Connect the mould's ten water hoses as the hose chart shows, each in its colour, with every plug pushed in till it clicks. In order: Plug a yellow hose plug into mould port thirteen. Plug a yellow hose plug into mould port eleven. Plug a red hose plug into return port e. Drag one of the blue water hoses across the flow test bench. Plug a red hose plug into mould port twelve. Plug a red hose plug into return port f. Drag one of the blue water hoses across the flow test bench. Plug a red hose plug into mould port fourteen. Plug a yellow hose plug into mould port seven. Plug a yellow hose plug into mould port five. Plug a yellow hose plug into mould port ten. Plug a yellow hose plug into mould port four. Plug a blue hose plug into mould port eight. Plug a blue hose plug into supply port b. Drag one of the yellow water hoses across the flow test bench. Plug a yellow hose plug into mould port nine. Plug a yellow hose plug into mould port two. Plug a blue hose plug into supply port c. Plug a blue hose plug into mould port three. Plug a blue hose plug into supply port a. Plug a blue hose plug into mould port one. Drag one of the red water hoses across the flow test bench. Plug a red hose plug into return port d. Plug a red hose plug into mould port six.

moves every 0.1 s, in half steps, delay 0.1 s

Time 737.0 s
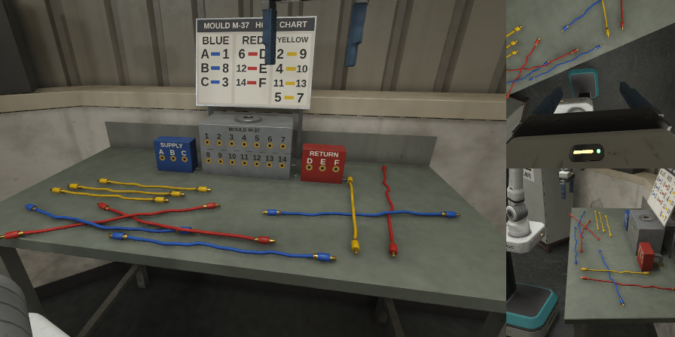C524 R521505358500600501589500455110e454455293

hold
B502500495
B508500481
R502500501 B515499460
R504502501 B521499440
B524499426
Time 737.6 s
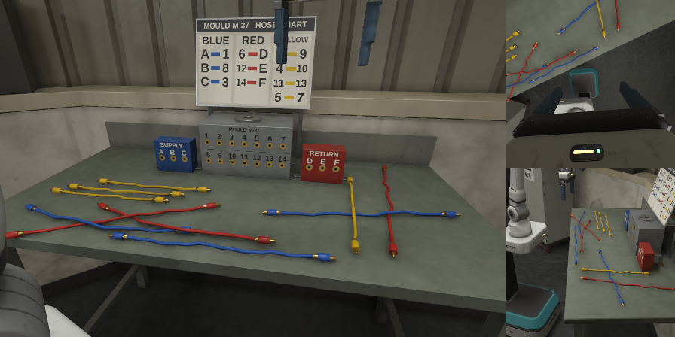C524 R527505358500600501587500451110e457455296

R500500497 B526498417
B524497418
B519497428
B512496447
R498498499
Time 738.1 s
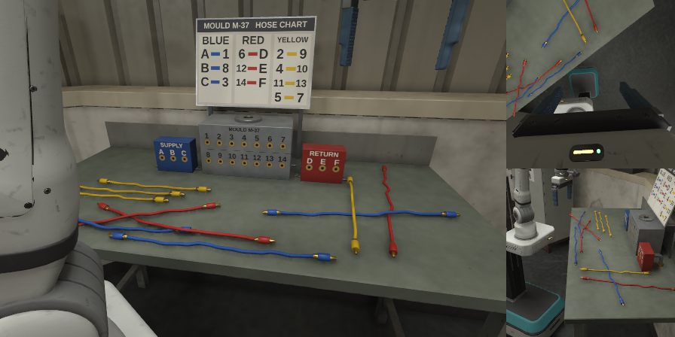C524 R548505348500600501576500435110e467455301

R497498500
R496498502
hold
hold
hold
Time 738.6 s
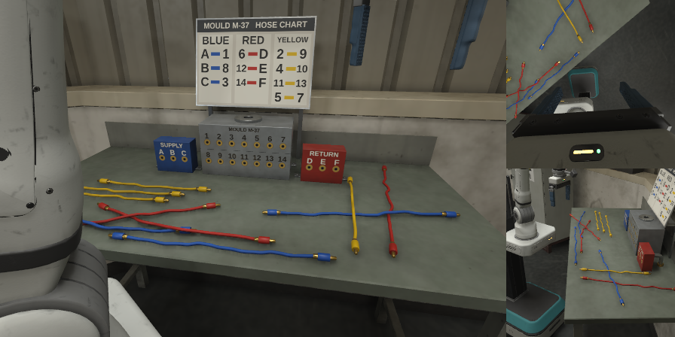C524 R549505346500600501574500433110e468455302

hold
hold
hold
hold
B500500500
R500504500
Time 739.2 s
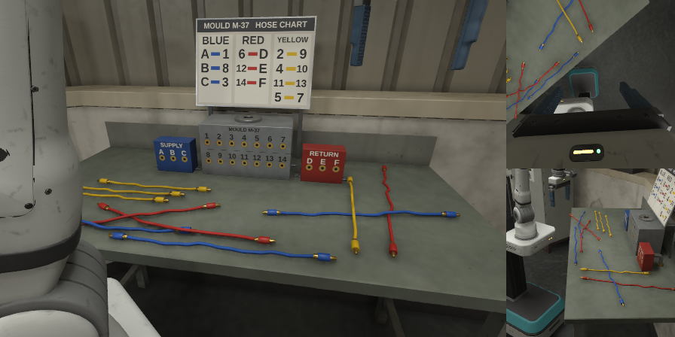C524 R549505346500600501574500433110e468455301

R498514499e500516500
R500528500e500532500
R502542501e500544500
R500550500e500544500
R500556500e500544500
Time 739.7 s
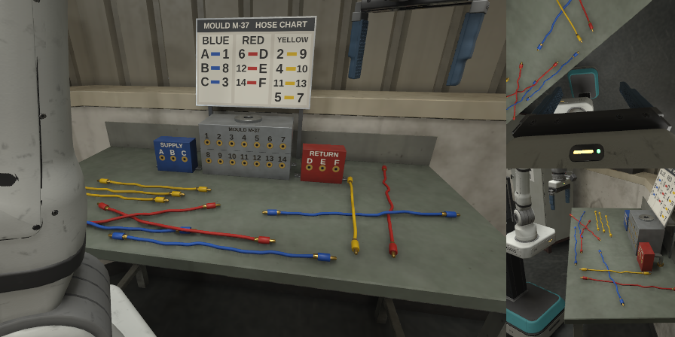C524 R549510346500600501574500433110e468460301

R500550500e498544499
R500544500e500544500
R498542499e500544500
R500544500e500544500
R500544500e500544500
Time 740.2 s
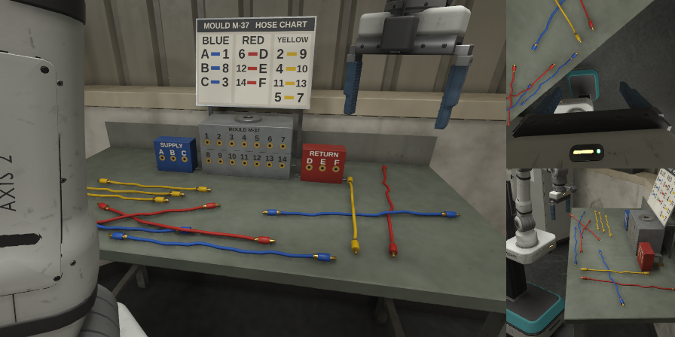C524 R549523346500600501574500433110e468472301

R500542500e500544500
R500542500e500544500
R500542500e500544500
R500542500e500544500
R500542500e500544500
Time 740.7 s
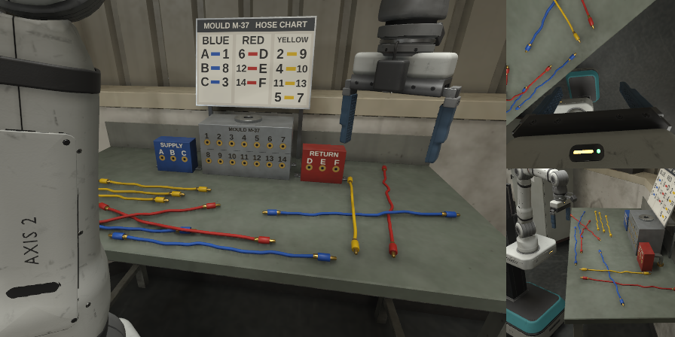C524 R549534346500600501574500433110e468483301

R500542500e500544500
R500538500e500544500
R500528500e502540501
R500514500e500524500
hold
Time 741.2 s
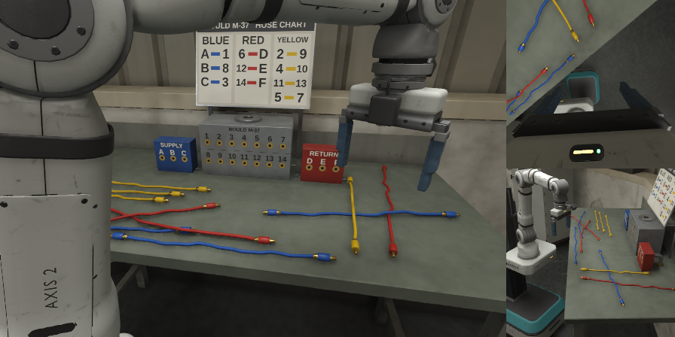C524 R549544346500600501574500433110e468494301

hold
hold
hold
R492504507501502498460
R482510516501504498460
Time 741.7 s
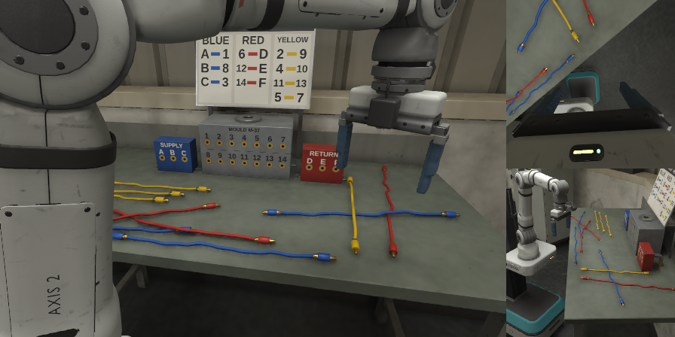C524 R549545346500600501574500433110e468495301

R466516534502510497460
R455522551505514494460
R438528566506516492460
R429532574509518492460
R426536579509520492460
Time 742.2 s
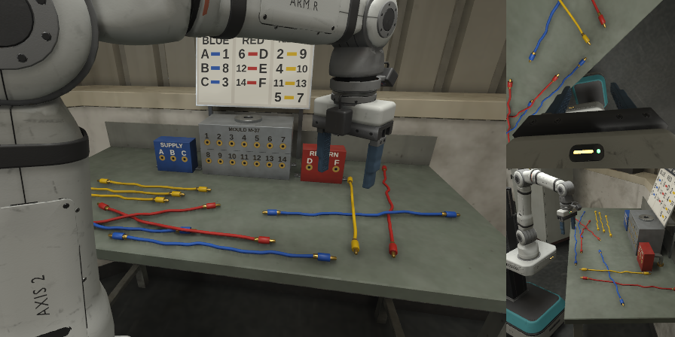C524 R538550358505600504566499425071e462494300

R427536580509522489464
R427536580509522489500
R424534581507520491500
R426534579507520491500
R427536580507520491500
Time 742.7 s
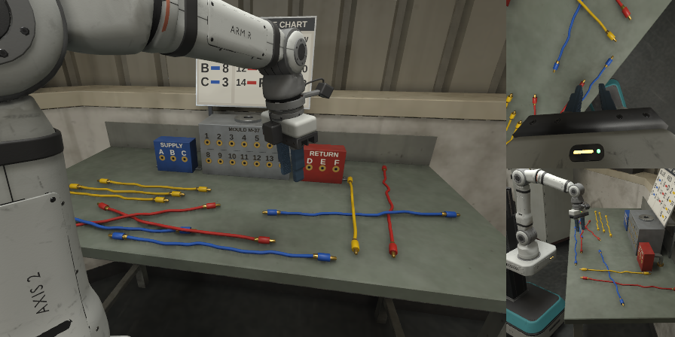C524 R519560379515598508551499414030e456494298

R427536580507522491500
R426534579506522489500
R426536579506520489500
R426536579506520489500
R427534580506520489500
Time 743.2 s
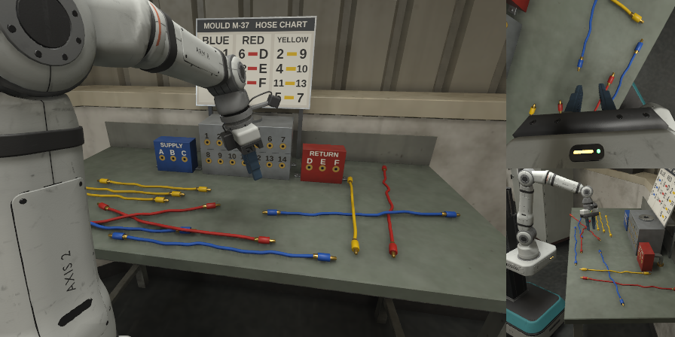C524 R499569399527596509534499406030e456495305

R427534580504520488500
R427534577504520488500
R427536577504522488500
R427534577504522488500
R426536579503520490500
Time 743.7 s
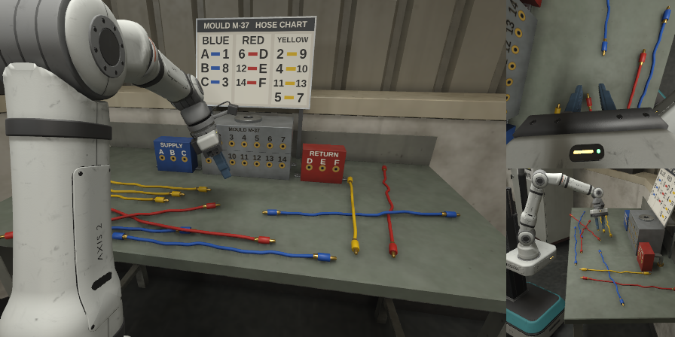C524 R480578419538592505515500401030e454499324

R424534578501520488500
R427534575501520488500
R435530566500518490500
R447526555502516491500
R461518540502510494500
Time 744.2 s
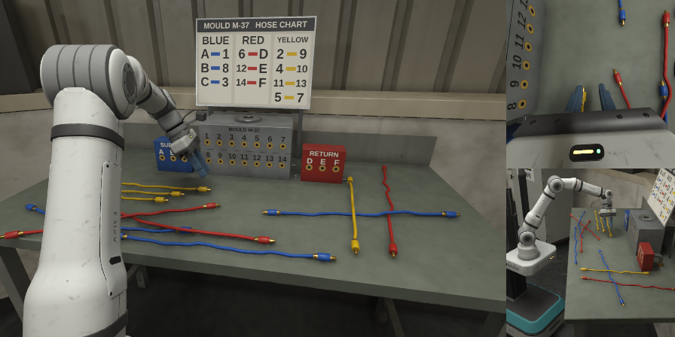C524 R462586438548588498497499400030e446510347

R475512526501506496500
R489504511
hold
hold
hold
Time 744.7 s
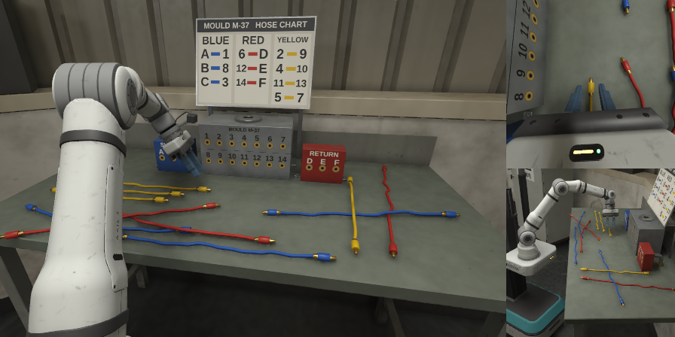C524 R457589442550587497493500400030e442516355

R500508500500504500500
R499518502500508500500
R495532503500510500500
R495540503500512500500
R496540502
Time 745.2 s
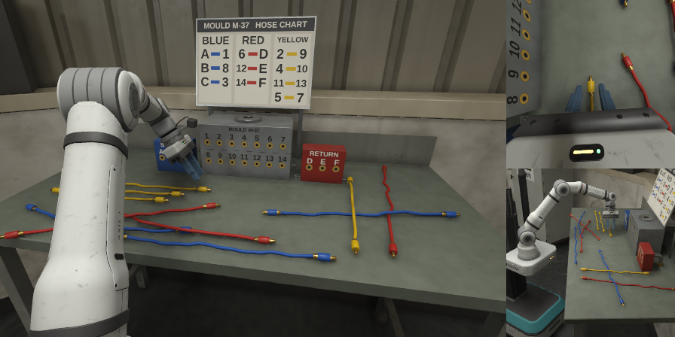C524 R456593443550587494487500401030e442517357

R499538502499506502500
R498532499
R500528500
R500520500
R500512500
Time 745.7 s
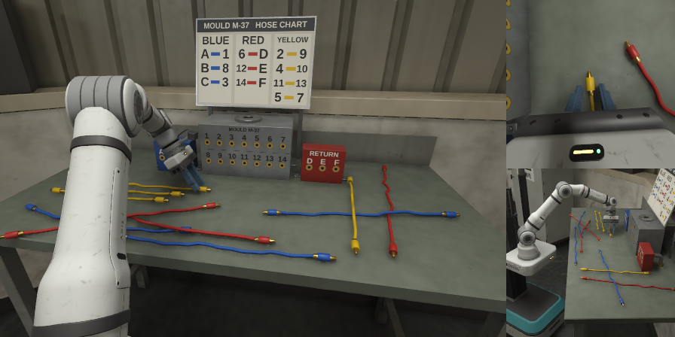C524 R456602443549587491483499401030e442521361

R500506500
hold
hold
R500498500500500500470
hold
hold
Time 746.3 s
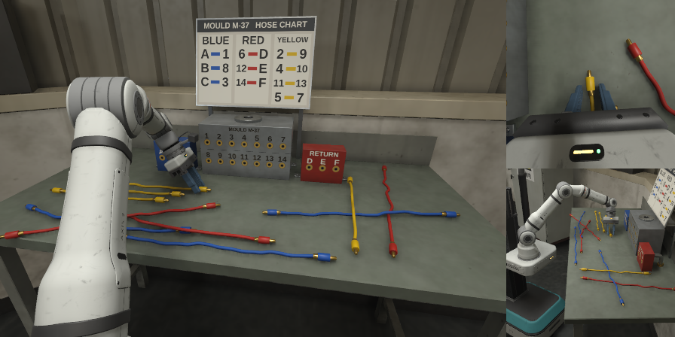C524 R456603443549587491483500401030e442521361

hold
hold
hold
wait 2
R503492500
R506482499501500498500
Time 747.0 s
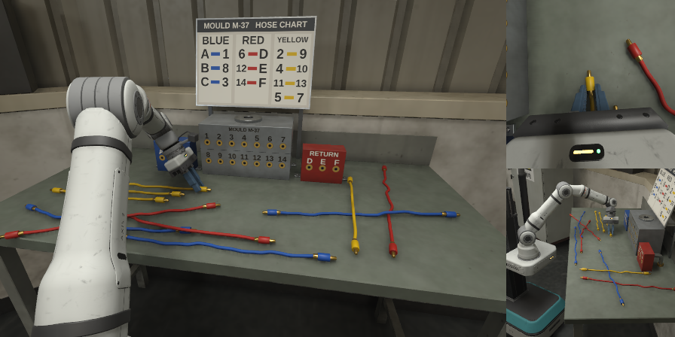C524 R456603443549587491483500401015e442521361

R517472501503498500500
R530468501500494500500
R546468500500484500500
R554472502500474500500
R560478501500460500500
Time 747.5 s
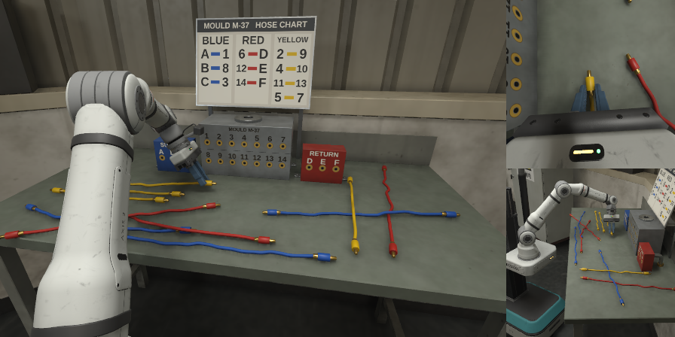C524 R462597443549587494489500401015e444518358

R562486505500450500500
R560490504500444500500
R558490504500444500500
R558490504500442500500
R556490503500442500500
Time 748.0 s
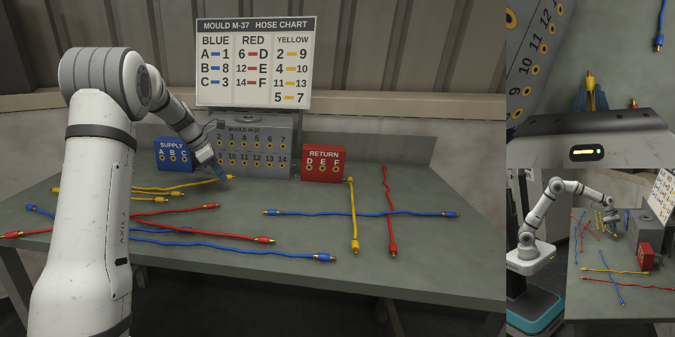C524 R478593444547587516531500405015e452510347

R554490502500442500500
R553490503500442500500
R553492503500440500500
R554492502500440500500
R553490501500440500500
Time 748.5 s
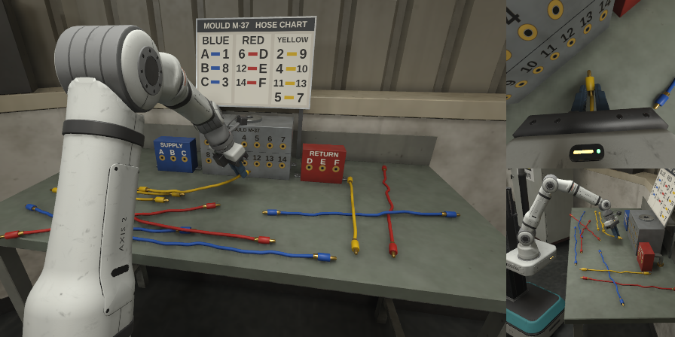C524 R492591446533587537575501434015e459505338

R552490502500442500500
R552492505500448500500
R551496509498456499500
R542502518498468499500
R530506526500478500500
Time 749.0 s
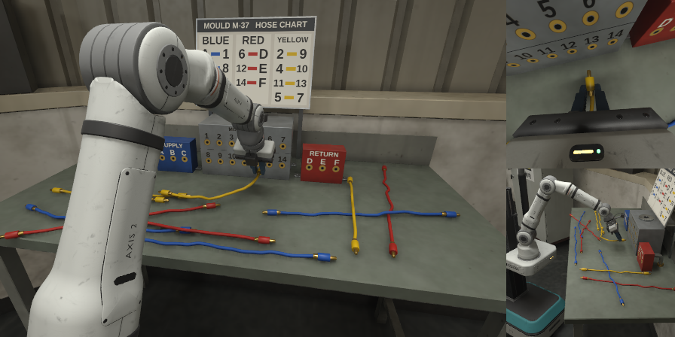C524 R506589447512587548597501475015e468505336

R519510530
R512510530
R504506524
R502502514
R501498506
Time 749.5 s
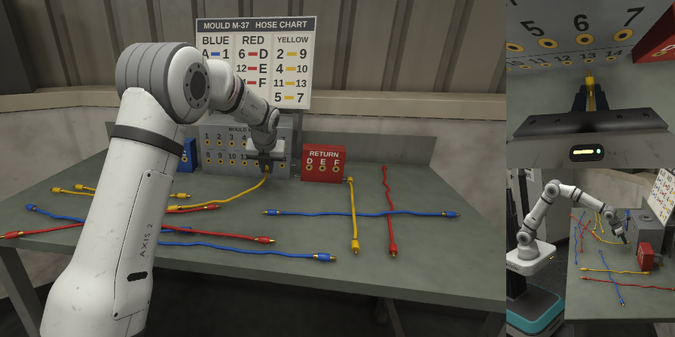C524 R511591454507587549599501484015e473510343

hold
hold
hold
hold
hold
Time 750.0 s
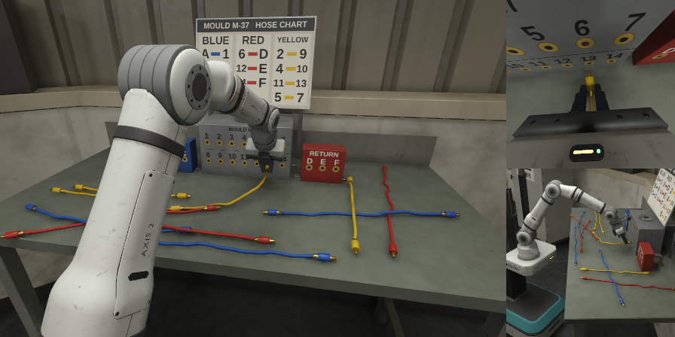C524 R511591454507587549599501484015e473510344

hold
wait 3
R500500503
R501502506
R503504510
R501504511
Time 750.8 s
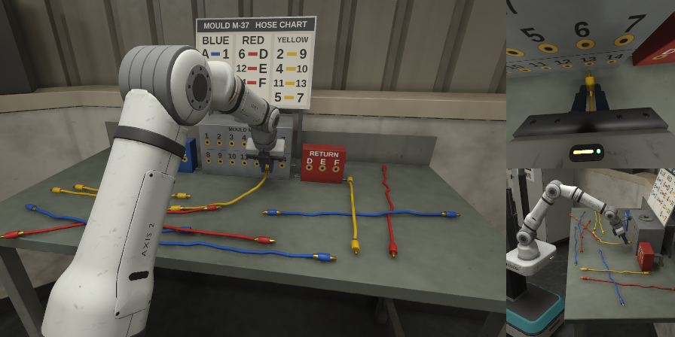C524 R511591455507587549599501484015e473510344

R501502511
R501500511
R503500510
R503500510
R501498511
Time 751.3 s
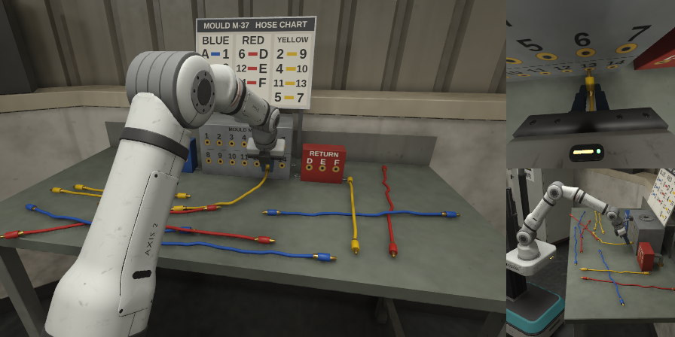C524 R511592458507587549599501484015e474512347

R501498511
R500500513
R500498516
R501498518
R502500517
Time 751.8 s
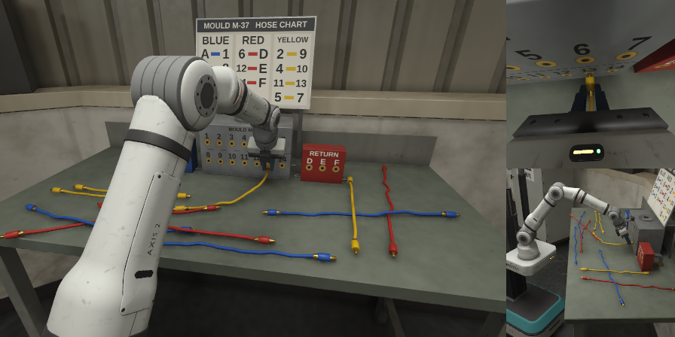C524 R512592460507587548599501484015e475514349

R503500522504498498500
R505500526
R504500531
R505502532
R505502532
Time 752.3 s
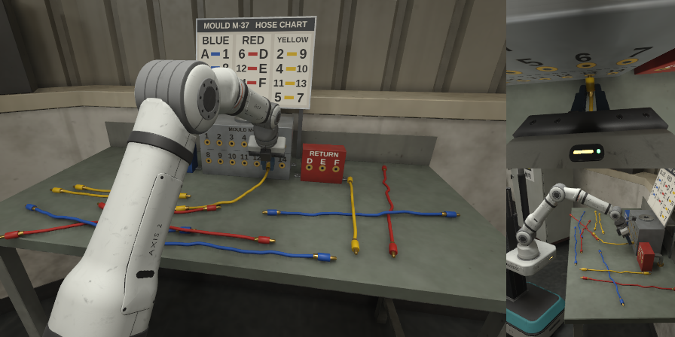C524 R512591461507588546599500485016e475515350

R503502525
R502502517
R501502511
R501502508
R501502506
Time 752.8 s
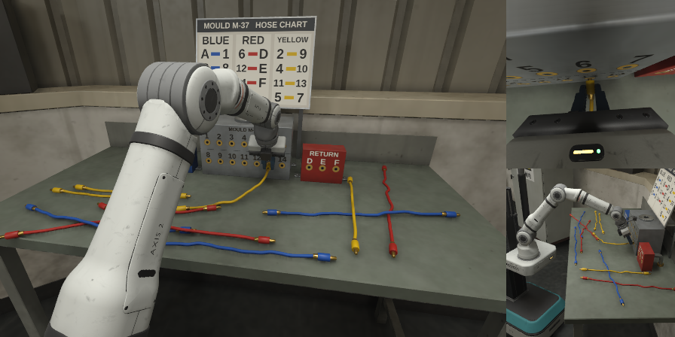C524 R512591462507588547599500485015e475515351

hold
hold
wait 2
R500500510
R500500513
R502500517
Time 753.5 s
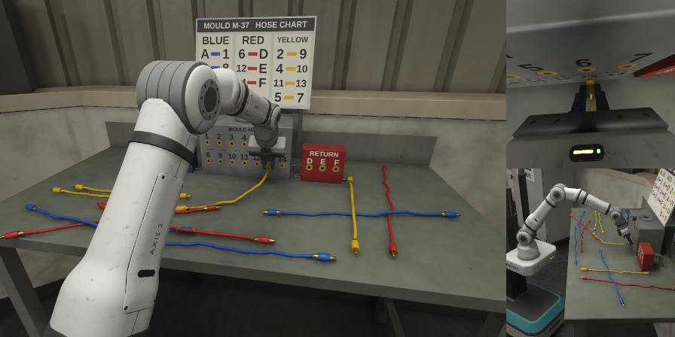C524 R512591462507587548599500484015e475515350

R502502520
R502502524
R503502528
R502502530
R502502527
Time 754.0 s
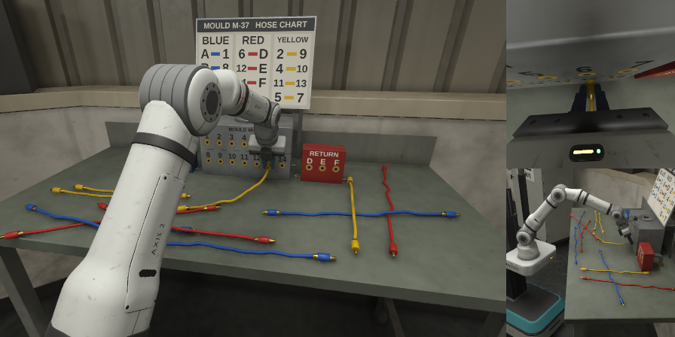C524 R512591463507588547599500484015e475516352

hold
R503502525
hold
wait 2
R500502516
R500502510
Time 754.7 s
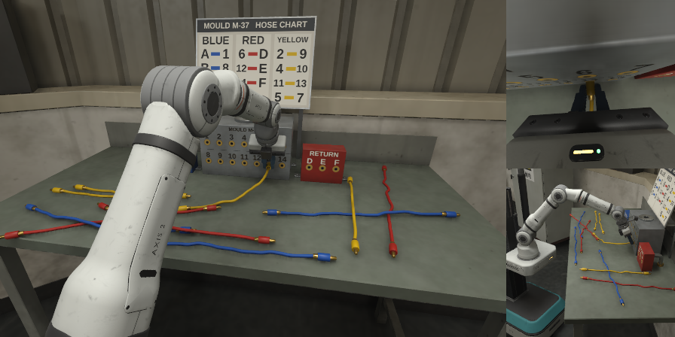C524 R512591463507588546599500485015e476517353

R499502507
hold
hold
R500500500500500500500
hold
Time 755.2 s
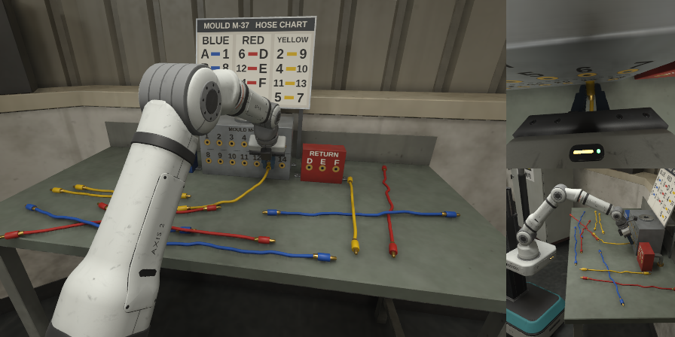C524 R512591463507587548599500484015e475516351

hold
hold
R499500504503500500512
hold
R499492502503500500500
R496480492503498500513
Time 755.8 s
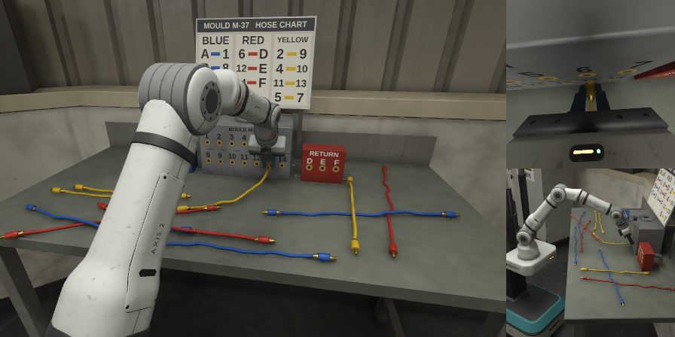C524 R512591464508587548599500484021e475516351

R488468476503494500500
R480464467500486500500
R467468461500474500500
R455474457500464500500
R442480454500454500500
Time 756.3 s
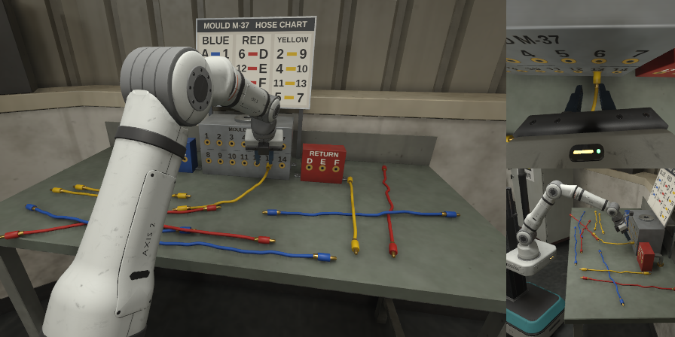C524 R507584457501587550600500498030e473511345

R433490455499446502500
R430496456499440502500
R432498454499440502500
R430498453502440501500
R430500453502440501500
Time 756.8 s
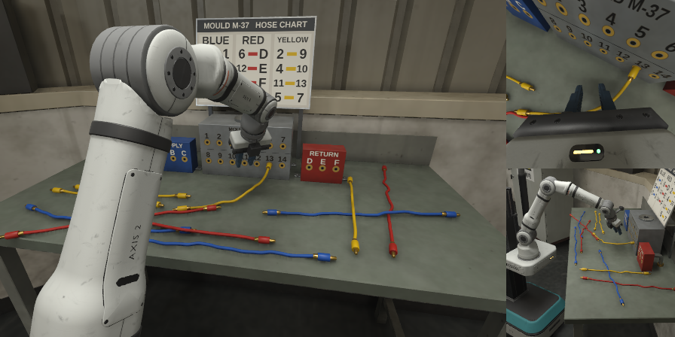C524 R490582445478587545589500545030e470505336

R431502451499440502500
R433504450499440502500
R433508450499440502500
R433508450499440502500
R434514451499440502500
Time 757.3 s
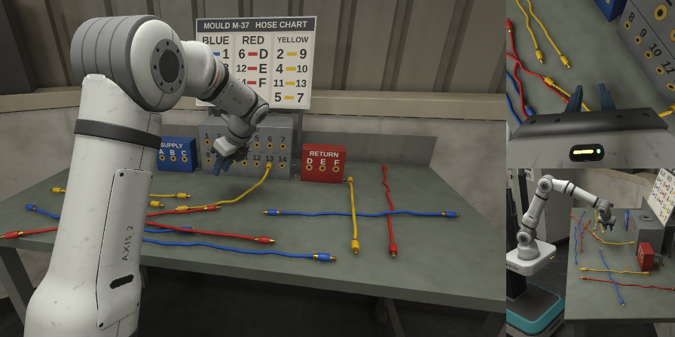C524 R473583432457586527554500584030e467503333

R435518450499440502500
R435520450500442500500
R438520449500444500500
R446518455499448502500
R456516463499456502500
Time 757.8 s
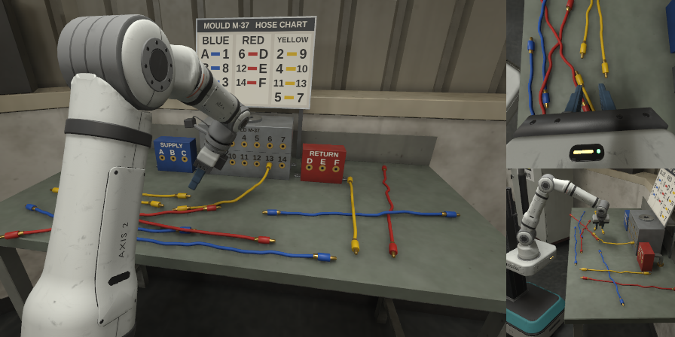C524 R456587419449586503505500600030e464503333

R468512473499468502500
R479506481500480500500
R491502493500490500500
hold
R500500500
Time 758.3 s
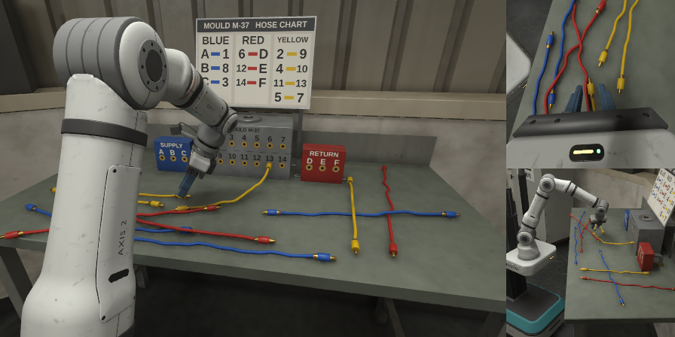C524 R450590414449586491483500599030e461503335

hold
R500502500500500500493
R500510500500498500500
R500520500498494499500
R503532500500492497500
R502540501501492498500
R501536498
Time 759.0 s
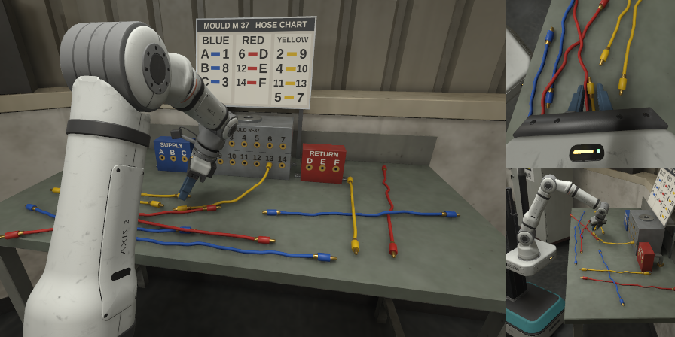C524 R450594414451586489480501598023e462504337

R500528500500498500500
R500516503
R498510509
R497504513
R496502515
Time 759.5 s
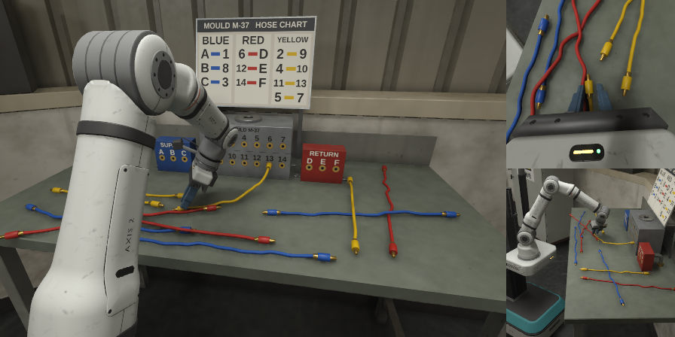C524 R450600415451586489478500597023e462506341

R496504515
R497506510
R499512504
R500514500
R500514500
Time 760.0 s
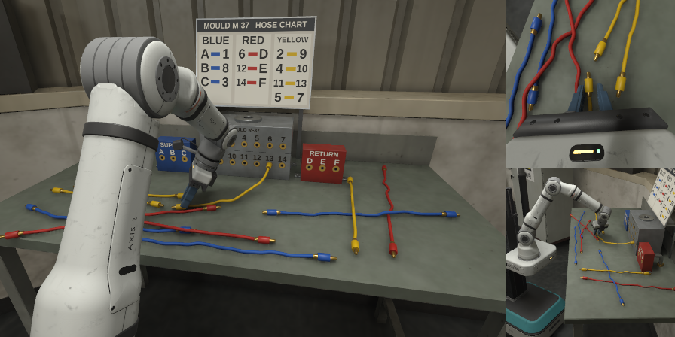C524 R449602418451586488478500597023e462508343

R500510500
R500506500
hold
R500504500498500499477
hold
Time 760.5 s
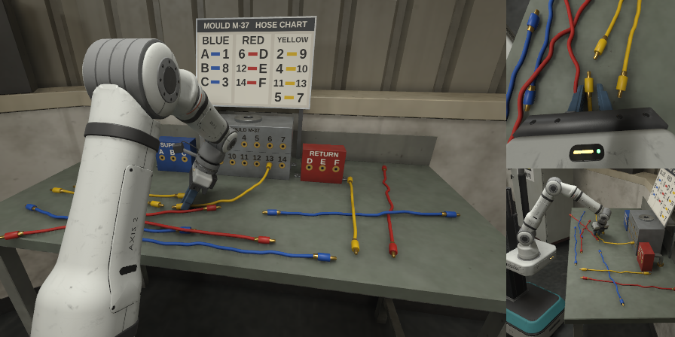C524 R449603418451586489478500598023e462508344

hold
hold
hold
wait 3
R501496498
R504486501
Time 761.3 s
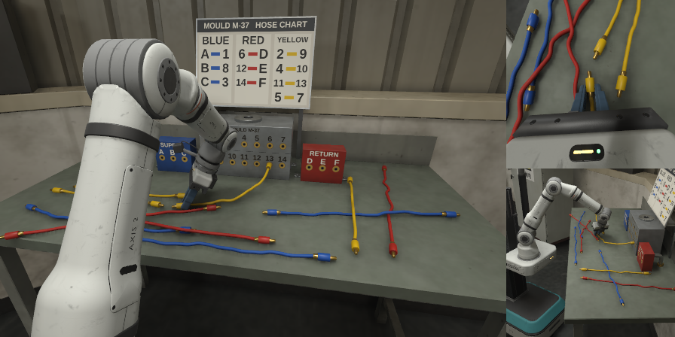C524 R449603418451586489478500598015e462508344

R507472508500506500500
R513464513500514500500
R518462519500524500500
R523464526500536500500
R528470529503548500500
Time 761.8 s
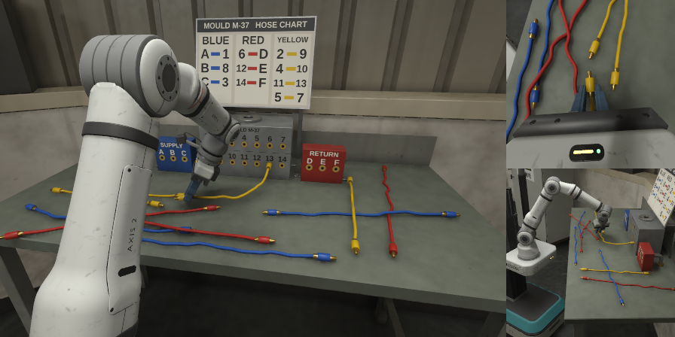C524 R452597421450586493487501599015e463507342

R532478530503556500500
R532480530500558500500
R533482533500560500500
R534480534501560498500
R535480533501560498500
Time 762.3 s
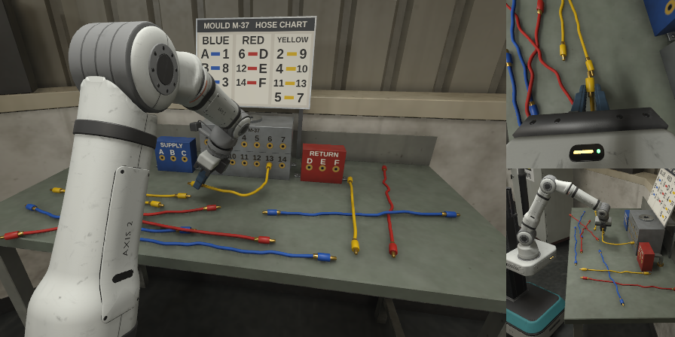C524 R460591429453586517535501594015e464504335

R535480533501560498500
R538482530500560500500
R538482530500560500500
R538482530501560498500
R538482530501560498500
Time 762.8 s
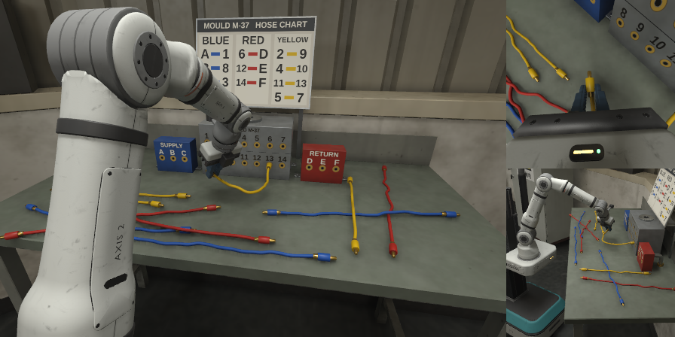C524 R469586437468586539578501562015e463502330

R539482528500560500500
R539484528500560500500
R539488528501558498500
R541494529501554498500
R542500530500548500500
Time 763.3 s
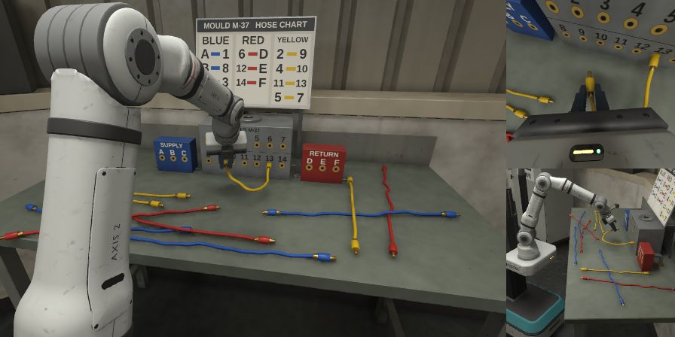C524 R479582444493586550599500514015e462501329

R538512532500536500500
R531522535500524500500
R523532536500514500500
R514536534
R508532529
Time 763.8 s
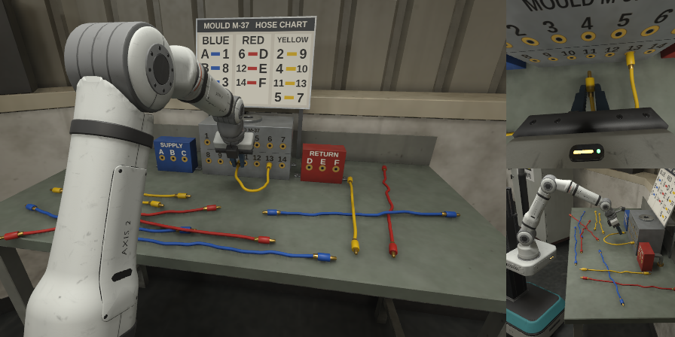C524 R488586453507587550599501485015e463505338

R504526524
R504516518
R501508511
R501502506
hold
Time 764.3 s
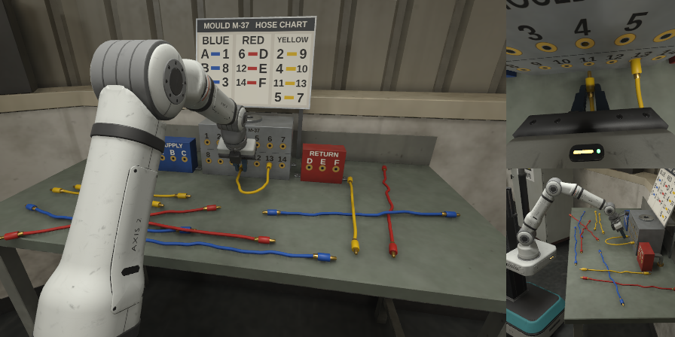C524 R489592459507586550599500485015e465509344

hold
hold
R502498501
R502498507
R503498510
R501498511
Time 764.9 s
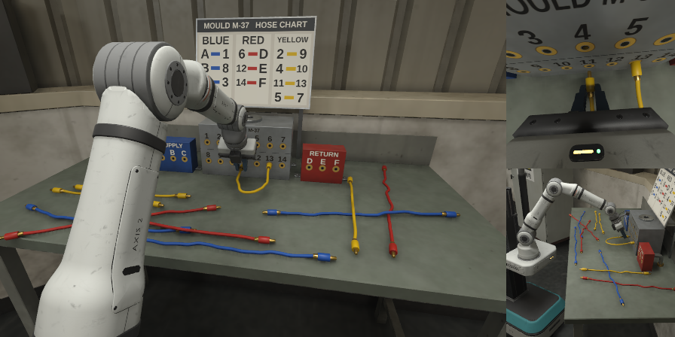C524 R489592460507587550599500485015e465509345

R501498511
R501500511
R503500510
R503500510
R503498510
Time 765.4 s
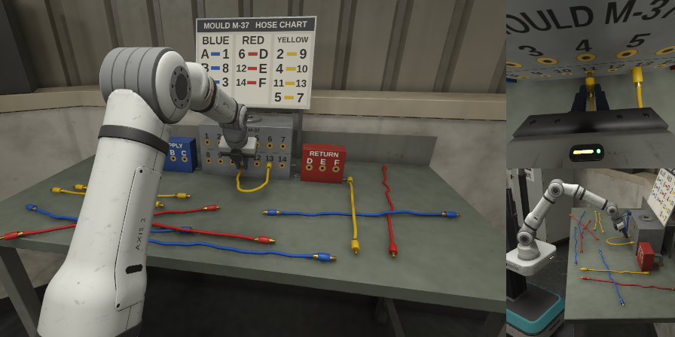C524 R490592463507587550599500485015e465511347

R501498511
R502498514
R502500517
R502498517
R502500520
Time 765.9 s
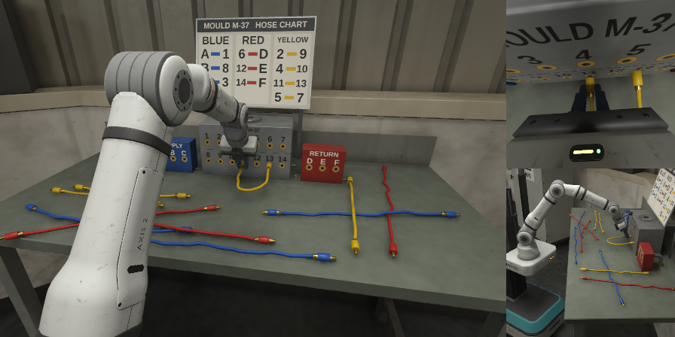C524 R490592464507587549599500485015e466512349

R503500522
R503500525
hold
R501498511
R499498507
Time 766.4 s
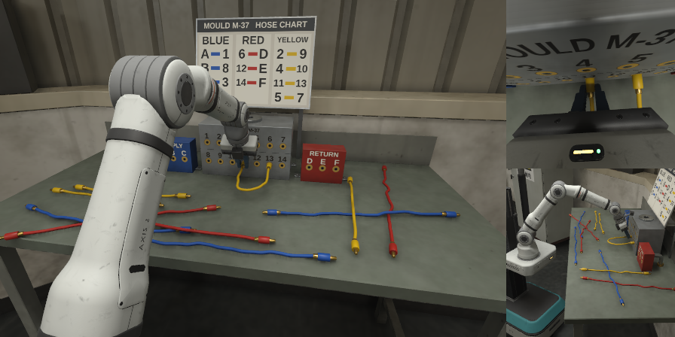C524 R490592466507588548599500485015e466513351

R500498503
R500498500
hold
hold
hold
R500498500501500498512
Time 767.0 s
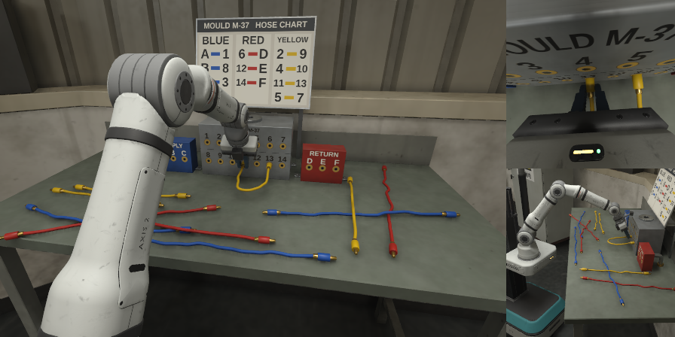C524 R490592466507587549599500485015e466513350

hold
hold
R500496497
R499486492
R496476482500500500503
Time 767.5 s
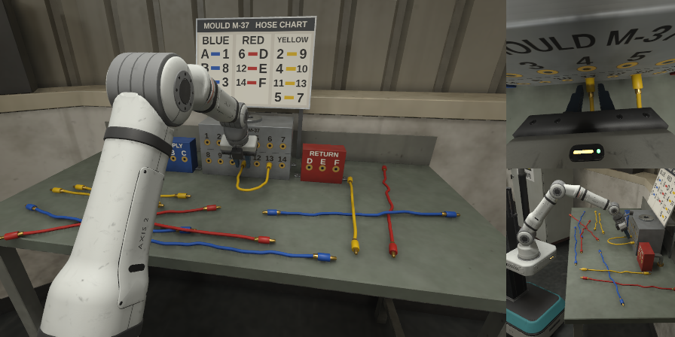C524 R490591465508586550599500485027e466512350

R493468469500506500500
R488464457500516500500
R481466447500528500500
R476472440500536500500
R472484435500546500500
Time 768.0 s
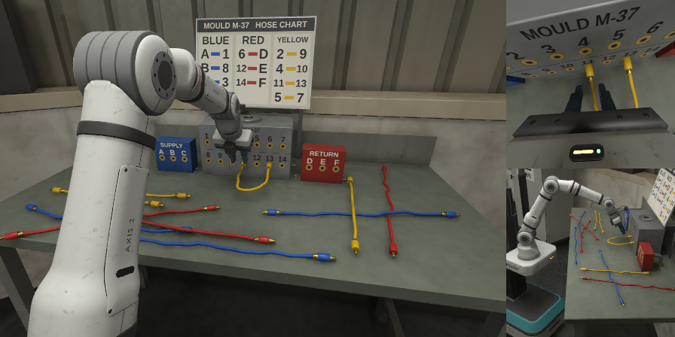C524 R487583455515586548596500471030e462506340

R473492431498552499500
R470496428500556500500
R470498428500556500500
R468500427500556500500
R468504427500556500500
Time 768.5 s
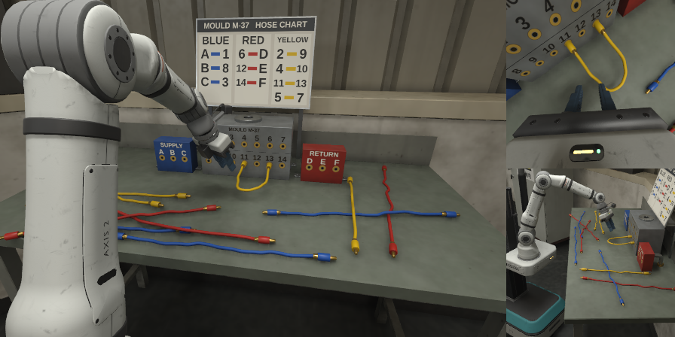C524 R480581437535586537573500431030e455500328

R467514426500556500500
R467522429500554500500
R469530435499548502500
R475532445499542502500
R481528460500530500500
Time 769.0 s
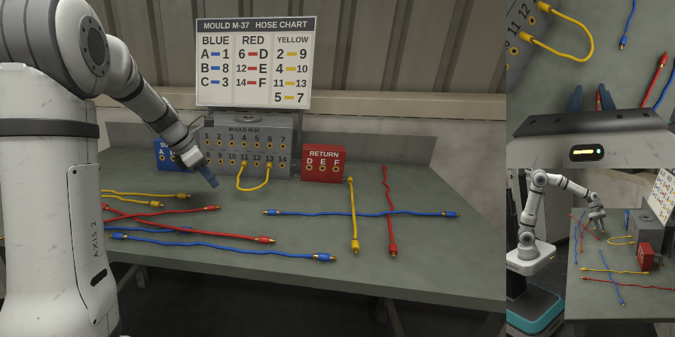C524 R472586419547586518534500406030e450498323

R487520475500518500500
R494510488499510502500
hold
hold
hold
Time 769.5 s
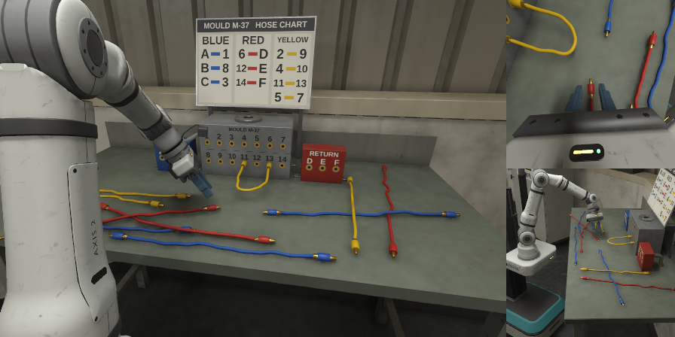C524 R469590415549586511522500402030e449499324

R498508499
R497518500500502500500
R497530500500504500500
R496538502500504500500
R497540500
R499536502500502500500
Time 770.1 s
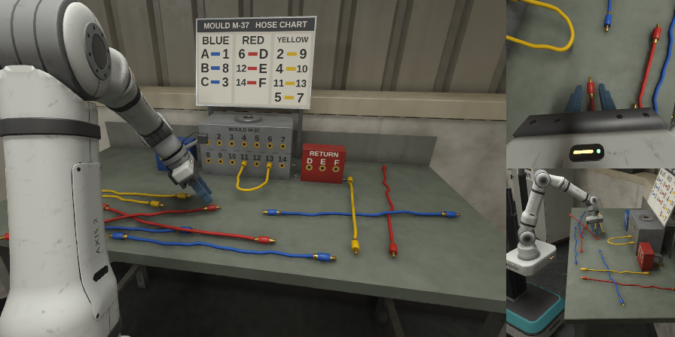C524 R469595415549586510520500402030e449500327

R500532500
R500528500
R500518500
R500512500
hold
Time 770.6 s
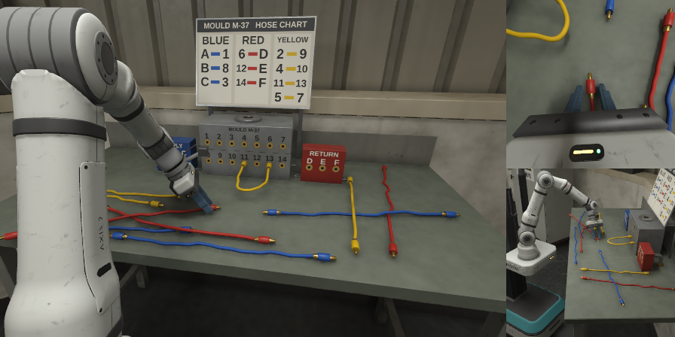C524 R469603415549586510519500402030e448501331

hold
R500502500500500500470
hold
hold
hold
hold
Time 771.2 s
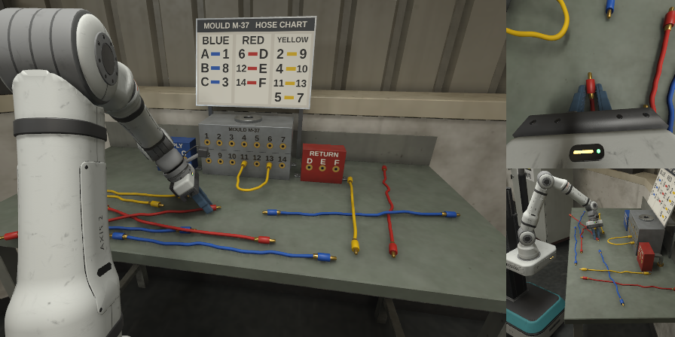C524 R469604415549586510519500402016e448502332

hold
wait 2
R503494500
R507484501
R515466504
R525452507
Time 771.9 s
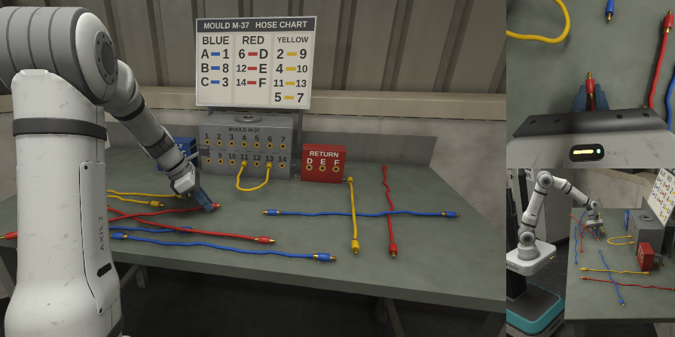C524 R470602415549586510519500402015e448501331

R544440512500498500500
R562434515500496500500
R577436522500490500500
R586444527500480500500
R596460530498468499500
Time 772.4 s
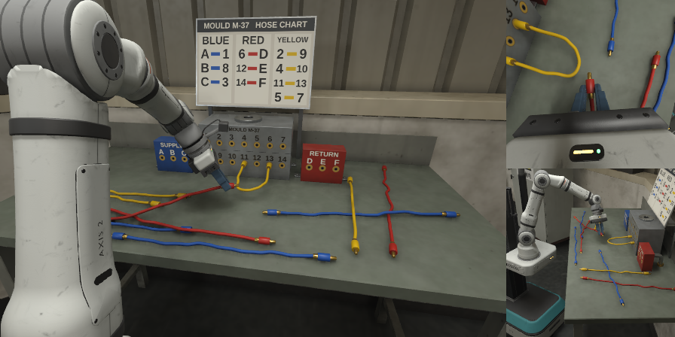C524 R484586419548587512524500403015e453499326

R601474530498458499500
R604486533501452498500
R605494534501448498500
R605498534500448500500
R605500534500446500500
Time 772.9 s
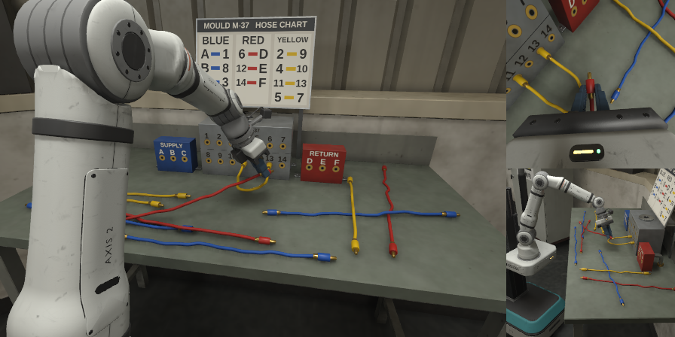C524 R510581428540587530560499420015e461499325

R607502533500446500500
R605506531501446498500
R604514533501448498500
R599520532500448500500
R592526531500452500500
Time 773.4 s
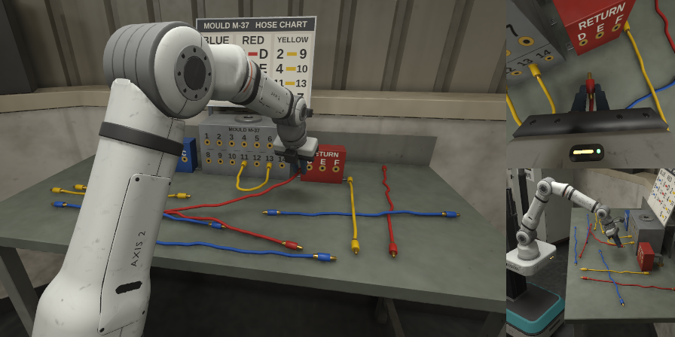C524 R538583436522587545590500456015e476505332

R583530534501458498500
R563528536501468498500
R546524539500478500500
R526518538500488500500
R513512533
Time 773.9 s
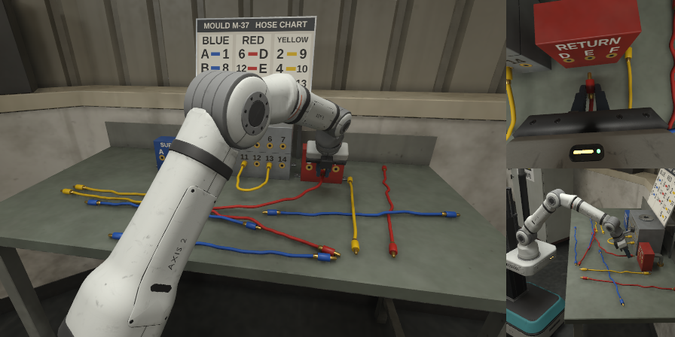C524 R555590446508587549599500483015e493518344

R504506524501498498500
R502502514
hold
hold
hold
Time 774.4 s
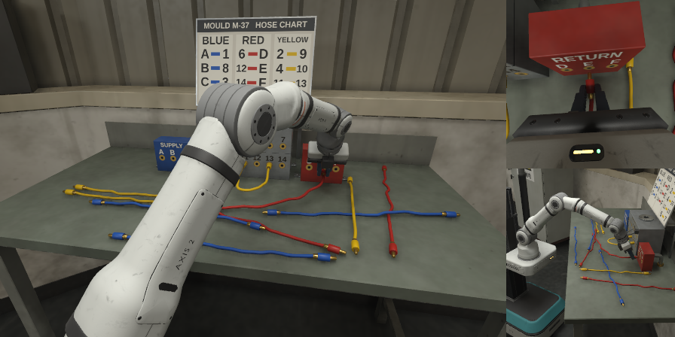C524 R556592450508586550599500485015e495522348

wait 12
R500500503
R502498507
R503498510
R503498512
R501500511
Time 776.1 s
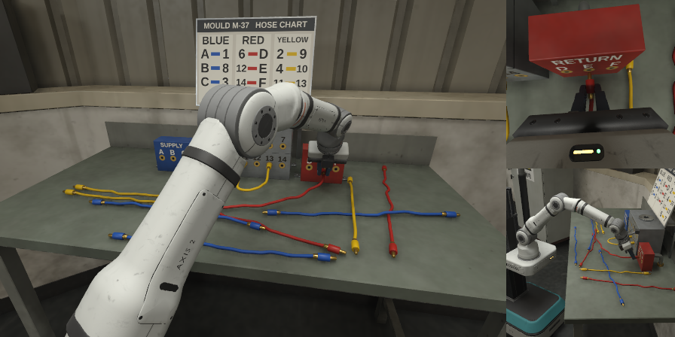C524 R556592451508586550599500485015e496523349

R501500511
R501498511
R503500512
R503500515
R502500517
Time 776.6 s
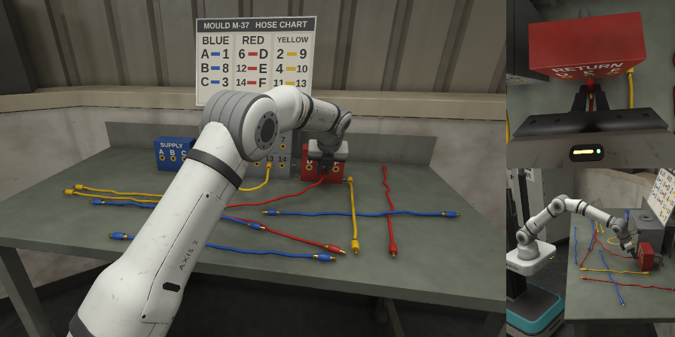C524 R557592454508587549599500485015e497526351

R503500515
R502500520
R504500524
R505500526
R504500518
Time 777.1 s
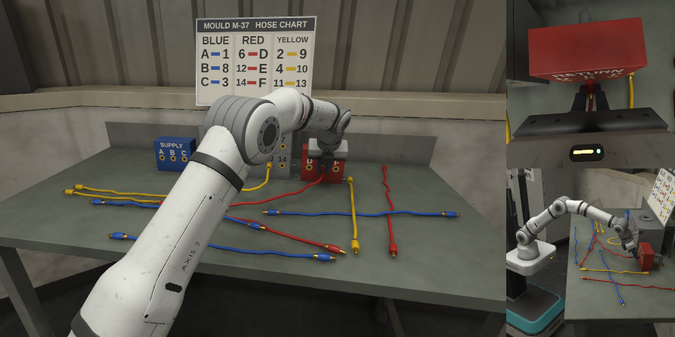C524 R557592456507587548599500485015e498528353

R503500512
R501500508
R501500506
R500500503
hold
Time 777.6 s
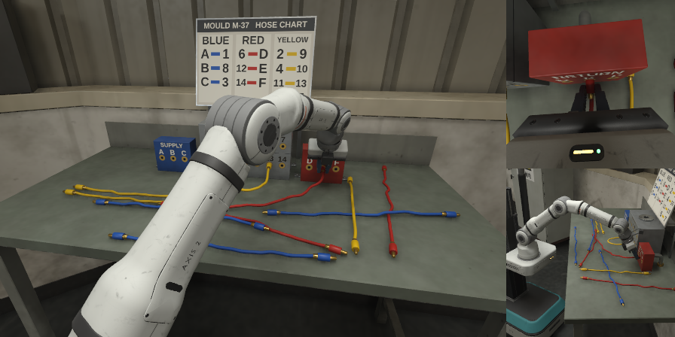C524 R557592456507587549599500485015e497528353

R502498501
hold
hold
R500500500500500500500
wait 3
R500500500500500500512
hold
R502498501
hold
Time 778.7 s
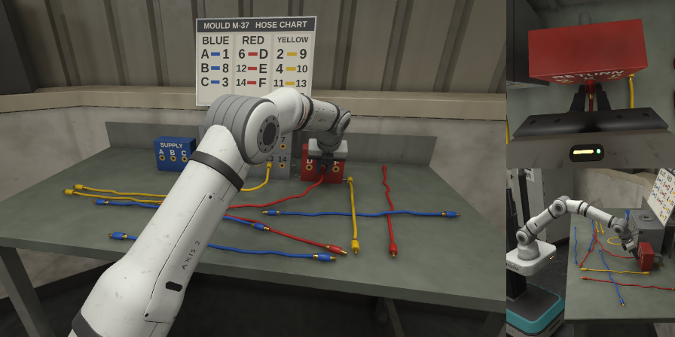C524 R557592456508587549599500485023e497527353

R500496497
R498488493
R494478485501498498500
R484470475500494500500
R467466467500486500503
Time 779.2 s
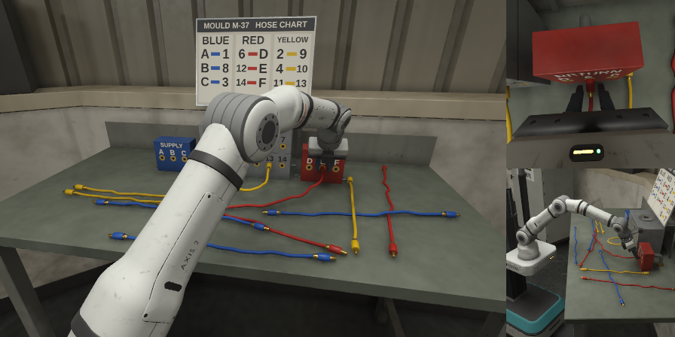C524 R557590455508587550599500485027e497526351

R446466463500474500500
R426470462500462500500
R406480462499450502500
R393490462499444502500
R387496460499440502500
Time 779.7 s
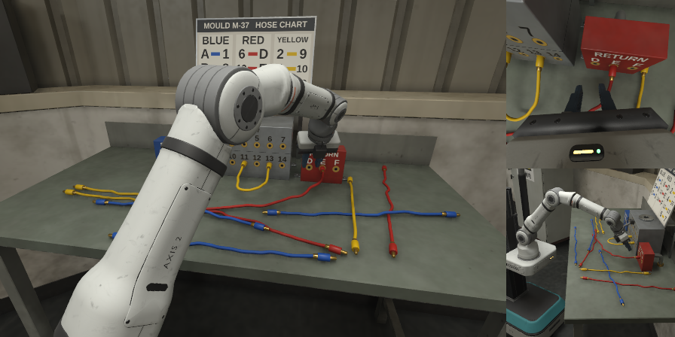C524 R541582445495586550599500511030e489515342

R388498458500440500500
R388500458500440500500
R388500458499438502500
R388500458499438502500
R389500457499438502500
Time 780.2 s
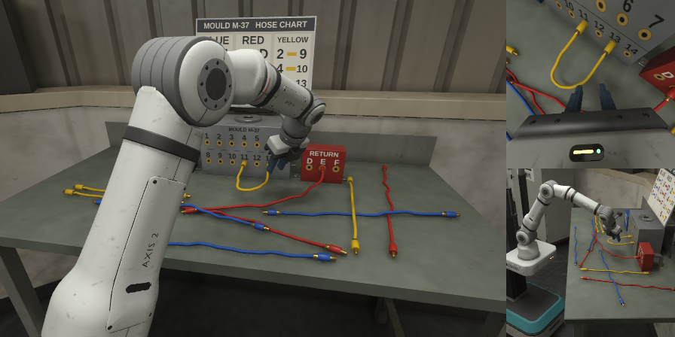C524 R513581435470586541580499560030e480508335

R388500455499440502500
R389502454499440502500
R390508455499438502500
R392514456499438502500
R393522455497440500500
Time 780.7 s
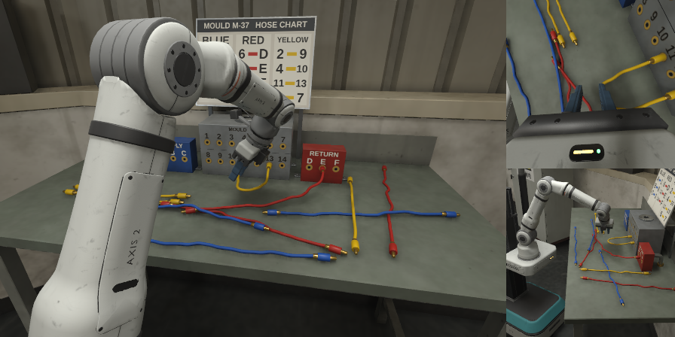C524 R484582423454586520538499593030e472504332

R398528456498442499500
R410528460500448500500
R428524469499458502500
R449518478499470502500
R470512487500482500500
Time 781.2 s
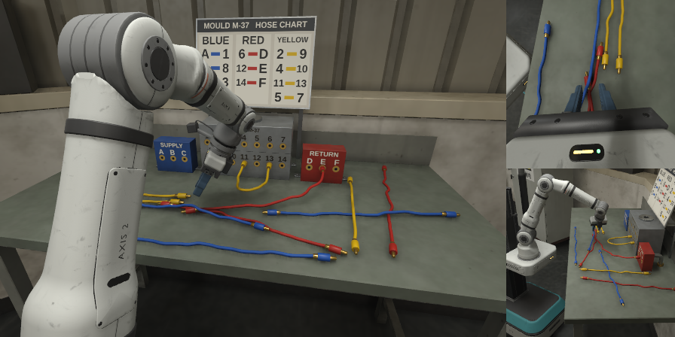C524 R460589413450587496491500600030e464503333

R488504493500492500500
R497500498
hold
hold
R490500503500504500488
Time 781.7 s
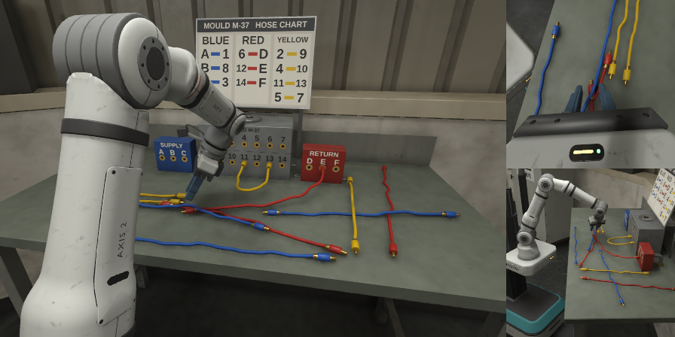C524 R456590411451587491482500598030e463503333

R475500506500508500500
R451498510500514500500
R431498514500518500500
R410498518500524500500
R399500522500528500500
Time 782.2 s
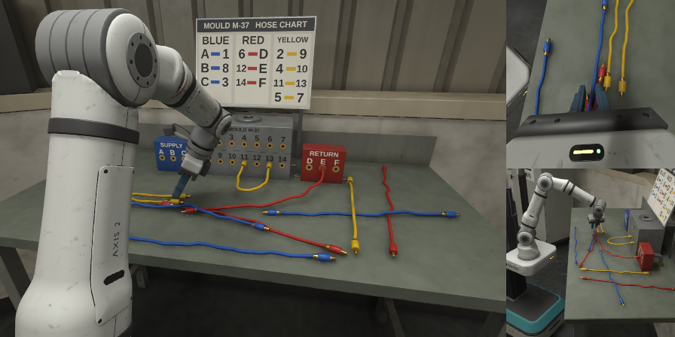C524 R444590414450587497493500600018e460502332

R404500522500528500500
R418500517500524500500
R442498513502518501500
R464498507502512501500
R484498505
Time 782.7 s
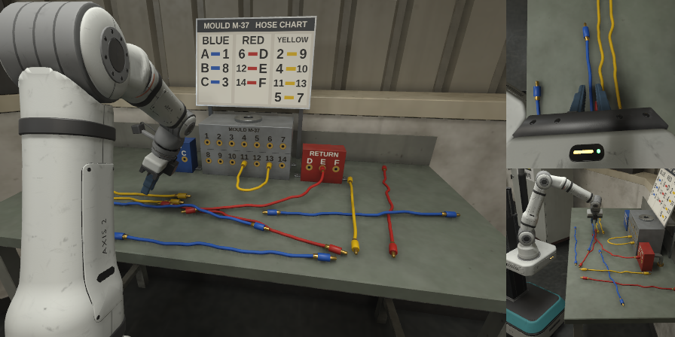C524 R424590418451587507514500599018e453500329

hold
hold
hold
R498508499
R496518499
R493532499
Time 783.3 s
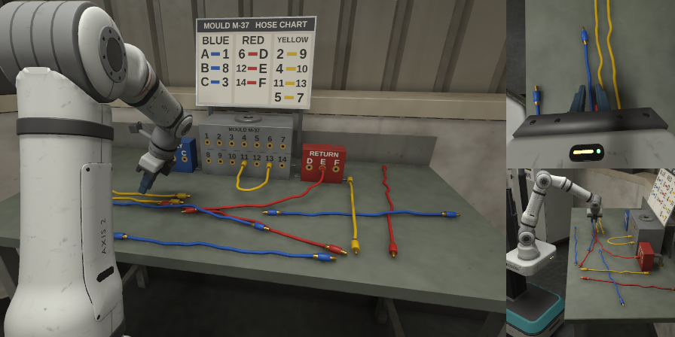C524 R422590418451587508515500599018e452500329

R491538498
R493540499
R494536498
R497532500
R500524500
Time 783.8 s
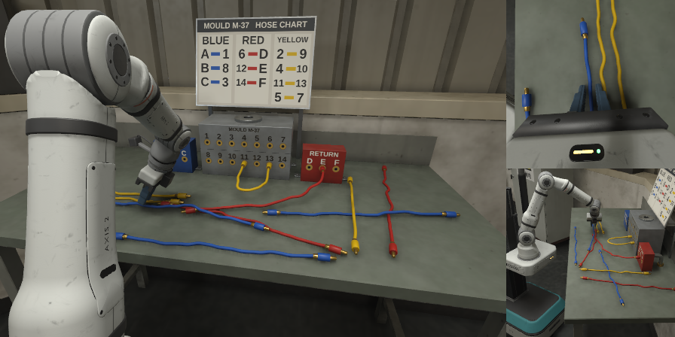C524 R421600418450587507515500599018e451502333

R500518500
R500512500
R500506500
hold
R500504500500500500482
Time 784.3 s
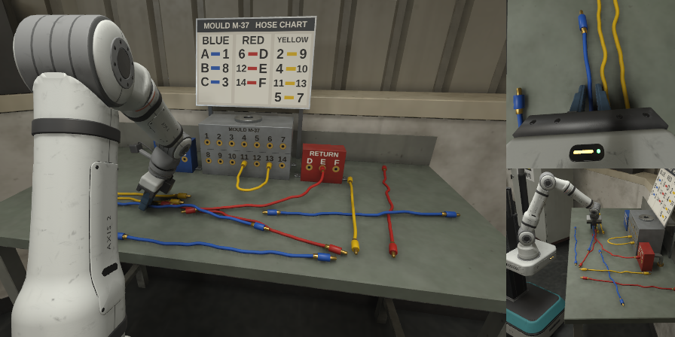C524 R420603418450586508515500599018e451503335

hold
hold
hold
hold
hold
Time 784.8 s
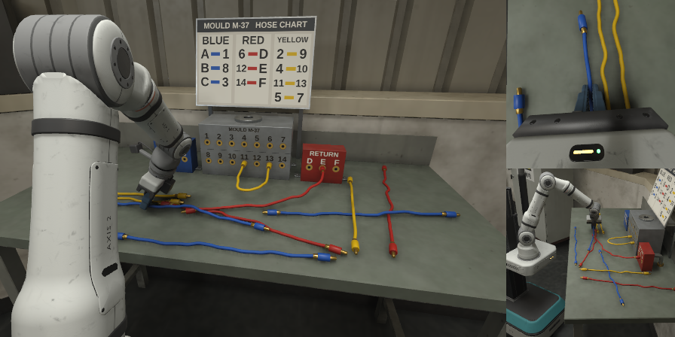C524 R421603418450586508515500599007e452503335

hold
hold
R500494500
R498482499498500499500
R497462495
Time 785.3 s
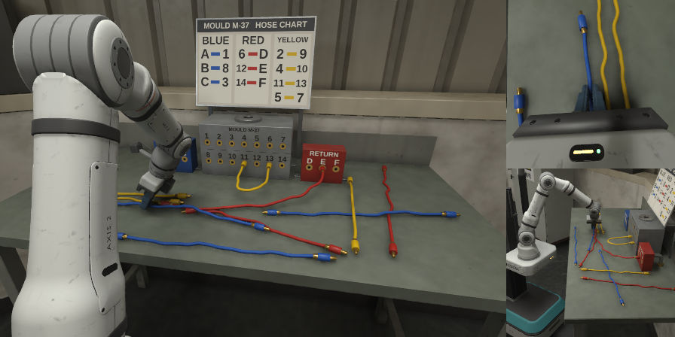C524 R421603418450587508515500599007e452503334

R493448489
R488440480
R479442468
R465454457
R454472451
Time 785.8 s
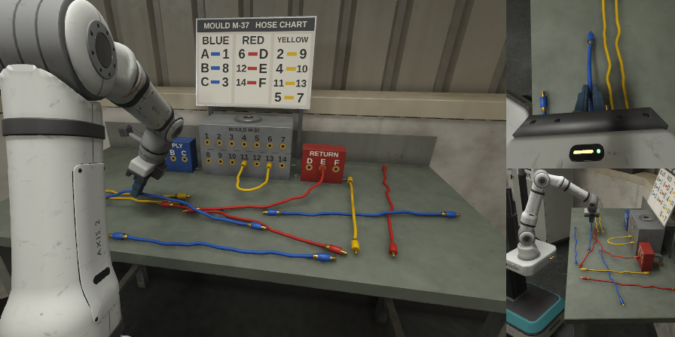C524 R417590413451587508515500599007e451499326

R443496456
R436514465
R430530476
R428540485
R435544490
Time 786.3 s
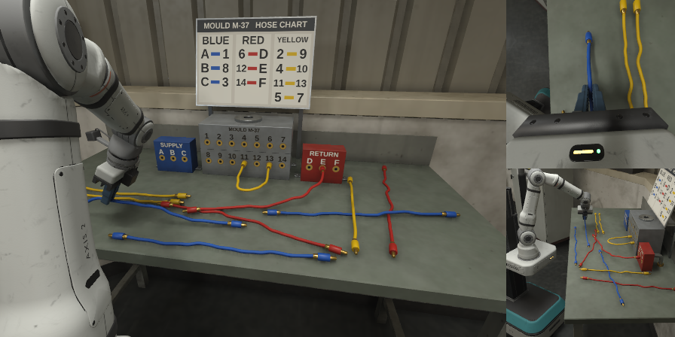C524 R401592404451587507515500599007e448497318

R445544495
R461538498
R474534500
R484524500
R490516500
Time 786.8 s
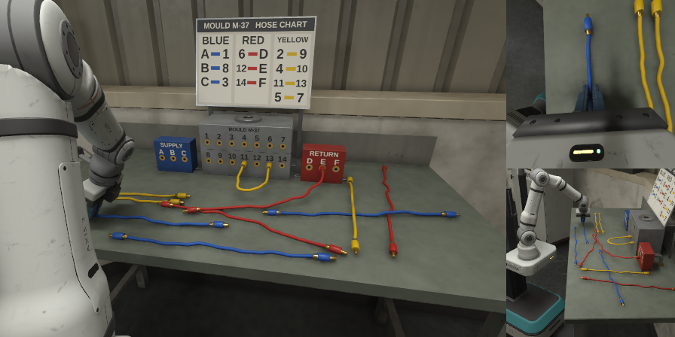C524 R390602403451587507515501599007e443499324

hold
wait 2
R500500500500500500520
hold
R499498502
R500494503
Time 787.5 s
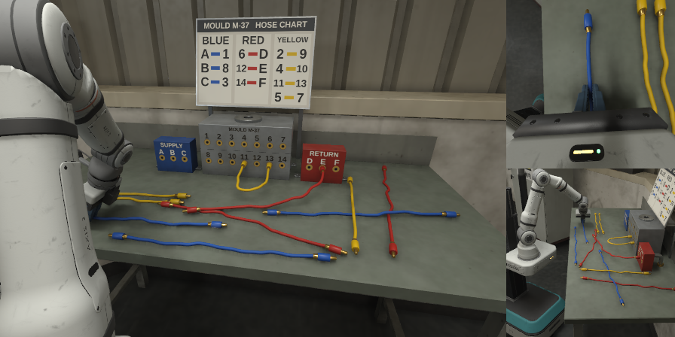C524 R389603402451587507515501599009e442500325

R502484501
R508474499502500501504
R524466501502498501500
R543464506500494500500
R570466511500490500500
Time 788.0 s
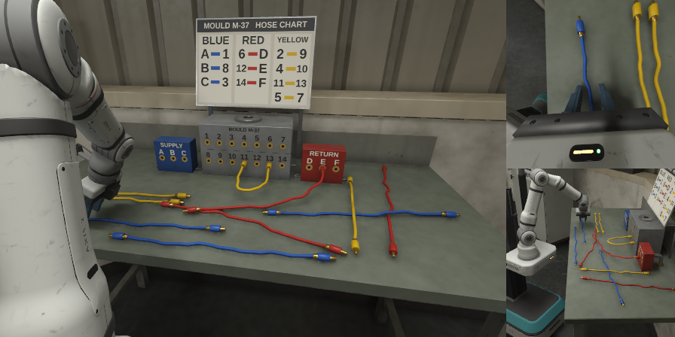C524 R391599403450586507515500599030e443499323

R591472513500488500500
R609478514500488500500
R615482516498486499500
R619484517498486499500
R619484517500486500500
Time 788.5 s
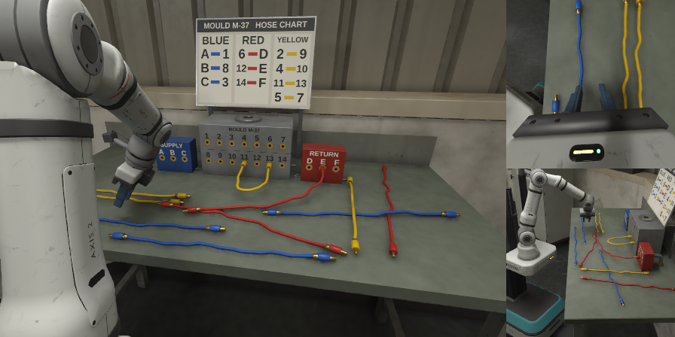C524 R415591406450586502504500600030e450498322

R620484515500486500500
R617484516498486499500
R606488514498486499500
R587488512500488500500
R562492508501492498500
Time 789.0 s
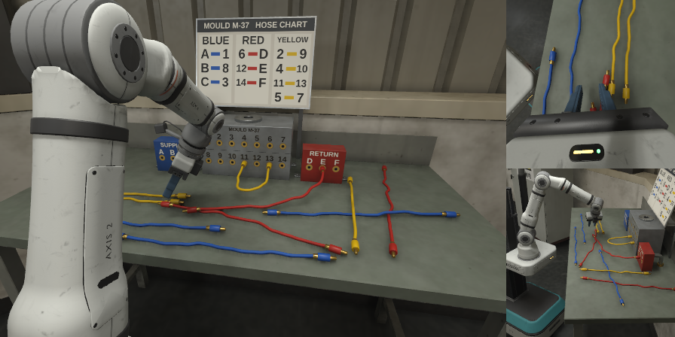C524 R445587410449586496492500600030e459500328

R541494506
R519498502498498499500
R506500502
hold
hold
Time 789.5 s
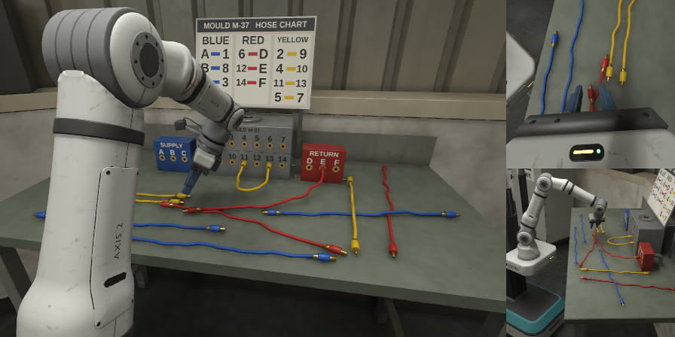C524 R454586412450586494488500599030e462502331

R503508500502498497493
R507520501503498492500
R511538499503498487500
R517548498502498484500
R514550498501498486500
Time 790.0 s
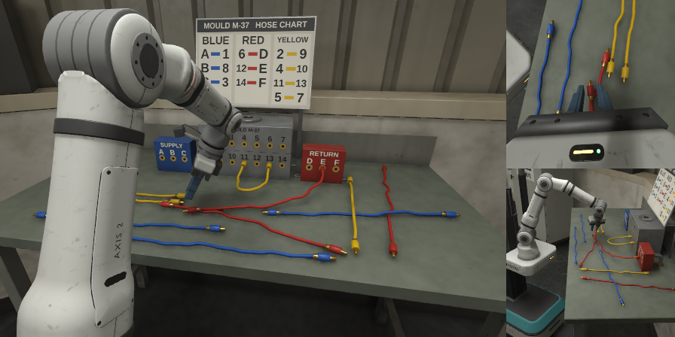C524 R456592412456590494487500599023e462502331

R511542499501500488500
R506532499
R502522497
R501512496
R502506491
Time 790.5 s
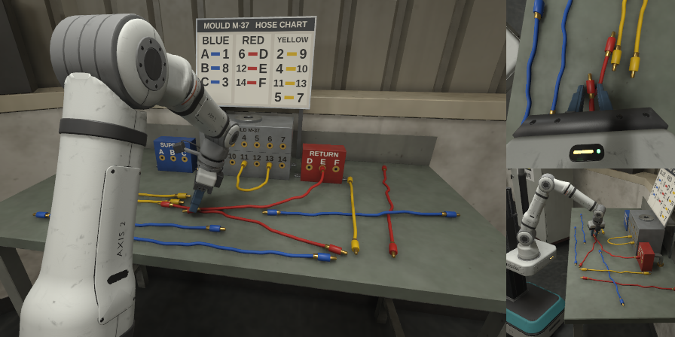C524 R458601411462592495486500599023e462503333

R501502486
R502502484
R501502486
R501504488
R501508493
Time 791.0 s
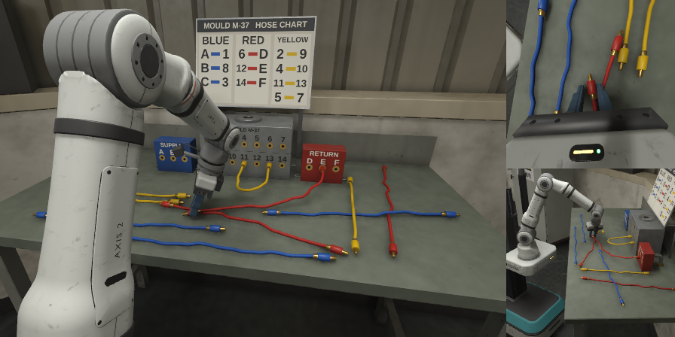C524 R458602408462592495486500599023e462502332

R501512498
R500514500
R500518500498500499477
hold
hold
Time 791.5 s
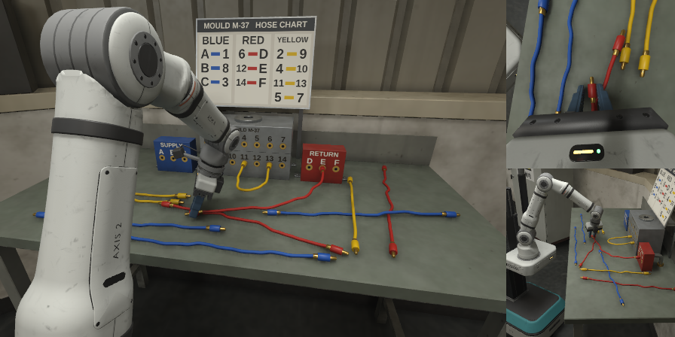C524 R458602407462592496486498599023e462502331

hold
hold
hold
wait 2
R501512493493498499500
R501506493488498499500
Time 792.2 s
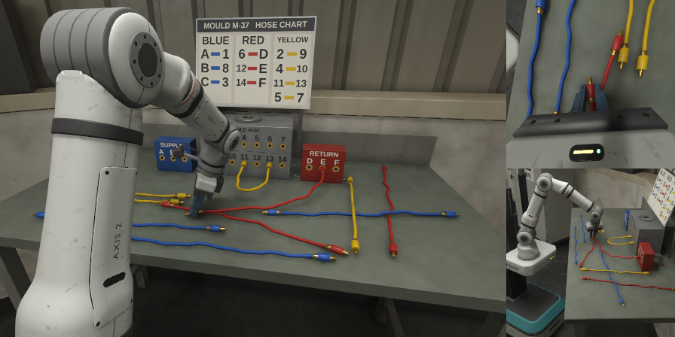C524 R458602408462592497486497599015e462502331

R501496493
R499488494
R499484492
R500486490
R502494484
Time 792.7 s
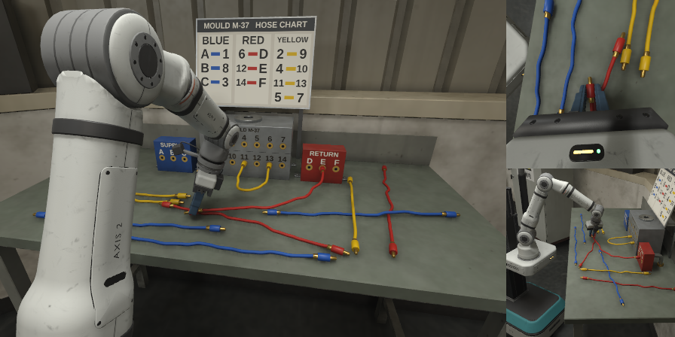C524 R458600406462592492486502599015e461502331

R502502484
R501508488
R501512496500500500510
R501510498500500500507
R500506500
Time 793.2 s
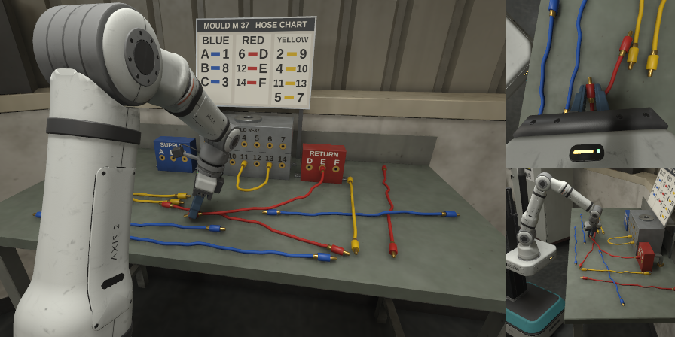C524 R459601404462592492486502599020e461501329

hold
R500502497
hold
R500502497
R500506500
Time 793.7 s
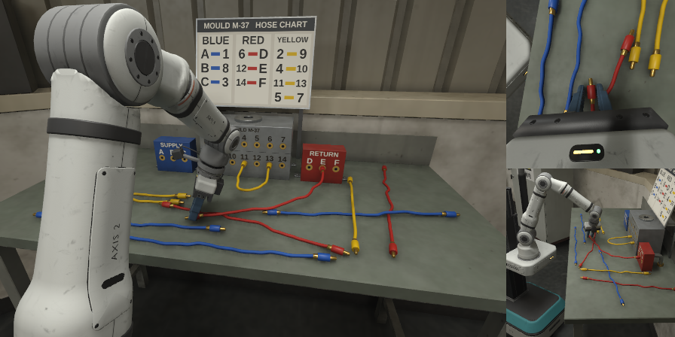C524 R459602403462592492486502599022e461501329

R500512500
R500512500
R500510500
hold
R500504500500500500478
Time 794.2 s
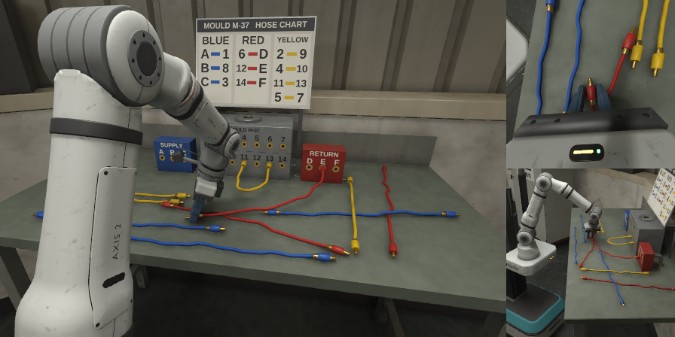C524 R459604403462592492486502599022e462501330

hold
hold
hold
hold
hold
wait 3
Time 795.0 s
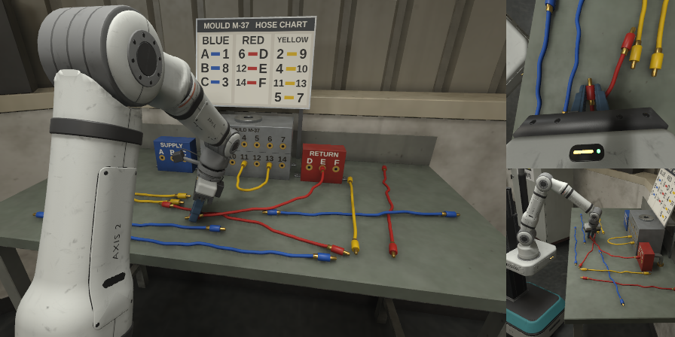C524 R459604404462592493486502599015e462501330

R500500500500500500500
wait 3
R500502500502500501510
R501504498503500500508
hold
R500502500
hold
R499500502
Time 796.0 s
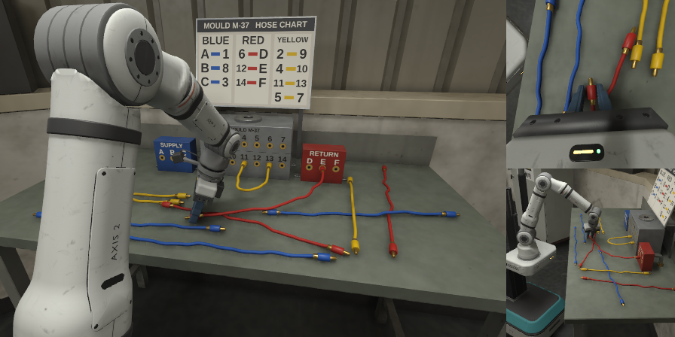C524 R459604403462592494486500599023e462501329

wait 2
R500498500
hold
R500496500
hold
R504498501
R509500502
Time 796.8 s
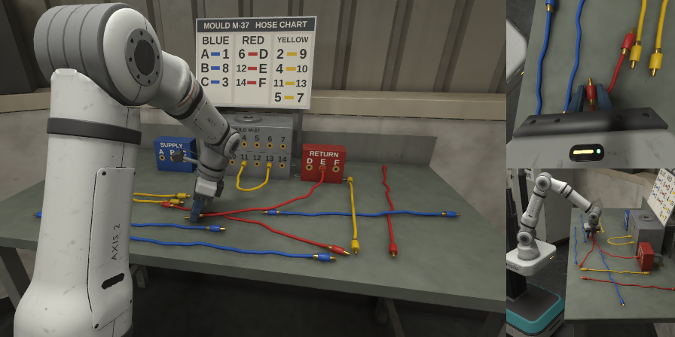C524 R459603403462592494486500599023e462501329

R514500501
R514502501
R510502500
R504504501
hold
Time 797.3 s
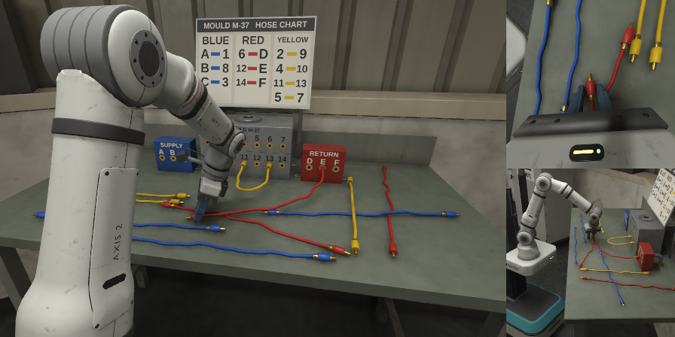C524 R462603404462592494486500599023e463501330

hold
R502504501500500500477
hold
hold
hold
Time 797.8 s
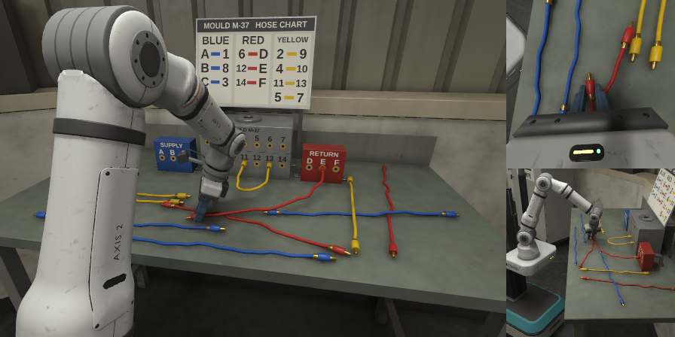C524 R462604404462592494486500599016e463501330

hold
hold
R502492501
R502482504500502500500
R505470509500506500500
R510460516500514500500
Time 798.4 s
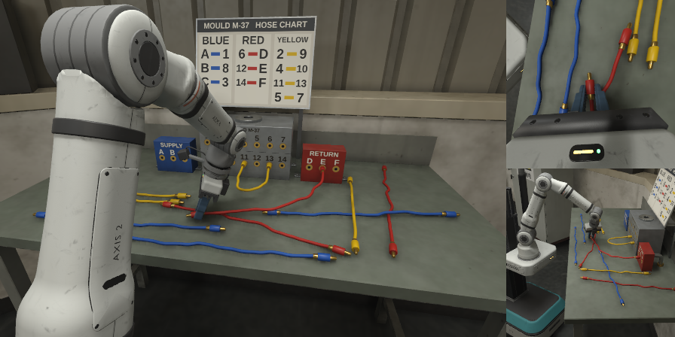C524 R463601405462592495487500599015e463501330

R517456526499526502500
R524454534500536503500
R528458539500546503500
R530460543502554504500
R533464546502558504500
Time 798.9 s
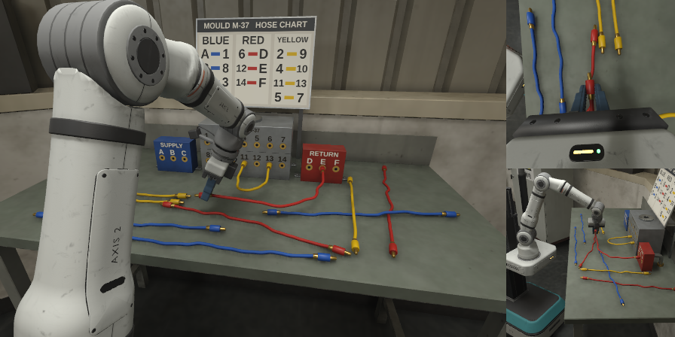C524 R468590413460592506517501599015e464501327

R533466546502560504500
R533468546503560502500
R534472544503560502500
R536480546503558502500
R537488547503558502500
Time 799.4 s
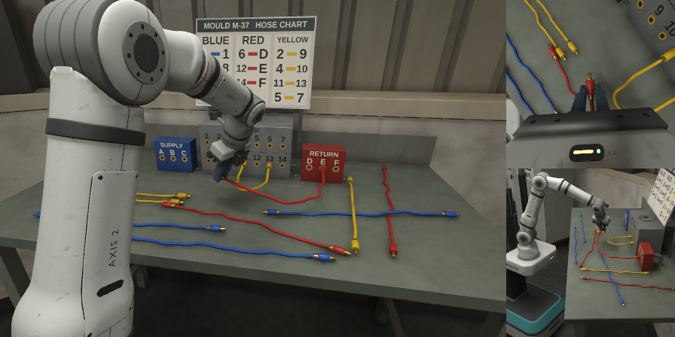C524 R477582424466590528565501576015e465500325

R536494546502558501500
R537498544503560500500
R537498544504560501500
R538498542504558501500
R541498542504558501500
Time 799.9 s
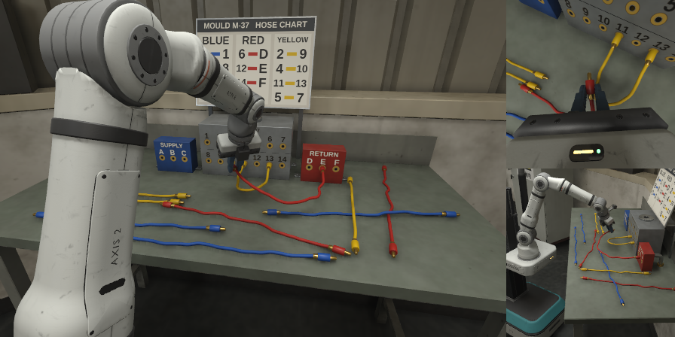C524 R486581436484589544594501533015e465500327

R541500542504558498500
R540502544504552498500
R537506547503542500500
R534516547503530500500
R528524542503518500500
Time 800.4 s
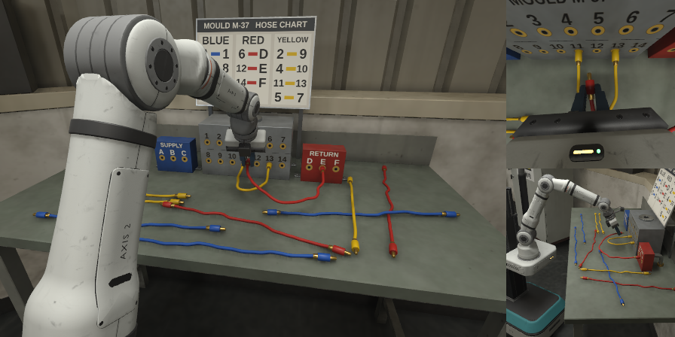C524 R496582448504587548599500490015e466503333

R519534538500508500500
R511538534500504500500
R507536531
R503526522
R503514515
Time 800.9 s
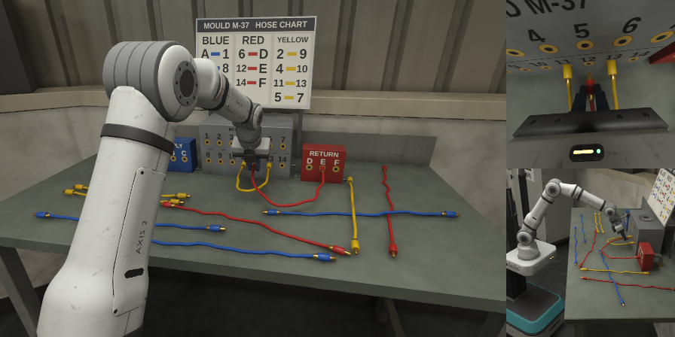C524 R500591457508587548599500484015e469509343

R501504511
R501500506
hold
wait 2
R499500502
R499502507
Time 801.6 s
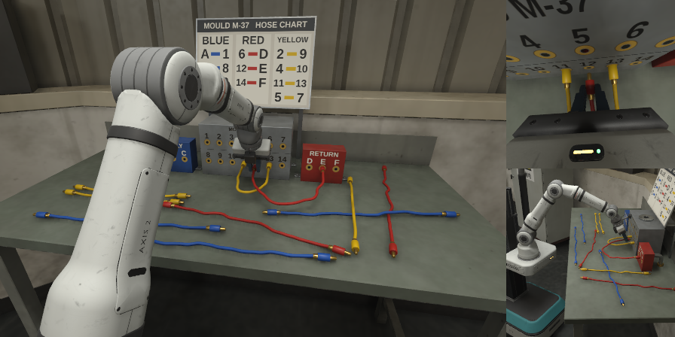C524 R500592459508587549599500484015e469511346

R500502510
R501500511
R503498510
R503500510
R503500510
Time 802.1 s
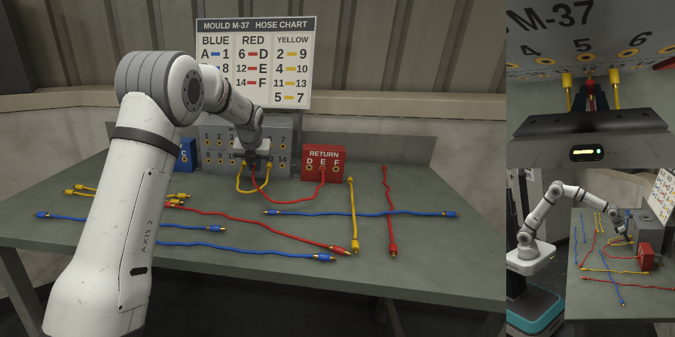C524 R501592461508587549599500484015e470512348

R503498510
R500498510
R500498513
R500498516
R502498517
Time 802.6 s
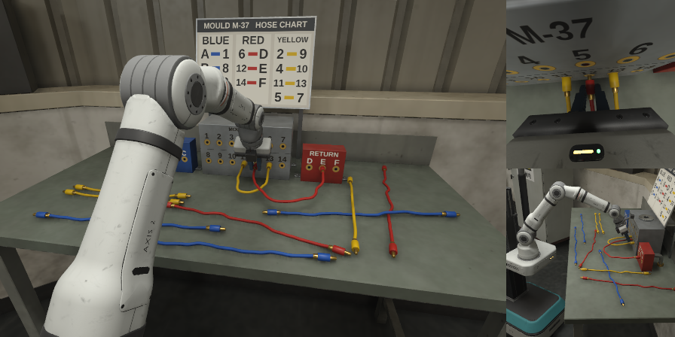C524 R501593463508588548599500484015e470513350

R502498517
R502500520
R503500522
R503500525
hold
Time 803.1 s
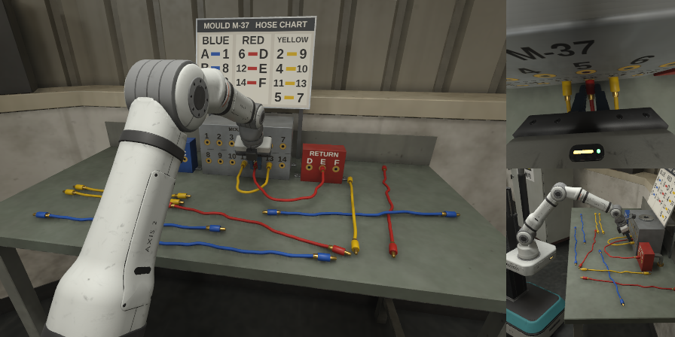C524 R501593465507588547599500484015e471515352

R500500513
R501500508
R499500504
R499500502
hold
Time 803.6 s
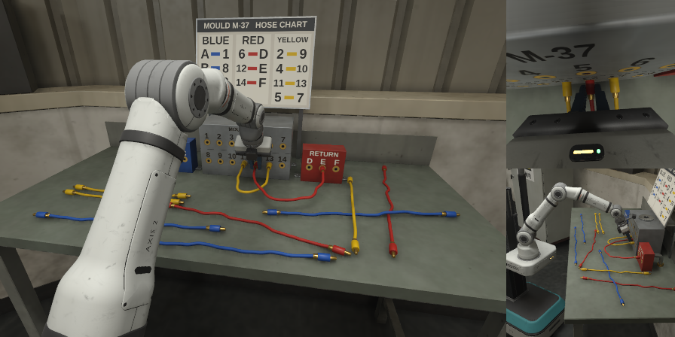C524 R501593465507588547599500484015e471515351

hold
hold
R499498502501500498512
hold
R500492497
R500484490
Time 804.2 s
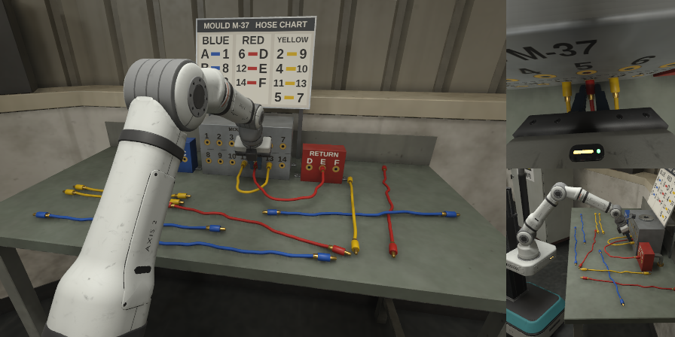C524 R501593465508587548599500484017e470514351

R501472476502504501500
R506464464500508500503
R515460445500520500500
R527464430500532500500
R541472418500546500500
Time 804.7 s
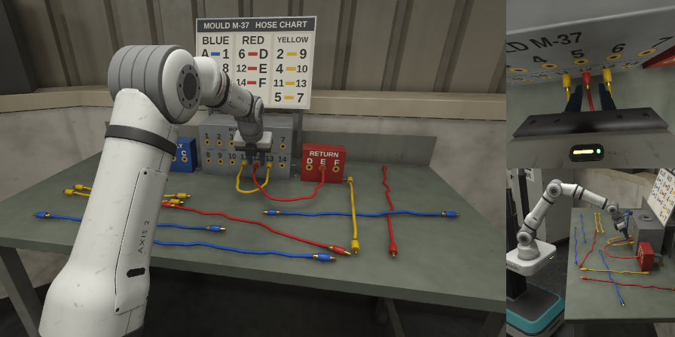C524 R503586458511587548597500477030e469509344

R550482410500554500500
R555492406500558500500
R557496405501560498500
R555500403498562499500
R555502403498562499500
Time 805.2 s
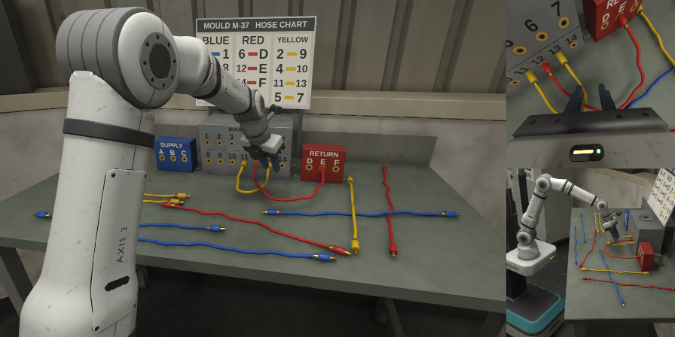C524 R515581435531587539577501436030e466501329

R554506402498562499500
R555510401498562499500
R555514401498562499500
R553516399498562499500
R550516400500562497500
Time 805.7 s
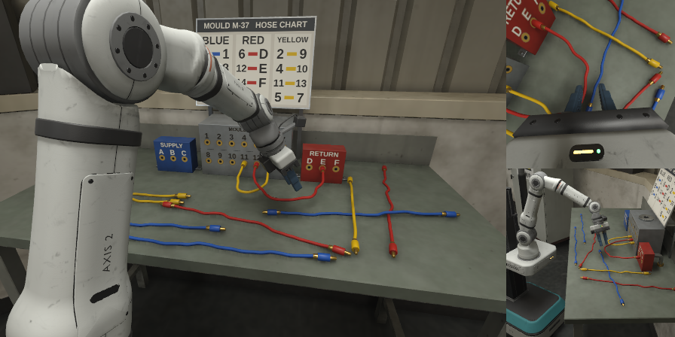C524 R529583410547587516532500405030e465499321

R550516400500562497500
R550518400500562500500
R548518403500560500500
R541516412498554499500
R534514427497546500500
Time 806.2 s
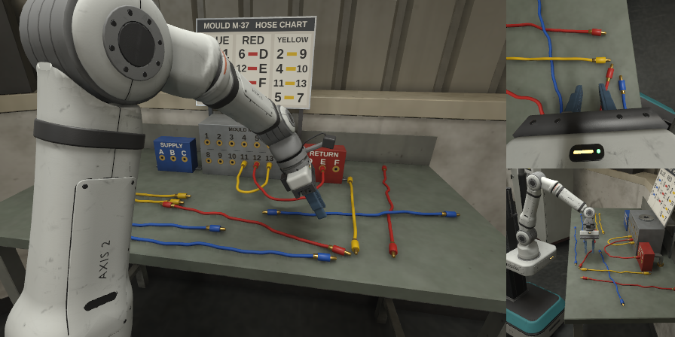C524 R542588384549587490479501402030e468498318

R526510447497532500500
R517506465498520499500
R505502484500510500500
R502500494500504500500
hold
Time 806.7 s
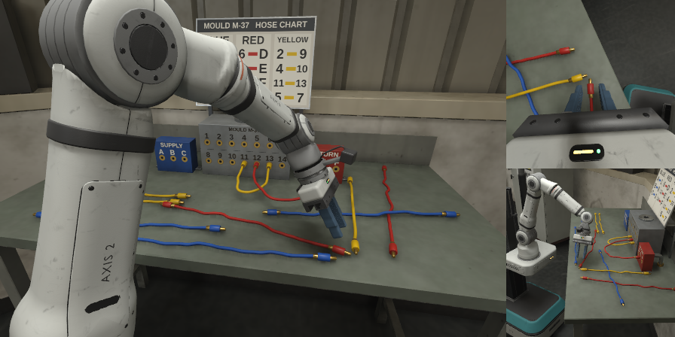C524 R548590372545586477454500411030e471499318

hold
R499508502
R500518503500502500500
R501530506
R501538506500502500500
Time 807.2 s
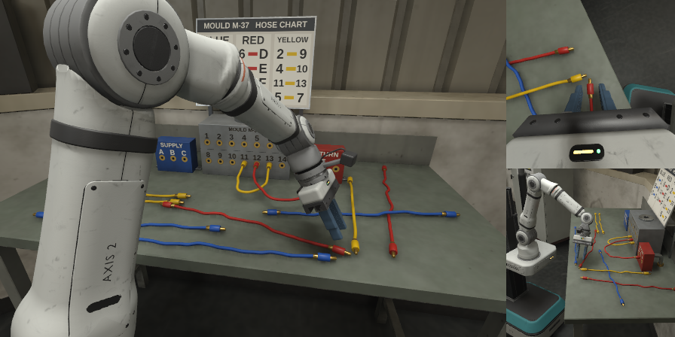C524 R548592372545586476453500412030e472499319

R500540503
R500536500
R500532500502500501500
R500526500
R500518500
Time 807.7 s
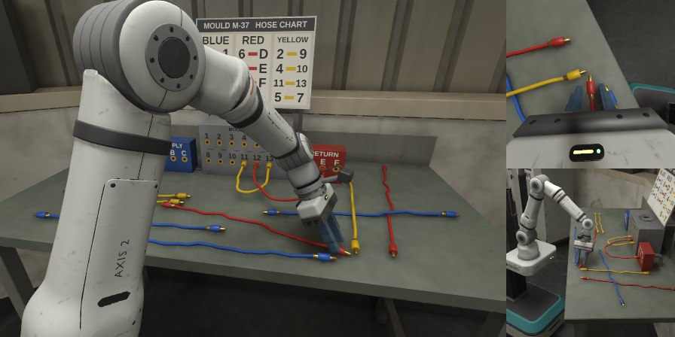C524 R548601372544586476452500412030e475501323

R500512500
R500508500
hold
R500504500500500500470
hold
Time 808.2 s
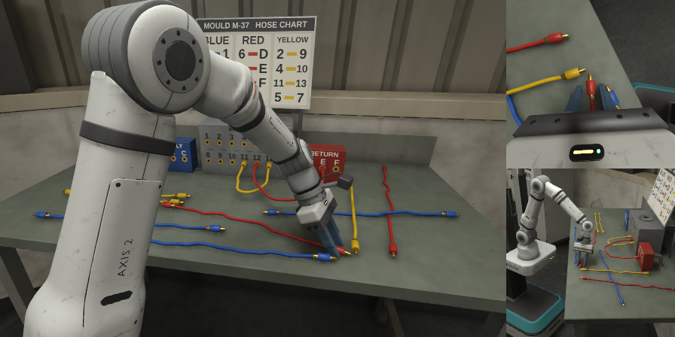C524 R548604373544587476452500412030e475501324

hold
hold
hold
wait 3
R502496501
R502486504
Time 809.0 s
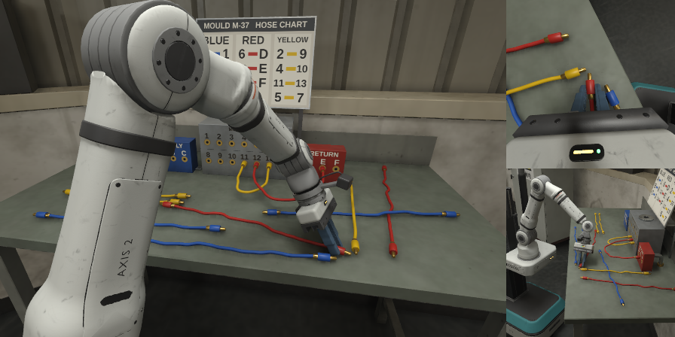C524 R548604373544586476452500412015e475502324

R504470511500496500500
R507462521500488500500
R511460531500476500500
R512462540500466500500
R516466548500454500500
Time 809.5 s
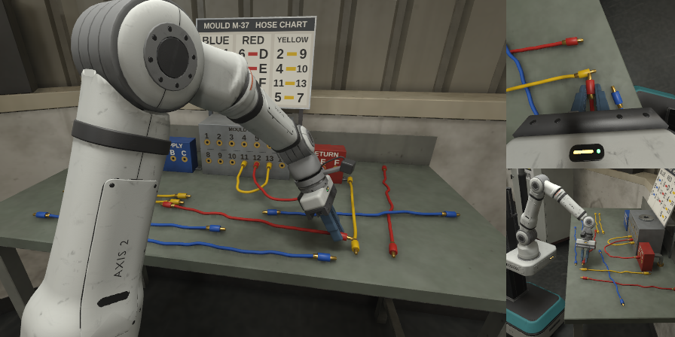C524 R550596378547587481463500407015e474501322

R517472554500446500500
R518476558500442500500
R517476556500442500500
R517476556500442500500
R516476558500442500500
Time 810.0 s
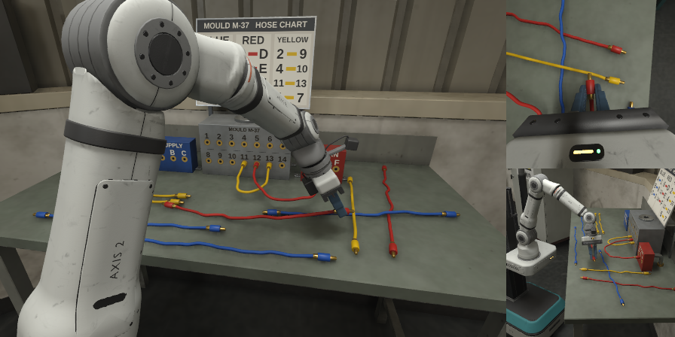C524 R554589392550587505511500401015e473500321

R513476558500442500500
R513478558500442500500
R513478555500442500500
R513482555500442500500
R513486555502440501500
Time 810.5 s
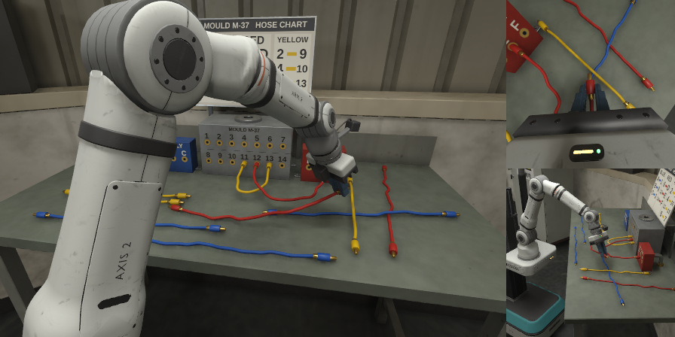C524 R558583407541587529558499419015e476501322

R513490555502440501500
R510494556500440500500
R508498555500442500500
R511500557500446500500
R514500559500450500500
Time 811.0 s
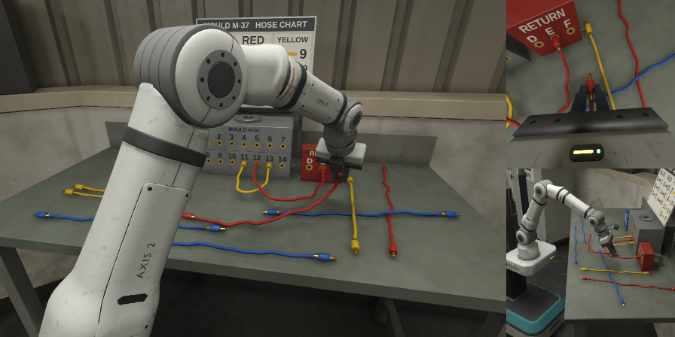C524 R560581421521587545591500458015e485506328

R517502566500460500500
R519506570500472500500
R519514570500484500500
R516522564
R512532550501498498500
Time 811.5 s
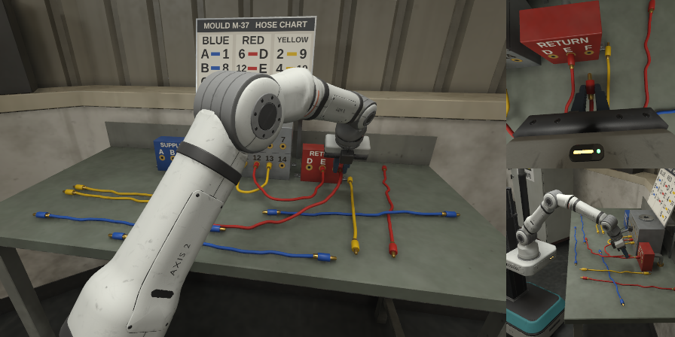C524 R565583438508587549599500484015e497518340

R508536539
R507532531
R506524525
R502514517
R500504510
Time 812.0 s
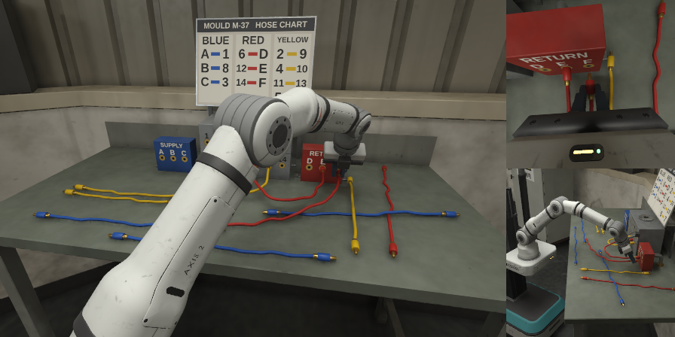C524 R567591448508587549599500484015e501526349

R499500504
hold
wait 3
R500500500
R502500504
R501500508
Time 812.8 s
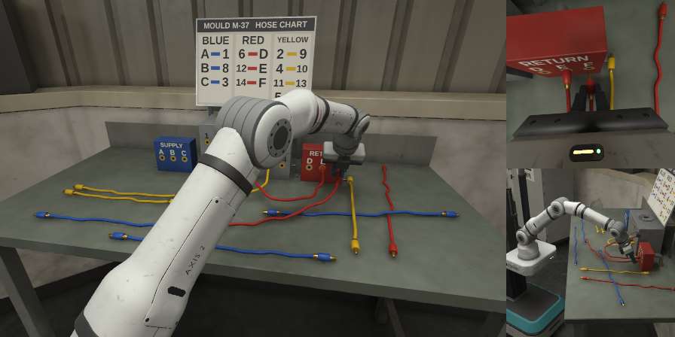C524 R567592449508587549599499484015e502527350

R501498511
R501498511
R501500511
R501500511
R501500511
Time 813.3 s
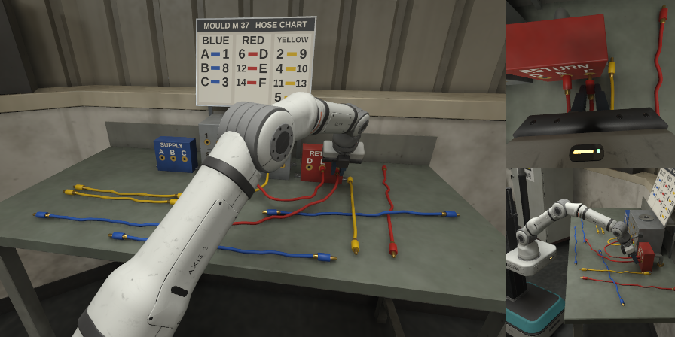C524 R567592452508587549599500484015e502530352

R503500512
R502500514
R502500517
R502500517
R502500520
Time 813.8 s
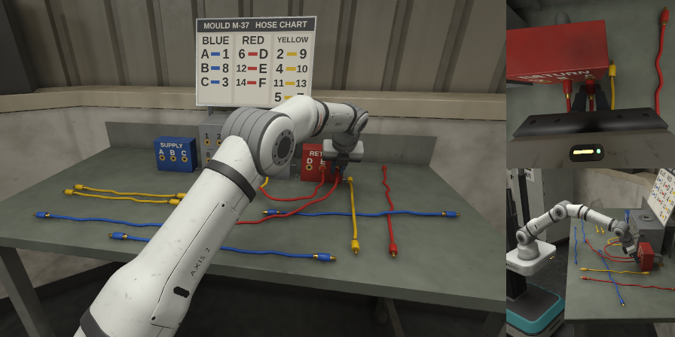C524 R568592453508587548599500484015e503532354

R503500522
R503500525
R503500515
R501500508
R501500506
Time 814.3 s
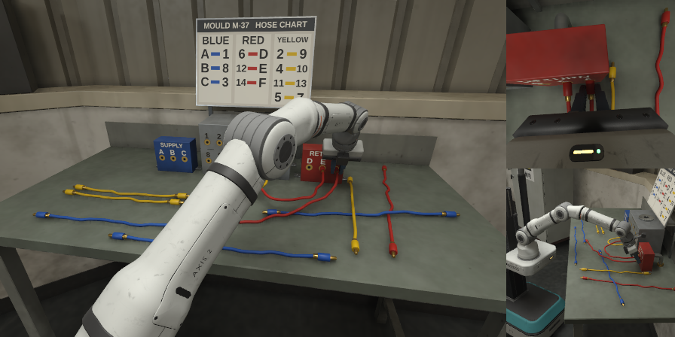C524 R568592454508587548599500485015e504535355

R500500503
R500498500
hold
hold
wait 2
R500498500502500501512
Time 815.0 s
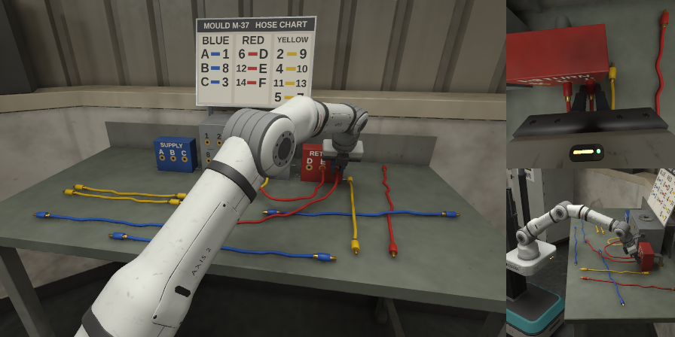C524 R568592454508587549599500484015e503533354

hold
R498496499
R498492496
R495482486500498500500
R488472476500496500503
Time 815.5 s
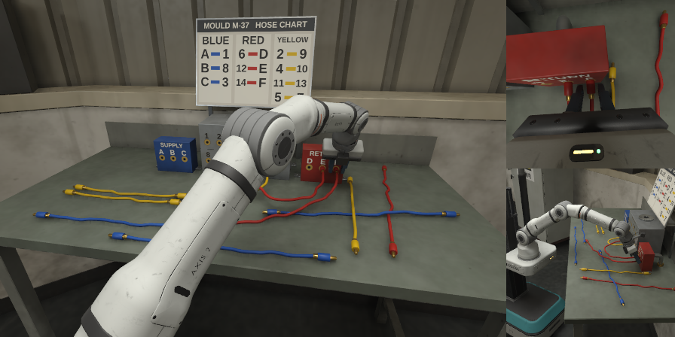C524 R567591454508586550599500484027e503533354

R471464462500486500500
R452462455500474500500
R427470448499462502500
R408480446499450502500
R396488444500442500500
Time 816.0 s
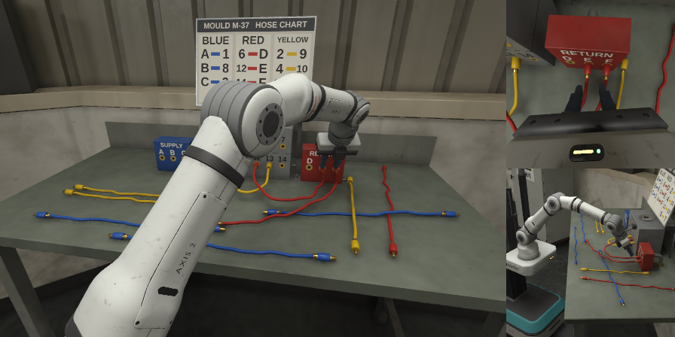C524 R556583443497586550600500506030e498521345

R392494441500440500500
R389498441499438502500
R389500441499438502500
R390502439499438502500
R390502437499438502500
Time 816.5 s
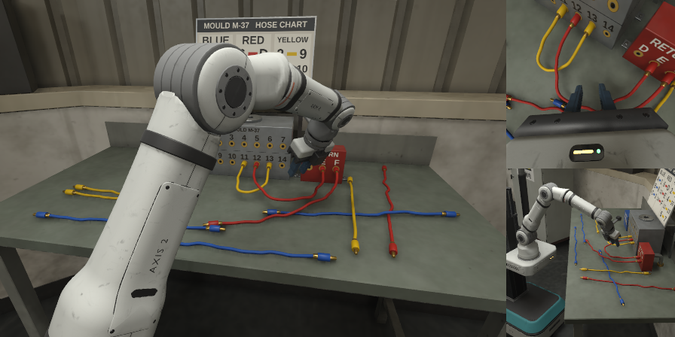C524 R528581428472586542583499556030e487510334

R391506438499438502500
R391510438497436500500
R392514436497436500500
R395518436499438502500
R395524436499438502500
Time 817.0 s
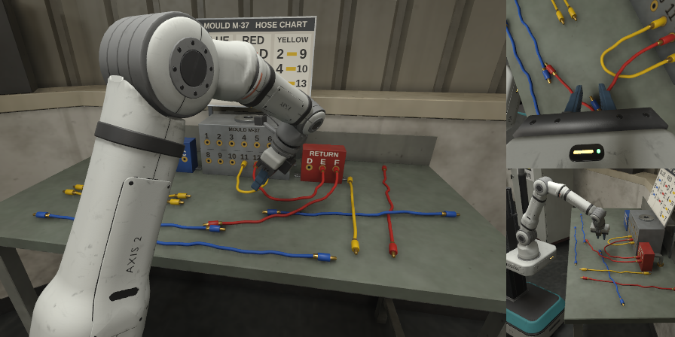C524 R500584412455587521541500591030e477503328

R398524436499440502500
R410522443499444502500
R426518452500454500500
R446514465498466499500
R464508477497478500500
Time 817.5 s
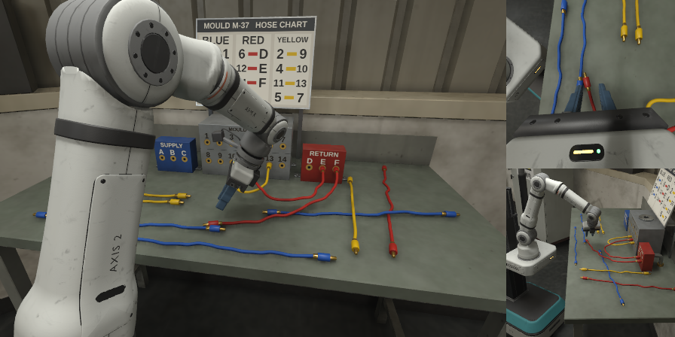C524 R477589398450587498496499600030e469500323

R485504490
hold
R498498499500500500500
R500498500
hold
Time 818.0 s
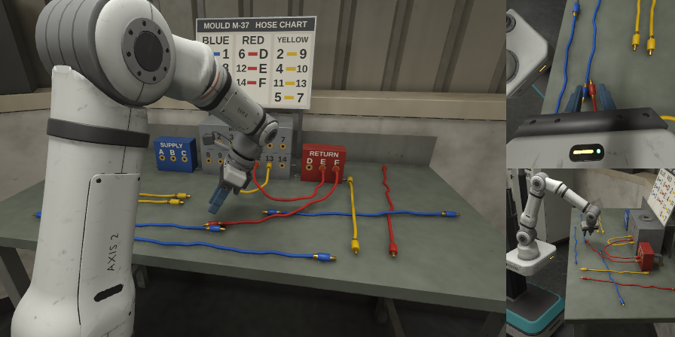C524 R474590396450586494489501599030e467499323

hold
R491504498502504501492
R480510497503508500500
R464516497501516498500
R452522496500520500500
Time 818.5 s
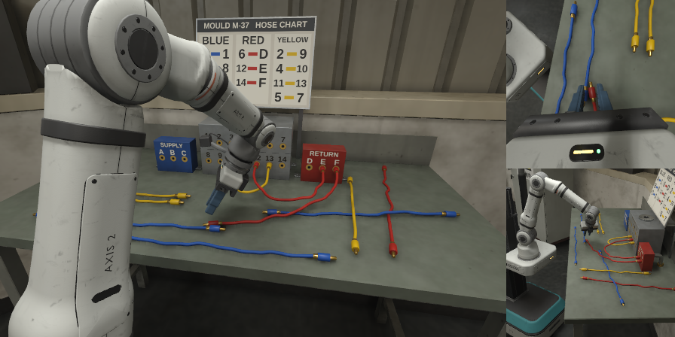C524 R472591395450587497493499600022e466499322

R444526494500524500500
R442528493500524500500
R451528495500520500500
R467528497500516500500
R481528498
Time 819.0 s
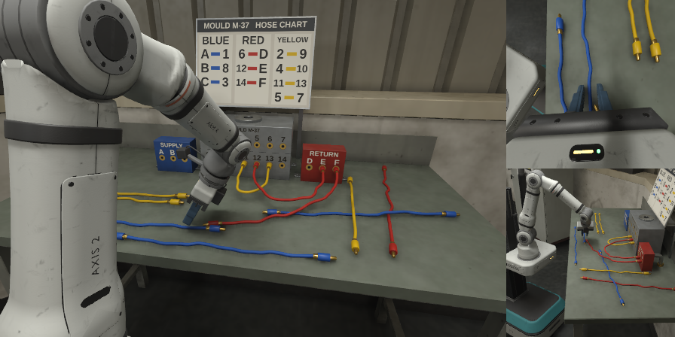C524 R458598394450587506512500599022e461497317

R491526498500504500500
R497522500
R500514500
R500506500
hold
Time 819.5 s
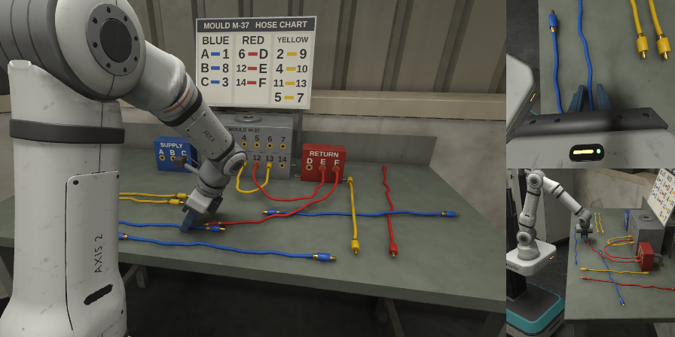C524 R457603394451587508515500599022e461497318

R500504500500500500500
R500504500500500500478
hold
hold
hold
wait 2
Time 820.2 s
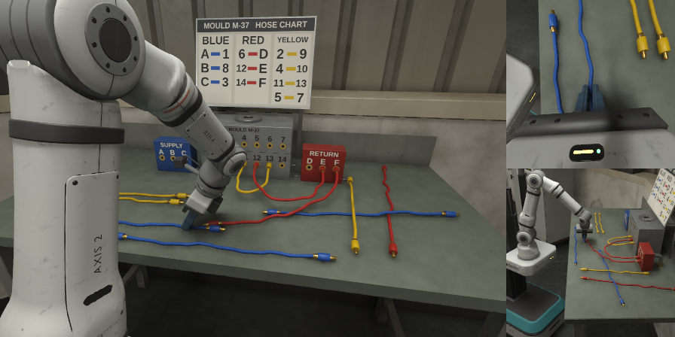C524 R457603394450586508515500599007e461497318

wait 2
R496502499
R490500497
R475496496
R465492496
R456492498
R447492499
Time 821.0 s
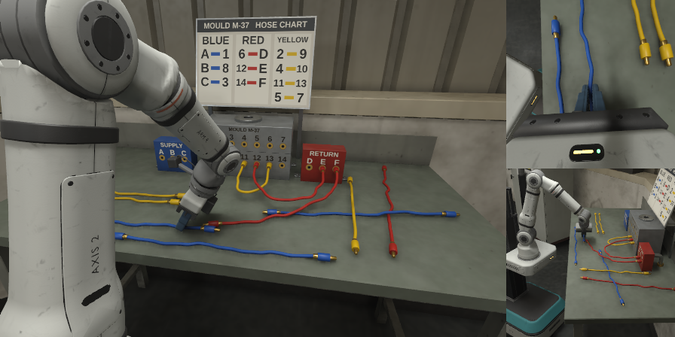C524 R452603393451587508515500599007e459497316

R442498503
R445500503
R454504504
R464504504
R476506504
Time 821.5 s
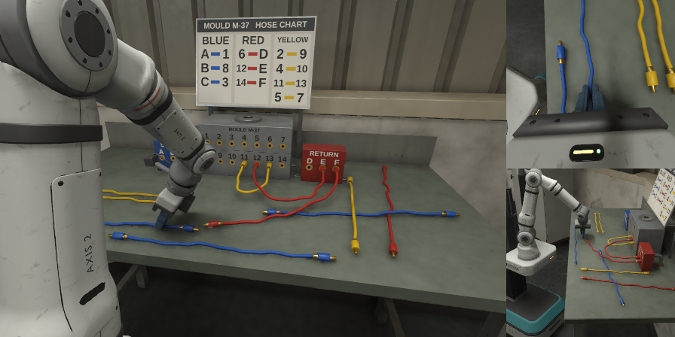C524 R439602394451587508515500599007e456496315

R486504502
R494502501
hold
hold
R500500500500500500520
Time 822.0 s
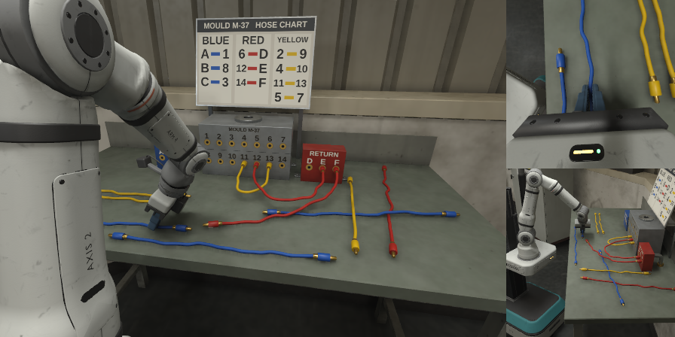C524 R435603394451587508515500599007e455496315

hold
R500498500
R500496500
R500486500
R506476499500498500503
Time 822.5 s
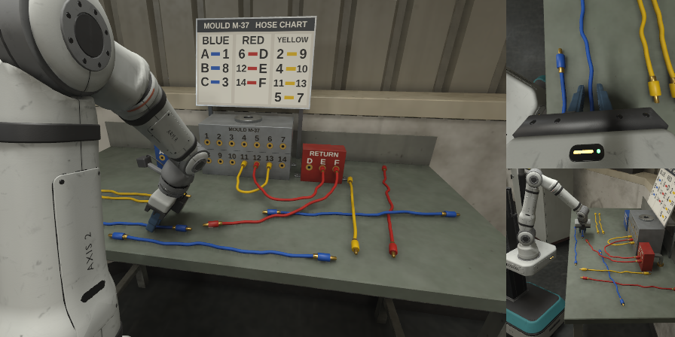C524 R435603394451587508515500599027e455496315

R520468500500494500500
R540464501500492500500
R566466503500486500500
R587472502498480499500
R603480504497476500500
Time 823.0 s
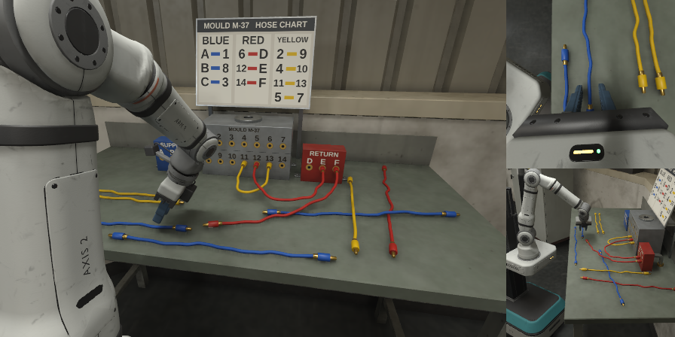C524 R443595394450587505509499600030e456496313

R610484505499476502500
R604488503500478500500
R587490502501480498500
R560492501498486499500
R540494501498492499500
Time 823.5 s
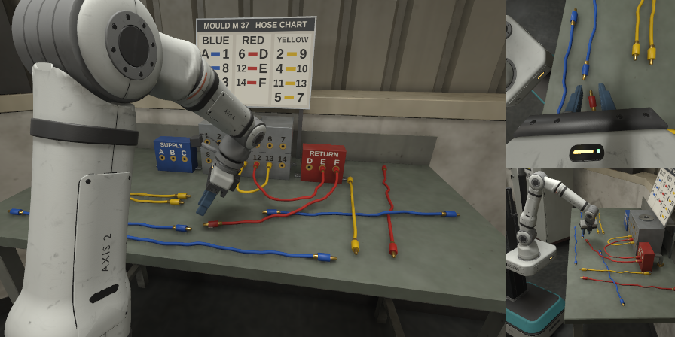C524 R469591395450586495489500599030e465499321

R520498500
R506498499500498500500
R500500500
hold
R500502500
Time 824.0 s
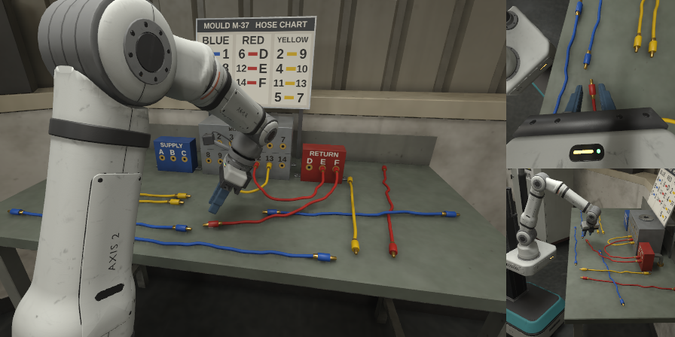C524 R474590396450586492485500599030e467500324

R500508500
R499518502501498498500
R500530503503496500500
R500538503
R503540502500498500500
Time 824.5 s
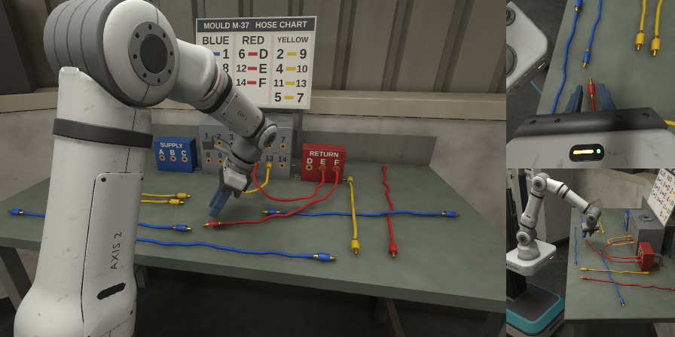C524 R474594396451587492484500599030e468500325

R502536501
R500530500500498500500
R500526500
R500518500
R500512500
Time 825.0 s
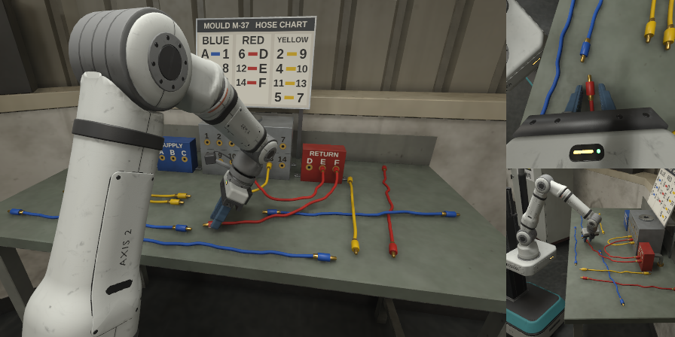C524 R475603396451587491482500598030e470502329

R500506500
hold
R500506500500500500470
hold
hold
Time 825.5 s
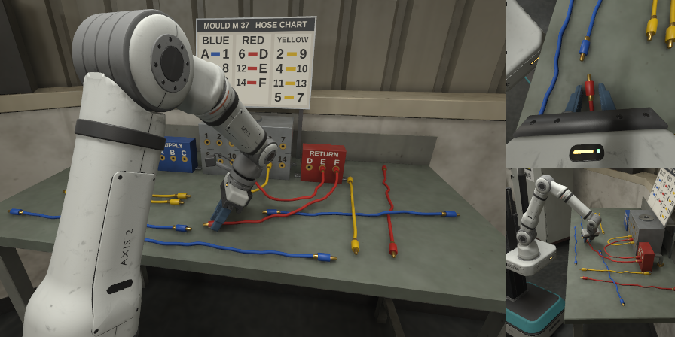C524 R475603396451587492482499598027e470502330

hold
hold
hold
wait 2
R499498502498500499500
R501488506
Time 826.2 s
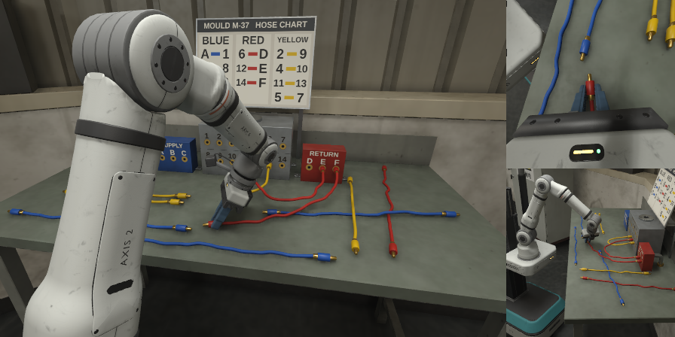C524 R475603396451587492482500598015e470503330

R507470511498506499500
R513458515500514500500
R520452526500526500500
R527452537500536500500
R534456544500546500500
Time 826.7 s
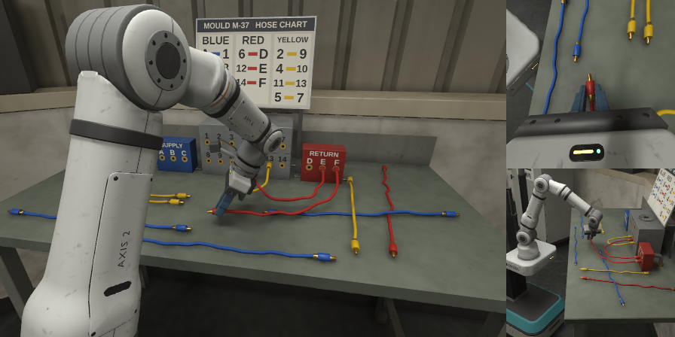C524 R478595401450587497496501600015e470502328

R539462548500554500500
R542464550501560498500
R542466550501560498500
R543470552501560498500
R545476550500560500500
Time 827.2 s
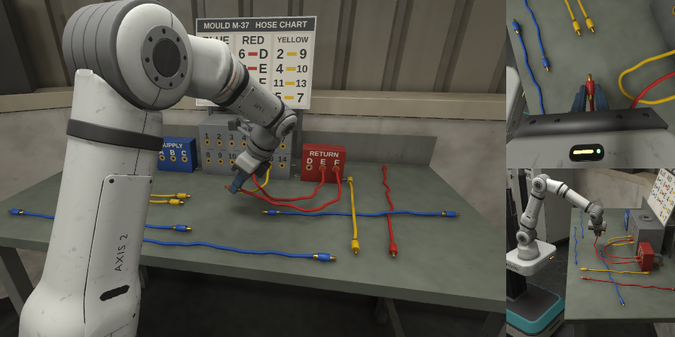C524 R488585413455587521544501590015e471501325

R545482550501560498500
R543486549501560498500
R545492550501560498500
R546496549501560498500
R547500547501560498500
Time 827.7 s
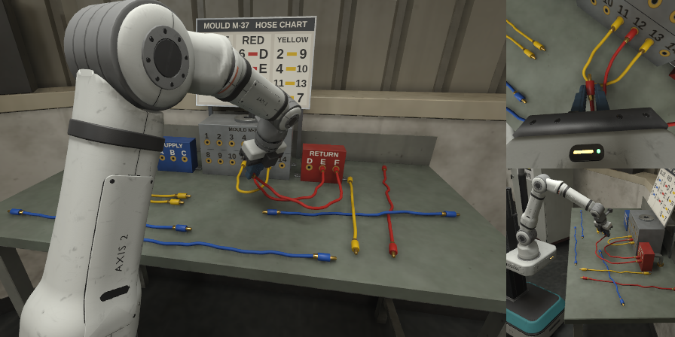C524 R500581426473587541584500555015e471501325

R547500544500560500500
R548500545500560500500
R548500545501558498500
R547500547501552498500
R546504549501544498500
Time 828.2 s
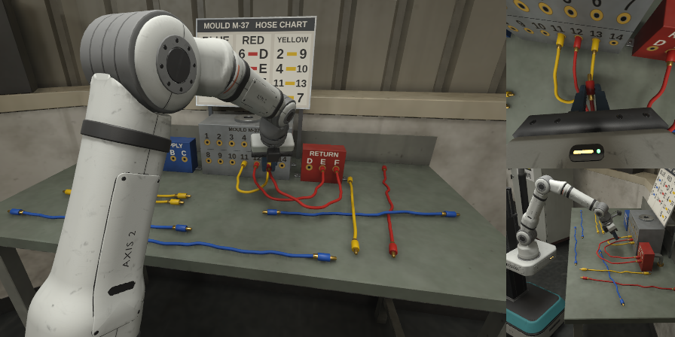C524 R512582438497587549600500505015e472503329

R543514549500532500500
R536522546500520500500
R525532543
R514536537
R507534531
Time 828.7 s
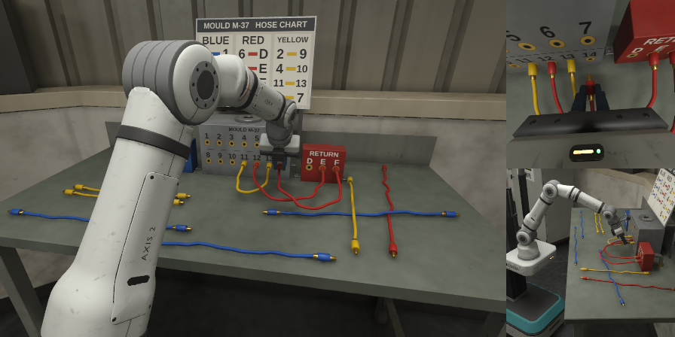C524 R521587450507587549599500485015e476509340

R504524524
R504514518
R501506511
R501502506
hold
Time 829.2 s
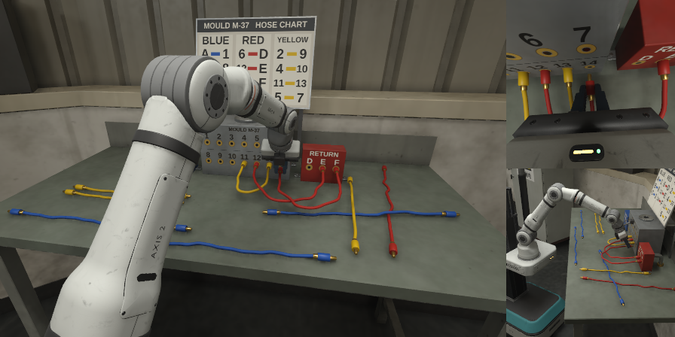C524 R522592455507587549599500485015e478513346

hold
R502498501
R503496505
R504498508
R503500510
R501500511
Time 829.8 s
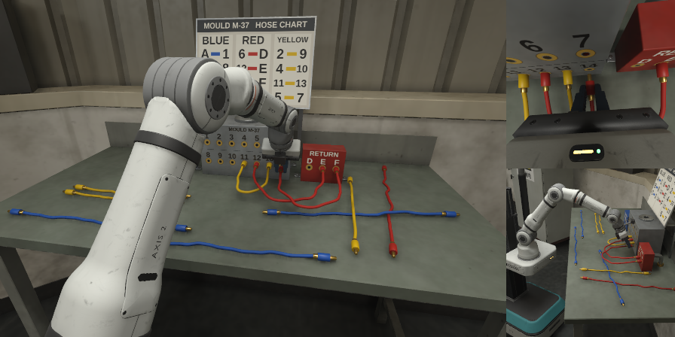C524 R522592456507587549599500485015e479514347

R501498511
R503498510
R501498508
R501500508
R501498511
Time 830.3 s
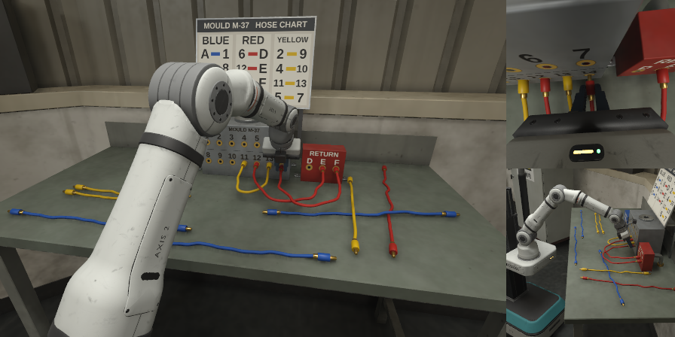C524 R523592459507587549599500485015e480516349

R500498513
R500500516503502500500
R502500514
R502498517
R502498520
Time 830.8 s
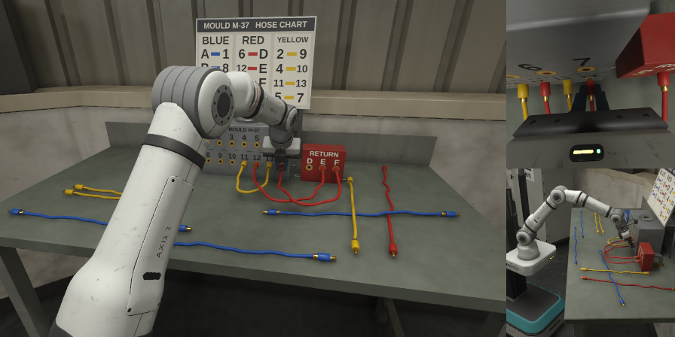C524 R523592460508587548599500484015e480517351

R503500522
R502500520
R501498508
R500498503
R500498500
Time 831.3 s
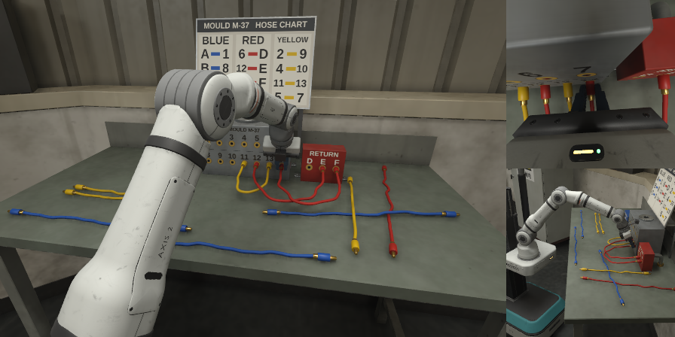C524 R523592462507587548599500484015e480518352

R500498497
hold
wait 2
R500498497500500500512
hold
hold
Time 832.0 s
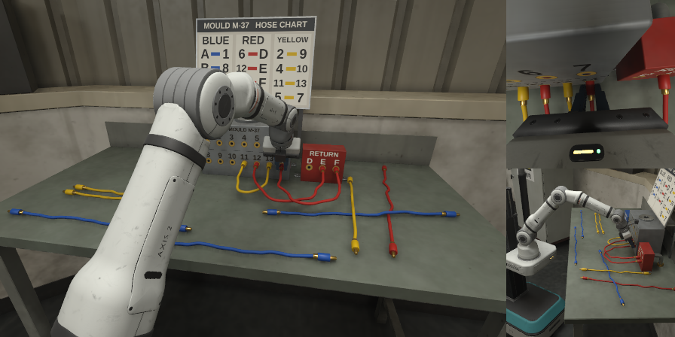C524 R523592462508587549599500484015e480517351

hold
R500498500
R500496500
R499488492
R494476482500502500503
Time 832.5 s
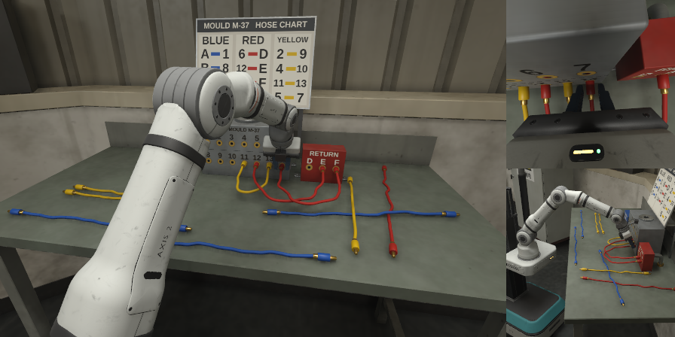C524 R523591462508587549599500484027e480517351

R479466471500508500500
R461462465500516500500
R440466460500530500500
R419474457498540499500
R402484456498550499500
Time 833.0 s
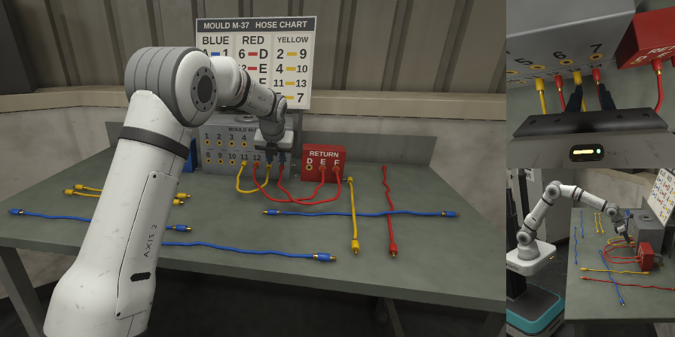C524 R516584454513587548596501472030e473509343

R395492456500556500500
R390496455500558500500
R390498455500558500500
R389498454500558500500
R389502454500558500500
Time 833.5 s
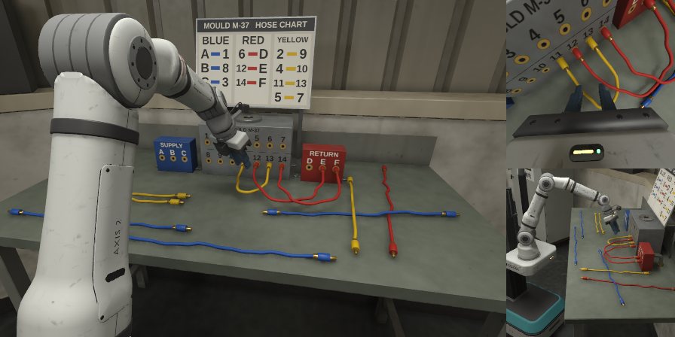C524 R489581443534587536573500432030e458502333

R388506455500558500500
R388512455500558500500
R389522454502558501500
R392528453500556503500
R402532459499550502500
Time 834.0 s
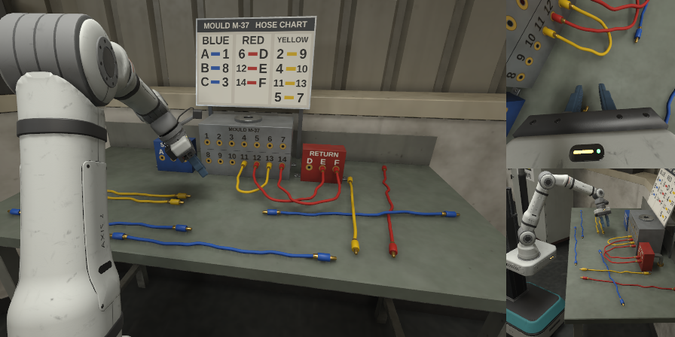C524 R460584431548586516530500405030e446503334

R418528469499542502500
R440522476499530502500
R462514483499520502500
R481508492499510502500
hold
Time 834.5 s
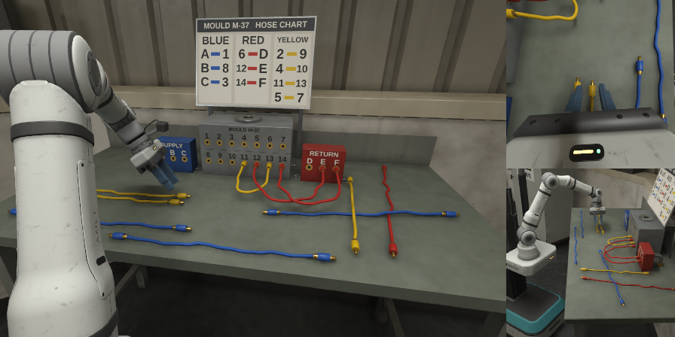C524 R441590423550586499498500400030e438506340

hold
hold
R502508501500504500500
R502518501500506500500
R500532500500510500500
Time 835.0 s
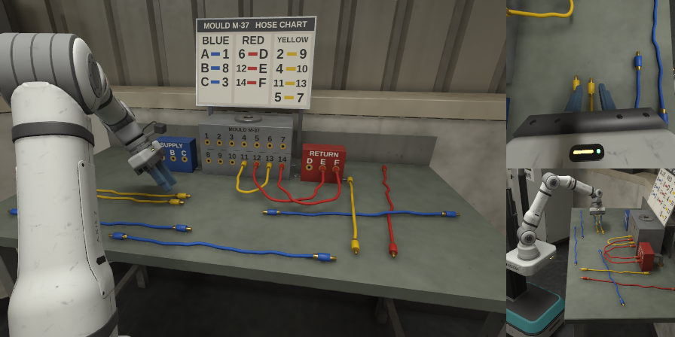C524 R441591423550587497495500400030e438507340

R500540500500510500500
R500540500500508500500
R500536500
R500530500500502500500
R500526500
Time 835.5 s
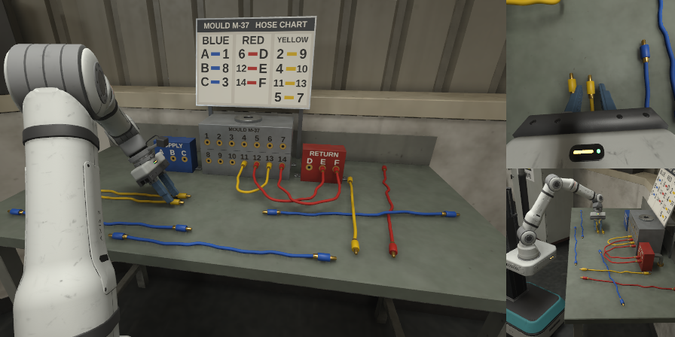C524 R441600423550586494489500401030e436510345

R500520500
R500512500
hold
R500504500
R500504500500500500470
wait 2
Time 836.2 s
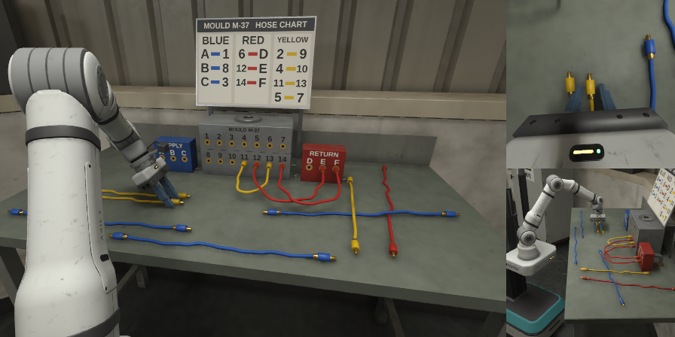C524 R441604423550586494488500401030e436511347

hold
R500504503
hold
hold
hold
R503494502
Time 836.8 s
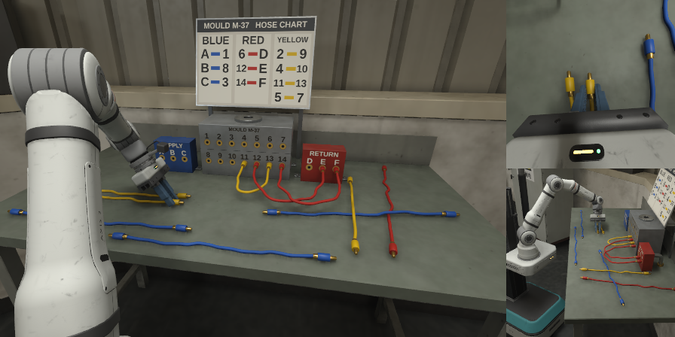C524 R441604423550586494488500401015e436511347

R506484502
R518464504502500501500
R529450508502498501500
R549438513500492500500
R565434518500482500500
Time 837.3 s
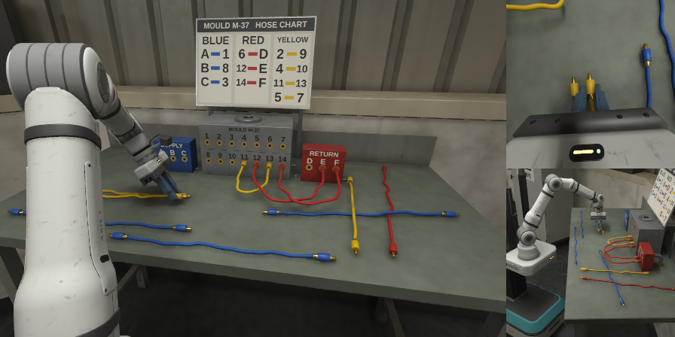C524 R444598424549587495489500401015e438509344

R580438522500470500500
R592446526500458500500
R595458528498448499500
R595466528498442499500
R591474530500440500500
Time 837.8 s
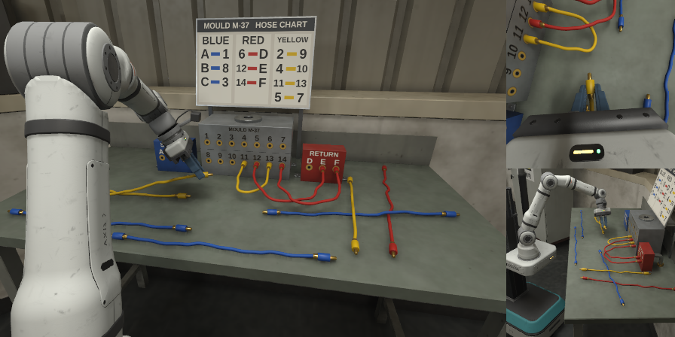C524 R465583430549587509518500402015e447504336

R591480530501438498500
R590482527501438498500
R589482526500440500500
R589482529500440500500
R589482529500438500500
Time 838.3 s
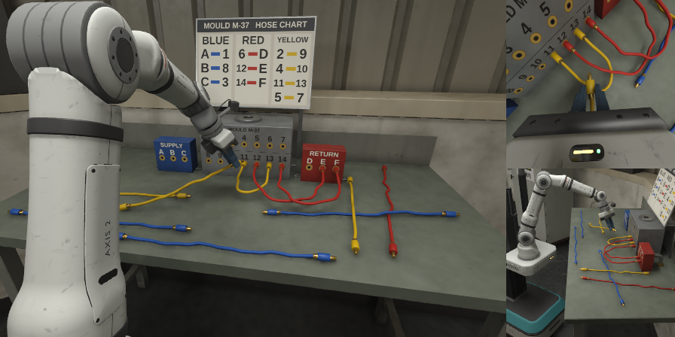C524 R488578437537587533566500425015e456500329

R589484526500438500500
R587482525500440500500
R583486527500446500500
R576490529500456500500
R563496534500468500500
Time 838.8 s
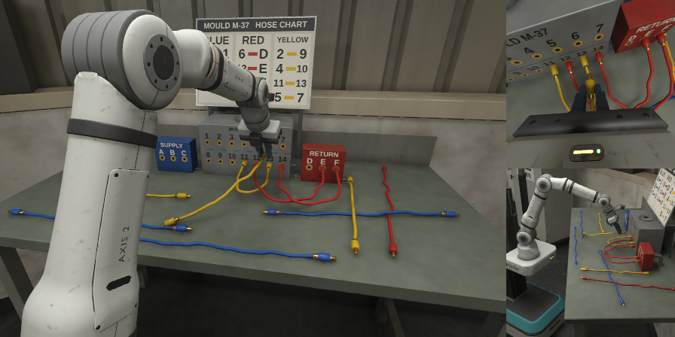C524 R511573444515587547595500468015e468503332

R547502537501480498500
R529506538501490498500
R514508534
R506506525
R502502514
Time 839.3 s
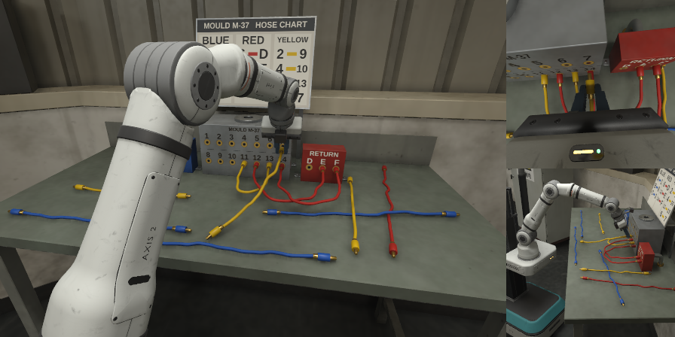C524 R522574453507587550599500485015e477510341

R501500506
hold
hold
hold
hold
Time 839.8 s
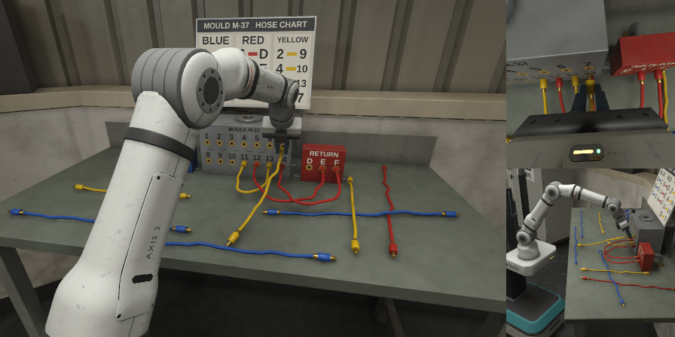C524 R522575456508586550599500484015e477511343

hold
R499498502
R501498506
R500498510
R501498511
R501498511
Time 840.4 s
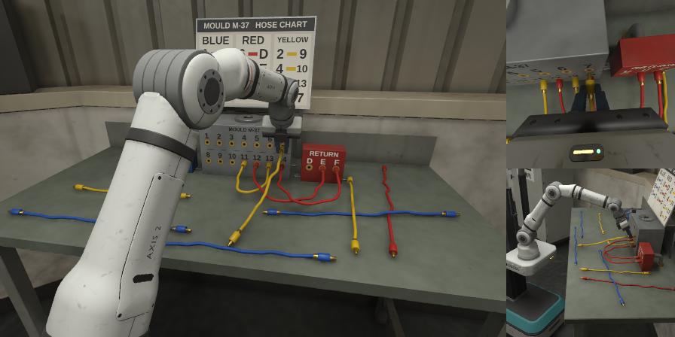C524 R522574457508586550599500484015e477511344

R501498511
R501500511
R501498511500500500500
R503498512
R503498515
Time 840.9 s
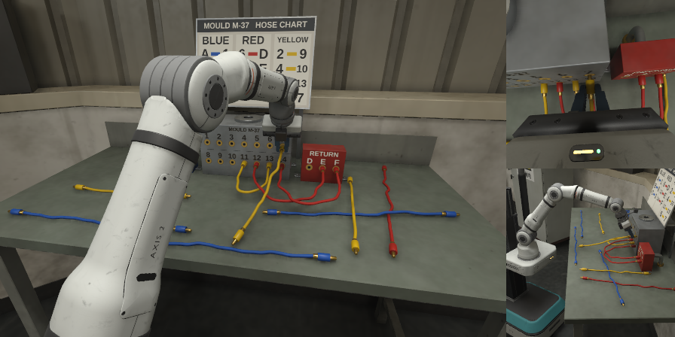C524 R523574459508587549599500484015e478513347

R502498517
R502498517
R502498520
R504498524
R503498522
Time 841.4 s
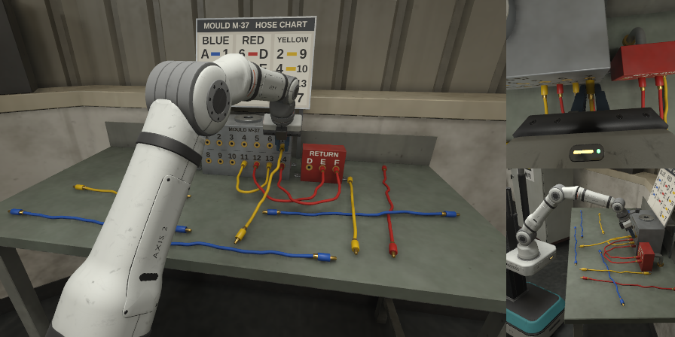C524 R523574460507588547599500484015e479515349

R501498511
R501498506
R500498503
R500498500
R498498499
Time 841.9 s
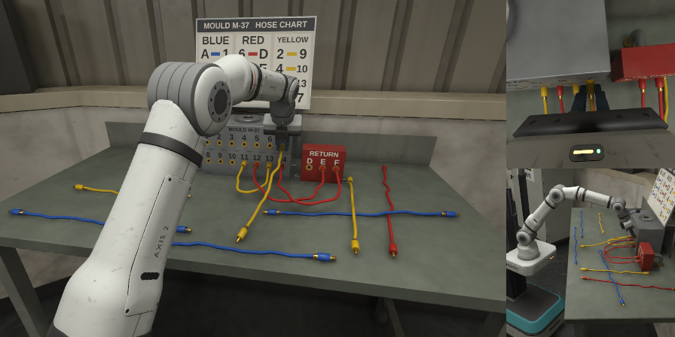C524 R523574461507587548599500485015e479515349

hold
hold
R500498500500500500512
hold
hold
hold
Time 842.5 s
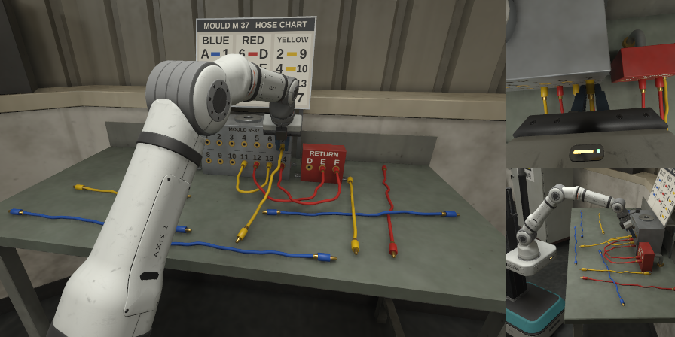C524 R523574461508587549599500484019e479515349

R500498500
R500494497
R499482489500498500500
R496472476500496500503
R490466464500488500500
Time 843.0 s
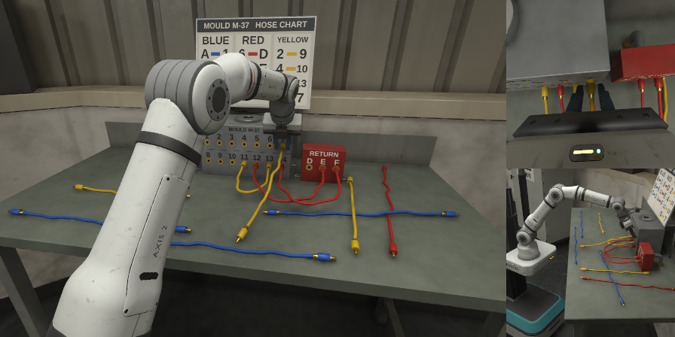C524 R523573461507587549599500485027e479514348

R485466458500478500500
R480470451500464500500
R473478446500452500500
R472488442500444500500
R470494441500440500500
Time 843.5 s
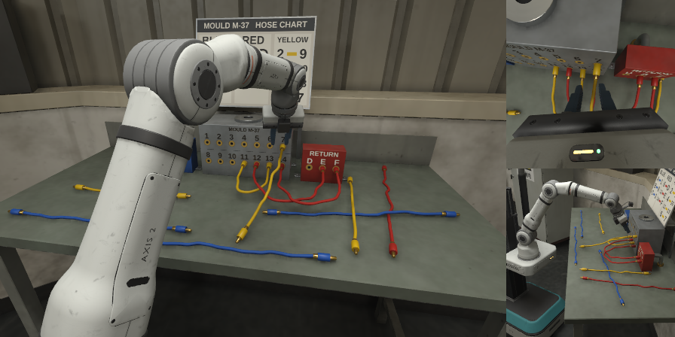C524 R519565449496587550600500509030e477508338

R470498441499438502500
R470500441499438502500
R470502441499438502500
R470504438499438502500
R471506437499440502500
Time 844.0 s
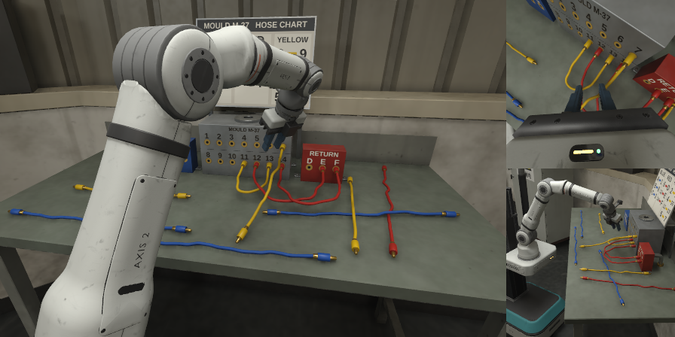C524 R511564434470587541580500559030e478505332

R472508438500440500500
R472510438500438500500
R474516436499438502500
R475522435497438500500
R475528435498438499500
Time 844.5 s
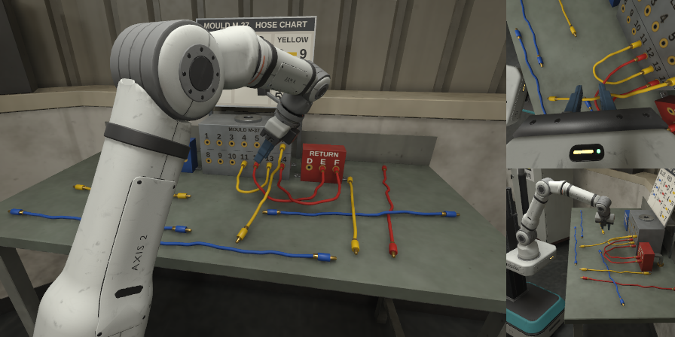C524 R504567418453586520538499593030e478505330

R475532435500440500500
R476536436499440502500
R479538436499438502500
R479538436498438499500
R479536436500440500500
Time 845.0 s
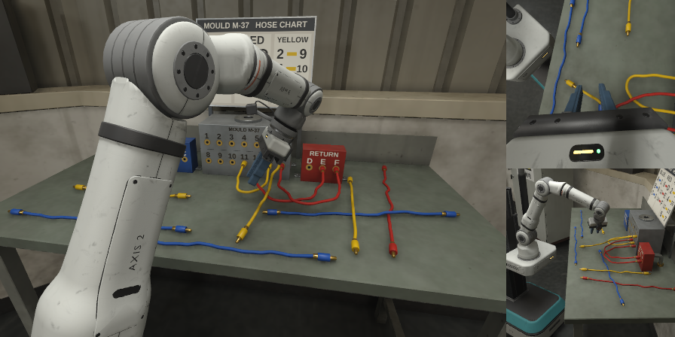C524 R498576401450586492484500599030e477504330

R480534438500440500500
R485532445500446500500
R486528453498454499500
R490520467498468499500
R495512481500480500500
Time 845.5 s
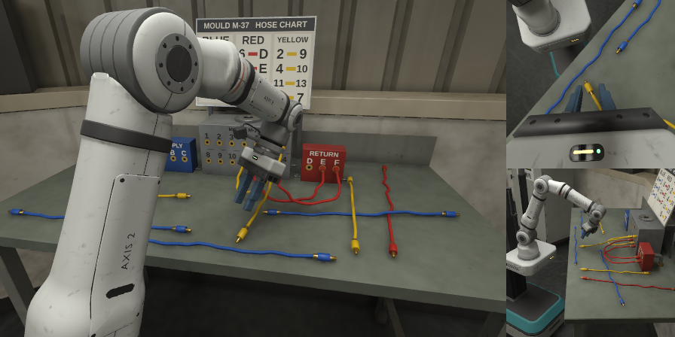C524 R493584386460587470439500579030e473502328

R499504489500490500500
hold
hold
hold
R500510503504500495500
R502520504507498491500
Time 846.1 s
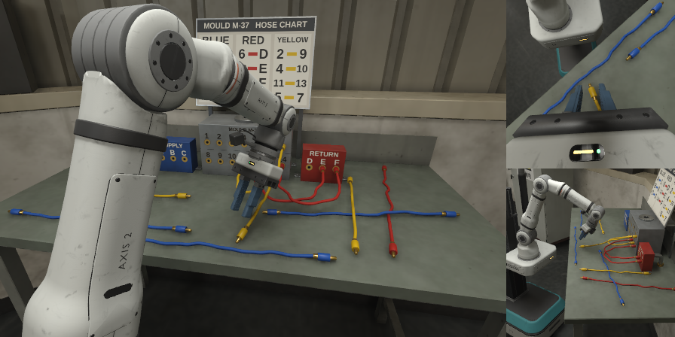C524 R492586383463586466432500573030e471502327

R505534507514498485500
R505546509519498482500
R504548508518498484500
R503542505513498487500
R503536502
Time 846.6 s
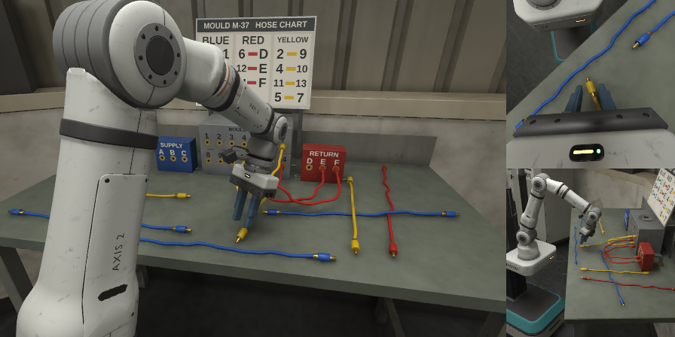C524 R493595385475594476430500572030e469500324

R500530500
R500522500
R500514500
hold
hold
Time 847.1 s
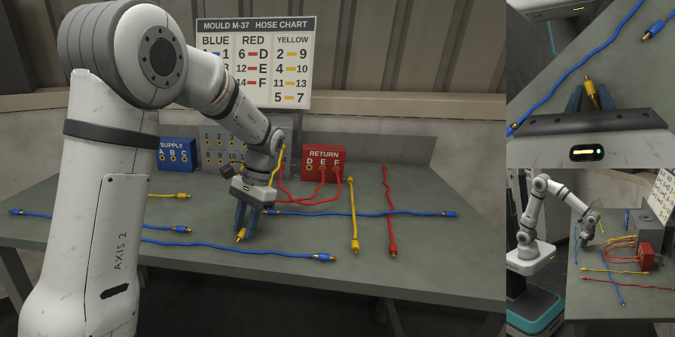C524 R494602385477595478430500572030e469501326

R500498500501500498470
hold
hold
R500500500
hold
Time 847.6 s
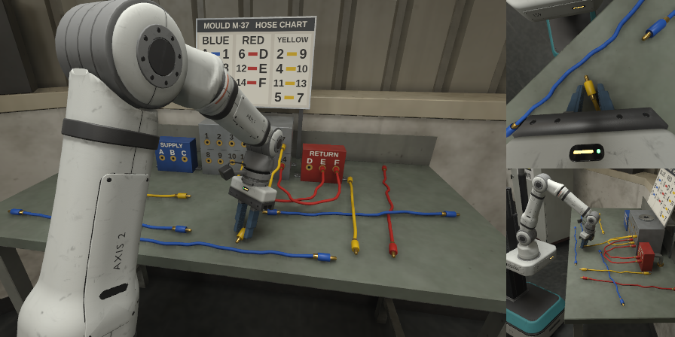C524 R494602385478595479430500572022e469501325

hold
hold
hold
R499492502
R499482504
R500470510499506502500
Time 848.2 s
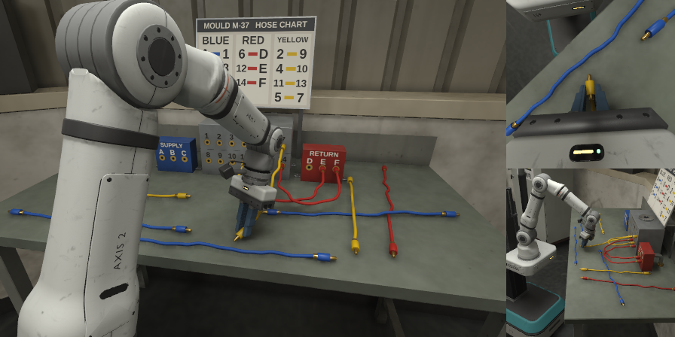C524 R494601386478595478430500571015e469501325

R501462518498514503500
R501458528498526503500
R499456534498536503500
R498458539496546505500
R500462543497554508500
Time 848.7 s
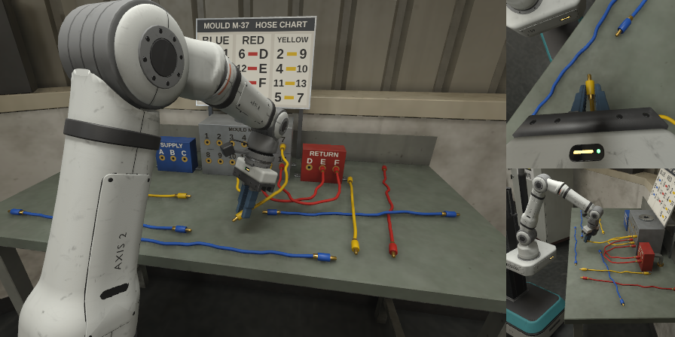C524 R493591392472594482447500585015e470501326

R500466546497558508500
R499466547499558507500
R499464547499558507500
R500464548501558508500
R500466548501558508500
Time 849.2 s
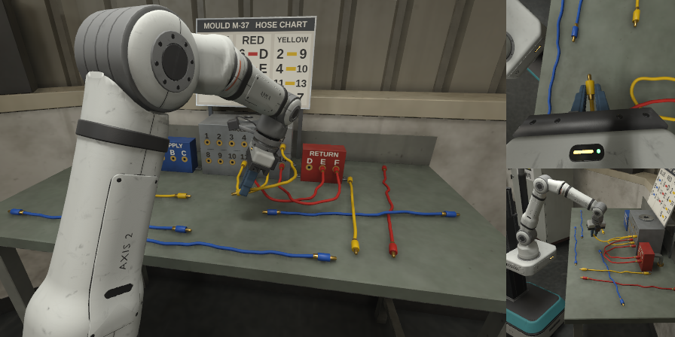C524 R493582404460592498496500600015e472502327

R500466548501558508500
R501464547502558507500
R503464548505558507500
R504464546505558507500
R506466548505558507500
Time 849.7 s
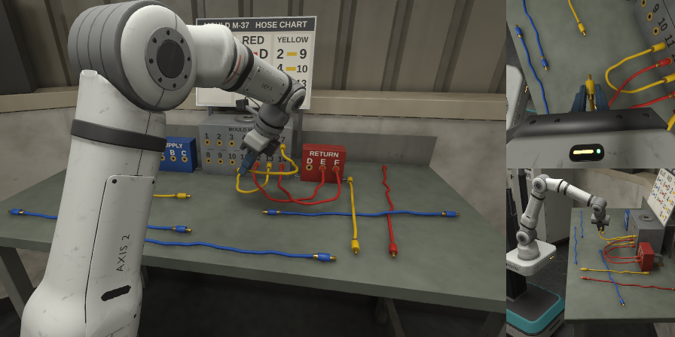C524 R494573416458588522546500589015e472501326

R505468549505558507500
R505472549506558505500
R507478549508558503500
R509486547508558503500
R510490546508558503500
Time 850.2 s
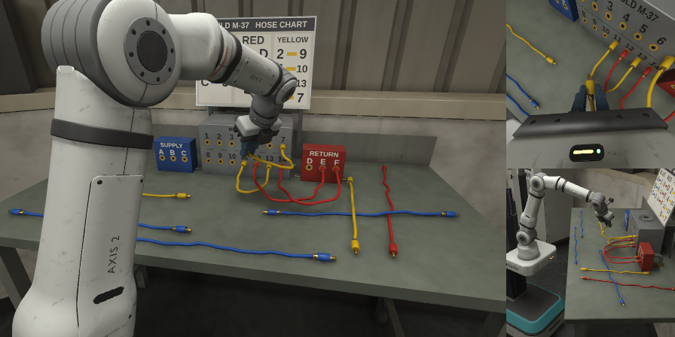C524 R495566429472585545584500554015e468500322

R510494546509558502500
R511496544509558502500
R511496544509556502500
R510498549508550499500
R509500553507544498500
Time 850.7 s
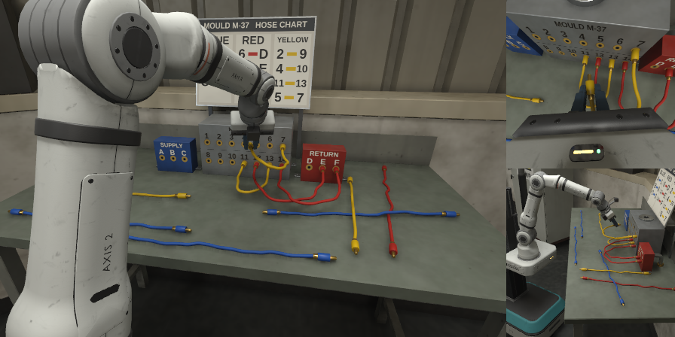C524 R498565441496581559600500506015e465499321

R508510555506532499500
R508520552504520501500
R508530545503510500500
R505534539
R505532532
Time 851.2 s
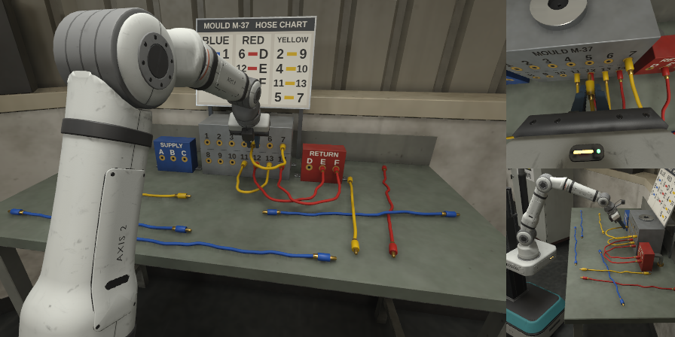C524 R500569454509579561599500485015e465502330

R506524525
R504514518500500500500
R501506511
hold
hold
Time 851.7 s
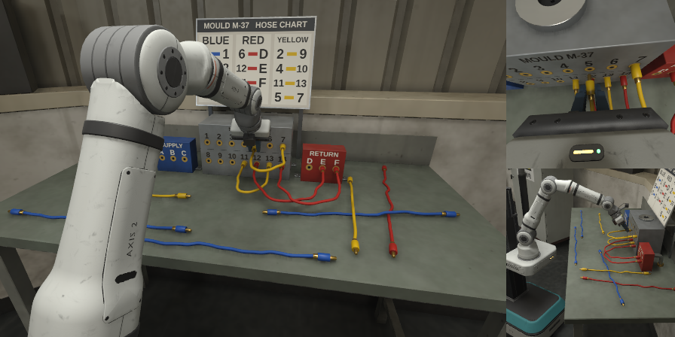C524 R500574459509579561599500485015e467505337

hold
R500500500
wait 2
R502500504
R504500508
R504500511
R503500510
R503500510
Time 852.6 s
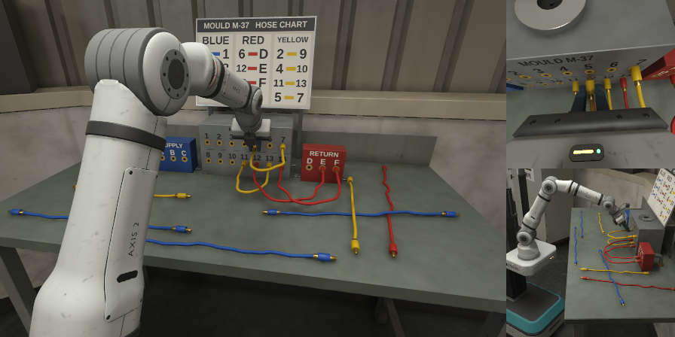C524 R501574461509579561599500485015e467506338

R501498511
R501498511
R501500508
R501500511
R502500514
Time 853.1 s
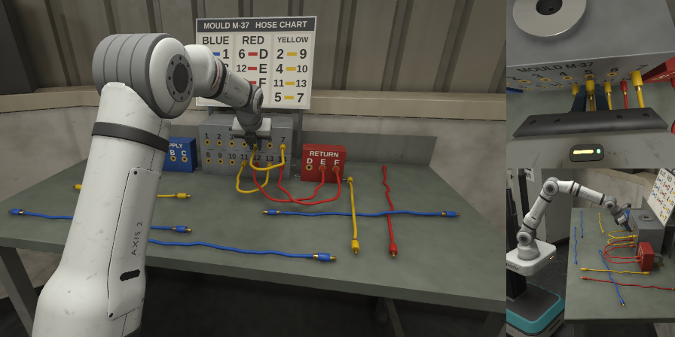C524 R501574463509579561599500485015e468507341

R502500517
R502500514
R504500518
R504500521
R504500524
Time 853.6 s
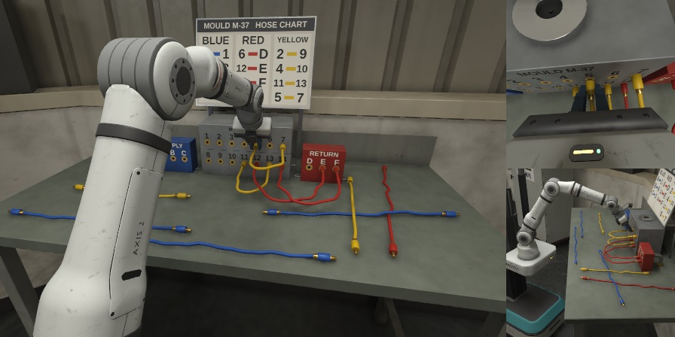C524 R501574464509580560599500485015e468508342

R504500524
R503500515
R503500510
R501500506
R500500503
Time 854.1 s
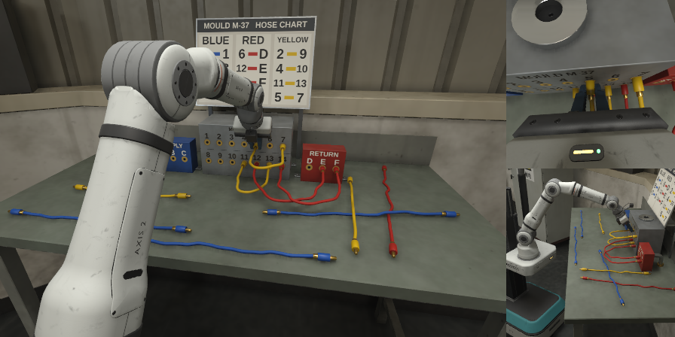C524 R502574465509580560599500485015e468509343

R502500501
hold
hold
hold
R502500501500500500512
R500498500
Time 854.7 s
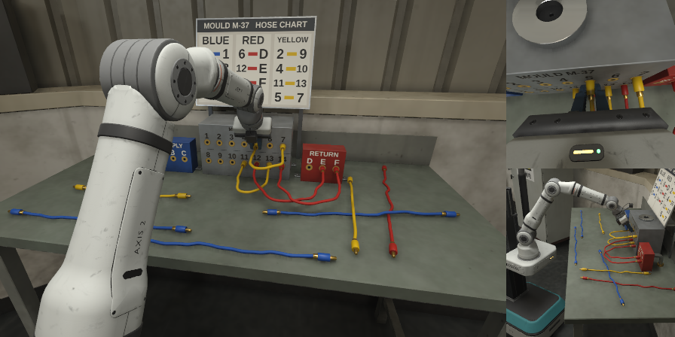C524 R502574465509579561599500485015e468508343

R500494497
R496486489
R490476480500504500500
R484466472500510500503
R469464465500520500500
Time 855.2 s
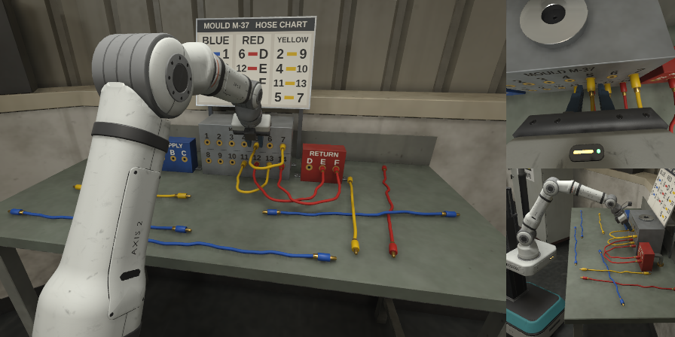C524 R501571463510579560599500483030e467507340

R454468461497532500500
R437476461496544502500
R427486461496554502500
R422494460496560502500
R420498460495562503500
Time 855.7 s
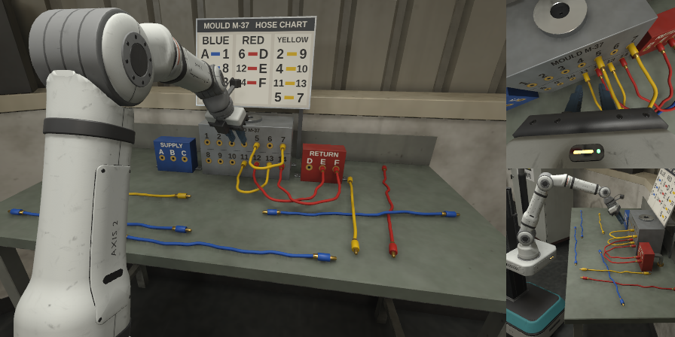C524 R486565452529581551587500450030e458502332

R417510460495562503500
R417520460496562505500
R417536460496560505500
R418550459498560506500
R417568460498558506500
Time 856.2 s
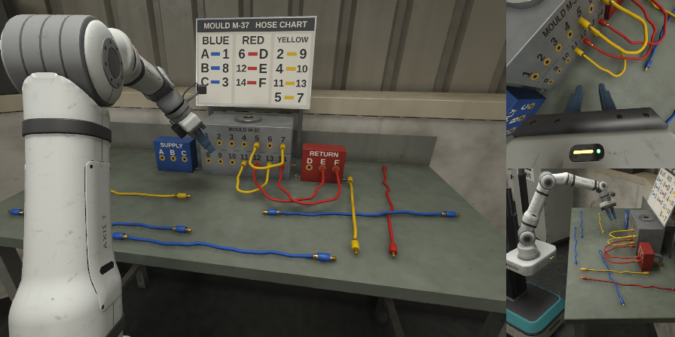C524 R464570442548584527548500413030e448503334

R418578462498556506500
R427576466498550506500
R439566470499542504500
R456546478499530504500
R471530485499520504500
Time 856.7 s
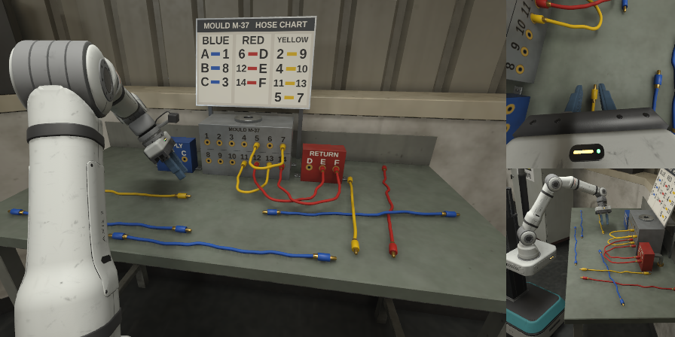C524 R446587433551586504506500400030e439509344

R487514495
R495504496
R500500500500500500500
hold
hold
R500508500500502500500
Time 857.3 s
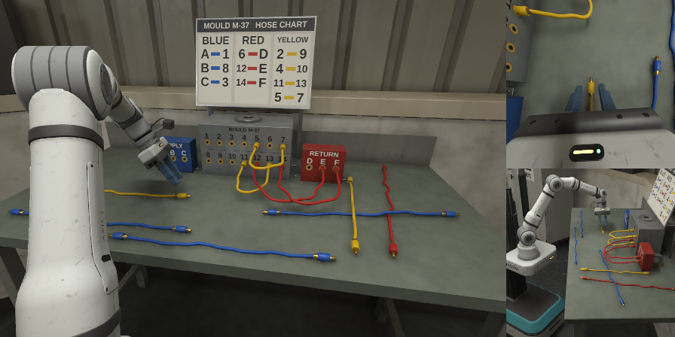C524 R443590432550586500500500400030e438510346

R500518500500506500500
R502530501500510500500
R503538500500510500500
R503538500500508500500
R500536500
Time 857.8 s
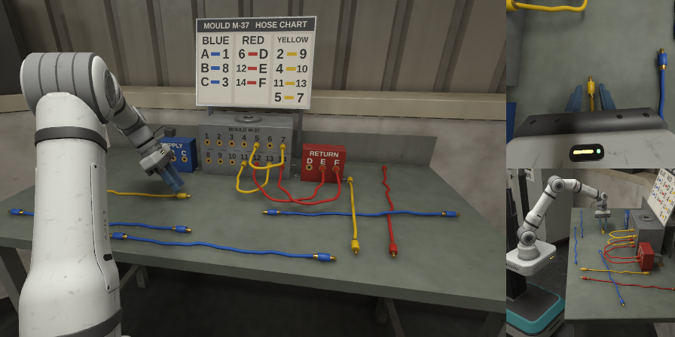C524 R444597432550586497494500400030e437512349

R500530500500502500500
R500526500
R500520500
R500514500
hold
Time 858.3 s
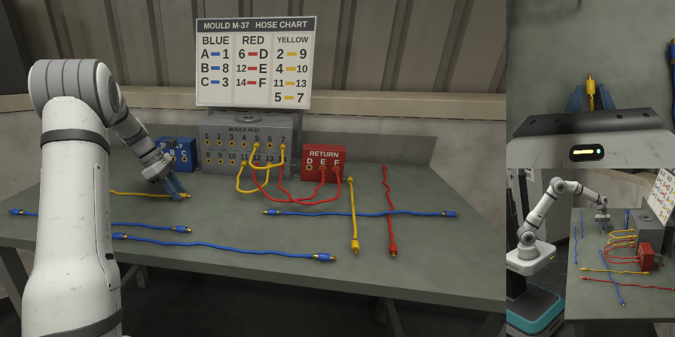C524 R444604432550586496492500400030e437514352

hold
R500504500500500500470
hold
hold
hold
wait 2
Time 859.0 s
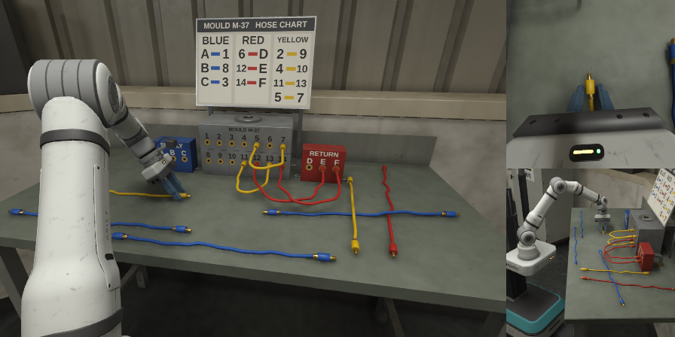C524 R444604432550586496492500400021e436515352

hold
hold
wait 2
R502496501
R505484504
R511462506502496501500
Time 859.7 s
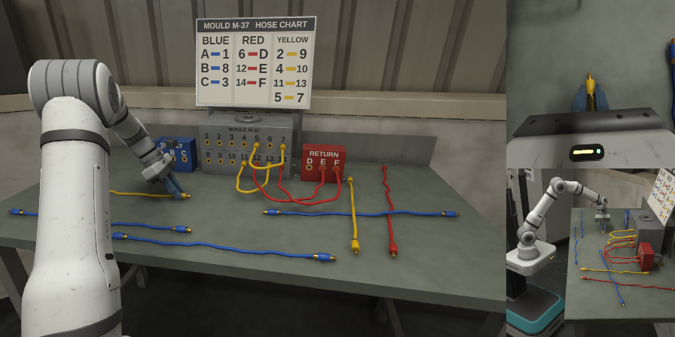C524 R444603432550586496492500400015e436514352

R514442508502492501500
R520428513500482500500
R526422518498470499500
R532426520500460500500
R537434521500452500500
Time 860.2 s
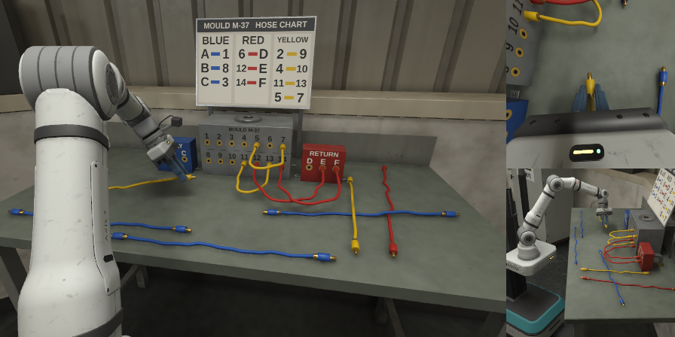C524 R449587435550587504509500400015e440510347

R539448525500444500500
R540458526500442500500
R540464526500442500500
R539466525500442500500
R539468525500442500500
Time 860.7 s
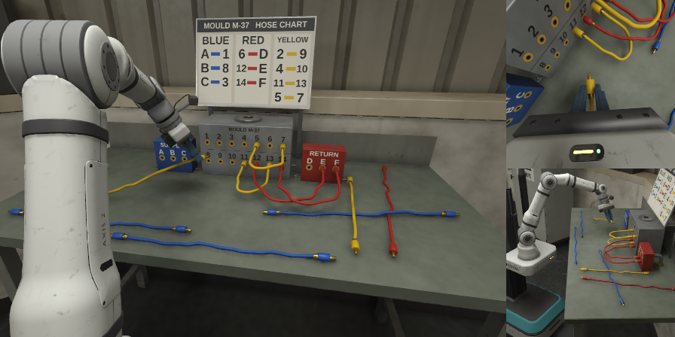C524 R459575442542587528555500417015e446504336

R537470524500442500500
R537472524500442500500
R537476524500442500500
R537478524500444500500
R537484524500448500500
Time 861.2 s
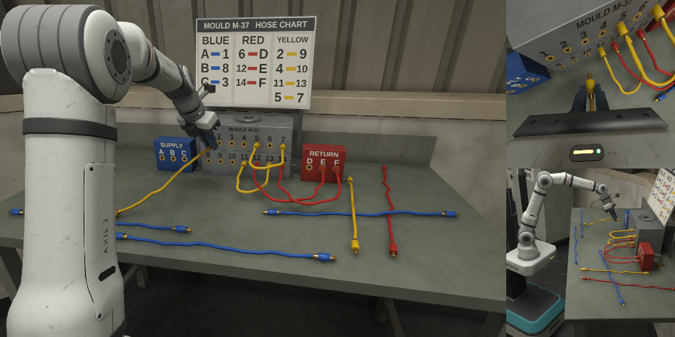C524 R469568448522587545589500455015e453501330

R537500521500456500500
R534524519500466500500
R525548517500480500500
R516564515498490499500
R510570516
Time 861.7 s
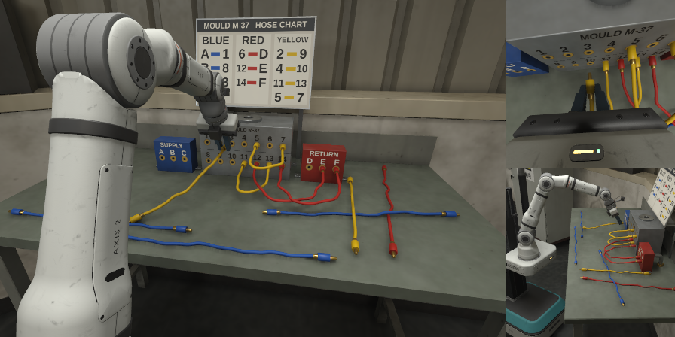C524 R477573454508586550599501483015e458502333

R506570518
R504560521
R503550525
R503538525
R502528520
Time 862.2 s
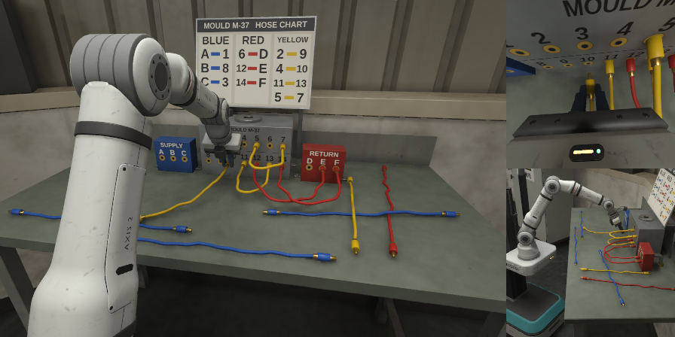C524 R478589459508587549599500484015e460507342

R502514514
R501504511
hold
hold
hold
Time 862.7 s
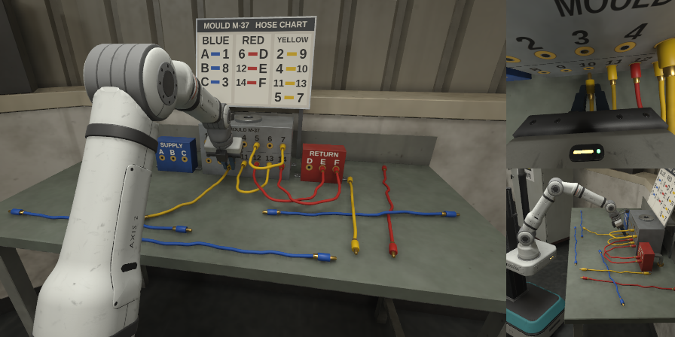C524 R479592462508587549599500484015e461510346

hold
R500500500
R499500504
R501498508
R501498511
R501498511
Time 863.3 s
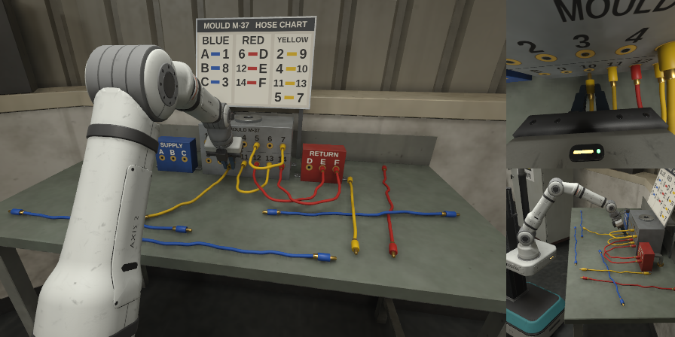C524 R479592463508587549599500484015e461510347

R501500511
R501500511
R501500511
R503500512
R503500515
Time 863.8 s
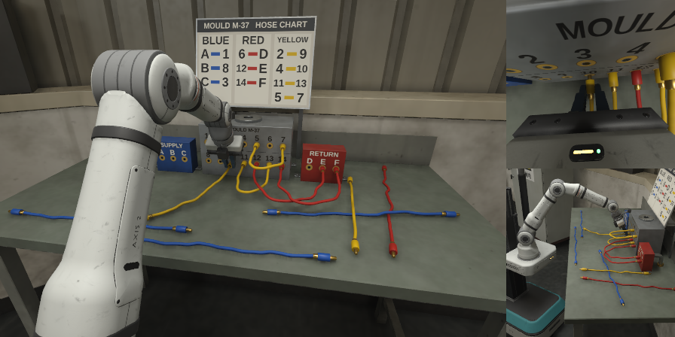C524 R479592466508587549599500484015e461512349

R502500517
R502500517
R504500521
R504500524
R504502524
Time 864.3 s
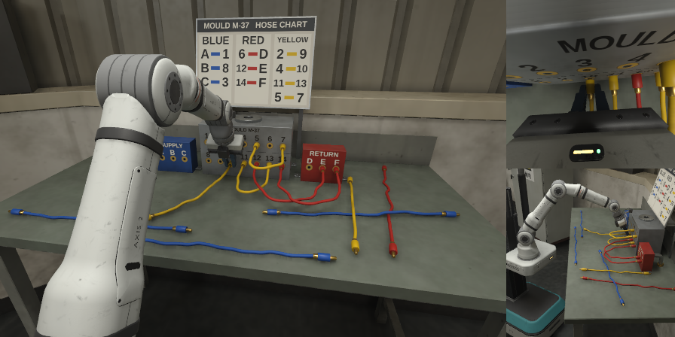C524 R479592468508588548599500484015e461513351

R502500514
R503500510
R501500506
R500500503
R500500500
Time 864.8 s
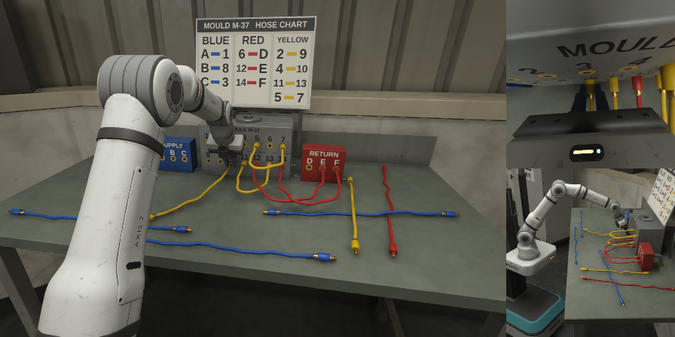C524 R480592468508587548599500484015e462513352

hold
hold
hold
R500500500500500500512
hold
hold
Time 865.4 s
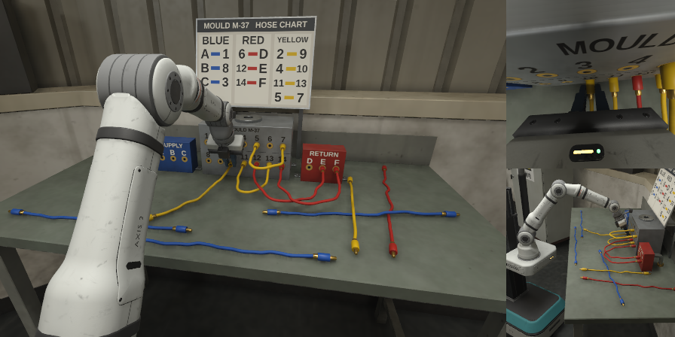C524 R480592468508587549599500484017e461513351

hold
R500498500
R500494497
R499484492
R498470483
R494454478500498500503
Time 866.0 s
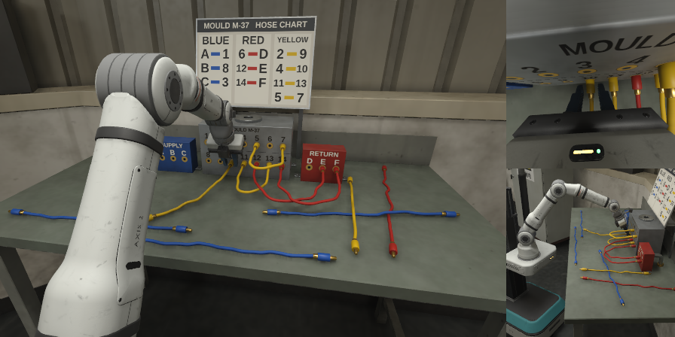C524 R479590467508587549599500484027e461512350

R491442473500492500500
R485438468500484500500
R476448466500474500500
R468464463500462500500
R459484458500450500500
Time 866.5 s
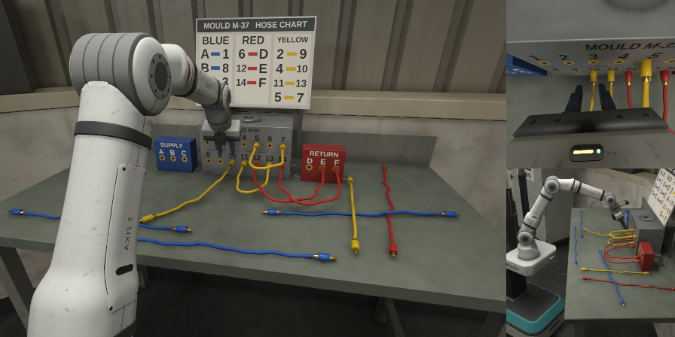C524 R476577460503587550600500495030e460506341

R454496451499444502500
R451502449499440502500
R452504447499440502500
R452504447500440500500
R452506447500440500500
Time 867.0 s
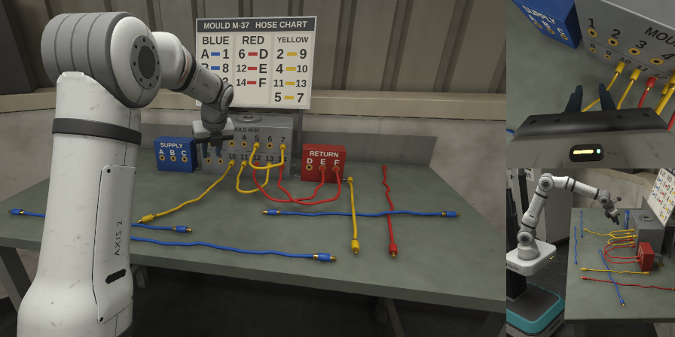C524 R465575448479587545591500542030e460502332

R453510446499438502500
R455514444499438502500
R456518446500440500500
R455518444500440500500
R456520443499440502500
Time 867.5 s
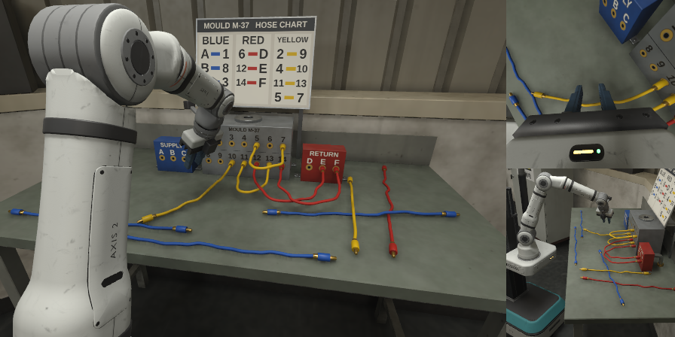C524 R453578434459586528556500583030e460501329

R458520444499440502500
R458520444500440500500
R458520444498440499500
R459520442497440500500
R462520442499440502500
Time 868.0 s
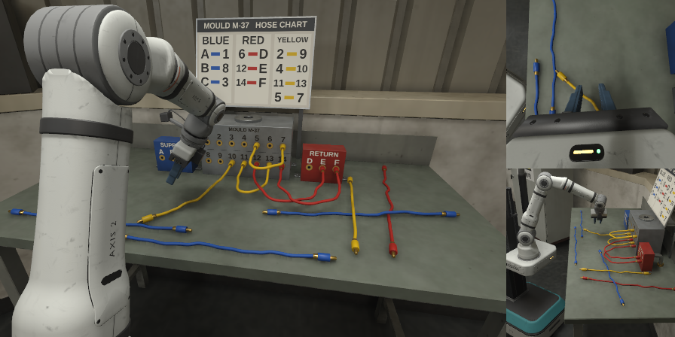C524 R442583419450587503505500600030e458501331

R463520443500440500500
R463520446500444500500
R467518454500450500500
R476514463499460502500
R484508475497472500500
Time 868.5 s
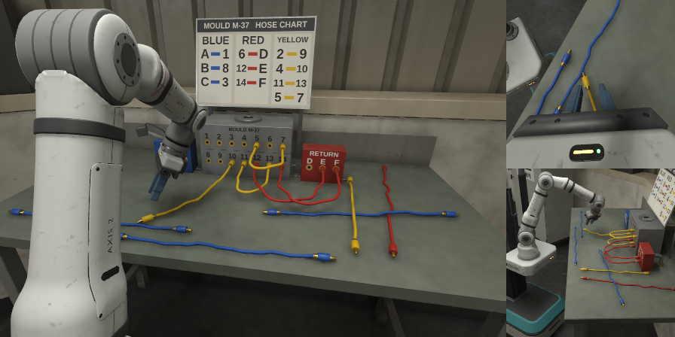C524 R432589405455587478456500590030e454502332

R490504484498482499500
R495502493500492500500
hold
R503500500
hold
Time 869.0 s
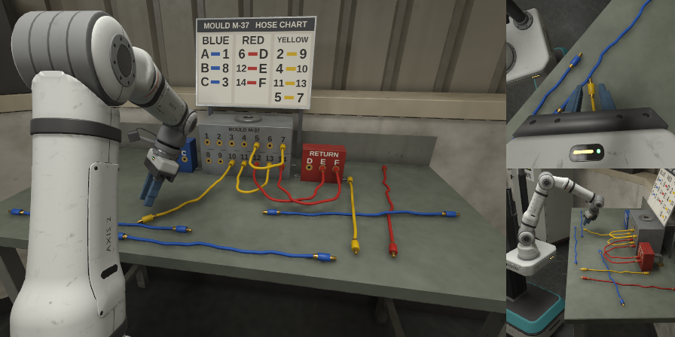C524 R430590402459586471443500582030e453502333

hold
R497508500500498500496
R497518500
R497530500501496498500
R497538500503494500500
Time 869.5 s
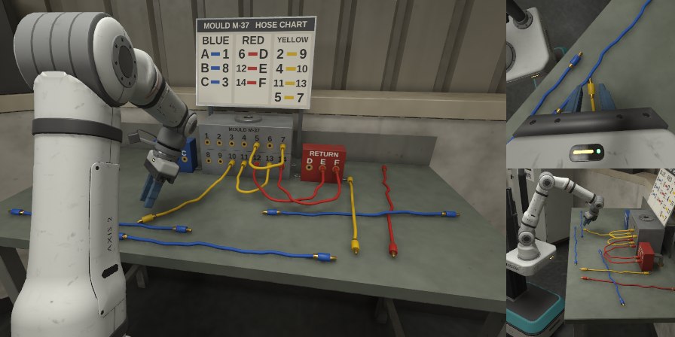C524 R429592401459586471442500582027e453502334

R494540501
R497536500500498500500
R500530500
R500526500
R500520500
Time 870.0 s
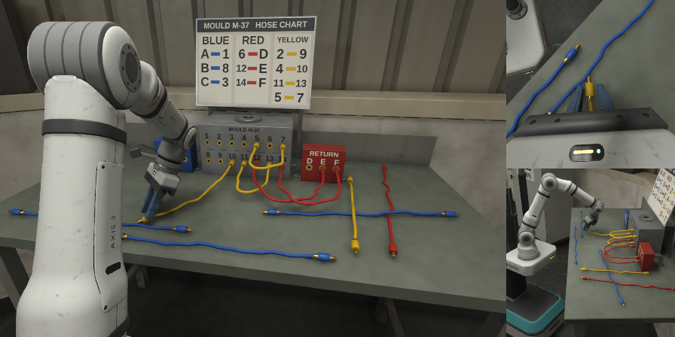C524 R429601402460587470440500580026e452504338

R500512500
R500506500
hold
R500506500500500500474
hold
hold
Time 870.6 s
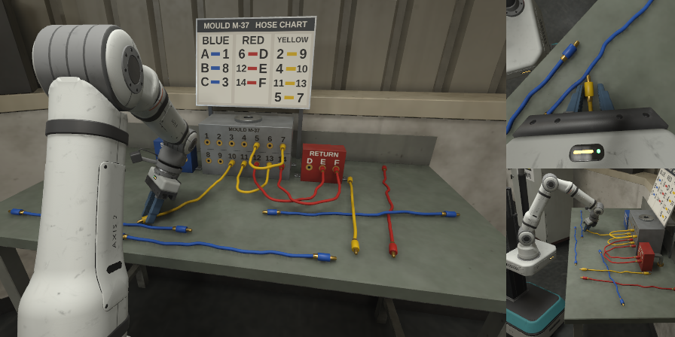C524 R429603402460587470440499580026e452505339

hold
hold
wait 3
R502496501500500497500
R503486502
R508470509498506499500
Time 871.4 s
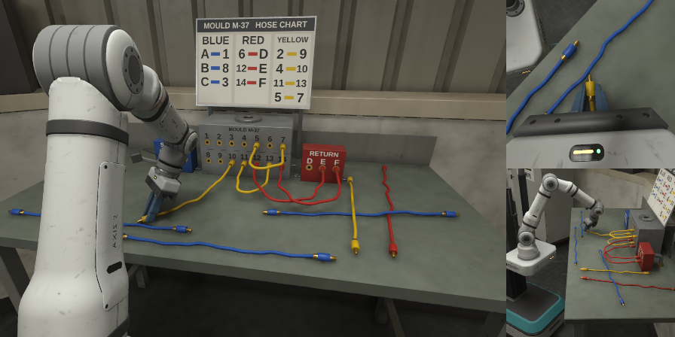C524 R429603402460587470440500580015e452505339

R515458514500514500500
R523452523500526500500
R529452528500536500500
R536456536500548500500
R539460541500556500500
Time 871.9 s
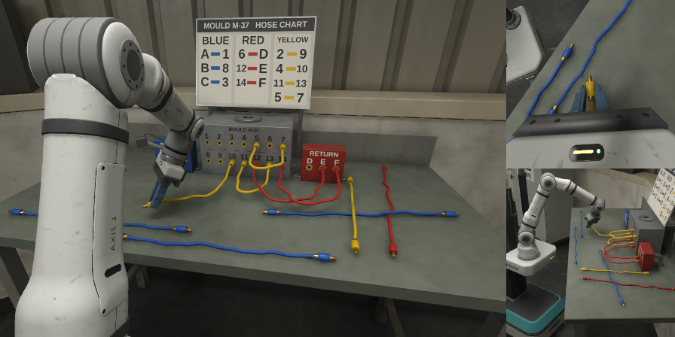C524 R433593406456587477454501589015e455503335

R541464542500560500500
R542464543501560498500
R544462542503560500500
R544462542503560500500
R544462542500560500500
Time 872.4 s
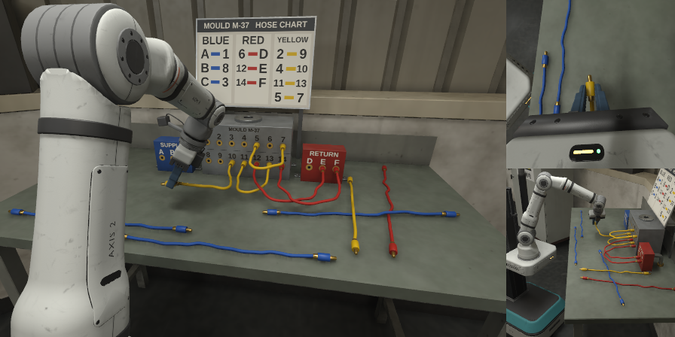C524 R444583417450587502505501600015e458501329

R544464542500560500500
R546464541501560498500
R548462540501560498500
R549462541501562498500
R549464541501562498500
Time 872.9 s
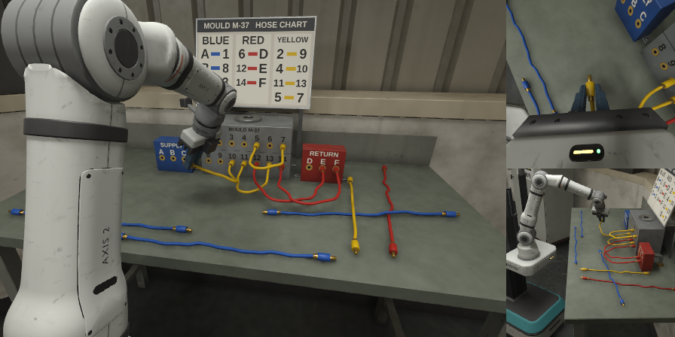C524 R456574428459587528556500583015e459499323

R549468538500560500500
R550472539500560500500
R550480539501560498500
R552486538501562498500
R550490537501562498500
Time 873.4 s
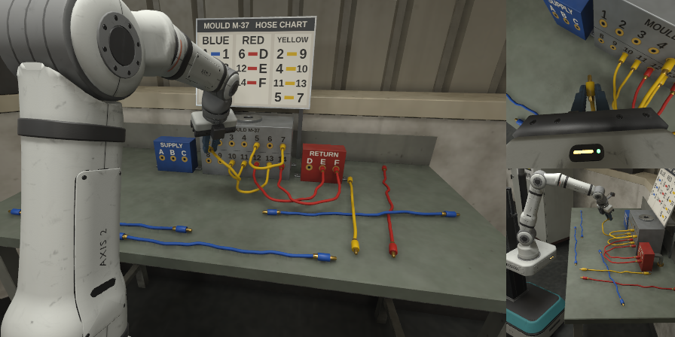C524 R469566438479587545591501542015e459498322

R553494536500560500500
R553496539501552498500
R556500542501544498500
R551508542500532500500
R541520542500520500500
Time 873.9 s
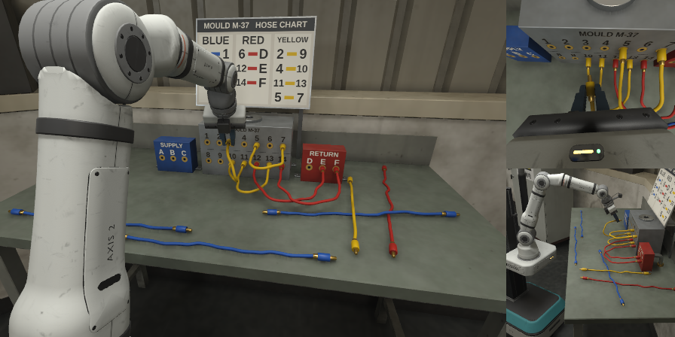C524 R482565448503587550600500494015e460501328

R529532541500510500500
R517536536
R509532530
R506526525
R502516520
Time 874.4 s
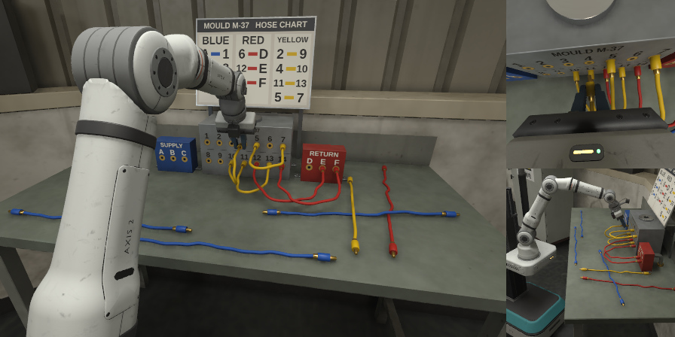C524 R489572458507587549599501485015e463506339

R500508513
R501502506
R502500501
hold
hold
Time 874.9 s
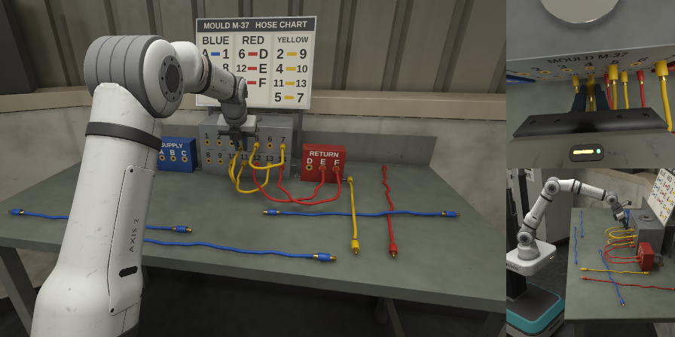C524 R489574461507587549599501485015e464507342

hold
R502500504
R504498508
R504498511
R503498512
R501500511
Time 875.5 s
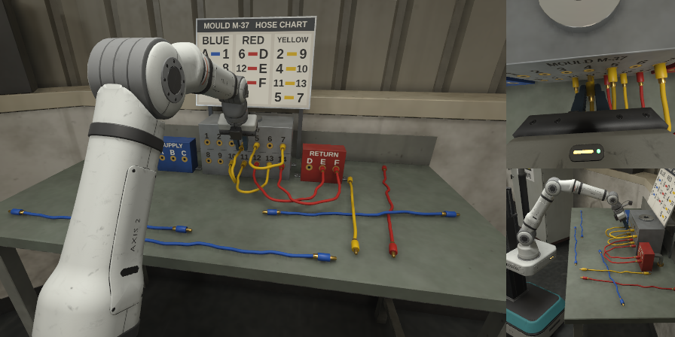C524 R490574462507587549599501485015e464508343

R501502511
R501500511
R503500512
R503500512
R502500514
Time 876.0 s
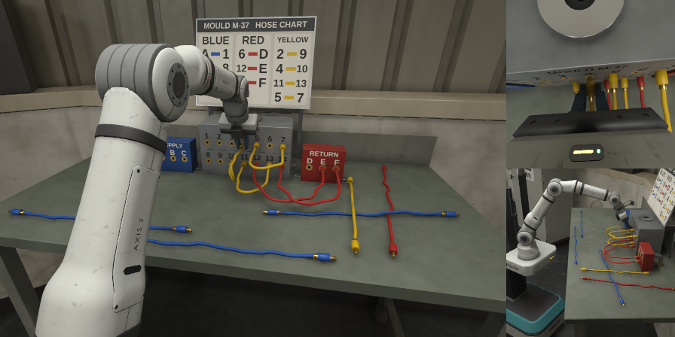C524 R490574465507587549599501485015e465510346

R503500515
R502500517
R504500518
R504500521
R502500517
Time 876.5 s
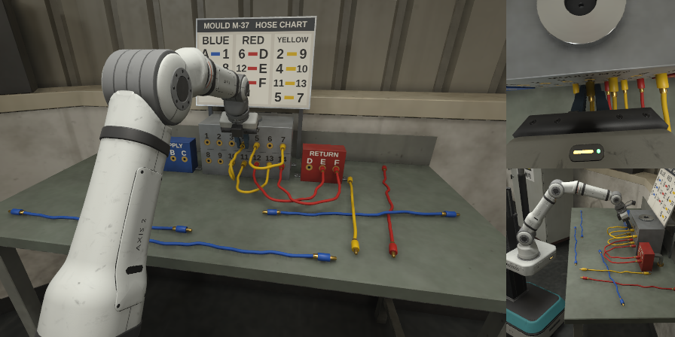C524 R491574466507588548599501485015e466512348

R501500511
R502500507
R502500504
R502500501
hold
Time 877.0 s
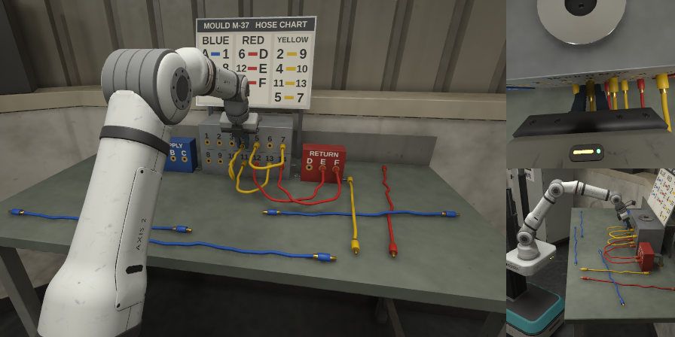C524 R491574466507587548599501485015e465511348

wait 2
R500500503
R502500507
R503500510
R503500512
R504500518
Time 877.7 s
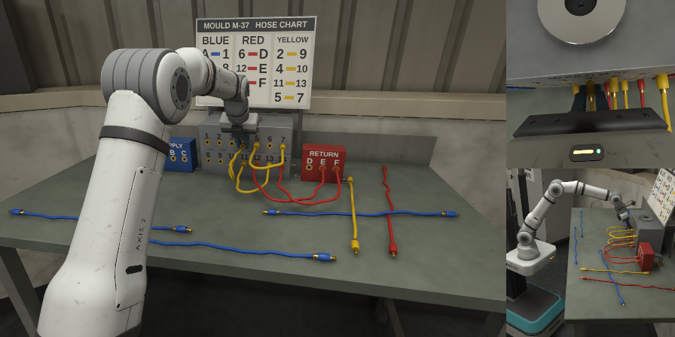C524 R491574466507587549599501485015e465511348

R504500521
R504500524
R505500529
hold
R505500526
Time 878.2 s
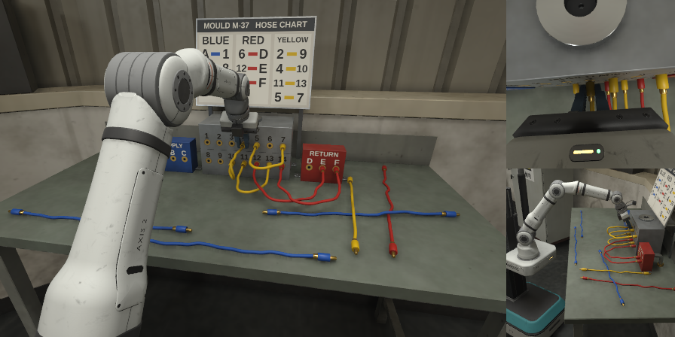C524 R491574467506588547599501485015e466513350

R502504504500500500500
hold
hold
hold
hold
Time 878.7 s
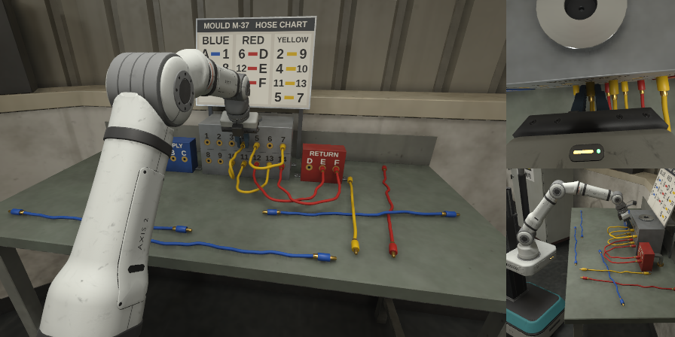C524 R491574467506588547599501485015e466512350

hold
R500504503
R502504501
R500504500
hold
hold
R502504501498500499512
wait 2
R502500501498500499500
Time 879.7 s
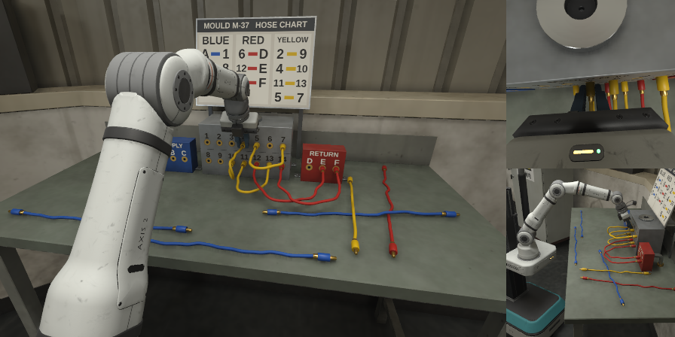C524 R491574467507588547599501485021e466512349

R500494497
R498490493
R497480485
R494470472500504500503
R486464456500514500500
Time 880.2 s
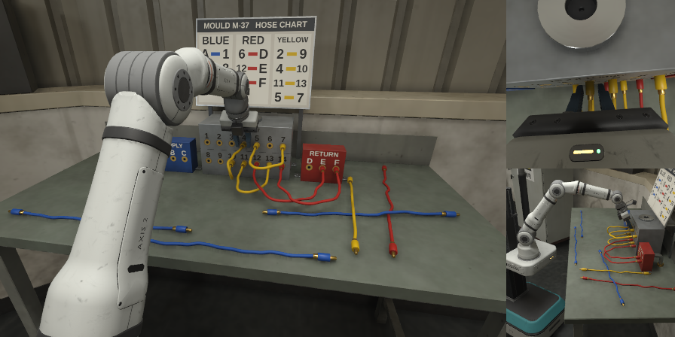C524 R491573466507588547599500485027e465511348

R477464442501526498500
R468472427501538498500
R463482418500548500500
R461494411500554500500
R457502408500558500500
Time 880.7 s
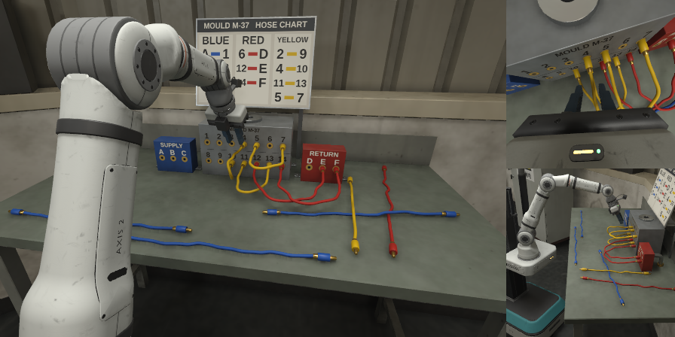C524 R484565450519588544591500460030e459502333

R456508407500560500500
R456514407500560500500
R454526406501560498500
R453538405498560499500
R451550406498560499500
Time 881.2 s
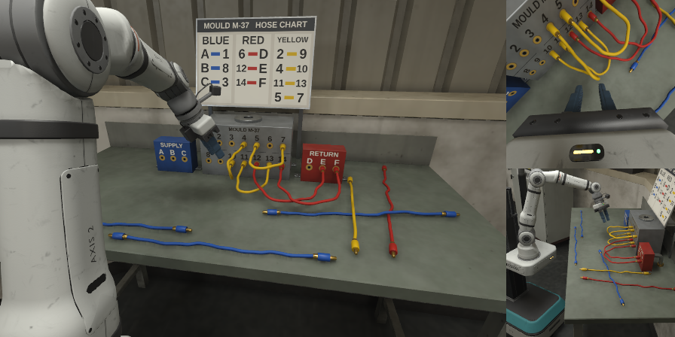C524 R473568426539587529559501419030e452497318

R453558407500560500500
R453562405500558500500
R453562405500558500500
R457556416497552500500
R461548429497544500500
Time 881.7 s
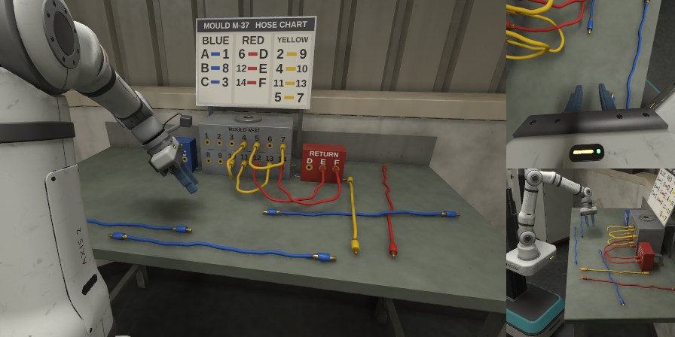C524 R461582402549587506511501401030e448496313

R471534449499532502500
R480522467499522502500
R492510484
hold
R500500500500500500500
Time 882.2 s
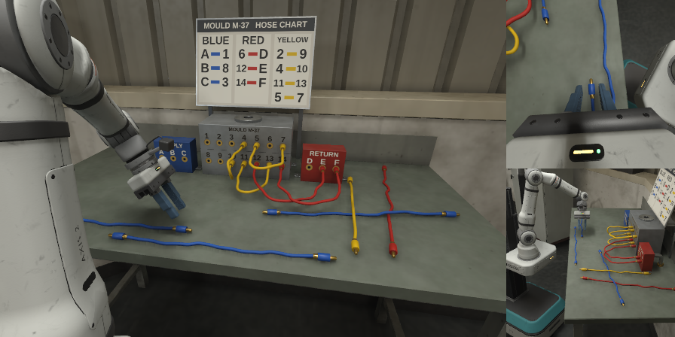C524 R455590390549587492485500401030e447496314

hold
hold
R497508500
R497518500
R497530500500502500500
R497536500
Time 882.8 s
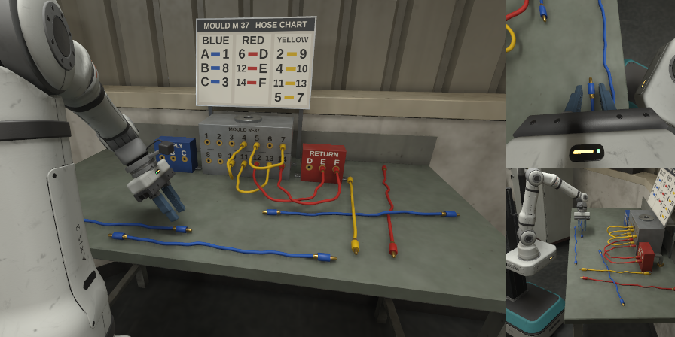C524 R454593390549587492485500401030e446496315

R497538500
R499534502
R500530500
R500526500
R500518500
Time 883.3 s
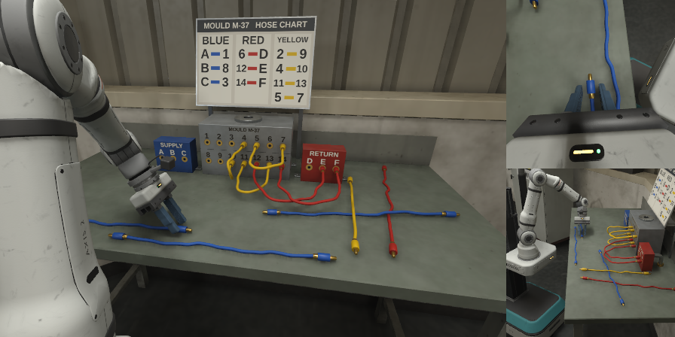C524 R454602390549587492484500401030e445498320

R500512500
hold
R500504500
R500504500500500500470
hold
hold
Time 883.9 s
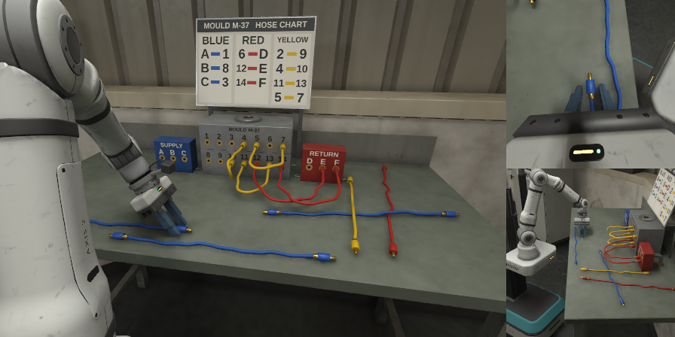C524 R454604390549587492484500401030e445498322

hold
hold
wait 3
R500496503
R502484507
R502466517
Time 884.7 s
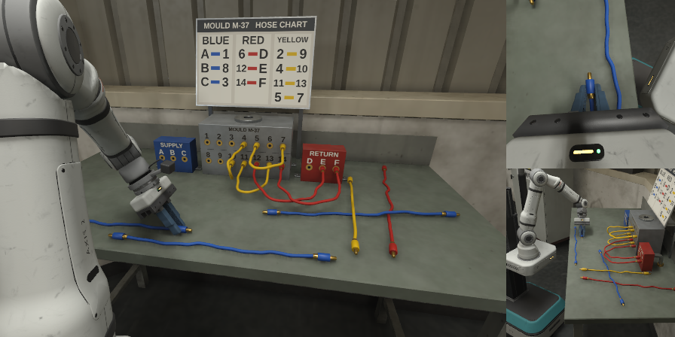C524 R454603390549587492484500401015e445498321

R502450527
R504438544
R507430559
R507428572500494500500
R507432579500486500500
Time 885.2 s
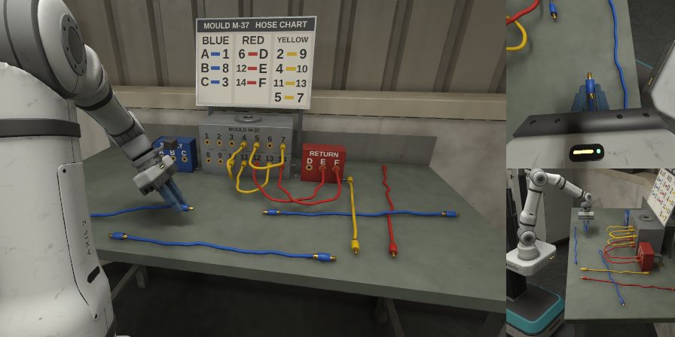C524 R455590399549587492484500401015e445498322

R506436576501474498500
R506442573501464498500
R505446568501452498500
R504452564500444500500
R503458561500440500500
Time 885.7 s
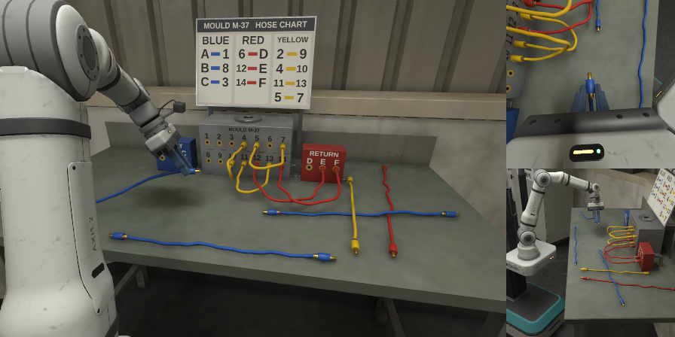C524 R456574418550587505510500401015e445500327

R502464562500440500500
R500474561500440500500
R500484561502442501500
R500492561502442501500
R499498560500440500500
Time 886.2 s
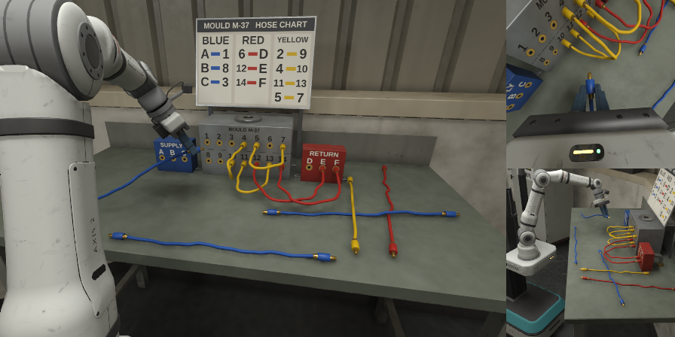C524 R456566434540587529559500419015e447500326

R499510560500440500500
R497526559500440500500
R498548557500442500500
R498564554500448500500
R499572547500458500500
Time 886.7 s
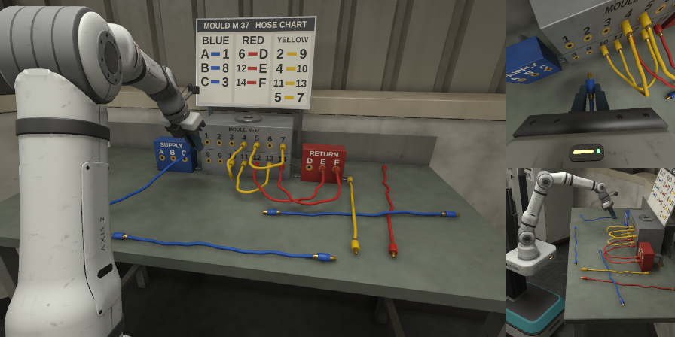C524 R456571450520587546592500460015e450502332

R500572543499468502500
R502562537499480502500
R504552534
R502538530
R503528525
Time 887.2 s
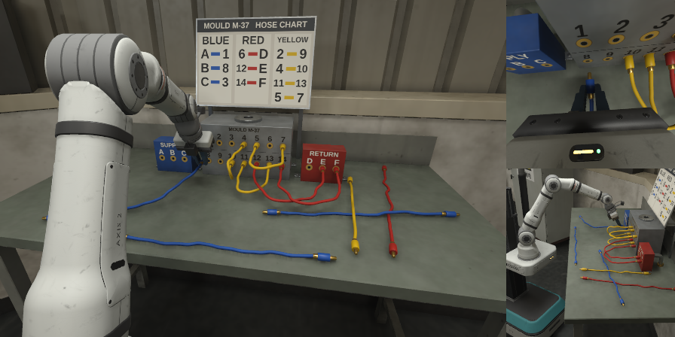C524 R457588461508587549599500484015e452507344

R504514518
R501506511503498500500
hold
R500500500500500500500
hold
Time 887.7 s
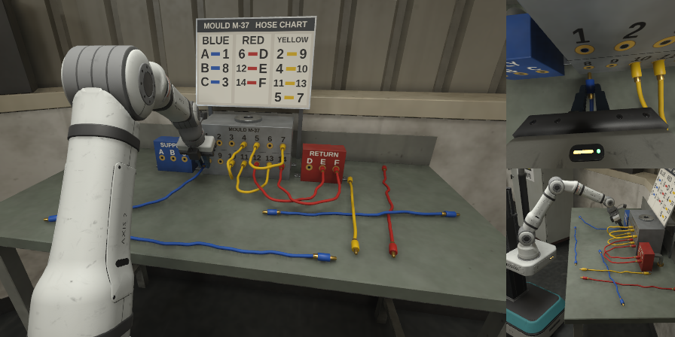C524 R457592465508586550599500484015e452510348

hold
hold
hold
R500500500
R500500503
R501500508
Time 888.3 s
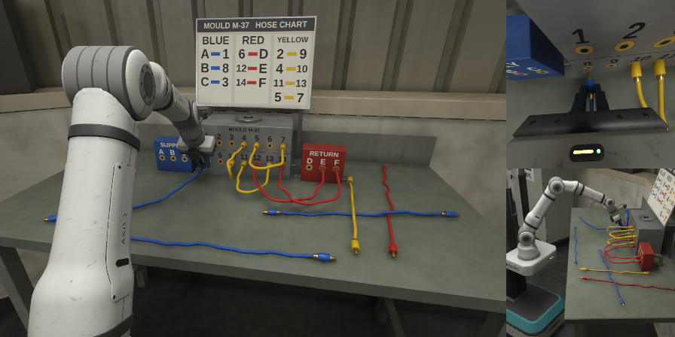C524 R457592465508587549599500484015e452510348

R501500511
R501500511
R501498511
R501498511
R501500511
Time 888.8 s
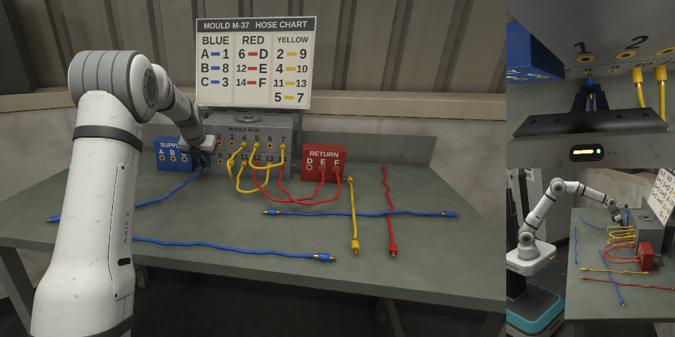C524 R457592468508587549599500484015e453512350

R501500511
R502500514
R502500517
R503500515
R504500518
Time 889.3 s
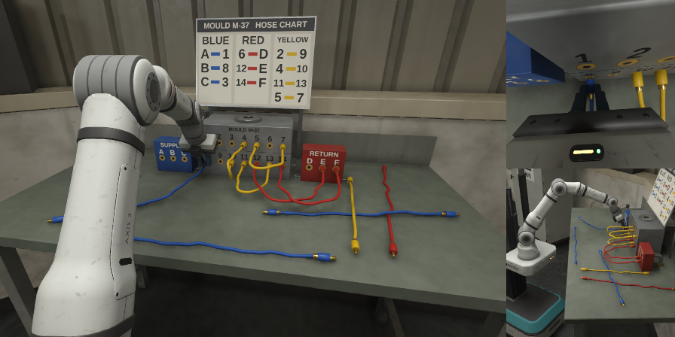C524 R458592470508587548599500484015e453513352

R504500521
R503500522
R503500515
R501500506
R500500503
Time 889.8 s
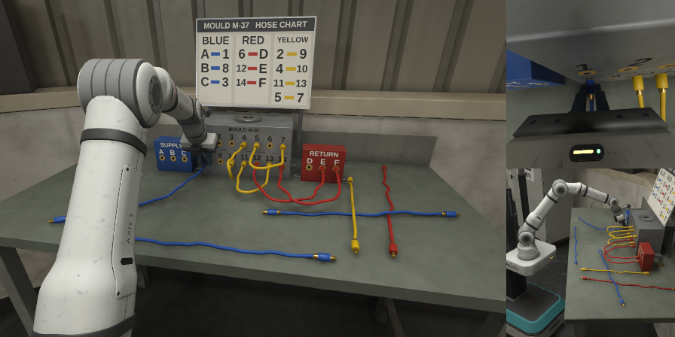C524 R458592471508587548599500484015e453514354

R498500499
R500500497
hold
hold
hold
R500500497500500500512
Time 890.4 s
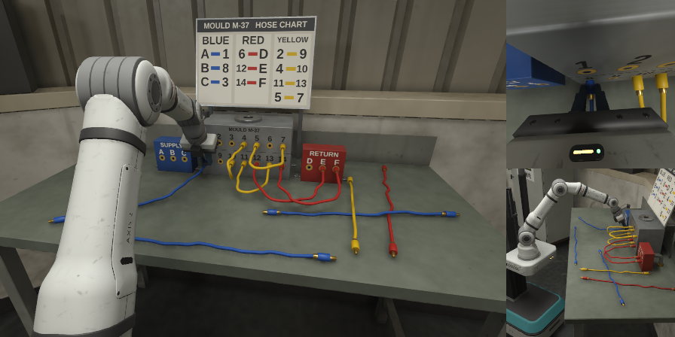C524 R458592471508587550599500484015e453514353

hold
hold
hold
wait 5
R500498500
R500490497
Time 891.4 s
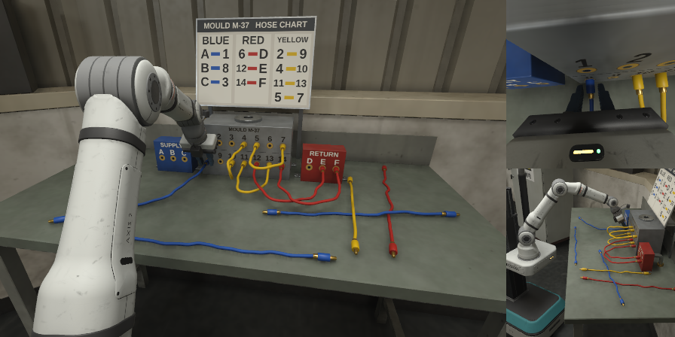C524 R458592471508587549599500484027e453513353

R499478489
R492468478500496500503
R480462467500490500500
R464464459500480500500
R447470451500468500500
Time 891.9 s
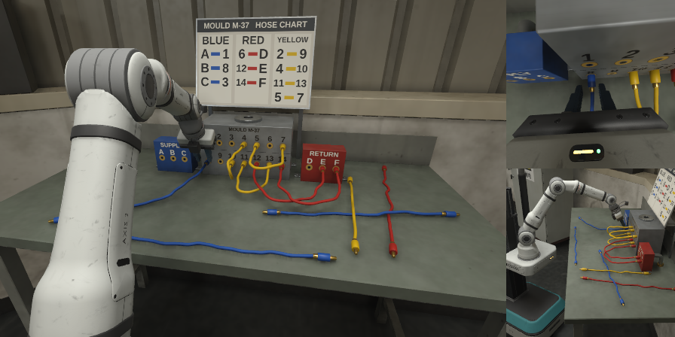C524 R456586467506586550599500487030e452510348

R432480447499456502500
R422490444497448500500
R414496441498444499500
R411500438500442500500
R411500438499442502500
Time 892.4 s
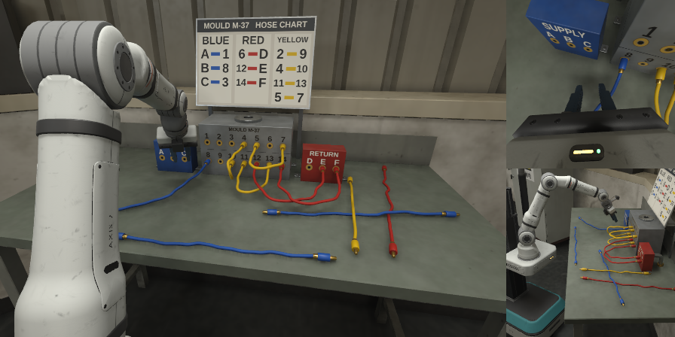C524 R438582453488587548597500526030e450503336

R411502438499442502500
R411504435499442502500
R414504435499442502500
R414504435499442502500
R414508435497442500500
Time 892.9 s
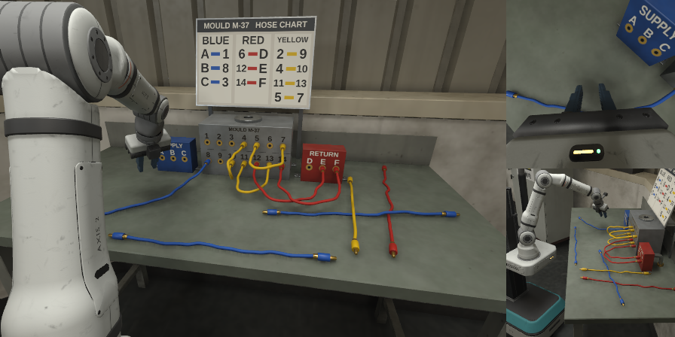C524 R416582437465587536572500570030e448500328

R414508435498442499500
R414508435500442500500
R415508434499442502500
R418508433499442502500
R419508434499442502500
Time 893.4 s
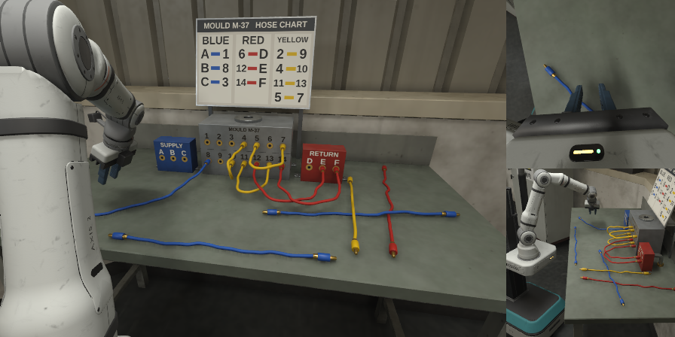C524 R394584420453587514528499596030e444500327

R419506434497442500500
R424506438498446499500
R435506447500454500500
R450506456499464502500
R465502470499474502500
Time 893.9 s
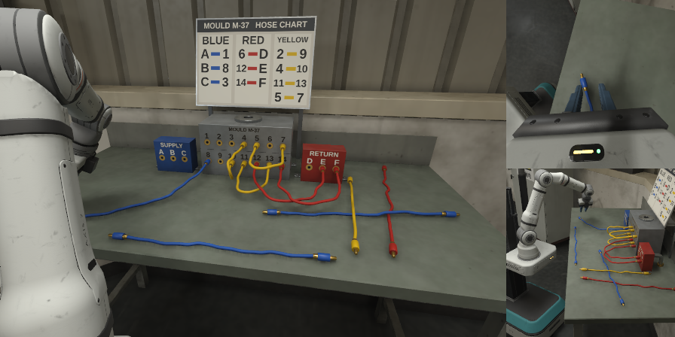C524 R374586404452587490480500598030e437502329

R478500483500484500500
hold
hold
hold
R503510500499500502500
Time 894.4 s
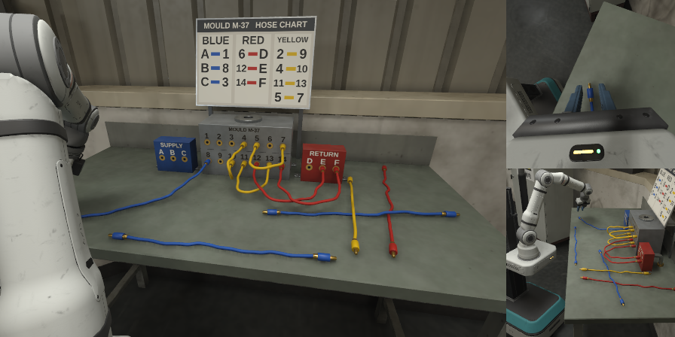C524 R369586400453587484467500594030e434503330

R506522499499498502500
R510538500
R513550500500496500500
R512552501
R509548502
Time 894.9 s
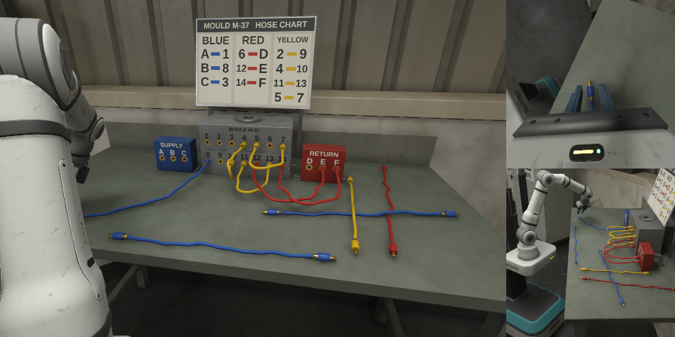C524 R370593399453587483466500594030e434504333

R504540501
R503534500
R500524500500498500500
R500516500
R500508500
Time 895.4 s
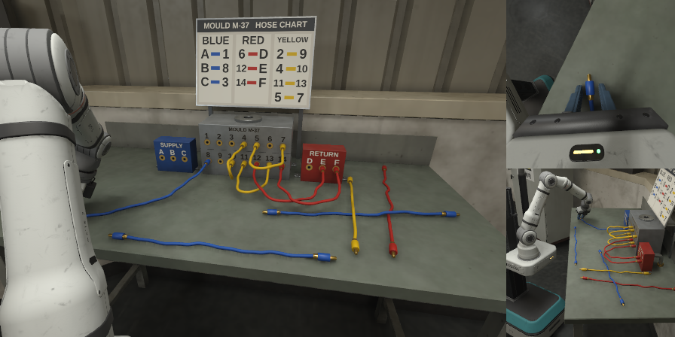C524 R372603400453587482465500594030e433506337

hold
R500506500500502500470
hold
R500506500498500499500
hold
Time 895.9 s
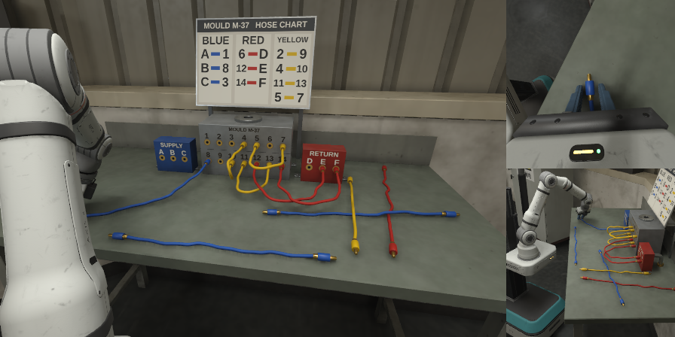C524 R372603400452586483465500594025e433506336

hold
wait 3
R501498498
R503488502
R507474511500506500500
R512464520500514500500
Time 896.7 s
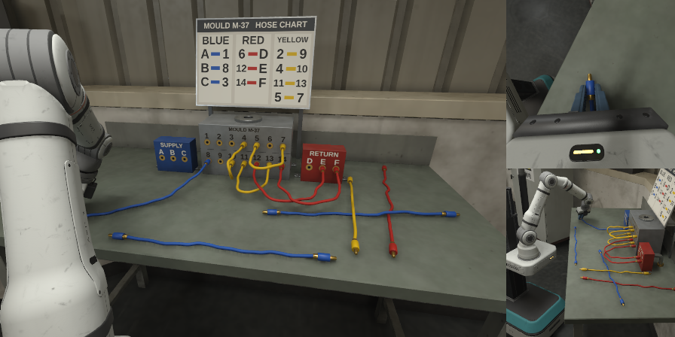C524 R372603400453586482464500593015e433506337

R521466529500526500500
R528472539500538500500
R533480549500548500500
R538488555500556500500
R541492558501560498500
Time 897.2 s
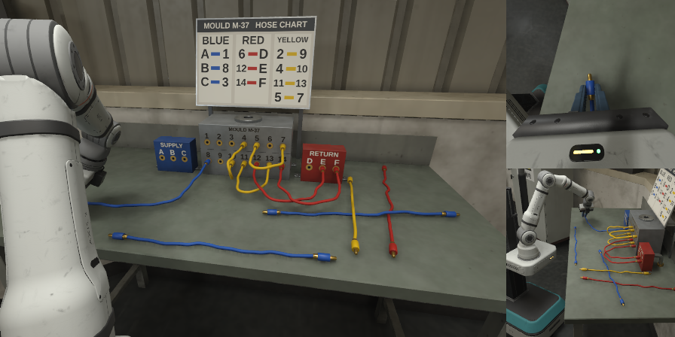C524 R378595408450586494490501600015e437504333

R541492558501560498500
R541494558501560498500
R544494557500560500500
R547492557502560501500
R547492557503560500500
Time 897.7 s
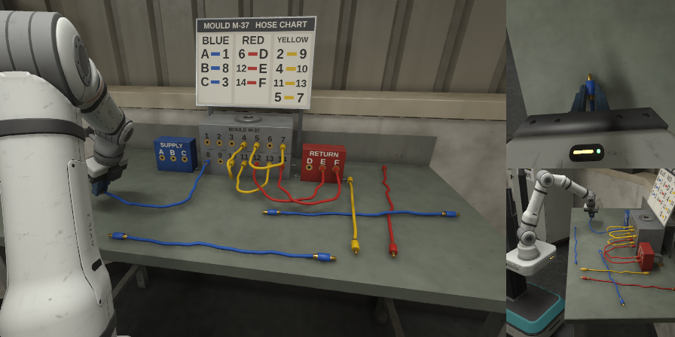C524 R388594423454586521543501590015e441502331

R545494556501562498500
R545492556501562498500
R545492556500562500500
R547492554500560500500
R548494553500560500500
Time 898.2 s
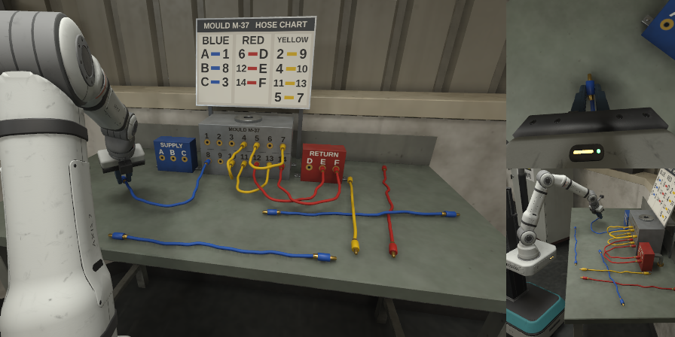C524 R400592438472586542583501555015e441502332

R551494552501562498500
R549492554501562498500
R549492554501558498500
R550494557500550500500
R548498558500540500500
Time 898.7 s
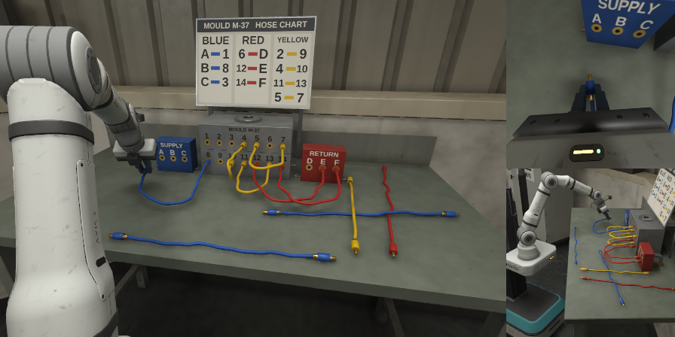C524 R413590452497586550600500505015e439506339

R543502559500526500500
R533506559500514500500
R522508550
R512508540
R504506524
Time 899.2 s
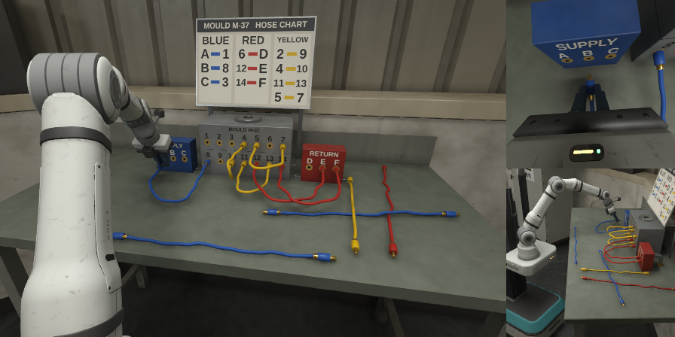C524 R423591467507587549599501484015e439513351

R502504514
R501500506
hold
hold
hold
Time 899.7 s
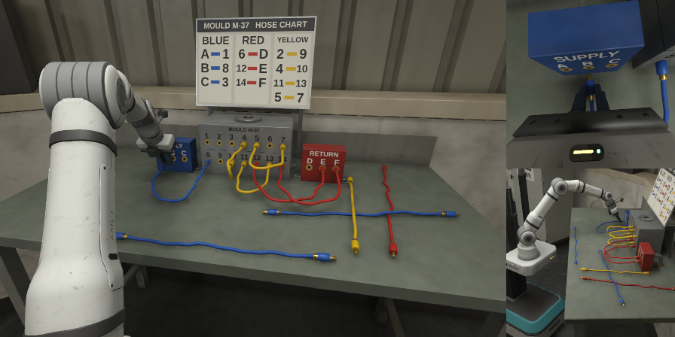C524 R423592470507587550599501484015e439515354

R500500500
R502500504
R501500508
R501500511
R501500511
R503500510
R503498510
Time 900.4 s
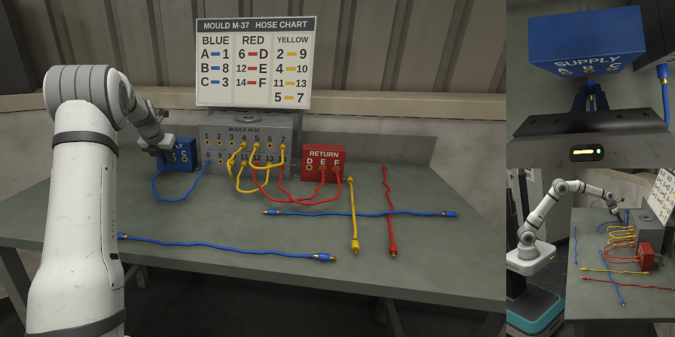C524 R423592472507587549599501484015e439517355

R503498510
R501500511
R501500511
R503500512
R503500515
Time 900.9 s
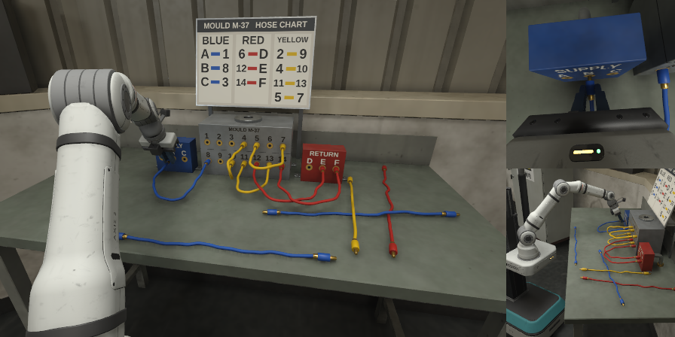C524 R424592475507587549599501484015e439518357

R503500515
R503500515
R504500518
R504500521
R504502524
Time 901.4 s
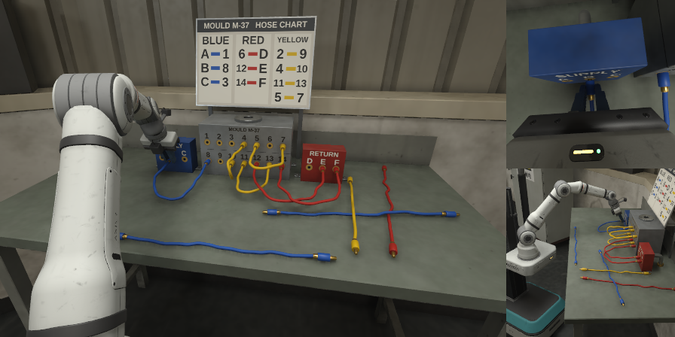C524 R424592476507587548599500484015e439520359

R503500515
R502500507
R502500504
R500500500
R501500498
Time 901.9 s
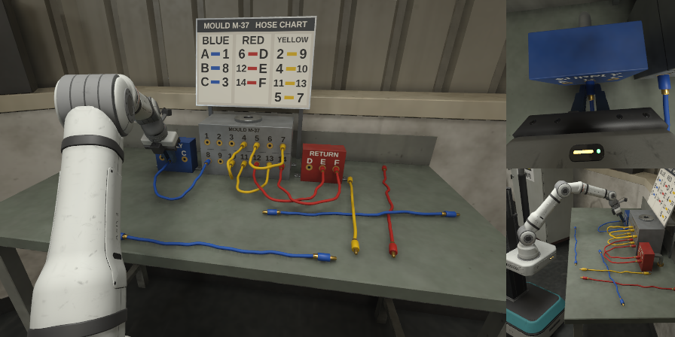C524 R424592477507587549599501485015e439520359

hold
hold
hold
R501500498501500498512
R501500498500500497500
R500500500
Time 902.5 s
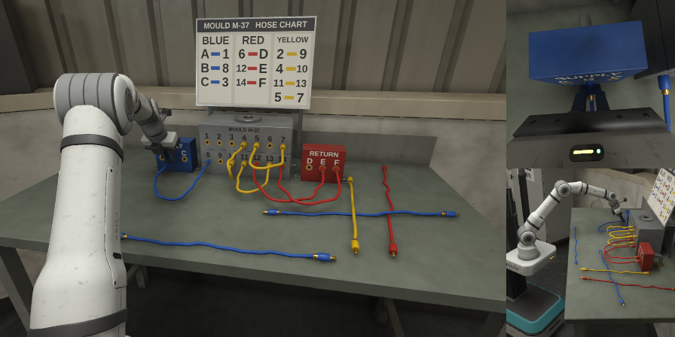C524 R424592477507586550599501485019e439519359

R499498502
R498494496
R499486492
R504474482
R513462474500500500495
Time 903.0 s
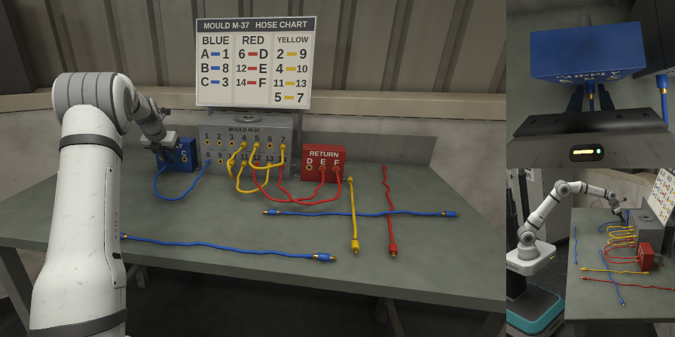C524 R424591476508586550599499485027e439519358

R534450463500502500500
R558446459
R583446458500502500500
R602448458500502500500
R612448458
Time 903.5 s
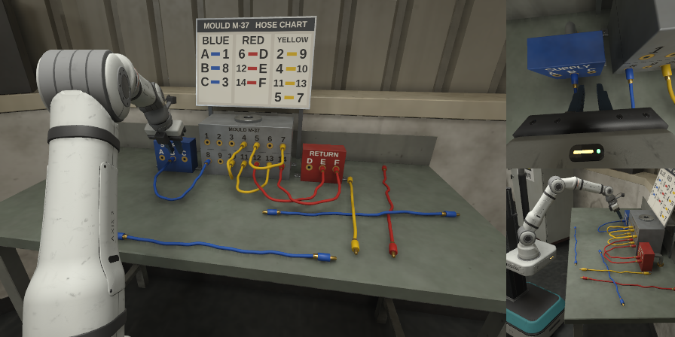C524 R435579468509586550599500484022e444510348

R616448459499504502500
R619454458
R619462458498504499500
R620472457
R621480455500504500500
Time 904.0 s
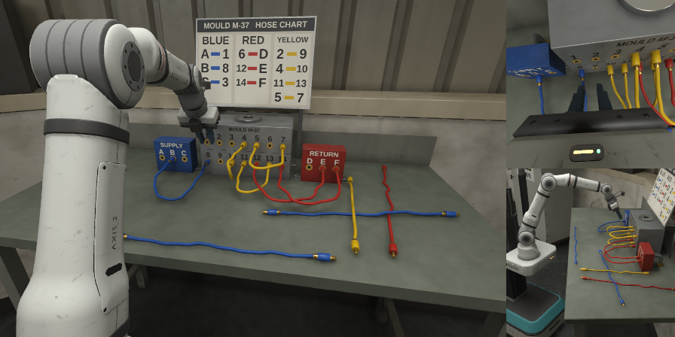C524 R465567457509586549598500481022e455503335

R624490455500504500500
R626496456
R626502456498504499500
R627502455
R625500453500504500500
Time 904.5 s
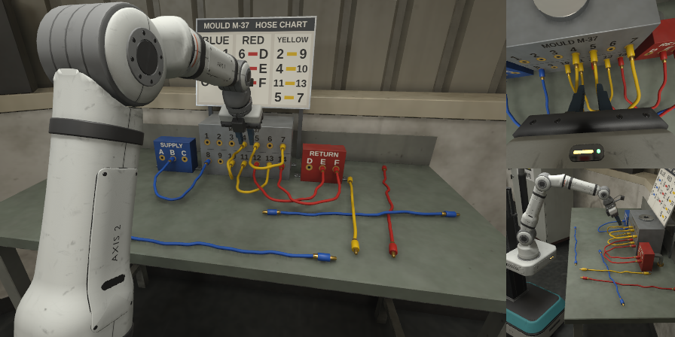C524 R498564446511586549598500479022e464501328

R626502456
R626504456498504499500
R626504456498504499500
R624508455
R623514456500504500500
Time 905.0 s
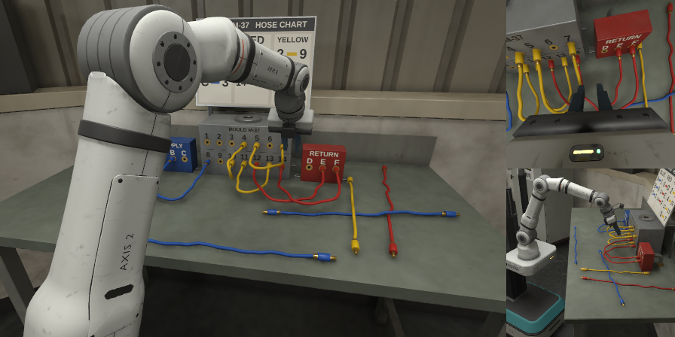C524 R530565434512587548597500476022e474502327

R619528458
R615542460
R606558461501502498500
R596570465501504498500
R574574474
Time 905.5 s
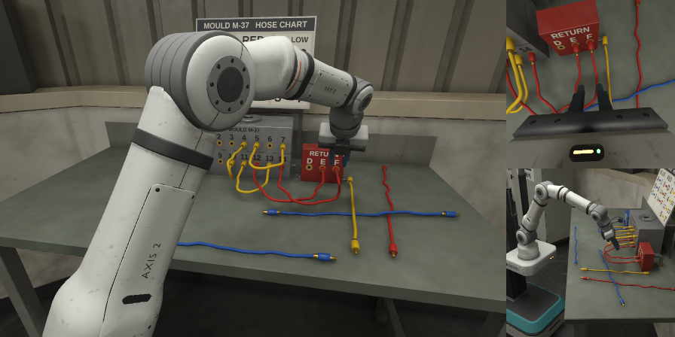C524 R561573423513586549597500474022e488508329

R555570482498502499500
R531554489
R514538495
R502520497
hold
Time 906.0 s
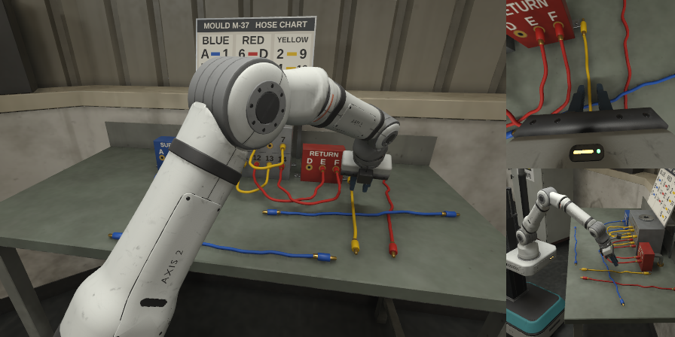C524 R573589419514587548596500473022e497513332

hold
hold
R498506503
R498516506500502500500
R497530510502504501500
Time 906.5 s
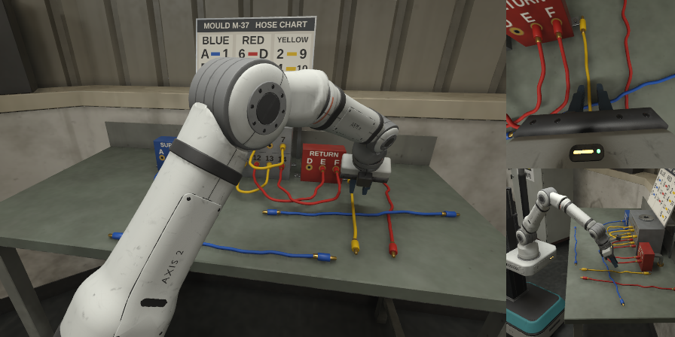C524 R573591419514587548596500473022e497513332

R496540512
R495540509500502500500
R498534506500502500500
R498528503500502500500
R499526502
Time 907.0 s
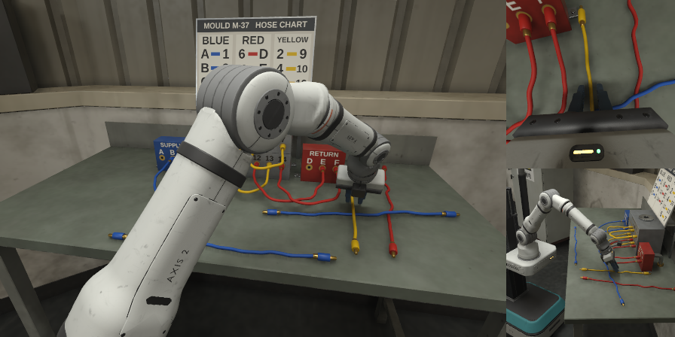C524 R573600421515586548595500470022e499516335

R500518500
R500512500
hold
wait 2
R500502500500500500478
hold
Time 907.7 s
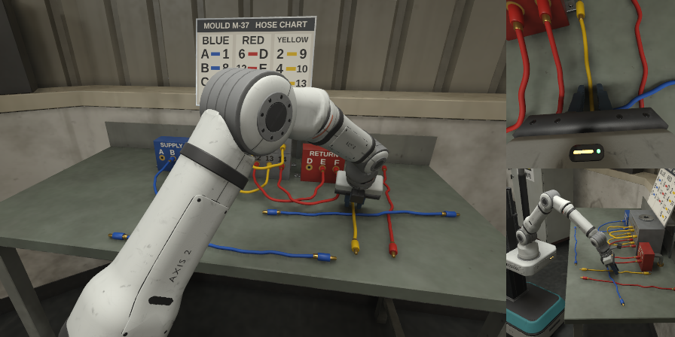C524 R573603422515586548595500470022e500517336

hold
hold
hold
hold
hold
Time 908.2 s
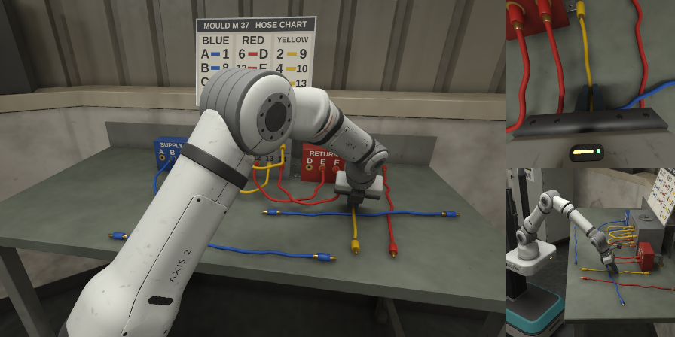C524 R573603422515586548595500470007e500517336

hold
hold
hold
hold
hold
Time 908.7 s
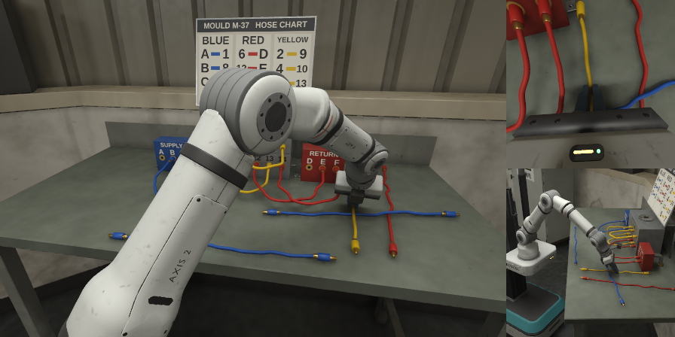C524 R573603422515586548595500470007e500517336

R501492498
R502480494500498500500
R503456492500496500500
R504438488500496500500
R504420482500494500500
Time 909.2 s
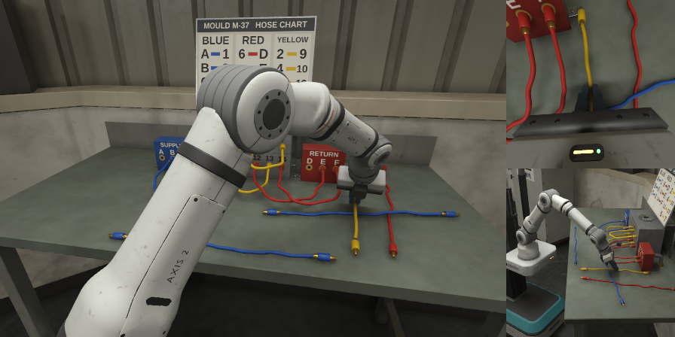C524 R573598420514586548596500471007e499516334

R501410476500492500500
R497404468500488500500
R491406460500484500500
R483406451500480500500
R475408447499476502500
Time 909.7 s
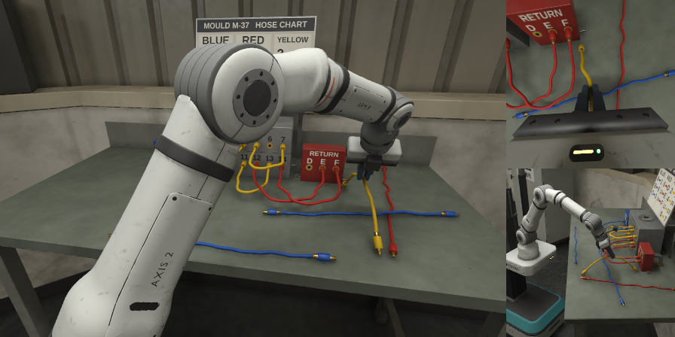C524 R572575412510586550598500481007e495510327

R464422449499470502500
R454440454500464500500
R440462463500456500500
R429482470499450502500
R421496474499446502500
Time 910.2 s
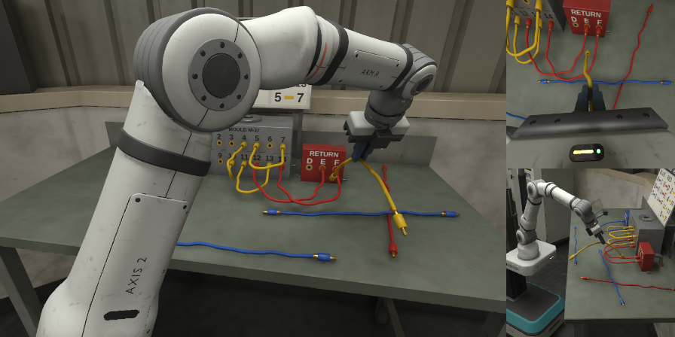C524 R561558401494586550599499513007e488504318

R417502476499444502500
R416504475499442502500
R417510476499442502500
R419518480500442500500
R421528484500444500500
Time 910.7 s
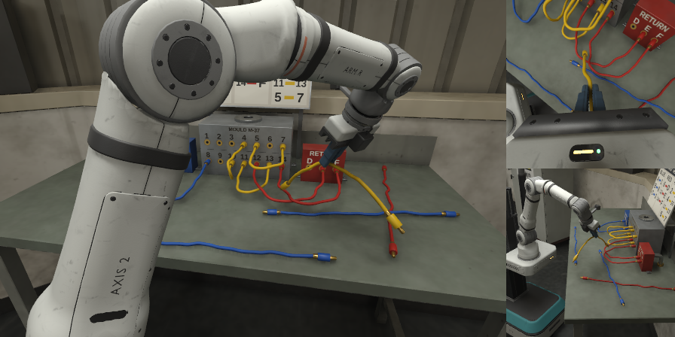C524 R540560394471587540581500559007e483501315

R423544491499446502500
R428558495499450502500
R432568503499452502500
R434572504500454500500
R441574504500458500500
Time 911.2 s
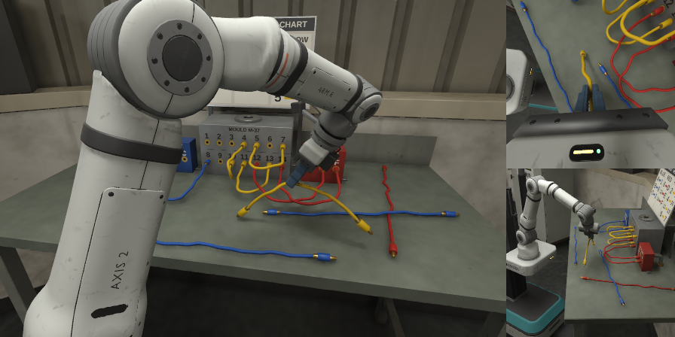C524 R521573393456587523546500589007e480501317

R446572504500466500500
R454572504500474500500
R459570506500480500500
R468564505500488500500
R476558504500492500500
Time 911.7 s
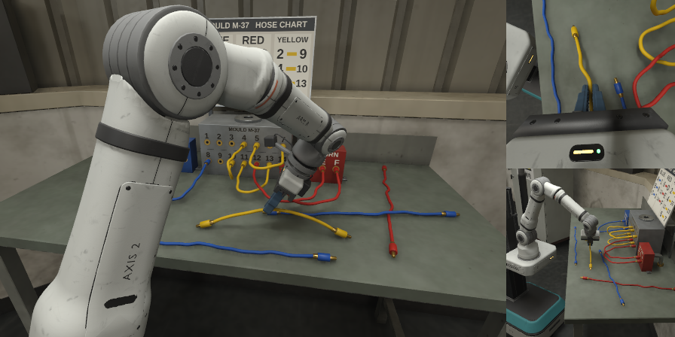C524 R508592394451587511521500598007e480503324

R483548502
R489538501
R494526501
R497516500
R500508500
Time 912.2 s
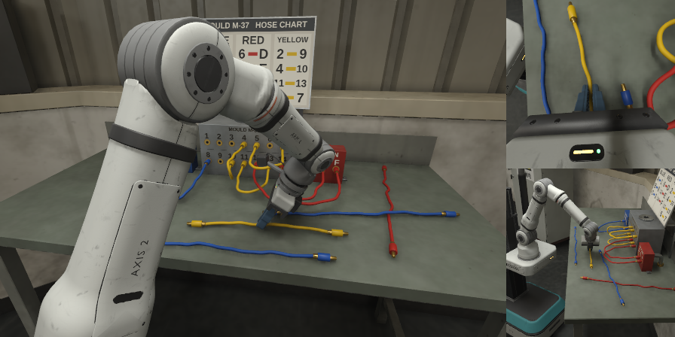C524 R505603395451587510519500598007e481504327

hold
hold
hold
R500498500500500500520
hold
hold
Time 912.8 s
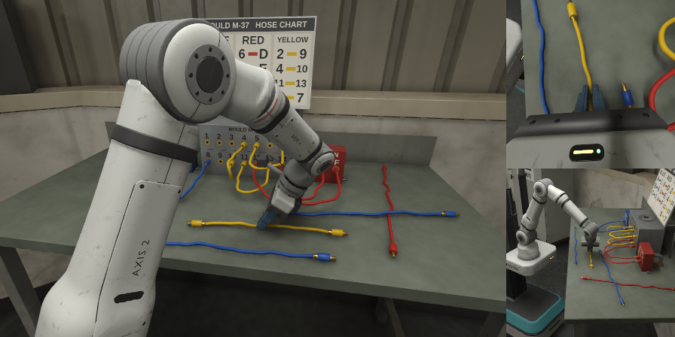C524 R505603395451587510519500598007e482505328

hold
hold
hold
hold
hold
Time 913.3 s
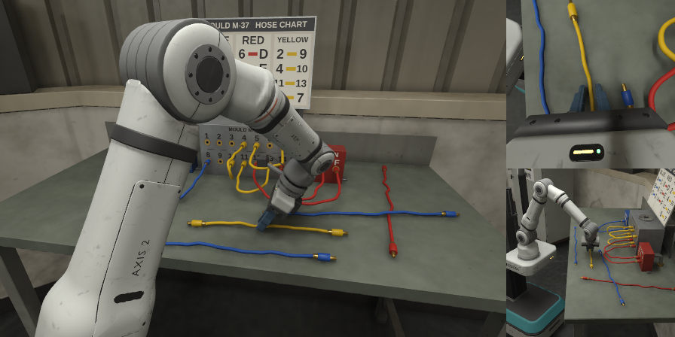C524 R505603395451587510519500598023e482505328

hold
R498498499
R498494499
R498482499
R494470501500498500503
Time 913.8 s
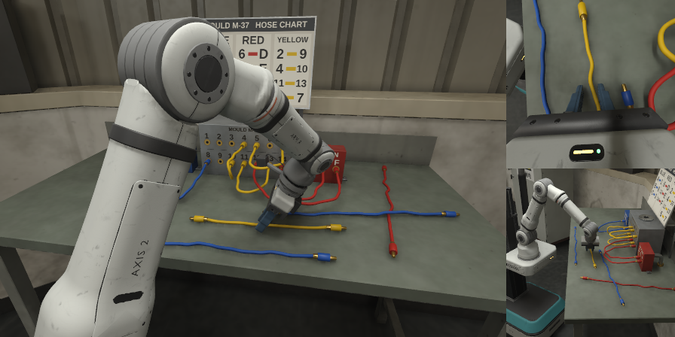C524 R504602395451587510519500598027e481505327

R479462501
R460460502500496500500
R432462503500492500500
R409472503500488500500
R391480503500486500500
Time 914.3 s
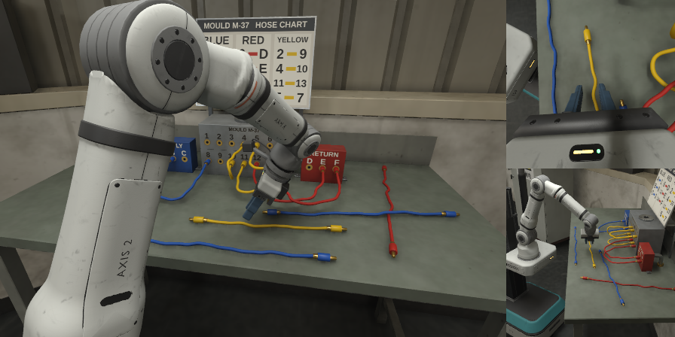C524 R494593395451587507515500599030e475501323

R385486504500486500500
R394490503500488500500
R410494501500490503500
R436496501500492503500
R459496501
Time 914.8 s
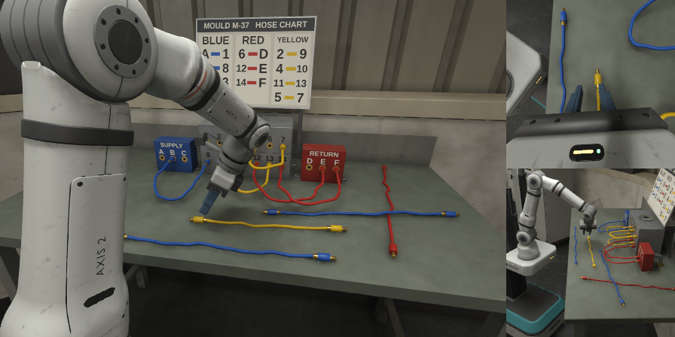C524 R468590396450587502504500600030e464498318

R480498500500498500500
R494498501
hold
hold
R499508504
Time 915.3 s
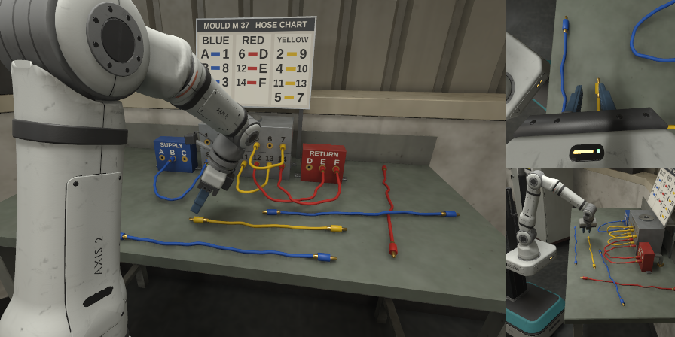C524 R464590396450587501502500600030e462497318

R500516510500504500500
R501528518500508500500
R502536524500510500500
R500540520500508500500
R500538513
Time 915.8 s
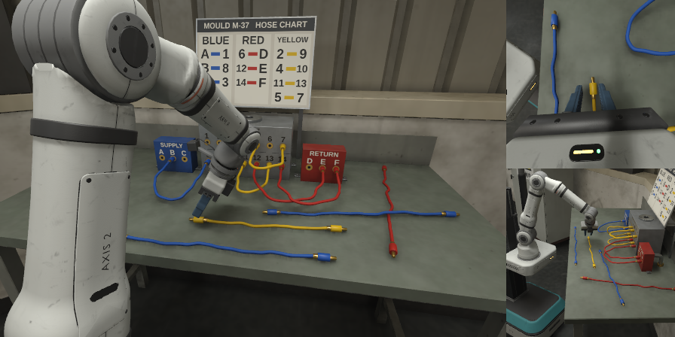C524 R464596400450587504508500600030e464499322

R499532504502502501500
R502528501
R500522500
R500514500
hold
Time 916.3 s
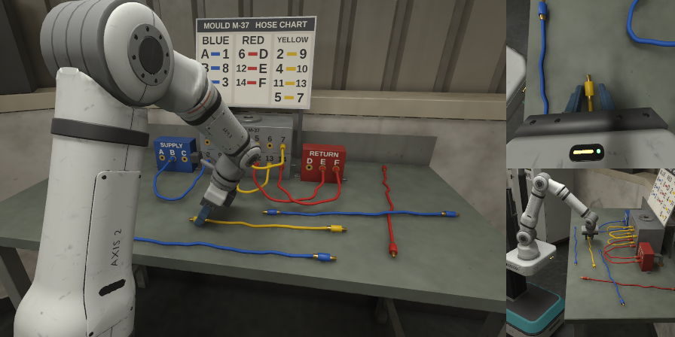C524 R464603401450586505509500600030e465500326

R500506500498500499470
hold
hold
hold
hold
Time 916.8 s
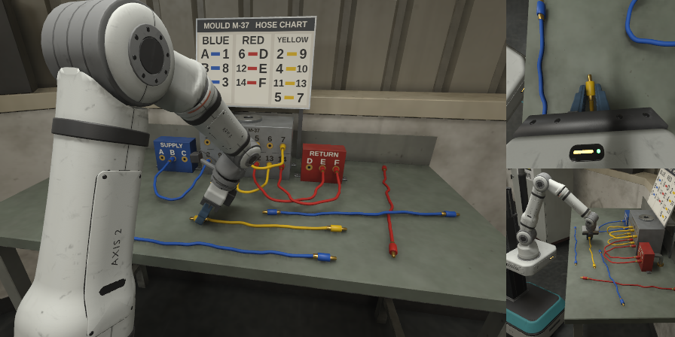C524 R464603402450586505509500600016e465500326

hold
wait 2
R498498499
R498486503
R499464512
R498444522
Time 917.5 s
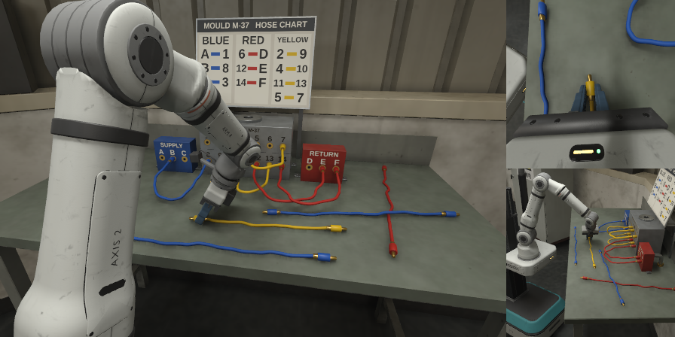C524 R464602402450587504509500600015e465500326

R500428536500504500500
R499420547500508500500
R498420557500518500500
R498424562500528500500
R499430563502540501500
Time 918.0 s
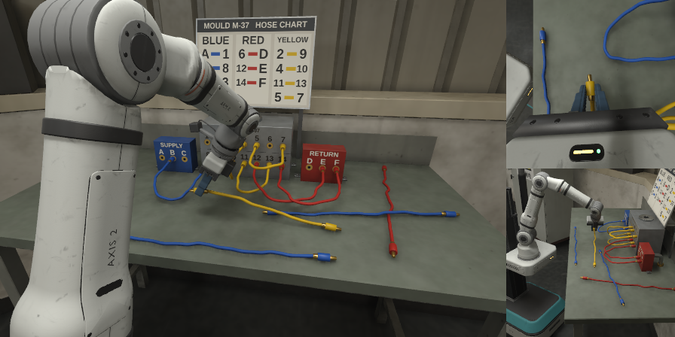C524 R464585411451587507515500599015e464500325

R499436560502552501500
R501444557502558501500
R501452557500560500500
R503464558500560500500
R504474556501560498500
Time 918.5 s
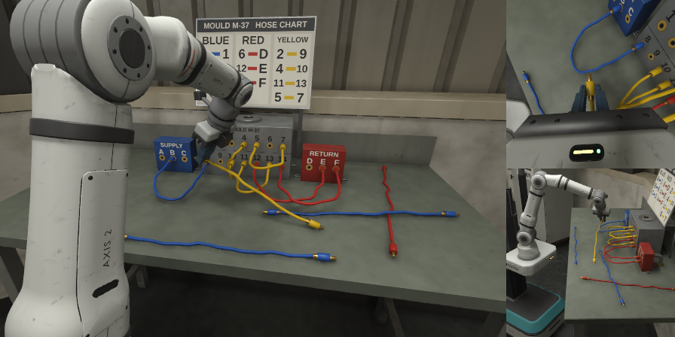C524 R464569427458586528557501582015e462499323

R505484555501560498500
R504492554501560498500
R504496554500560500500
R505496552502562501500
R508496552501562498500
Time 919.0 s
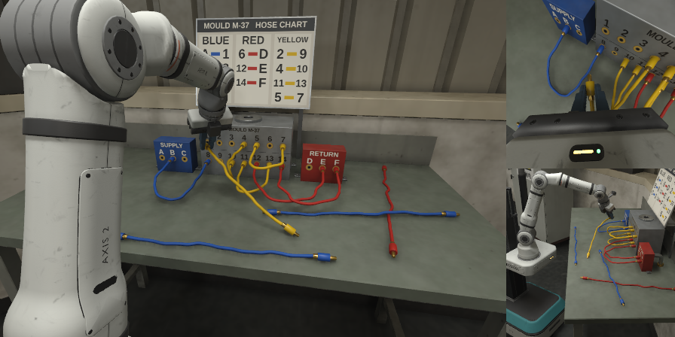C524 R465565441479587545591501542015e459499324

R506500551501560498500
R506512545500552500500
R504526536502544501500
R503548528500532500500
R503564522500522500500
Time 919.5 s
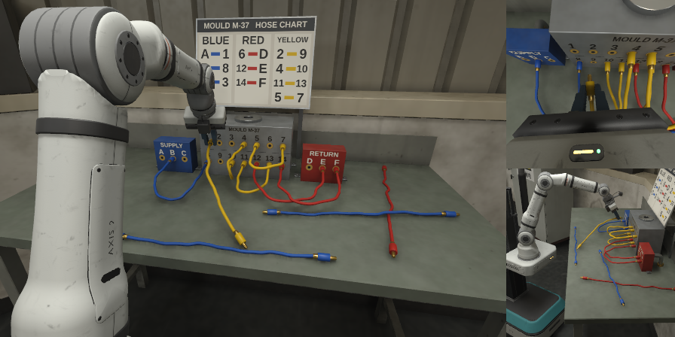C524 R466567453502586550600501495015e456502332

R502574520
R504574518500504500500
R504564521
R503554525
R504540524
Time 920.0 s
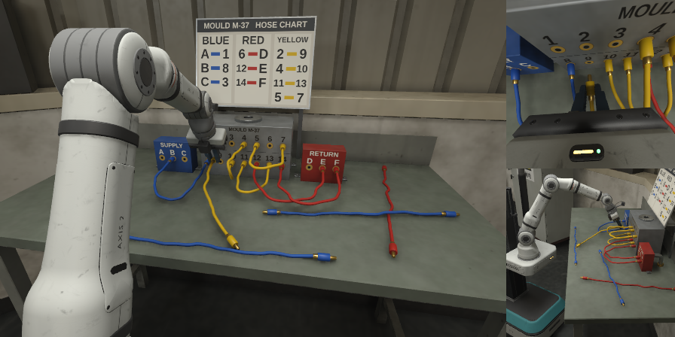C524 R467585459508587550599500484015e456506341

R504528521
R503514515
R501508511
hold
hold
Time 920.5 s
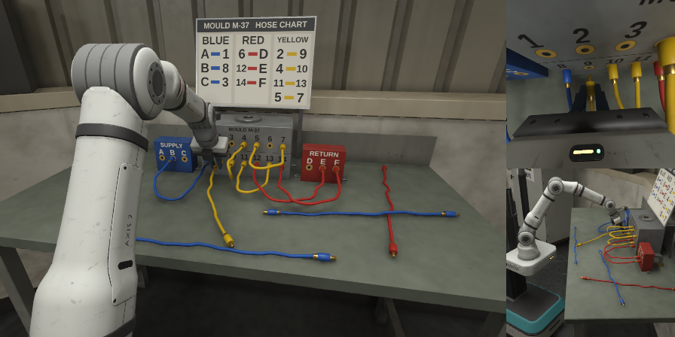C524 R468592464508587550599500484015e457510347

hold
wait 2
R500498503
R502498507
R503498510
R503498510
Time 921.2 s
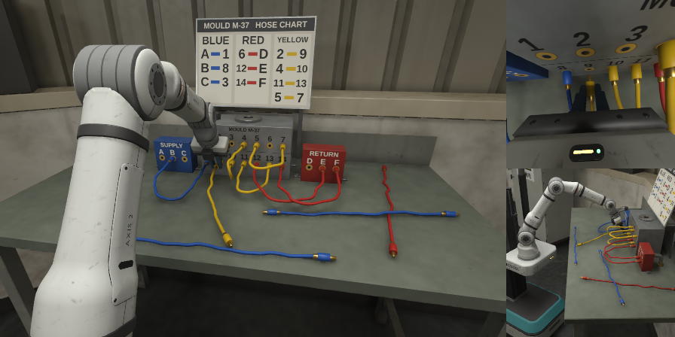C524 R468592465508587550599500484015e457510348

R500498510
R501500511
R501500511
R503500510
R501498508
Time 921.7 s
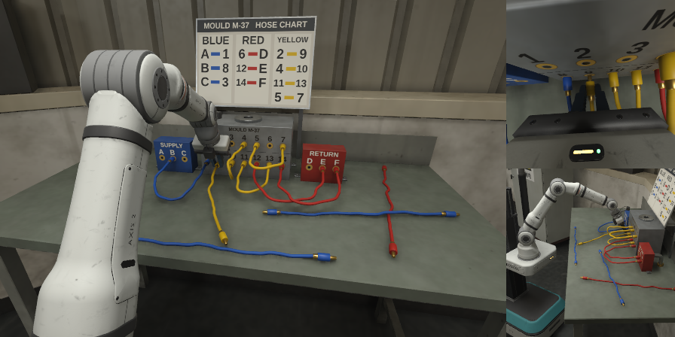C524 R468592468508587549599500484015e457512350

R501498511
R502498514
R502500517
R503498515
R504500518
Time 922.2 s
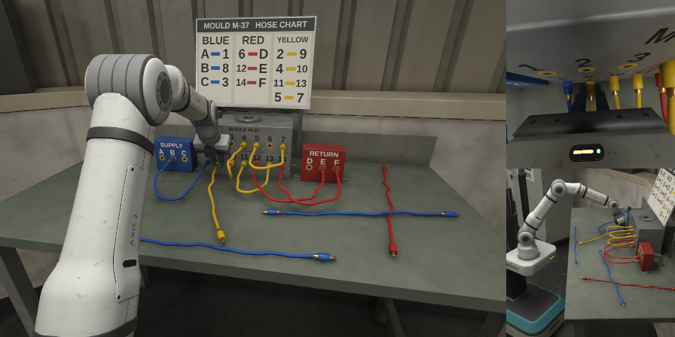C524 R469592469507587549599500484015e457513352

R504500521
R504500524
hold
R501500511
R501500506
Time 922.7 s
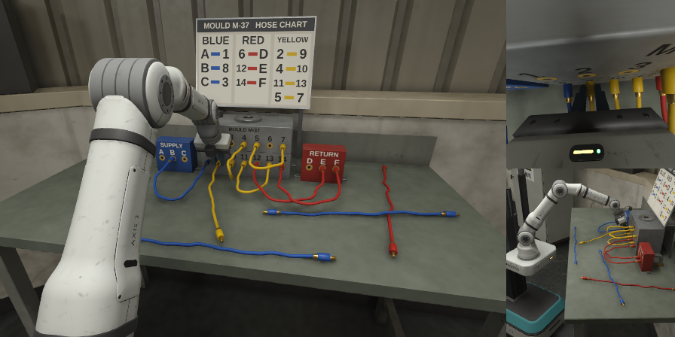C524 R469592470507587548599500484015e457514354

R500500503
R500498500
hold
hold
hold
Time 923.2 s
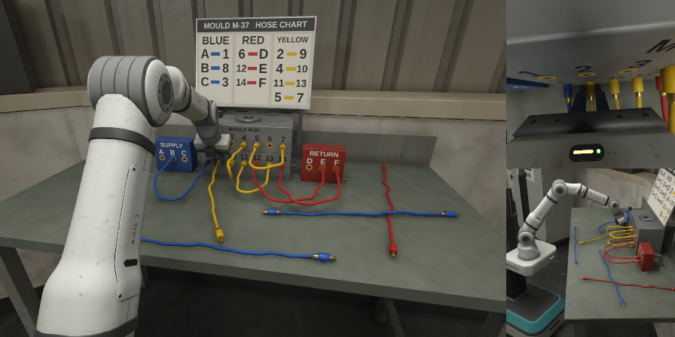C524 R469592470507587549599500484015e457513352

R500498500501500498512
hold
hold
R500496497
R499484489
R498468480500500500503
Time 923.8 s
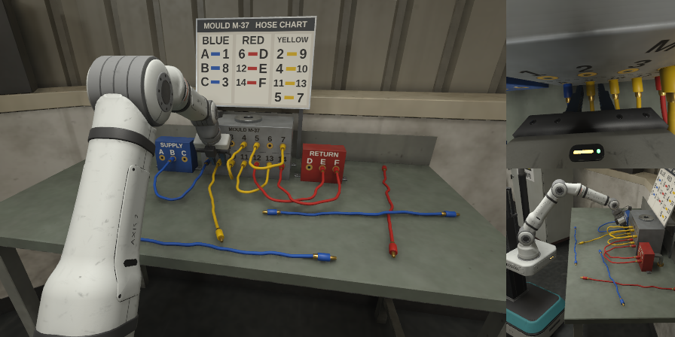C524 R469591470508586550599500484027e457513352

R497446475500504500500
R498432470500508500500
R501418466500518500500
R505416461500528500500
R510426455500542500500
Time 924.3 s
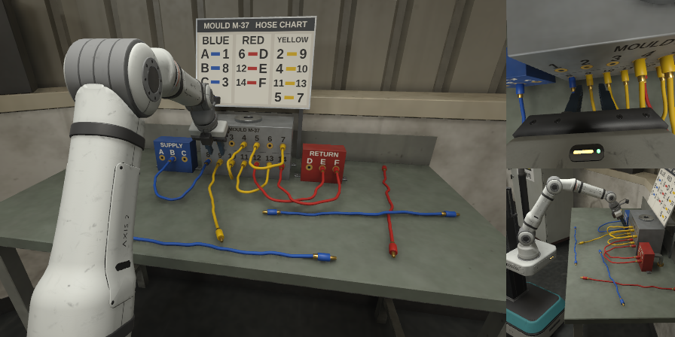C524 R468577464511586549598500478030e456507344

R513444447500552500500
R516466444500558500500
R516484441500558500500
R514496440500560500500
R512500439500560500500
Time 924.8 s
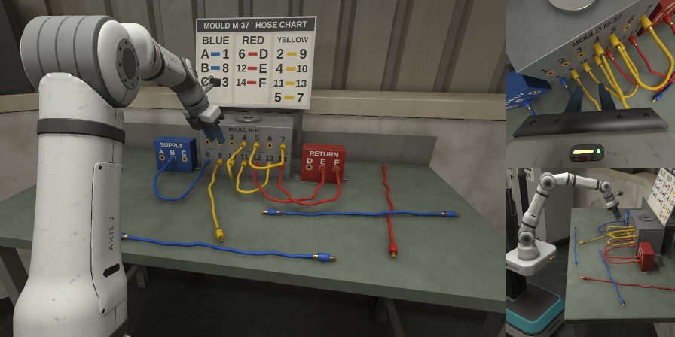C524 R472565450531586540579501438030e453503334

R514502440500560500500
R512502439498560499500
R511504437498560499500
R511504437500560500500
R511506437500560500500
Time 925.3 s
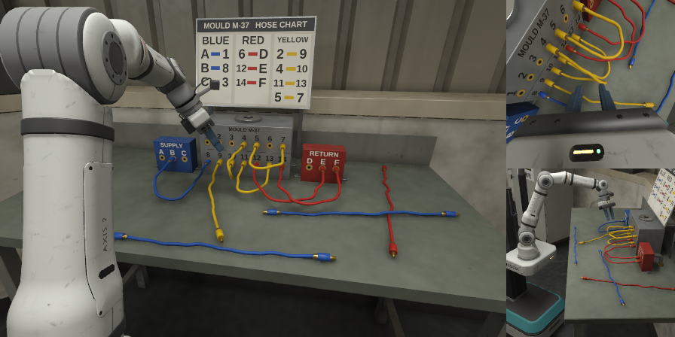C524 R475565434547586518536500407030e451501331

R509508436500560500500
R508516438500560500500
R506522437500560500500
R506532437499560502500
R505538438499560502500
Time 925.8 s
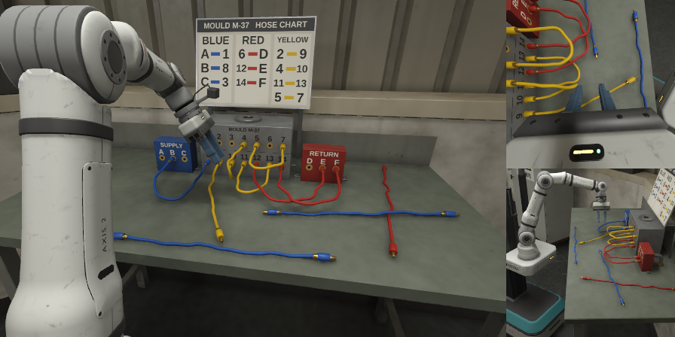C524 R477568418550586492483501401030e451501331

R506540437498560499500
R504540437498560499500
R502542438500560500500
R504542440500560500500
R501540440500560500500
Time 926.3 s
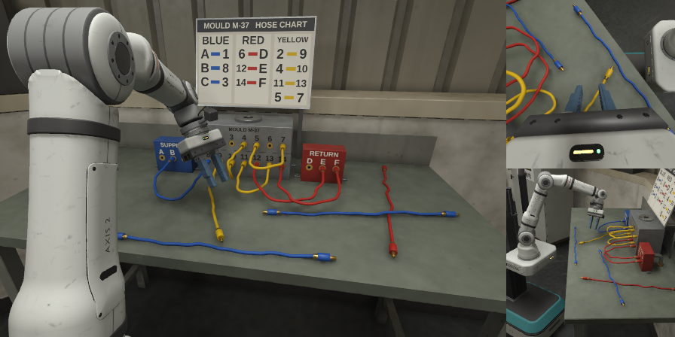C524 R479579402539586467435501424030e453501331

R502538443500558500500
R501534447500552500500
R500530457500544500500
R501522470500532500500
R500512480500520500500
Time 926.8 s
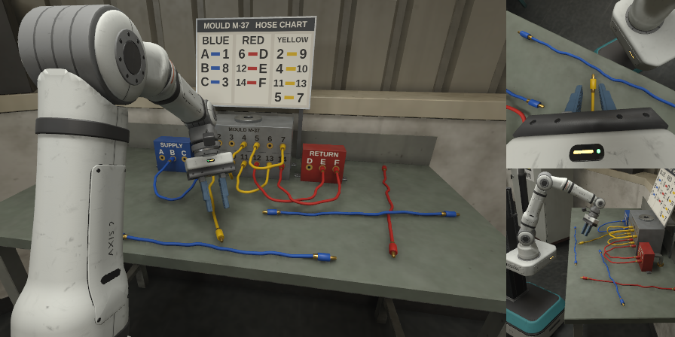C524 R479588388519586453407501464030e457501330

R500506490
hold
hold
hold
R500506500500500503500
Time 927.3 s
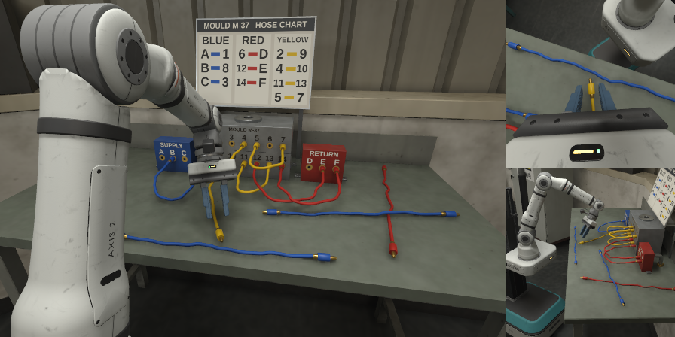C524 R479590385515586451404501472030e458501330

R499516502
R499530502500498503500
R499538502502496501500
R500540500
R500536500
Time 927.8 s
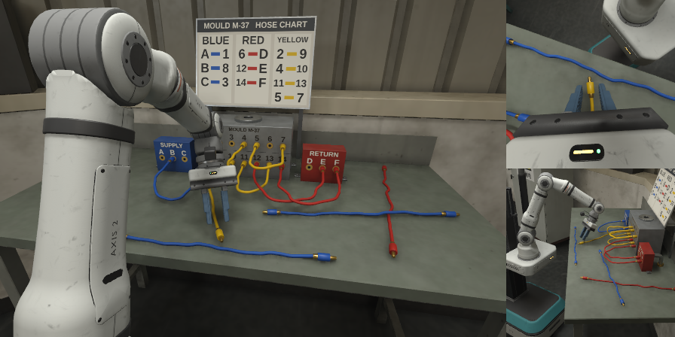C524 R479596386514587452404499471030e458502332

R500530500
R500526500
R499520502
R500512500
R500504500
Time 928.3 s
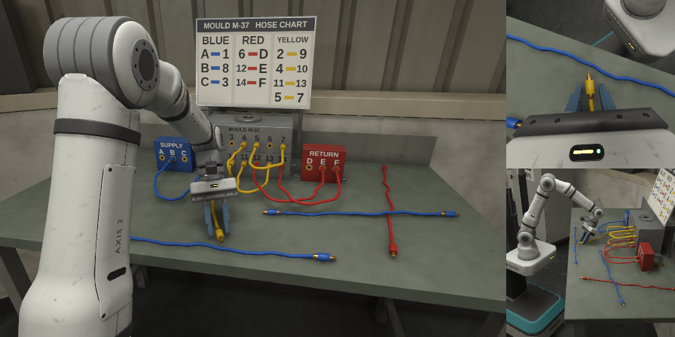C524 R479603386514587452404499470030e459503335

R500504500500500500470
hold
hold
hold
hold
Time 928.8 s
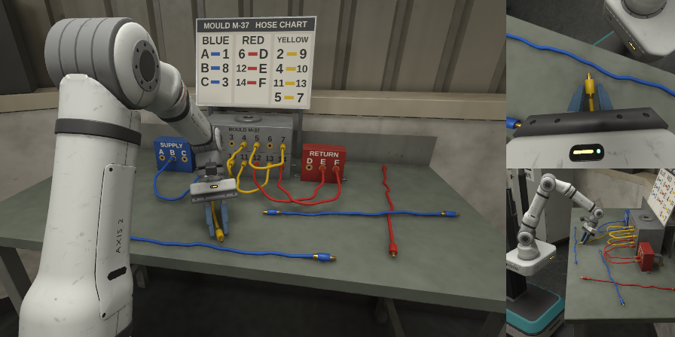C524 R479604386514587452404500470019e459503336

hold
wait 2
R500494500
R500482503
R501460506
R498440509501498498500
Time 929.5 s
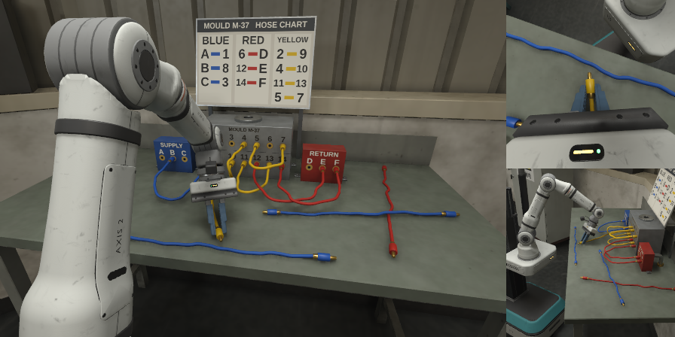C524 R479602386514587452404499470015e459503335

R497428513501490498500
R498424519500482500500
R499434527498470499500
R500448536498458499500
R498462542500448500500
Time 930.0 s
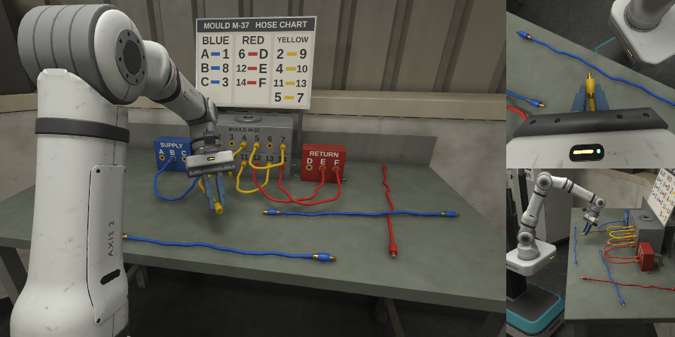C524 R479585390520587455409500459015e457501330

R498470544500442500500
R499474547500440500500
R497474549500438500500
R496474550500438500500
R495474549500440500500
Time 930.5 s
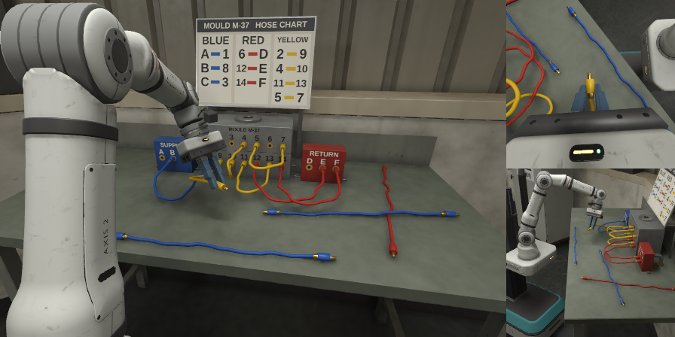C524 R478577402540587470441500419015e453501329

R496474550500440500500
R495474552502440501500
R493474551502438501500
R492474549500438500500
R491476551500440500500
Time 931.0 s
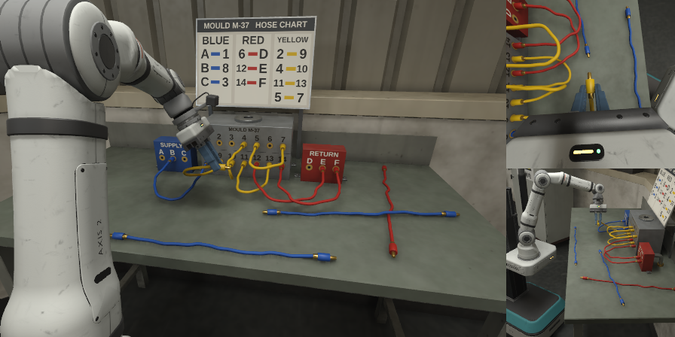C524 R477570415550587496492500400015e451499326

R489482553502440501500
R489486550502438501500
R489488547500438500500
R487492549500438500500
R486496550500440500500
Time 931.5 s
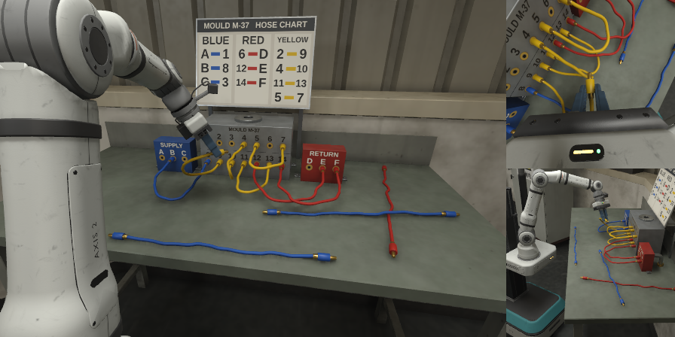C524 R474566428545587522545500411015e451498323

R487498549502440501500
R486498547502438501500
R486498547500438500500
R486498547500440500500
R483498550500444500500
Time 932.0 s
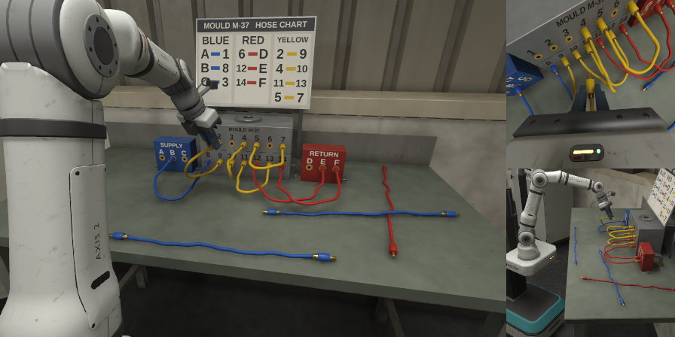C524 R471565440526587542585500448015e453498323

R485500555500452500500
R487510556500464500500
R490520555500476500500
R496530550502488501500
R500536543
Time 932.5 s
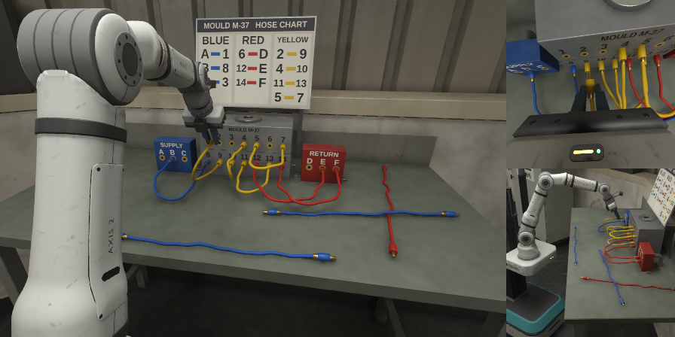C524 R467567454509587549598499483015e455502333

R504534534
R502524527500500500500
R502514520
R501508511
R501502506
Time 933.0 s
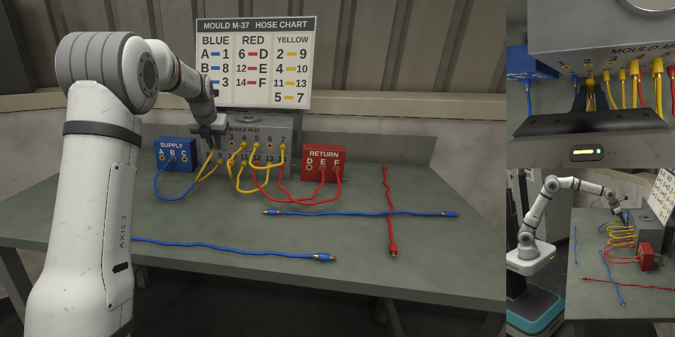C524 R468574463508587549599500485015e456507342

hold
hold
hold
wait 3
R499500504
R498500509
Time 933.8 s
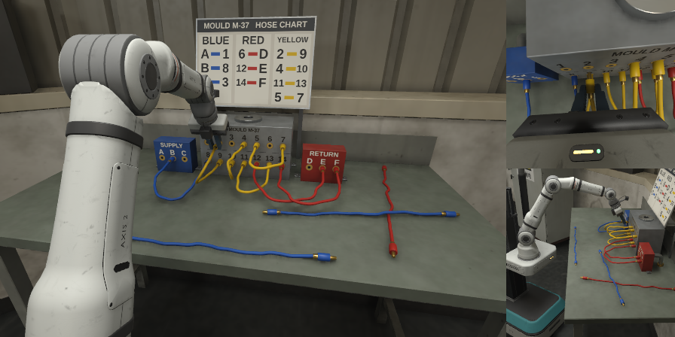C524 R468574464508587549599500485015e456507343

R500502510
R500500510
R503498510
R501500511
R501500511
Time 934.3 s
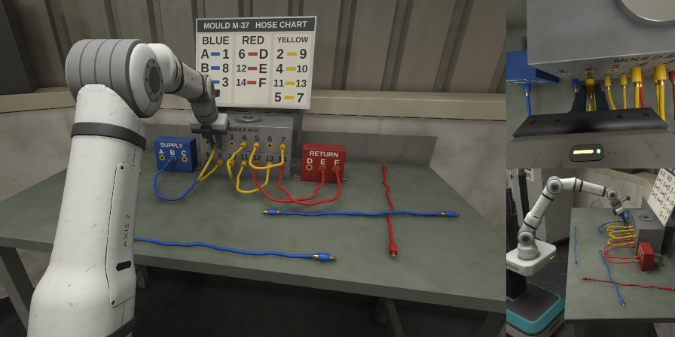C524 R468574466508587549599500485015e456508345

R501500511
R500502513
R502502514
R502502517
R502502514
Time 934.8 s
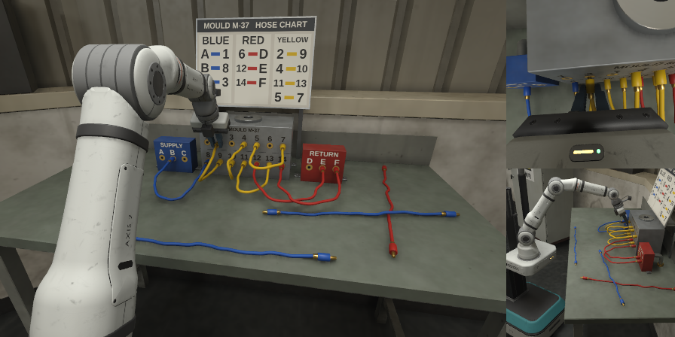C524 R468574468508587549599499485015e457510347

R502502517
R502502520
R503502525
R503502525
R502502520
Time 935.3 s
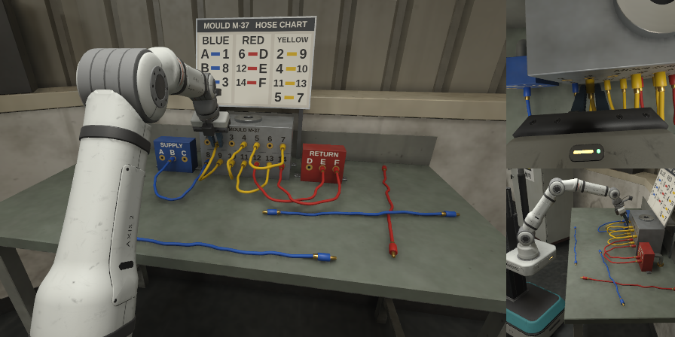C524 R469574469508588548599499484015e457511349

R500502510
R501502506
R500500503
R500500500
hold
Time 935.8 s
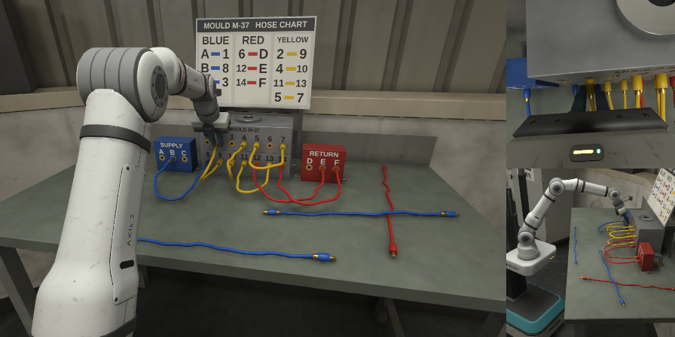C524 R469574470508587549599500485015e457511349

hold
hold
R500500500499500502512
hold
R498498499
R498494499
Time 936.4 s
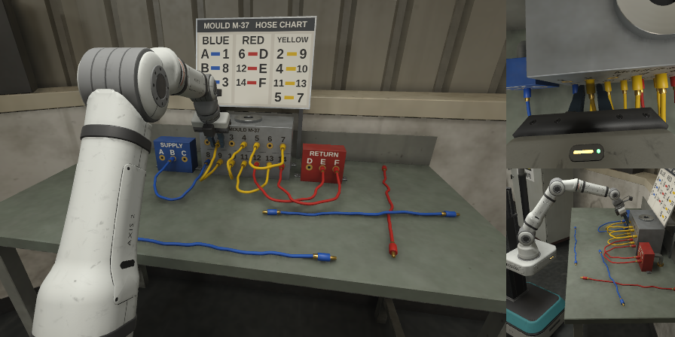C524 R469574470507587549599500485026e457511349

R497484490
R495476481500498500503
R487466465500492500500
R478464450500484500500
R466468433500472500500
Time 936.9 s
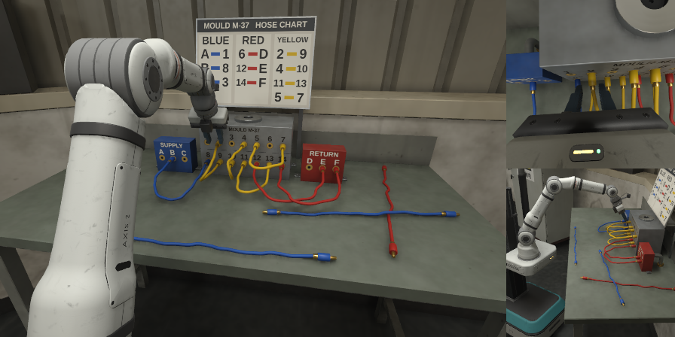C524 R467569465506587549599500488030e456508344

R454476419500462500500
R445486408500452500500
R438498404499446502500
R437508402499444502500
R438518401499444502500
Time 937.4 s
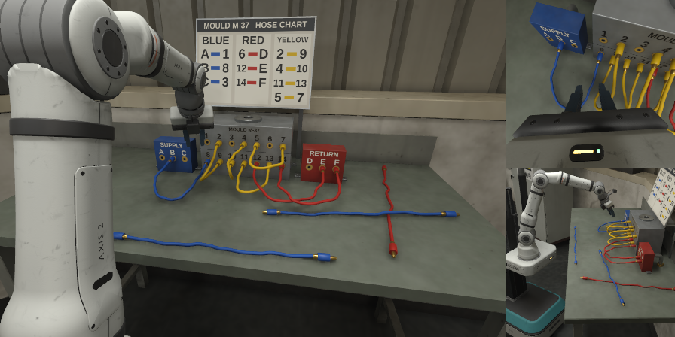C524 R454565442487587548596500527030e455499324

R438526401499444502500
R440534402497446500500
R441542403497446500500
R441546403499446502500
R442548402500446500500
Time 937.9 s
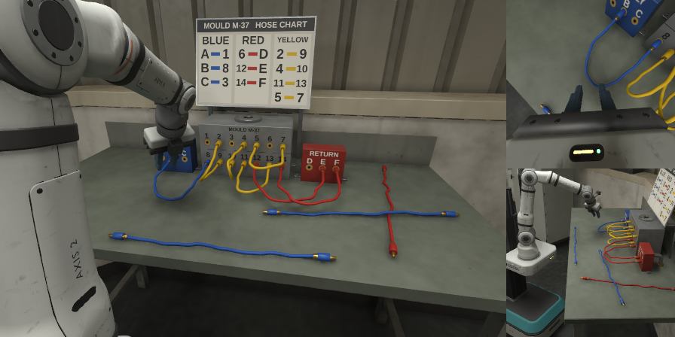C524 R438573417466587536573500568030e453495308

R442548402500446500500
R442548402497446500500
R447546405497448500500
R452542415499454502500
R460534428499462502500
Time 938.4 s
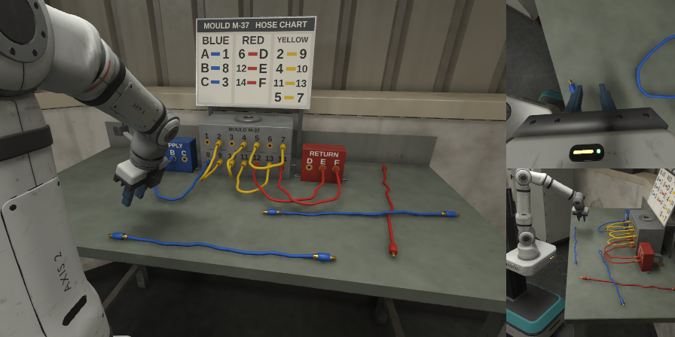C524 R424585392453587517534500594030e452494299

R472526448497472500500
R483516466498482499500
R492506484500490500500
R497502495
hold
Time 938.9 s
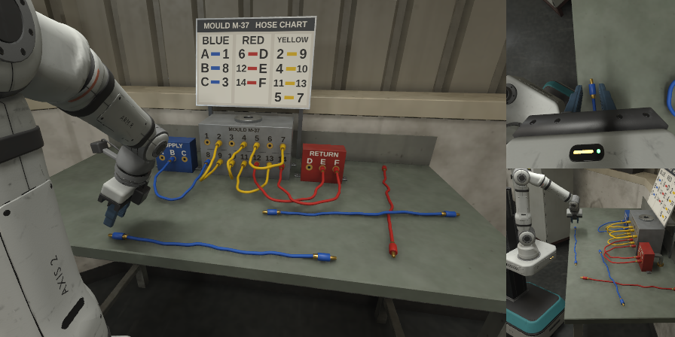C524 R419590382451587508516500599030e452494296

hold
R502508501
R502518501
R502530504500498500500
R502536504
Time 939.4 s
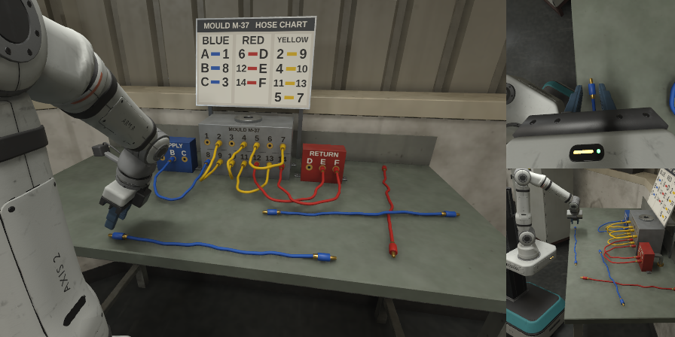C524 R419593383451587508516500599030e452494297

R502538504500498500500
R502536501
R500532500
R500526500
R500518500
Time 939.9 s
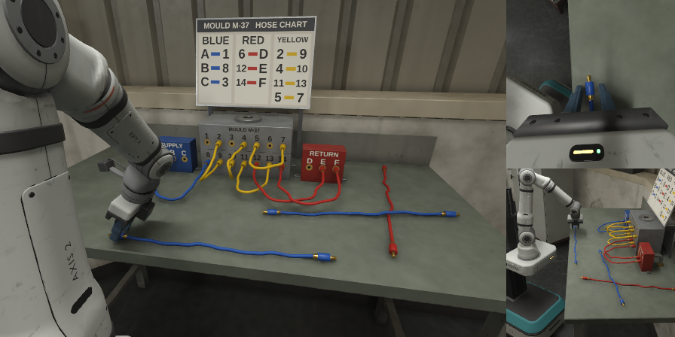C524 R419602383451587507515500599030e452494304

R500512500
R500506500
hold
R500506500500500500470
hold
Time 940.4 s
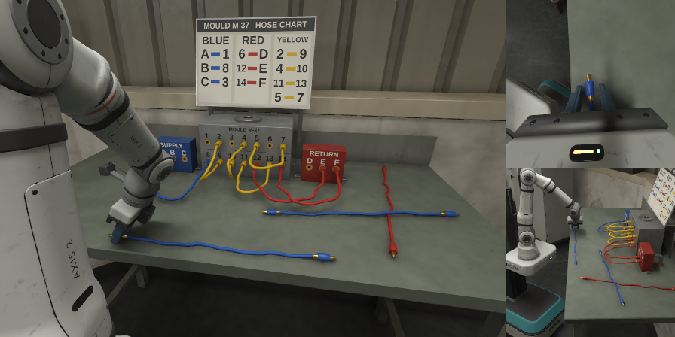C524 R419603383450587508515500599030e452495306

hold
hold
hold
hold
hold
hold
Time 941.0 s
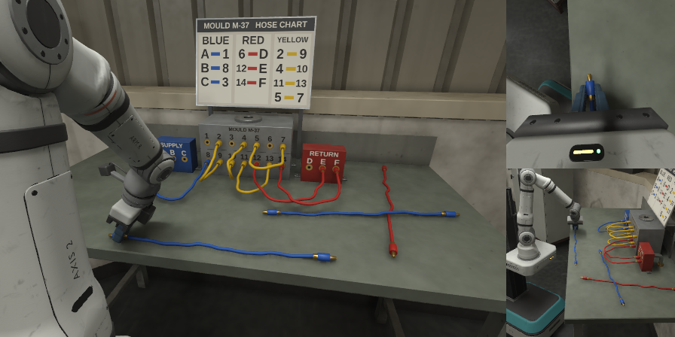C524 R419603383450586508515500599015e452495306

R499498504
R499488507498500499500
R501470518
R503456528
R506448551
R509446570
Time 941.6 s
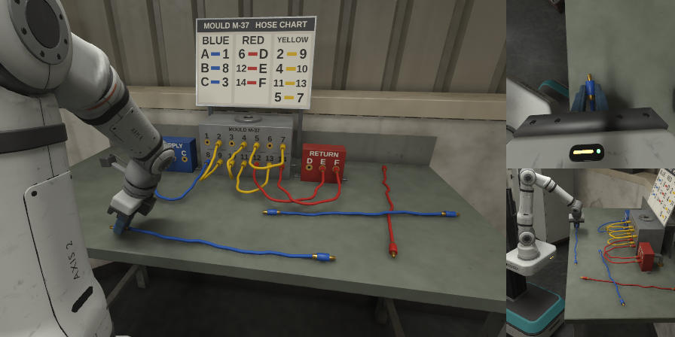C524 R419598387451587507515500599015e452495305

R511448587500506500500
R513454594500514500500
R513458591502526501500
R512462585502538501500
R511464580500548500500
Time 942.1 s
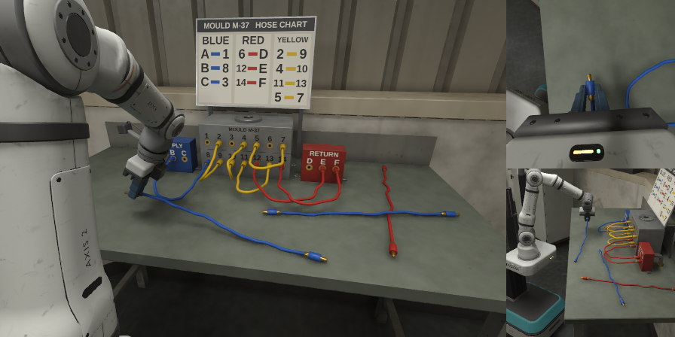C524 R422586408451587511524501597015e452496316

R511468577501556498500
R512470573501560498500
R513468571503560500500
R515468572502560501500
R515470572500560500500
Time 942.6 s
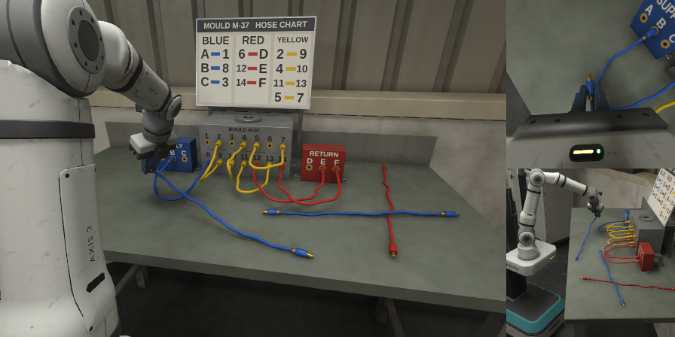C524 R425577427463587533566501575015e451497320

R516474571501560498500
R514480569501560498500
R514494569502560501500
R515510568502560501500
R517530566500558500500
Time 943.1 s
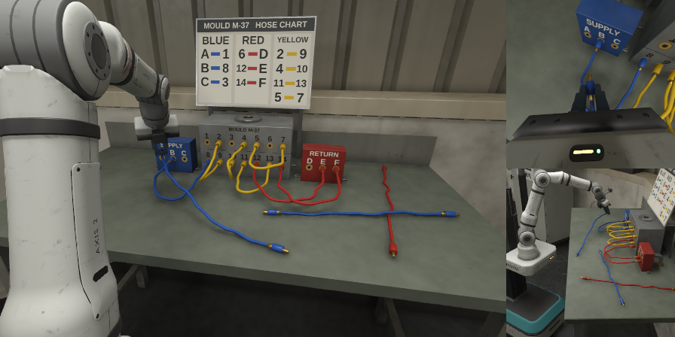C524 R429572446484587547595501531015e448500328

R515542562501554498500
R513552558501544498500
R510554549500534500500
R509552540500520500500
R507546536502510501500
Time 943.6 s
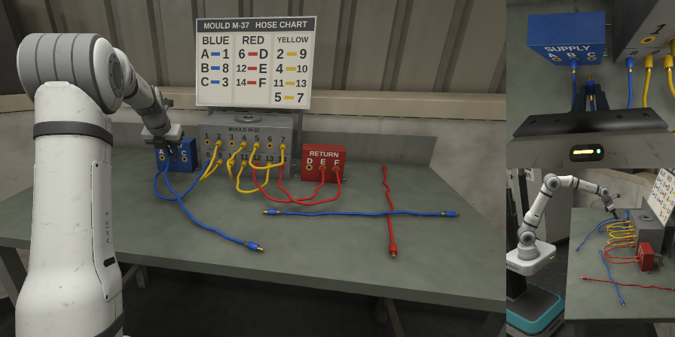C524 R433583461505587549599500489015e444508343

R505536529
R504526524
R502514517
R503508510
R501502506
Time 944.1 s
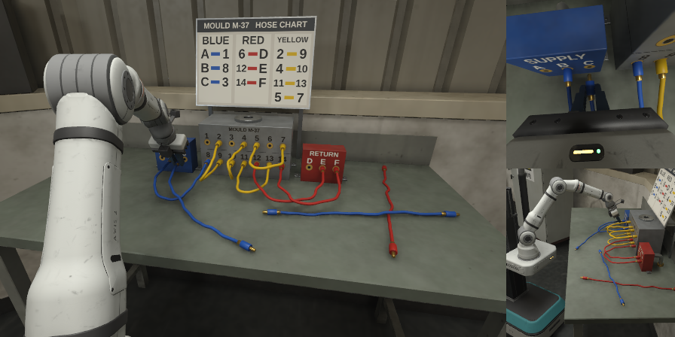C524 R434591469507587549599501484015e443513351

hold
R500498500
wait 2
R502500504
R504500508
R504502511
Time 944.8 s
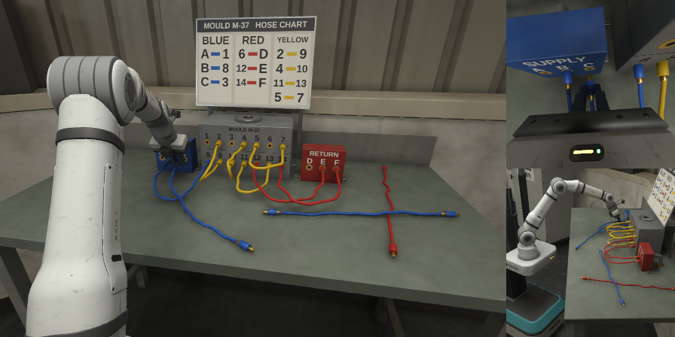C524 R434592470507587550599501484015e443514352

R504500511
R501500511
R501498511
R501500511
R501500511
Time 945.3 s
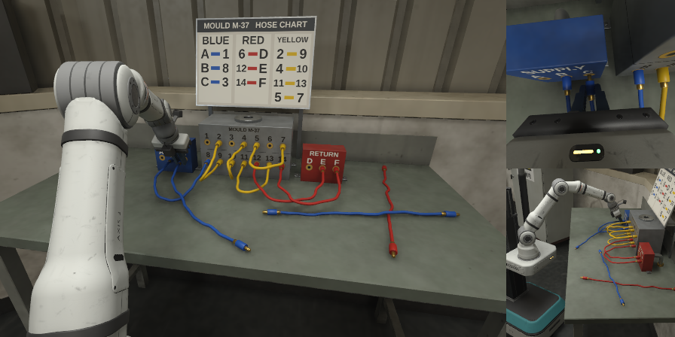C524 R435592473507587549599501484015e444515355

R502500514
R502500517
R502500517
R502500520
R503500522
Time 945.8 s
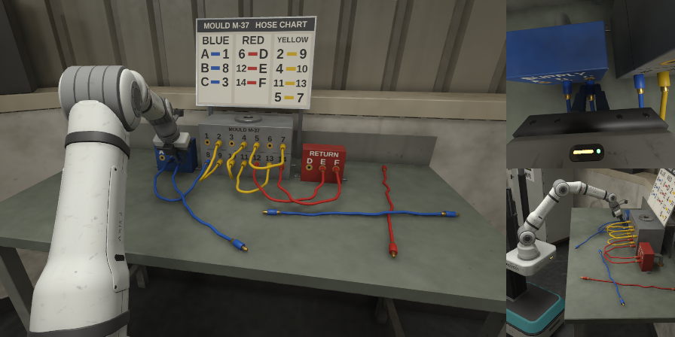C524 R435592474507587548599501484015e444517357

R504500524
R503500512
R501500508
R500500503
R500500500
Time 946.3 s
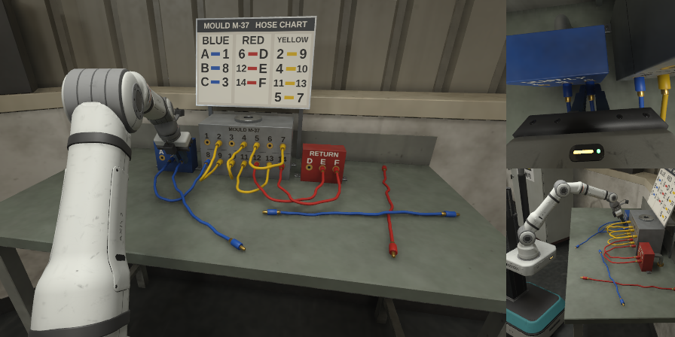C524 R435592475507587548599501484015e444518358

R500500497
hold
hold
hold
R500500497500500497512
R501500498
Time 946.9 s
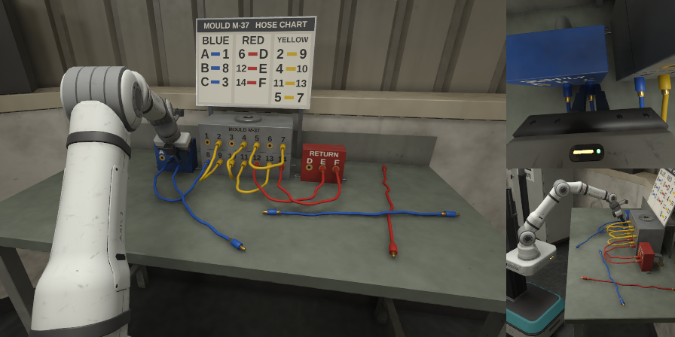C524 R435592475507586550599501484015e444517357

hold
R500498500
R499498502
R500496500
R499490494
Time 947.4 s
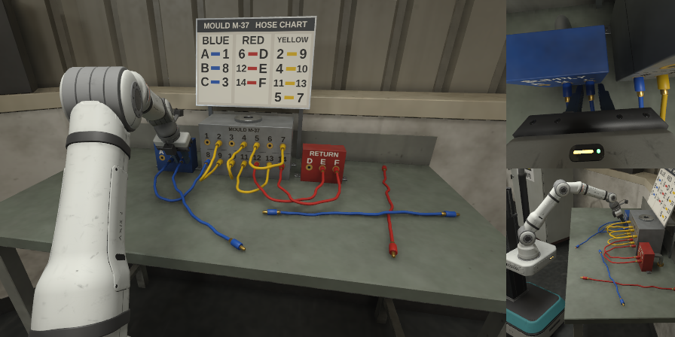C524 R435592475508586550599500484027e443517357

R498478486500500500503
R500460474500504500500
R504444465500508500500
R514428455500518500500
R525422446500526500500
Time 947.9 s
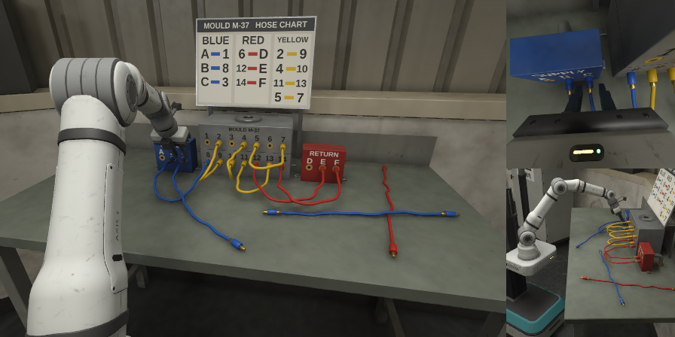C524 R435584471509586549598500482030e444513352

R536424437498538499500
R544432430498546499500
R549450424500552500500
R553468419500554500500
R555486416500556500500
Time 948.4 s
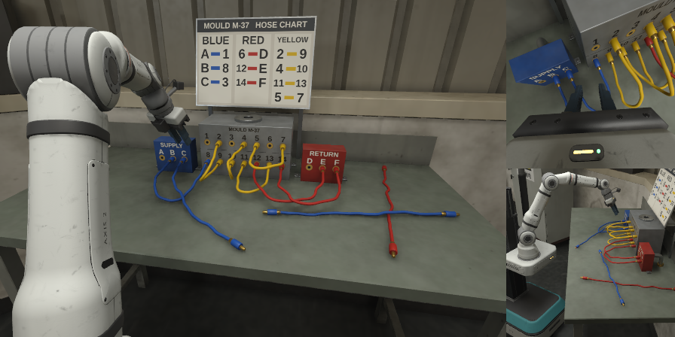C524 R445567454525586543587500450030e445504337

R554498415498558499500
R553504412498558499500
R553508412498558499500
R553512412500558500500
R553520412500560500500
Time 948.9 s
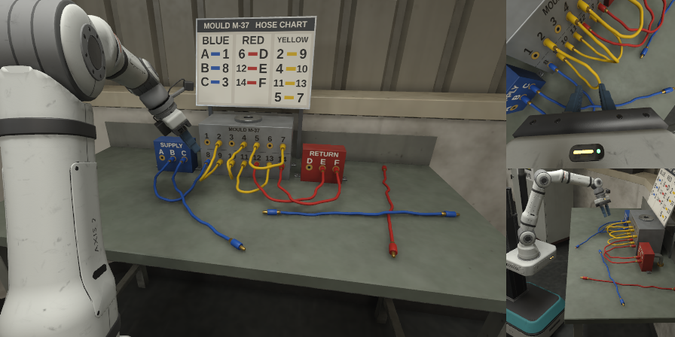C524 R459565432543586526552500414030e447500326

R553528412497560500500
R552536411497558500500
R550542410500558500500
R550544410500558500500
R549546411498558499500
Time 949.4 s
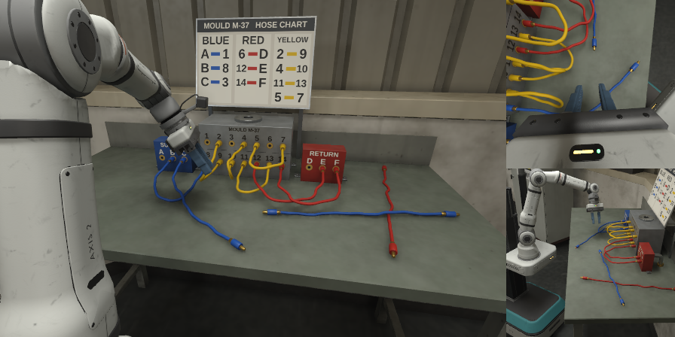C524 R472573410550587501502500400030e450497319

R548546413498558499500
R545544410500558500500
R545542413499556502500
R539538424499550502500
R532532436500542500500
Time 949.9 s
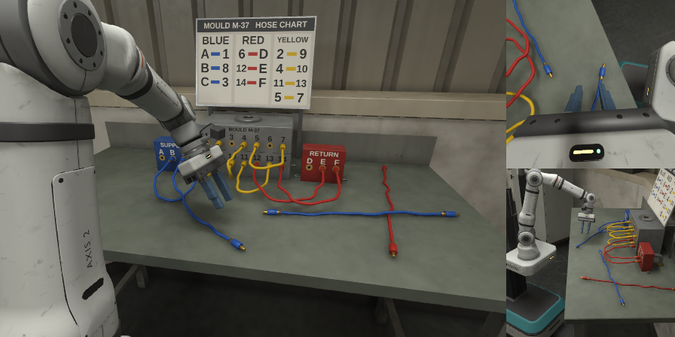C524 R485584387544587476453500412030e454496315

R523522454500530500500
R515514471500518500500
R507508488498508499500
R501502496
R500498500500500500500
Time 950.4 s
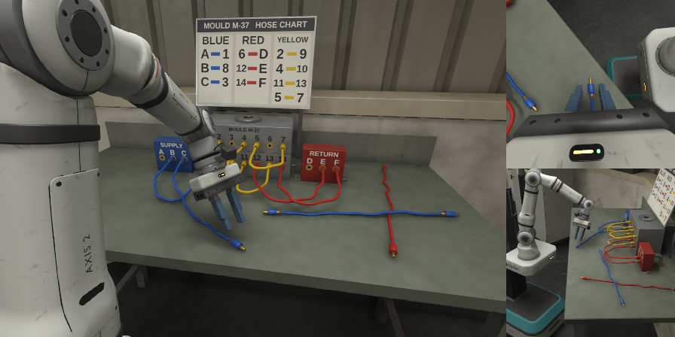C524 R490590376536587466433499426030e456496314

R500498500
R500500500
R499508502
R499518502
R499530502501502498500
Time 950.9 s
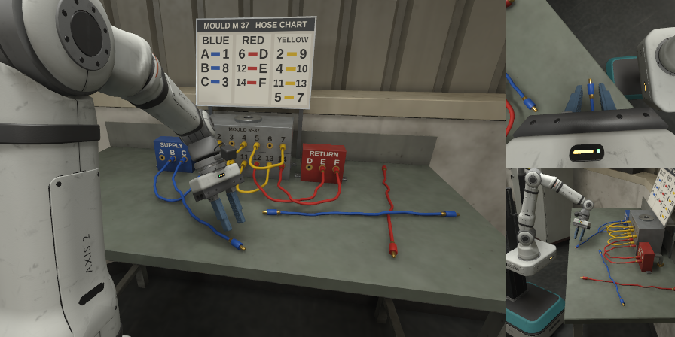C524 R490591376536587466433500426030e456496314

R499538502
R500540503
R500536503
R500530500
R498526499
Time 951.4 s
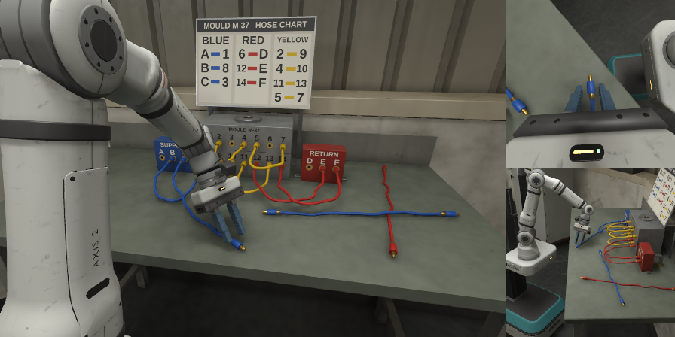C524 R490599377537587466432500427030e456497319

R500520500
R500512500
R500506500
R500504500500500500470
hold
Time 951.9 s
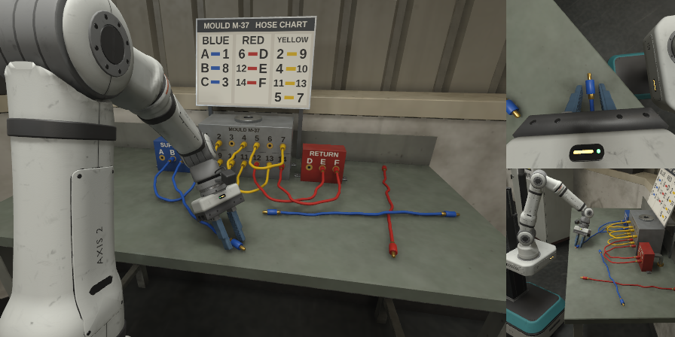C524 R490604377537587466432500427030e457498322

hold
hold
hold
hold
hold
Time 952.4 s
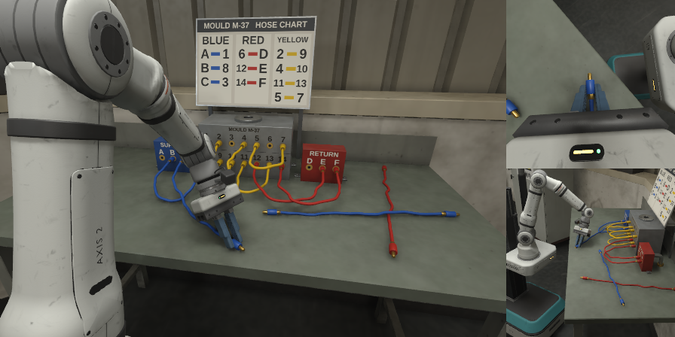C524 R490604377537587466432500427015e457498322

hold
R502496501
R501484506502498501500
R500468513500494500500
R500456523500486500500
R497450536500474500500
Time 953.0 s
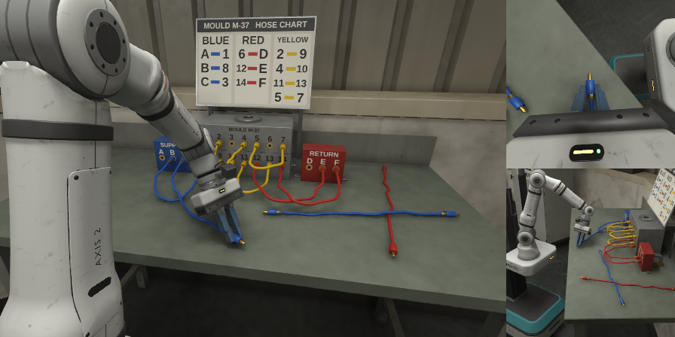C524 R490599379538587467434500425015e456498320

R496446548500462500500
R496448558500452500500
R495452565500444500500
R494452566500440500500
R493452568500440500500
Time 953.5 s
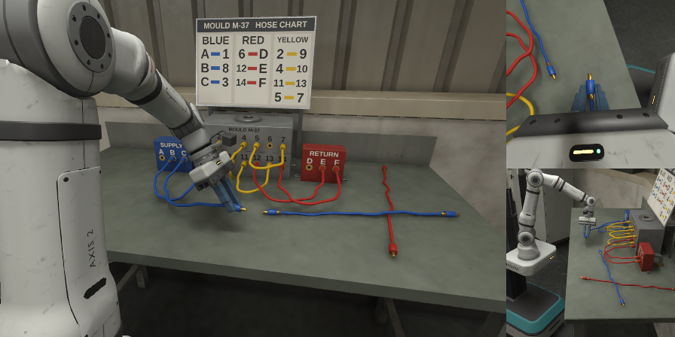C524 R489586392547587484469500405015e454497317

R493454568500440500500
R493454568500440500500
R491452567500438500500
R490452568502438501500
R488456567502440501500
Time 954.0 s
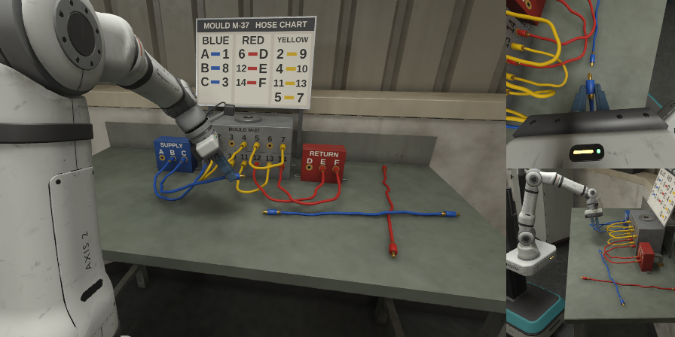C524 R487574410548587511523499403015e453496314

R488462567500440500500
R488470567500438500500
R487478566500438500500
R487484566502440501500
R485490565500440500500
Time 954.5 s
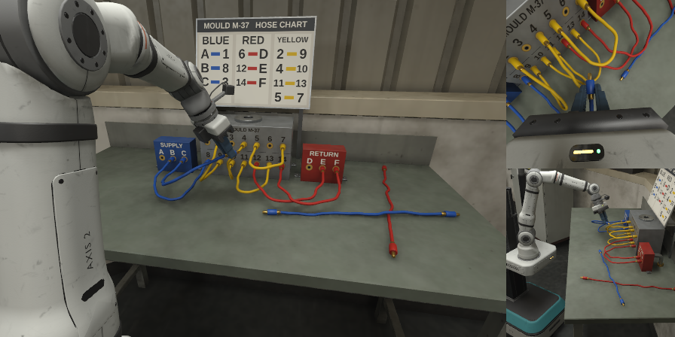C524 R483566427536587534570500429015e454496315

R485494565500438500500
R485496565500440500500
R484496566502446501500
R486500570500454500500
R488510567500468500500
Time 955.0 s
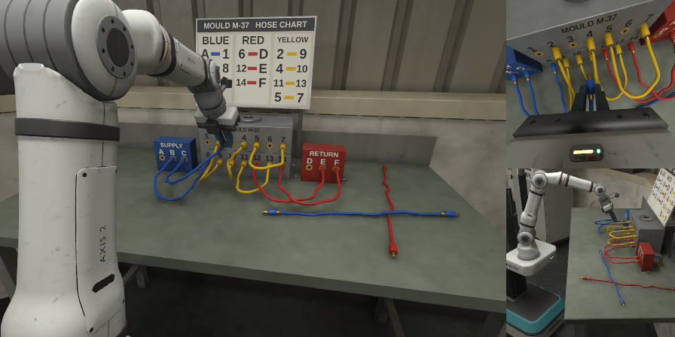C524 R479564444514587548596500472015e457499324

R493520561500480500500
R498530552502490501500
R502536542
R503534532
R502526527
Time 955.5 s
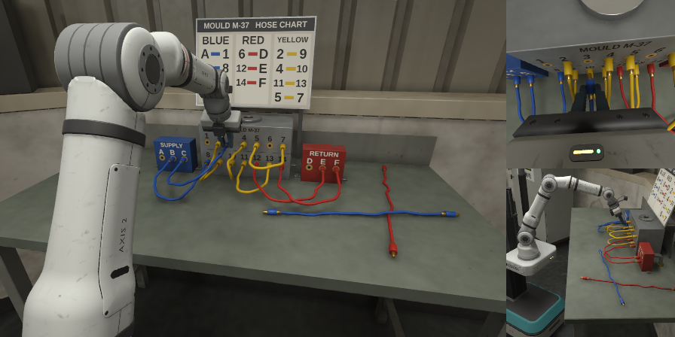C524 R479571458507587549599500485015e460504337

R502516517
R501508511
R501500506
hold
hold
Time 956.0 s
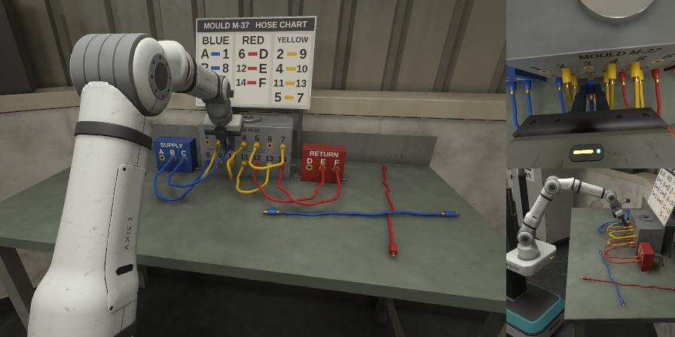C524 R479574462507587549599500484015e460507342

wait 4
R499500504
R501498508
R501500511
R501498511
R500498510
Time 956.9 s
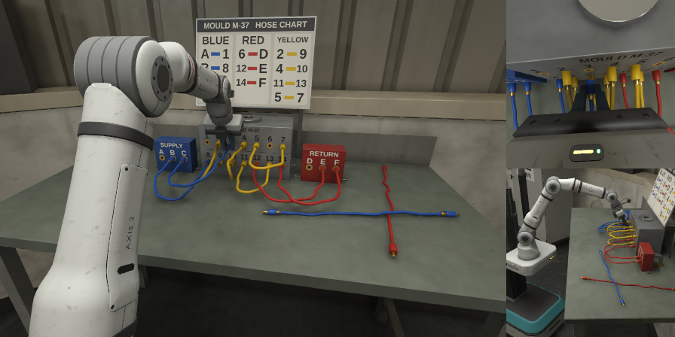C524 R479574463507587549599500484015e460508343

R500498510
R503500510
R503500510
R503500510
R503500512
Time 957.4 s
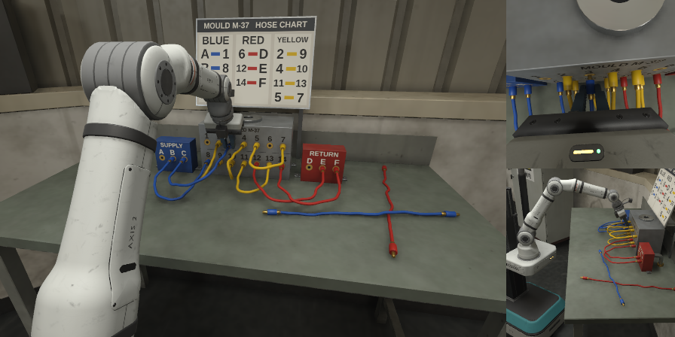C524 R479574466507587549599500485015e461509346

R503500515
R503500515
R504500518
R504500521
R506500522
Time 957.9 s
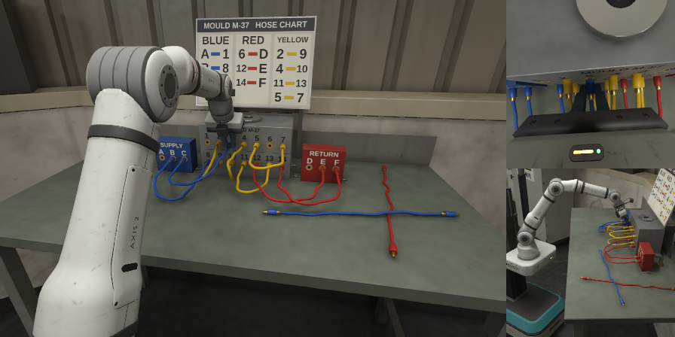C524 R479574467507588548599500485015e461511348

R504500521
R503500512
R503500510
R502500504
R502500501
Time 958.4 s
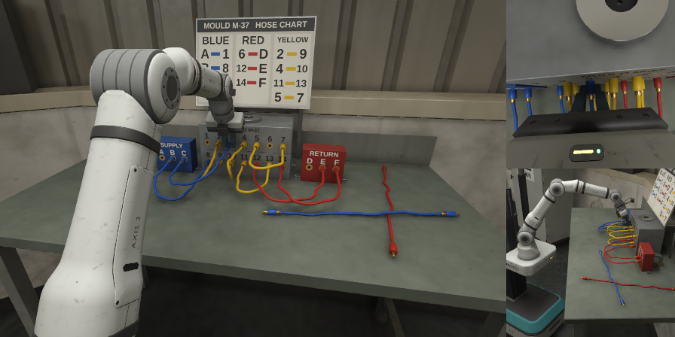C524 R480574468507587548599500485015e461511349

R501500498
hold
hold
hold
R501500498498500499512
hold
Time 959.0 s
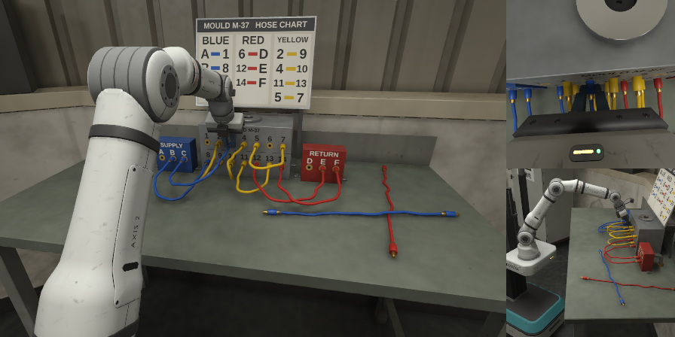C524 R480574468507587549599500485015e461510348

R500500500
R499498502
R498494499
R498488493
R498478483501498498500
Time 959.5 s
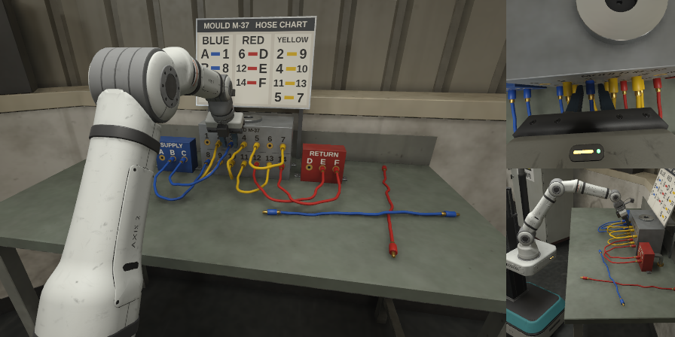C524 R480574468508587549599500485027e461511348

R500470474500494500503
R507464462500486500500
R513464454500476500500
R523472447500462500500
R530482445499452502500
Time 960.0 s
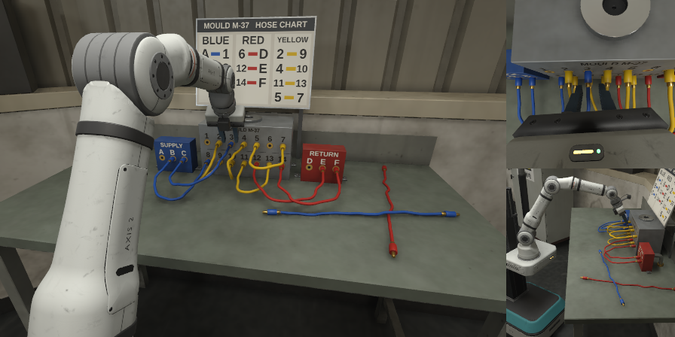C524 R481567461503587550600499494030e461506340

R536492441499446502500
R536494441500444500500
R537498440500442500500
R538502438500442500500
R539504437500442500500
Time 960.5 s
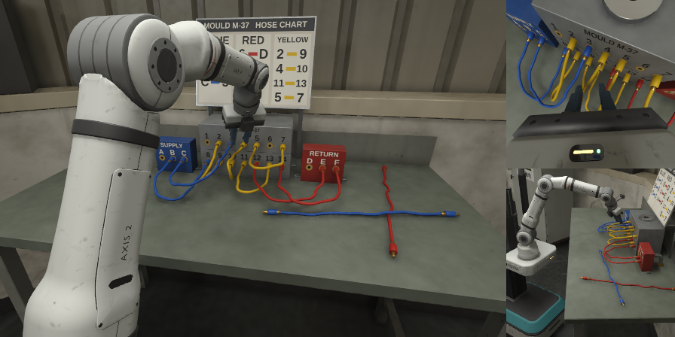C524 R490564446480587546592500540030e468503332

R539504437498442499500
R539504437497442500500
R539504437499442502500
R540506435500442500500
R541508438500444500500
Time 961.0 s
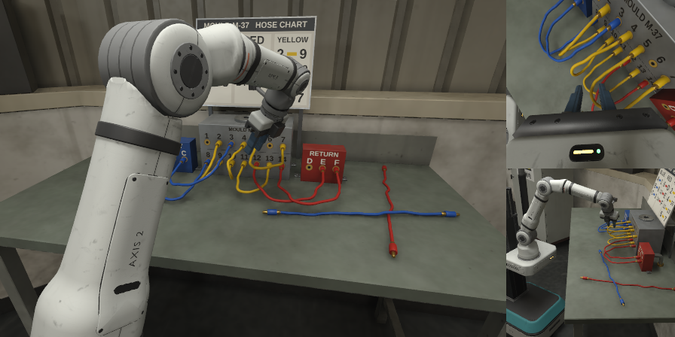C524 R500565429460587530560500580030e476505332

R541518438498444499500
R540532440498446499500
R533556447500454500500
R528574458499464502500
R519582472497476500500
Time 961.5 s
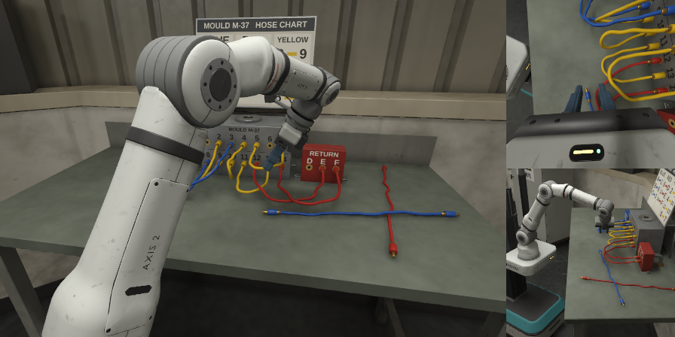C524 R510572414451587509516499599030e483508334

R511578483498486499500
R503562492
R502542497501498498500
R500520500
hold
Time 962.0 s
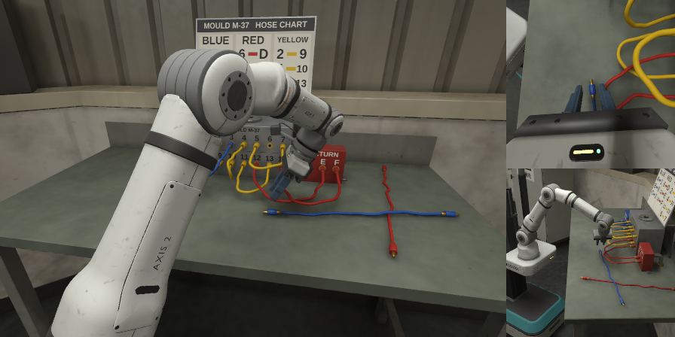C524 R513589410450587502504500600030e487511338

hold
hold
R502506501497498500500
R502516501
R502530504499498502500
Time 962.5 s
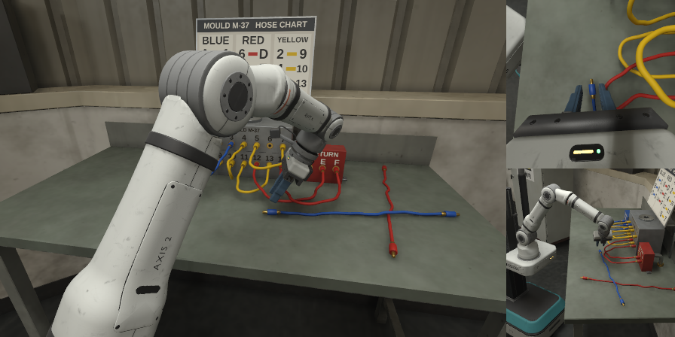C524 R513591410450587501503500600030e487512338

R502538504500498500500
R502540504500498500500
R500536503
R500530500
R500526500
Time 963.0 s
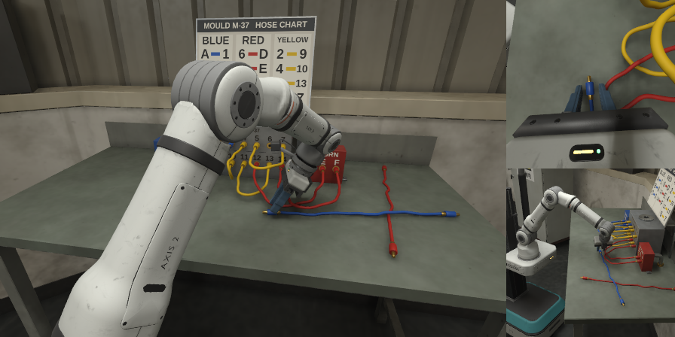C524 R513600411450587500502501600030e490515341

R500520500
R500514500
hold
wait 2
R500504500500500500470
hold
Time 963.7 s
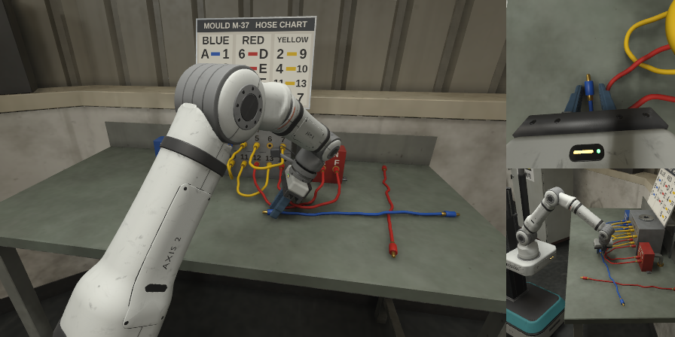C524 R513603411450587501502500600030e491516342

hold
hold
hold
hold
hold
hold
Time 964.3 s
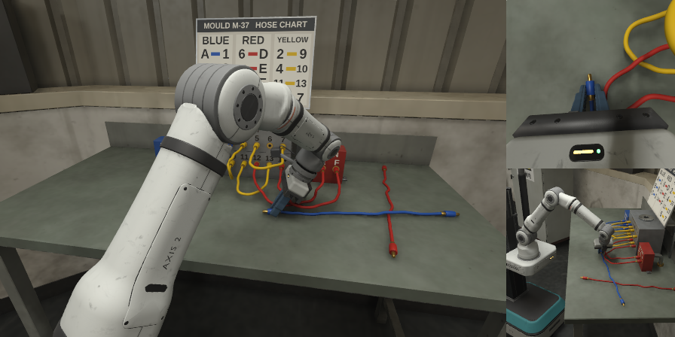C524 R513604411450587501502500600015e491515342

R500494497
R498482496497500500500
R496460492
R493438487
R488416476
R483404466
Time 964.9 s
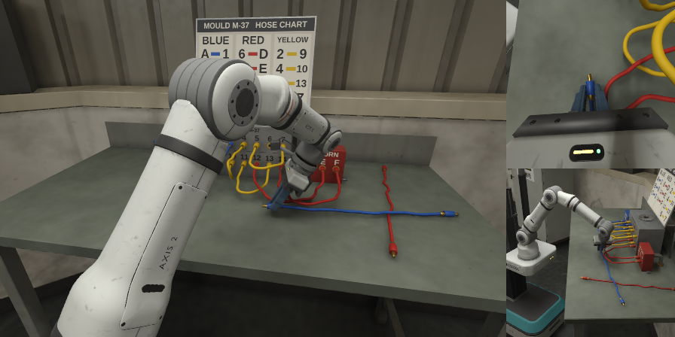C524 R513596409450587500502501600015e489513340

R477396462500502500500
R473392463
R466390469500504500500
R460392474499504502500
R446402481499506502500
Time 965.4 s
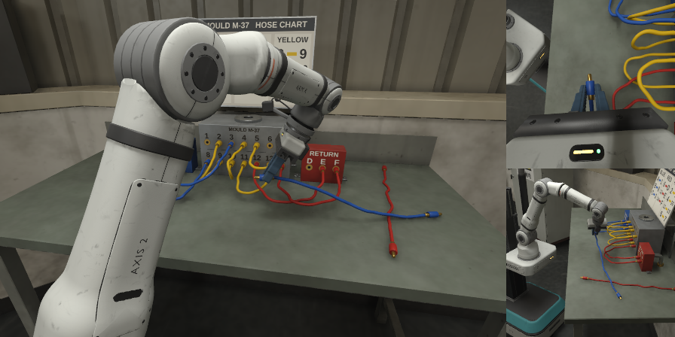C524 R507570401450587502504500600015e479504327

R434416487499508502500
R417440493500512500500
R400466498500514500500
R385492504500520500500
R377512508500524500500
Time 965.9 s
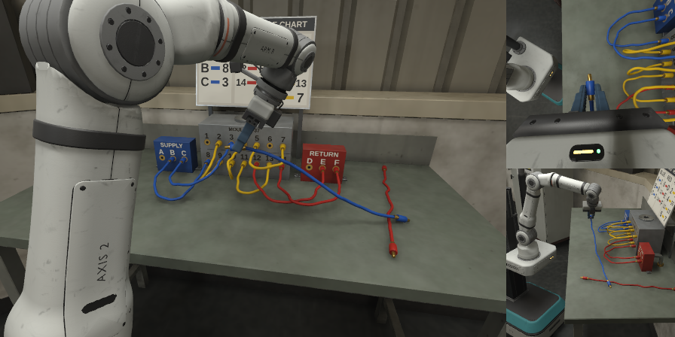C524 R488551398450587506513501599015e467497316

R375526514500530500500
R377534521500534500500
R381542529502538501500
R385550534502542501500
R388554537502546501500
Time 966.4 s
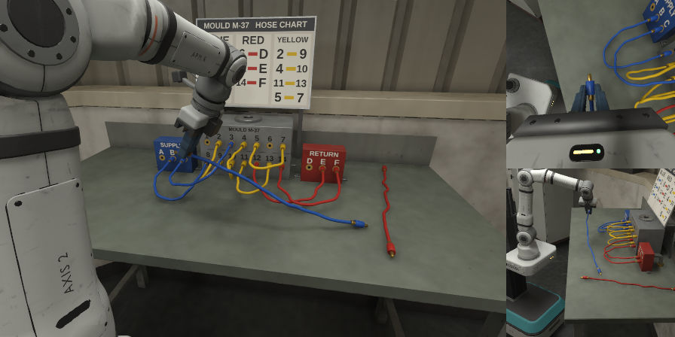C524 R456558402454587518539501592015e455494303

R391554542501548498500
R402548550501550498500
R415544563502552501500
R434536578502554501500
R449528592502556501500
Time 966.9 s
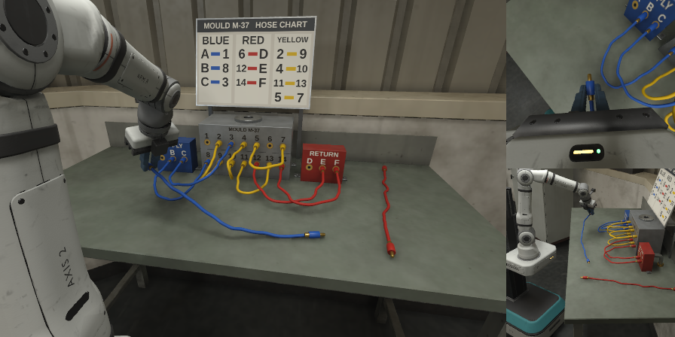C524 R429571414466587536574501568015e452494303

R460522606503558500500
R467520611503560500500
R468520612501562498500
R468520612501560498500
R469520611503554500500
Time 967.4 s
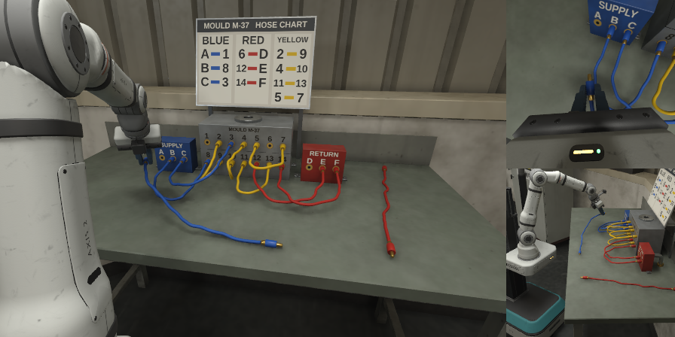C524 R418577439488587548597501522015e445499323

R474522604503546500500
R480528591503534500500
R485534577500522500500
R493538558500512500500
R500540546
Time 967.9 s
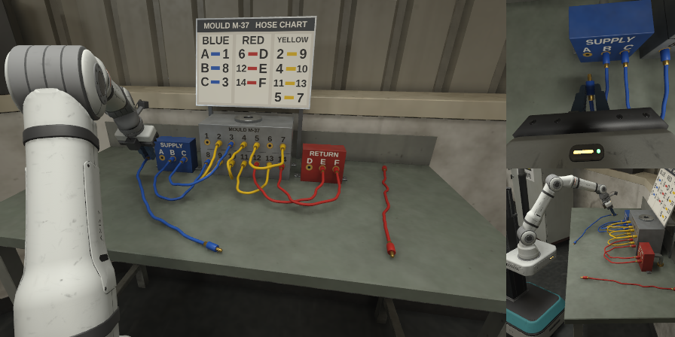C524 R412583463506587549599501487015e436511347

R504536534
R505526526
R504516518
R501506511
R501502506
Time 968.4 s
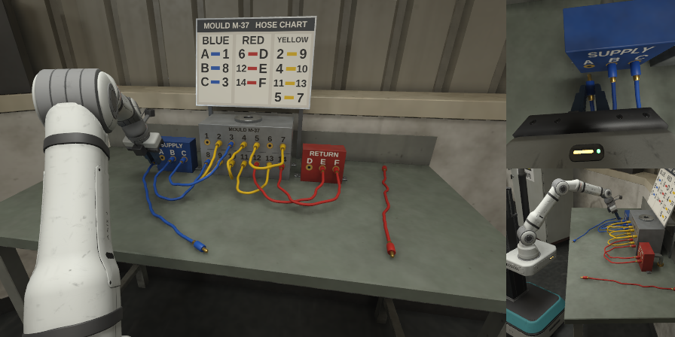C524 R412591472507587549599501485015e434518356

hold
hold
hold
R502500501
R503500505
R503502510
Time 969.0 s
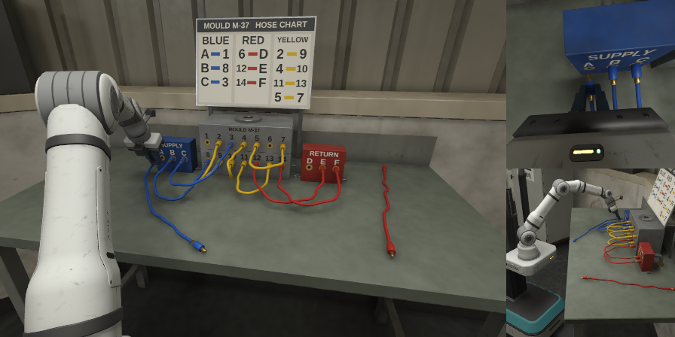C524 R412592473507587549599501485015e434519357

R503500510
R503500510
R503500510
R501500511
R501498511
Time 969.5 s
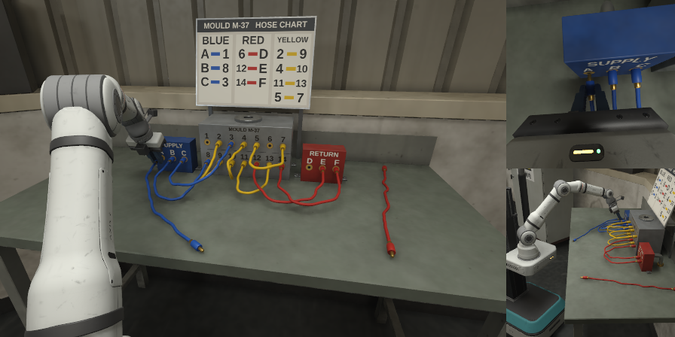C524 R413592475507587549599501485015e434520359

R501498511
R503500512
R502500514
R503500515
R503500515
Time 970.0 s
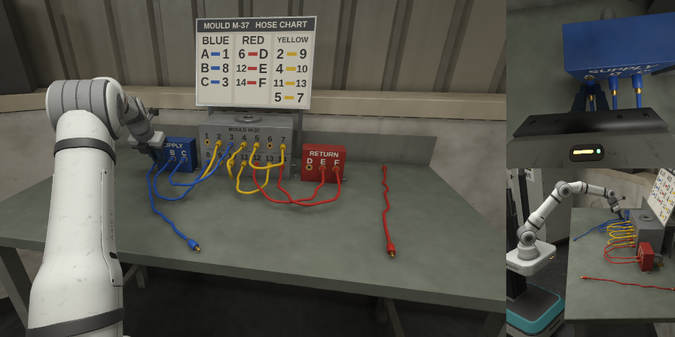C524 R413592477507587549599501485015e434522361

R504500518
R504500521
R504500524
hold
R501500511
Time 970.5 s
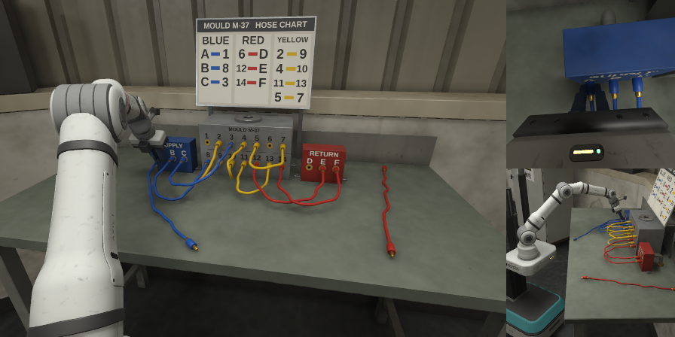C524 R413592479507588548599501485015e434524363

R502500507
R500500503
R500500500
R500500500503500500500
hold
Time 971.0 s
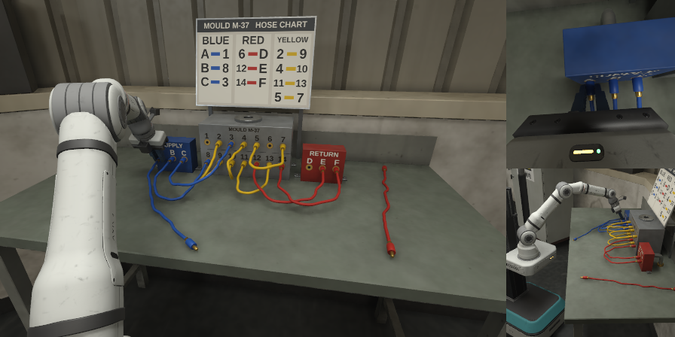C524 R413592479507587549599501485015e434523362

hold
R500500500500500500512
hold
R501498498501500498500
R500494497
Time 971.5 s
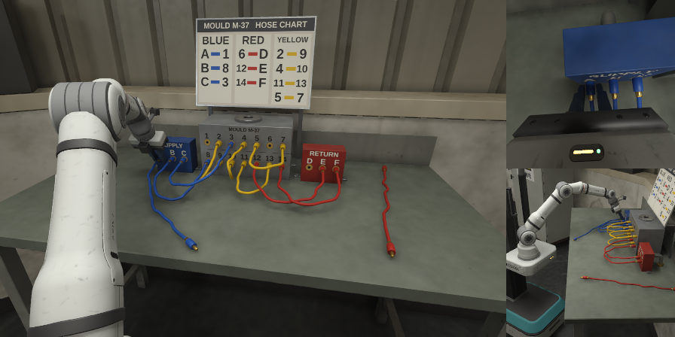C524 R413592479507587549599501485025e434523362

R499484489
R499474479500502500503
R506464459500510500500
R513460441500520500500
R526464421500534500500
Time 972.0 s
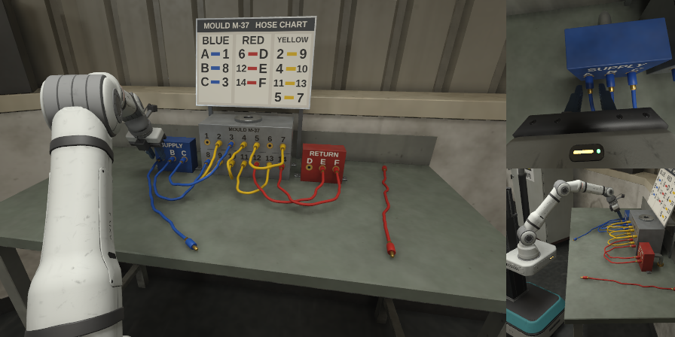C524 R414587474509586550598500482030e434519357

R534474407500546500500
R543486399498554499500
R548494393498560499500
R551498393500562500500
R551500393500562500500
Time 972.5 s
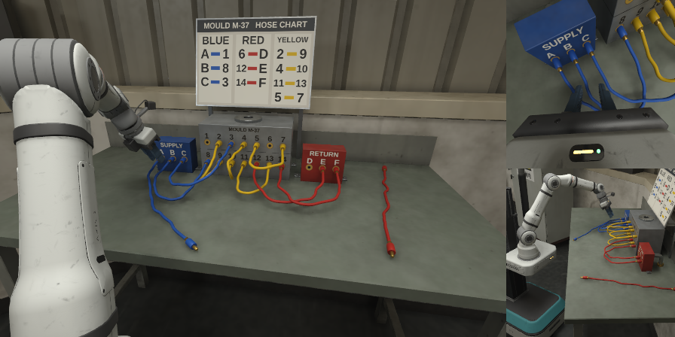C524 R423582451528586542583500445030e436507341

R551502395498562499500
R550504397498562499500
R549506399498562499500
R549510401499564502500
R548514406499564502500
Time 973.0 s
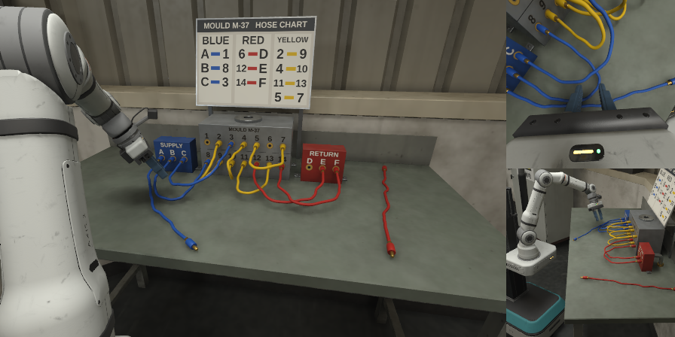C524 R436582424546586522543501410030e440501328

R549514409498562499500
R548514413498562499500
R548514416498562499500
R547514417499564502500
R546514419499562502500
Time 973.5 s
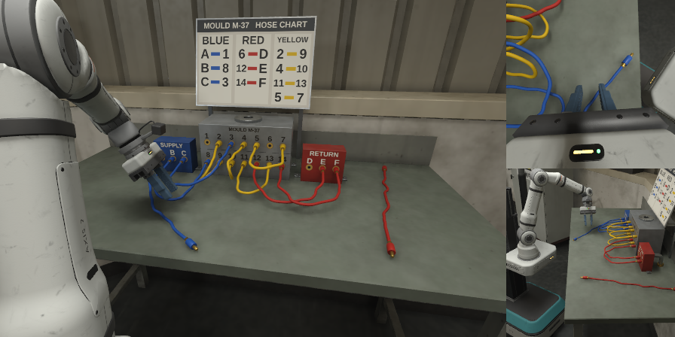C524 R448585401550586495489501401030e444498322

R548514423498562499500
R544512428498560499500
R539510437500554500500
R532508446500546500500
R522506462500532500500
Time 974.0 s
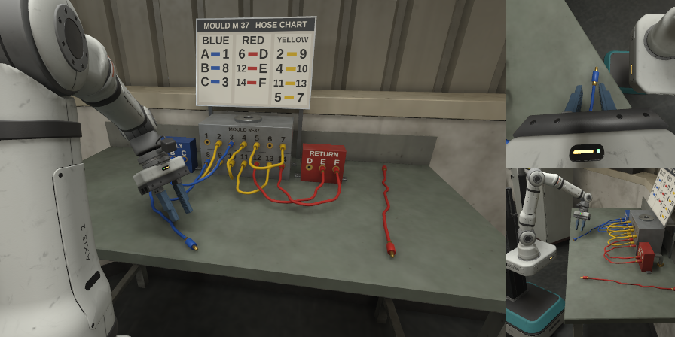C524 R460589382540587470440500420030e449497317

R514506478498520499500
R506502489498510499500
hold
hold
R500508500
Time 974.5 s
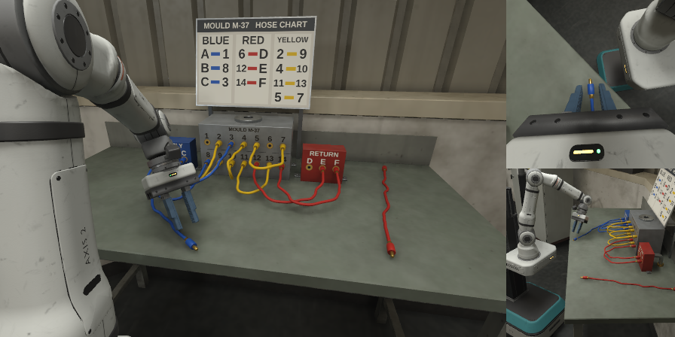C524 R463590376535586463427500432030e450496315

R502518501500500503500
R502530501
R500538500
R499540502
R499536502
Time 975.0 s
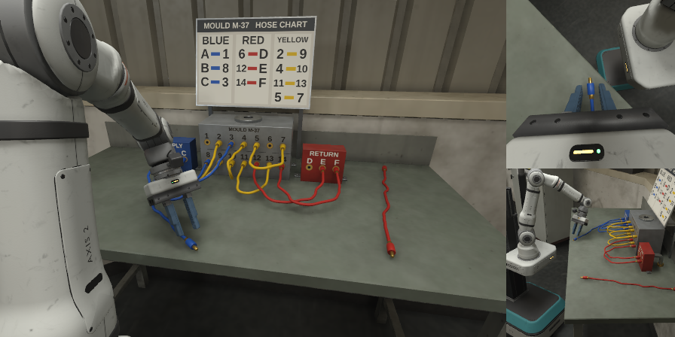C524 R463596376534587463426500432030e450497318

R500530500
R500526500
R500520500
R500514500
hold
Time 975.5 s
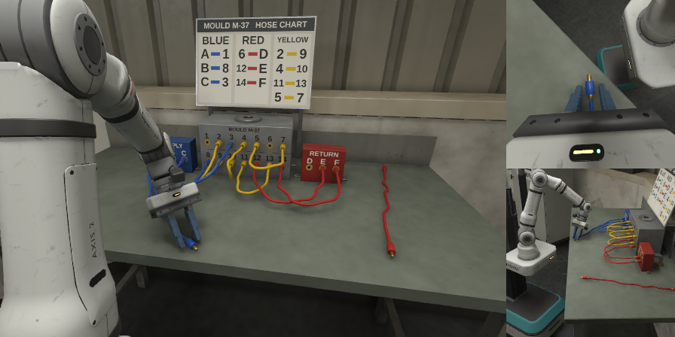C524 R463603376534587463426500432030e450498322

hold
R500504500500502500470
hold
hold
hold
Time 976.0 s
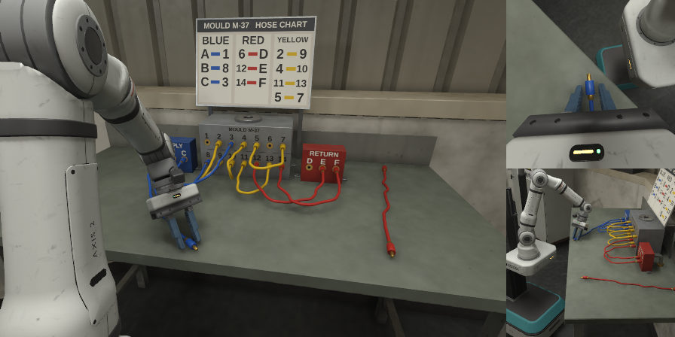C524 R463604376533587463426500433026e450498323

hold
hold
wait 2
R502496501
R501486506500498500500
R500470513500494500500
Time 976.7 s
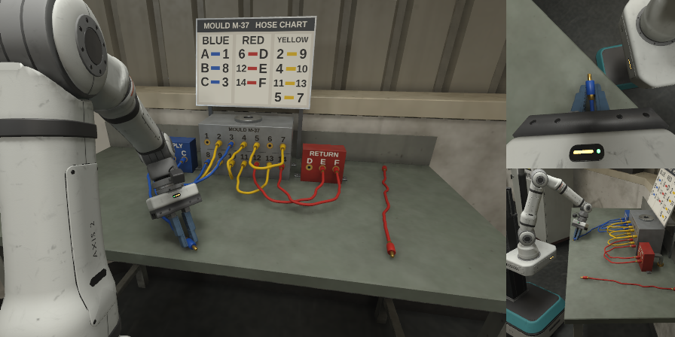C524 R463603377533587463426500433015e450498323

R500458520500488500500
R501450534501476498500
R500448546500464500500
R500450556500454500500
R500454561500446500500
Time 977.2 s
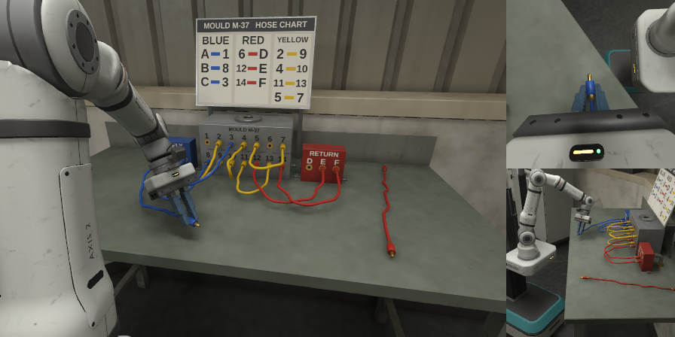C524 R463592385540587471441500419015e449498320

R500456566500442500500
R497458566500442500500
R497458566500442500500
R498456564500442500500
R497456566502442501500
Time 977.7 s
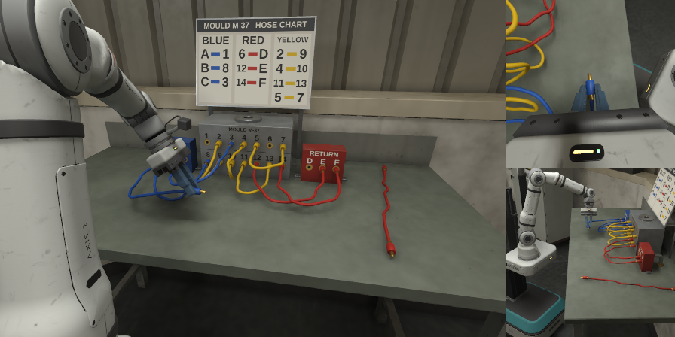C524 R463580402549587494489499401015e448497319

R494458566502442501500
R494458566500442500500
R494458566501442498500
R492462565500442500500
R492468562502442501500
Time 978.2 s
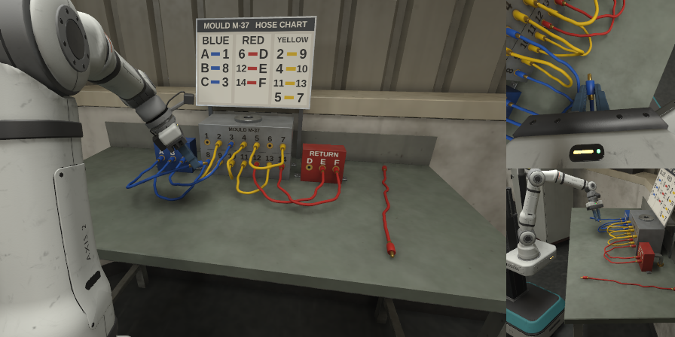C524 R461570419546587520540500408015e448497318

R492478565502440501500
R492486565500440500500
R491492564500442500500
R489494563500442500500
R489494563500442500500
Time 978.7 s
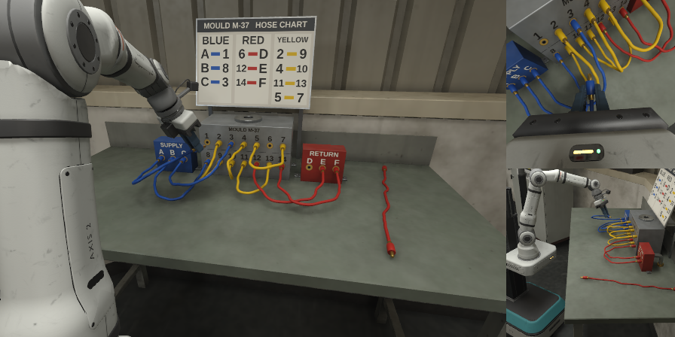C524 R459565436530587540581500441015e450497320

R488496564500444500500
R490500565500450500500
R491502567502460501500
R494510563502472501500
R497522559500484500500
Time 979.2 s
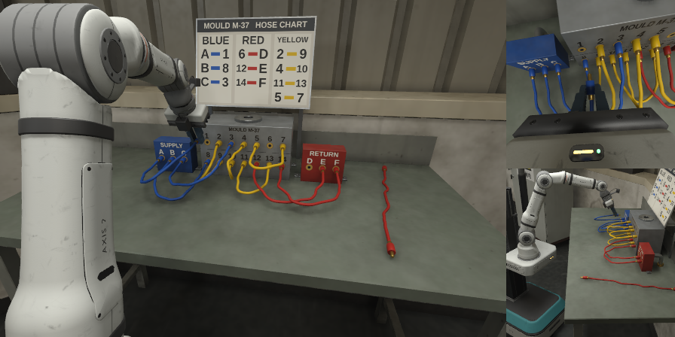C524 R456565452510587549598500480015e452501330

R499532550
R501536541500498500500
R504532531
R504524524
R504514518
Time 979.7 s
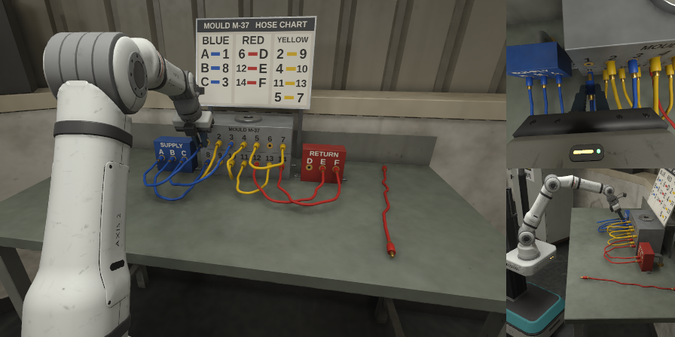C524 R457573464508587549599500485015e452507342

R501506511
hold
R500500500
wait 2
R500500503
R499500507
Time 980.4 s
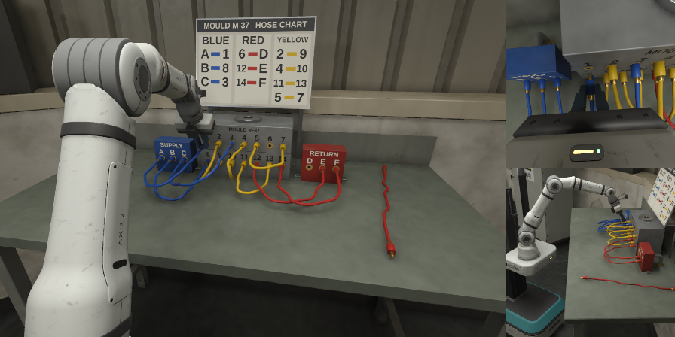C524 R457574466508587549599500485015e452508345

R500500510
R501500511
R503500510
R503500510
R501498508
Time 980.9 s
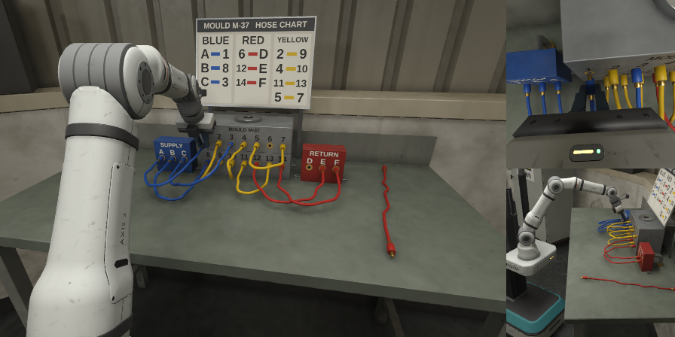C524 R457575468508587549599500485015e453509347

R501498508
R501500511
R503500512
R503500515
R503500515
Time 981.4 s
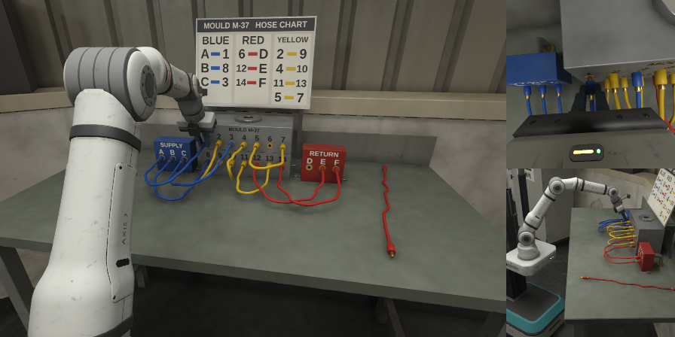C524 R458574470508587549599500485015e453511349

R503500515
R502500520
R504502524
R505502526
hold
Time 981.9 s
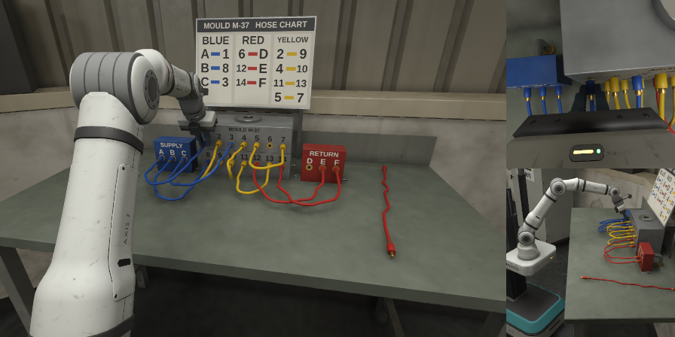C524 R458574472508588548599500485015e453513351

R503502512
R502502507
R502502504
R502500501
R500500500
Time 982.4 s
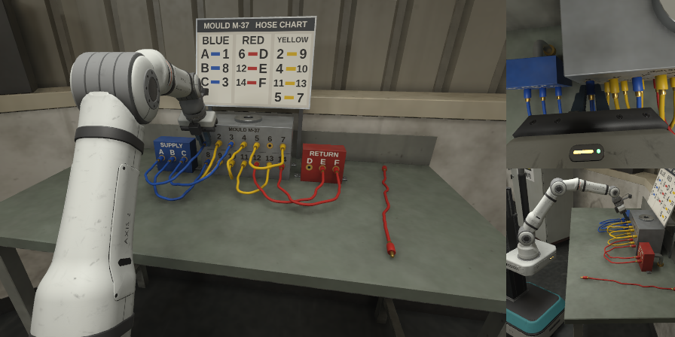C524 R458574472507587548599500485015e453512351

hold
hold
R500500500500500500512
hold
R502500501
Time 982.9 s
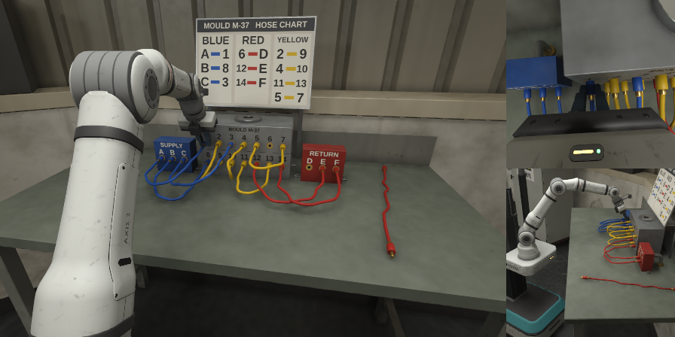C524 R458574472508587549599500485019e453512350

hold
hold
R498498499
R498494496
R499484489
R503474480500500500495
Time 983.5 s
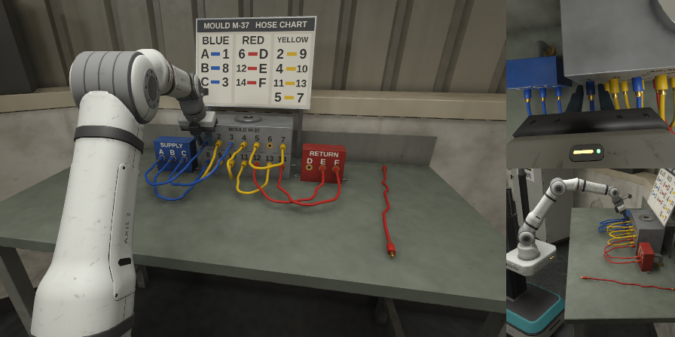C524 R458574472508587549599500485027e453512350

R517466468
R538464458500502500500
R564470451500504500500
R586478445500504500500
R606486443500504500500
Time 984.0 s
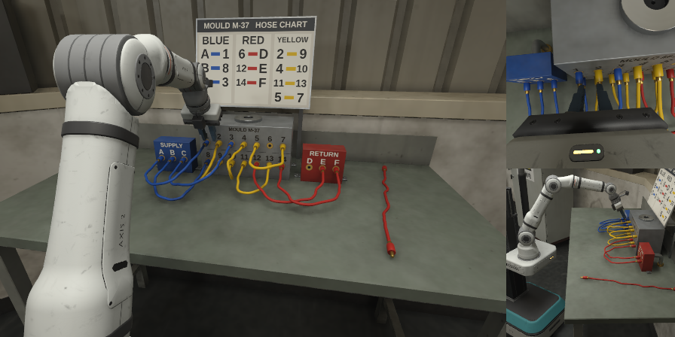C524 R465566463508587549599500484022e455506342

R614490442500504500500
R617496441500506500500
R618498443500506500500
R620500441500506500500
R620502441498506499500
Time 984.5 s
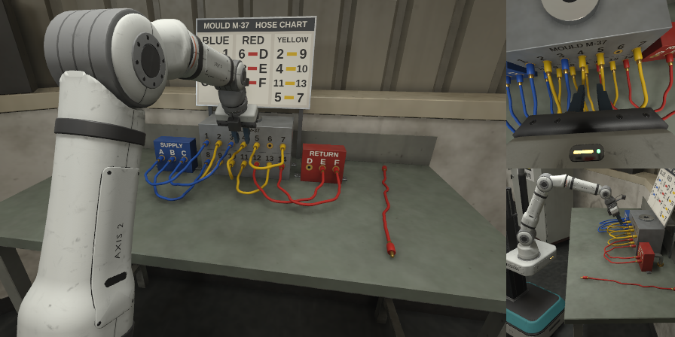C524 R494564448510587549598500479022e463502330

R618504443498506499500
R618504443500506500500
R620504441
R617506441500504500500
R616512443498506499500
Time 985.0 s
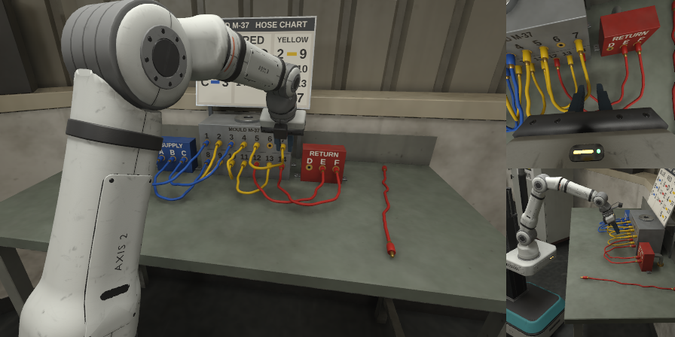C524 R525565433512586549597501475022e471501325

R616520443498506499500
R614530445501506498500
R612538445501506498500
R609546445500506500500
R607550447
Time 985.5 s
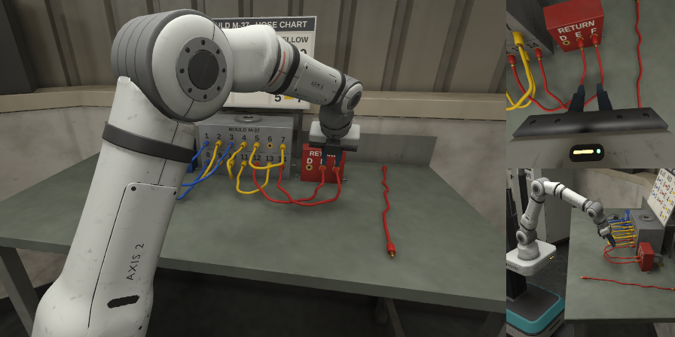C524 R555571419514586548596500471022e483504324

R609556448498504499500
R602554450500506497500
R587552457
R567544466500504500500
R543536478
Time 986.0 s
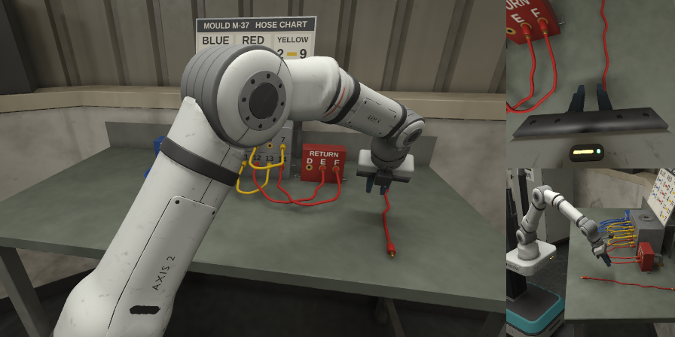C524 R582585406517586548594500467022e498511325

R524524488
hold
hold
hold
hold
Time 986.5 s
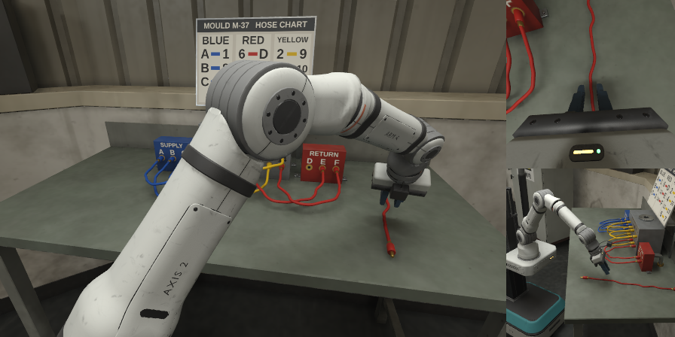C524 R588590403517586547594500466022e503514326

R499508502
R500518503500502500500
R502530507
R503538510
R501540508
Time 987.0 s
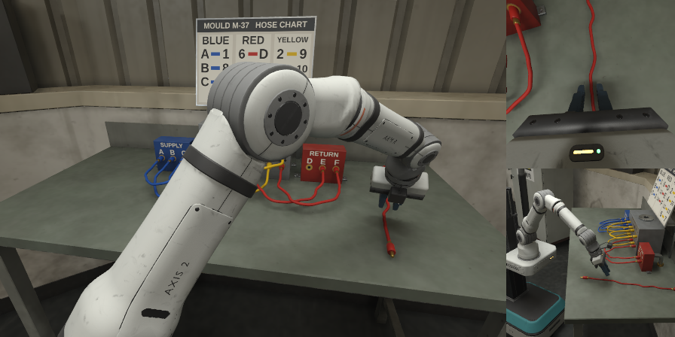C524 R588594404517586547594500465022e504515327

R502536504500502500500
R500530500
R500524500
R500516500
R500512500
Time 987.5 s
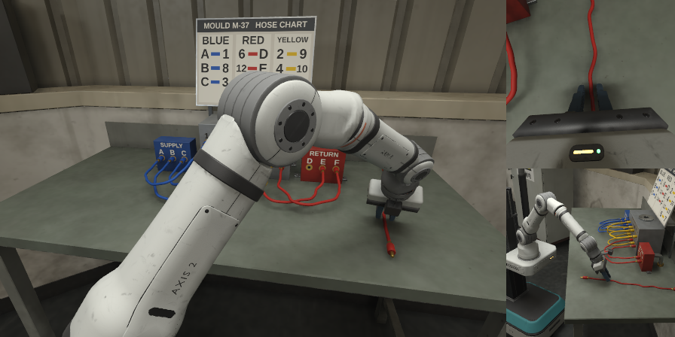C524 R588602405518587547594500465022e506517329

hold
hold
hold
R500504500500500500478
hold
hold
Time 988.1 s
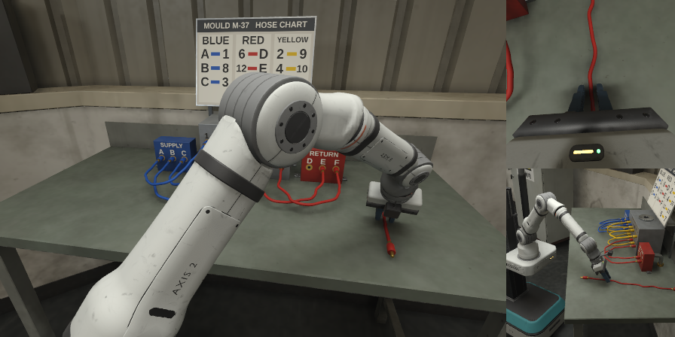C524 R588603405518586547594500465018e506517329

R501504498
hold
hold
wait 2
R501494496498502499500
R501480493498506499500
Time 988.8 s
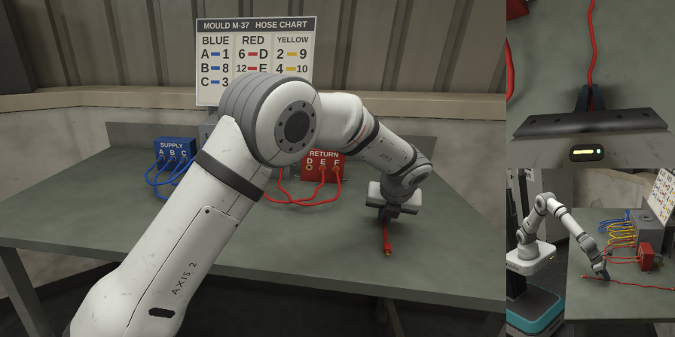C524 R588603405518586547594500465007e506517329

R500458490500512500500
R498442486500516500500
R496436476500524500500
R491436470500534500500
R486446463500544500500
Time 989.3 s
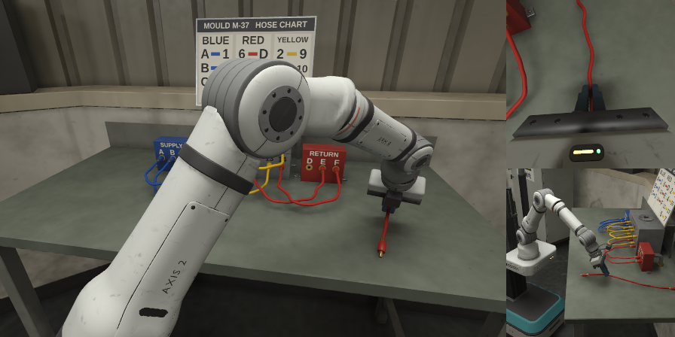C524 R588593402524586544589500454007e501513326

R482460458500550500500
R479472453500554500500
R475478450500558500500
R469482453500560500500
R459486455500562500500
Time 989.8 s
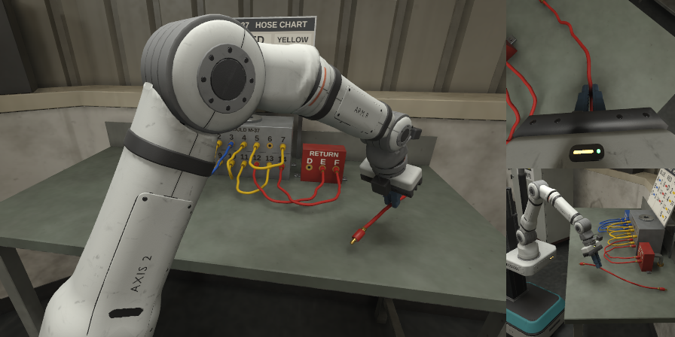C524 R583583390540586530560500420007e488504319

R449490458499562502500
R440494460499560502500
R430496466498560499500
R422498470498558499500
R413498478500552500500
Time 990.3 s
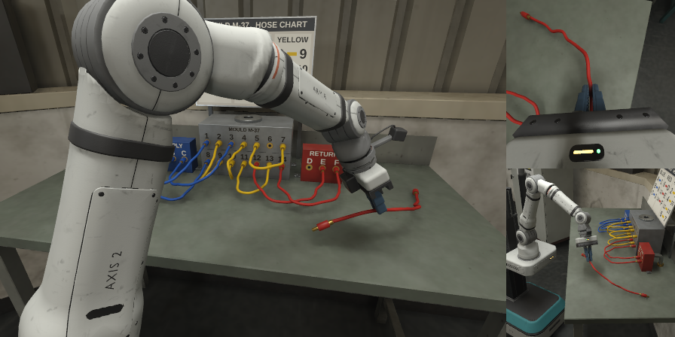C524 R569581380550586505511500401007e476499316

R403500485502544501500
R388500497502534501500
R378500506500526500500
R372502511499520502500
R369502515500516503500
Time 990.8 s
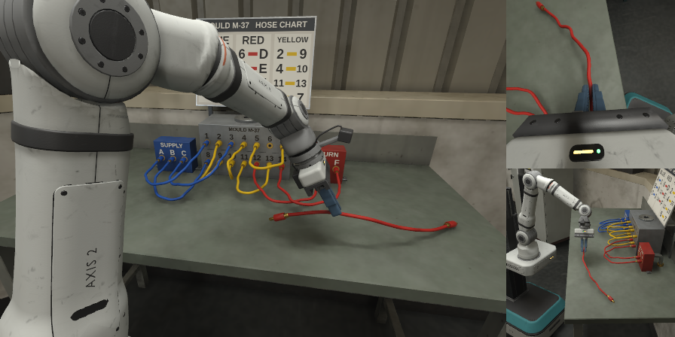C524 R543581377550586488475500403007e465497312

R368502516500514503500
R367502518500514503500
R366502519500510503500
R367504521500506503500
R369506522500500503500
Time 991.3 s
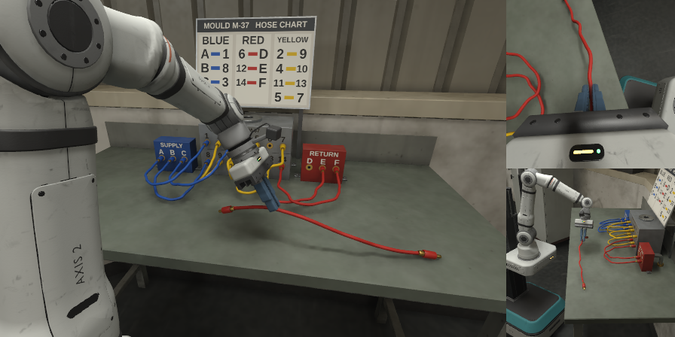C524 R509581381548586482464500407007e457495309

R368508523
R369510525500496503500
R373514526500494503500
R382522524500490503500
R394532522499490502500
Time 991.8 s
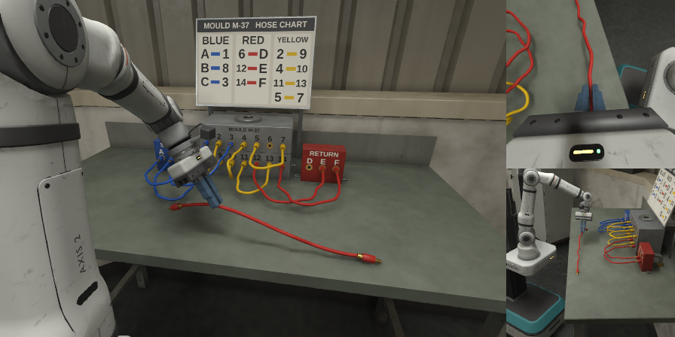C524 R476583387548586483466501406007e452495311

R410544521499488502500
R425554518499488504500
R445558513499488504500
R460554509500490503500
R474546507
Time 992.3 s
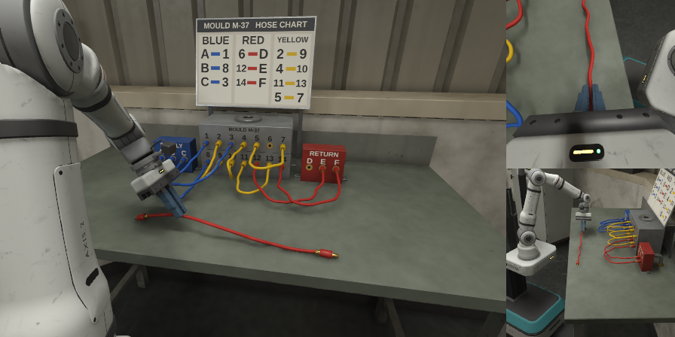C524 R455594391549586487476500403007e446498320

R486538505500496500500
R494526501
R497516500
R500508500502498501500
hold
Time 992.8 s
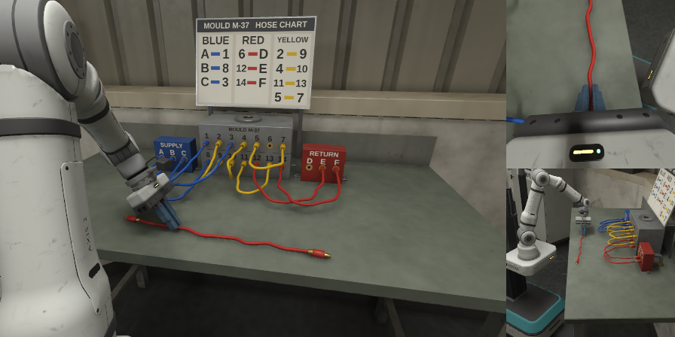C524 R451603392549586489479500402007e443499325

hold
hold
R500500500500500500520
R500498500
hold
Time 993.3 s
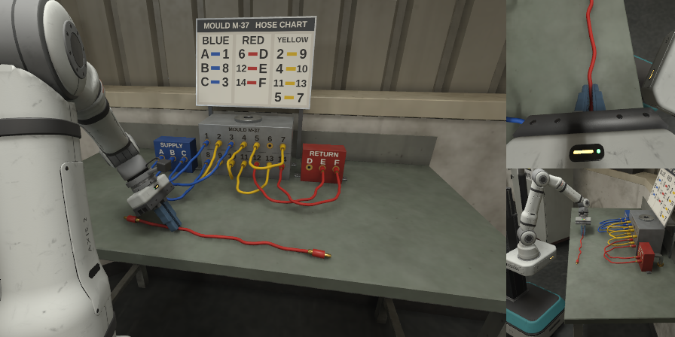C524 R451604392549587490480500402007e443499324

R500494500
R501486498
R504476498499500502503
R519468495
R539466490500502500500
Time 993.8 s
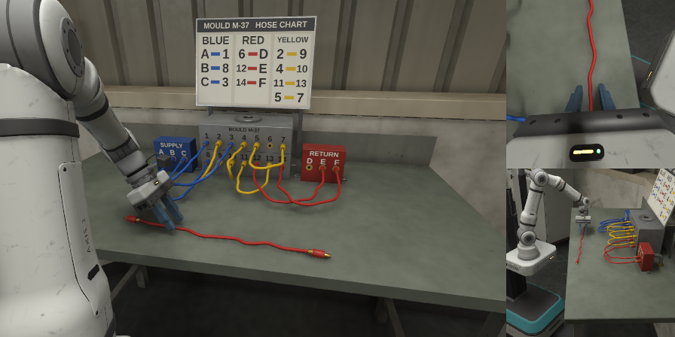C524 R452600392549587490480500402030e444499323

R563472481
R582478476498504499500
R601486472
R609490471
R613492466501502498500
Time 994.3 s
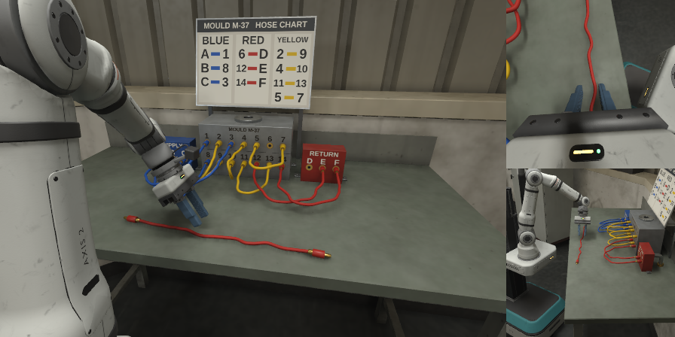C524 R472594387548587488478499403030e450496314

R614492467501504498500
R613492469
R613492469498504499500
R613492466
R614492467500504500500
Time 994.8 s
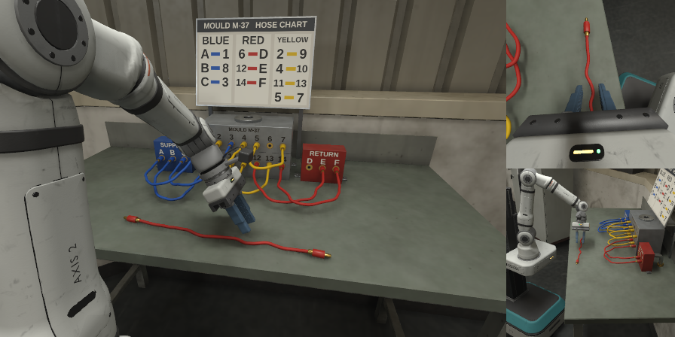C524 R501592378548587487474499403030e455495307

R613492469
R612492471500502497500
R599494474500502497500
R584494477
R561496484
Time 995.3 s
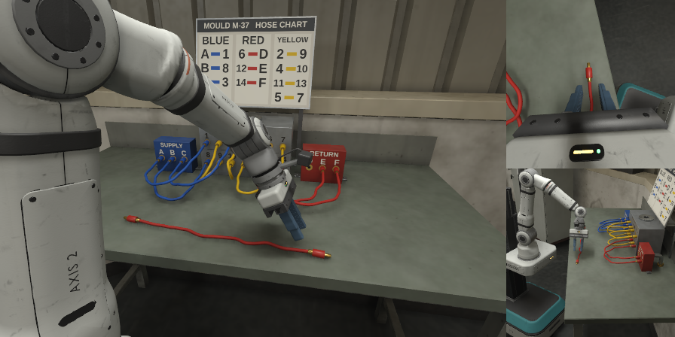C524 R528591371547587486472500404030e460495307

R540496491
R519498495498502499500
hold
hold
hold
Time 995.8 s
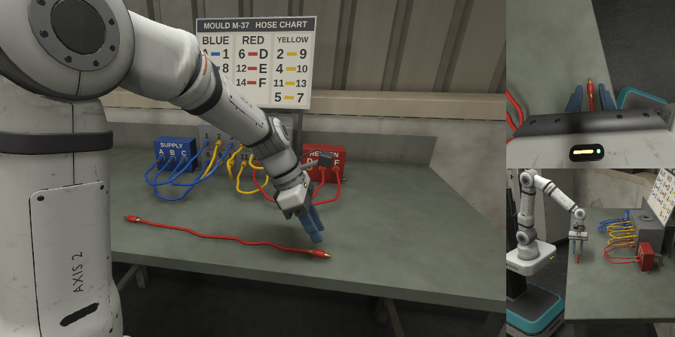C524 R536590369548587485471499404030e462496309

R499508502503500500500
R500518503
R500530503
R500538503
R500540503
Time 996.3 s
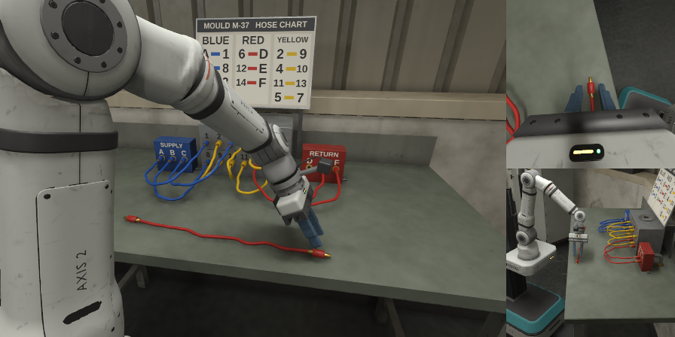C524 R536595369548587486471500404030e463496310

R502536501
R500532500
R500526500
R500518500
R500512500
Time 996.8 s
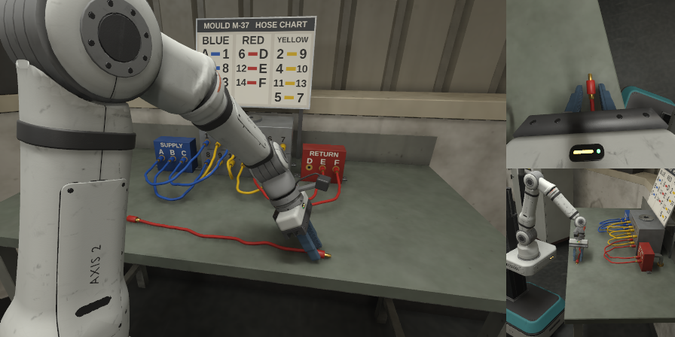C524 R536603370548587486471500404030e466497314

hold
hold
R500504500500502500470
hold
hold
hold
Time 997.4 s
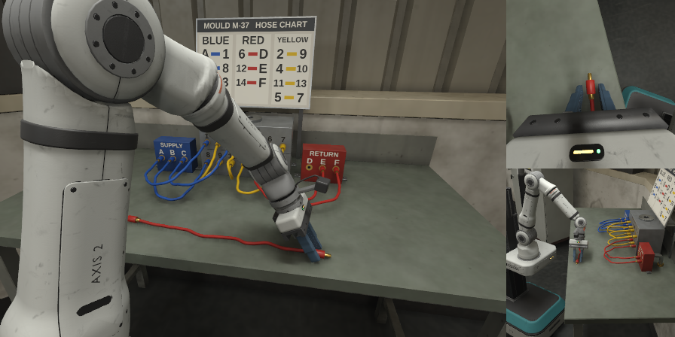C524 R536604369548586485470500405024e467497315

hold
hold
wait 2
R500496503
R502486507
R505468516
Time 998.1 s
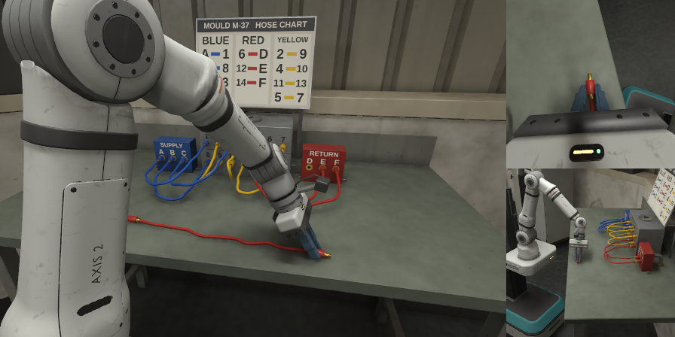C524 R536603370548587485470500405015e467497315

R505452529
R507442549
R510436566500498500500
R514438579500492500500
R515442585500486500500
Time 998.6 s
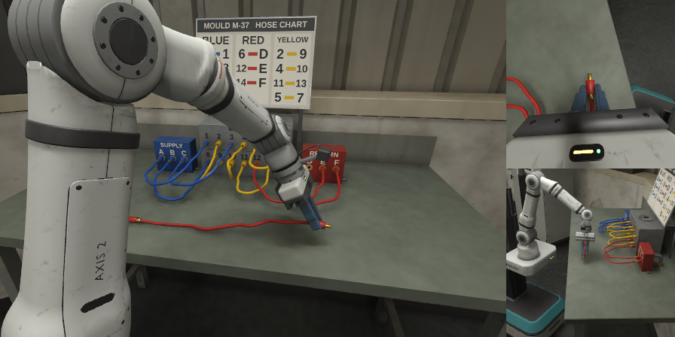C524 R538590382548587486472500404015e467498317

R514448582500474500500
R514454577500462500500
R510458569500450500500
R510462566500444500500
R508462565500440500500
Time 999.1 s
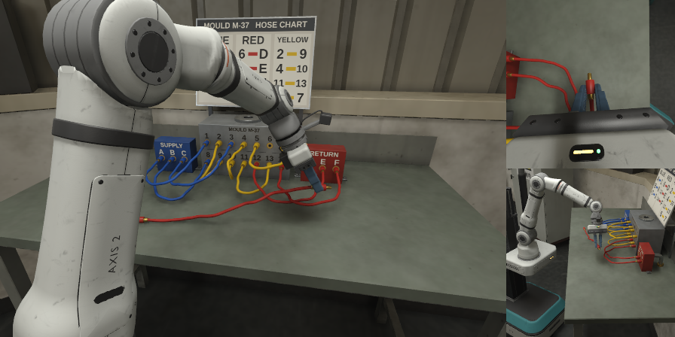C524 R541577402550587501503500400015e469500323

R509462563500440500500
R506464563502440501500
R505466562502440501500
R505470562500440500500
R505476562500440500500
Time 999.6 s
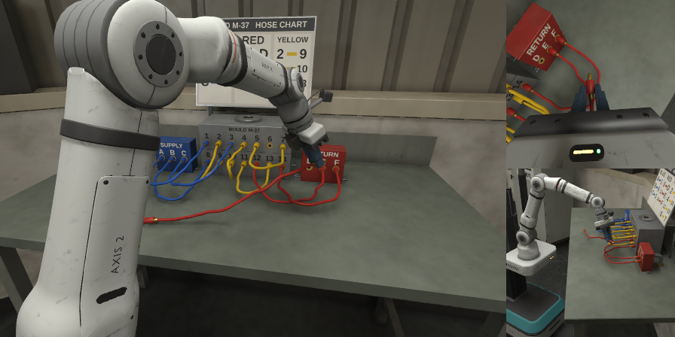C524 R543568418542587527553500415015e470500323

R504486564500438500500
R504490564500438500500
R503494561500440500500
R503498558502440501500
R501510551502446501500
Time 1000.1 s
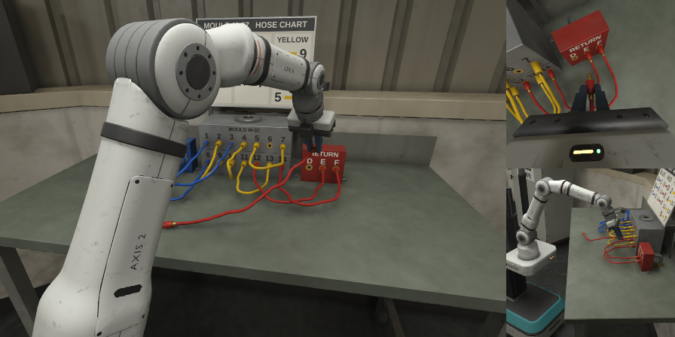C524 R544565434523587544589500454015e477504330

R501526544500454500500
R501548534500468500500
R500564526500478500500
R501572521
R501572518
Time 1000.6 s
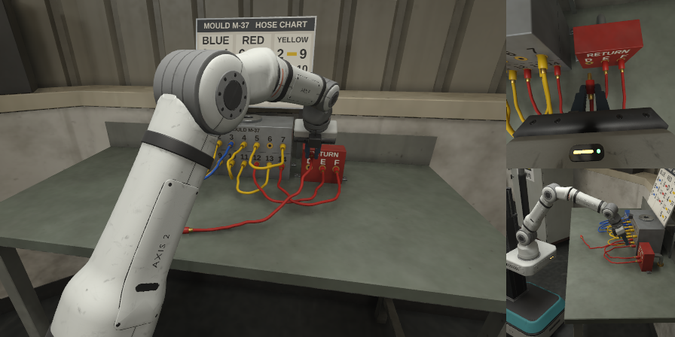C524 R544576444507587549599500485015e485511339

R502566520
R504554524
R503540525
R503528522
R503514515
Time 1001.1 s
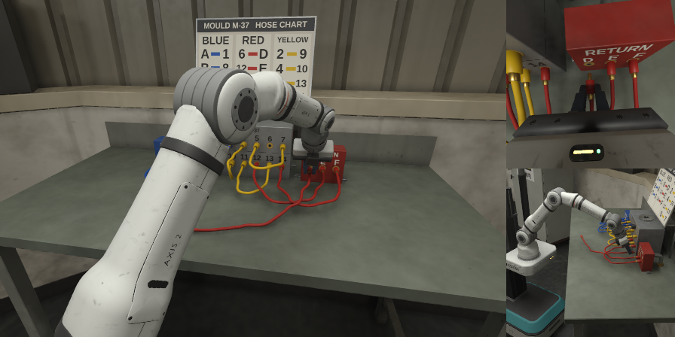C524 R545590450507587549599500485015e489517346

R503506510
hold
hold
R500498500
hold
hold
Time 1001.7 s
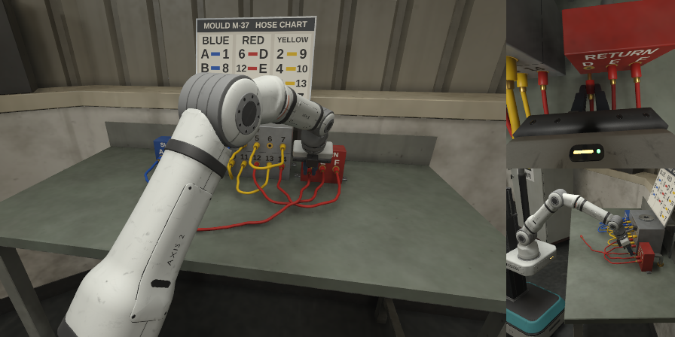C524 R545592452507587549599500485015e490519348

R500500503
R501498508
R501498511
R501500511
R503500510
R501500511
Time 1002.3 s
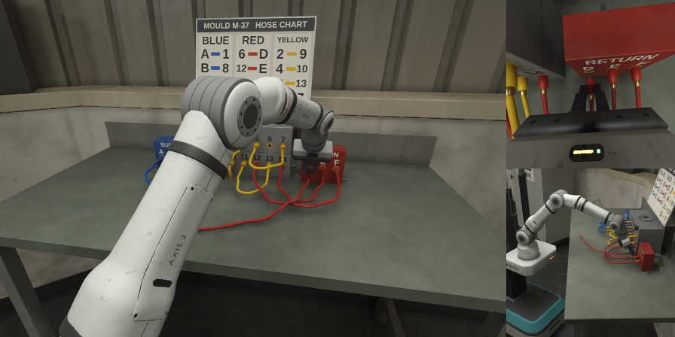C524 R545592454507587549599500484015e490520349

R500500510
R501498511
R503498512
R502500514
R502500514
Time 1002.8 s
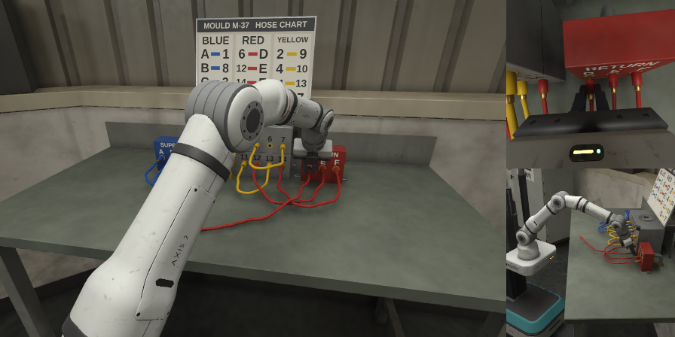C524 R546592456507587548599500485015e491522351

R503500515
R504500518
R504500521504500498500
R504500524
R505500526
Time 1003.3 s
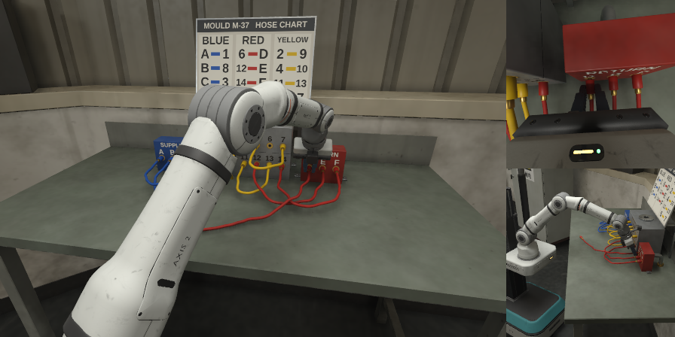C524 R546592457507588548599501485015e492524353

R503498515
R501498511
R501498506
R500498503
R502498501
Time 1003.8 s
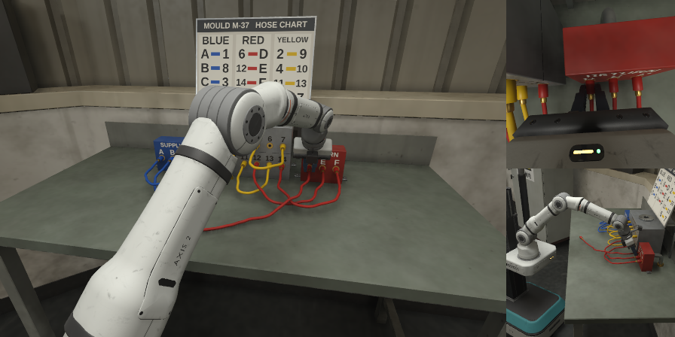C524 R546592458507587548599500485015e492524353

R500498500
hold
hold
hold
R500498500500500500512
hold
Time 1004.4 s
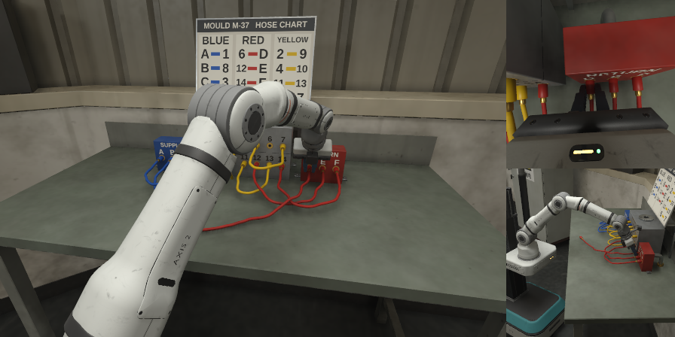C524 R546592458508587549599500485015e491523352

hold
R500500500
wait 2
R500496497
R499486492
R497472485500500500503
R494452478
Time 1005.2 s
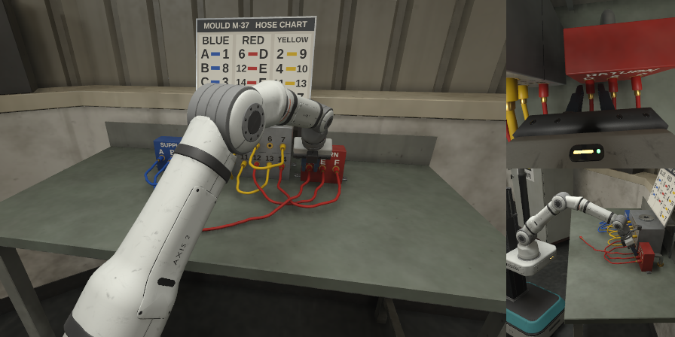C524 R546591457508587549599500485027e491522352

R493434474500498500500
R484418472500490500500
R472412471500484500500
R456422466500472500500
R440438456500462500500
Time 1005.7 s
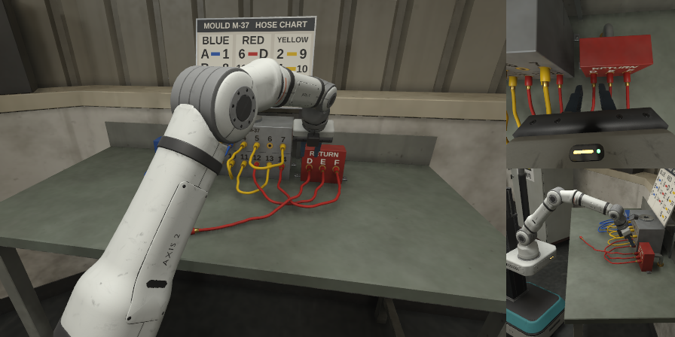C524 R543573451505587550600500491030e487516345

R425462447499452502500
R413482439499444502500
R408498436499440502500
R408504433500440500500
R408506433499440502500
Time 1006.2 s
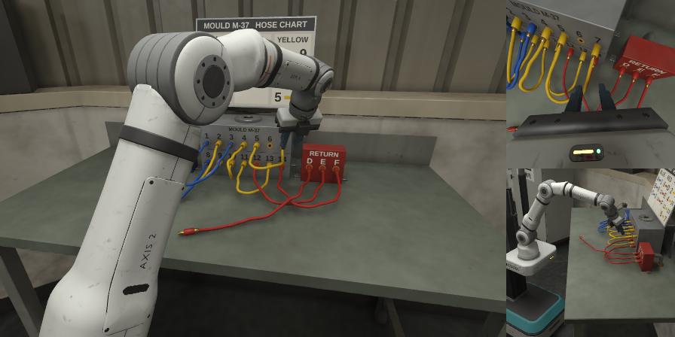C524 R523564437484587547594500533030e480506333

R406508432499440502500
R407518430499440502500
R409526429499438502500
R409534429499438502500
R409544431499438502500
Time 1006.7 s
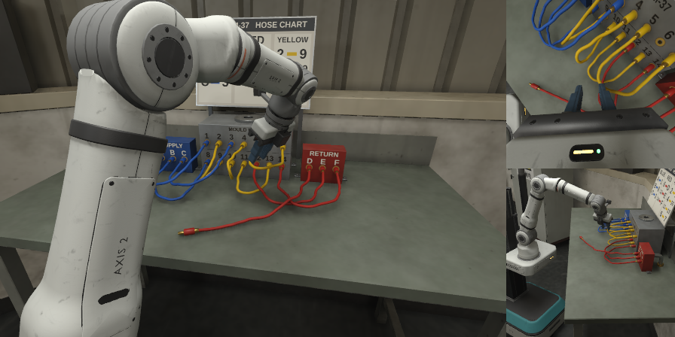C524 R500568419462587533564500576030e472500323

R409550429499440502500
R411552428499440502500
R414552428500440500500
R414552428498440499500
R422548434498444499500
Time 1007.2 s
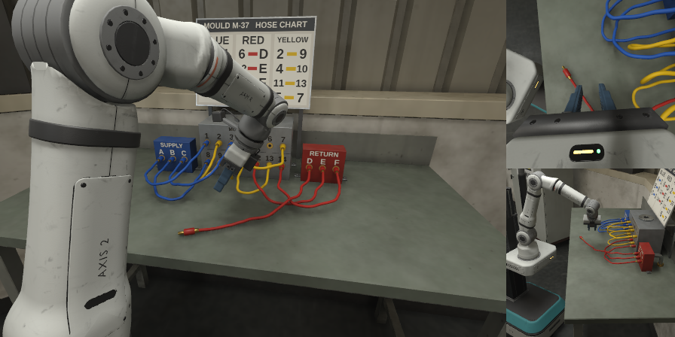C524 R477580401450586509516499599030e465498318

R433542443499452502500
R452532457499464502500
R468520473500476500500
R483510486500488500500
hold
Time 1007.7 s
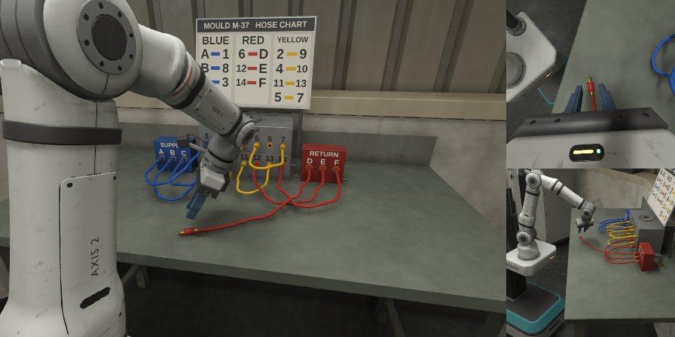C524 R461590388451587489478500598030e461497316

hold
hold
R500506500500498500500
R502518501
R502530504498496499500
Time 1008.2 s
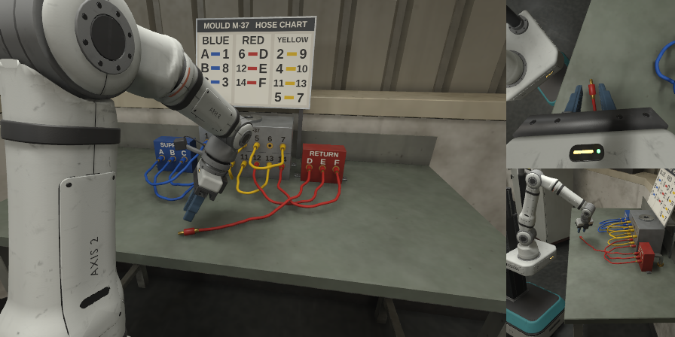C524 R460590387451587488476500597030e461497316

R502538504500494500500
R500538503
R502536501500498500500
R500530500
R500526500
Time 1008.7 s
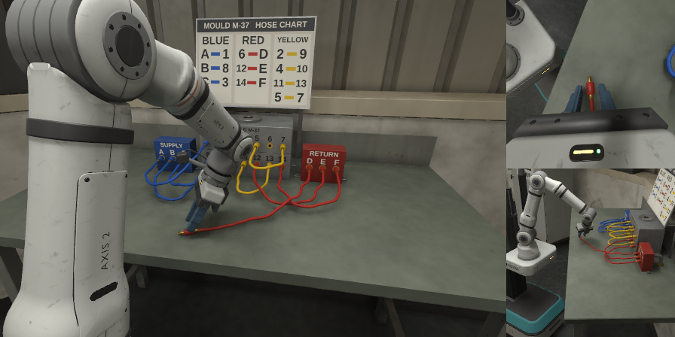C524 R461599388452586486473500596030e463499322

R500518500
R500512500
R500506500
hold
R500504500
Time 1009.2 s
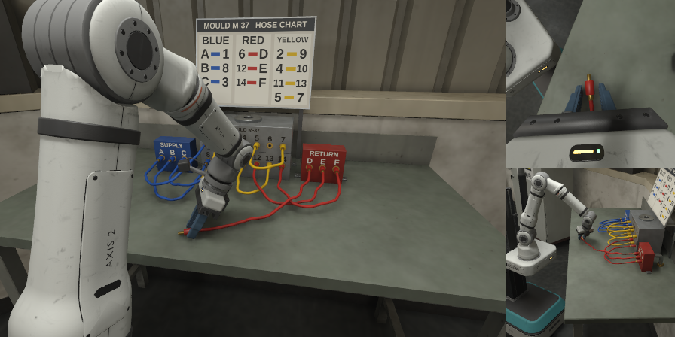C524 R461603388452586486473500596030e463499324

R500504500500500500470
hold
hold
R500504500498500499500
hold
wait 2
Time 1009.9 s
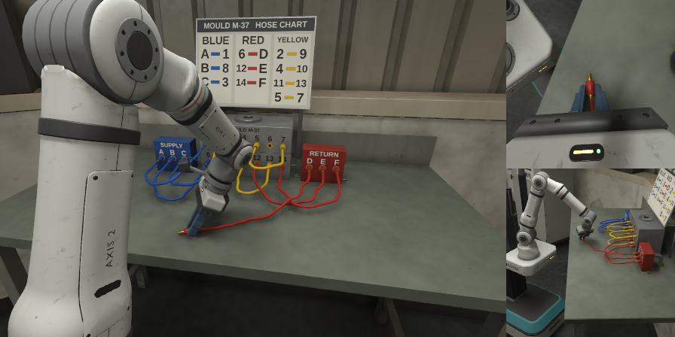C524 R461603389452586487473500596015e464499324

hold
R501496498
R502486501
R505470509498506499500
R512456517500512500500
R521446529500524500500
R528440539500534500500
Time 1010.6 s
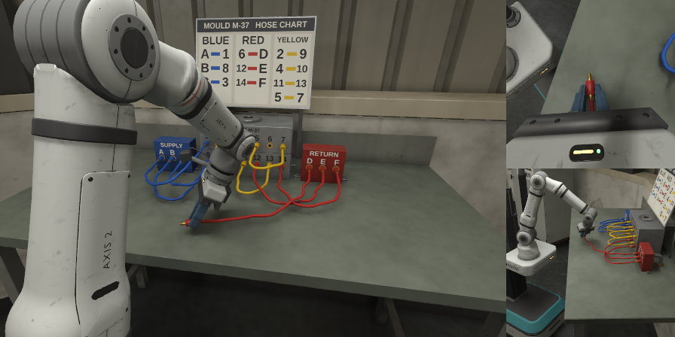C524 R463597391451587489478501598015e463499322

R533440546500544500500
R536442551500552500500
R539444554500556500500
R541444555500558500500
R541444555501558498500
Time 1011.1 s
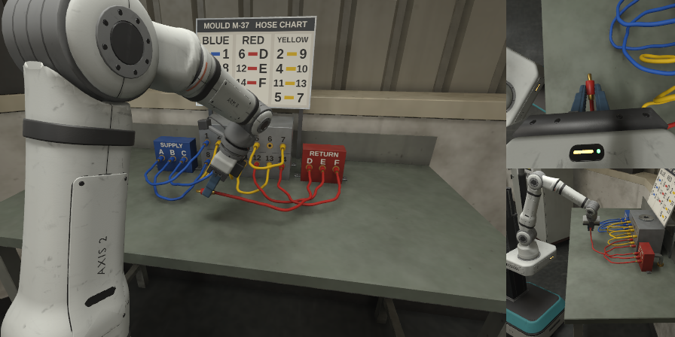C524 R472582404451587510522501598015e464498319

R541444555501558498500
R542448556501558498500
R544454554500558500500
R545464553500558500500
R545474553501558498500
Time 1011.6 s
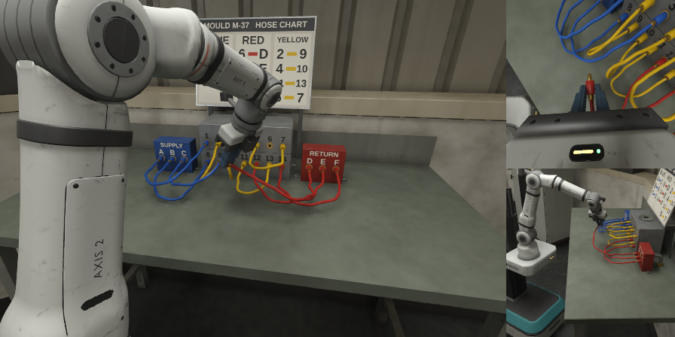C524 R483568418462587533567501574015e464497317

R545484553503558500500
R543488552503558500500
R546492551500558500500
R547494550500556500500
R547496550501556498500
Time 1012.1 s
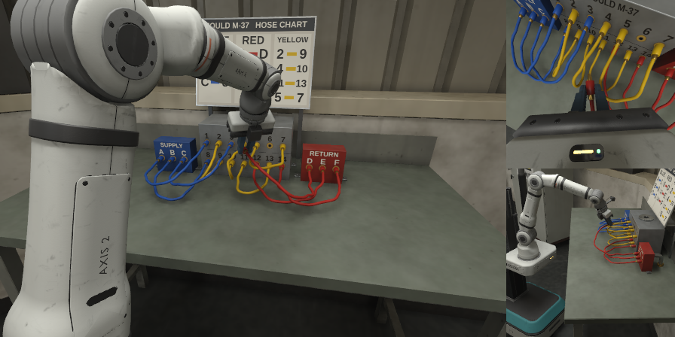C524 R495565431484587547595501531015e465498320

R547494550501556498500
R546496551501550498500
R548504553500540500500
R541514552500526500500
R532522550500514500500
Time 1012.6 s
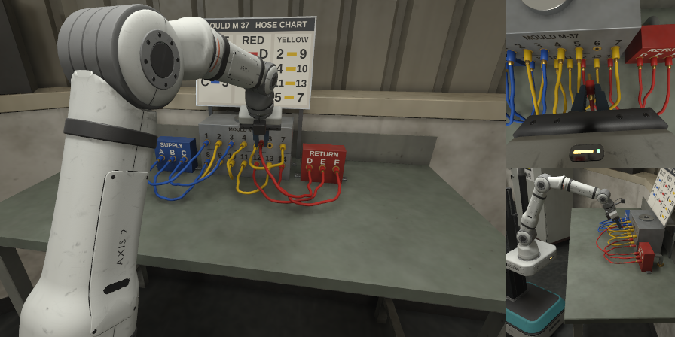C524 R507565445504587550599501489015e467502329

R522530543501506498500
R513536535
R506532528
R504524524500500500500
R504514518
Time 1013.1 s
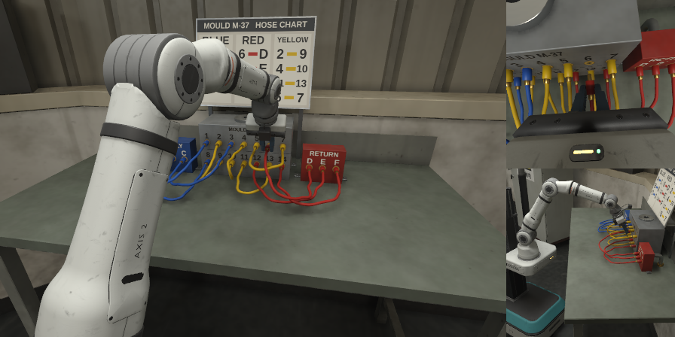C524 R511573455507586550599501485015e471507339

R501506511
hold
hold
R500500500
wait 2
R502500504
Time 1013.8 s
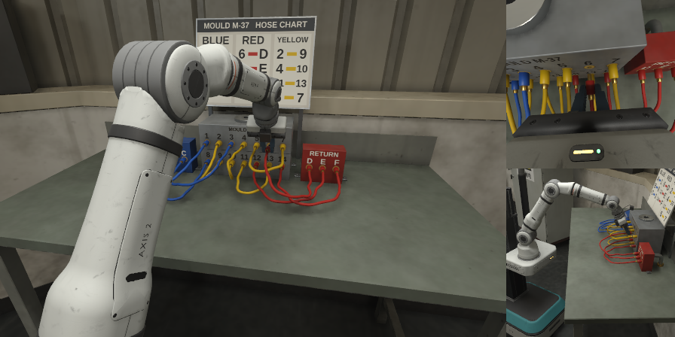C524 R511574457507586550599501485015e472509342

R504502508
R504502511
R503500510
R501498511
R501498511
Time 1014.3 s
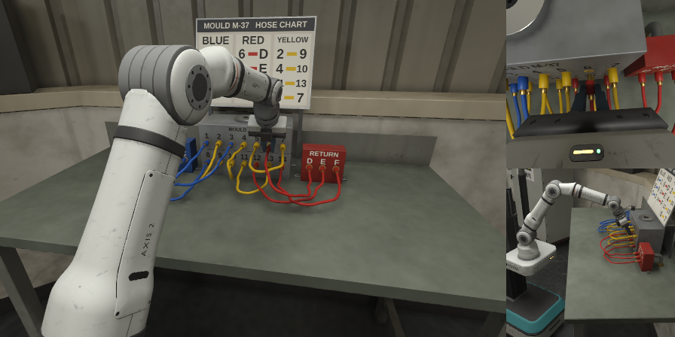C524 R512574459507587550599501485015e473510344

R501500511
R503500510
R501500511
R503500512
R503500515
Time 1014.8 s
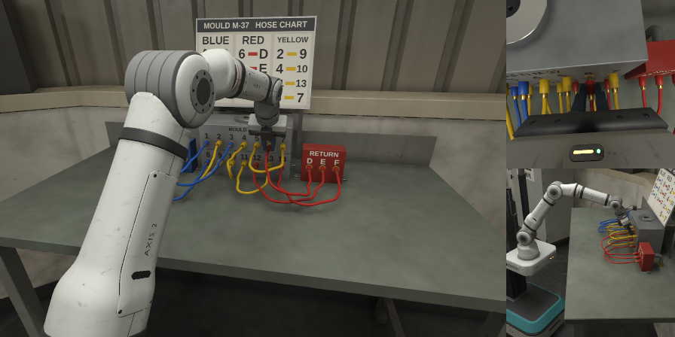C524 R512574461507587549599501485015e474512346

R503500515
R503500515
R504500521
R504500524
R504502524
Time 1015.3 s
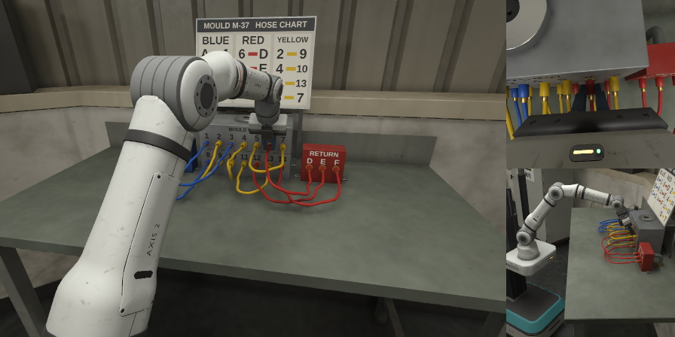C524 R512574463506587548599501485015e474513348

R503500512
R503500510
R502500504
R502500501
R501500498
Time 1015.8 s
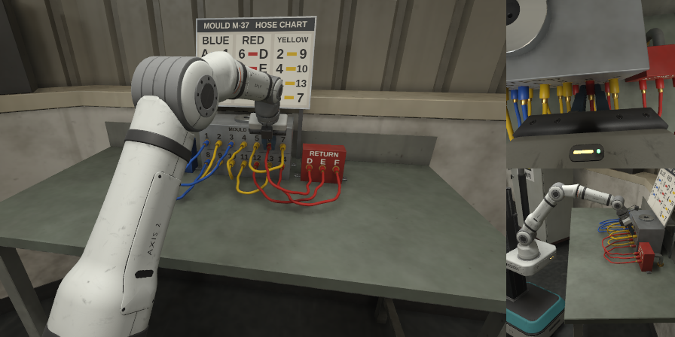C524 R512574463507587549599501485015e474514349

hold
hold
hold
R501500498498502499512
R501500498500502497500
R502500501500500497500
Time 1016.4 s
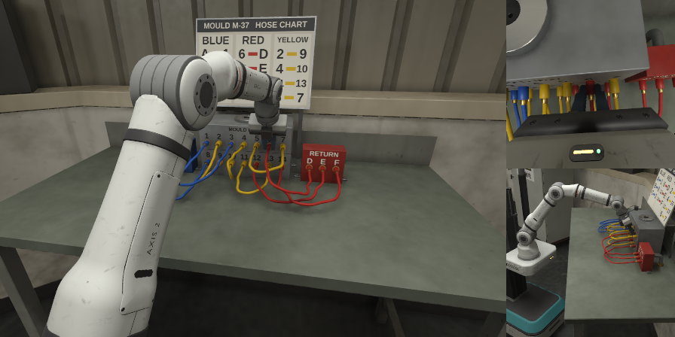C524 R513574463507587549599500484019e474513348

hold
R498494499
R498488493
R498474483
R497462475
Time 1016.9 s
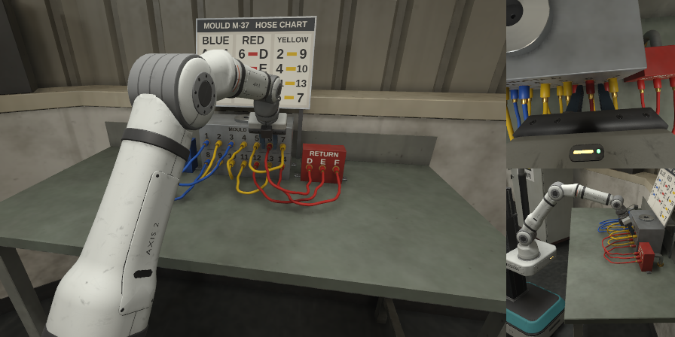C524 R512573463508587549599500485027e474513347

R494446465
R492434455500500500540
R492430445500500500540
R490430434499500502540
R486436423499500502540
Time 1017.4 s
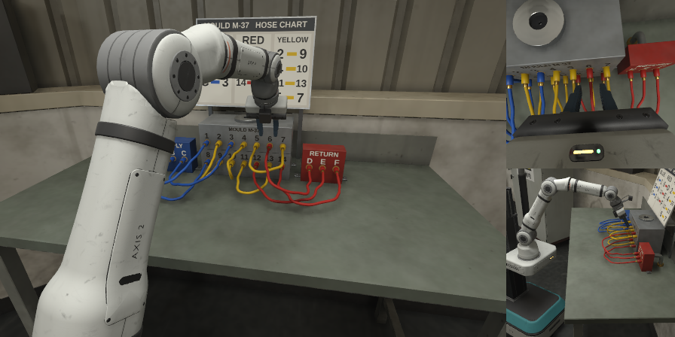C524 R511558452508586550599500485038e471506338

R485444415500500500540
R485454415498500499540
R489462426497500500540
R491474447499500502540
R494482465
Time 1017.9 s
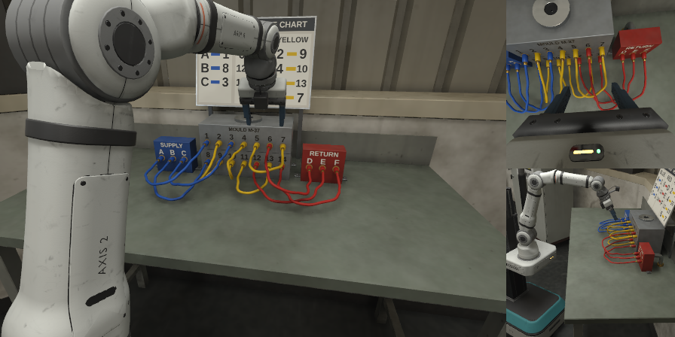C524 R508545432508587549599500485083e464498319

R496492482
R499496494498500499500
R500500500
hold
hold
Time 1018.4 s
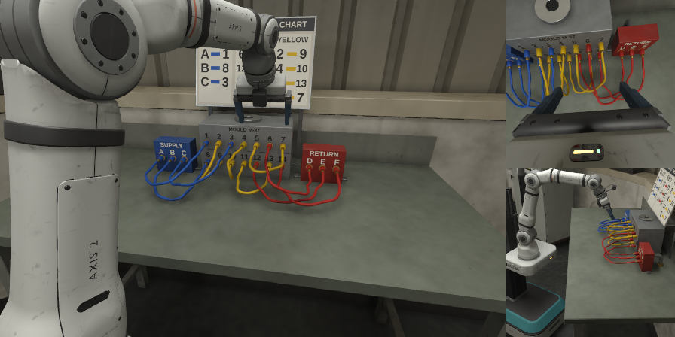C524 R507543428508587549599499485109e463497315

hold
hold
hold
hold
hold
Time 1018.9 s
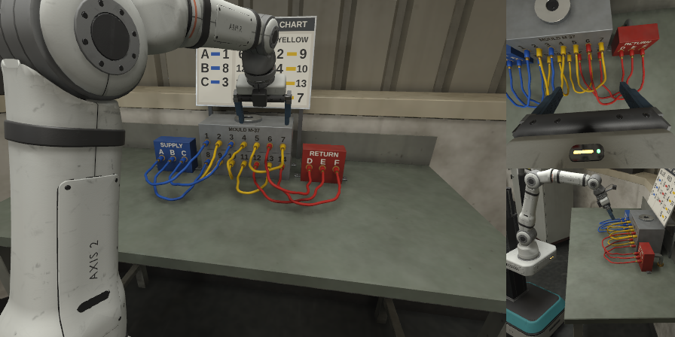C524 R507543428508587549599499485109e463497315

hold
hold
hold
hold
hold
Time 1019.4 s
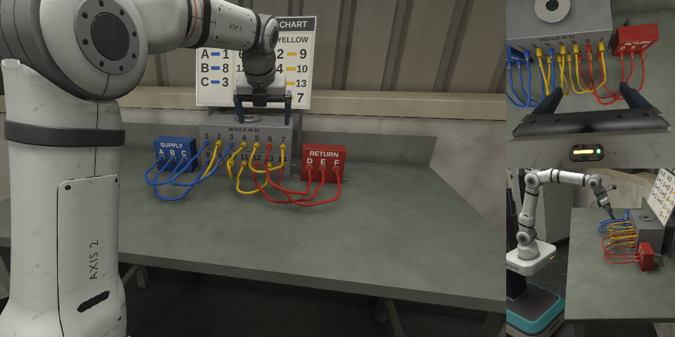C524 R507543428508587549599499485109e463497315

done
